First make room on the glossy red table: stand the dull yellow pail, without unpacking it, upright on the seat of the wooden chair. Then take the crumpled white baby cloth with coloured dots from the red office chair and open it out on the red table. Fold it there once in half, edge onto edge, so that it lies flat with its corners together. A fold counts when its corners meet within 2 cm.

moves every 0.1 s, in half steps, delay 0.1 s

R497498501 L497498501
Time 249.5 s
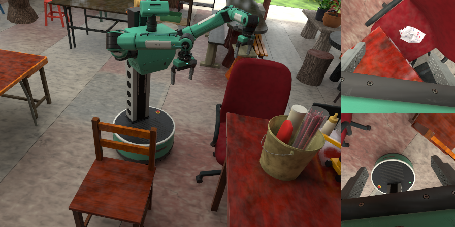C537 R527674553500600499419500441110e438635574 L625666636500600499581500558110e612627727

E510490
E533467
E558442
E568432
E555445
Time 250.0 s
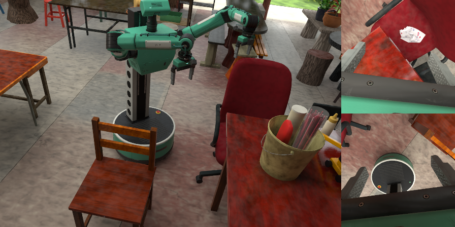C537 R527673553500600500419500441110e438635574 L625666636500600499581500558110e612627727

hold
hold
hold
hold
hold
hold
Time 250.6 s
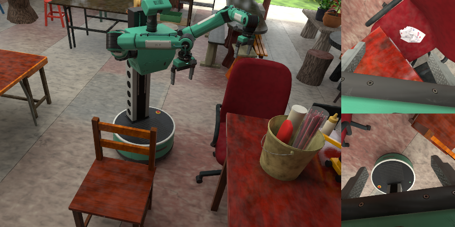C537 R527673553500600500419500441110e438635574 L625666636500600499581500558110e612627727

hold
R499502502 L499502502
R499512502e506516499 L499510502e500514493
R497524500e506530499 L497524500e500528493
R497536500e504540498 L497536500e500538493
R497544500e504544498 L497544500e502542497
R498548503e502546497 L498546503e502544497
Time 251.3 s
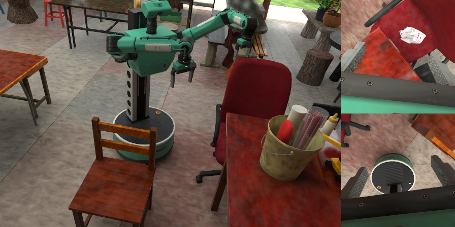C537 R527679553500600500419500441110e438640574 L625671636500600499581500558110e612633727

R498542503e504544498 L498540503e502542494
R499538502e506542499 L499538502e500542493
R497536500e506542499 L497538500e500542493
R499538502e506542499 L497538500e500542493
R499540502e506544499 L497538500e500542493
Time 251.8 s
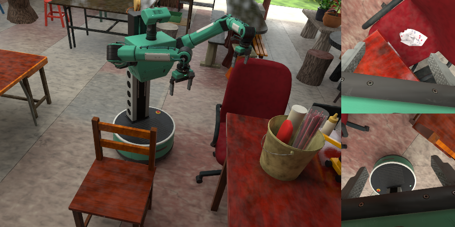C537 R527691553500600500419500441110e437651574 L625683636500600499581500558110e613644727

R499540502e506544499 L499538502e499542494
R497536500e506542499 L499538502e499542494
R497538500e504542498 L497538500e501542496
R498536503e504542498 L497536500e500540493
R499536502e506542499 L499534502e499540494
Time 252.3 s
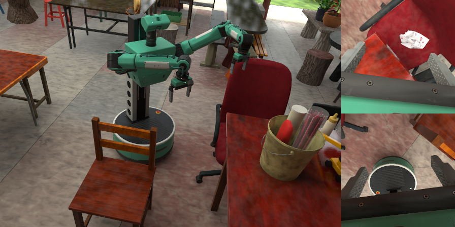C537 R527703553500600500419500441110e437663574 L625695636500600499581500558110e613655727

R497536500e504542501 L499536502e499540494
R497536500e504542501 L497536500e499540494
R497530500e506538502 L497528500e497538493
R499516502e506526502 L498516503e497526493
L498504503e499512494
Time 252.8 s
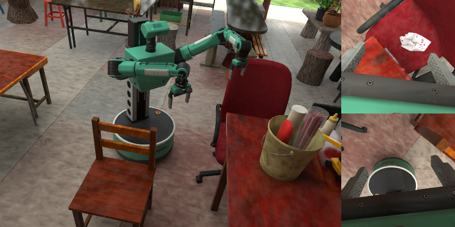C537 R527713553500600500419500441110e437673574 L625705635500600499581500558110e612666727

hold
hold
R497502500
hold
L498500499500502497500
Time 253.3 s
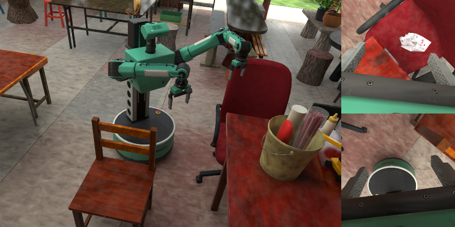C537 R527713553500600500419500441110e438675574 L625705636500600499581500558110e612667727

L500500493499508492500
L504500484499516484500
L510502473500528473500
L514502463498538464500
L514502460500542463500e489488477
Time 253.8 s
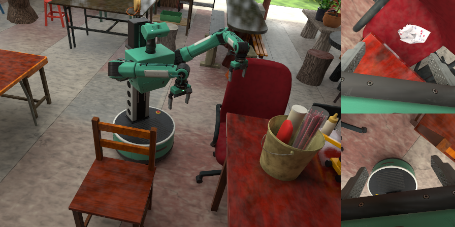C537 R527713553500600500419500441110e438675574 L627706632512599498587490548110e611666725

L515502459498542462500e488488482
L515500459498542462500
L514500456499540460500
L513500455496540460500
L512500452496542460500e511516491
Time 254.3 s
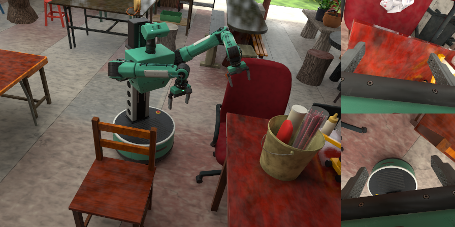C537 R527714553500600500419500441110e438675574 L631707621542590487591460515110e609664721

L513500451496542460500e515524489
L515502444496540460500
L513502438494538461500
L513504431492538460500
L513506421489538457500
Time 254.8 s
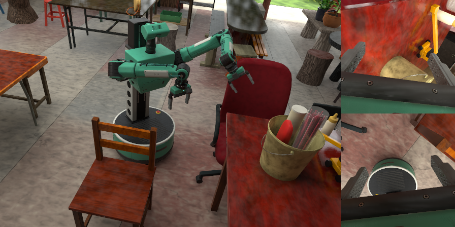C537 R527714553500600500419500441110e438675574 L636707604565566462565426483110e611668718

L515508410485538460500e520542462
L516512398481536462500e523556450
L518516390478530462500
L517518384474526467500
L517518384473522473500
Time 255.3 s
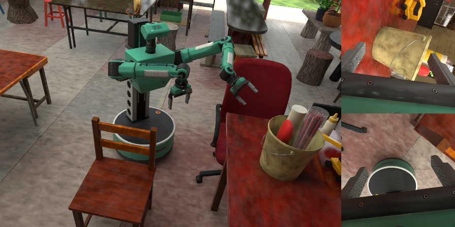C537 R527714553500600499419500441110e438675574 L640710578566532432525405480110e615679707

L517518387473520476500e499578413
L517518387472518477500e489584409
L516516388471518479500e483598407
L513516399472516480500e475602411
L511512427479510485500
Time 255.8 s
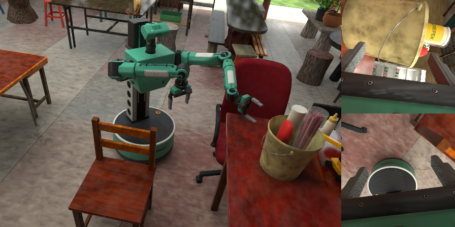C537 R527714553500600500419500441110e438675574 L645715546555499417500400501110e614700684

L507508456487506491500
L503500482
hold
hold
hold
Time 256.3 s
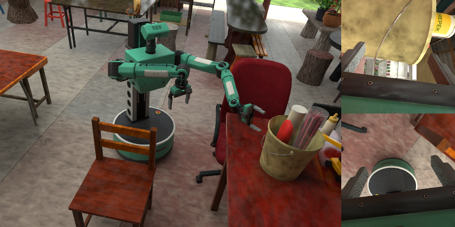C537 R527714553500600500419500441110e437675574 L647718534550486415493401512110e610712673

L500498503
hold
L499494504
hold
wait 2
L503496495498500499500
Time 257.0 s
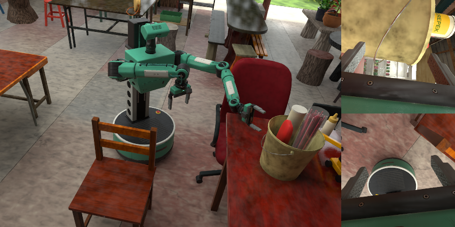C537 R527714553500600500419500441110e437675574 L647718535550486415493401512110e610712674

L508494486497502498500
L513492472495502497500
L520490462492500497500
L520490458492500497500
L521488461493500495500
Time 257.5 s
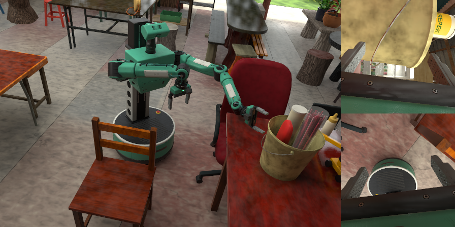C537 R527714553500600500419500441110e438675574 L650716528549482415491402516110e605717666

L513478475495500497500
L505470489494500498500
L502458501492498497500
L497456505
L494452508497500498500
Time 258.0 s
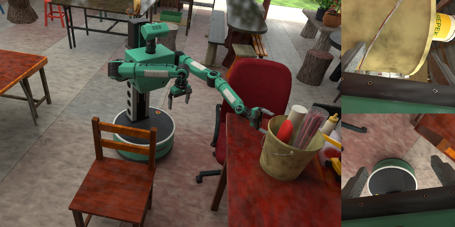C537 R527714553500600500419500441110e437675574 L654711521549476416488403521110e593721655

L493452513497500498500
L493454517e513474509
L491450516498500499500e511470513
L491448516e509474509
L491456513498500499460e503482510
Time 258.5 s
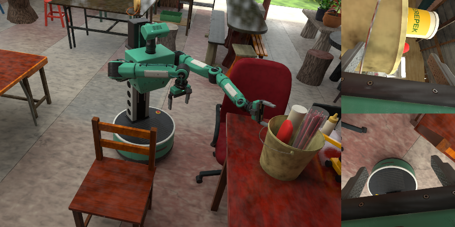C537 R527714553500600500419500441110e437675574 L653698523548474417486404523110e595714658

L497484508502500501460e497494500
L500512503505500503460
L500526500507500505460
L501530498507500505460
L500528497508500503461
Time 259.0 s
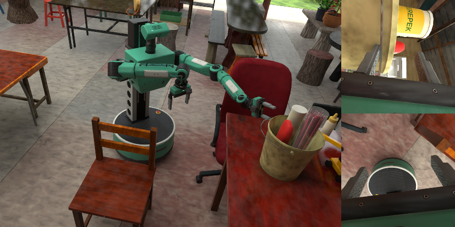C537 R527714553500600500419500441110e437675574 L652696524549477416488403520050e597711659

L500526500506500502470
L500518503503500502500
L500512503503500502500
L499502504
hold
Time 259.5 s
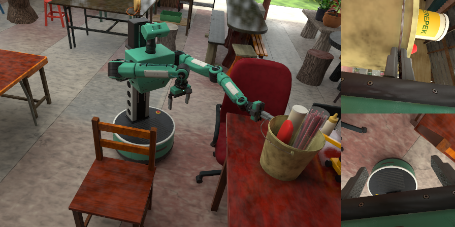C537 R527714553500600500419500441110e437675574 L653703522549483415492402515003e596713658

hold
hold
L497496508
L493496513
L488494521
L483494527
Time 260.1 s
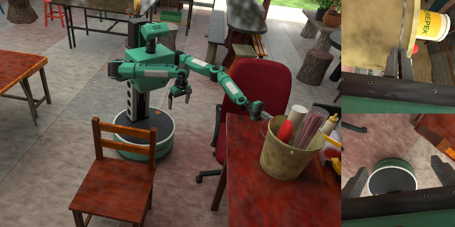C537 R527714553500600500419500441110e437675574 L653704523550483415492401515003e598712660

L482494532
L483496530e523486526
L488496521
L491494513
hold
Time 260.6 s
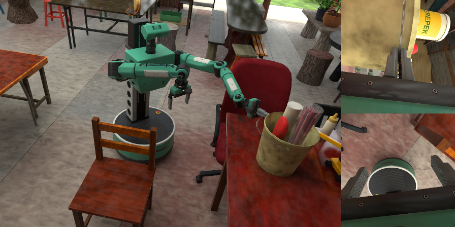C537 R527714553500600500419500441110e437675574 L649704529550483415492401515003e605707669

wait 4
L496494502
hold
hold
hold
L495496507
L493496510501500498500
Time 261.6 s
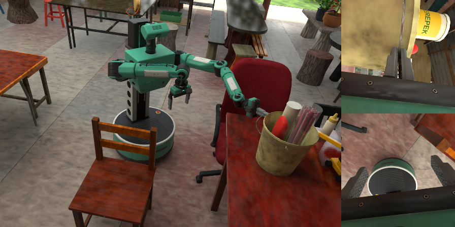C537 R527714553500600500419500441110e437675574 L648703530550483415492401515003e606707669

L490494517503500500500
L487494525507502500500
L483496534509502501500
L480496542509500504500
L476498547511500505500
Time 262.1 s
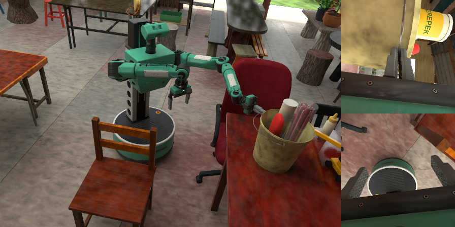C537 R527714553500600500419500441110e437675574 L645703536550489414495401510003e609702675

L474498550512502504500e514456542
L473500552512502504500
L473498552511500505500
L473498552509500504500
L473498552508502503500
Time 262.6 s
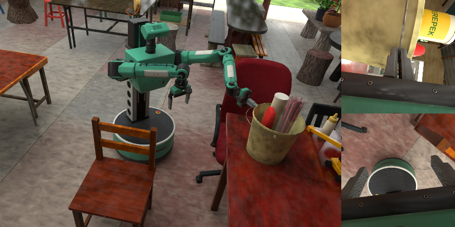C537 R527714553500600500419500441110e437675574 L638703550551500414501400500003e613690689

L473498552506502502500e508478540
L473496552504500501500e506480539
L473496552e508486537
L473496552502500501500
L473496552
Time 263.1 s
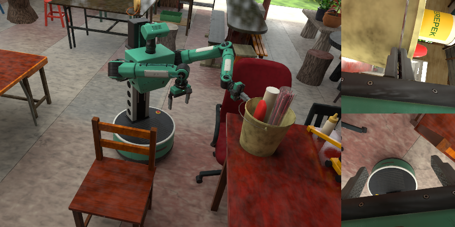C537 R527714553500600500419500441110e438675574 L631703564550505414502400496003e616684701

L473496552
L473496547
L476496540e506496526
L482496532e502494521
L486496527
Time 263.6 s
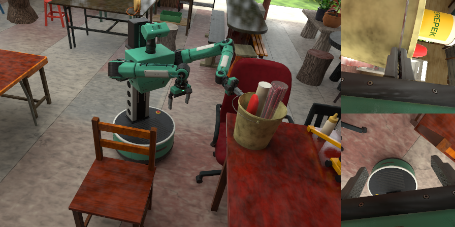C537 R527714553500600500419500441110e438675574 L624703577550505414503400495003e619683712

L489496519
L492496511498500499519
L495498507
L497502505501502498540
L498504503501500498532
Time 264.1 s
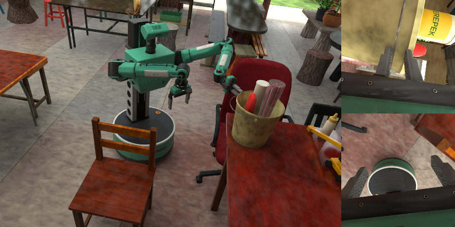C537 R527714553500600500419500441110e438675574 L622703580550505414503400496031e619682716

L498504503500500500540
L498504503500500500530
L497502508500500500530
L494502518
L496500534500500500495
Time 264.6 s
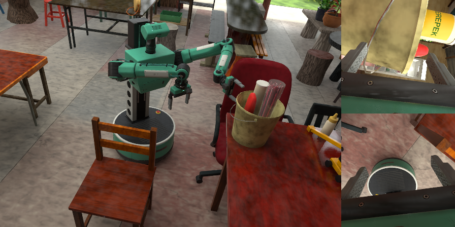C537 R527714553500600500419500441110e438675574 L622705582550505414502400495104e620683716

L505490551
L521478560500500500488e507500562
L549462552e503496564
L572450540500498500484e501496557
L584446533500492500500
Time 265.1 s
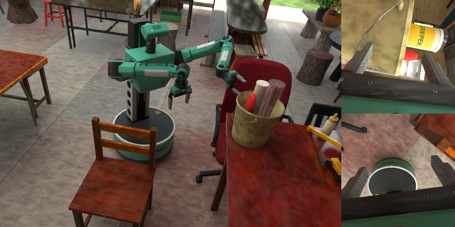C537 R527713553500600500419500441110e438675574 L629699595550505414502400495077e622683731

L589448530502486501481e501506526
L592450526503478502500
L594454523503472502486
L582456519502474501500
L569464517502476501500
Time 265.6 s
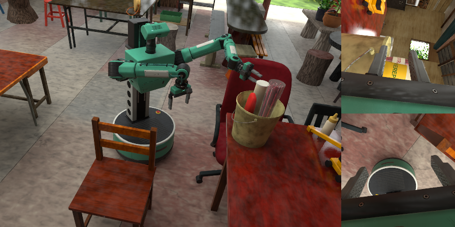C537 R527714553500600500419500441110e438675574 L655686602565508424505400494037e621682737

L537480510
L510492503500494500500
hold
hold
hold
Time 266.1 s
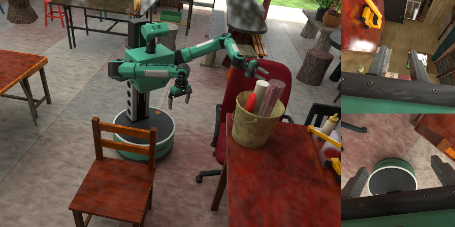C537 R527714553500600500419500441110e438675574 L662683603571509430506400494037e620680735

hold
hold
L497500500
hold
L497498500
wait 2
R497494500 L497494500
R499484502e506486499 L497482500e503492495
R499468502e504468498 L497466500e505476496
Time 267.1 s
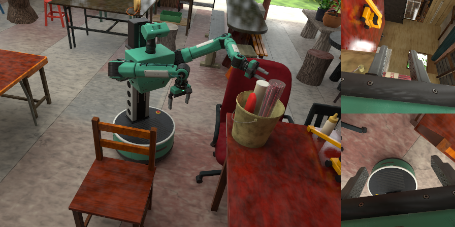C537 R527714553500600500419500441110e438675574 L662683603571509430506400494037e620680735

R498454503e504458498 L498454503e502460497
R496446502e504456501 L498446503e498454496
R497446500e506458502 L497444500e497454493
R497454500e506462499 L497452500e499458494
R497460500e506462499 L497458500e501460496
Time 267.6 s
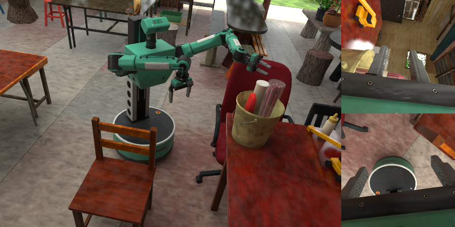C537 R527701553500600500419500441110e438663574 L662670603571509430506400494037e620670735

R497460500e506462499 L497460500e501462496
R499460502e506462499 L497460500e501462496
R499460502e506464499 L499458502e501462496
R497464500e504466498 L499464502e501464496
R497476500e502472497 L497476500e503470495
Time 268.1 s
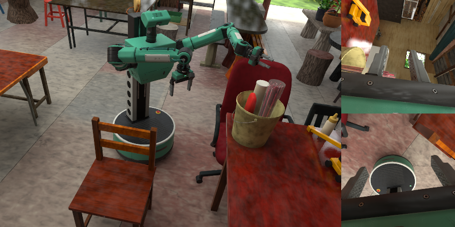C537 R527690553500600500419500441110e438652574 L662659603571509430506400494037e620658735

hold
hold
hold
hold
hold
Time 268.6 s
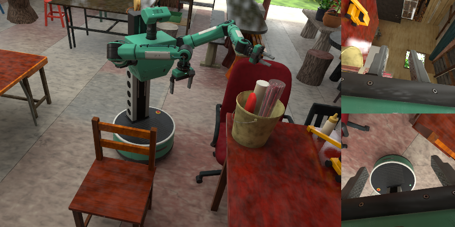C537 R527688553500600500419500441110e438648574 L663657603571509430506400494037e620655735

R508502503496492499497
R524510505488482499489
R541520508481468499500
R555528510475456497492
R562532513471450496500e539504504
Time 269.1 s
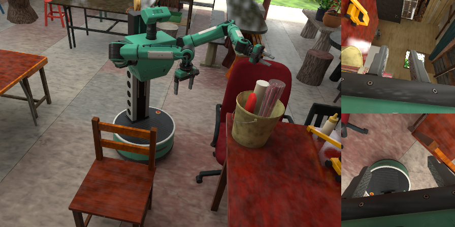C537 R532690554501600492428495431099e441649574 L662657603571509430506400494037e620655735

R563530511471450496491e538502505
R565528512471450496500e536506504
R565528512471450496492e538510502
R566530515471450496500e536512501
R567528513471450496492e535512503
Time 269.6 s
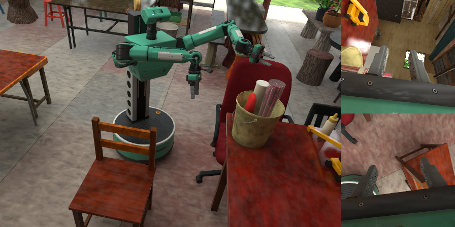C537 R551699557513594468467473409074e450650575 L662657603571509430506400494037e620655735

R565528512471450496500
R566528515471450496492
R566528515471452496500
R567528516471452496491
R566528518472450497500e532522501
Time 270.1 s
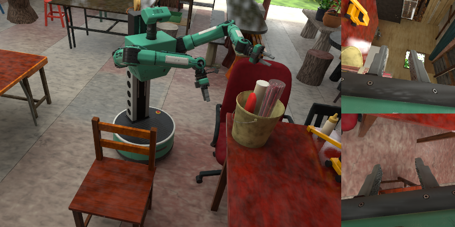C537 R570707560535582454509448415058e459654576 L662657603571509430506400494037e620655735

R566526518472450497492e530520502
R568526519471450496500
R566528518471450496492
R565528519471450496500
R560524519474454496497
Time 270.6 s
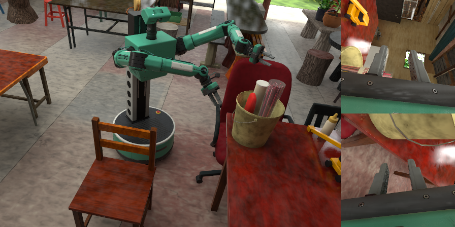C537 R590716565558568456543428446033e467660576 L663657603571509430506400494037e620655735

R546518515481464496500e525522503
R529512511487476498500e518514503
R514504505494488498500 L496496502
hold
R497496500498500499500
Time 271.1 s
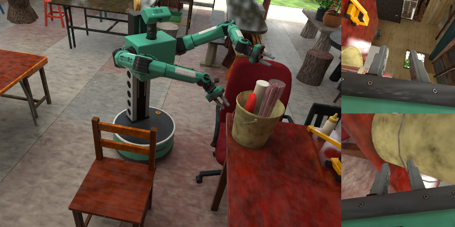C537 R601721569571560464554420473030e472665576 L662657603571509430506400494037e620654735

hold
hold
hold
hold
R494496501
hold
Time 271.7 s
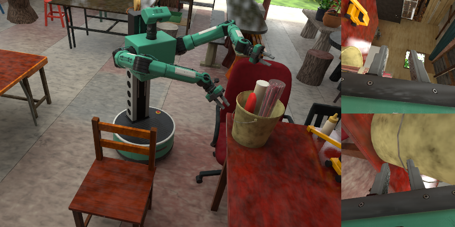C537 R601720569571560464554420473030e472665576 L663657603571509430506400494037e620655735

R496496499
hold
hold
hold
R504502498
R512508494500498497496
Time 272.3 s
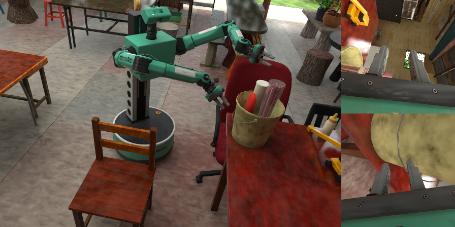C537 R601720568572560464553420473030e472665576 L662657603571509430506400494037e620655735

R523518489499496494500
R533526482497494493495
R537528480496494492500
R536526481496494492500
R527518487497496493500
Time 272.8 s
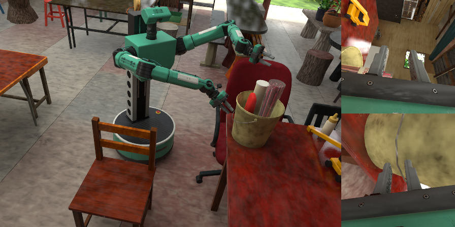C537 R610727564576555466550417477023e477673576 L663657603571509430506400494037e620655735

R514510490498498496500
R505504496
R498498499500500500497
R496496502500500500500
R493492503500500500495
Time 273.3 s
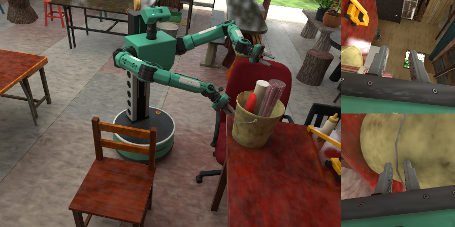C537 R613729562578553467549415479020e480677577 L662657603571509430506400494037e620655735

R489484505
R487476505501500498497e493484500
R484470506
R484462506498500499497
R484456506
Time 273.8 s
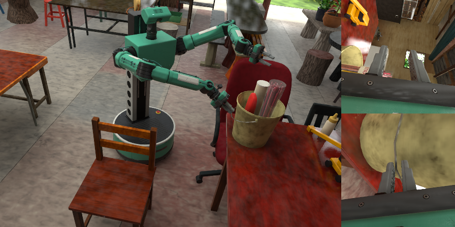C537 R611725563578553467549415479012e478673576 L662657603571509430506400494037e620654735

R485452507500500500497
R487448505
R488444503498500499497e490468507
R493432503498500496500e489466509
R498420503497498493500e491470509
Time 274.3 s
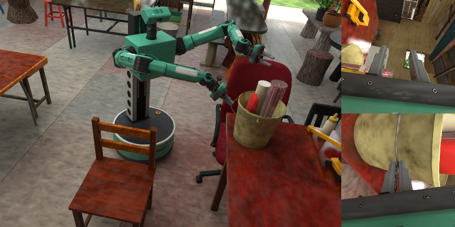C537 R607710565578552466548415479004e473665577 L662657603571509430506400494037e620655735

R504414498496498492505e496474509
R512412494495498489500e503478512
R523416489495500489500
R530420485495500489500
R538426481495502489500
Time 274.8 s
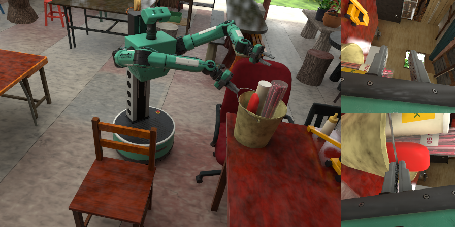C537 R611687563583545465541410483004e472657580 L662657603571509430506400494037e620655735

R545430478497502490500
R552436476497502490500
R556442474497502488500e563518535
R561452473497500488500e573528542
R560460472495500489505
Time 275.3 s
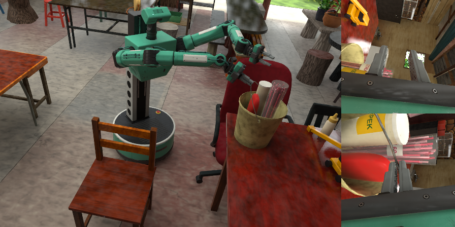C537 R626670557586536464533407486005e485659587 L662657603571509430506400494037e620655735

R545474478496502492500
R528484485499504494500
R510490493501502496500
hold
hold
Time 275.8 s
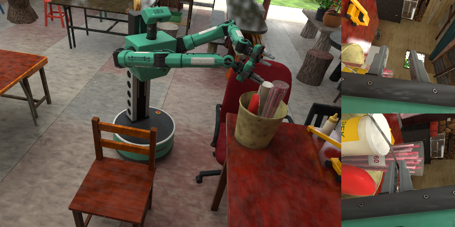C537 R636665553588531463529405488005e499666597 L663657603571509430506400494037e620655735

hold
hold
hold
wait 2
R490496503
hold
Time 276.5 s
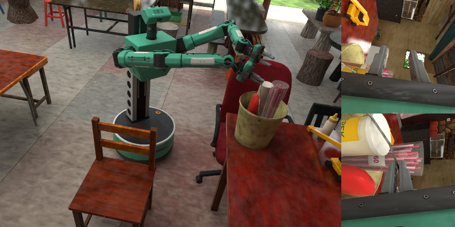C537 R636665553588531463529405488005e499666597 L663657603571509430506400494037e620655735

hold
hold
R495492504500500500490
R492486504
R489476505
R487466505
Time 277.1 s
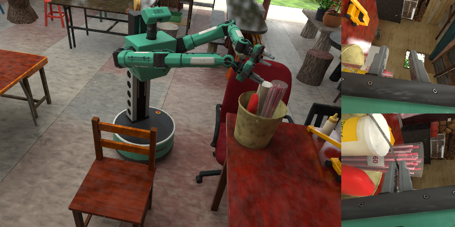C537 R636664553587532463530405488005e499665596 L663657603571509430506400494037e620655735

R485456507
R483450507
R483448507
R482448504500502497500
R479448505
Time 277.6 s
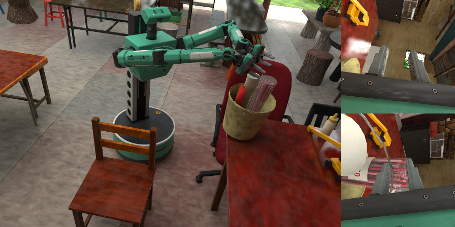C537 R633654554587532463530405488032e498661598 L663657603571509430506400494037e620655735

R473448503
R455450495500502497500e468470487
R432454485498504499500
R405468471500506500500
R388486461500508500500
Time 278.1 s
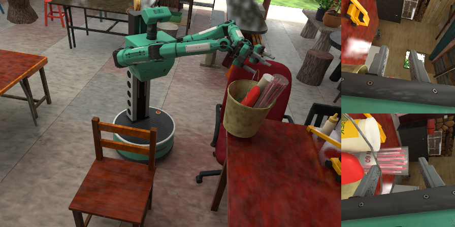C537 R626643553587531461529405487069e489653594 L663657603571509430507400494037e620655735

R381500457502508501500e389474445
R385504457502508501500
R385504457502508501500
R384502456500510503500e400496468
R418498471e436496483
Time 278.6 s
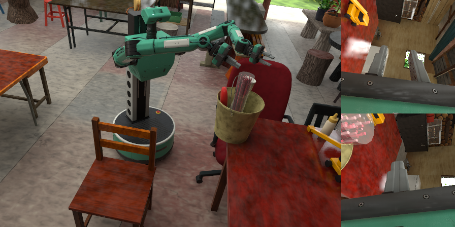C537 R592640541583531454527405485000e457645580 L663657603571509430506400494037e620655735

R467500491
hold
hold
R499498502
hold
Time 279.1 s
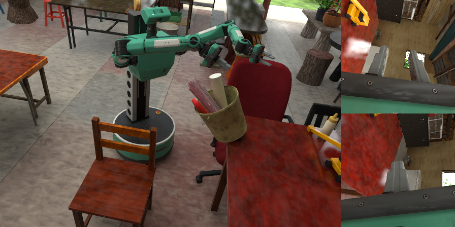C537 R582640537582532452528405484000e448645578 L663657603571509430506400494037e620655735

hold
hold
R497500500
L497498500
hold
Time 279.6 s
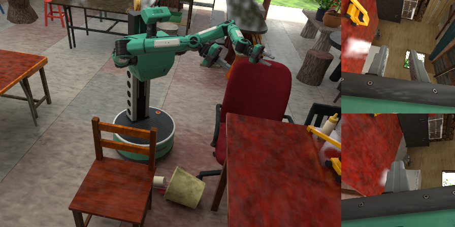C537 R582640537582532452528405484000e448645578 L662657603571509430506400494037e620655735

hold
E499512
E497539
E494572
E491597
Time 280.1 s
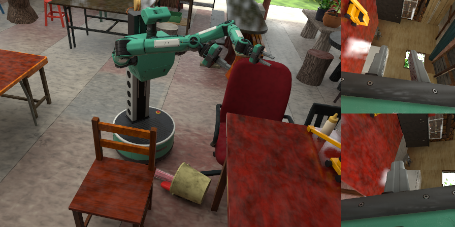C537 R582640537582532452528405484000e448645578 L662657603571509430506400494037e620655735

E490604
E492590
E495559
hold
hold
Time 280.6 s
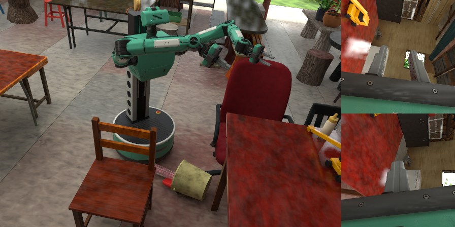C537 R582640537582532452528405484000e448645578 L662657603571509430506400494037e620655735

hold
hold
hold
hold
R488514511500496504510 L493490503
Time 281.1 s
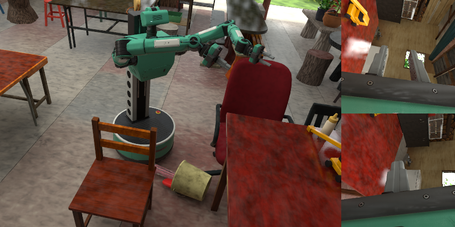C537 R582640537582532452528405484000e448645578 L662657603571509430506400494037e620655735

R477536521496490509512 L489478502
R461566532495482516500 L482464503500502500500
R451590542494474525521e447528475 L476456504500504500500
R445600548493470529500e449530476 L475450505
R445602553493470529525e450536478 L477450506500502500500
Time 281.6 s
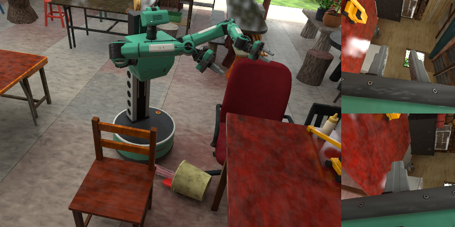C537 R575654544583541461541409492005e439649574 L659650604570509429506400494037e619652736

R445606553493470526500e454538480 L477450506500504500500
R443606551493470526509e460536481 L475450505
R443606551493470529500e466536483 L475448505500502500500
R443604551493470529508e471534486 L476452504500504500500
R445604553493472529500e475534487 L482464505
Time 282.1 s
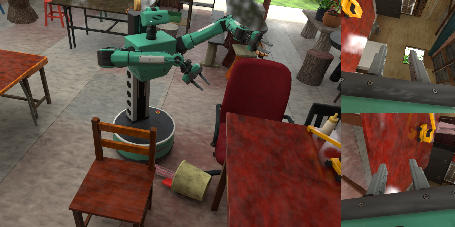C537 R560684558578560480563423513039e425657569 L653637605569509428506400494037e616646737

R448606552493472526507e481532488 L488476504
R450608549493474526500e488530490 L493486503
R453608548494476525507e492528490
R454608549495476523500e499528490
R457608548495476523506e506528490
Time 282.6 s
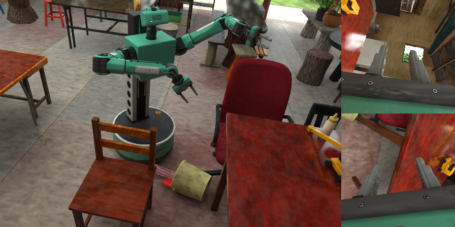C537 R547714571564577493574442535061e419665566 L651631606567509427506400494037e614644738

R461610546495478523500e518528490
R465612547494480520506e521528490
R468612546495480518500e528530490
R471612545496482517505e531532489
R472612544496484517500e540536490
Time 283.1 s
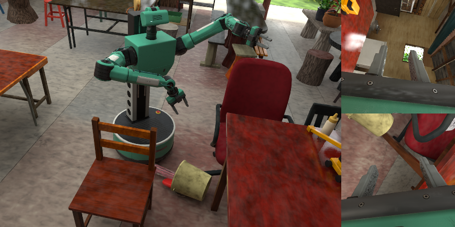C537 R537745584548588501574459554073e423673564 L651631606568509427506400494037e614644738

R474612545495484516504e544540490
R475612543495484516500e550544492
R475612543495484516505e554546494
R475612543496484514500e554550497
R474612545497484515505
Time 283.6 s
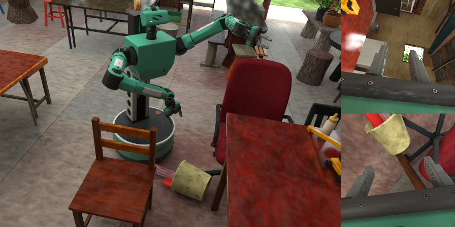C537 R530777595533594503570473566087e435684561 L651632606568509427506400494037e614644738

R475610543496484517500
R475612543495484516505
R476610544496484514500e542592508
R476610541496484514505e537594512 L497498501
R474610540496484514500e539596520
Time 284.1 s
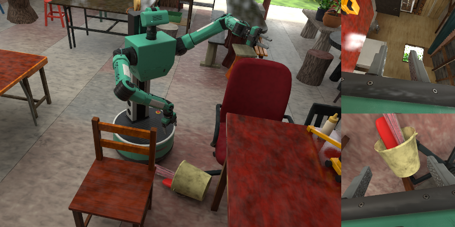C537 R524808607518598504562486577097e450703562 L651631606567509427506400494037e614644738

R475610543495484516504e531602525
R475608543495484516500e533596531
R477602540496486514500e521598535
R482578529496490509500e509578530
R487550520498492506500
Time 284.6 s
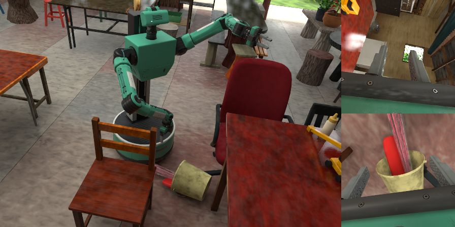C537 R518836617504600501551497586106e458730570 L651632606568509427506400494037e614644738

R495522508
R498506503
hold
hold
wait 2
R501498498
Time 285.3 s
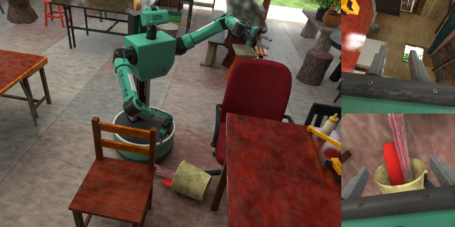C537 R516846621500600500547500588106e460736572 L651632606567509427506400494037e614644738

R502500497
hold
R500498500
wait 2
R499500502 L497498501
R499508502e502512501 L497506501e498508496
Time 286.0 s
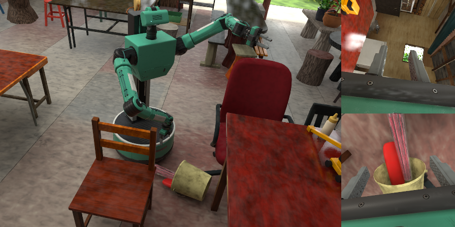C537 R516846620500600500547500588106e460736572 L651632606567509427506400494037e614644738

R498522499e502524501 L497520501e498522496
R498534499e500536500 L497532501e500536496
R500544500e501544503 L496542500e502542497
R499550502e502548504 L496550502e504546498
R497544501e501544503 L496544502e502544497
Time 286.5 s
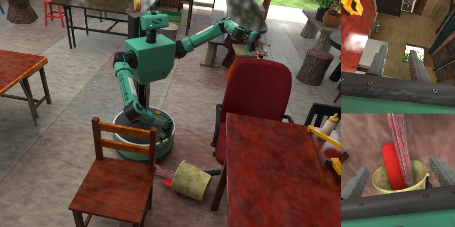C537 R516856620500600500547499588106e460743573 L651641606567509427506400494037e614651738

R497538501e500540500 L497536501e500540496
R500536500e500540500 L496534500e499540494
R500540500e502544501 L496538500e500542496
R498540499e500542500 L497538501e500542496
R497538501e500540500 L497536501e500540496
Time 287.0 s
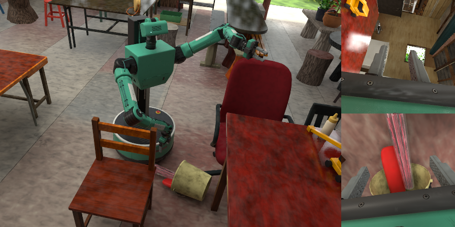C537 R516867620500600500547500588106e460755573 L651653606567509427506400494037e615663738

R499536502e500540500 L496536502e500540496
R499538502e502542501 L496538502e500540496
R500538500e502542501 L497538501e500540496
R498534499e500538500 L497532501e499538494
R498526499e499532497 L497522501e497534493
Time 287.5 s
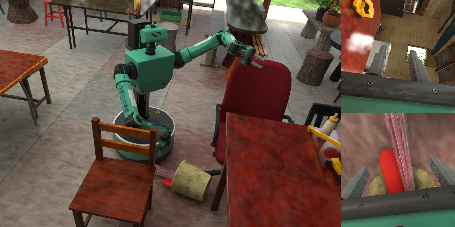C537 R516878621500600500547500588106e460766573 L651664606568509427506400494037e615674738

R500512500e499518497 L496510500e497520493
hold
hold
hold
hold
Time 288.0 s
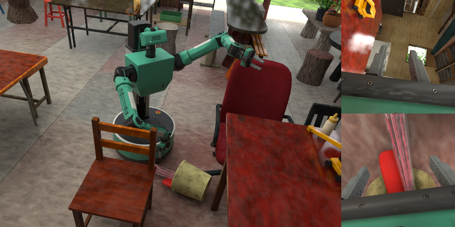C537 R516881620500600500547500588106e460770572 L651666606567509427506400494037e614678737

R496516502498500499500
R495536504
R496564507498500496500e489556524
R496588507497498493500e477580535
R490600508497498493500e485582542
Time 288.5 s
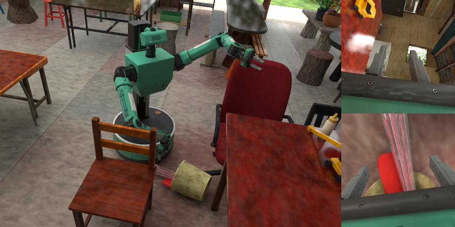C537 R516892621502600499547500588106e459777575 L651666606567509427506400494037e614678737

R493600507496498495500
R493596507496498495500
R493588507497500493500
R494572506e492552542
R495558504e485548538
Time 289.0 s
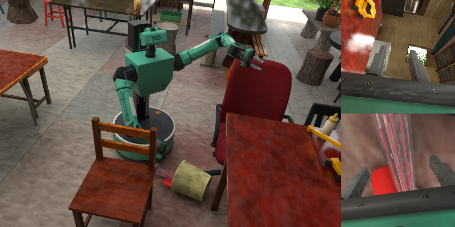C537 R514918623506600497546500589106e458796587 L651666606567509427506400494037e614678737

R496552502498500499500e491542537
R496552502
R496550502
R494550501
R496550502
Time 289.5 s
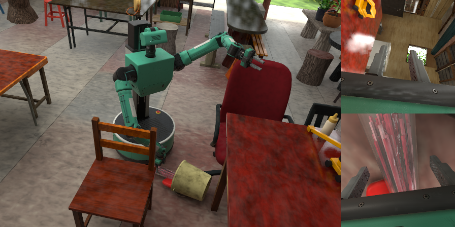C537 R513933624506600496546501589106e457806598 L651666606567509427506400494037e614678737

R496548502
R496536502
R497522501
R499510502
hold
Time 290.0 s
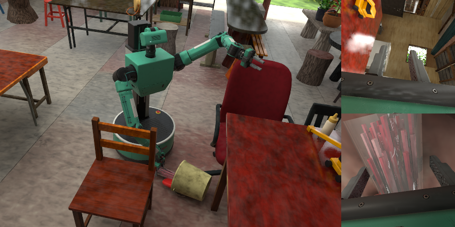C537 R512944624506600496546501589106e459813607 L651666606567509427506400494037e614678737

hold
R501498498500500500496
hold
R500498500498500499496
hold
R497500501500500500496
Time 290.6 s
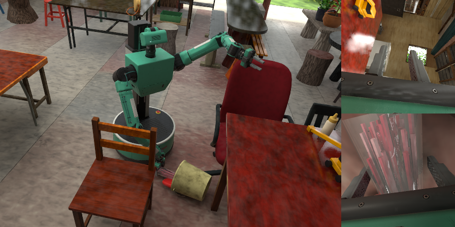C537 R512944624507600496546501589098e459813607 L651666606567509427506400494037e614678737

R500498500
R500498500501500498496
hold
R500500500500500500496
hold
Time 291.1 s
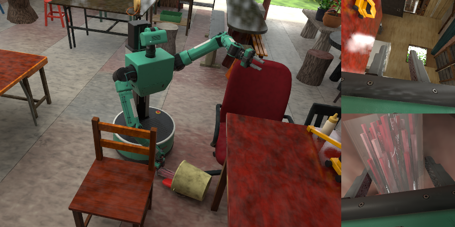C537 R512944624507600496546500589090e459813607 L651666606567509427506400494037e614678737

R500498500500500500496
hold
hold
R499498502500500500496
hold
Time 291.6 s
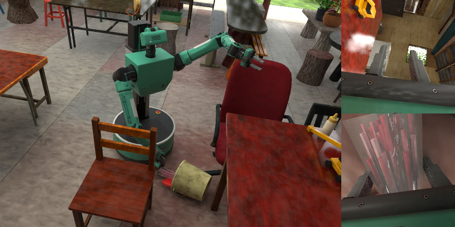C537 R512944624507600496546500589082e459813607 L651666606567509427506400494037e614678737

R498498499500500500496
hold
R500498500500500500496
hold
R500500500500500500496
R500500500500500500505
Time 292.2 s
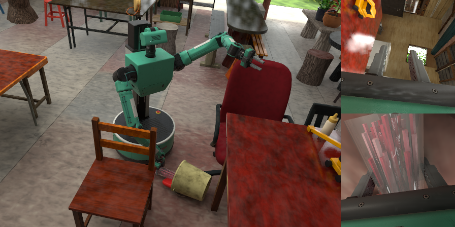C537 R512944624506600496546501589074e459813607 L651666606567509427506400494037e614678737

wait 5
R504498498
R509494497
R517490492
R522486488
R529488485
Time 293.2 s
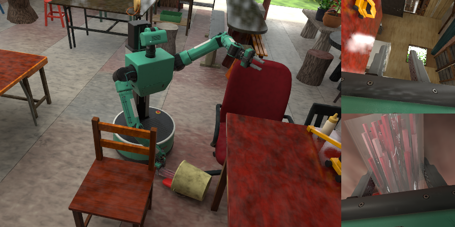C537 R514943623506600496546501589074e460812607 L651666606567509427506400494037e614678737

R530492486
R531494485499498497500
R531496482
R532496483
R531496485
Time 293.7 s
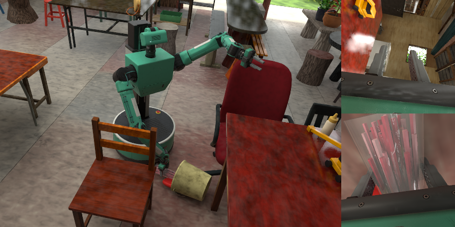C537 R521941619507600496546500589074e465811609 L651666606567509427506400494037e614678737

R531498485
R531498485498500499500
R530498483
R527496484
R522496488
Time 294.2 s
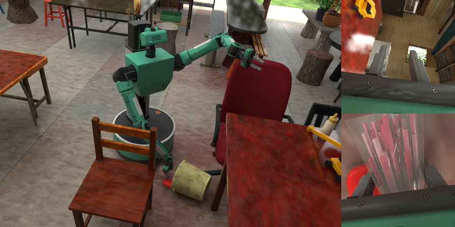C537 R531941614507600496546501589074e471812615 L651666606568509427506400494037e614678737

R514498493
R508498495
hold
hold
hold
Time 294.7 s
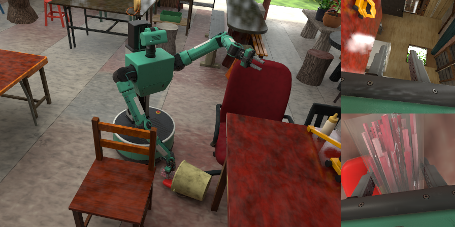C537 R535941612507600496546501589073e474813619 L651666606567509427506400494037e614678737

R501498498
R504500498
R507502497
R507502497
hold
R500498500503500499510
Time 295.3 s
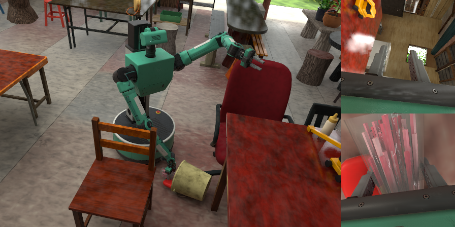C537 R536942611507600495546501589073e476813622 L651666606567509427506400494037e614678737

R498498499503500499508
R498498499500500500500
hold
R499498502501500498513
R499496502
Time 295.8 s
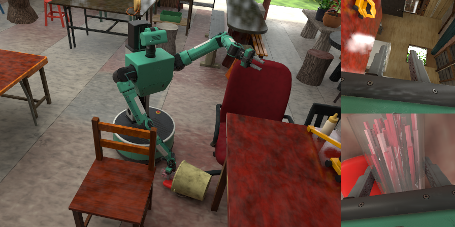C537 R536942611507600495546501589081e476813623 L651666606567509427506400494037e614678737

hold
hold
R497496501
R491490503
R482480510
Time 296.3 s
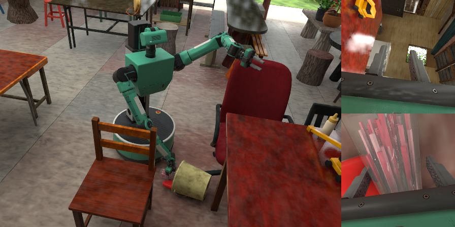C537 R536941611507600496546500589094e476813621 L651666606567509427506400494037e614678737

R469466518e472470425
R459452523502502501495e466460412
R457436522506506499500e455458411
R465422518512512496496e447456416
R485408505520522494500e444452421
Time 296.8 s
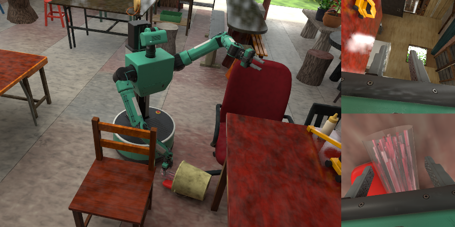C537 R527931616508600497548499588089e467805601 L651666606567509427506400494037e614678737

R505402496526530488496e442452427
R514408490527534480500
R519424489523538472496
R521440485518540469500
R523452486516540465496
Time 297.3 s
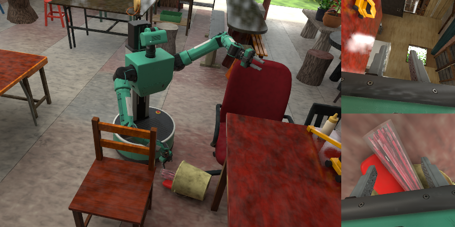C537 R528907615525596513567473569077e448794583 L651666606567509427506400494037e614678737

R524458485512540463500
R522464484510538462496
R521468482509538460500
R521472482506540461496
R519472481506540461500
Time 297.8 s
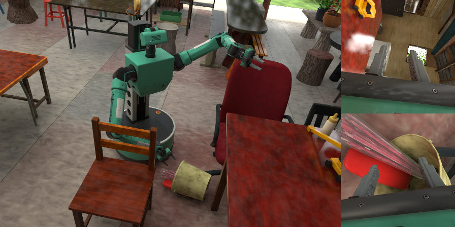C537 R534895611560580508572442538069e425803588 L651666606567509427506400494037e614678737

R519474479506540461496
R519474479504540460500 L499498502
R517476480504540460496
R513478480505540463500
R511476479505540463496
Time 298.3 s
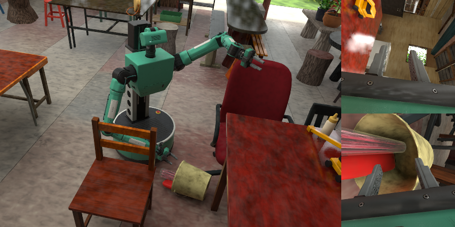C537 R540888606582556488557419512057e408823621 L651666606567509427506400494037e614679737

R510476478504540460500
R507480481505540463496
R503486488504532472500
R501492491502520482496
R502496497501512491500
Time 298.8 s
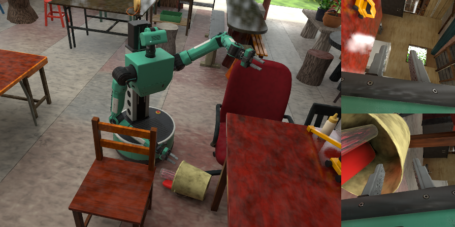C537 R543881599587526458524403491049e418833663 L651666606567509427506400494037e614679737

L496496500
hold
hold
hold
hold
R505500496
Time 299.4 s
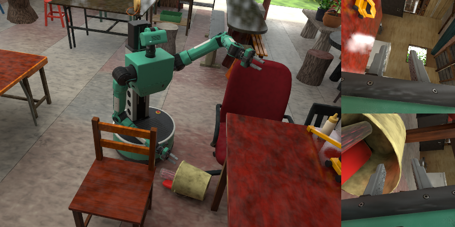C537 R543881599586523453520403490045e421833668 L651666606568509427506400494037e614678737

R513502491
R526506486
R537510479
R542510475500498500500
R541510477
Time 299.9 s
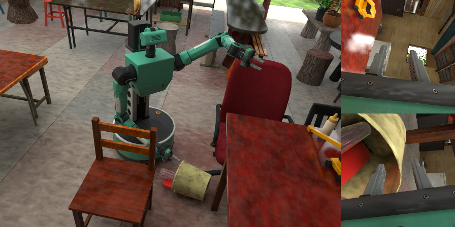C537 R548883596586522453520403490045e428833665 L651666606568509427506400494037e614678737

R543512478
R544512476
R541510477
R538510477
R530506483
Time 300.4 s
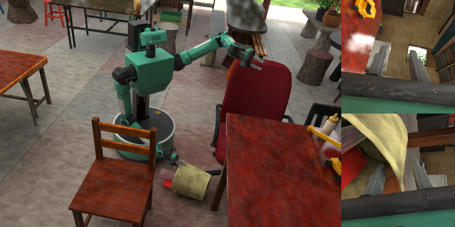C537 R560886589586522454520403490045e441833658 L651666606567509427506400494037e614678737

R518502490
R508500495
hold
hold
R497498501500500500475
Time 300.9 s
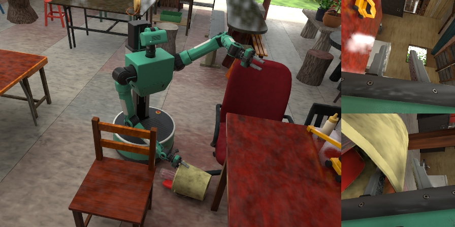C537 R565887586586523454520403490045e447832655 L651666606567509427506400494037e614678737

hold
hold
R500498500
R500498500500500500480
hold
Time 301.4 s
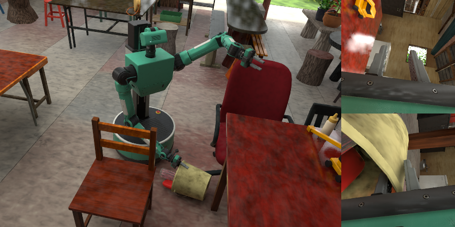C537 R565887586586523454520403490020e447832655 L651666606567509427506400494037e614678737

hold
hold
L497498501
hold
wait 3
R501504498501500506500
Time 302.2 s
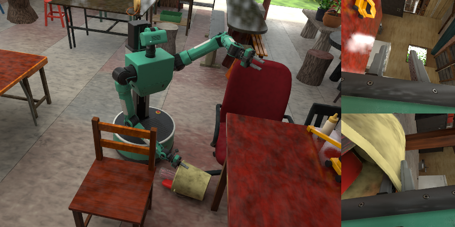C537 R565887586587521454518402490009e447832655 L651666606567509427506400494037e614678737

R505500496502500508500
R513494491504500512500
R520488487505500515500
R528482482505500518500
R534476481505500518500
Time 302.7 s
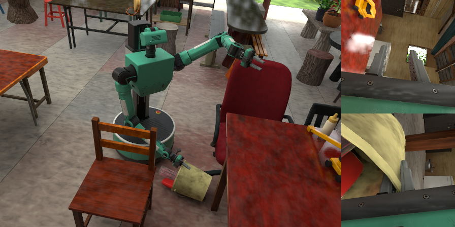C537 R569885584584530455526405485008e448831651 L651666606568509427506400494037e614678737

R536474478505500518500
R536472481508500517500
R532476483507498514500e525484457
R528480487505498510500e526484467
R518486490503500507500e520488477
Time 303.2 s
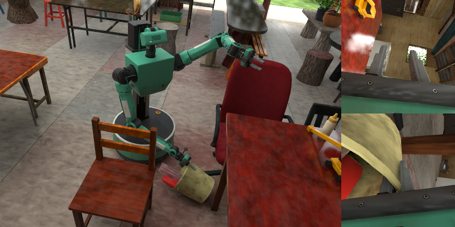C537 R579880579579546459541411479008e454828640 L651666606567509427506400494037e614678737

R509488494
R504492498501500503500
hold
hold
hold
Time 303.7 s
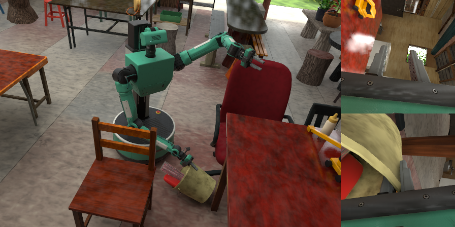C537 R581879578577549459543413477008e456826636 L651666606568509427506400494037e614678737

Re499498490
Re494496472
R498494499e489492457
Re489488450
Re492484450
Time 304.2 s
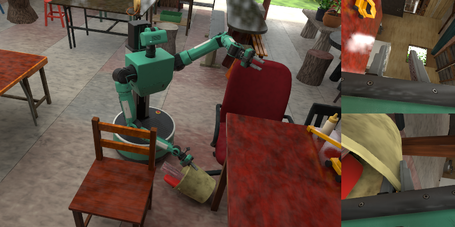C537 R581879578577549459543413477008e455826631 L651666606567509427506400494037e614678737

Re493482448
Re497480446
Re500476445
R498496499e502472444
Re507468445
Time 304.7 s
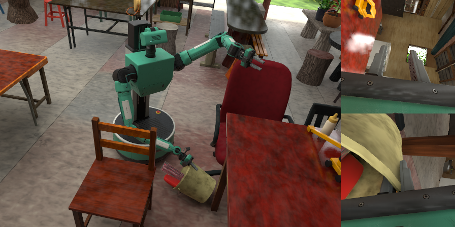C537 R581879578577549459543413477008e453821618 L651666606567509427506400494037e614678737

Re510466444
R498494499e516462446
Re519460448
Re524456451
Re530456453
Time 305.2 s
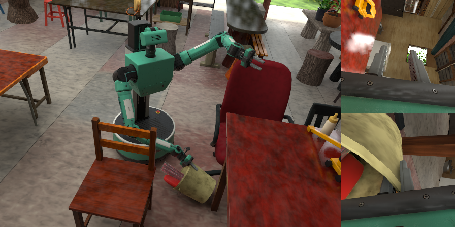C537 R581879578577549459543413477008e455811603 L651666606568509427506400494037e614678738

R498494499e533452457
R498494499e539450461
Re542448468
Re546448473
R498494499e538462482
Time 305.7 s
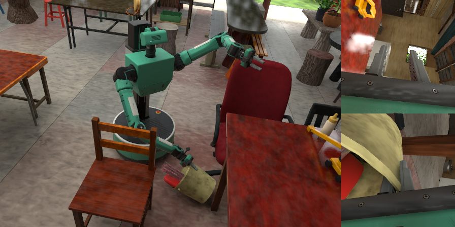C537 R581879578577549459543413477008e464798592 L651666606568509427506400494037e614678738

Re519482493
R500496500499500502500
hold
R499494502
R497494501
R496494500
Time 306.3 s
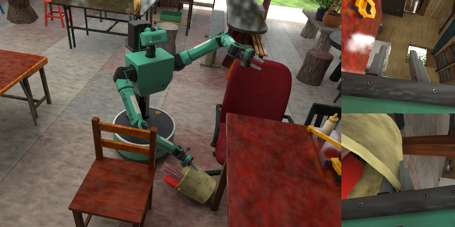C537 R581879578577549459544413478008e469793590 L651666606567509427506400494037e614678738

R494494498501502503500
R490494501503502507500
R486492500505504510500
R481490497507506514500
R475490498509506520500
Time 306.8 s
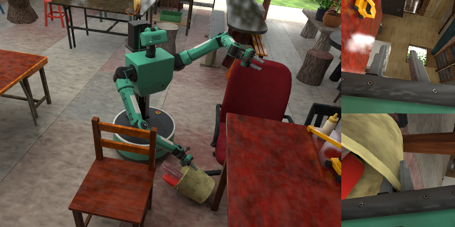C537 R579879577574554459547416474007e468790588 L651666606567509427506400494037e614678738

R471490498512508522500
R468492498513510525500
R468494498513510525500
R466496497514510523500e520456484
R463498498515510521500e516462486
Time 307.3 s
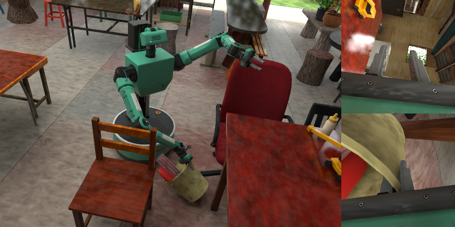C537 R571878577557572460561430461007e471779582 L651666606568509427506400494037e614678738

R463502498513512520500e513470491
R462506500513512520500
R462510500514512523500e506492499
R460514500517512525500e500506500
R460518500518514524500
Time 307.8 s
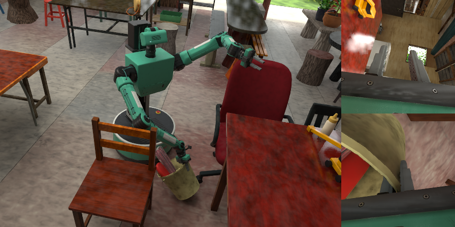C537 R563879576540584464566446448007e473772579 L651666606568509427506400494037e614678738

R458522499516514522500
R460524500516514522500
R460524500518514521500
R464524501516514520500
R467520500515514517500
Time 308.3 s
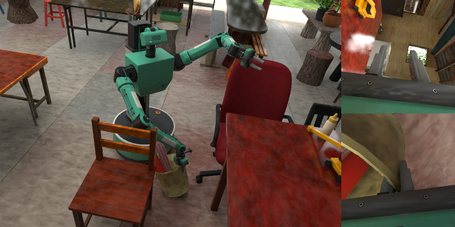C537 R551884576515596477567473430007e472773579 L651666606567509427506400494037e614678738

R468518501516514515500
R470516502518514516500
R470516502520514517500
R475512503521514516500
R476512504519514515500
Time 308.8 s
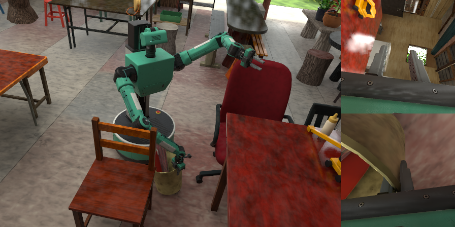C537 R543891576498600492559495419007e472778581 L651666606567509427506400494037e614678738

R482508503516512512500
R483506504512508510500
R487502501511506509500
R490500501509504508500
hold
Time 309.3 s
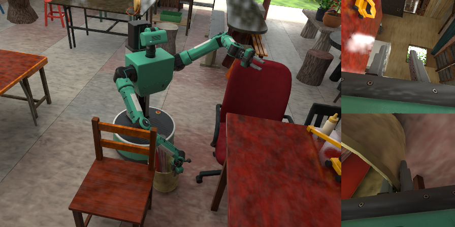C537 R538895576489599505550510414007e472783585 L651666606567509427506400494037e614678738

hold
hold
hold
R497492501507500504500
L497496501
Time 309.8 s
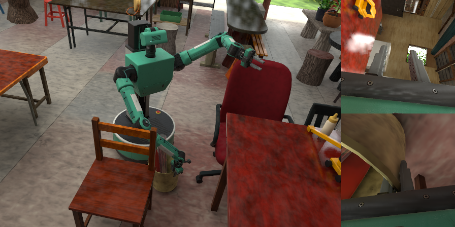C537 R538895576488599505550511414007e472783585 L651666606567509427506400494037e614678738

R498486503e506488502 L497490501e500492496
R498476503e504478500 L497480501e500482496
R497466501e505472503 L494468501e500472496
R497460501e502468504 L494462501e502468494
R499452502e498464499 L496454502e502464494
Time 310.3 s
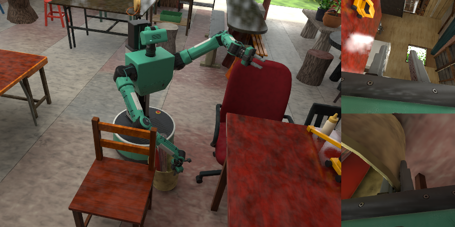C537 R538892576488599506550511414007e473779584 L651663606567509427506400494037e614675738

R499454502e500466500 L497458501e502466494
R497460501e502470504 L494464501e502468494
R496466502e503472507 L497470501e503470495
R498464503e503472507 L497468501e503468495
R498462503e503470507 L496466502e503468495
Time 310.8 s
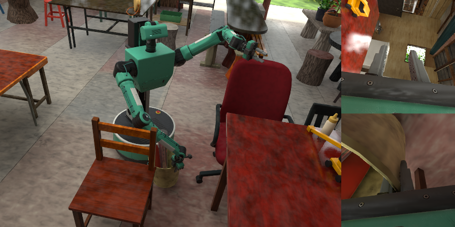C537 R538881576488599506550511414007e472769583 L651652606567509427506400494037e614666737

R497462501e504470505 L494464501e503466495
R497462501e504468505 L497462501e502466494
R499462502e504470505 L497466501e502468494
R498464503e503474507 L496468502e503470495
R498462503e501472506 L496466502e503468495
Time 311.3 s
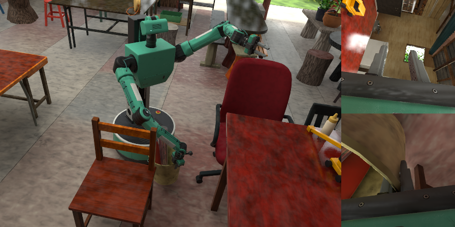C537 R538872576488599506550511414007e472760583 L651643606567509427506400494037e614657737

R497462501e504470505 L497464501e502466494
R497464501e504470505 L496466500e502468494
R496466502e503472507 L494468501e503470495
R498462503e501470506 L496466502e503468495
R499460502e503470507 L496464502e503468495
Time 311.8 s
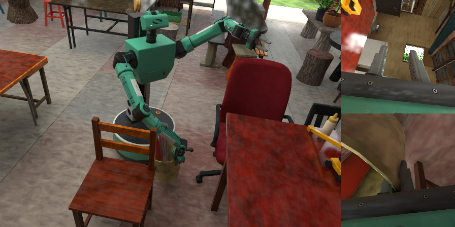C537 R538864576488599506550511414007e472752583 L651635606567509427506400494037e614648737

R497462501e505472508 L497466501e503468495
R496464502e503470507 L497466501e502466494
R498464503e504470505 L497466501e502466494
R499464502e506472506 L494466501e503470495
R497462501e504472505 L494466501e503470495
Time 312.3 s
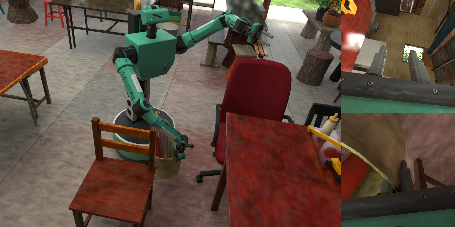C537 R538855576488599506550511414007e472743583 L651626606567509427506400494037e613639737

R496464502e503472507 L496468502e503468495
R496460502e504470505 L496464502e502466494
R498462503e504470505 L497464501e502466494
R497462501e504472505 L496466500e503468492
R497462501e503472507 L494466501e504468493
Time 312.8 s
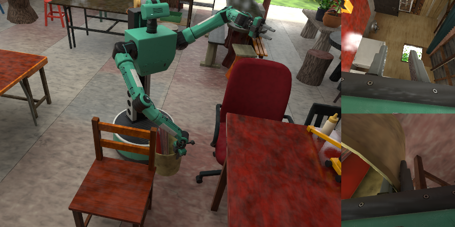C537 R538847576488599506550511414007e472734583 L651618606568509427506400494037e613631738

R497460501e504468505 L496462502e503466495
R498462503e506470506 L496464502e502466494
R498464503e504472505 L496466500e502468494
R496466502e505474508 L496470500e504470493
R497468501e505474510 L496472502e505470496
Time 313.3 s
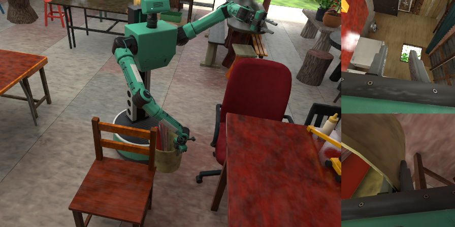C537 R538837576488599506550511414007e472725583 L651608606567509427506400494037e613622737

R498472503e509476513 L496476502e505470496
R498480503e507484512 L496482502e503480495
Re506498513 Le506492494
hold
hold
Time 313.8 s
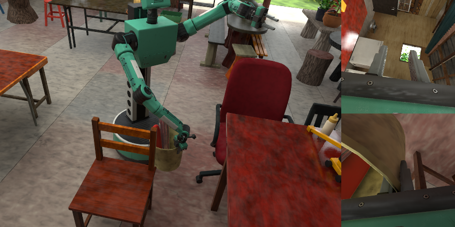C537 R538832576488599506550511414007e473720585 L651604606567509427506400494037e614616738

hold
hold
R493486503506502506500
R492480502506506506500
R487470501505510503500
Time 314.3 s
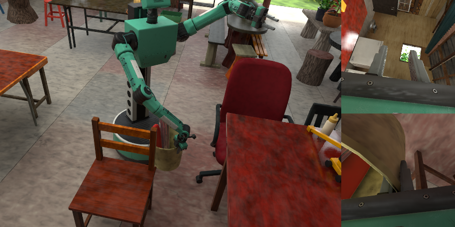C537 R538832576487599507548513413007e473720585 L651604606567509427506400494037e614616738

R480460501503516502500
R474446500505522503500
R470436502507526504500
R467428500505530503500e455452459
R466424502505532503500e454446461
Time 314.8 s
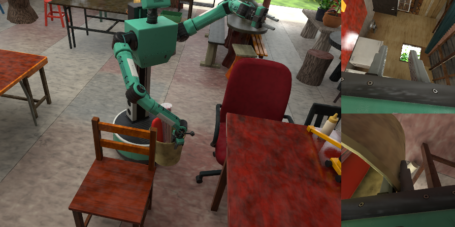C537 R532819576489599510530513405007e464713576 L651604606567509427506400494037e614616738

R464422501507532504500
R464422501506534506500
R464422501505534503500
R466422502506534502500
R464422501506534502500
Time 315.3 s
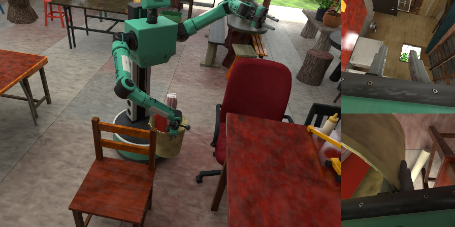C537 R523799576491599513498513401007e449699566 L651604606567509427506400494037e614616738

R464422501505532503500e447456483
R466422502506532502500e448456485
R466422502506534502500e445460489
R467422500506534502500e443464492
R468422501507532500500e439462494
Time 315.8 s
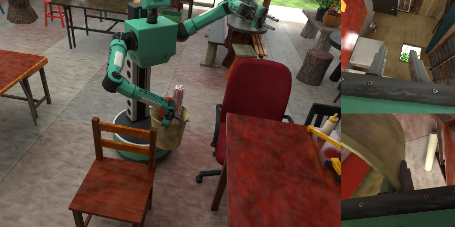C537 R513779576495599515465512407007e433687561 L651604606567509427506400494037e614616738

R467424503507532500500e440464497
R470422502504534500500e443464499
R472420503504534500500e447464501
R473420504506532499500
R476420504506532499500
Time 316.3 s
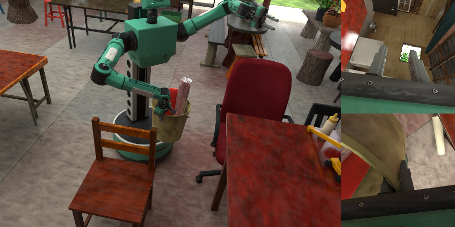C537 R505758576499599517437512423007e419676561 L651604606567509427506400494037e614616738

R478420505506534499500
R482418505505534496500
R481418507505534496500e453468510
R481420507504532498500e457466511
R486418507504532498500
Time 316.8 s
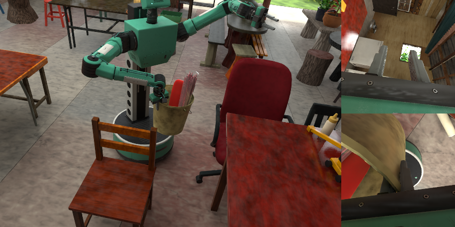C537 R499737577504599517415512448007e406667563 L651603606567509427506400494037e614616738

R487416509503534495500
R488416507503534495500
R489416510502532497500
R492418509502532497500
R490416508502534494500e465472513
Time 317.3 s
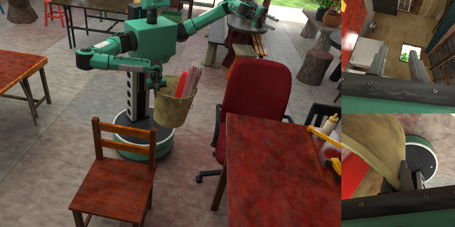C537 R495718578507599514404511475007e399659566 L651603606567509427506400494037e614616738

R485416505502534494500e461470516
R481416497502532494500e463476517
R473420490500532496500e458484518
R462424473499532494500e447488523
R450432459499528494500
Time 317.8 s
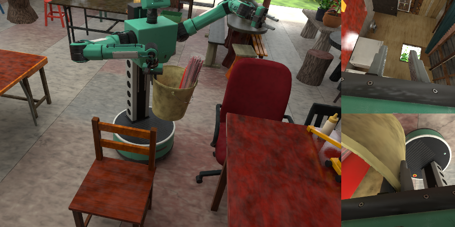C537 R489694577511599510401510510007e391651570 L651604606568509427506400494037e614616738

R439448447499522494500
R434466436499514494500
R433480431500508493500
R434490429499506494500
R434494429
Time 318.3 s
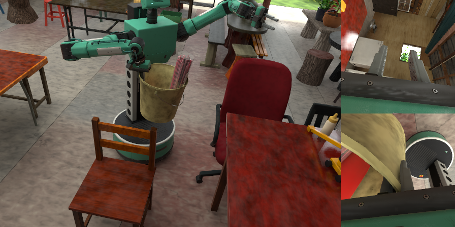C537 R472685560513599509404511526007e378653576 L651604605567509427506400494037e614616738

R436494430499502494500e455518526
R434494429497502493500e460516525
R434494429497504493500e468516520
R436494430499504494500e476514515
R437494428498504496500e479512515
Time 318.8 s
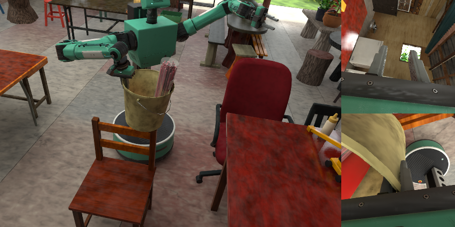C537 R453685540514599508405511529007e369657581 L651603605567509427506400494037e614616738

R437494428e486510510
R436492430499502494500e490508508
R436490430499504494500e493502507
R434490429
R437492428496504495500
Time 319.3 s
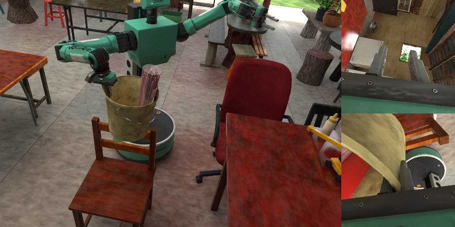C537 R434684520514599508406510532007e368658582 L650603605567509427506400494037e614616738

R440498431
R441514436498502496500
R446534444498502496500
R461558461497502493500
R480578480e486524510
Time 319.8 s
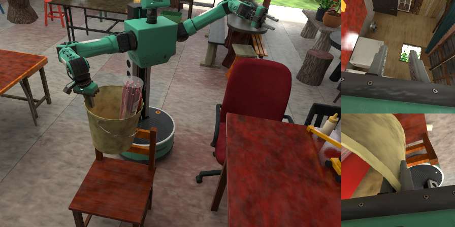C537 R417691502514599507407510534007e371658580 L651604605567509427506400494037e614616738

R493590496e482524512
R501592503e484522511 Le499502494
R501594506e488526511
R502590504502500494500e490524508 Le495506492
R502590504e494518506
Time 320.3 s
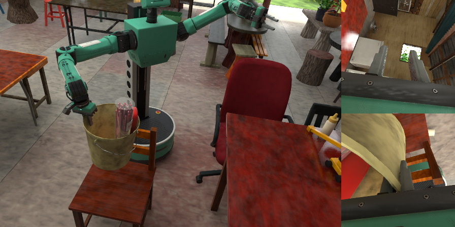C537 R415717500515599507407511535007e368665581 L651603605568509427506400494037e615615738

R498590503e495520504 Le500506493
R500590504e498518503
R500590504e500522500
R501590506500498493500e507514497
R500592504e510516495
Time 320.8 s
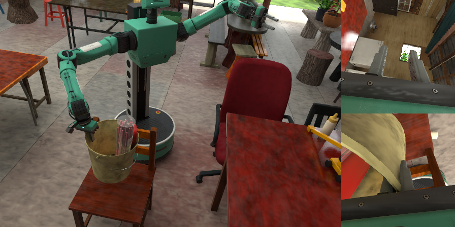C537 R415742501515599507407512535007e369670580 L650603605567509427506400494037e614616738

R498590503e513524491 Le499496494
R498588503e515528491
R500590504500500493500e520528487 Le502496494
R500586504e522532488
R501566506e518524490 Le503494495
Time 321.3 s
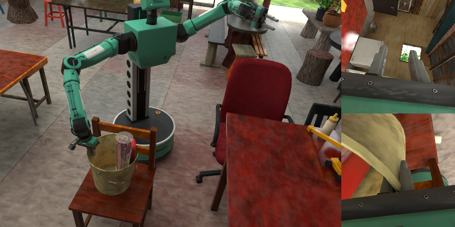C537 R414772501517598508407514535007e374678577 L651603605568509427506400494037e614617738

R498544506e513524499
R501526506e509514501
R498522506e506516502
R502516504e506512502
R502518504500500493500e506512502
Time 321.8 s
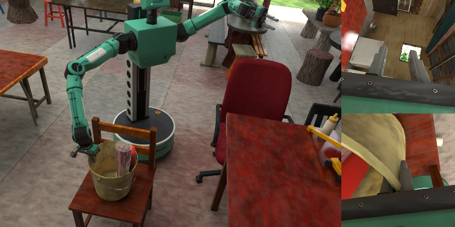C537 R414784502517598508407513535007e379683574 L650603605567509427506400494037e614616738

R500518504497500491500e502510501 Le503496495
R501512506495500490500e501506503
R501504506
hold
hold
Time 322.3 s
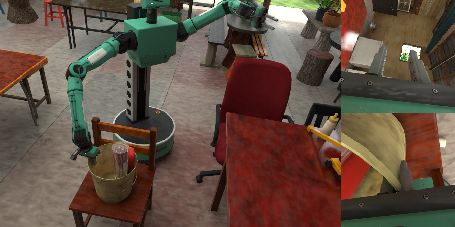C537 R414790502520598507408516535007e380685574 L650603605568509427506400494037e614616738

R502490501498500492500
hold
R501492503
R502494504497500493500
hold
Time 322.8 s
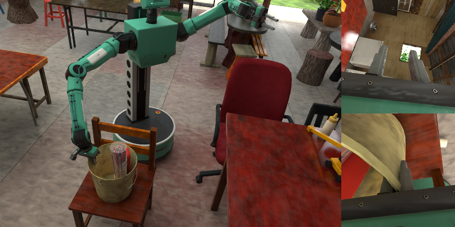C537 R414790502521598506408517535007e380686574 L650603605568509427506400494037e614616738

R501494503
R501500503
R502502504
R503500502
hold
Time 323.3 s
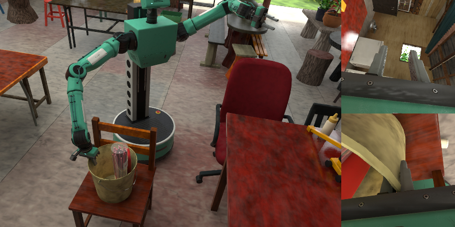C537 R414791502522597505408518534007e380686574 L651603605568509427506400494037e614616738

R502496504
hold
hold
R501494503502500494500
hold
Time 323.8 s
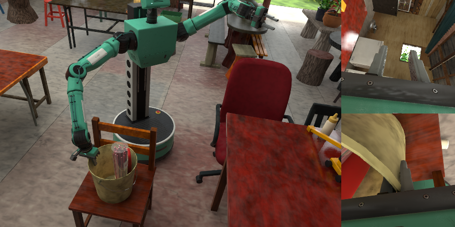C537 R414791502522597505408519534007e380687574 L651603605568509427506400494037e614616738

hold
R502496504
R502502504502500501510
hold
R502500504501500498513
hold
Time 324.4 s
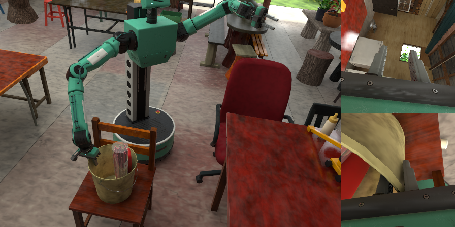C537 R414792502520598506408517534017e381687574 L651603606568509427506400494037e614616738

R498496503499500497509
hold
R499494502500500500500
R501484503
R499468502
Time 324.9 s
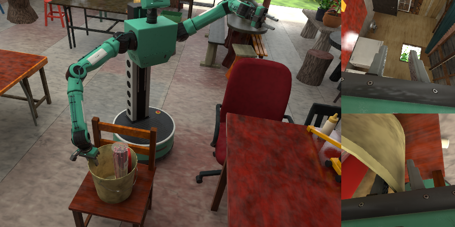C537 R414792502522597506408519534030e380687574 L650603605568509427506400494037e614616738

R494444501
R492424502
R492416505
R495414504500500500507
R496406502
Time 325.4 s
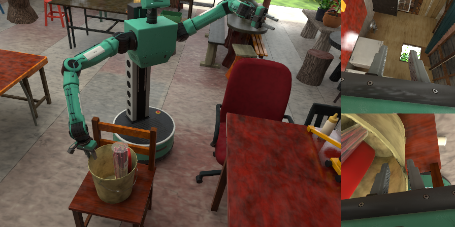C537 R412776503522597505408519534030e373680578 L650603605568509427506400494037e614616738

R499398502500500500510e476466515
R502392501
R504390500501500498511
R509390501502500501500
R519394500502500504513
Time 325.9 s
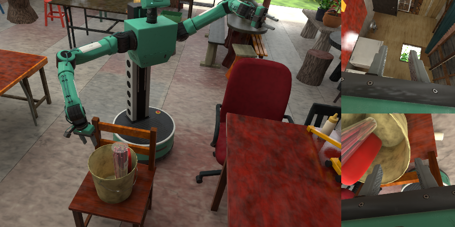C537 R412748503522597505408519534058e365672583 L651603605568509427506400494037e614616738

R537400498504498505500
R555406495507498507514e541474469 Le499500494
R569416492507498512500e556470460
R576426492509498513513e569472456
R580432494509498513500e578470453
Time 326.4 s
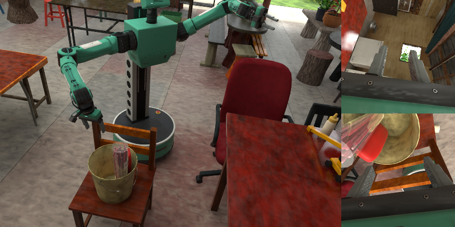C537 R423722501516598510407512534086e372666578 L651604605568509427506400494037e614616738

R577436495509498513505e582468458
R560450496505498510500
R539468499503498507500
R516484501 L498496503
hold
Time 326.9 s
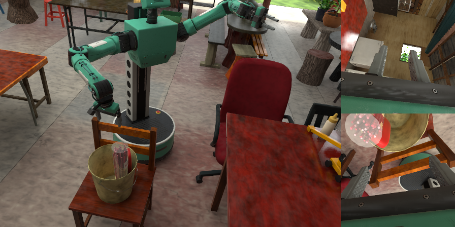C537 R441708499505599516405500533104e388659569 L651604605568509427506400494037e614616738

hold
hold
hold
hold
R500498504
R501498506
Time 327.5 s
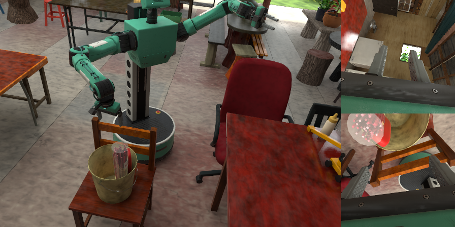C537 R441707499505599516405500533104e389658569 L651603605568509427506400494037e614616738

hold
hold
E498499
E481491
E452478
E418462
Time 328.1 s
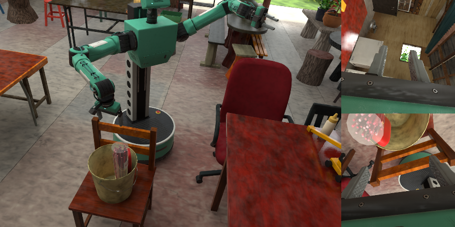C537 R441708499505599516405500533104e389659569 L651603605567509427506400494037e614616738

E393451
E385447
E397452
E426466
hold
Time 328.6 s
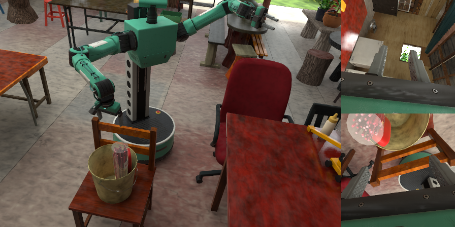C537 R441708499505599516405500533104e389659569 L650603605567509427506400494037e614616738

hold
hold
hold
hold
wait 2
R502502504496496500497
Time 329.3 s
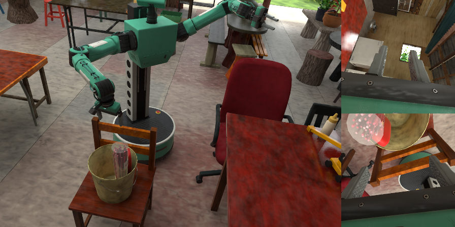C537 R441708499505599516405500533104e389659569 L650603605567509427506400494037e614616738

R506508503490490501500
R508514503484484500495
R512520503478478500489
R516524502474474501500
R516524502474474501494
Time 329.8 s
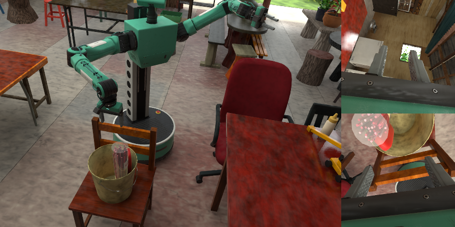C537 R444711499503600505402502521090e385660571 L650603605567509427506400494037e614616738

R516522502474474501500
R519524504474474501494
R521528506474474501500
R521532506474474501494
R523544510474474501500e483510510
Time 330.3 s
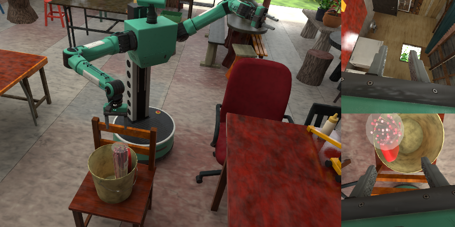C537 R449719500504598481400503495078e379663574 L651603605568509427506400494037e614616738

R526554513476476501500e490508505
R526564519484484500500
R527574523490490499500
R525580525
R521574526498498500497
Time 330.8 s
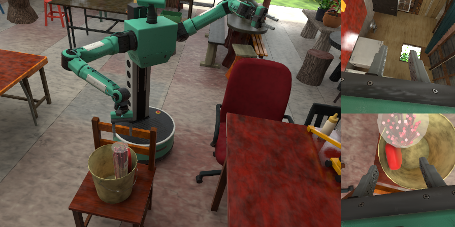C537 R456736503508593464403500477072e376667575 L650603605568509427506400494037e614616738

R514556521500500500497
R509536513
R505516508
hold
hold
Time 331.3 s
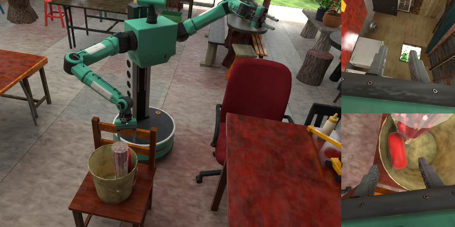C537 R460749507508593464403499476069e379671573 L651603605567509427506400494037e614616738

R500506500
R500516496500500500497
R501528490
R504538485500502500500e527506485
R504544483
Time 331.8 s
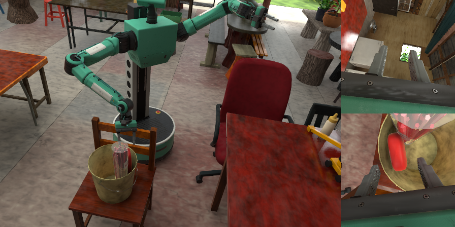C537 R460753506508593464403500476066e381672572 L651603605568509427506400494037e614616738

R504544481500502500497
R502544484
R504542485
R503532488500500500500
R501518492
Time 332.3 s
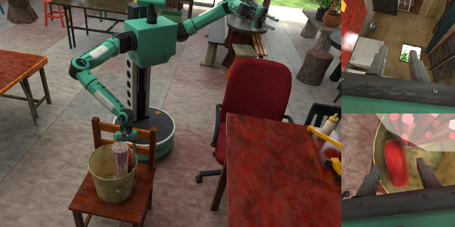C537 R461766501508593465403500478063e388676569 L651603605567509427506400494037e614616738

R500506498
hold
hold
R500498502500500500497
hold
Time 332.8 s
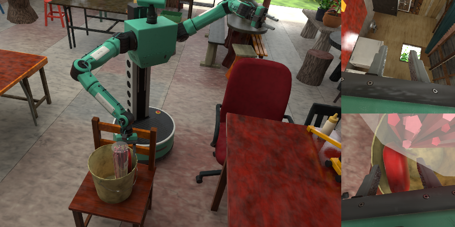C537 R461769500508593465403500478063e389677568 L651603605568509427506400494037e614616738

R500498502500500500497
R498496502500500500497
R498496502500500500497
R500498502500500500497
R500498502500500500497
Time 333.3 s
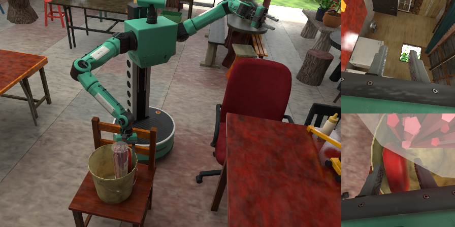C537 R461769500508593465403500478055e389677568 L651603605568509427506400494037e614616738

R500498502500500500497
R500498502500500500497
R500498502500500500497
R498496502500500500497
R498496502500500500497
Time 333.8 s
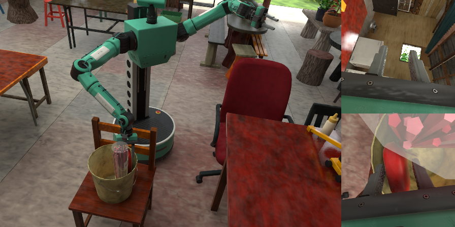C537 R461769500508593465403500478048e390677568 L651603605568509427506400494037e614616738

R500498502500500500497
R500498502500500500497
R500498502500500500497
R500498502500500500497
R500498502500500500497
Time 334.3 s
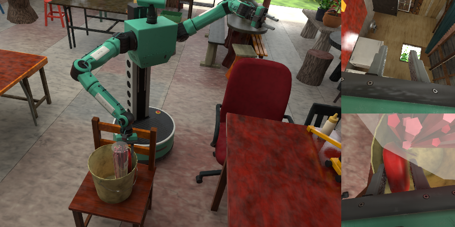C537 R461769500508593465403500478040e390677568 L651603605567509427506400494037e614616738

R500496502500500500497
R500496502500500500497
R500498502498500500497
R498498502498500500497
R498498502500500500497
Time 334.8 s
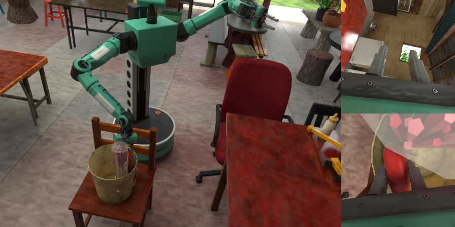C537 R462769500508593465403499478033e390677568 L651603605568509427506400494037e614616738

R500498500500500500497
R500498502500500500497
hold
R500498502500500500497
hold
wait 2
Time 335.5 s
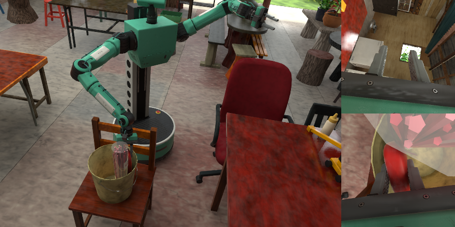C537 R461769500507593465403499478029e390677568 L651603605568509427506400494037e614616738

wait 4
R496496502
R494492505
R489488507500504498500
R483486508500508498500
R479490508500514500500e492494503
R481494510500520500500e498492500
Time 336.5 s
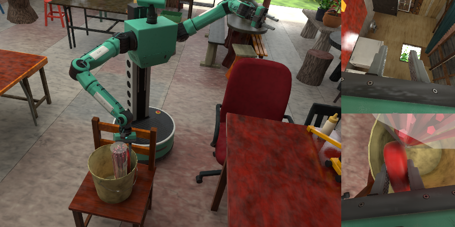C537 R459768501507593465402500481029e387677570 L651603605567509427506400494037e614616738

R481496510500522500500
R481498510500520502500
R485502510498518502500
R489506507498514500500
R492506505
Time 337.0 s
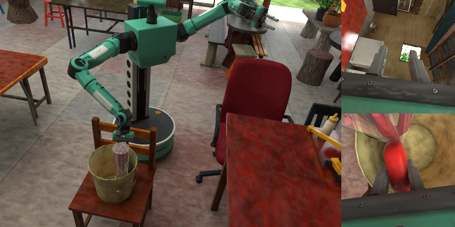C537 R454767503500593464400499497029e385676570 L651603605568509427506400494037e614616738

R496504502
hold
hold
hold
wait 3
R500500502500500500517
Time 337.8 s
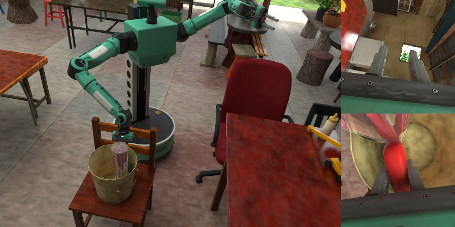C537 R453769503499593464400500502029e385676570 L651603605567509427506400494037e614616737

hold
R500498500
hold
R500496502500500500516
hold
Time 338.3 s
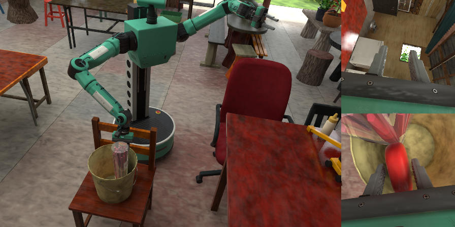C537 R453769503499593464400500502056e385676570 L651603605568509427506400494037e614616737

hold
hold
R498492504
R499482508
R500466514
R502448520
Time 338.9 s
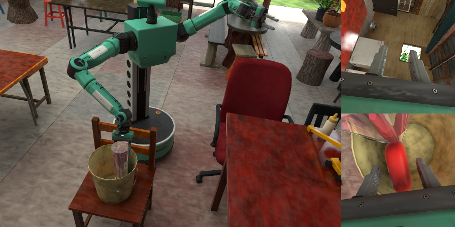C537 R453767504499593464400499502062e384676571 L651603605568509427506400494037e614616738

R500436522500500500503
R500432520e479476510
R499422512500500500511e485474510
R498406504e485472510
R498398496502496500512
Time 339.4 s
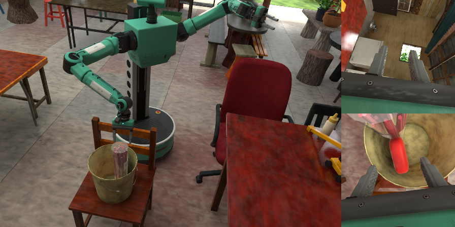C537 R453748508499593464400500502075e378670574 L651603605568509427506400494037e614616738

R496400482506488501500
R497420474511480505506
R498444468515474504500
R500466466515470504504
R500480468515468506500
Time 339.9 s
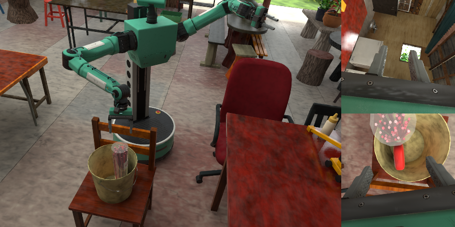C537 R452727502502596473401498485097e378665574 L651603605568509427506400494037e614616738

R499488470515468506500
R498490468515468504500 L500498504
R498492468515470504505
R498494468515470506500e554492478
R499494470513468507503
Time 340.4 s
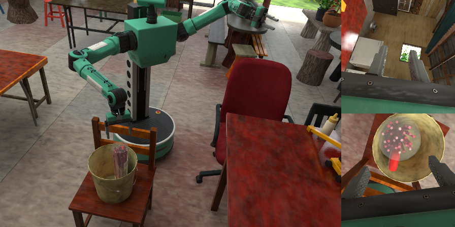C537 R452725493503599488411498455102e387664569 L651603605568509427506400494037e614616738

R499490470513468507500
R497492476513474505500
R498494484508482503500
R499496492504490502500
hold
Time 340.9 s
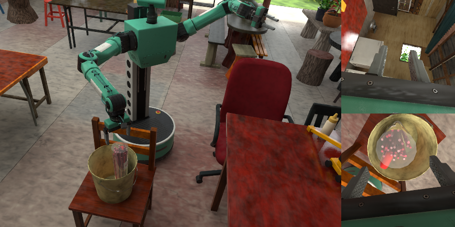C537 R452723486500600500424500435105e401663564 L651603605567509427506400494037e614616738

hold
hold
hold
R500508500
R502520500
R506538497
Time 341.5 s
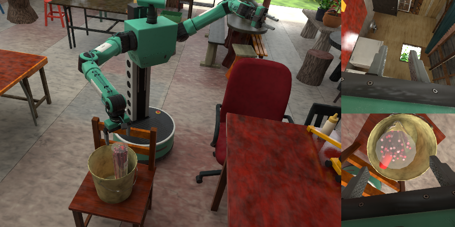C537 R452724485500600500424500435105e402664564 L651603605568509427506400494037e614616738

R508552497
R506556497
R502552500e518520496
R500550502e517518494
R500546502
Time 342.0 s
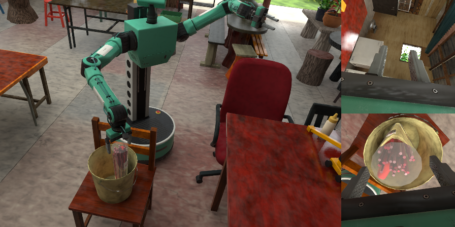C537 R453738484500600500424500435105e405669563 L651603605567509427506400494037e614616738

R498534502
R498520502
R500508504
hold
R500496502
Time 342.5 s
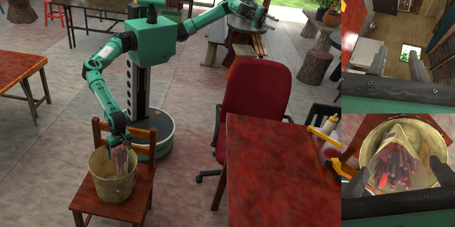C537 R453747484500600500424500435105e407673563 L651603605568509427506400494037e614616738

R498496502500500502496
hold
R500498502500500500496
R500498502498500500496
R500496502498500500496
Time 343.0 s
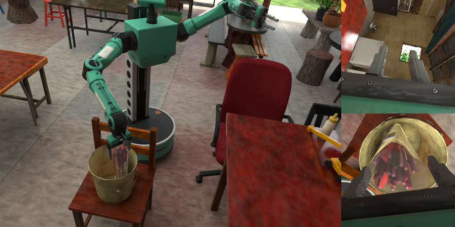C537 R453747484500600500424500435099e407673563 L651603605568509427506400494037e614616738

R498496502500500500496
R498498502500500498496
R500498504500500500496
R500496504500500500496
R500496502500500500496
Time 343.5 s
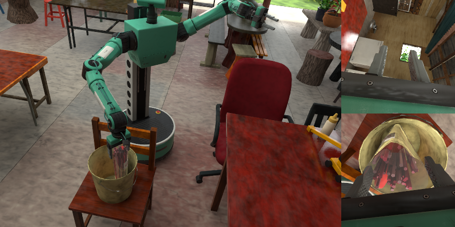C537 R453747484500600500424500435089e407673563 L651603605568509427506400494037e614616738

R498498502500500500496
R500498502500500500496
R500498502500500500496
R500498502500500500496
R498498502500500500496
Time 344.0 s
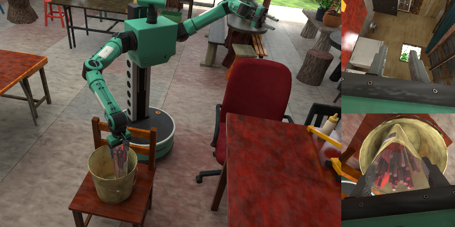C537 R454747484500600500424500435079e407673563 L651603605568509427506400494037e614616738

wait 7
R500496504
hold
R498492502
R494486501500502500500
R490484499500506500500
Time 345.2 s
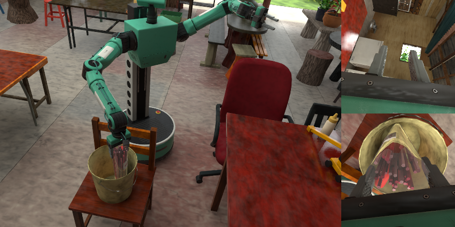C537 R453746484500600500424500435078e407673563 L651603605568509427506400494037e614616738

R481488496498518500500
R475492493498530500500
R473494493500534500500
R473496495500536500500
R473496497500536500500e498496502
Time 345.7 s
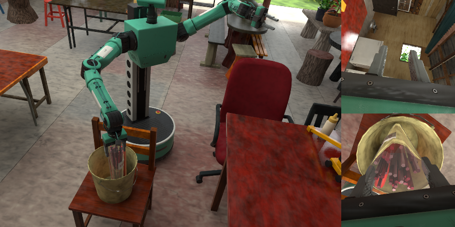C537 R448744482500600500413500451078e405673563 L651603605568509427506400494037e614616738

R474496501500536500500
R474494505498536500500
R475496507498536500500
R479496510500534500500
R479496512500534500500
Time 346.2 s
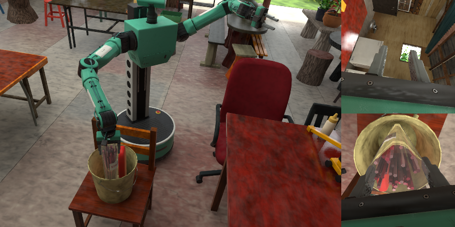C537 R441744482500600500401500484078e400672564 L651603605568509427506400494037e614616738

R481496514500536500500
R484496518500536500500
R486496520500536500500e481494506
R486494522500536500500e481494508
R488494523500534500500e483494508
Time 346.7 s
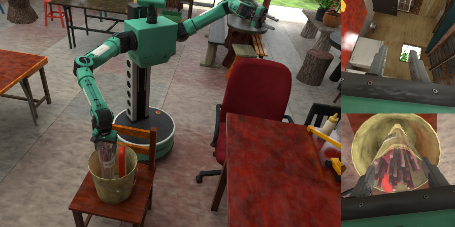C537 R436744485499600500402499519078e394671567 L651603605568509427506400494037e614616738

R491496525500534500500e481496508
R491496525500536498500e479498508
R491496525500536498500e479496510
R491496527500536500500
R493496529500536502500
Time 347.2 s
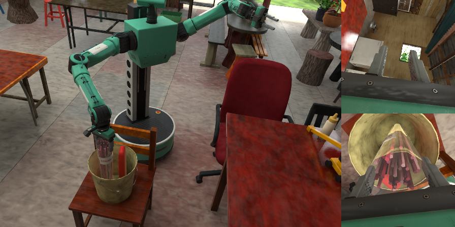C537 R433744491500600500414500551078e386669570 L651603605567509427506400494037e614616738

R495496529500534500500
R495496529500532500500
R495496529500532500500
R497496528500532500500
R497496527500528500500
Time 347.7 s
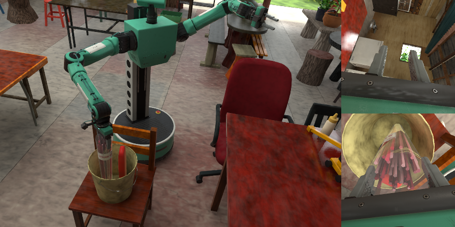C537 R431744499500600500435500576078e379669573 L651603605567509427506400494037e614616738

R498496522500524500500
R498496516500518500500
R499496510500510500500
R501496506
hold
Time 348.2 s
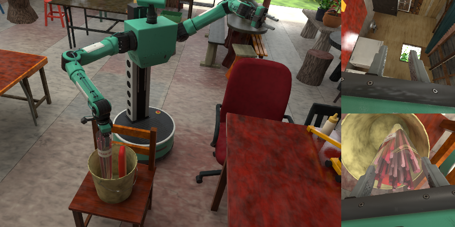C537 R431744504500600500451500587078e376669576 L651603605568509427506400494037e614616738

R500498502
R500502502
R500504504
R498506504
R498506502
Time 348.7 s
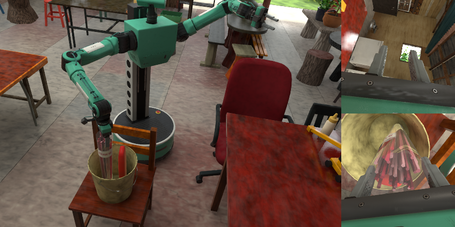C537 R431746504500600500451500587078e376669576 L651603605567509427506400494037e614616738

R500502502
hold
hold
hold
R500498502498502500524
hold
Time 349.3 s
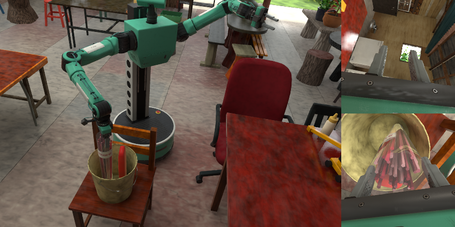C537 R431747504500600500451500587078e376670575 L651603605568509427506400494037e614616738

R498496502500500500500
hold
R500498502
hold
R500490502
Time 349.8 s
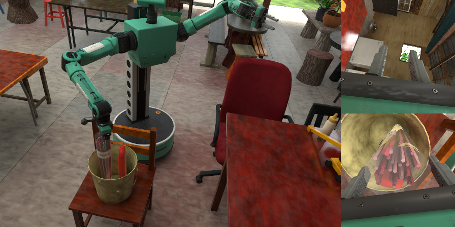C537 R431747504500600500452500588102e376670576 L651603605568509427506400494037e614616738

R500476502
R500458502e500482502
R500438502
R500426504
R496422504500498500500
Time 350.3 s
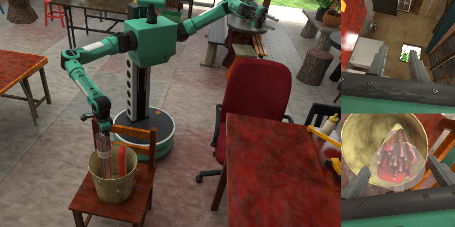C537 R431738504500600500452500588102e375667576 L651603605568509427506400494037e614616738

R475428507500494500500
R443438514500486500500
R412456520500478500500
R392476526500472500500
R384494529502470500500
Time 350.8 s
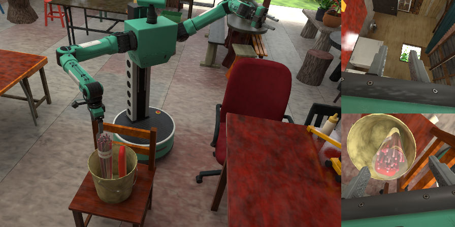C537 R419721506500600499443500582102e366665583 L651603605567509427506400494037e614616738

R385504531500468500500
R393514532500464502500
R401526535500464502500
R411538536500464500500
R422548537500462500500
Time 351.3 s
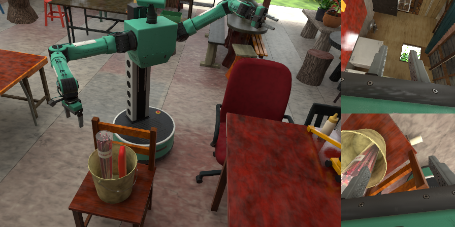C537 R389724514500600500420500560102e350671599 L651603605568509427506400494037e614616737

R430552538500462500500e473518545
R438558539500464502500e475518543
R444562538500464502500e478518541
R446564540500462500500e480508536
R450566542500462500500e482508536
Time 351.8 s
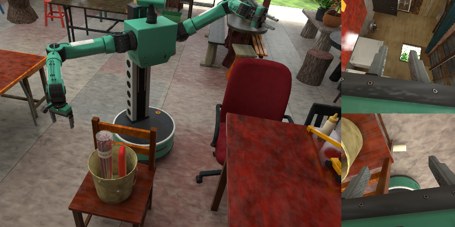C537 R370740524500600500404500528102e341676612 L650603605567509427506400494037e614616737

R457568547500464500500
R467568550500464500500
R472570555500464500500
R478572559500464500500e488510534
R487574562500464500500
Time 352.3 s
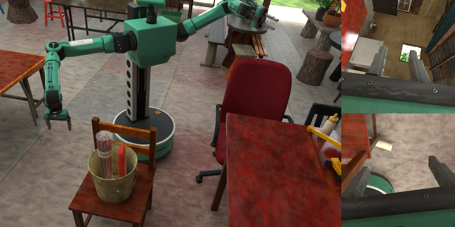C537 R359760537500600500400500493102e336678623 L651603605568509427506400494037e614616737

R497576567500462500500
R504580572500462500500
R512580575500464500500e494502519
R519582578500464500500e500488498
R521582580500464500500e510462463
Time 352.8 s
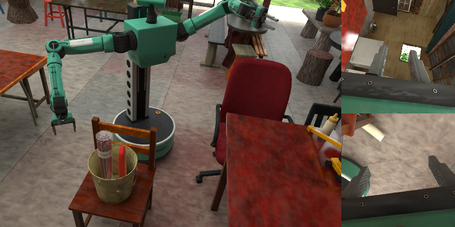C537 R359783555500600500409500458102e334679630 L651603605568509427506400494037e614616737

R523584582500464500500e521452435
R523584582500462500500e533464420 Le500498498
R523582580500462500500e542484411 Le498500498
R523584582500464500500e546510410
R523582580500464498500
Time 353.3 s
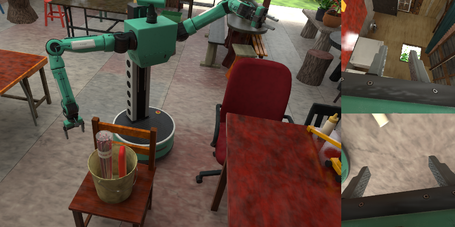C537 R365807577499600500430499429102e341670613 L651604605568509427506400494037e614615737

R520570570502470498500
R516550553502478500500e532538460
R509528531500486500500e512526485 Le500506496
R504510514
hold
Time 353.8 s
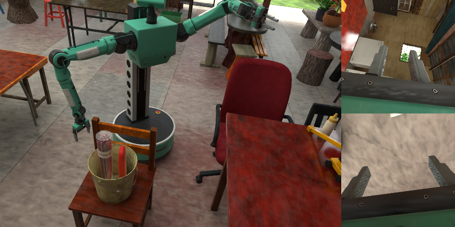C537 R370824592500600500450500414102e350679599 L651604605568509427506400494037e614616737

hold
hold
hold
hold
R498498498
hold
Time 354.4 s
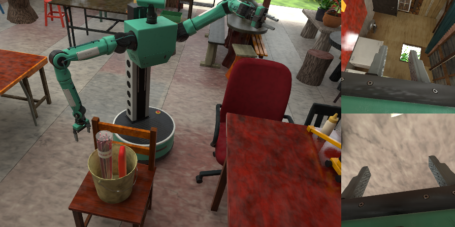C537 R370824593500600500450500414102e350679599 L651603605568509427506400494037e614616737

hold
hold
R500500502 L500500504
R500504502 L500506504
R500512502e500516500 L500514504e502514498
R500520500e498524502 L500522504e502524498
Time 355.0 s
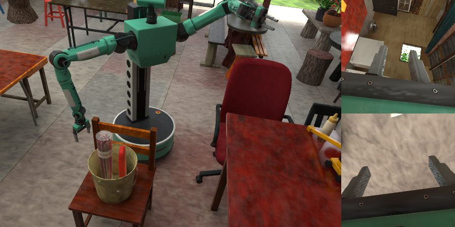C537 R370825593500600500450500414102e351679598 L651604605567509427506400494037e614616737

R498528502e498530502 L500528504e500532498
R500534502e500536500 L500532504e500536498
R500540502e502542498 L500540504e502540498
R500546502e505546493 L500546502e504542498
R500544500e505546493 L500544502e502542498
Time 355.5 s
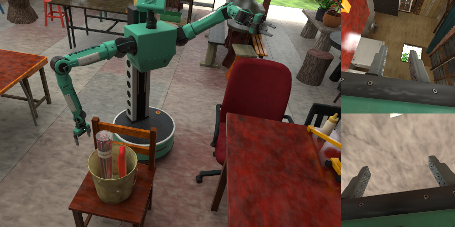C537 R369835593500600500450500414102e351688598 L651614605568509427506400494037e614625737

R500540502e502542498 L500540504e500542498
R500540502e500542500 L500540504e500542498
R500540504e500542500 L500540504e500542498
R502538502e500542500 L500538504e500542498
R502538500e500542500 L500538504e500542498
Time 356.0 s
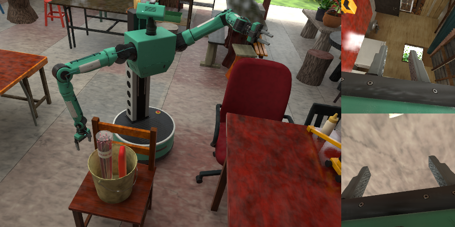C537 R369847593500600500450500414102e351701598 L651627605567509427506400494037e615637737

R498540502e500544500 L500540504e500542498
R498542502e500544500 L500542504e502542498
R500540502e502542500 L498538502e502540498
R500536502e502538498 L500536502e500538498
R500536502e500538500 L500536504e500538498
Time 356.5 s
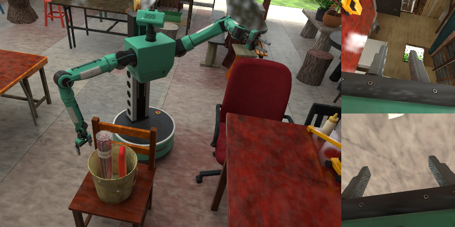C537 R369859593500600500450500414102e351712598 L651638605567509427506400494037e615648737

R502536500e500538500 L500536504e500540498
R500534502e498538500 L500536504e500540498
R502538500e500542500 L500540502e500540498
R498540502e500542500 L500540502e500540498
R500542502e502544498 L498540502e500542498
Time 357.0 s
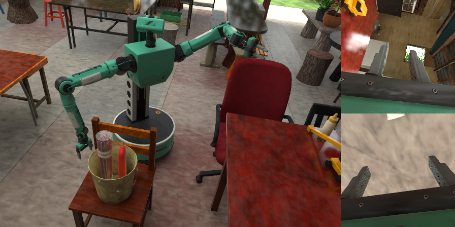C537 R369870592500600500450500414102e351723598 L651649605567509427506400494037e615659737

R500538502e500540500 L500538504e500542498
R500538502e500542500 L500538504e500542498
R500540500e500542500 L500540504e500542498
R500542500e500544500 L500542502e500542498
R498540502e500542500 L500540502e500542498
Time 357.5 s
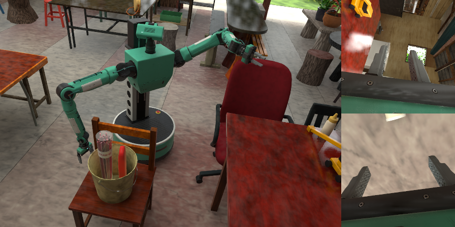C537 R369881593500600500450500414102e351735598 L651661605568509427506400494037e615671737

R500540502e500544500 L500542504e502544498
R502538500e500542500 L500540504e502542498
R500536502e500540500 L500536504e500538498
R500536500e500540500 L500536502e500538498
R500538500e502540498 L500538502e500540498
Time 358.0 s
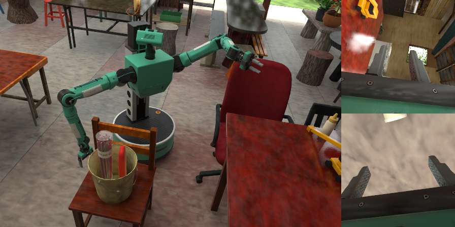C537 R369893593500600500450500414102e351746598 L651672606568509427506400494037e615682737

R500538500e502542498 L500538502e500542498
R500540502e500542500 L500540504e500542498
R498538502e498540502 L498538504e500540498
R500532502e496536504 L500532502e498538498
R502524500e495528507 L500524502e498532496
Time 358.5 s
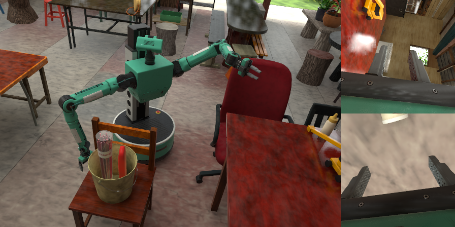C537 R369904593500600500450500414102e351757598 L651683606568509427506400494037e615694737

R500516500e496520504 L500518504e498522498
R498508502e500512500 L500508504e500512498
L500502502
R500502500
hold
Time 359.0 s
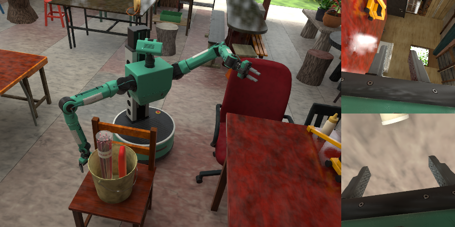C537 R369907593500600500450500414102e350761599 L651686605568509427506400494037e614699737

hold
hold
R506510495
R515524488500498500500
R528542481500496500500
R537558474500496500497e539560470
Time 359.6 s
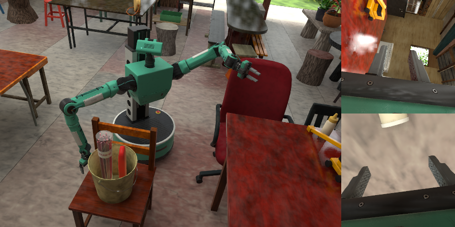C537 R371910591500600500450500413102e352764597 L651686606568509427506400494037e614699737

R543566471500496500497
R539568474500496500500
R534564476498496500500
R523558485
R513552491
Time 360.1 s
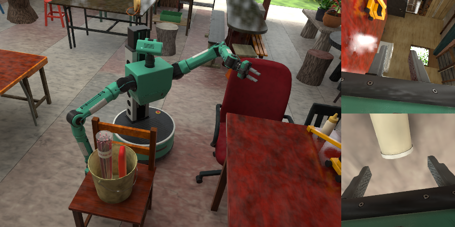C537 R381928584500600500454500411099e365782589 L651686605567509427506400494037e614699737

R509550493
R506548495
R506546497
R504534498
R502522498
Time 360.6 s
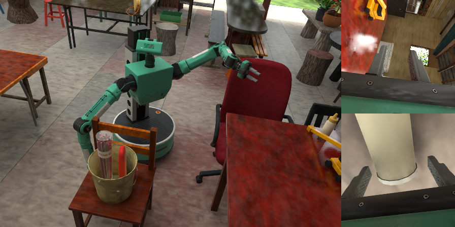C537 R384941582500600500454500411099e374795587 L651686605568509427506400494037e614699737

hold
hold
R500498500
R500500500500500500497
R500498500500500500496
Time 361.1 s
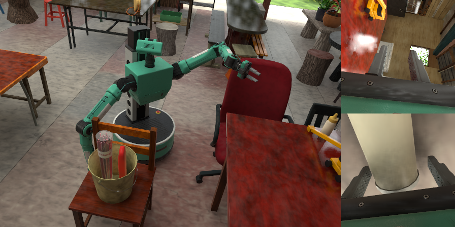C537 R384945582500600500454500411099e377798587 L651686605568509427506400494037e614699737

R500498500500500500497
hold
R500498500500500500497
hold
R500498500500500500497
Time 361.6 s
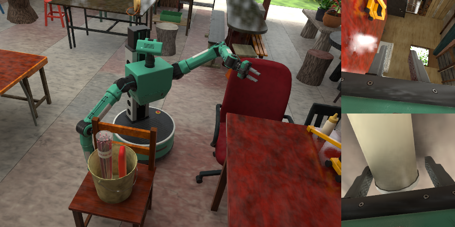C537 R384945582500600500454500411090e378798587 L651686605568509427506400494037e614699737

hold
R502498500498500500497
hold
R498498502500500500497
hold
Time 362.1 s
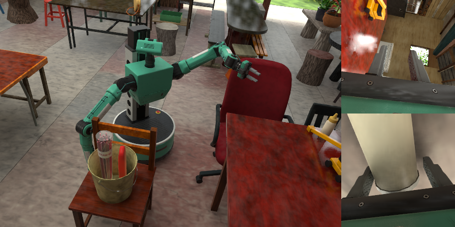C537 R384945582500600500454500411084e377798587 L651686605567509427506400494037e614699737

R500498500500500500497
hold
R500498500500500500497
hold
R500498500500500500497
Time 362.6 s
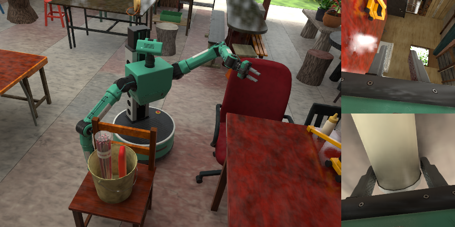C537 R384945582500600500454500411075e377798587 L651686605568509427506400494037e614699737

hold
R500498502500500500497
hold
R500498500498500500497
hold
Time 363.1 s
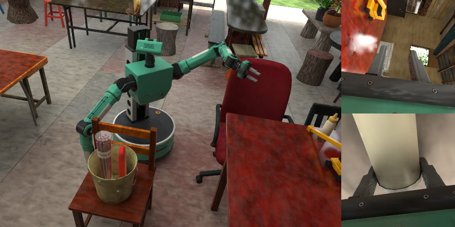C537 R384945582500600500454500411070e378798587 L651686605568509427506400494037e614699737

hold
hold
hold
hold
hold
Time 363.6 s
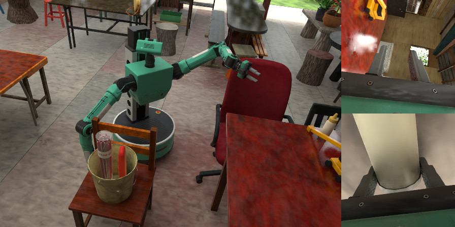C537 R384945582500600500454499411069e377798588 L651686605568509427506400494037e614699737

hold
hold
hold
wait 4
R500498502500500500511
hold
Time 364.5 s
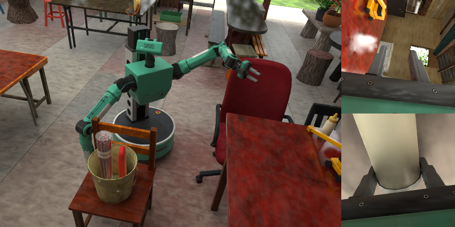C537 R384945582500600500454499411069e377798587 L651686605568509427506400494037e614699737

hold
hold
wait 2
R502502498
R506506497
R510510495500500500497
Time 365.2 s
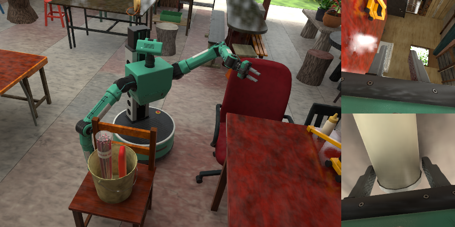C537 R384946582500600500454500411080e377798587 L651686605568509427506400494037e614699737

R510510497
R508508497
R502502498
hold
hold
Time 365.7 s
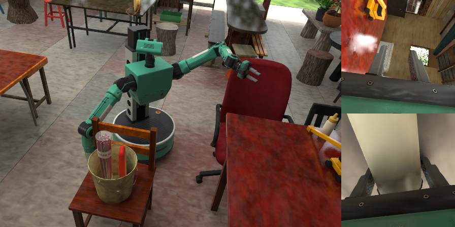C537 R386948581500600500454500411077e381801586 L651686605568509427506400494037e614699737

R500498502500500500497
R500498502500500500496
R500498500
R500498500500500500497
hold
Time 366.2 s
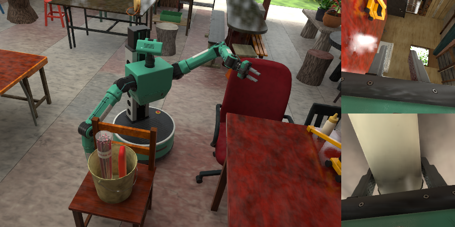C537 R386948581500600500454500411073e381801586 L651686605568509427506400494037e614699737

R500498500500500500497
hold
R500498502500500500497
hold
hold
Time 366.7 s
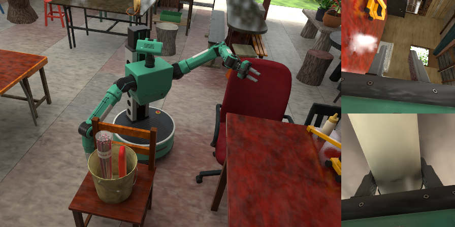C537 R386948581500600500454500411066e381801586 L651686605568509427506400494037e614699737

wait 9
R498498502
R496496504
R489490511
R484484516
R478478521
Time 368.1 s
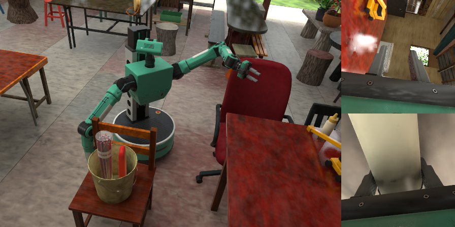C537 R385947582500600500454500411066e379800587 L651686605567509427506400494037e614699737

R475474527
R471470527
R473468527
R477460525
R480448522
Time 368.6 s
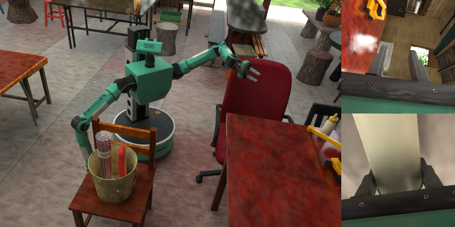C537 R378940589499600500454500411066e367794593 L651686605568509427506400494037e614699737

R482438522
R486434520
R490432517
R492432517
R492438515
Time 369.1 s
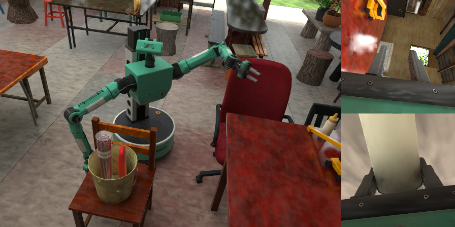C537 R374924594500600500454500411066e356778597 L651686605568509427506400494037e614699737

R493446513
R495458511
R497474506
R498486504
hold
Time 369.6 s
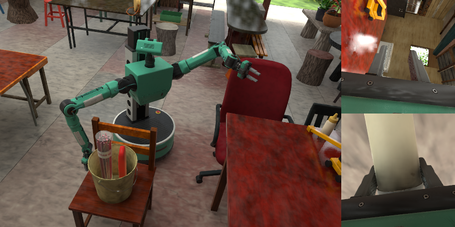C537 R372911597499600500454500411066e351766599 L651686605568509427506400494037e614699737

hold
R500498500
hold
R496492502
R489480507
R477462515
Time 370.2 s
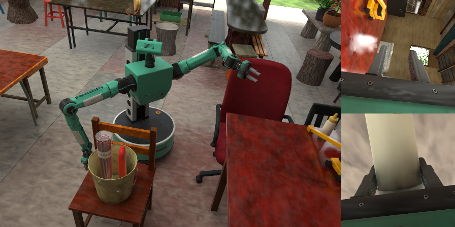C537 R371910598500600500454500411066e350765599 L651686605568509427506400494037e614699737

R466446522
R458434525
R456430525
R457430527e483426530
R455430529e486430534
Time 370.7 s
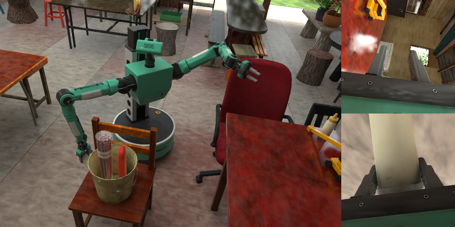C537 R361894604499600500454500411066e346750604 L651686605568509427506400494037e614699737

R470434519
R491434509
R519446494
R546466479
R561480469
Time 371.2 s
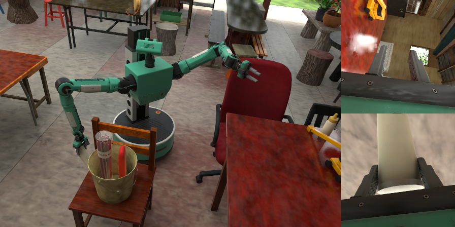C537 R359878606499600500454500411066e346732609 L651686606568509427506400494037e614699737

R565484467
R561486469
R553492474
R546496477
R544496479
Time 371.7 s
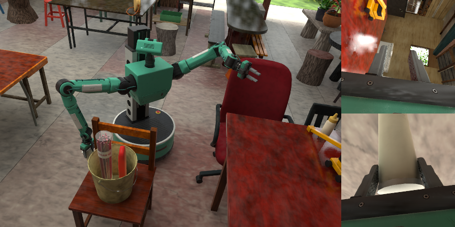C537 R375875598499600500454500411066e349731605 L651686605568509427506400494037e614699737

R544496479
R542498477
R536498482
R527498487
R515498492
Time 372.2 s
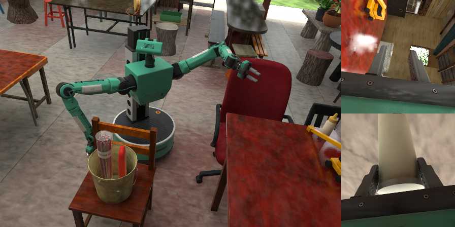C537 R386875592499600500454500411066e349735603 L651686605568509427506400494037e614699737

R506498497
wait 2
R500496500
R500490500e498494504 L500492502e500494498
R500482502e498486502 L500482504e500484498
R500472502e500476500 L498472504e500474498
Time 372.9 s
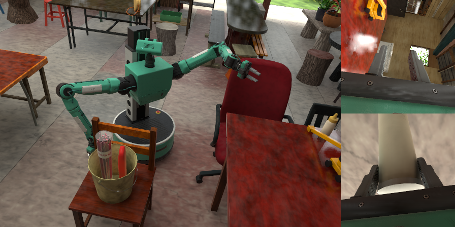C537 R387874591500600500454500411066e348736604 L651686605568509427506400494037e614698737

R500466502e500468500 L498466502e500468498
R500460500e500462500 L500460502e500464498
R500452500e500454502 L500452502e500460498
R500446502e500450502 L500448504e498456496
R500454502e500456502 L500456504e500458498
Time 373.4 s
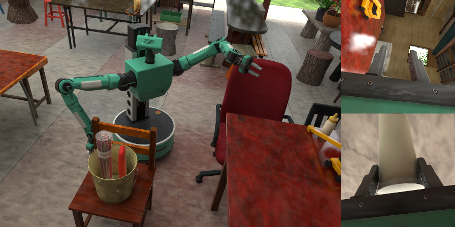C537 R387864591500600500454500411066e348726604 L651676605567509427506400494037e614689737

R500456500e500460500 L500458502e500460498
R500460500e500462500 L500462502e502462498
R500460500e500462500 L500460504e502462498
R500460502e500462500 L500460504e500460498
R500460502e500462500 L500460502e500460498
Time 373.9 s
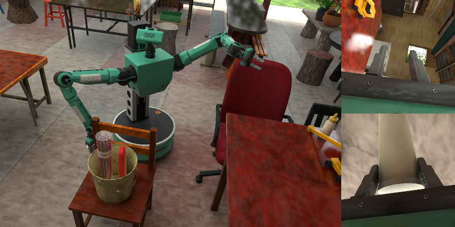C537 R387853592500600500454500411066e348714604 L651665605568509427506400494037e614678737

R500458500e500460500 L498458502e500460498
R500458500e500460500 L500460504e502462498
R498456502e500458500 L500458504e500460498
R500458502e500460500 L500458502e500460498
R500460500e500462500 L498460502e502462498
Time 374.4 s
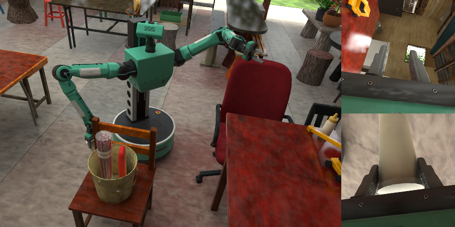C537 R387841592499600500454500411066e348703604 L651653606568509427506400494037e614667737

R500460500e500462498 L500460502e502462498
R500456502e500460500 L500458504e500460498
R500458502e500460500 L500460504e500460498
R500458502e500460500 L500458504e500460498
R500460502e500462500 L500460502e500460498
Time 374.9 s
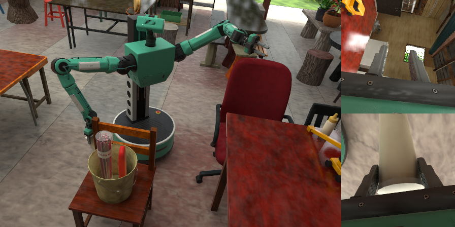C537 R387830591499600500454500411066e348692604 L651642605568509427506400494037e614656737

R500458500e500460500 L500460502e500460498
R500458500e500460500 L500458504e502462498
R500458502e500460500 L500458504e502462498
R500460502e500462500 L500460504e500460498
R500460502e500462500 L498460504e500460498
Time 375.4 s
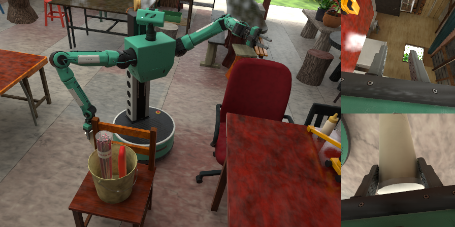C537 R387819591500600500454500411066e348681604 L651631605567509427506400494037e614645737

R500460502e500462500 L498460504e502462498
R500456502e500460500 L500458504e502460498
R500454500e500458500 L500456502e500458496
R500458500e500460500 L500460502e500460496
R500466502e500468498 L500466504e502464498
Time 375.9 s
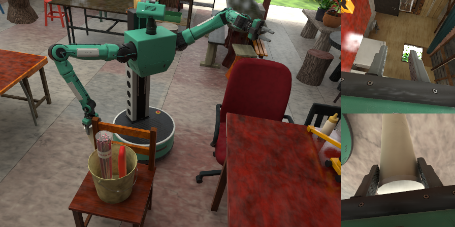C537 R387808591500600500454500411065e348670604 L651620605567509427506400494037e614633737

R500474502e500476496 L500474504e504468500
R500482502 L500482504e502478498
hold
hold
R500494502
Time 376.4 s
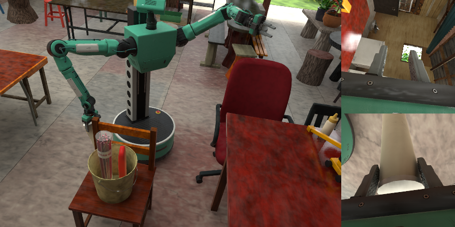C537 R387802591500600500454500411065e348664603 L651614605568509427506400494037e614626737

hold
hold
R499508506500500500497
R497520510502500502500
R494540517503500506500
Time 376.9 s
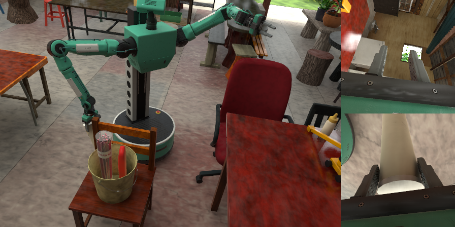C537 R387802591500600500454500411065e348665603 L651614606567509427506400494037e614626737

R490560521503500510500
R489578527506500513500
R487588532508500515500
R488592534507500513500
R486590534507500513500
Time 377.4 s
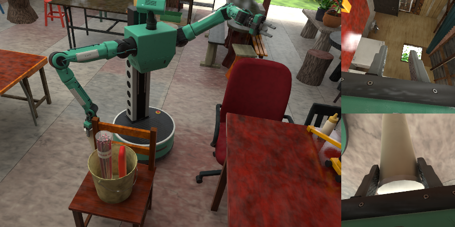C537 R384822598489599505454500411065e349684601 L651614605567509427506400494037e614626737

R486590534507500513500
R488590534508500515500
R487590532506500515500
R487590532506500513500
R487592532507500513500
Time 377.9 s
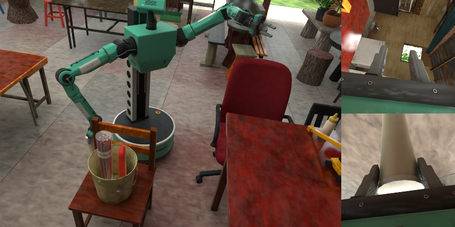C537 R381848606476596513454500411065e354712602 L651614605567509427506400494037e614626737

R489586527507500511500e540586512
R492562519503498508500
R497540508500498504500
R498530504
R500526500
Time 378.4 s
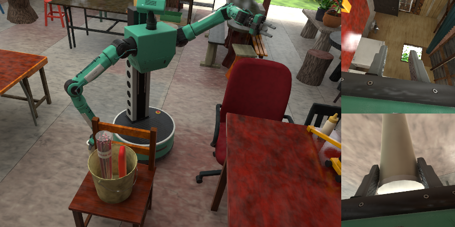C537 R378869612467593517454500411065e362731605 L651614605567509427506400494037e614626737

R500522500
R502520502
R500514500
R500508500500500500505
hold
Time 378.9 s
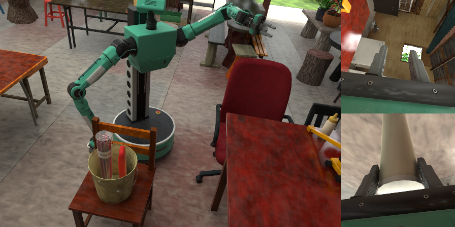C537 R378875612467593517454500411065e365737607 L651614606567509427506400494037e614626737

R500500502498500500508
R500498500
R500498500500500500506
hold
hold
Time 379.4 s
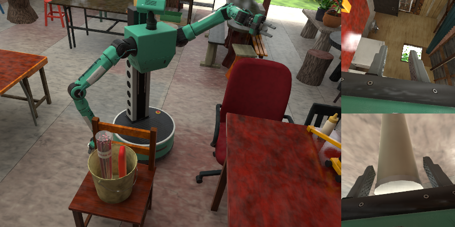C537 R378876612467593517454500411084e365737607 L651614606568509427506400494037e614626737

R498496500497500494500
R498494500493500489500
R498494502488502479500
R498492504485502471500
R498488500484500468500
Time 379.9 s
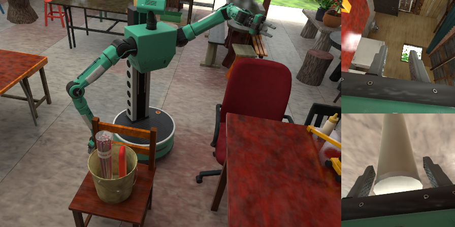C537 R378875612475596512454500411084e362734608 L651614605567509427506400494037e614626737

R500488502485500470500
R500490502487500475500
R498492502492500483500
hold
hold
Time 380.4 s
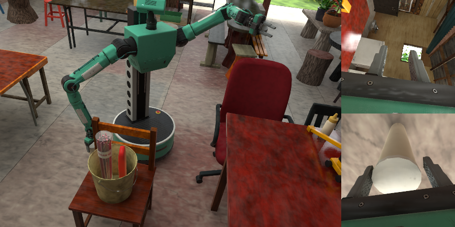C537 R378873612498600501454500411084e354728613 L651614606568509427506400494037e614626737

hold
hold
R500498500498508500500
R500498500498518500500
R502496500500530500500
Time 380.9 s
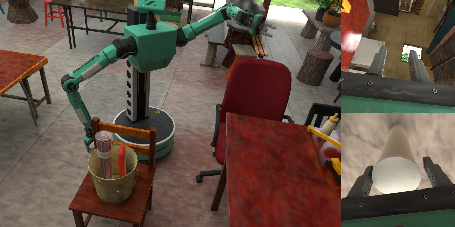C537 R378872612500600500452500412084e353728614 L651614605567509427506400494037e614626737

R504496500500540500500
R504496498500536500500
R504498500500524500496
hold
R500498502500502500496
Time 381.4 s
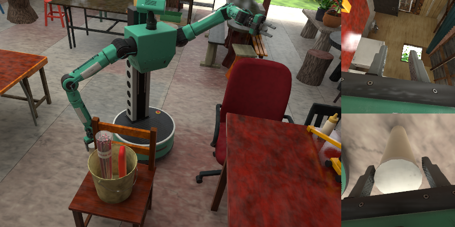C537 R379872612500600500428500431080e352728616 L651614606568509427506400494037e614626737

hold
R498498502500500500496
hold
R500500500500500500496
hold
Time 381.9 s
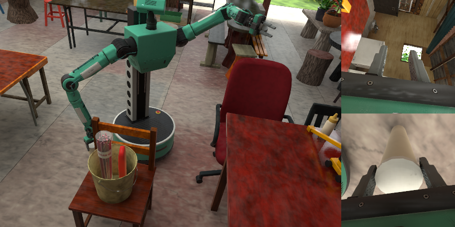C537 R379872612500600500428500431071e352728616 L651614606568509427506400494037e614626737

R500500500500500500496
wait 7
R500498500
R498494496
R495486492
R492474483
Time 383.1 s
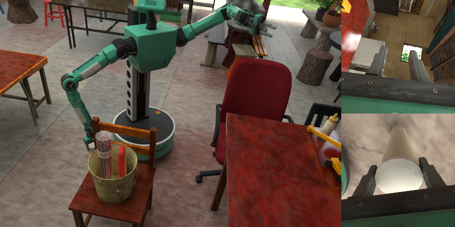C537 R378871611500600500428500431071e352728616 L651614605568509427506400494037e614627737

R489462473
R486452463
R483446458
R481442452498496500500
R481440442498494500500
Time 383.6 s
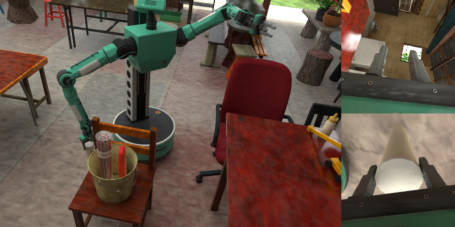C537 R374859602500600500428500431071e350717609 L651614605568509427506400494037e614626737

R482438430500490500500
R481436416500484500500
R480436410500482500500
R480438410498482500500
R480438408498480500500
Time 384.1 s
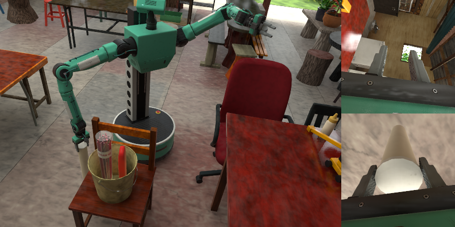C537 R369843580500600500438500422071e351700601 L651614605568509427506400494037e614626737

R480438408500480500500
R482438407500480500500
R482438409498478500500
R482436409498478500500
R482436409498480500500
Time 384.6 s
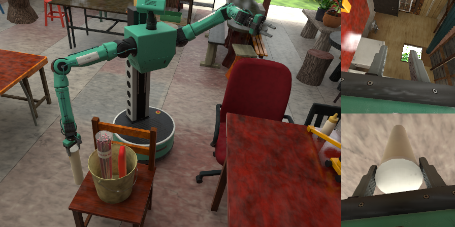C537 R364828557500600500452500412071e350691599 L651614605568509427506400494037e614626737

R484432411498478500500
R485426417498476500500
R487418423500474500500
R492414430500472500500
R495408438498470500500
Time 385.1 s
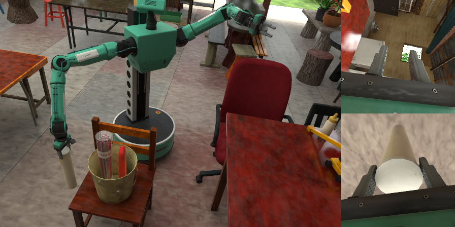C537 R360806531500600501476501403071e350688599 L651614605568509427506400494037e614626737

R496402446498468500500
R501396456498466500500
R504394463498464500500
R507390469500462500500
R509392475500464498500
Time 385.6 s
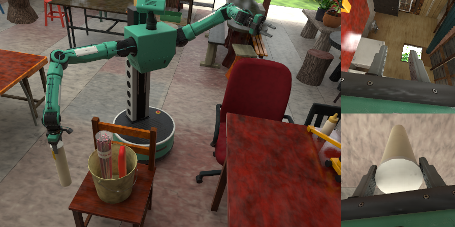C537 R360778518500600500509500400071e349680600 L651614605568509427506400494037e614627737

R510390477500464498500
R510388477500462500500
R508392477498464500500
R508396479498464500500
R508408483500468500500
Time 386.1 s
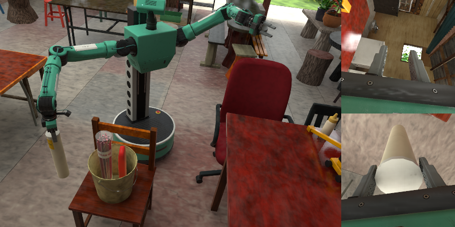C537 R362748511500600500543500410071e348675602 L651614605568509427506400494037e614627737

R506426485500476498500
R505450489500484498500
R504468496498490500500
R502484500
L500498504
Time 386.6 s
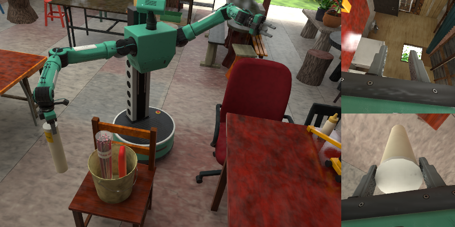C537 R363733508500600500558500419071e349677600 L650614605568509427506400494037e614627737

hold
hold
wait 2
R500496504
R501496506
hold
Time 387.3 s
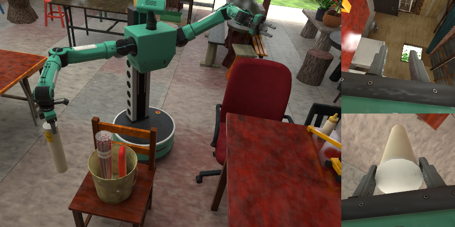C537 R363733508500600499558500419071e349677600 L650614605568509427506400494037e614626737

hold
hold
R508490497500496500500
R513480491500494500500
R524468477500490500500
R534454466500484500500e541562449
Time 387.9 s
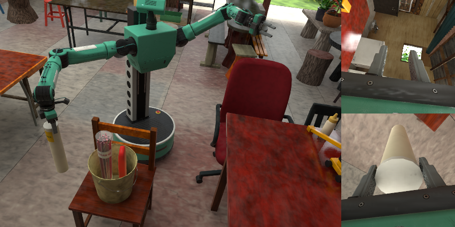C537 R364732507500600500560500420071e350679599 L650614605568509427506400494037e614626737

R546444457500480500500e561562437
R553434450500478500500e579546429
R559432451500478500500
R563430455498476500500
R564434461498476500500
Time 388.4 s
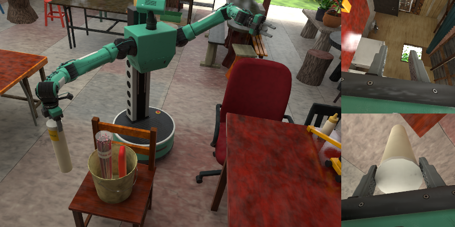C537 R376717495500600501573500432071e367691582 L650614605568509427506400494037e614626737

R565436465498478500500
R569438468498478500500e568456458
R569438472500480500500e563444465
R572438474500480498500e569440468 Le499500494
R574442476498478500500e573446472
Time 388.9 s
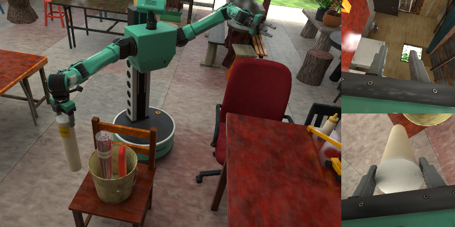C537 R394700484500600501586500449071e387682570 L650614605568509427506400494037e614626738

R574452480498478500500e572456478
R577462487498478500500e566468481
R576478496500480500500e553480488
R573490502500480500500e539490492
R573494506500480498500e533496492
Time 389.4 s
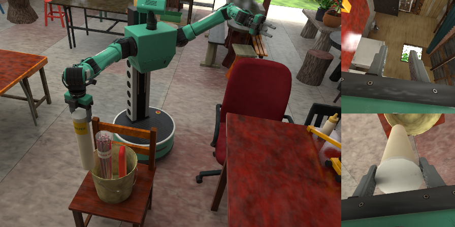C537 R415689479500600500595500468071e403671564 L651614605568509427506400494037e614626738

R575496508500480498500e535500492
R575496508500480500500e540500494
R571500508500482500500e538500494
R559512508500484500500
R545526507500488500500
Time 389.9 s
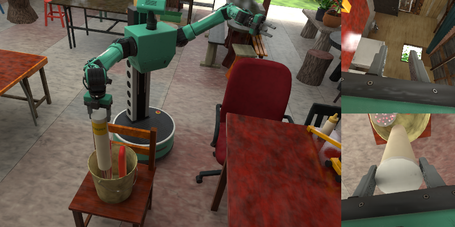C537 R435689480500600500599500487071e411671562 L651614605568509427506400494037e614626738

R523534506500494500500
R506534503
R498524502
R498512504
R500502504
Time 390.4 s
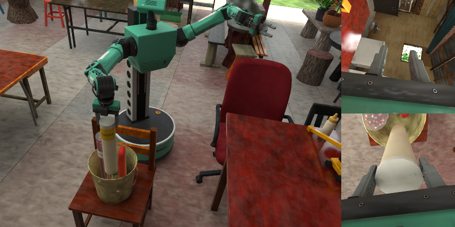C537 R442697480500600500600500492071e412677562 L650614605567509427506400494037e614626738

R500498504
hold
hold
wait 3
R498496504
hold
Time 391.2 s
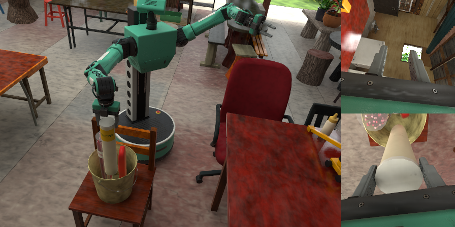C537 R442698480500600500600500492071e411677562 L651614605568509427506400494037e614626738

hold
hold
R500506504500498500500
R500520504
R500542502500496500500
R500560502500494500500
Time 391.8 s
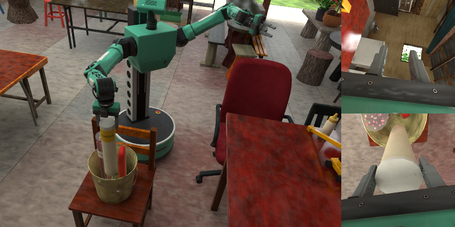C537 R442700481500600500600500493071e410679562 L651614605567509427506400494037e614626738

R498574504500492500500
R498580504500492500500
R500582504500490498500
R500582504500490498500
R500582504498492500500
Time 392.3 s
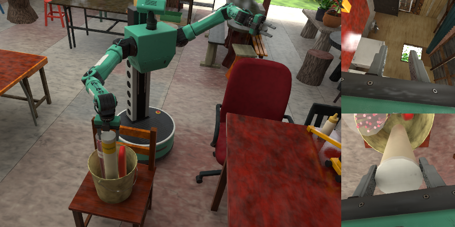C537 R442721481500600500600500501071e406690563 L651614605567509427506400494037e614626738

R500582504498492500500
R500582504500492500500
R500578504500492500500e504528504
R500558504e506518499
R498534502500498500500e508510499
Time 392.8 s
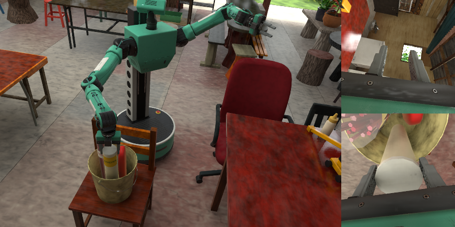C537 R442745481500600500600500509071e403700565 L651614605567509427506400494037e614626738

R500524504
R502520504
R500518502
R498518502
R498512502
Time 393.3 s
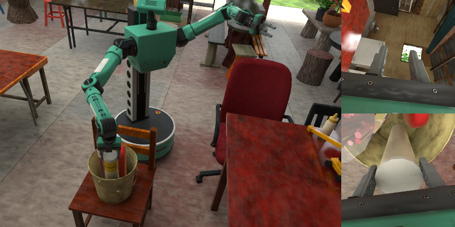C537 R442753481500600500600500510071e404703566 L651614605567509427506400494037e614626738

R500504502500500500510
R500500504
R500498504498500500512
hold
R498496502500500500504
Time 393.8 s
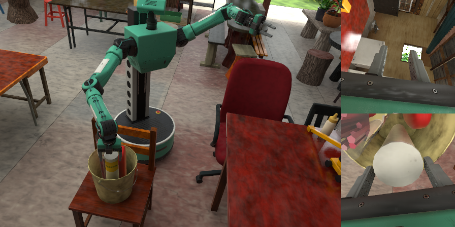C537 R442756481500600500600500510086e403704566 L651614605568509427506400494037e614626738

hold
R500496502
R500488502
R500474502
R500454502
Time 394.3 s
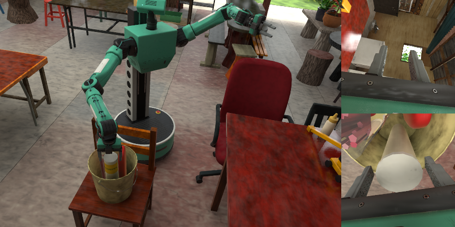C537 R442756481500600500600500510090e404704566 L651614605568509427506400494037e614626738

R500438502
R500432504
R500428502
R500430502
R500436502
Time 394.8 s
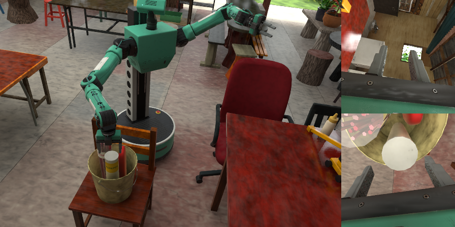C537 R442739481500600500600500510090e403698565 L651614605568509427506400494037e614626738

R500450502
R500468502
R500484504
hold
hold
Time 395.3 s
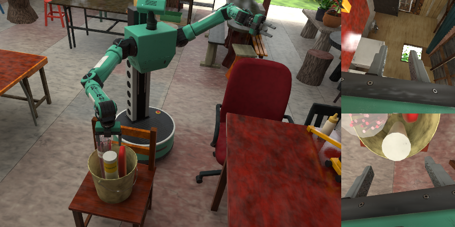C537 R442728481500600500600500510090e404694564 L651614605568509427506400494037e614626738

hold
hold
hold
hold
hold
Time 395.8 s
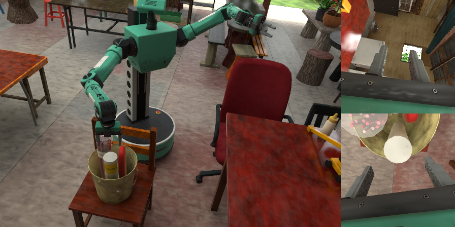C537 R442728481500600500600500510090e404694564 L651614605568509427506400494037e614626738

hold
E512499
E538496
E571493
E602489
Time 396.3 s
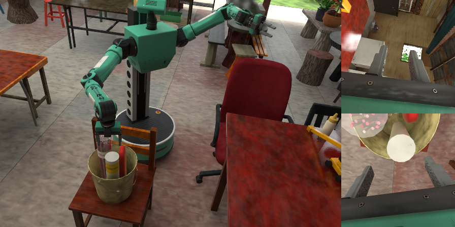C537 R442728481500600500600500510090e404694564 L651614605568509427506400494037e614626738

E625487
E637486
E635486
E619488
E592491
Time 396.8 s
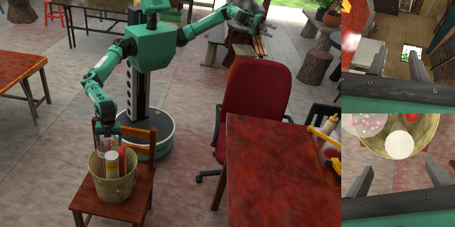C537 R442728481500600500600500510090e404694564 L651614605568509427506400494037e614626738

E556494
hold
hold
hold
hold
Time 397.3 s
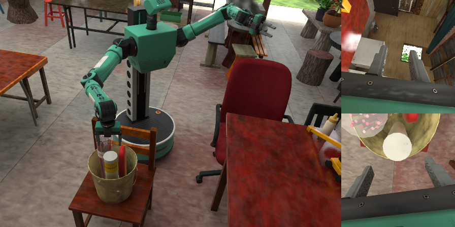C537 R442728481500600500600500510090e404694564 L651614605568509427506400494037e614626738

hold
hold
hold
hold
hold
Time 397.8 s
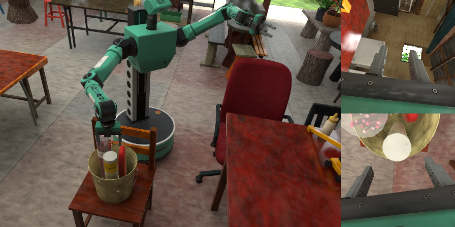C537 R442728481500600500600500510090e404694564 L651614605568509427506400494037e614626738

hold
L497498500500502500500
L492496493497504500500
L487494487496504501500
L484494482496506501500e507508480
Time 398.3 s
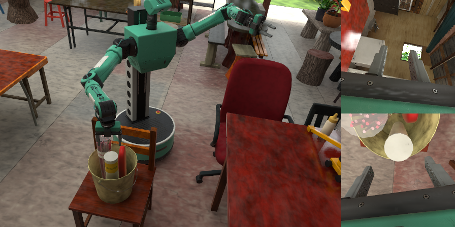C537 R442728481500600500600500510090e404694564 L650614604566508426506400494037e614626737

L480494477493508500500e509512478
L478494474490508500500e509512476
L473490471490510500500e508514471
L467490467490512503500e510516470
L465490464488514504500e510520467
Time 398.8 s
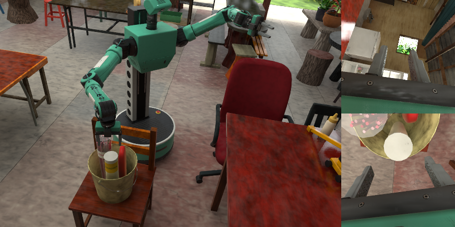C537 R442728481500600500600500510090e404693564 L644612597561503421506400501037e616629732

L461490462487514503500e510522464
L460490460485516504500e511526462
L456488458482518506500e512530460
L457488460482518506500e513534457
L455488461480520507500e513538457
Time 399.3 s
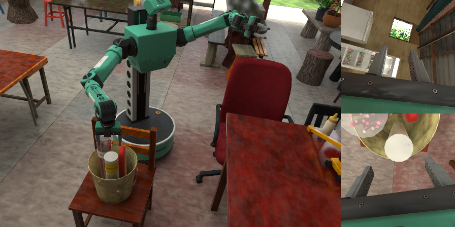C537 R442728481500600500600500510090e404693564 L633610585549495413512402513037e619635723

L454488462480520510500e512542453
L455488464480520513500e512546453
L457488467478522514500e510550454
L463488471478522514500e510558454
L469488476477520515500e509564453
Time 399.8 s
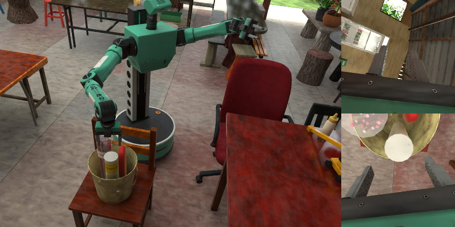C537 R442728481500600500600500510090e404693564 L621607574533482407526407527037e622646712

L477490483476520518500e508568458
L483492488476522521500e506572458
L492492493474520522500e503576458
L503494498473518523500e501586462
L512492503472520526500
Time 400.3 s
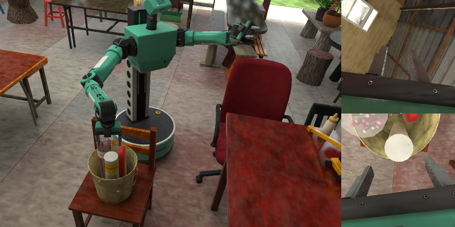C537 R442728481500600500600500510090e404693564 L615605569519466408549422539037e624664701

L520486510471520527500
L521468517469522529500
L520444523467526533500e471574439
R500496503 L516418531461528535500e461558426
L514400537458530537500e456536426
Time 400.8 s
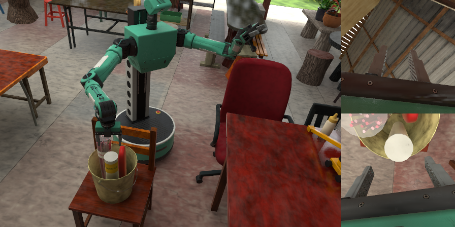C537 R442728481500600500600500510090e404693564 L620597571512446417576451543037e621685690

L514386547455536537500e446520416
L522388556452538539500
L537404558450538543500
L552426556451538545500
L571448557449538549500
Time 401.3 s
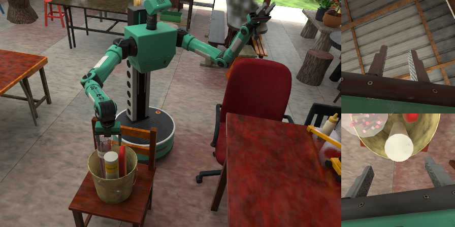C537 R442728481500600500600500510090e404693564 L625572582513422439596494527037e607690669

L586468560448534550500
L598482566446530548500e432480441
L607490574445528550500e446466456
L617494587442526549500e452452464
Re509500498 L614500594441524545500e460442470
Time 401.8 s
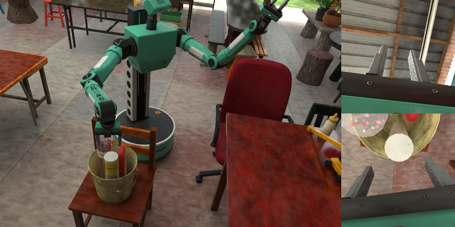C537 R442728481500600500600500510090e404693564 L652563599540411476588544481037e590686652

L606510590440522543500
L601524579440522543500
L589538560442522542500
L576550540444522542500e470434490
L562558518446522541500e467432493
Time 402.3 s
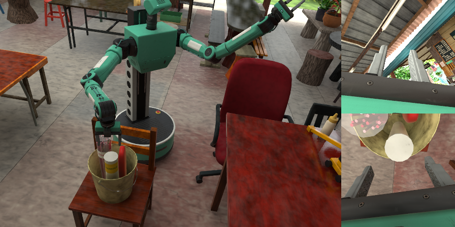C537 R442728481500600500600500510090e404693564 L679568618569428506560552440037e581671647

L543562497448524540500e466438496
L531568484450522540500e469444499
L522574476455518540500e476450501
L516584475458516540500e478460501
L513596477462512542500e484468502
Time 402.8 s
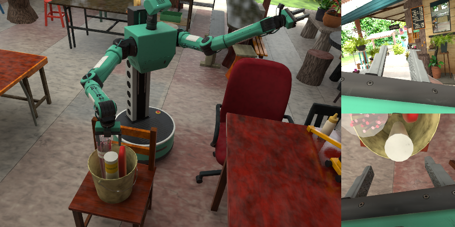C537 R442728481500600500600500510090e404693564 L693590617594469516525529407037e571656645

L513608487464506542500e490476503
L513620497468500544500e498484504
L513632507472494546500e505492506
L511640514477492545500e508498504
L505640516480490543500e508500504
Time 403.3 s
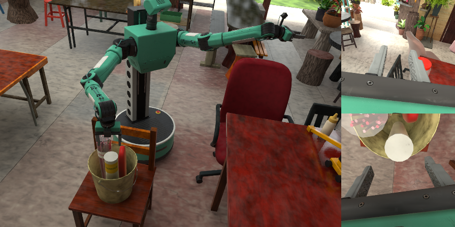C537 R442728481500600500600500510090e404694564 L696622612598514515515505401037e567651645

L495638516484490542500e508506501
L487634515486490541500e508504501
L483626513488490540500e512506503
L477614510488490537500e512508503
L473606508491492534500e510510503
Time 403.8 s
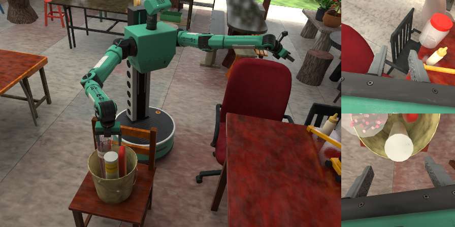C537 R442728481500600500600500510090e404693564 L695659615583552519524497403037e567651645

L469592506493494530500e508506501
L470580503493494528500e510506503
L470568503494494525500e512506503
L472560503496494521500e511508502
L477548503498496517500e511508502
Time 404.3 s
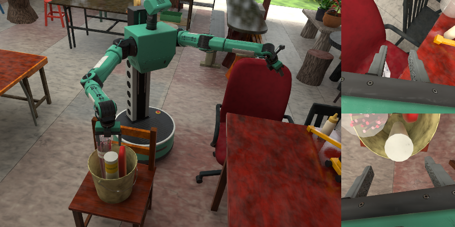C537 R442728481500600500600500510090e404694564 L688682615566573519530498405037e567651645

L480538503498498514500e508506501
L484528502498498511500
L490516503498498507500
L495508504
hold
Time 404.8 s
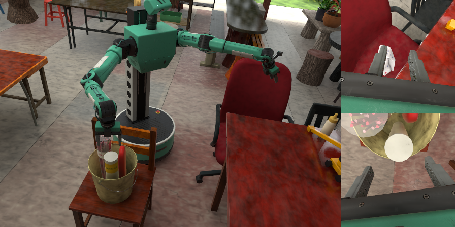C537 R442728481500600500600500510090e404693564 L682694615555582519534500406037e567652645

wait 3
L501500504
L502500506
hold
L502498506
hold
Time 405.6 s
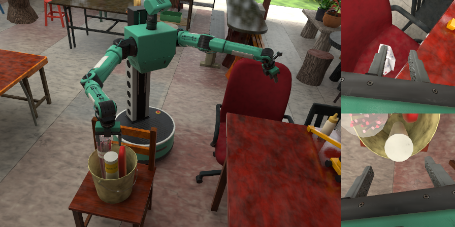C537 R442728481500600500600500510090e404693564 L682695615554582519534500406037e567652645

hold
R502480506500508500500 L499516508
R506458511500520500497 L499538516
R515434523500538500500 L503568523502500496500
R525420539502552499490 L503588530502500493500
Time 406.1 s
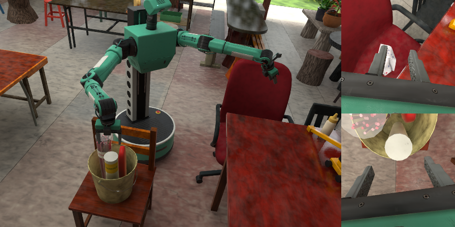C537 R442726481500600500600500505088e404692564 L682697616554582519534500406037e566653644

R542428558502560499500e490478500 L503602533501500494500e491546484
R555444576504562499488e478474504 L504602535501500494500e496546488
R564456587506564498500e475468507 L505604536504500495500e500554490
R568462589505566496489e475462507 L505604534504500495500
R569466591506564495500e482462503 L507602532
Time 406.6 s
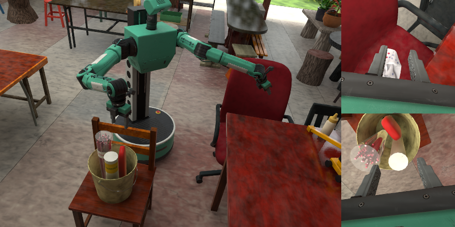C537 R455708498502600501586499449065e398686565 L683726625559578521534500406037e563665640

R573466593505564494492e496478501 L509600531500500497500
R576464593505564494500e504490499 L510596530499500496500
R578466592505562494494e510482497 L511594527500500497500
R581464589504560492500e516476495 L513588523
R581464589503558490496e522486493 L514588522
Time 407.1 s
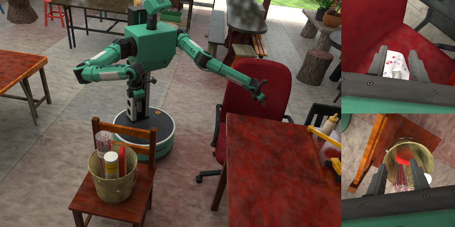C537 R475699522509600501541498409039e396679566 L686754633561576522534500406037e566680640

R582466588503556490500e533490490 L515588523
R586466586502554489500e543490487 L516582521
R586466586502552489500e550488487 L513562517
R583466585502552489495e556482488 L508538511
R580466582502552489500e561480488 L502518506
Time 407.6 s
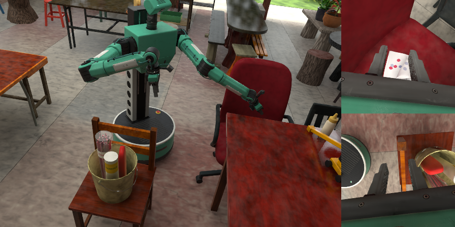C537 R497690546518598495489497401035e404674563 L690776638561576523534500406037e573696644

R577468577500548490500e566476490
R558476559501536492500
R536484538501524494500 L500498503
R516492518500512497500
R503496508
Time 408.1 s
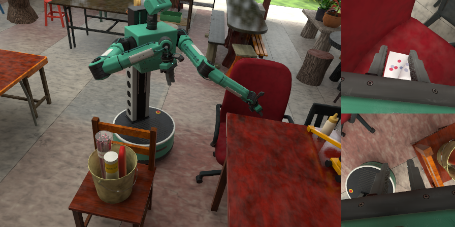C537 R515683563522597488453500412030e418669561 L690779638561576522534500406037e574697644

hold
hold
hold
hold
R500498500 L498498501
R500500500 L497498500
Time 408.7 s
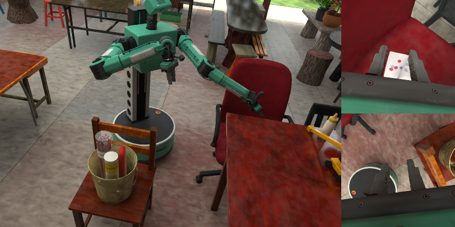C537 R515683563523597487451500413030e419668561 L690779639561576522534500406037e574697644

hold
hold
hold
R500500503 L500502503
R500510503e503514500 L500512503e502522503
R500526503e503530500 L500526503e501536502
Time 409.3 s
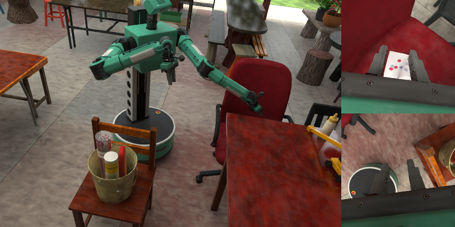C537 R515683563523597487451500413030e419669561 L690779638561576522534500406037e574698644

R498540501e503544500 L498540501e501548502
R500548500e502550499 L500548500e502554503
R500556503e502554499 L498554501e505560506
R500544503e502546499 L500544503e504552505
R500538503e502540499 L500540503e502546503
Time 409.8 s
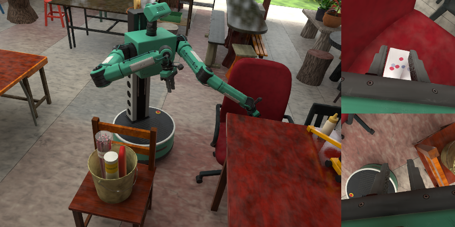C537 R515695563522597487451500413030e419680561 L690791638561576522534500406037e574710645

R500538503e503542500 L498536501e504546502
R500538503e504544499 L500538500e502546503
R500538503e504544499 L500538500e504546502
R500542503e503546500 L500542503e502550503
R500536503e504542499 L500536503e501546502
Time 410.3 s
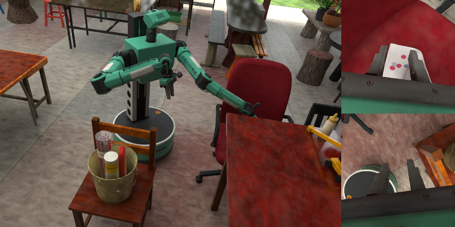C537 R515708563523597487451500413030e419691561 L690804638561576522534500406037e574721645

R500526503e506536501 L498526501e500536500
R500510503 L498510501
hold
hold
hold
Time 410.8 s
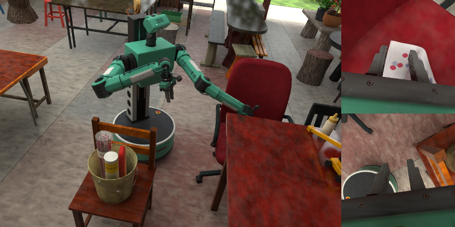C537 R515713563523597487451500413030e419698561 L690808638561576522534500406037e574727644

hold
L509508508500502500500
L518520517499506498500
L524536522499508498500
L527544522499508498500
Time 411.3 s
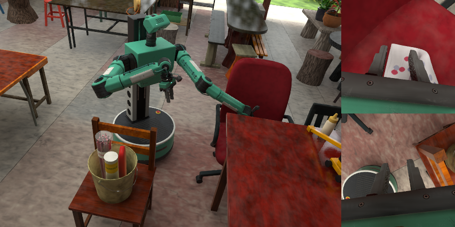C537 R515713563523597487451500413030e419698561 L693812640562576520531500405037e576729645

L519544515
L506538508500502500500
L500528507
L502522509
R501498502 L502516509
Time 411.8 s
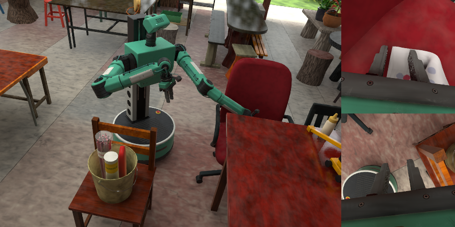C537 R515713563523597487451500413030e419698561 L695821642564575519528500404036e580736650

R501498502500502500500 L503512510498498501492
hold
L502510509
L500510507501500502500
R502498503 L500510507501500502490
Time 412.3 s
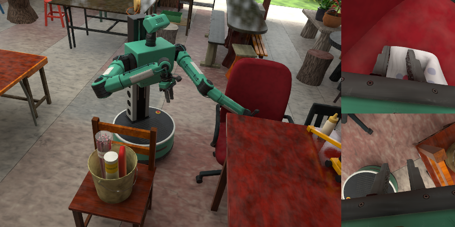C537 R515713563523597487451500413030e419698561 L696821642564575518528499404029e580737650

hold
hold
hold
L499510508502498503490
hold
hold
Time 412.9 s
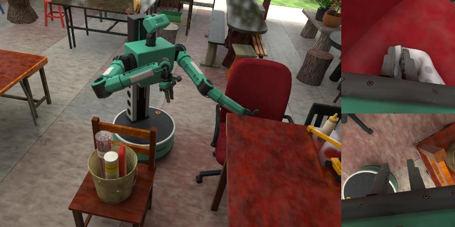C537 R515713563523597487451500413030e419698561 L696821642564575517528498404012e581737650

hold
L497510510501500502495
L497510510501500502495
L499510508
L499510508
hold
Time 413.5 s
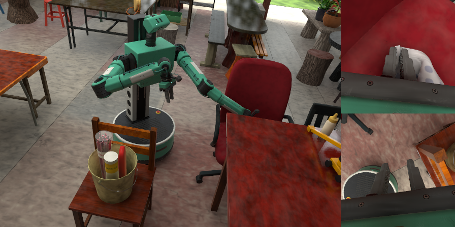C537 R515713563523597487451500413030e419698561 L696821642564575517528499404008e581737650

hold
L499508508
L499504508
L499502508
R500498503 L498500507501498502500
hold
L498498504
hold
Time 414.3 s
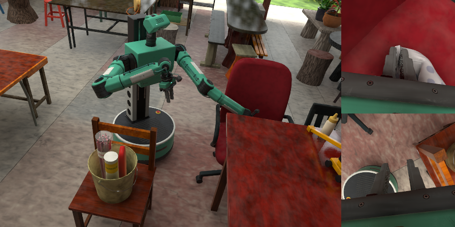C537 R515713563523597487451500413030e419698561 L696821643563575518529499404008e580736650

hold
L498492501
L498486501
L500474500
L498462501
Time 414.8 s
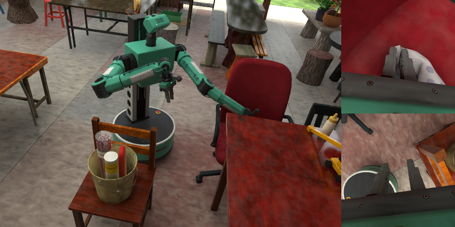C537 R515713563523597487451500413030e419698561 L696820643563575519529500404007e580735649

L489446496
L480430490
L473414485
L471406485e466430475
Re504504499 L471402485500498500500e467430480
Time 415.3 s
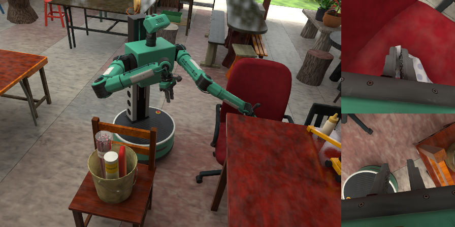C537 R515713563523597487451500413030e419698561 L692804641563575518528500404007e574722644

L475398487501496502500
L477396487500494503500
R502498503 L480392487498494504500
R513494507498498497500 L483386491498492504500
R529490515497498492500 L484386492499490506500
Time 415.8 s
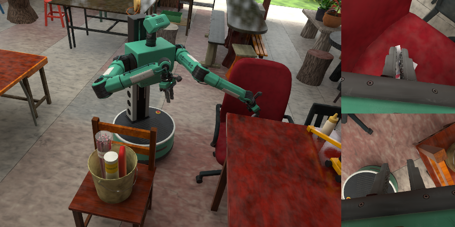C537 R515713563523597487451500413030e419698561 L686779637562576520531500405007e565702640

R554484524494496489500 L487386493498490507500
R573480533492496483500 L487386493496490505500e497444510
R581476537491496482500 L487386493496488505500
R581476537491496482500 L486386491498488507500
R584476537491496482500e558490503 L483386488495490506500
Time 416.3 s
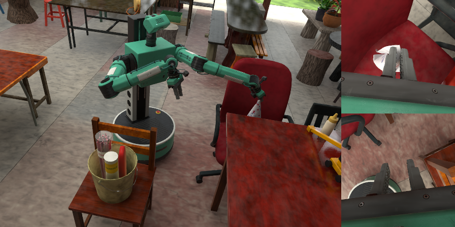C537 R531709570534592483454501411030e430697561 L681744633555580524541499409007e561686641

R584476537493496480497e558488506 L481388485492488506500
R581474536493494480500e556492508 L474390479488486507500
R581476536491494482500e557496509 L471396475483486508500
R581476536491496482500e560494512 L467404470478486507500
R581474536491496482500 L465416467476488508500
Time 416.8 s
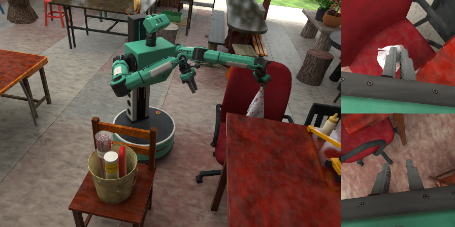C537 R554702579550584478458502409027e446694563 L675713628547585522552494415007e561672646

R581474536493496480500 L462422464475488507500
R581474536493496480500 L461426459472486506500
R580474535491496482500 L460432458470484507500
R581474536490496480500e557494522 L457436457468484507500
R580476539491494479500e557492525 L456440456465486507500
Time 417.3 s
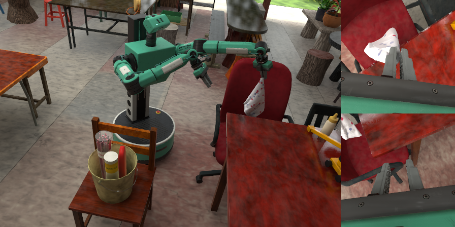C537 R577696589565572474462501408027e463692568 L665692617539592505564477426007e560662651

R578474536493494480500 L456440453465486507500
R578474536491496482500 L456440453468486507500
R574476534491496482500 L460446458469488506500e491474514
R544484522 L476466475480492503500e498476517
L490486493e507482515
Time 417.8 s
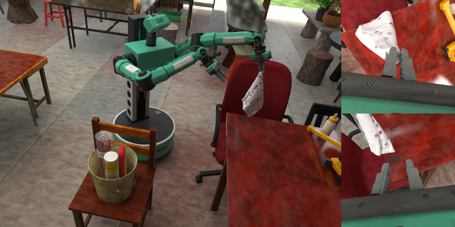C537 R597690598576559473466500406027e479690576 L654678605534592484574462444007e555653655

R498498501 Le511486514
R517492509498498494500 L486484488491498502500
R551482524495496486500 L470458470476492505500
R559480531493496485500 L462446461471488505500
R544484524494498489500 L465448464474488505500
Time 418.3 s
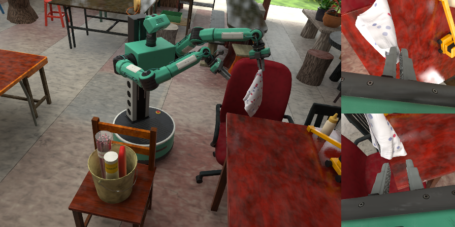C537 R606687601581552473468500405027e484690579 L649671599533590472578457454007e553648659

R523490510498500494500 L473464475481492505500
R508494504 L487484490
R500498503499500498500
hold
hold
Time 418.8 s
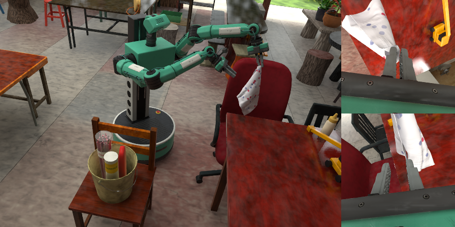C537 R613685605584547472469499405027e488690582 L645663594533587462581454465007e551646661

hold
hold
hold
hold
hold
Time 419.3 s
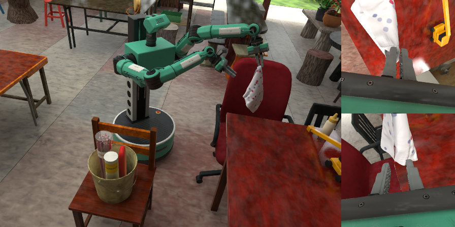C537 R613685605584547472469499405027e488690582 L645663594533587462581454465007e551645661

hold
hold
hold
hold
hold
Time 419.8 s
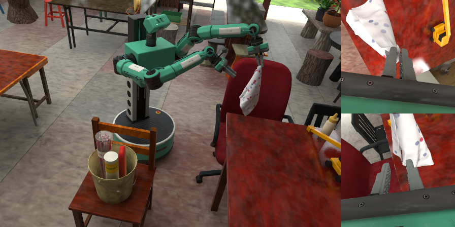C537 R613685605584547472469499405027e488690582 L645663594533587462581454465007e551645661

hold
hold
hold
hold
hold
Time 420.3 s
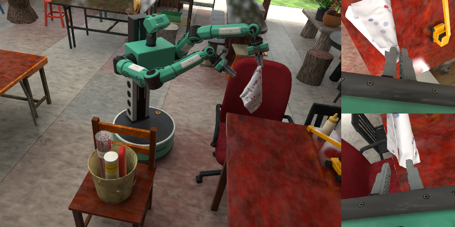C537 R613685605584547472469499405027e488690582 L645663594533587462581454465007e551646661

E501494
E502473
E503447
E504432
E503438
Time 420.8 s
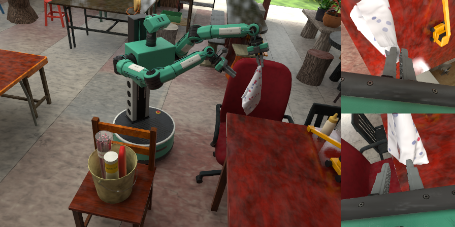C537 R613685605584547472469499405027e488690582 L645663594533587462581454465007e551646661

hold
hold
hold
hold
hold
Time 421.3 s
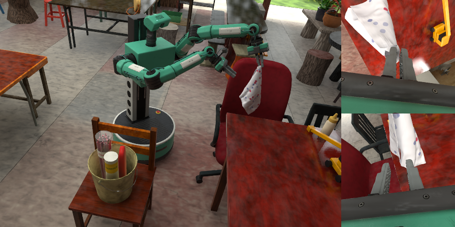C537 R613685605584547472469499405027e488690582 L645663594533587462581454465007e551646661

hold
hold
hold
hold
hold
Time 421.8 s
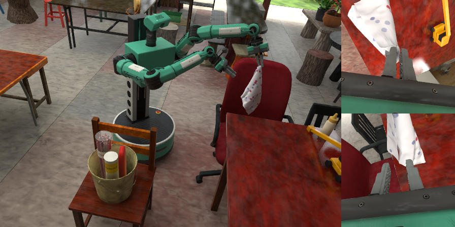C537 R613685605584547472469499405027e488690582 L645663594533587462581454465007e551646661

hold
hold
hold
hold
hold
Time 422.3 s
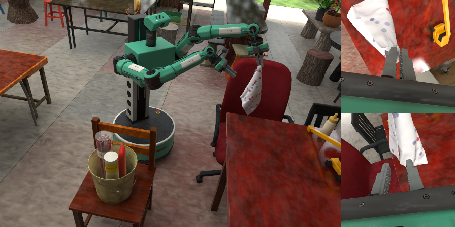C537 R613685605584547472469499405027e488690582 L645663594533587462581454465007e551646661

hold
hold
hold
hold
hold
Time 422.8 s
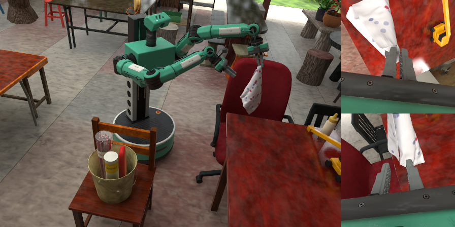C537 R613685605584547472469499405027e488690582 L645663594533587462581454465007e551646661

hold
hold
hold
hold
hold
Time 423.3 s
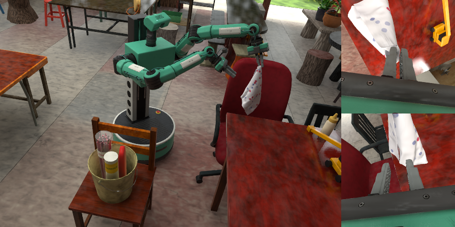C537 R613685605584547472469499405027e488690582 L645663594533587462581454465007e551646661

hold
hold
hold
hold
hold
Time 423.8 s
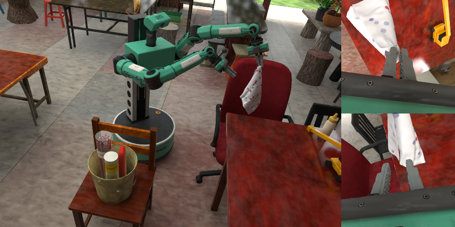C537 R613685605584547472469499405027e488690582 L645663594533587462581454465007e551646661

hold
hold
hold
hold
hold
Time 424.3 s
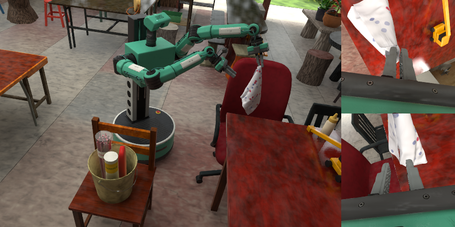C537 R613685605584547472469499405027e488690582 L645663594533587462581454465007e551646661

hold
hold
hold
hold
hold
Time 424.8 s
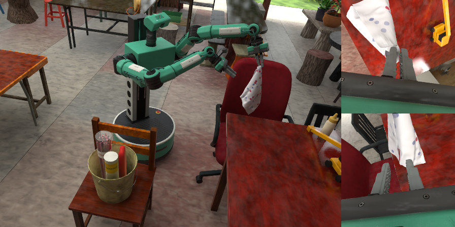C537 R613685605584547472469499405027e488690582 L645663594533587462581454465007e551646661

hold
hold
hold
hold
hold
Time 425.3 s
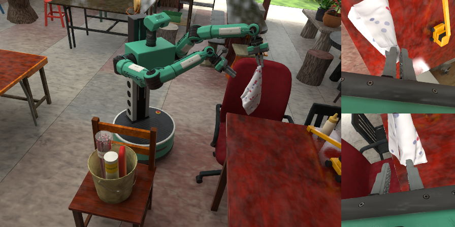C537 R613685605584547472469499405027e488690582 L645663594533587462581454465007e551646661

hold
hold
hold
hold
L498498501502504496500
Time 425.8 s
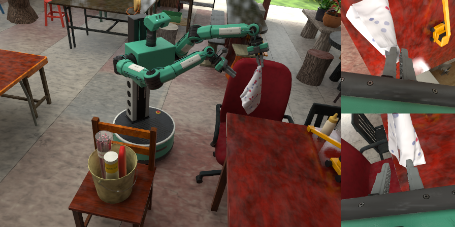C537 R613685605584547472469499405027e488690582 L645663594533587462581454465007e551646661

L498498501505510494500
L500498503509518488500e505496504
L502498503513526483500
L502498503516534478500e503492508
L502500503521540475500e504490512
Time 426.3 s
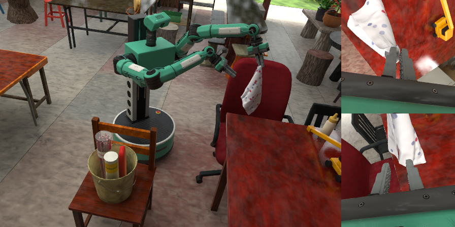C537 R613685605584547472469499405027e488690582 L645663594536586463569449448007e550644661

R497498500 L504498505523542473500
L505498504521540475500e503492508
L504498502523540473500e506488511
L502496503524540475500
L502498503527538475500e505498504
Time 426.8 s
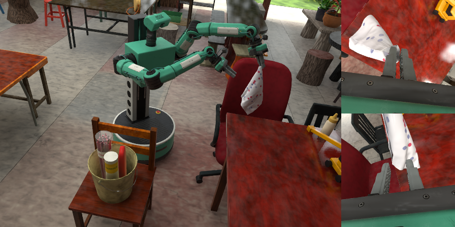C537 R613685605584547472469499405027e488690582 L647664594543584466529452417007e549640665

L504498502527538475500
L504498502527538475500e504498502
L502498503528536474500
L504496502528536474500e501498502
L503498500529536476500e506496508
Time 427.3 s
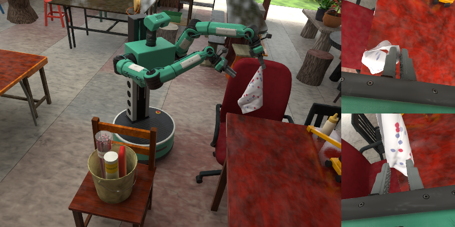C537 R613685605584547472469499405027e488690582 L649664595552581471486474404007e548639666

L504498502526532478500
L501496502521526482500
L500496503515518487500
L498498501508512491500e506500501
L498498501505506496500
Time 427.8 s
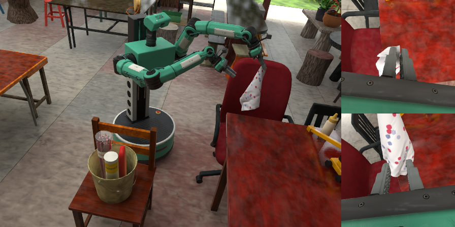C537 R613685605584547472469499405027e488690582 L650664595558577473460498408007e546637668

hold
hold
hold
hold
hold
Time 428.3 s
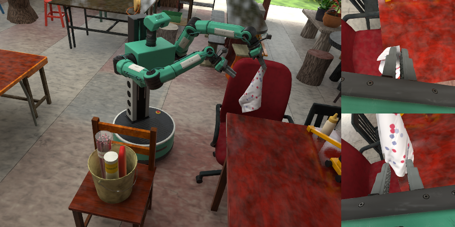C537 R613685605584547472469499405027e488690582 L650664595559577474459500409007e547637668

L496498501
hold
hold
hold
hold
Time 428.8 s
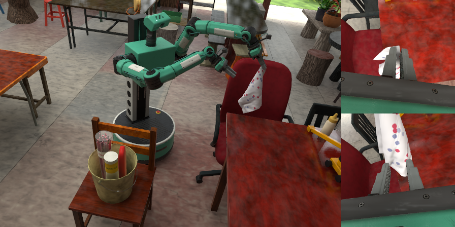C537 R613685605584547472469499405027e488690582 L650664594558577474459500409007e547637668

hold
hold
hold
hold
hold
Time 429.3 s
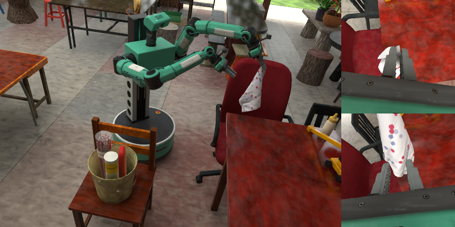C537 R613685605584547472469499405027e488690582 L650664594558577474459500409007e547637668

hold
hold
hold
hold
hold
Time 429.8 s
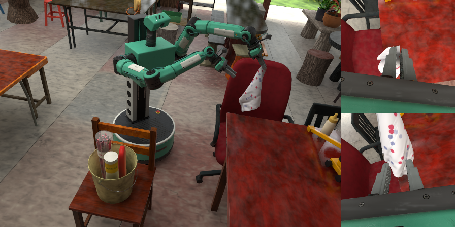C537 R613685605584547472469499405027e488690582 L650664594558577474459500409007e547637668

hold
hold
hold
hold
hold
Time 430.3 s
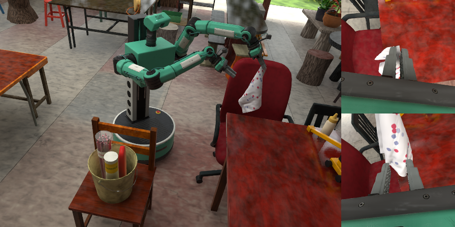C537 R613685605584547472469499405027e488690582 L650664594558577474459500409007e547637668

hold
hold
hold
hold
hold
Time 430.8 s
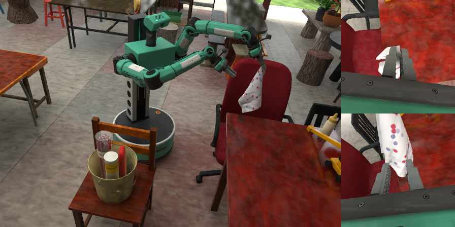C537 R613685605584547472469499405027e488690582 L650664594558577474459500409007e547637668

hold
hold
hold
hold
hold
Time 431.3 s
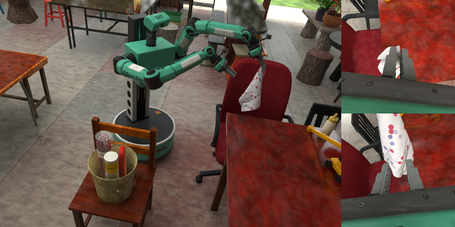C537 R613685605584547472469499405027e488690582 L650664594558577474459500409007e547637668

hold
hold
hold
hold
hold
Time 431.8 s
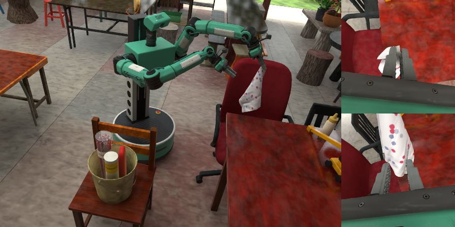C537 R613685605584547472469499405027e488690582 L650664594558577474459500409007e547637668

hold
hold
hold
hold
hold
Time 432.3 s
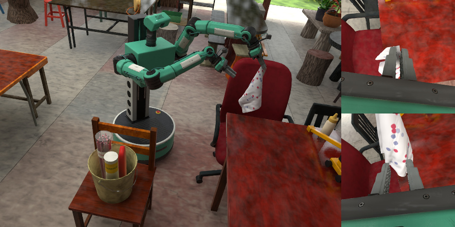C537 R613685605584547472469499405027e488690582 L650664594558577474459500409007e547637668

hold
hold
L521494515506504488500
L545490527514508475500
L559490526519510471500
L565492521522510469500
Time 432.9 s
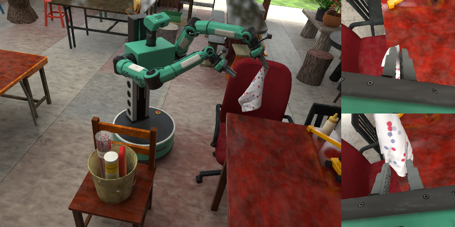C537 R613685605584547472469499405027e488690582 L655663597565572476457508410007e547637668

L571492522525510467500e521530475
L571492522527512465500e524530475
L570488521529514466500
L569484519533516463500
L561472512538520460500
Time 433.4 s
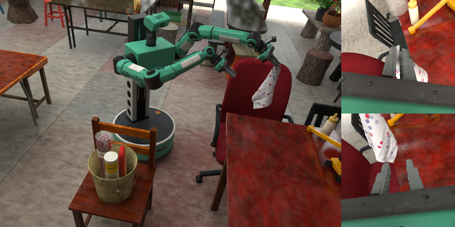C537 R613685605584547472469499405027e488690582 L675661603582555483455543422007e552643663

L548456504538522457500
L535444497541524455500
L527436490544524452500
L520438483547526453500
L512442476550526453500
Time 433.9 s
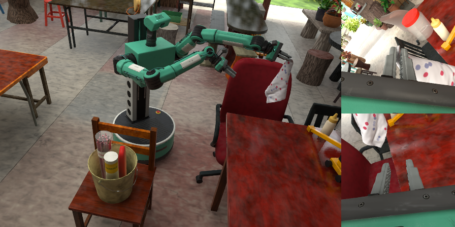C537 R613685605584547472469499405027e488690582 L688649603595525479469584456007e556647661

L505442469553528454500
L496446464554528452500
L486454461557528453500
L481464457560528453500
L476474453560530453500
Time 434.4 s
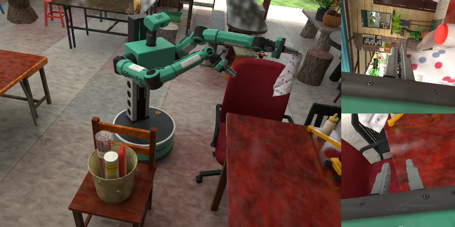C537 R613685605584547472469499405027e488690582 L689635593591498460507599510003e558647662

L470486453561530455500
L463492453562528457500e522486523
L454494454562530457500e512496509
L451506457565530457500e498512487
L450520462565530460500e489530466
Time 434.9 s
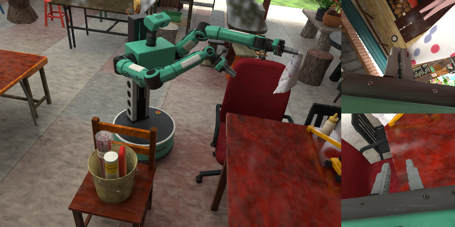C537 R613685605584547472469499405027e488690582 L681631580573493432554565553003e561643667

L449530468563530461500
L449534478562528462500
L450532490561528465500
L452534496561528468500
L455536503559528469500e499506496
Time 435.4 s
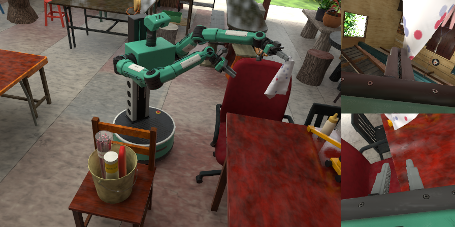C537 R613685605584547472469499405027e488690582 L668640573553517417584504555003e557647661

L458540511557526473500e498502497
L461538521554524475500e498504494
L466538528553524478500e498508494
L469536533553522481500e502508493
L474532536550520483500
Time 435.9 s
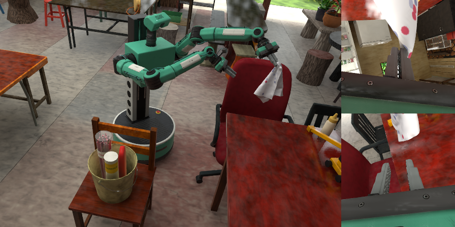C537 R613685605584547472469499405027e488690582 L657651576541549423589459522003e554647660

L476528542547518486500
L479526545543518488500e502500499
L482522546540516490500e504498502
L483516545537512493500e504502499
L485514543535512494500
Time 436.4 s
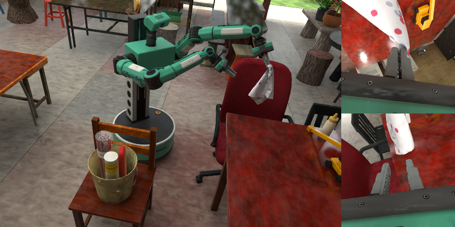C537 R613685605584547472469499405027e488690582 L652659587538573443583446485003e552647660

L485512541532510496500
L491506524519506499500
hold
hold
hold
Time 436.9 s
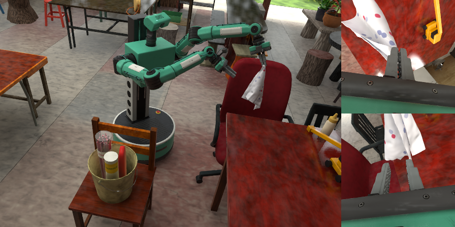C537 R613685605584547472469499405027e488690582 L650662595537583457579448467003e551647659

hold
hold
hold
hold
L497498502
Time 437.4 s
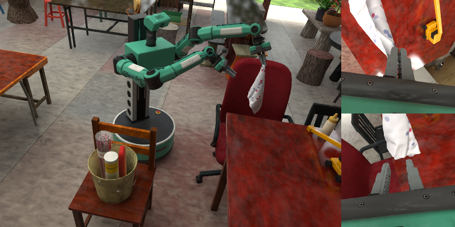C537 R613685605584547472469499405027e488690582 L650662595537583457579448468003e551647659

hold
hold
hold
hold
hold
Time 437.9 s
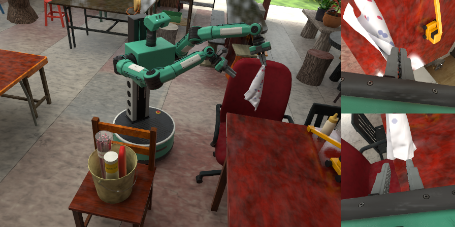C537 R613685605584547472469499405027e488690582 L650662595537583457579448468003e551647659

hold
hold
hold
hold
hold
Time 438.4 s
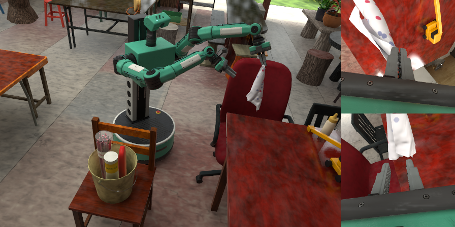C537 R613685605584547472469499405027e488690582 L650662595537583457579448468003e551647659

hold
hold
hold
hold
hold
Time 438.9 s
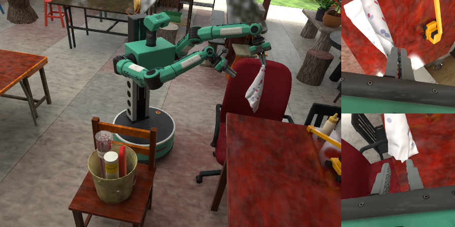C537 R613685605584547472469499405027e488690582 L650662595537583457579448468003e551647659

hold
hold
hold
hold
hold
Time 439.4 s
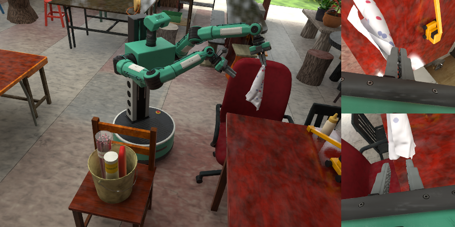C537 R613685605584547472469499405027e488690582 L650662595537583457579448468003e551647659

hold
hold
hold
hold
hold
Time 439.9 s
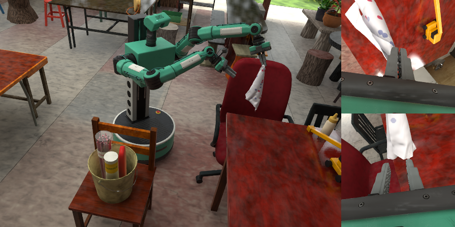C537 R613685605584547472469499405027e488690582 L650662595537583457579448468003e551647659

hold
hold
hold
hold
hold
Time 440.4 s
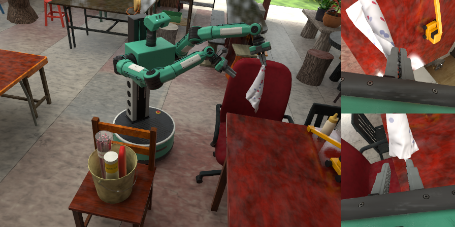C537 R613685605584547472469499405027e488690582 L650662595537583457579448468003e551647659

hold
hold
hold
hold
hold
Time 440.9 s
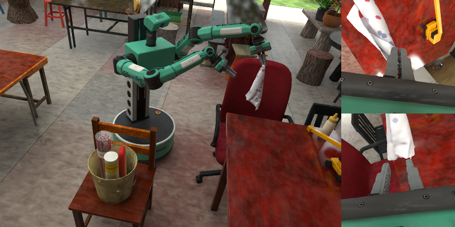C537 R613685605584547472469499405027e488690582 L650662595537583457579448468003e551647659

hold
hold
hold
hold
hold
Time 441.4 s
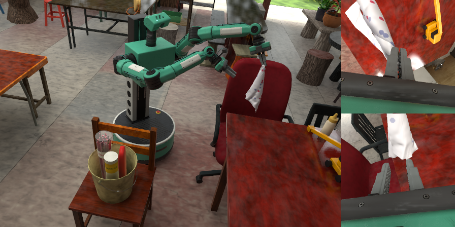C537 R613685605584547472469499405027e488690582 L650662595537583457579448468003e551647659

hold
hold
hold
hold
R498500501 L497498500498496501500
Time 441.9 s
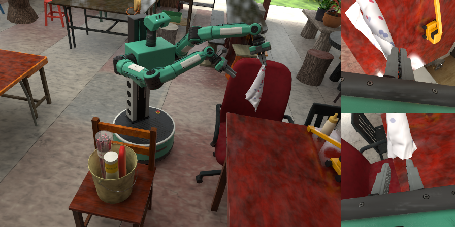C537 R613685605584547472469499405027e488690582 L650662595537583457579448468003e551647659

R498502501 L497498500497494502500e507496502
R498508501 L499498498494488505500e508492507
R498512501 L500496500490482507500
R500516500 L500498497489474508500
R500518500e499508498 L501500494486470511500e506504498
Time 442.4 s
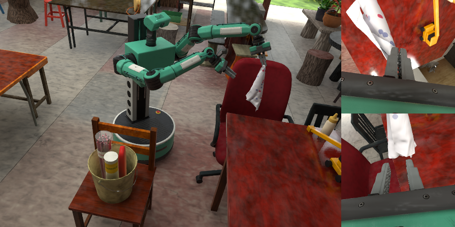C537 R613687605584547472469499405027e488691582 L650662595537582457584450477003e551646660

R500520500500502500500 L501500494484468512500
R500520503 L503498498482466513500e508502501
R501522504 L502498496482466513500
R501522502 L502498496482466513500e509502498
R500522500 L501498494485466513500
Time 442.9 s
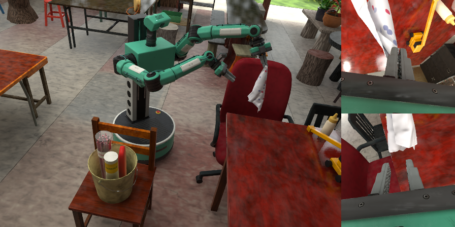C537 R614693605584547471468499405027e488694581 L651663593541580457591460512003e550646660

R500522500500502500500 L501498494484466512500e509504496
R500522500 L501500494482466513500
R501522502 L502500496482466513500
R500522500 L502500496482466513500e511510494
R500522500500502500500 L501500494482468513500
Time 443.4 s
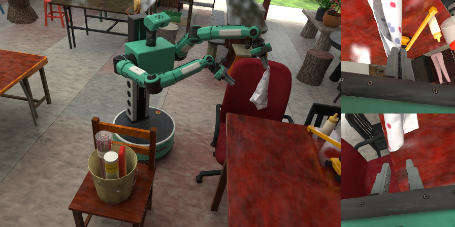C537 R615700604583547471467499406027e489698581 L652663591545579458585476547003e551647659

R500522500 L503498498484468512500
R500520503 L500500497485468513500
R500516500 L500498497486472511500
R500512500 L500498497489480508500e510506497
R498508501 L499498498494486505500
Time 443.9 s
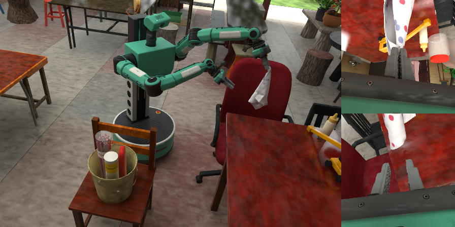C537 R615706604583547470466499406027e489702581 L654663590547579460569495572003e551649658

R498504504 L498498501497492502500
R498502501 L497498502498496501500
L498498501
L498498501
hold
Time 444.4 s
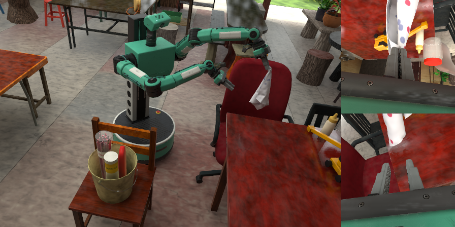C537 R616708604583547470466499406027e489703580 L654663589548579461563500578003e552649657

hold
hold
R497496502
R496496501
hold
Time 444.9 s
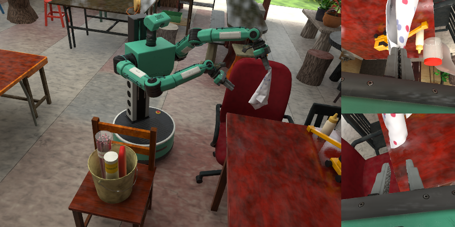C537 R615707604583547470466499406027e489703580 L654663589548579461563500578003e552649657

hold
hold
hold
hold
hold
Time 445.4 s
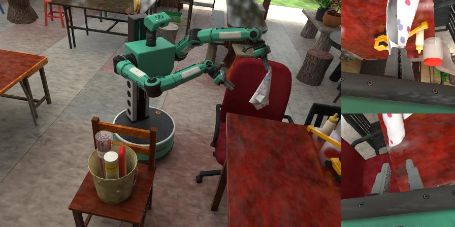C537 R615707604583547470466499406027e489702580 L654663589548579461563500577003e552649657

hold
hold
hold
hold
hold
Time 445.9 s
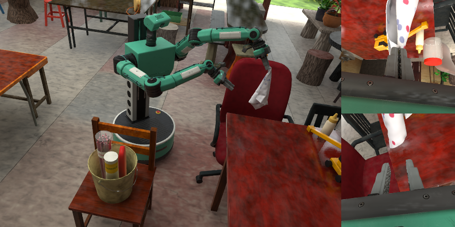C537 R615707604583547470466499406027e489703580 L654663589548579461563500577003e552649657

hold
hold
hold
hold
hold
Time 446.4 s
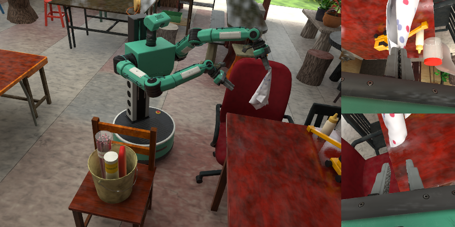C537 R615707604583547470466499406027e489703580 L654663589548579461563500577003e552649657

hold
hold
hold
hold
hold
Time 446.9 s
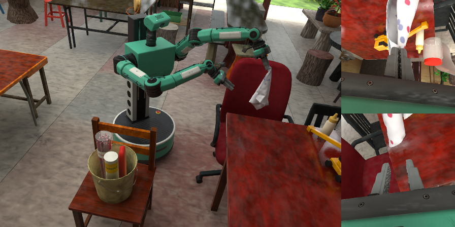C537 R615707604583547470466499406027e489702580 L654663589548579461563500577003e552649657

R500498500500502500500 L497498502502502499500
L497498502502504499500
R503496500499504498500 L497498502503508498500
R506496498500506497500 L497496502506510495500
R509496496500508497500 L498496501507514492500
R512496493498510497500e514494512 L498498501508518491500
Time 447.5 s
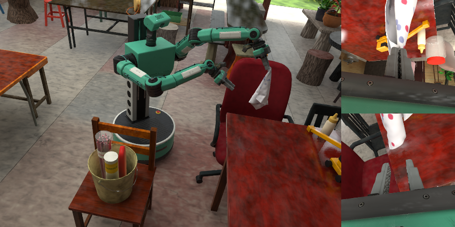C537 R616707604582546467463500407027e490702581 L654663589547579461567496574003e552649658

R514494495498510497500 L497498502510520493500
R512494496498510497500 L497498502511520492500
R512496493498510497500 L498498501510520490500
R514496495499510496500 L497498500510520490500e509498506
R512494493499510496500 L496498501510520490500
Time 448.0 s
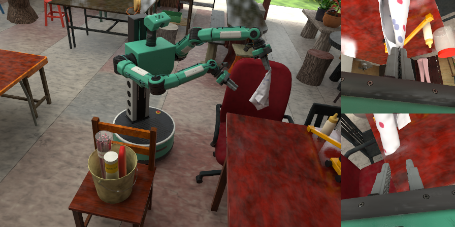C537 R621706602580543459455499411027e495701585 L654663589547579460579484559003e552648658

R511494494498510497500 L497496502508518491500
R509496496499508498500 L497496502508516494500
R506498498499506498500 L497498502506512495500
R503496498499504498500 L498498501505508496500
R502496499 L496496501503506498500
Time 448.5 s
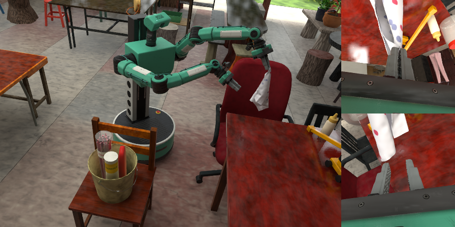C537 R624706600578541452448500415027e499701589 L654663589546579459586474544003e553647659

R500498500500502500500 L497498502
hold
hold
hold
hold
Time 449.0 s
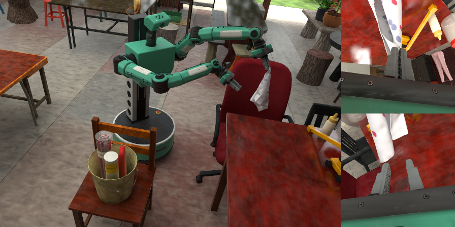C537 R625706600577541451446500416027e499701590 L654664589545579459587472542003e553647660

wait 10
R500490503500506500500
R505480506500512500500
R511468512500520500500
R512460513499526498500
R509466513499524498500
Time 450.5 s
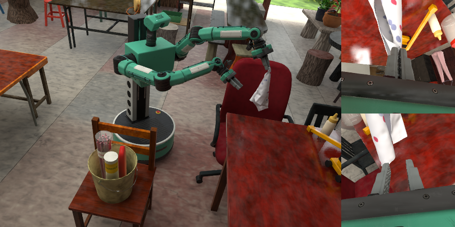C537 R626702601572541444439500421027e504698595 L654664589545579459587472542003e553647660

R505476506500516500500
R500488503500508500500
hold
R497496500
R497496500
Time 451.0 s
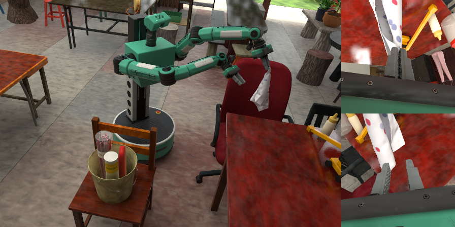C537 R628697603565541435429500429027e509694603 L654664589545579459587472542003e553647660

hold
L496496501499498498500
R497498500 L496496501498496501500
R499496498500498500500 L496498501495492504500
R500496497e496498498 L498498501494488505500
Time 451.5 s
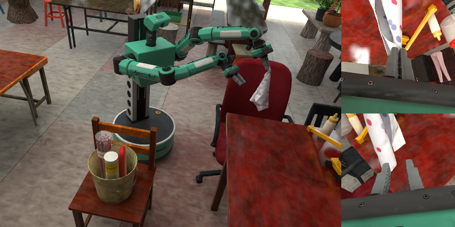C537 R628697603565540435429500429027e509694603 L654663589546579459586473544003e553647659

R499496496502496499500e496496495 L497496500490484507500
R501494494500494500500 L496496501489480508500
R501494494500494500500 L496498501489478508500
R502496496500494500497 L496498501488478511500
R502496496500494500497 L497498502488478511500
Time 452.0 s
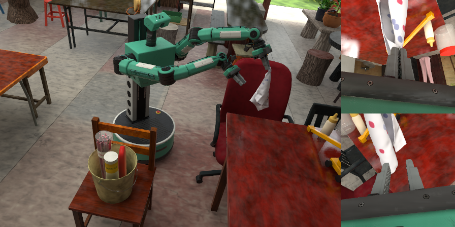C537 R629696601568541439433500426027e508693601 L654663589547579459578485560003e552648658

R501494494500496500500 L498498501489478508500
R501494494499494498500 L497498500489478508500e506504498
R501494494499494498500 L496496501487480509500
R499496496500496500500 L496496501487480509500
R500496497502496499500 L496498501489480508500
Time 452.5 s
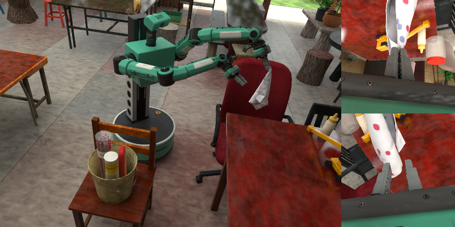C537 R631696600571540442437500423024e507694600 L654663589547578460565500576003e552648658

R502496496502494499500 L497498500492482509500
R499496496 L496498501493486508500
R499496498500498500500 L497498502495490504500
hold
L497496502498498501500
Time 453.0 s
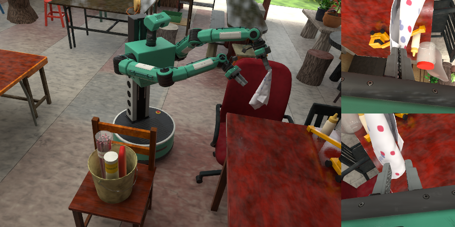C537 R631695598573541444439500421024e506694599 L654663589548579461553509584003e552650657

hold
hold
hold
hold
hold
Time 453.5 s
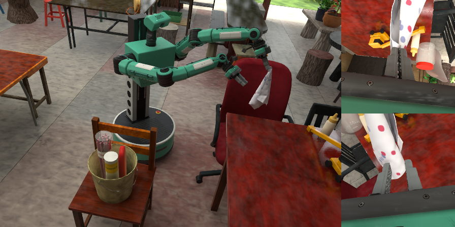C537 R631695599573541444439500421024e506694599 L654663589548579461553510584003e552650657

hold
hold
hold
hold
hold
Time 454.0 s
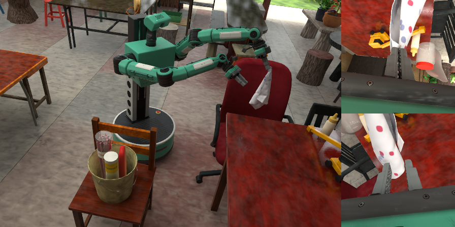C537 R631695599573541444439500421024e506694599 L654663589548579461553510584003e552650657

hold
hold
hold
hold
hold
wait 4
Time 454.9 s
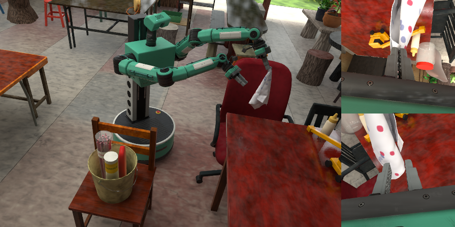C537 R631695599573541444439500421024e506694599 L654663589548579461553510584003e552650657

hold
hold
hold
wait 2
Le510496507
Le511488514
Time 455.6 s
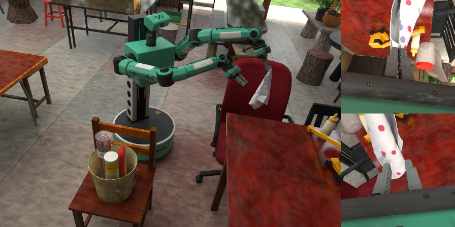C537 R631695599573541444439500421024e506694599 L654663589548579461553510584003e552650657

hold
R500498500 Le508496507
R500500497 L494498502
R502500493 L492498506
R506500491 L488498507
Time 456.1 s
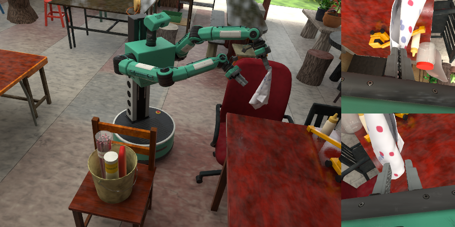C537 R632695598573541444439500421024e506694599 L654663589548579461553510584003e552646660

R504500492 L491498504e501496504
Le508492511
Le513490515
R502498496 L494498505
R511502487 L487496509e497490510
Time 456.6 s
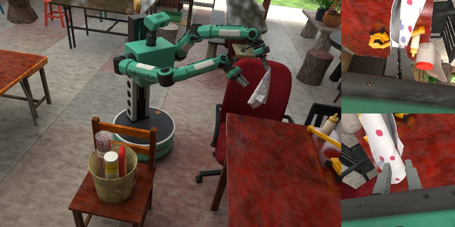C537 R633696597573541444439500421024e507695599 L653664590548579461553510584003e551643662

R509502486 L486496508e497488512
Le507490512
R498498501 Le515492514
R503500498500498500497 L494500502
R511502487500498500497 L489498508
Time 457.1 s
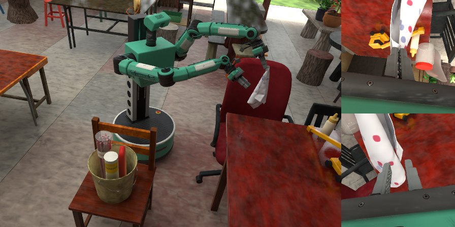C537 R635697594572541444439500421024e508695601 L651663591548579461553510584003e550639666

R515502479 L482496513
R516502481 L481496511
R514502482 L483498510e493492508
R514504482 L484498509e497490512
R513504483 L487496509e498490511
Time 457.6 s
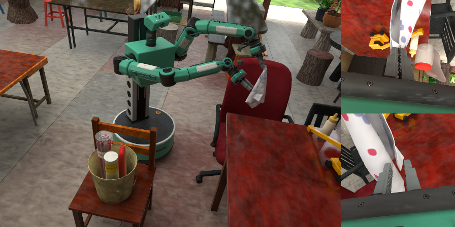C537 R639698590573541445440500420021e510696604 L648663594548579461553510584003e546637668

R513502483 L487496509e499492508
R513502483 L486498508e499494508
R512502486 L488498507e500496507
R509502486 L490496507e502496506
R507500490 L490498507
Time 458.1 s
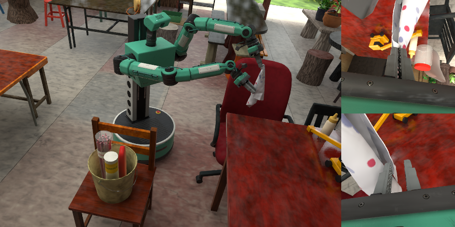C537 R644700585573541445440500420021e514697608 L645663596548579461553510584003e544633672

R504500492 L491498504
R501498494
R500498497 L494496502
hold
hold
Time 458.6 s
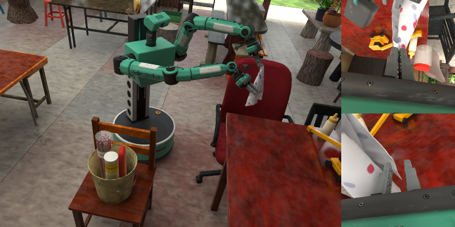C537 R647700583573541445440500420021e515697611 L644663597548579461553510584003e543632673

hold
hold
hold
hold
hold
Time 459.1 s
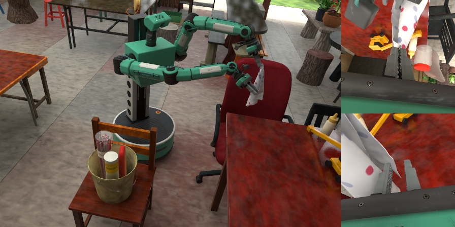C537 R647700583573541445440500420021e515697611 L644663597548579461553510584003e543632673

hold
hold
hold
hold
hold
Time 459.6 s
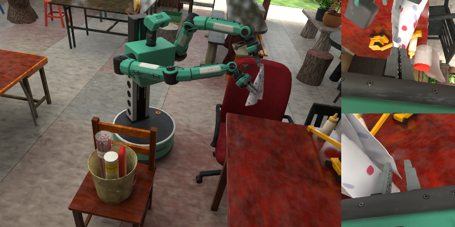C537 R647700583573541445440500420021e515697611 L644663597548579461553510584003e543632673

hold
hold
hold
hold
R496498501499498498500
R496498501498494497504
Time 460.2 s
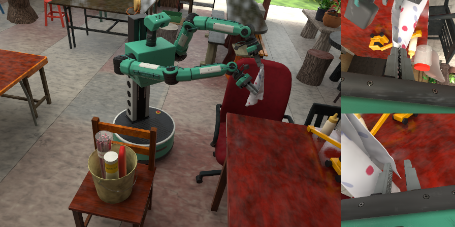C537 R647700583573541445440500420021e515697611 L644663597548579461553510584003e543632673

R497498500498486497500
R497498500496480495500
R498498501498476494500
R498498501498474494504
R501500502497476492500
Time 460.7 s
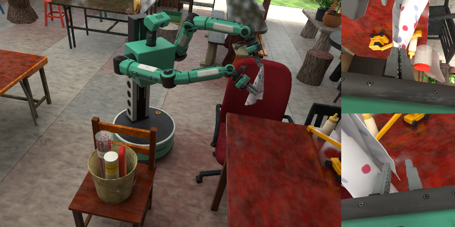C537 R647700583581537455452500412025e511700604 L644663597548579461553510584003e543632673

R506504501497476492500e489512481
R509504498497478492500
R509504498497482492500
R506506498498488494500
R503504498500492497500
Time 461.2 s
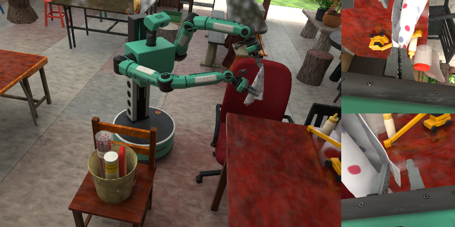C537 R649701583591531471470500405029e508704599 L644663597548579461553510584003e543632673

hold
hold
hold
hold
hold
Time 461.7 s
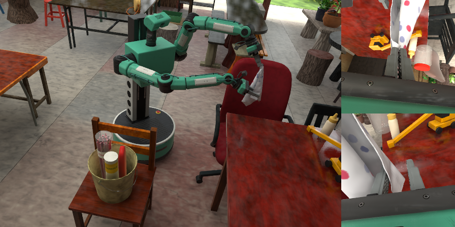C537 R650702582593529476475500403029e508705599 L644663597548579461553510584003e542632673

hold
hold
hold
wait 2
R494502502
R492506503
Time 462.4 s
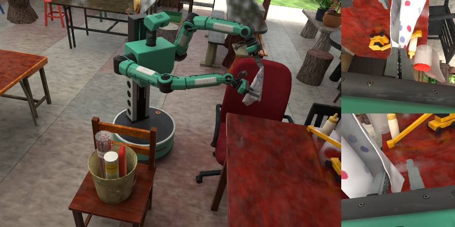C537 R650702582593529476475500403029e508705599 L644663597548579461553510584003e542632673

R490510503
R490508503
R492504503
hold
hold
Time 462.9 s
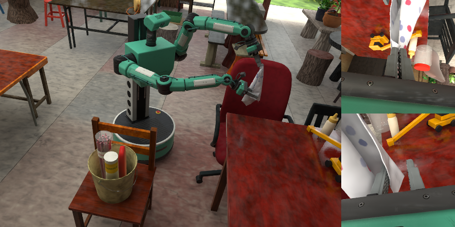C537 R649705583593529476475500403029e506707597 L644663597548579461553510584003e543632673

R497498500500500500492
hold
hold
hold
R497496502499500498493
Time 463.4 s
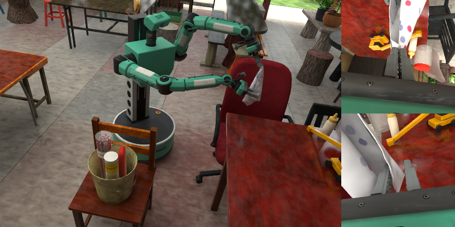C537 R649705582593529476475500403021e506707597 L644663597548579461553510584003e543632673

hold
R496498501
hold
R496498501500500500494
hold
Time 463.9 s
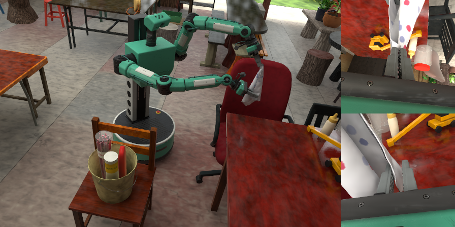C537 R649705583593529476475500403007e506707597 L644663597548579461553510584003e542632673

hold
hold
R497498502500500500495
hold
hold
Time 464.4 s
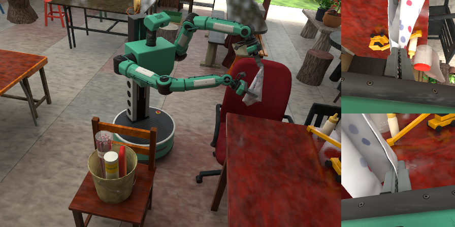C537 R649705583593529476475500403002e506707597 L644663597548579461553510584003e542632673

R497498500
hold
hold
hold
hold
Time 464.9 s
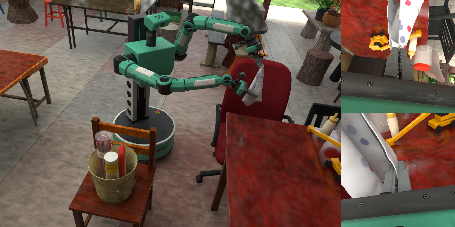C537 R649705582593529476475500403002e506707597 L644663597548579461553510584003e543632673

hold
hold
hold
hold
hold
hold
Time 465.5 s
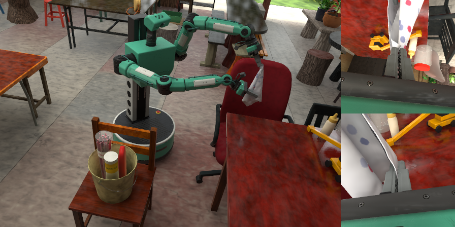C537 R649705583593529476475500403002e506707597 L644663597548579461553510584003e543632673

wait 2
R484492499500500503500
R469486495499500508500
R450480490497498512500
R438474486496498515500
R431470484496500518500
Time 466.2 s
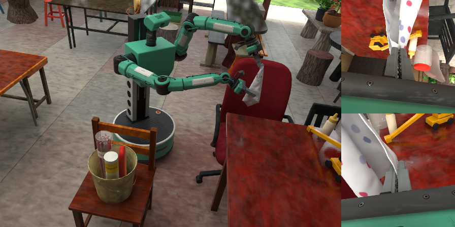C537 R643703581591534476475497403002e502705592 L644663597548579461553510584003e542632673

R431468487495500521500
R432464488497498522500e464458474
R434458491497498522500e466454481
R439454495495500524500e474454492
R443448500495500524500e483450500
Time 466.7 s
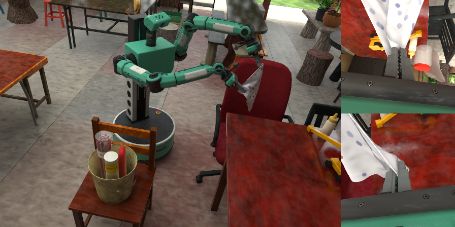C537 R625694577583549475477489403002e491695583 L644663597548579461553510584003e543632673

R447444502495500524500
R451440504495498524500
R455440506494498522500
R456442505495500521500
R465456503497500517500
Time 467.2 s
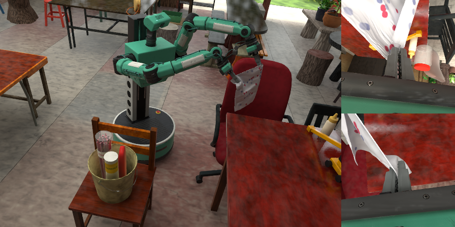C537 R611679578571565473482479404002e487680584 L644663597548579461553510584003e543632673

R475470503497500512500 L498498501500500500525
hold
R497494502
R498498501
R497498502 L501498502499500498500
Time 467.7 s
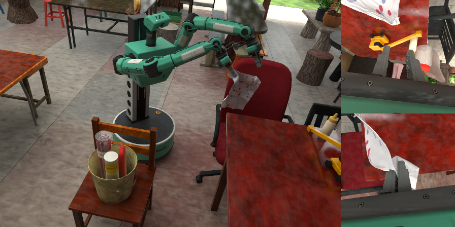C537 R605672578564571471484476404002e487674587 L644663597547579461553510584028e543632673

R492500503501500502500 L512500496498502497500
R488500504502500506500 L526502488497506492500e523516483
R481502504503500510500 L549506476495510486500e532530469
R473504507505500514500 L568508465491512482500e546544458
R469506508505500514500 L578508460489514481500e556552458
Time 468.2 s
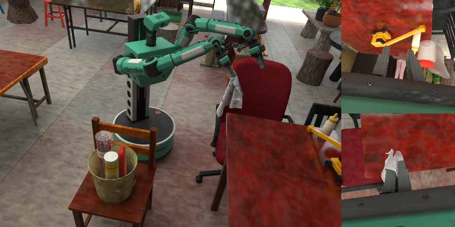C537 R603672579561574472485476404002e487674587 L650664594550575457557508582028e546635670

R469506508506500515500 L579508462489516481503e563556464
R469504508506500515500 L577506463489516478500e568560467
R467504509506500515500 L577506463489516478500e571564472
R466504508506500515500 L576506461490514480500e582568479
R470504507506500515500 L573506464490514480500e584566490
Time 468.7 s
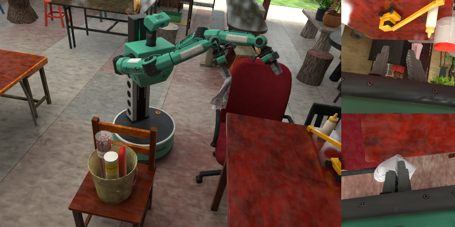C537 R595675581550583476488480403002e485672587 L673667582555560443570504572031e563650661

R478504507504502512500 L554504472491512484500e570558498
R484500505503502508500 L535502484493508490500
R490498503 L512498493
hold
R496498501 L494494502499500498500
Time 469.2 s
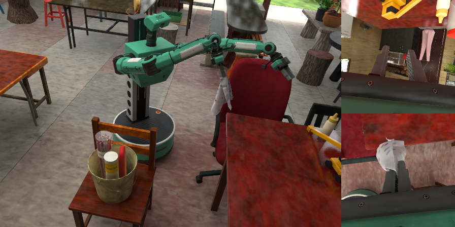C537 R590676582542588479488483402002e485671587 L686669576556551434576500565031e578661661

hold
L497498502
hold
hold
hold
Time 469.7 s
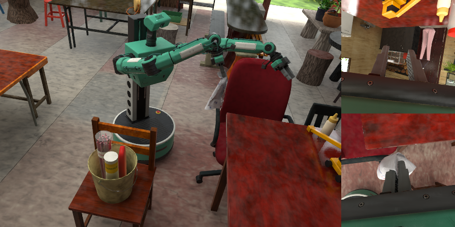C537 R590676582542588479488483402002e485671587 L686668576556550434576500565031e578661660

hold
hold
hold
hold
hold
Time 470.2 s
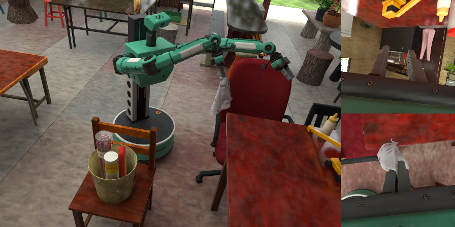C537 R590676582542588479488483402002e485671587 L686668576556550434576500565031e578661660

hold
L497496502
L498494504
L503494508499498498500
L506490511
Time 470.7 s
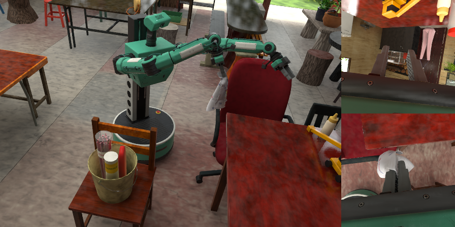C537 R590676582542588479488483402002e485671587 L686668576556550434576500565031e578661661

L507486512499496498500
L510482517498496497500e510514497
L511480519495496496500e511514494
L514478519495494496500e514514499
L517474523495494496500e517514503
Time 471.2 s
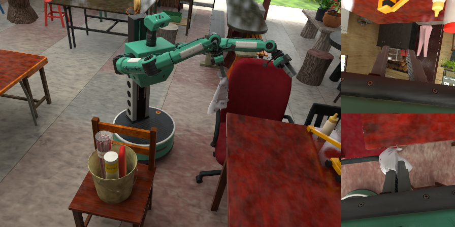C537 R590676582542588479488483402002e485671587 L690664579560547435574500568031e578661661

L518470524495494496500e517512503
L516466525495494494500e516510501
L515462527495494494500e517512503
L515458527495494494500e518514504
L515456527494494492500e518514504
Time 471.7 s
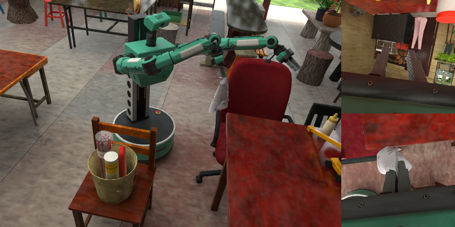C537 R590676582542588479488483402002e485671587 L695656585565542437569500572031e580663661

L512454526493496490500e517514503
L511450524493496490500e518514504
L507448522493496490500e518512504
L503446520493496490500e518512504
L499446516494498489500e518512507
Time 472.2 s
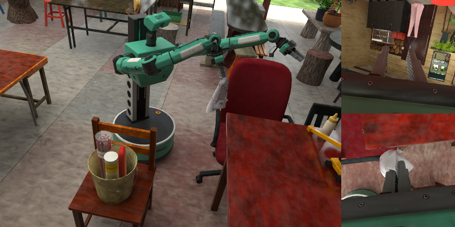C537 R590676582542588479488483402002e485671587 L700644592571533438566499575031e583665662

L496448511496498488500e518512504
L490448507496500488500e515514507
L484448502496502488500e516514505
L480452497498502487500e515514504
L476456488499504486500e515512504
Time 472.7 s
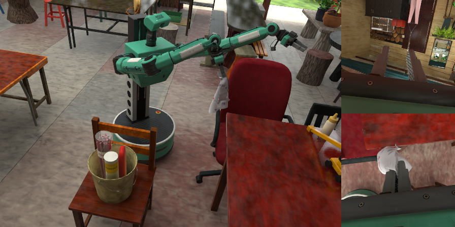C537 R590676582542588479488483402002e485671587 L699630594574523437565496576031e586667662

L471460481501506487500e516512508
L468468477502506489500e514512505
L465476473503506488500e514516502
L463482467503508488500e513512501
L463488463504508489500e514512505
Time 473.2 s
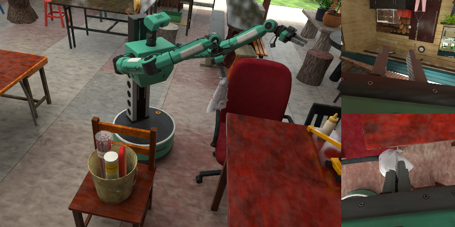C537 R590676582542588479488483402002e485671587 L692620589574515434567487573031e589671662

L461488464507508490500e512508509
L462490468507508490500e512506506
L464486472504508489500e510506510
L464484474503508488500e513502508
L465482476504508485500e512502509
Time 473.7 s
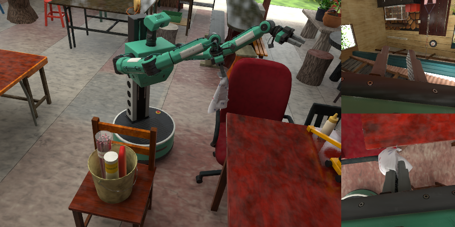C537 R590676582542588479488483402002e485671587 L683618579570512430571476567031e592673663

L465484476505506486500e510500510
L465492473506506488500e510498510
L467500472506508488500e510500510
L470510473507508490500e510502507
L471514471507508492500e509498508
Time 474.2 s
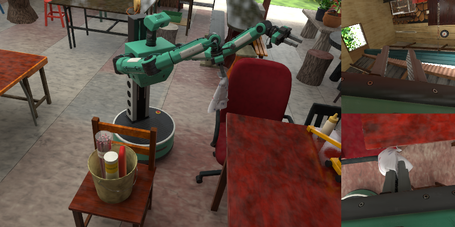C537 R590676582542588479488483402002e485671587 L674615571567507426571464561031e595675666

L474516475505508496500e510498510
L476518481504508502500e509494513
L480520483504508505500e508492514
L483522487502506506500e509492516
L488526491500506510500e510492517
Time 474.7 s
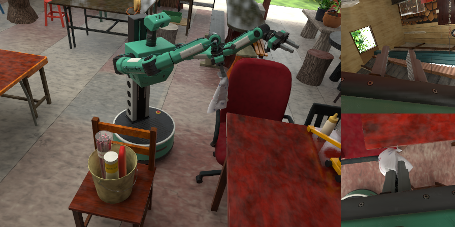C537 R590676582542588479488483402002e485671587 L669621564562510422574461554031e599675669

L494530495499506513500e511492514
L498534497502504513500e509492516
L500540500503504515500e508492514
L504542502502502516500e508494514
L508546504502500516500e508496511
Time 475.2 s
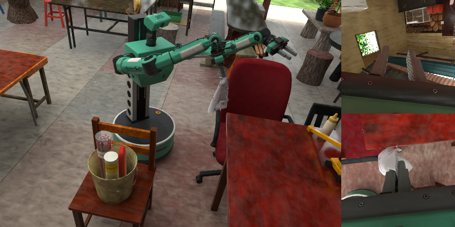C537 R590676582542588479488483402002e485671587 L668630562557518420581469551031e603673675

L512548506503500518500e506496511
L514548509503498518500e504498509
L515546514503498515500e508500511
L515548514503498515500e507500510
L519546516502496516500e505500506
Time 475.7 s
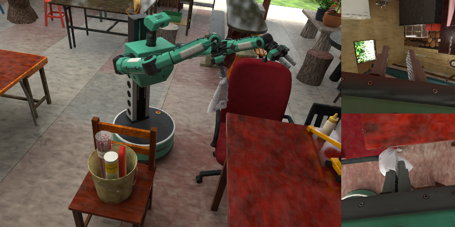C537 R590676582542588479488483402002e485671587 L673644563554528421584481551031e606672681

L517542517503494515500e504502505
L516538518503496515500e502502503
L516536518502496513500e502502503
L516534518501494512500e502504503
L513530515501496512500e502504499
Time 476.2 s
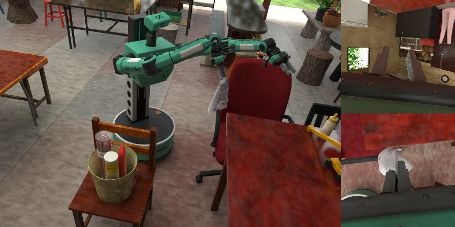C537 R590676582542588479488483402002e485671587 L679656567553537424584492554031e609671685

L511526514502496509500e502502499
L508522514502496506500e502504499
L507516512502496506500e499506496
L504512509499498506500e499502496
L500508507500498503500e498504494
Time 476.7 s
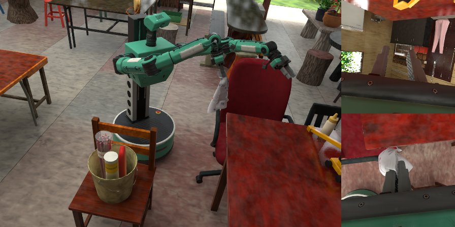C537 R590676582542588479488483402002e485671587 L683663571553543427582498558031e610671688

L499502506501500502500e497506490
Le496506488
L496498501500500500500
hold
hold
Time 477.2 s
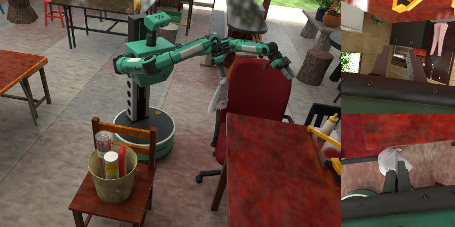C537 R590676582542588479488483402002e485671587 L684665572552544427581500558031e610671688

hold
hold
L494496502
hold
L494496502
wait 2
R496498501497494502500 L482504513500502500500
R496498501495486504500 L466512525500504500500
R498496504492478506500 L448522544497506500500
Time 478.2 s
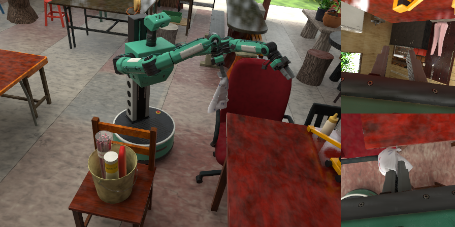C537 R590676582542588479490482402002e485671587 L682665572552544427582500558031e612670691

R498498501489470508500 L426532555497510500500
R498498501486466508500 L417538563499512498500e531500606
R496498501486466508500 L416538562500512500500e521504596
R494498499487466509500e506494508 L415538560498512501500e518512586
R497500500487466509500 L414538558498512501500e517518580
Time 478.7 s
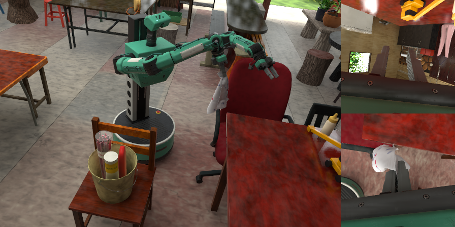C537 R590676582541589481519472406002e486671588 L664674587546542422586500551031e621670719

R498498501487464509500 L414538558500512500500e513522572
R496500501487464509500 L412536555500512500500e510524564
R496500501487466509500 L408536550498512501500e507524557
R496498501487466509500 L406534547497510500500e504522549
R497498500486466511500 L404534541499510498500e504520539
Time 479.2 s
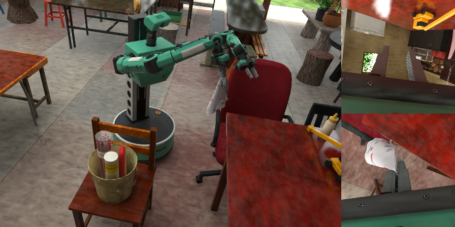C537 R590676582538591483551464422002e487670590 L641685602538540416591501541031e624675740

R497498500487466509500 L402532535500510500500e503518528
R496498501487466509500 L398532530500510500500e503514520
R496498501486468508500 L397532526499510498500e503510510
R497496500489476506500 L397530522499510498500e502504499
R497498500495484504500 L394530518500510500500e502502489
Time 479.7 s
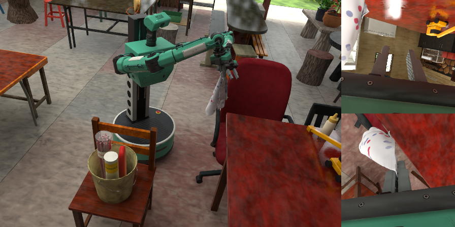C537 R590676582534592483576462448002e489669592 L614695612530538413594500533031e624680748

R497498500498492501500 L395528516500510500500e503500480
L402526515500510500500e502496476
L422520513500508500500e502496479
L449512508e501496482
R497498502 L474506505500502500500e500496490
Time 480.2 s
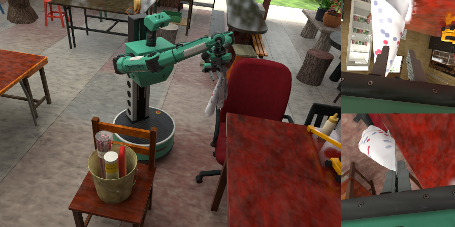C537 R590676582534593483581462455002e489669592 L588703616523538410597500525031e625679744

hold
hold
hold
hold
hold
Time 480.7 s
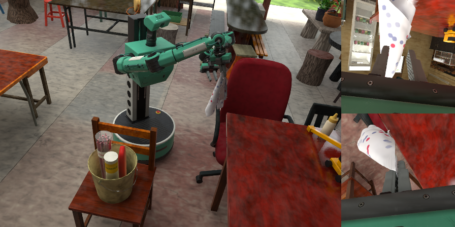C537 R590676582534593483581462454002e489669592 L585704617522538410597500524031e625678743

R494498499 L499498498
hold
hold
hold
hold
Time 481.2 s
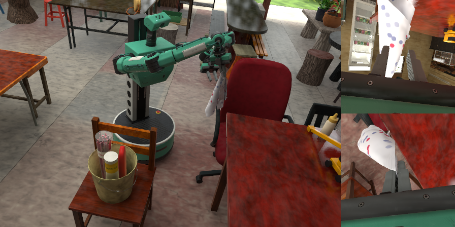C537 R590676582534593483581462454002e489669592 L585704616522538410597500524031e625678743

hold
hold
hold
hold
hold
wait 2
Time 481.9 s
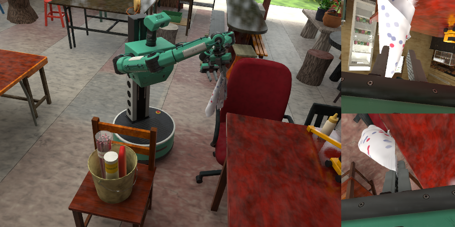C537 R590676582534593483581462454002e489669592 L585704617522538410597500524031e625678743

hold
hold
hold
R496498501502506499500
R496498501506516498500
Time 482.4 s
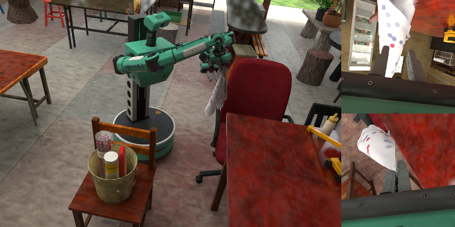C537 R590676582534593483580462454002e489669592 L585704617522538410597500524031e625678743

R496498501512532496500 L497498500
R494500502515546494500
R493500500520558493500
R493498500526566491500
R492498503526568491500e501498504
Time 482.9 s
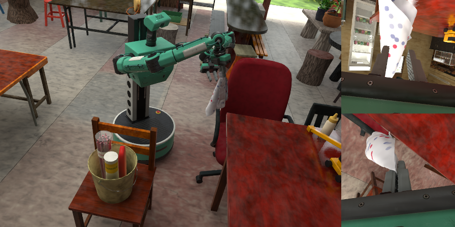C537 R589676582532593483552468421002e490669593 L585704616522538410597500524031e625678743

R492498503523570491500
R491496502523570491500
R494498502524570489500
R494500502524570489500
R494500502524570492500
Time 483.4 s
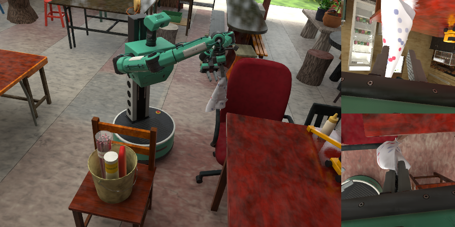C537 R588676582530594485488488401002e490669593 L585704616522538410597500524031e625678743

R491498502524570492500e504496505
R492498503523572491500e500494503 L498498501
R491498502521572492500
R494498502521570492500
R494498502521570492500
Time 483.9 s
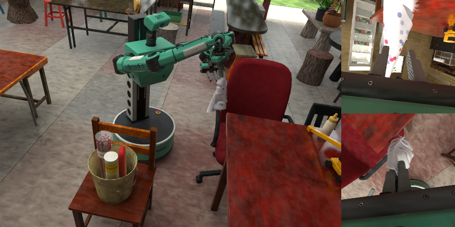C537 R587676582528595486428510431002e490668593 L586704616522538410597500524031e625678743

R492500503521572492500
R492500503521572492500
R494498502521570492500e504496505
R494498502521572492500
R492496503520570493500
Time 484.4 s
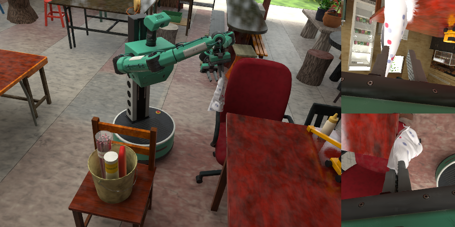C537 R586676583526596487403525495002e490668593 L586704616522538410597500524031e625678743

R493498500517564493500
R494500502514554495500
R494500502510538497500
R496498501508522497500
R496498501503510498500
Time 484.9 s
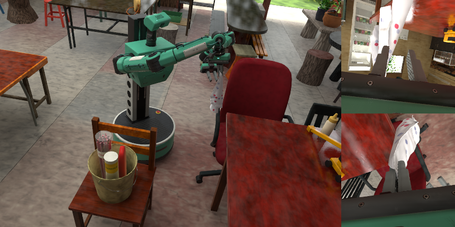C537 R585676583524596487415527544002e491669594 L586704616522538410597500524031e625678743

hold
hold
hold
hold
hold
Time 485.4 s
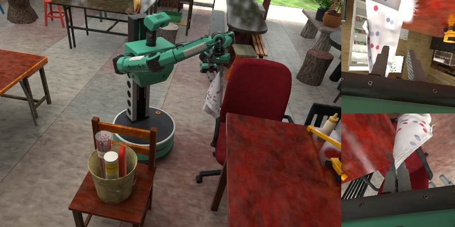C537 R585677583525596488416527547002e490669593 L586704616522538410597500524031e625678743

hold
hold
hold
hold
hold
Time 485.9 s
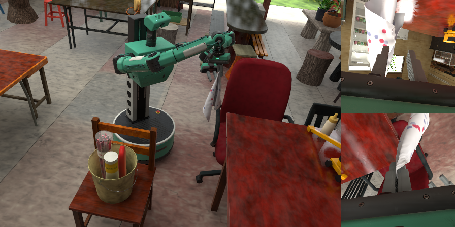C537 R585676583525596488416527547002e490669593 L586704616522538410597500524031e625678743

hold
hold
hold
R497496500497494500500
R497496500496484501500
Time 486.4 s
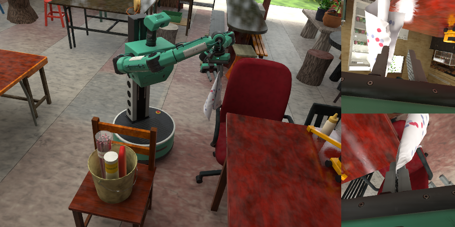C537 R585676583525596488416528546002e490669593 L586704616522538410597500524031e625678743

R499496498492470503500e502496506
R499498496488456504500
R499496496484442505500
R499496496479434505500
R501496494478430507500
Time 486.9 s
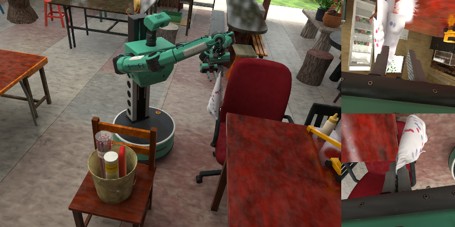C537 R586676582526596487404527506002e490668593 L586704616522538410597500524031e625678743

R501494494478430507500
R501494494478430507500e497498502
R499496496476430505500
R498494494476430505500
R500496493476432505500
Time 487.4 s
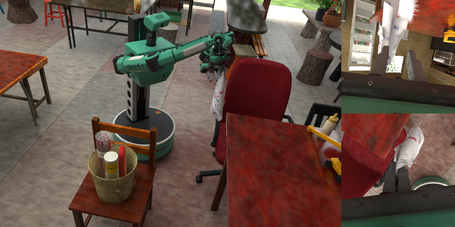C537 R587675580530594484421515440002e489668593 L586704616522538410597500524031e625678743

R501496494472432506500
R499494496472432506500e495498496
R499494496472432506500
R499494496470432507500
R501496494468434507500
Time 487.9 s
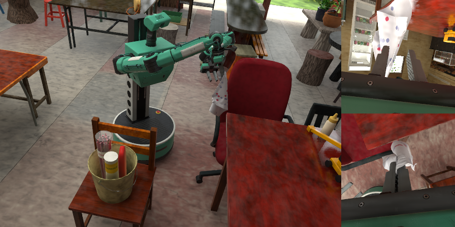C537 R588674579535592481474490404002e487668591 L586704616522538410597500524031e625678743

R501496494465436506500
R499496496463436507500e487498489
R499496496462438508500
R498496497459440508500
R499498498458442506500
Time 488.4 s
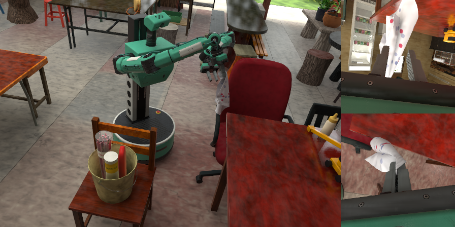C537 R589674577542587473534457416002e483669588 L586704616522538410597500524031e625678743

R499496498455444506500
R498496497452444508500
R497498500449446512500e476496488
R497498500448450514500
R497496500448454514500
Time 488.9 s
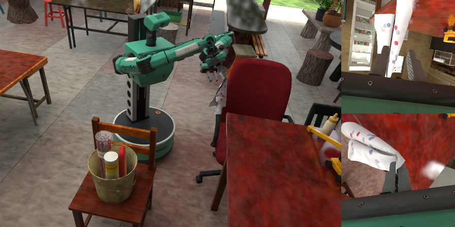C537 R589674577552576460571436471002e477669583 L586704616522538410597500524031e625678743

R497498500445456516500
R496498501444458519500
R496496501444460519500
R498496501449464518500
R498498501456472515500e484488499
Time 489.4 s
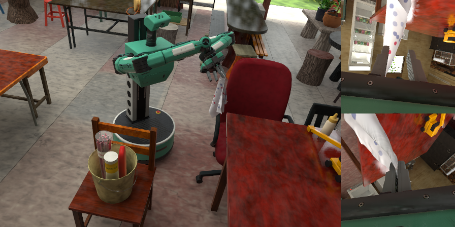C537 R589673577559560446580451534002e471667581 L586704616522538410597500524031e625678743

R497498502470480510500
R496498501482488506500
R497498500491494502500
hold
hold
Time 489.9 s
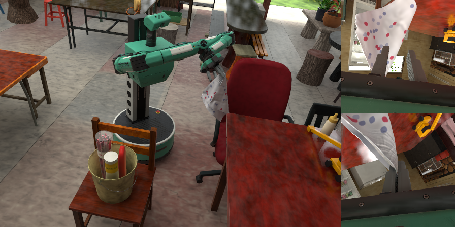C537 R589673577563553443577466553002e468665581 L586704616522538410597500524031e625678743

hold
hold
hold
hold
hold
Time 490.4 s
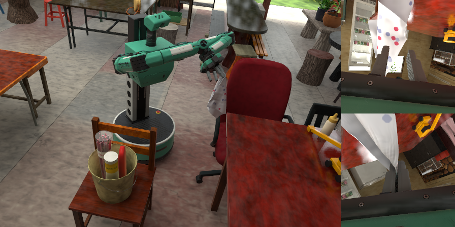C537 R589673577563553443577465553002e468665581 L586704616522538410597500524031e625678743

hold
hold
hold
hold
hold
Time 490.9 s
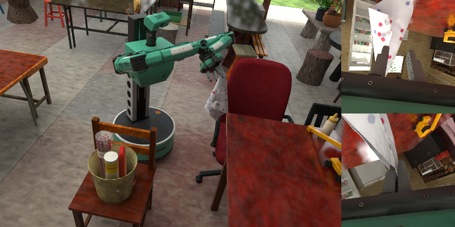C537 R589673577563553443577465553002e468665581 L586704616522538410597500524031e625678743

hold
hold
R496498501500498500500 L496500498499502498500
R497498500503494500500 L495502494497504500500
R497498500504488499500 L493506488498508501500
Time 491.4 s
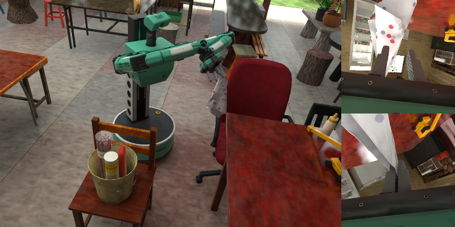C537 R589673577564553444577465554002e468665580 L585704616521537410597500523031e625679743

R499498498504482499500 L491508484497512500500
R500498500509476498500 L489510481499512498500
R501498502510470497500 L489510481499512498503
R499498498510466497500 L489510481497514500500
R497498500510464497500 L491510482497514500500
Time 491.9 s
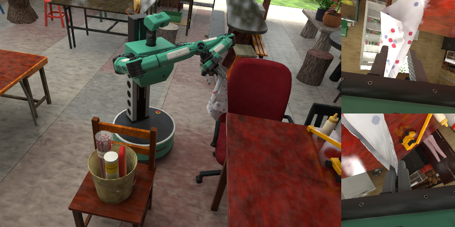C537 R590674577574556463563461567002e464670576 L583707611512536407599500512034e626681741

R498498501513462498500 L493510483497512500500
R498498501513462498500 L491508484498512501500
R497498500512462496500 L492506486500510500500
R497498502512462496500 L494504492
R497498502512462499500 L496500498500502500500
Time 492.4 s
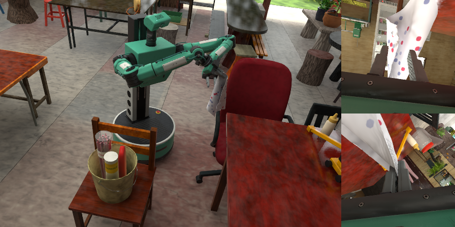C537 R590674576582557498536451580002e461682570 L582710607502534406600500502034e627683739

R497498502512462499500e522534499
R495498504510464497500 L498498501
R493496500510468497500
R496498501509474498500
R496498501506480498500
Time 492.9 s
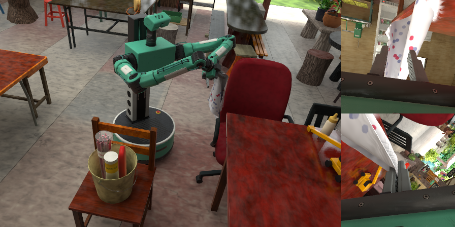C537 R589673577579555529510443582002e467691570 L582710606501534406600500501034e627684739

R494496502504488499500
R496498501503492500500
hold
hold
R497498502
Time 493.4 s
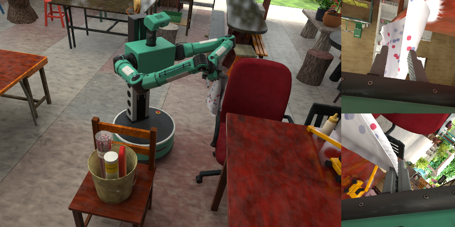C537 R589673576575553540500440580002e470693571 L582710606501534406600500501034e627684739

hold
hold
hold
hold
hold
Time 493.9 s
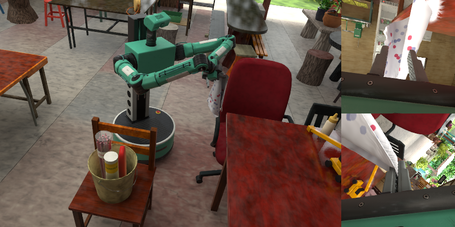C537 R589673577575553540500440580002e470693571 L582710606501534406600500501034e627684739

hold
hold
hold
hold
hold
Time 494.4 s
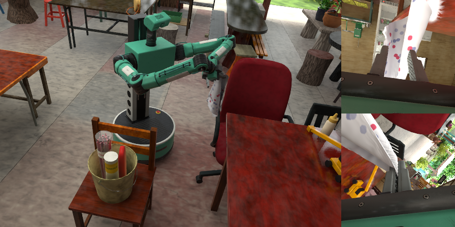C537 R589673577575553540501440580002e470693571 L582710606501534406600500501034e627684739

hold
hold
hold
hold
L491498492499496498500
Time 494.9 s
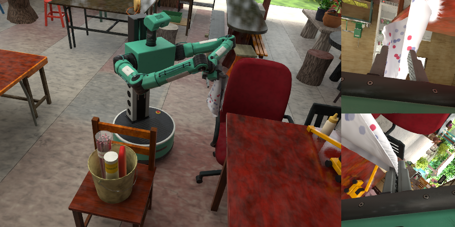C537 R589673577575553540501440580002e470693571 L582710606501534406600500501034e627684739

L484500482499490498500
L473500467500484500500e495486429
L465500456500478500497e490480406
L466502451499476498500e483482396
L472504451499480498500e479484404
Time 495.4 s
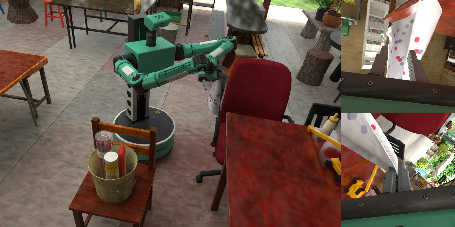C537 R589673577575553540501440580002e470693571 L576711598514534407599500515031e626681724

L484508455500486500500
R497496502 L498510460
L506512461
L507512462
L507514462
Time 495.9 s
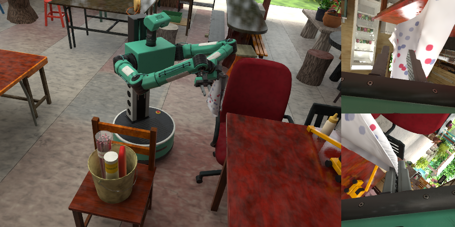C537 R589673577575553540501440580002e470693571 L574713587522534409597500524031e622680707

L507512465
L505508474e493504478
L503504483
L500500493
hold
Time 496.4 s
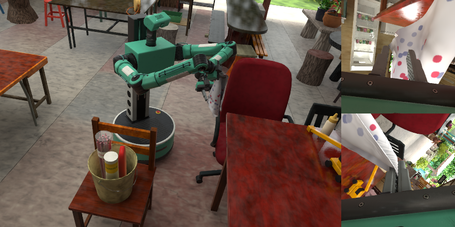C537 R589673577575553540500440580002e470693571 L576717578522534409597500523031e621682701

hold
hold
hold
hold
hold
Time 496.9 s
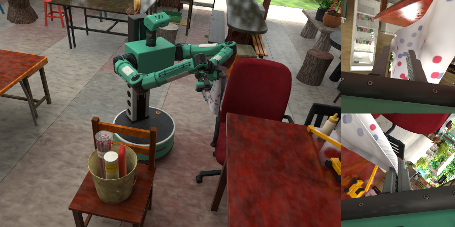C537 R589673577575553540500440580002e470693571 L576717578522534409597500523031e621682700

hold
hold
L496498501
L492496499500500500503
L486496495
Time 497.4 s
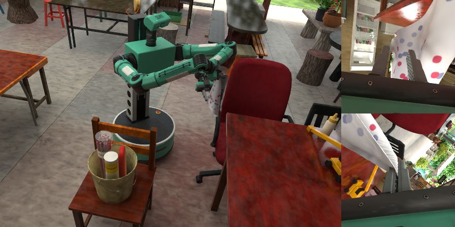C537 R589673577575553540500440580002e470693571 L576717578522534409597500523032e621682700

L486498491
L491500484
L499502481
L502502486
L500500493
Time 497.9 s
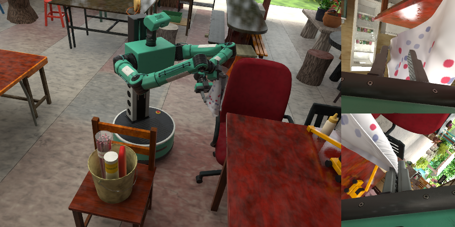C537 R589673576575553540501440580002e470693571 L575717574522534409597500523034e619682696

L498498497
hold
hold
hold
hold
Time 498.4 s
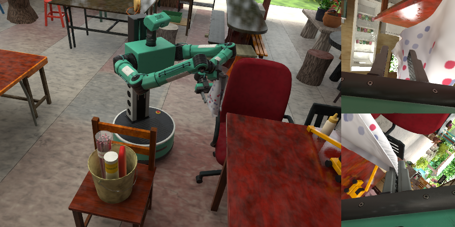C537 R589673577575553540500440580002e470693571 L575717573522534409597500523034e619683696

hold
hold
L499496498
L501494494
L501492494
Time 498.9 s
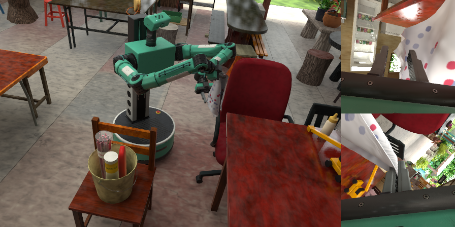C537 R589673577575553540501440580002e470693571 L575717573522534409597500523034e619683695

L501492494
L500494497
hold
hold
L498498501499500498491
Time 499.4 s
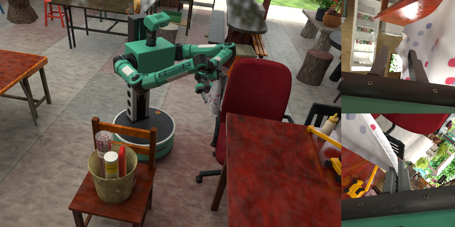C537 R589673577575553540500440580002e470693571 L575716571522534409597500523034e619682695

hold
hold
hold
L498498501500500500492
hold
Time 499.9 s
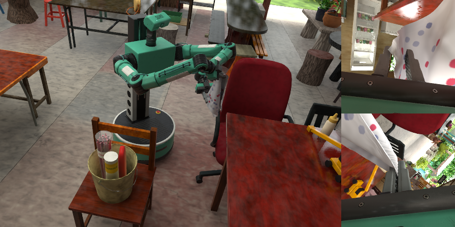C537 R589673577575553540500440580002e470693571 L575716571522534408597500523017e619682695

hold
hold
L498498501500500500492
hold
hold
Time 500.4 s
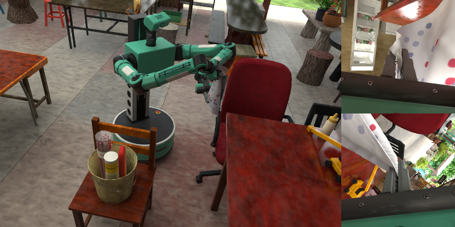C537 R589673577575553540500440580002e470693571 L575716571522534408597500523008e619682695

hold
L498498501500500500495
hold
hold
hold
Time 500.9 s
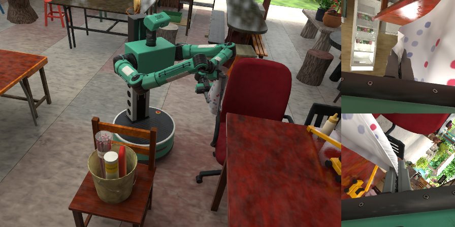C537 R589673577575553540500440580002e470693571 L575716571522534408597500523002e619682695

hold
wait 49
R501498502500506500500 L501496512503502500500e500494507
R503498500501512502500 L505496521506504501500e504486522
R508498501501522504500 L513494538508508501500e509482543
R514500499503532508500e494476502 L521492552514514502500
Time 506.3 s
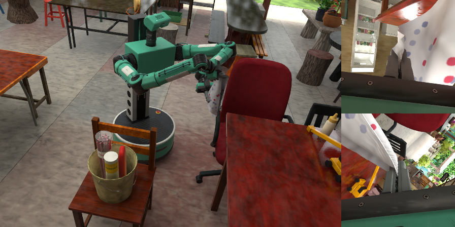C537 R590673576576553536504440580002e469692570 L576716573520536409598500522002e619681697

R518500501504540509500e494466505 L527488564518518501500
R518502501504546509500e496462508 L533488572520520500500
R520504503507546510500e505462514 L539488570521520495500
R521504505512546509500 L546486566522518489500
R520506507516546508500 L553486558520518483500
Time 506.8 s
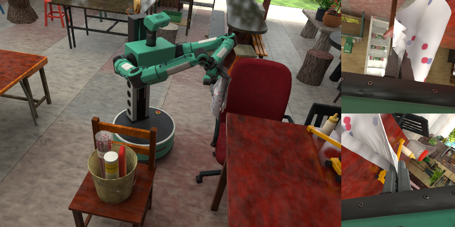C537 R595674576580559509538438568002e468683572 L585713591507550414600496505002e622672720

R519508509519546509500 L558484554519520479500
R519508513522546506500 L562484551518520474500
R519508516522544503500 L566484546517518470500
R519510516524544505500e533474531 L566484543516518468500e502504536
R517510517525544504500e537474533 L568484542516518468500e501504532
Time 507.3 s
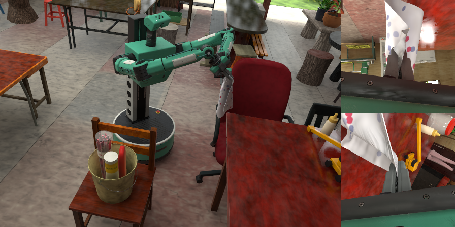C537 R602677579575565487565431533002e474675578 L602709605505563423596476486002e622670738

R518510521526542501500e538484532 L568482539518520467500e501506524
R518512521527542500500e538490532 L570484531518522467500e501506514
R517514520529540499500 L568482522517524465500
R517514523529538496500 L566482516517524465500
R519514526531540495500 L566484509518526467500
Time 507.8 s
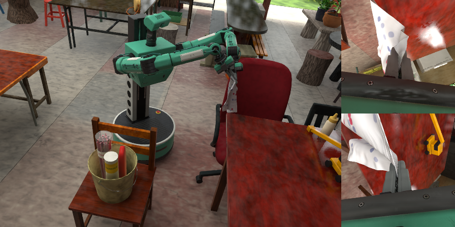C537 R608681584566571475570430488002e483670587 L622705615511572432580452463002e622671744

R519514529531538495500 L567484503519528469500
R519514529531536492500 L566486499519528469500e499492471
R517514527532538489500 L565484497518528467500e497488470
R519516529532536489500 L561484495516530468500e498490467
R518516531532536489500 L560486493517530470500
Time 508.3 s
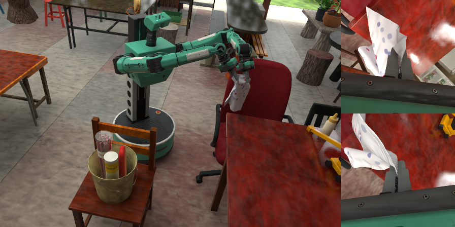C537 R614686592562574474553436444002e491671593 L641702615518579442550441436002e622670739

R518516531533536491500e528506524 L554488490519528471500
R518514531533536491500 L549490489517528473500
R518512531533536491500 L543490488518530474500
R518514534533536491500 L539490489517530475500
R517514533533536491500 L534492485518530477500
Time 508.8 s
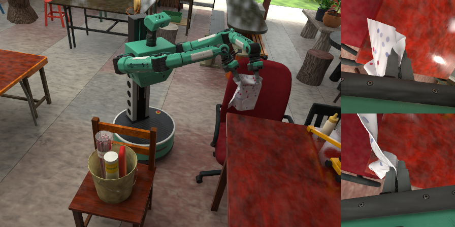C537 R620690600560576476522455413002e498672599 L656699613524583450513446417002e621669729

R516514535533534491500 L531494485518530477500
R518514534533534491500 L527496483516532478500
R518514534533536491500 L524494482517530480500e493498453
R515512531530532493500 L522496486517526483500e491496457
R512510526525526494500 L518494487513524483500e493500463
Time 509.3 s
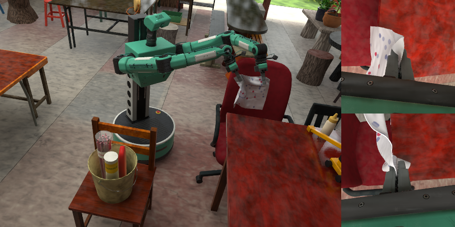C537 R625695608559578480491482402002e504676604 L665698608527585456481460411002e620668718

R507506520518518494500 L513496491509516488500
R502502513510512497500 L506496495505508494500
R499498506504506499500 L500496497502504496500
hold
hold
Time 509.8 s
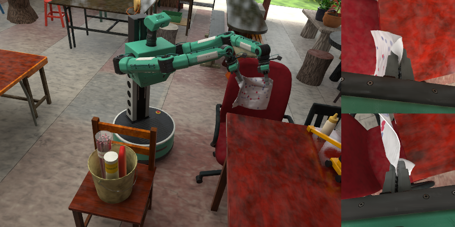C537 R628697614559579483472500404002e507677607 L669698606530587460463471412002e619668713

hold
hold
hold
hold
hold
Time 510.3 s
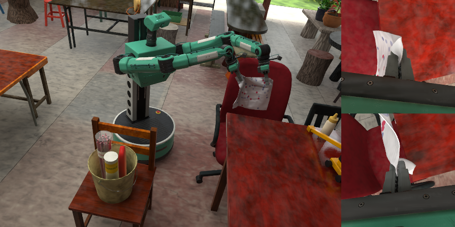C537 R628697614559579482472500404002e507677607 L669698606530586459463471412002e619668713

hold
hold
hold
hold
hold
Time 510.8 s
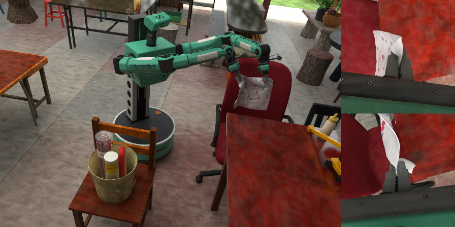C537 R628697614559579482472500404002e507677607 L669698606530586459463471412002e619668713

hold
hold
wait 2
R496498501505508496500 L496498501
R496498501511518494500 L494498502
R497498500518528494500e503496508 L494496502
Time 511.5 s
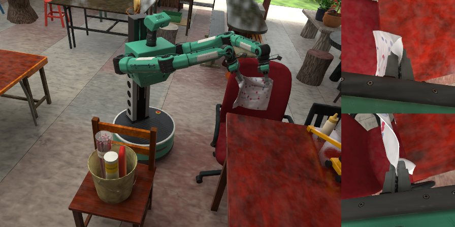C537 R628697614559579482469501405002e507677607 L669698606530586459463471412002e619668713

R498498501524538492500 L492496503
R497496502527544490500 L490498503
R496498501527544490500 L491498502
R496498501527544490500 L491498502
R496498501527546490500 L491496502
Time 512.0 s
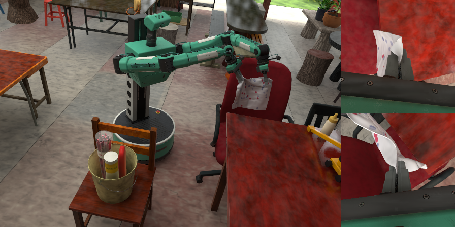C537 R628697614559578479440524424002e507676608 L668698606530586459463471412002e619668714

R496498501527546490500 L492496503
R496498501527542490500e506498511 L492498503
R496498501521532492500 L492498503
R496498501512522493500
L496496501
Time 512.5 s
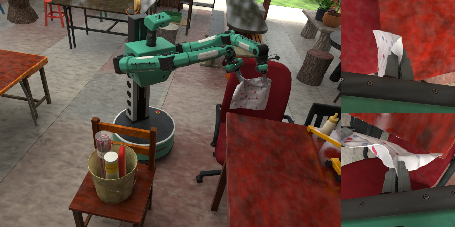C537 R628697614557579475420545461002e508675610 L666698606530586459463471412002e619668715

R497498500502502499500
hold
hold
hold
hold
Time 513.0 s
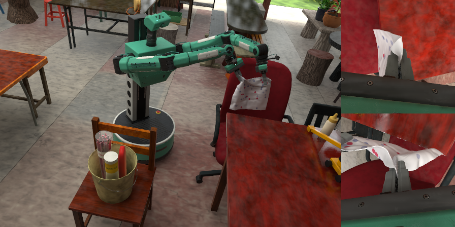C537 R628697614557579475419548466002e508675610 L666698606530586459463471412002e619668715

hold
hold
hold
R496496501500502500500
hold
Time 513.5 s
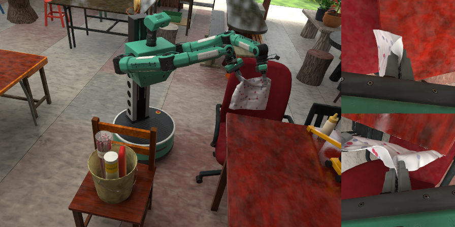C537 R628697614557579475419548466002e508675610 L666698606530586459463471412002e619668715

R496498501500500500500
R497498500
hold
hold
R497498502
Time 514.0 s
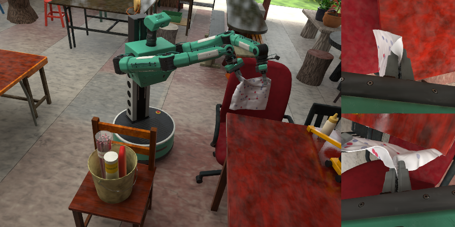C537 R628697614556579475419547466002e508675610 L666698606530586459463471412002e619668715

hold
R497500502502500499500 L497500502
R498510504506500498500 L500508503500502500500
R498524507510500497500 L501520504
R498540511518500497500 L505534506502504499500
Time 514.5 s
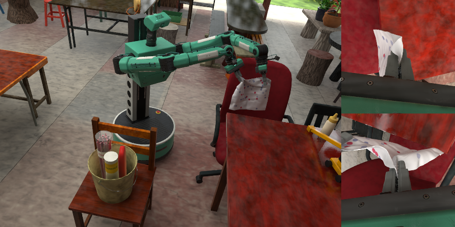C537 R628698614557579476419549467002e508676610 L666699607529586459462471412002e619668716

R501550512520500497500 L506544505
R505558506519500499500 L507552500500506497500e509520498
R504560495514498502500 L507556492502506496500
R501562482508498507500e508538497 L506560481501506494500
R501564467500496507500e513532501 L503562468498508494500
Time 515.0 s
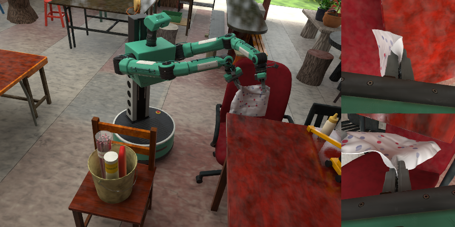C537 R630713615557581489419554475002e508686604 L669712607529587459458473413002e622673717

R501564457496494508500 L502564459498508494500
R498564447492494509500 L500564453498510491500
R494562442488494507500 L498560447499510488500
R492560439486494505500 L495558446497510490500e495528446
R491556434486494505500 L493556443497510490500
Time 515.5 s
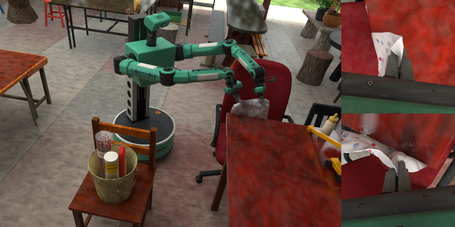C537 R630733601551585487417545467002e510696603 L670732593532584455448476418002e623681707

R490554433486492505500 L492554442496510488500
R488552429484492502500 L491552437494510485500
R485546426484490499500 L486544431491510484500
R484540425483488497500 L483538426490512483500
R485534422480488497500e485522479 L481534424490510480500e474534435
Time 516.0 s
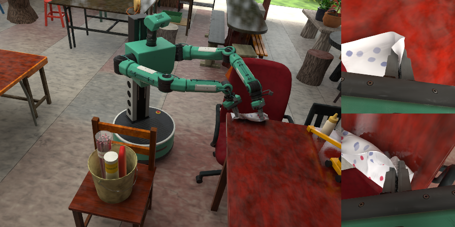C537 R628748581551584480419538454002e507704598 L668747575538577448438479424002e620690693

R484530425479488495500e486520481 L481530424490510480500e469530434
R484522427481490494500e484520482 L481522427489510481500e468532437
R485514436482490496500 L483514436490508483500
R487506442482490496500 L484506445491506484500
R487502445482492496500 L485502449491504484500
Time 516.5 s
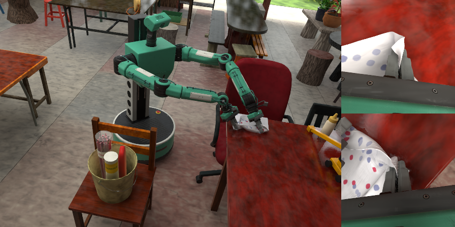C537 R625755561556577471427531440002e502709592 L664754555545564438428484432002e613697678

R489502451484492495500 L486502451491504487500
R491500464488494497500 L488500464493504490500
R493498478493496498500 L492498479495502494500
hold
R497498500
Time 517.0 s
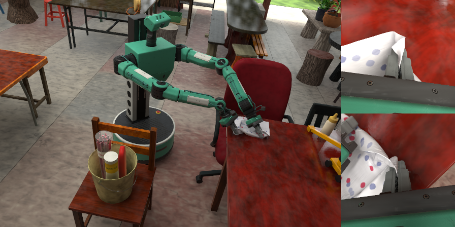C537 R623756551561572466431526432002e499711588 L662755545548556433425486435002e607702668

hold
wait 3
L495496504
hold
hold
hold
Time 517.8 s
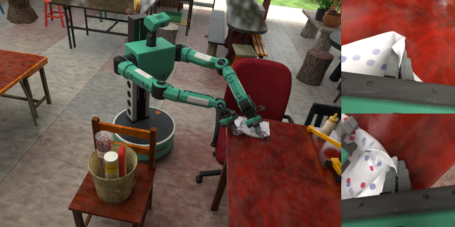C537 R623756551561572466431526432002e499711588 L662755545548556433425486435002e606702668

hold
R496500501500500500520 L494498499500500500520
R494500499 L494500499
hold
L496498501
R492500496 L492496499
R488496491500500500506 L488492497500500497505
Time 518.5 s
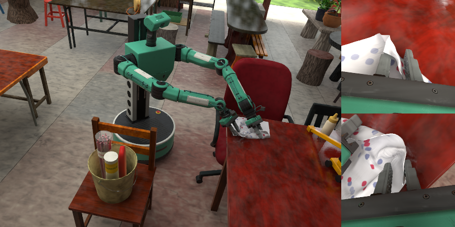C537 R623756551561572466431526432021e499711588 L661755544548556433425486435022e606703668

R482486486 L481484494
R475478483500500500503 L475478493500500500503
R473462487 L474468499
R474450495500500500503e478472484 L473458507500500500503e507484510
R473444500e477466485 L475450513
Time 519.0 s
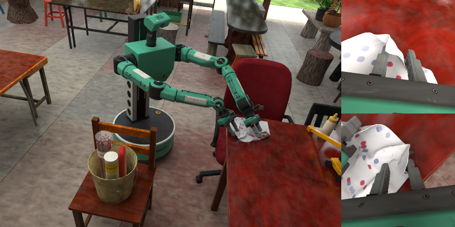C537 R619751547560572466431526432030e494709584 L657751543548556433425487435030e605699668

R473442507498496501500 L478448521501500502503
R480438520498486504500 L483442530505500504500
R484430532498478507504 L489438543508500504500
R492438546496472508500 L500444550511498504500
R496450555493468510500 L510454554514498505500
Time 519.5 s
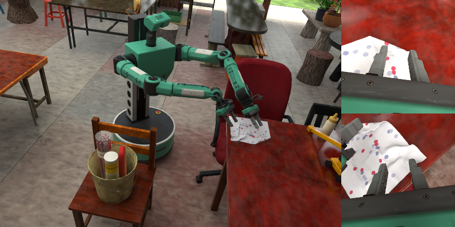C537 R613735551561573470437523426037e487699579 L652736549548559435425488435036e610689677

R501470569491464512500e508484507 L528470561516498508500e514480532
R504484584491460512500e510488510 L542484571516498508503
R505500591492458513500 L550496575518498507500
R506510595492458513503 L556504576519496509500
R506514595494456512500 L557508574519496509500
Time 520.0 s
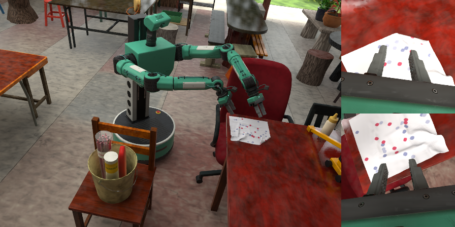C537 R614728571560578486465510407037e488695581 L661730567545571445427493432039e616683688

R504512596494456512500 L559506576518498507500e515510524
R503512595492458513500 L557506574516498508500e513510521
R503510592492460513500 L554504570515496507500e509510516
R503508568494470509500 L540504555512498503500
R501506542496482505500 L523500535510500503500
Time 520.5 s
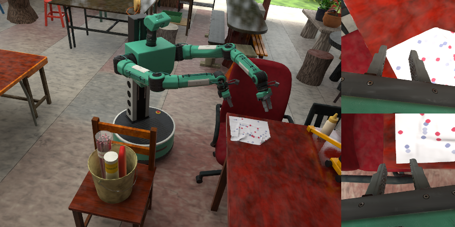C537 R616732597552585503504501400040e495696586 L678732587540582458430498429039e620685697

R497502520500490503500 L509498516
R496498505
hold
hold
R499498481492500499496 L491500487498502497497
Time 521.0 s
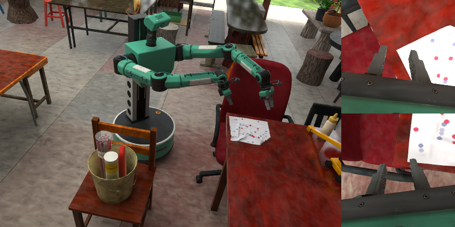C537 R616733602549587507514500401040e497697588 L682733592539584462430500429039e621686698

R499498458483500497487 L481502467495504496488
R501498430475500496500e501488502 L469506441491510494500
R502500404466500498491e498484504 L460508422487514489491
R502502394463498497500 L454510414486514488500
R503504393462498496494 L452512414486514488494e477518445
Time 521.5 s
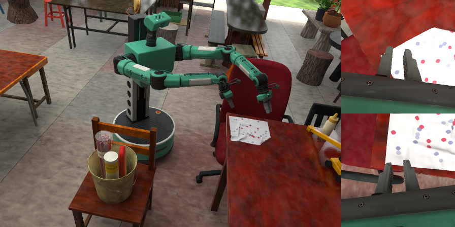C537 R617733591551586494514485402019e496694588 L677734582540580456426499433019e619688692

R507512398468500494500 L451518420486512488500
R510522408474500492497 L448522426485508486496
R510534418480500490500 L447532438484504489500
R511544424484502489500 L446536443484502489500
R511548430489502488500e516542508 L448538449486502488500e478516459
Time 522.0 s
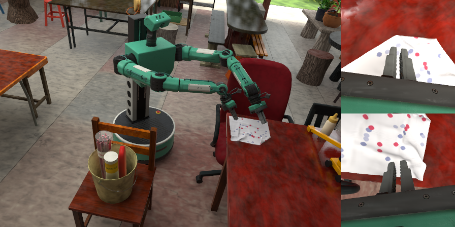C537 R620739561556577469513455412009e496699587 L663741558543568440419500441006e614692681

R511552440490500490500 L450542452487502489500e474520457
R504546458 L471538467491500494500e478526464
R496540481498502497503 L491534482495500496503
R490530490499502498503 L507524485495500496503
R484522489500500500503 L511518482494500495500
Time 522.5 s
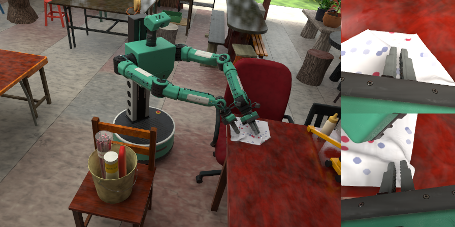C537 R622752546560571463509448415009e498708588 L654752547548558434419500442009e609696672

R479512485500500500496 L517506475494500495500
R477502485 L521498472491500494500
R474502485 L523496471491500494500
R475502483 L524496472492500493503
R475498483 L520492473490500493503
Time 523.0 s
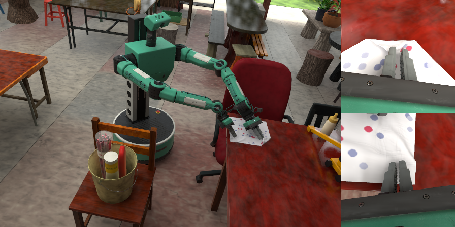C537 R618756542560571463508448415005e494710584 L660755540550551430419500442009e604706665

R473496483 L519488476487500489495
R473486487 L517482483486500488500
R477474492 L512472489484500489500
R480460507 L503462500487500492500
R480452517e483470490 L498454511491500494500
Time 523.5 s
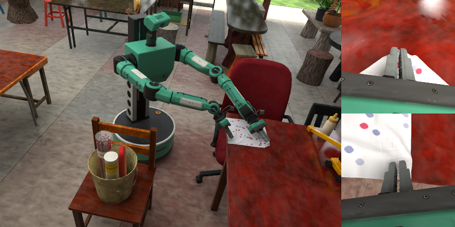C537 R612753538560571463508448415005e487708579 L666752533554538425419500442004e596714658

R482446526e487464492 L495448516
R483448527 L493448518
R488460521 L492460516
R492474513 L494476512
R496488508 L496488508
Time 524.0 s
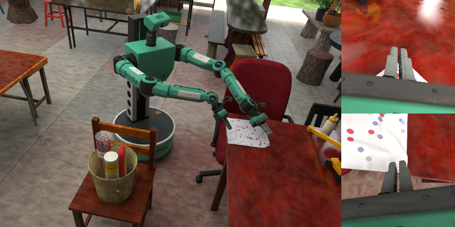C537 R607741544560571463508448415005e482699576 L666740535555534423419500442004e602704663

hold
hold
hold
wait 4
R501498514504500502504 L499498518504498502504
R505500531511498504509 L503498538509496506510
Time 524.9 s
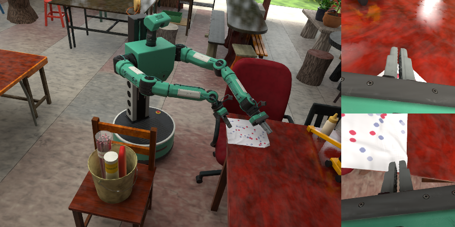C537 R607739545560571463509448415005e481698576 L666738536555534423419500442004e603703664

R514502557516496508500 L512496563514496512500
R521506576524496512506 L516498583520496517508
R525508588528496514500 L518496596524494519500
R525508588528496514507e555508541 L518496599524494519509
R525506588528496514500e557506547 L518496596525494521500
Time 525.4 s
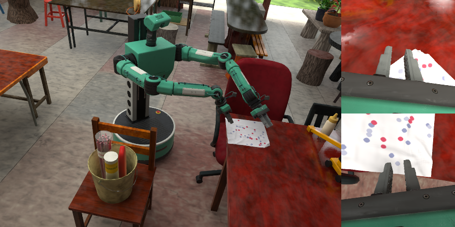C537 R612741561554581479515466407020e489700581 L670738553553552433421499438022e613694678

R524502589528496514506 L518496596525492521508
R522504588528496514500 L517494594524492519500
R521504582527498513500 L516494590524494519503
R515502561520498510500 L511494566518496514500
R508502538512498506500 L506496542512498509500
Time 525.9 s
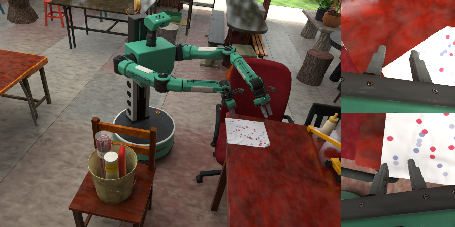C537 R619743582544590501521491403033e503702594 L675737577546572448425499433042e620688694

R501500519 L500496520
R496498505501500502503 L499496506503498500500
R496496501500500500500
L497498500500500500500
L497498502
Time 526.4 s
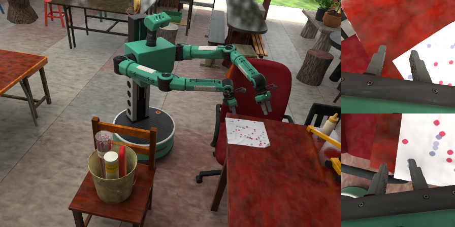C537 R621743590539591509522500402036e507702598 L677737584542579455427500432042e621688697

hold
hold
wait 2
L497496500
L498496497
R496498498
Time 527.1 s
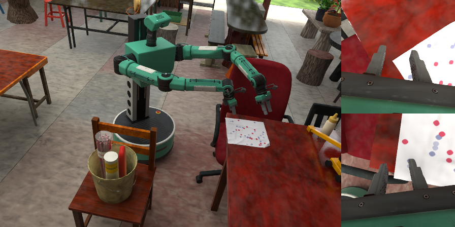C537 R621743590540591509522500402036e507702598 L677737584542579454426500432042e621688697

hold
hold
hold
R497504502500504500500 L496508501501496502500
R497512502500508503500 L496524501502490503497
R497526502500514503500 L494548499506482505500
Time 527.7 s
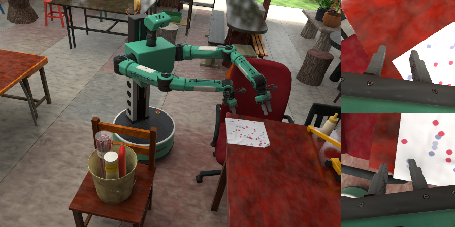C537 R621744590540591508521500402036e507703598 L677738584542579455427500431042e621688696

R496538505500518503500 L493566500508476507500e485524456
R497538502500514503500 L493558500505482504500e488522464
R497532502500506503500 L495540504501490502500e496522478
R498528504 L498532504501496502500e497522485
R497526502 L497528502
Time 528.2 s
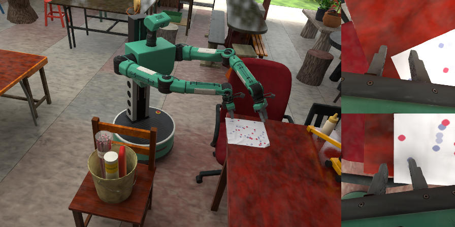C537 R621754590537593503510500400036e508706598 L676753584544583465439500421039e619693690

R496520501 L496520501
R494512499 L497512500
R496506501 L498506501
hold
R497506500500502500497
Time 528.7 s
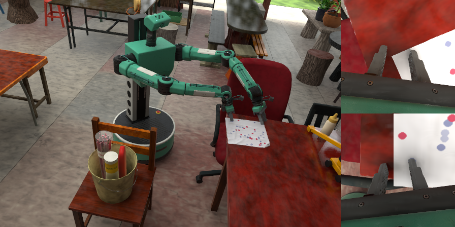C537 R621758590538593503510500400036e508709598 L676757584544583466439500421039e619695689

R497506500501502502489 L498506501502500499491
hold
R498504504 L498504501
L500504503501500502497
hold
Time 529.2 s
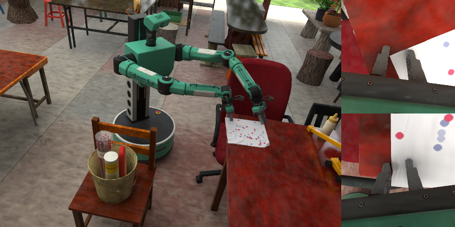C537 R621758590537593503509499400026e508709598 L676757584545582465439500421030e619695689

hold
hold
R497504502502500499490 L500504503502500499491
Re504500505
hold
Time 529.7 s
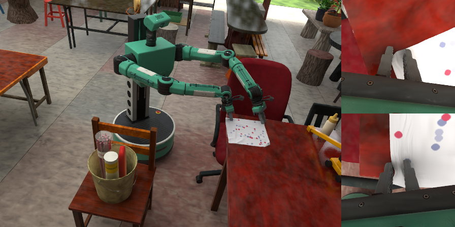C537 R621758590538592503509499400016e507709598 L676757584544583465439499421019e619695689

R497506502
hold
R497506502501500502493 L501504504503500500491
hold
L502504503
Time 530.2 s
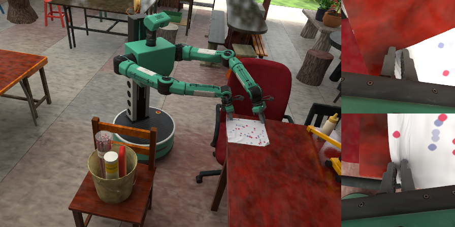C537 R621758590538592503509499400009e507709598 L675757584544583465438499421011e619695689

hold
R497504502501500502495 L502504503502498499495
R497506502501500502495 L502504503502498499495
hold
R497506502
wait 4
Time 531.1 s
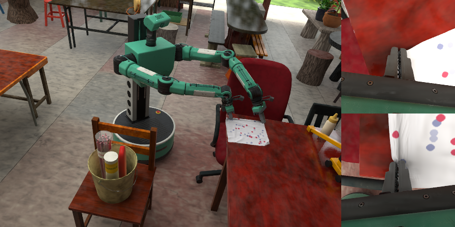C537 R621758590538593503509500400003e508709598 L676757584544583466439500421003e619695689

hold
hold
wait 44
R498498504 L500498503
R498490504 L500490503
R499474506 L499474506
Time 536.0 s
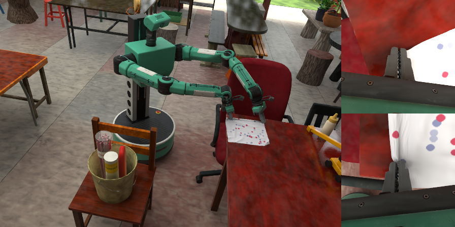C537 R621758590538593503509500400003e508708598 L676757584544583466439500421003e619695689

R499462506 L498460507
R498466504 L495464506
R497478502 L495478504
R498488501 L497488500
hold
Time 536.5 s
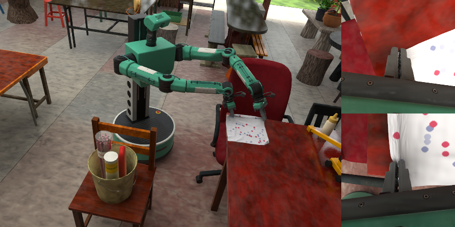C537 R622751591537593503509500400003e509705600 L676751585544583466439500421002e619692691

hold
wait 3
R497500502 L497498502
hold
hold
L498498501
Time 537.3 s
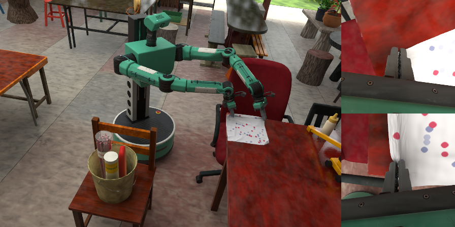C537 R622751591537593503509500400003e509705600 L676750585544583466439500421002e619692691

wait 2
R498498507 L498496507500498497500
R499498513500500497500 L499496513502496496500
R503498525499502496500e501496502 L505498524504494495500e498492501
R507498532498504494500 L509498533507490492500
R511496542500504493500 L511496542507486490500
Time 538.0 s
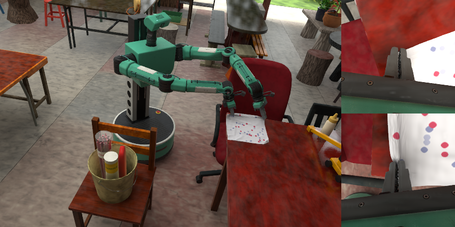C537 R623751594539592503508500400003e508704600 L676751588547583469441503419002e620690692

R512496546500504493500 L513498548509484488500e505500514
R514496549500506493500 L514498549509484488500e508506514
R514496549500506493500 L511496549509484488500e507504512
R513498548500504493500 L511496549509484488500
R513498548500504493500 L512496546510484490500e503506508
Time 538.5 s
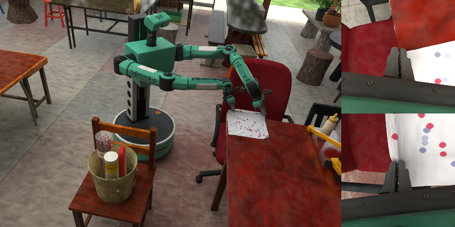C537 R627751606545589500503499400003e509703601 L680751600559579483455515412002e621688698

R512496543500504493500 L511496542508486491500e506514508
R509496536500504493500 L508498538508488491500e505512506
R505498526 L506498528505490494500
R502498516500502497500 L501496514502494496500
R499498508 L498496507
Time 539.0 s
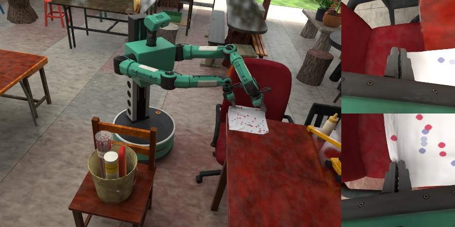C537 R631751617550587498500498400003e511703603 L684750611566575496467524409002e623689701

R497498502 L497496502502500499500
L498498501
hold
hold
hold
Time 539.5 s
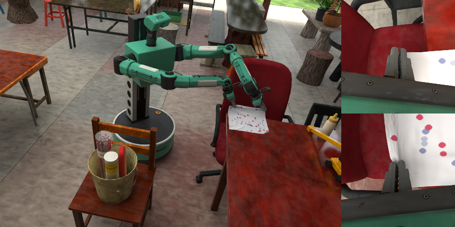C537 R631751618550586498499498400003e511703604 L684750612567574497468525409002e623688701

R496490498 L496488498498500501500
R495480494498502501500 L494480492496500501500
R495464486 L494466485491502502500
R492452479497504500500 L491454474488504504500
R490444460494506499500 L489448461485504506500
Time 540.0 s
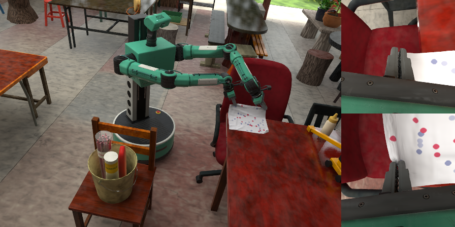C537 R631746616550587497498497400003e511701604 L683745609566575493467520408002e623687702

R487448445496506501500e493472498 L484448445480506507500
R486458433496506501500 L485458432479506508500
R485470426494506499500 L484470427477506509500
R485486422493508500500 L481488424474506509500e488514459
R483500423494508502500 L481502424474506509500
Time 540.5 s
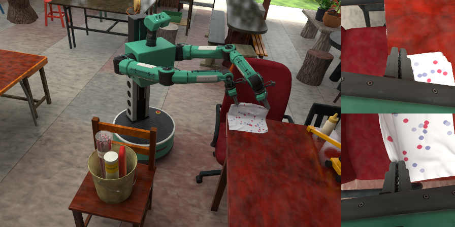C537 R628735598549586490492493401003e508694601 L680735592559577475461499408002e620687696

R484516427493508500500 L481514427476508508500
R486530433494508499500 L480530435476508508500
R490540446496506501500 L480538445476506508500
R490544456494506502500 L482542459479506508500
R491544467494506499500 L483544470482506506500
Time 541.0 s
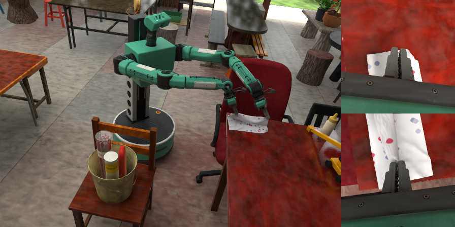C537 R625742580547586482485487402003e506698597 L675743574550574455457476413002e618694688

R492542476494504499500 L486542478485504503500
R494536485497504500500e506518505 L488536484488502504500e500526493
R494530492 L491530492491502504500e498518491
R495520496498502501500 L492518496494502502500e499518496
R496512498 L494510499
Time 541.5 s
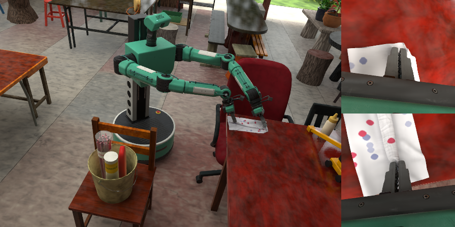C537 R624753575546586478482484403003e505703595 L673753569545570445456464418002e619701688

L496504501
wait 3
R497498500
hold
L499496498
R496496498 L499496496
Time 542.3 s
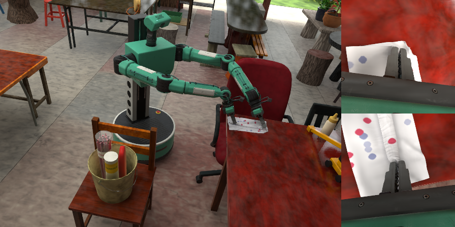C537 R624754574546586477482484403003e506704596 L672755569545570444456463418002e619703688

R494498492499500498500 L498498491497500500500
R493498488 L499498486
R494500485500500497500 L501498482499500498500
R495498484500500497500 L500496480
R494498482499500498500 L501496482499500498500
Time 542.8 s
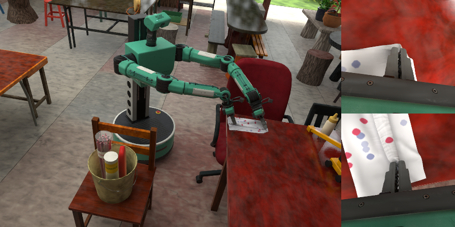C537 R623755572547585477482484403003e505704595 L673755565545569443455462419002e618704684

R494498485498500497500 L501496482
R493500483 L503496480498500497500
R493500483 L502496479
R493498488499500498500 L501498484497500500500
R496498491 L497496490
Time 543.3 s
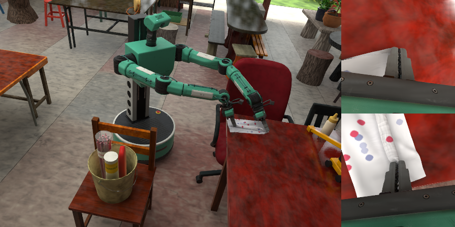C537 R623755567548584476481483403003e503705593 L675754559546567442455462419002e614707677

L499494496499500498500
hold
hold
hold
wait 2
L494496502
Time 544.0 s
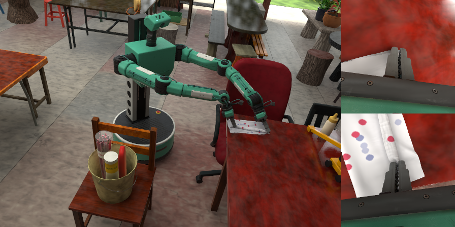C537 R622755566549584476481483403003e503706593 L675754558546567442455461420002e612708675

R496498501
hold
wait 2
R498492501 L497496502
R498484501
R498476501
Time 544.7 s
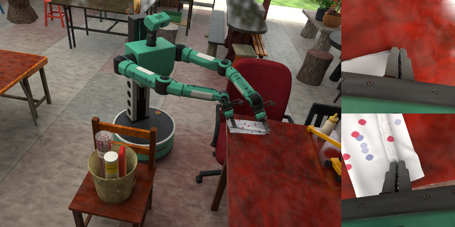C537 R622755565549584476481483403003e503706593 L675754558546567442455461420002e612708676

R500470500
R501466502
R501466502
R500474500
R498482501
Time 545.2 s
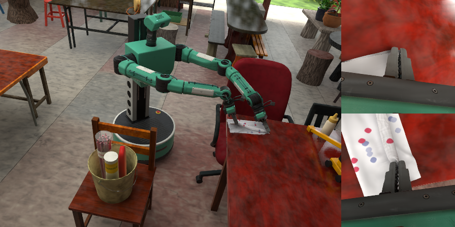C537 R623747566549584476481483403003e504703595 L675754558546567442455461420002e612708676

hold
hold
hold
R497500500
R496504498
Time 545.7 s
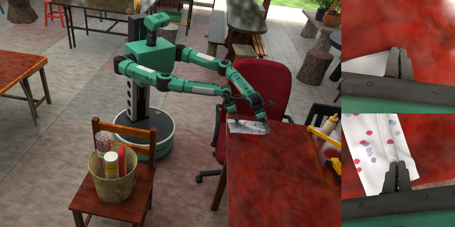C537 R624745565549584476481483403003e505702595 L675754558546567442455461420002e612708676

R494510495500500497500
R491516492
R490520490498500497500
R491520492498500497500
R491518492e496508498
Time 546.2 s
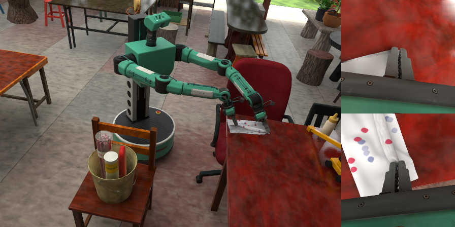C537 R623749564550583475481483403003e503704593 L675754558546567442455461420002e612708676

R491518492499500498500
R494510492
R495506496
hold
R496500501
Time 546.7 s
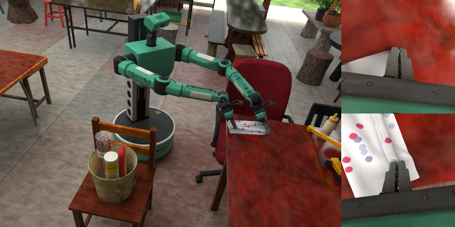C537 R622754561551582475481482403003e502705592 L675754558546567442455461420002e613708676

hold
hold
R496494501 L497494502
R497492500500502497519 L496492501500500500519
R496492498 L494492499
R495494494500500500500 L492492496
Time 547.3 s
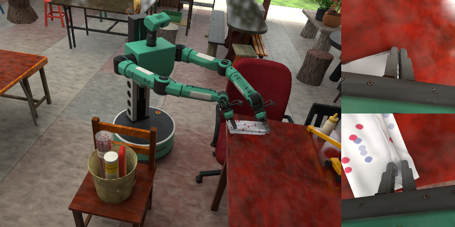C537 R622753561552582475480483404021e501705591 L675754558546567442455461420014e612708675

R496496491 L492492493
R494498492 L491492492
R493498488 L492496489
R493498483 L493496488
R493500480 L494498485
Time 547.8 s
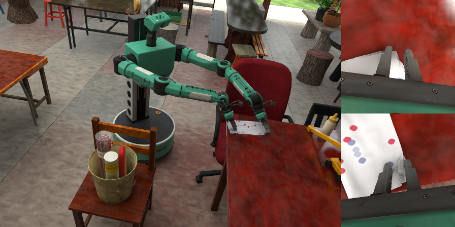C537 R621753558552582475480483404022e501706591 L674753555546567442455461420021e610708673

R493500483 L492496486
R493492490 L491488494
R492480499 L489478506
R492468509 L487466517e512474516
R489464516 L485460523
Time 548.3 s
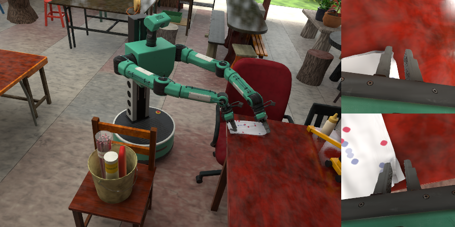C537 R620751555552582475480483404022e501706591 L672750553546567442455461420021e608708670

R489462516 L482456523
R488464511 L484460519
R492478506 L489474513
hold
R498498501
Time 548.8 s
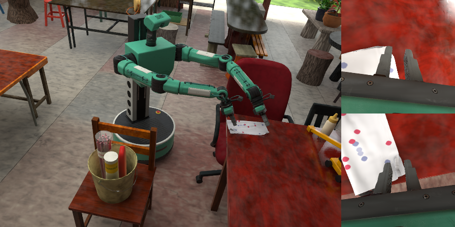C537 R618743558552582475480483404022e498700588 L669741557546567442455461420021e613699678

hold
L496496501
hold
R496496501
hold
R497496502
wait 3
R497500502 L498498504502502496500
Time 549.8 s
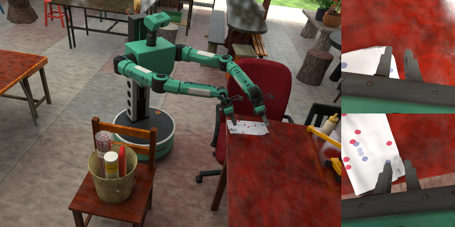C537 R619743558552582475480483404022e498700588 L669742557546567442455461420021e613699678

R498502504502500499494 L498502504504506492494
R496506505505502496500 L499508506505512486500
R494510509506504495495 L499512508507516480490
R496514511506504495500 L500514510511518477500
R496514511505504494497 L501514512511520477497
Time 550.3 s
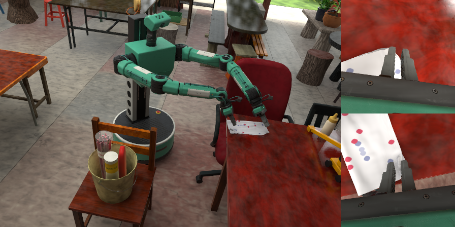C537 R618745559553581477478486403011e497701587 L670744558549564440443472423011e615700680

R496514511505504494500 L501514512511520477500
R497514512506502495494 L498514511511520477494
R497512512506502495500 L498514511508518477500
R496510511505502496500 L500514510507516480500e502502503
R496508508503502498500e501502502 L498510507507514485500
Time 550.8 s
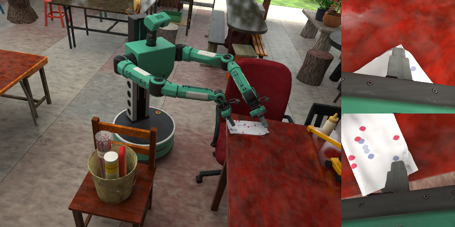C537 R618750562556580479475493404000e495704585 L671749561551559437426493433000e617701684

R496506505503502498500e504504502 L498502504504510489500
hold
L497498502
L497498502
hold
hold
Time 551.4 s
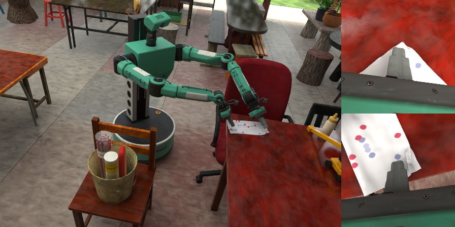C537 R618751563557580480474495404000e494705584 L671750562551557436422500438000e618700685

R497500500 L497500500
R496506495 L500506497
R496512491 L502512493
R496514488 L503516490
R495508484 L507510485
R494502482 L510502480
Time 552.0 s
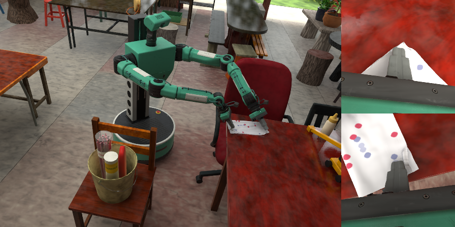C537 R618754561557580480474495404000e494706584 L672753560551557436422500438000e617702683

R495500479 L511498477
R495500479 L509500478
R495502484 L508500484
R496504488 L506502488
R495502494 L501504494
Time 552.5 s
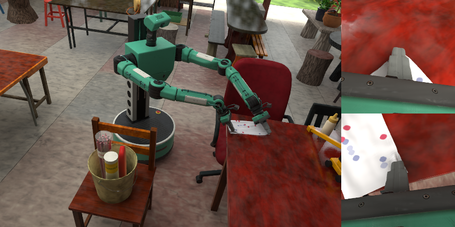C537 R618755555557580480474495404000e495708584 L676754554551558436422500438000e612707675

R495502496 L499502498
hold
hold
R497490502 L495490504
R498482504 L494482505
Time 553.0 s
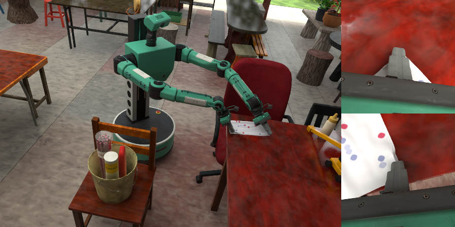C537 R617756554557580480474495404000e495709584 L677755553551557436422500438000e611709673

R499472508 L488472511
R498466514 L484464519
R498466524 L479464528
R499472528 L472472533e520466537
R499480526e506488505 L474482529
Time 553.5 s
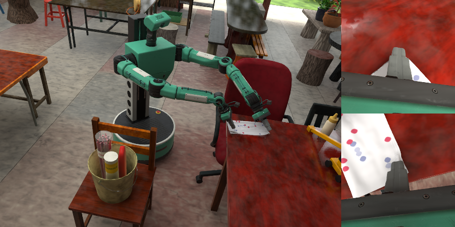C537 R618749557557580480474495404000e494705584 L674749557551557436422500438000e615703679

R499488518e505488506 L483488520
Re506496505 L490494510
hold
hold
L497498502
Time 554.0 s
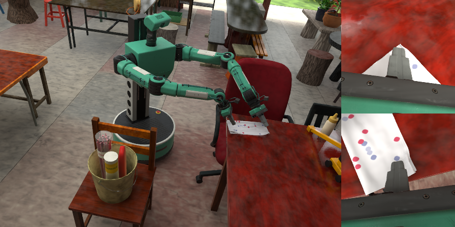C537 R618747561557580480474495404000e494702584 L670746561551557436422500438000e617698685

L498496504
R497496502 L504498509498498504500
L512500513498494511500
L525502524497490520500
L534502532495488526500
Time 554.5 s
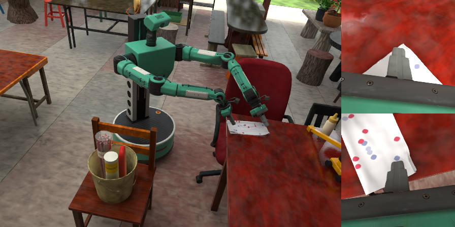C537 R618747561557580480474495404000e494702584 L672747563550559437423496436000e618698686

L540504538494486532500
L539504536494486532500
L537504537494486532500
L537502537494484532500
L540504538494484532500
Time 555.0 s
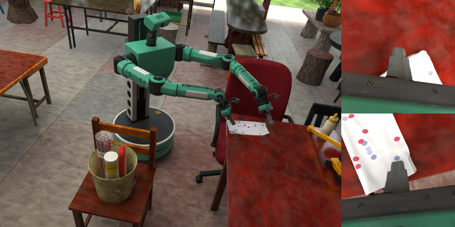C537 R618747561557580480474495404000e494702584 L683748572539568439437472428000e621704690

L538504534494486529500
L527504527495490521500
L516500515496494515500
L498496501500500500500
L500496503
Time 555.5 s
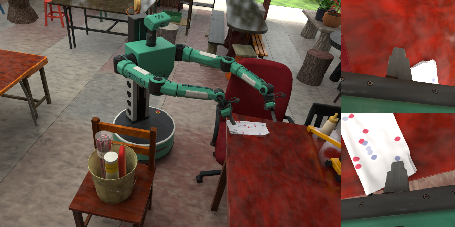C537 R618747561557580480474495404000e494702585 L690749578531573439450458424000e620707689

hold
R497498502
hold
R496496501500500500510 L494492499499498498510
R490488500500500500507 L490484493500498497507
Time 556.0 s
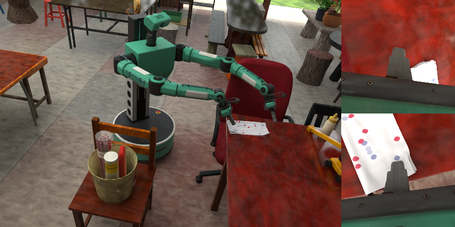C537 R618747561557580480474495404000e494702584 L691749578531573439450458424000e620707689

R484480499500500500505 L483474483501500494507
R476470498 L473460473503498490500
R469462495500500500517 L468450467503498488511
R465456496 L465444466501498487500
R460454497500500500515 L460442470501498487515
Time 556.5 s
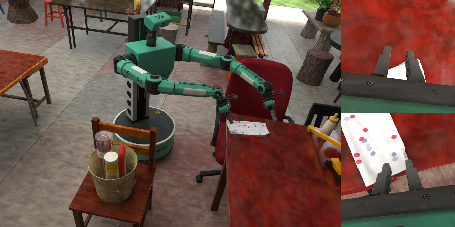C537 R613740561557580480474495404026e489699581 L685740571538571441448463423025e619703686

R452450496 L453436477501500484500e489458496
R440442489500500500516e448466474 L443430487500502483517e497452510
R430438489e440464472 L437426499497504482500e503450528
R427434489500500500516e437468475 L435428506497506482516
R427436489e436474477 L434430509497506482500
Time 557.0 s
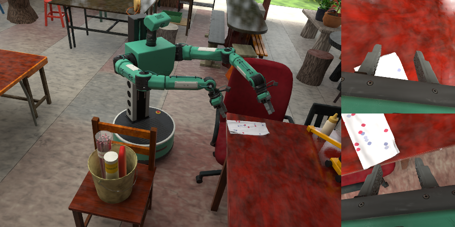C537 R597725558557580480474494404067e475690574 L671722567547564439442470424067e618689689

R433442490500500500506e444478482 L439436508498506484506
R450458492e459486488 L455452506499504488500
R469472495e478492494 L472470503500502493500
R486490498e496500498 L488488501
Re503502500 L496496501500502500500
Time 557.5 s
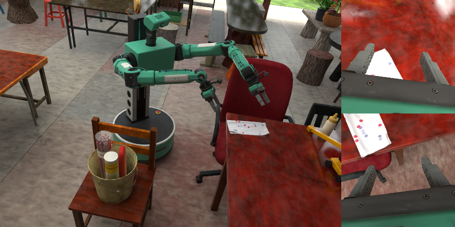C537 R584713556557580479473494404080e461683569 L659709569552557437436476426080e618679696

hold
hold
hold
hold
hold
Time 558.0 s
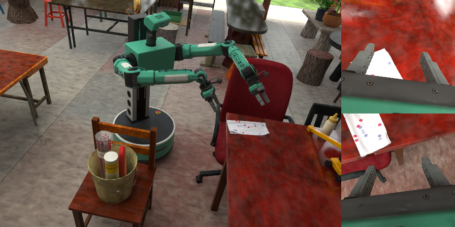C537 R584713556557580480473494404080e461683569 L659709569551557436436476427080e618679696

hold
hold
hold
hold
hold
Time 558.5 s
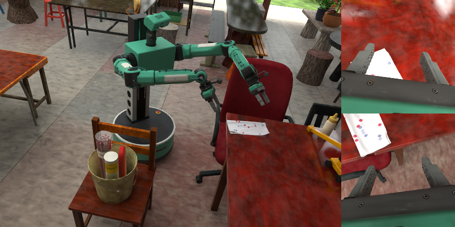C537 R584714556557580479473494404080e461683569 L659710569551557436436476427080e618679696

done
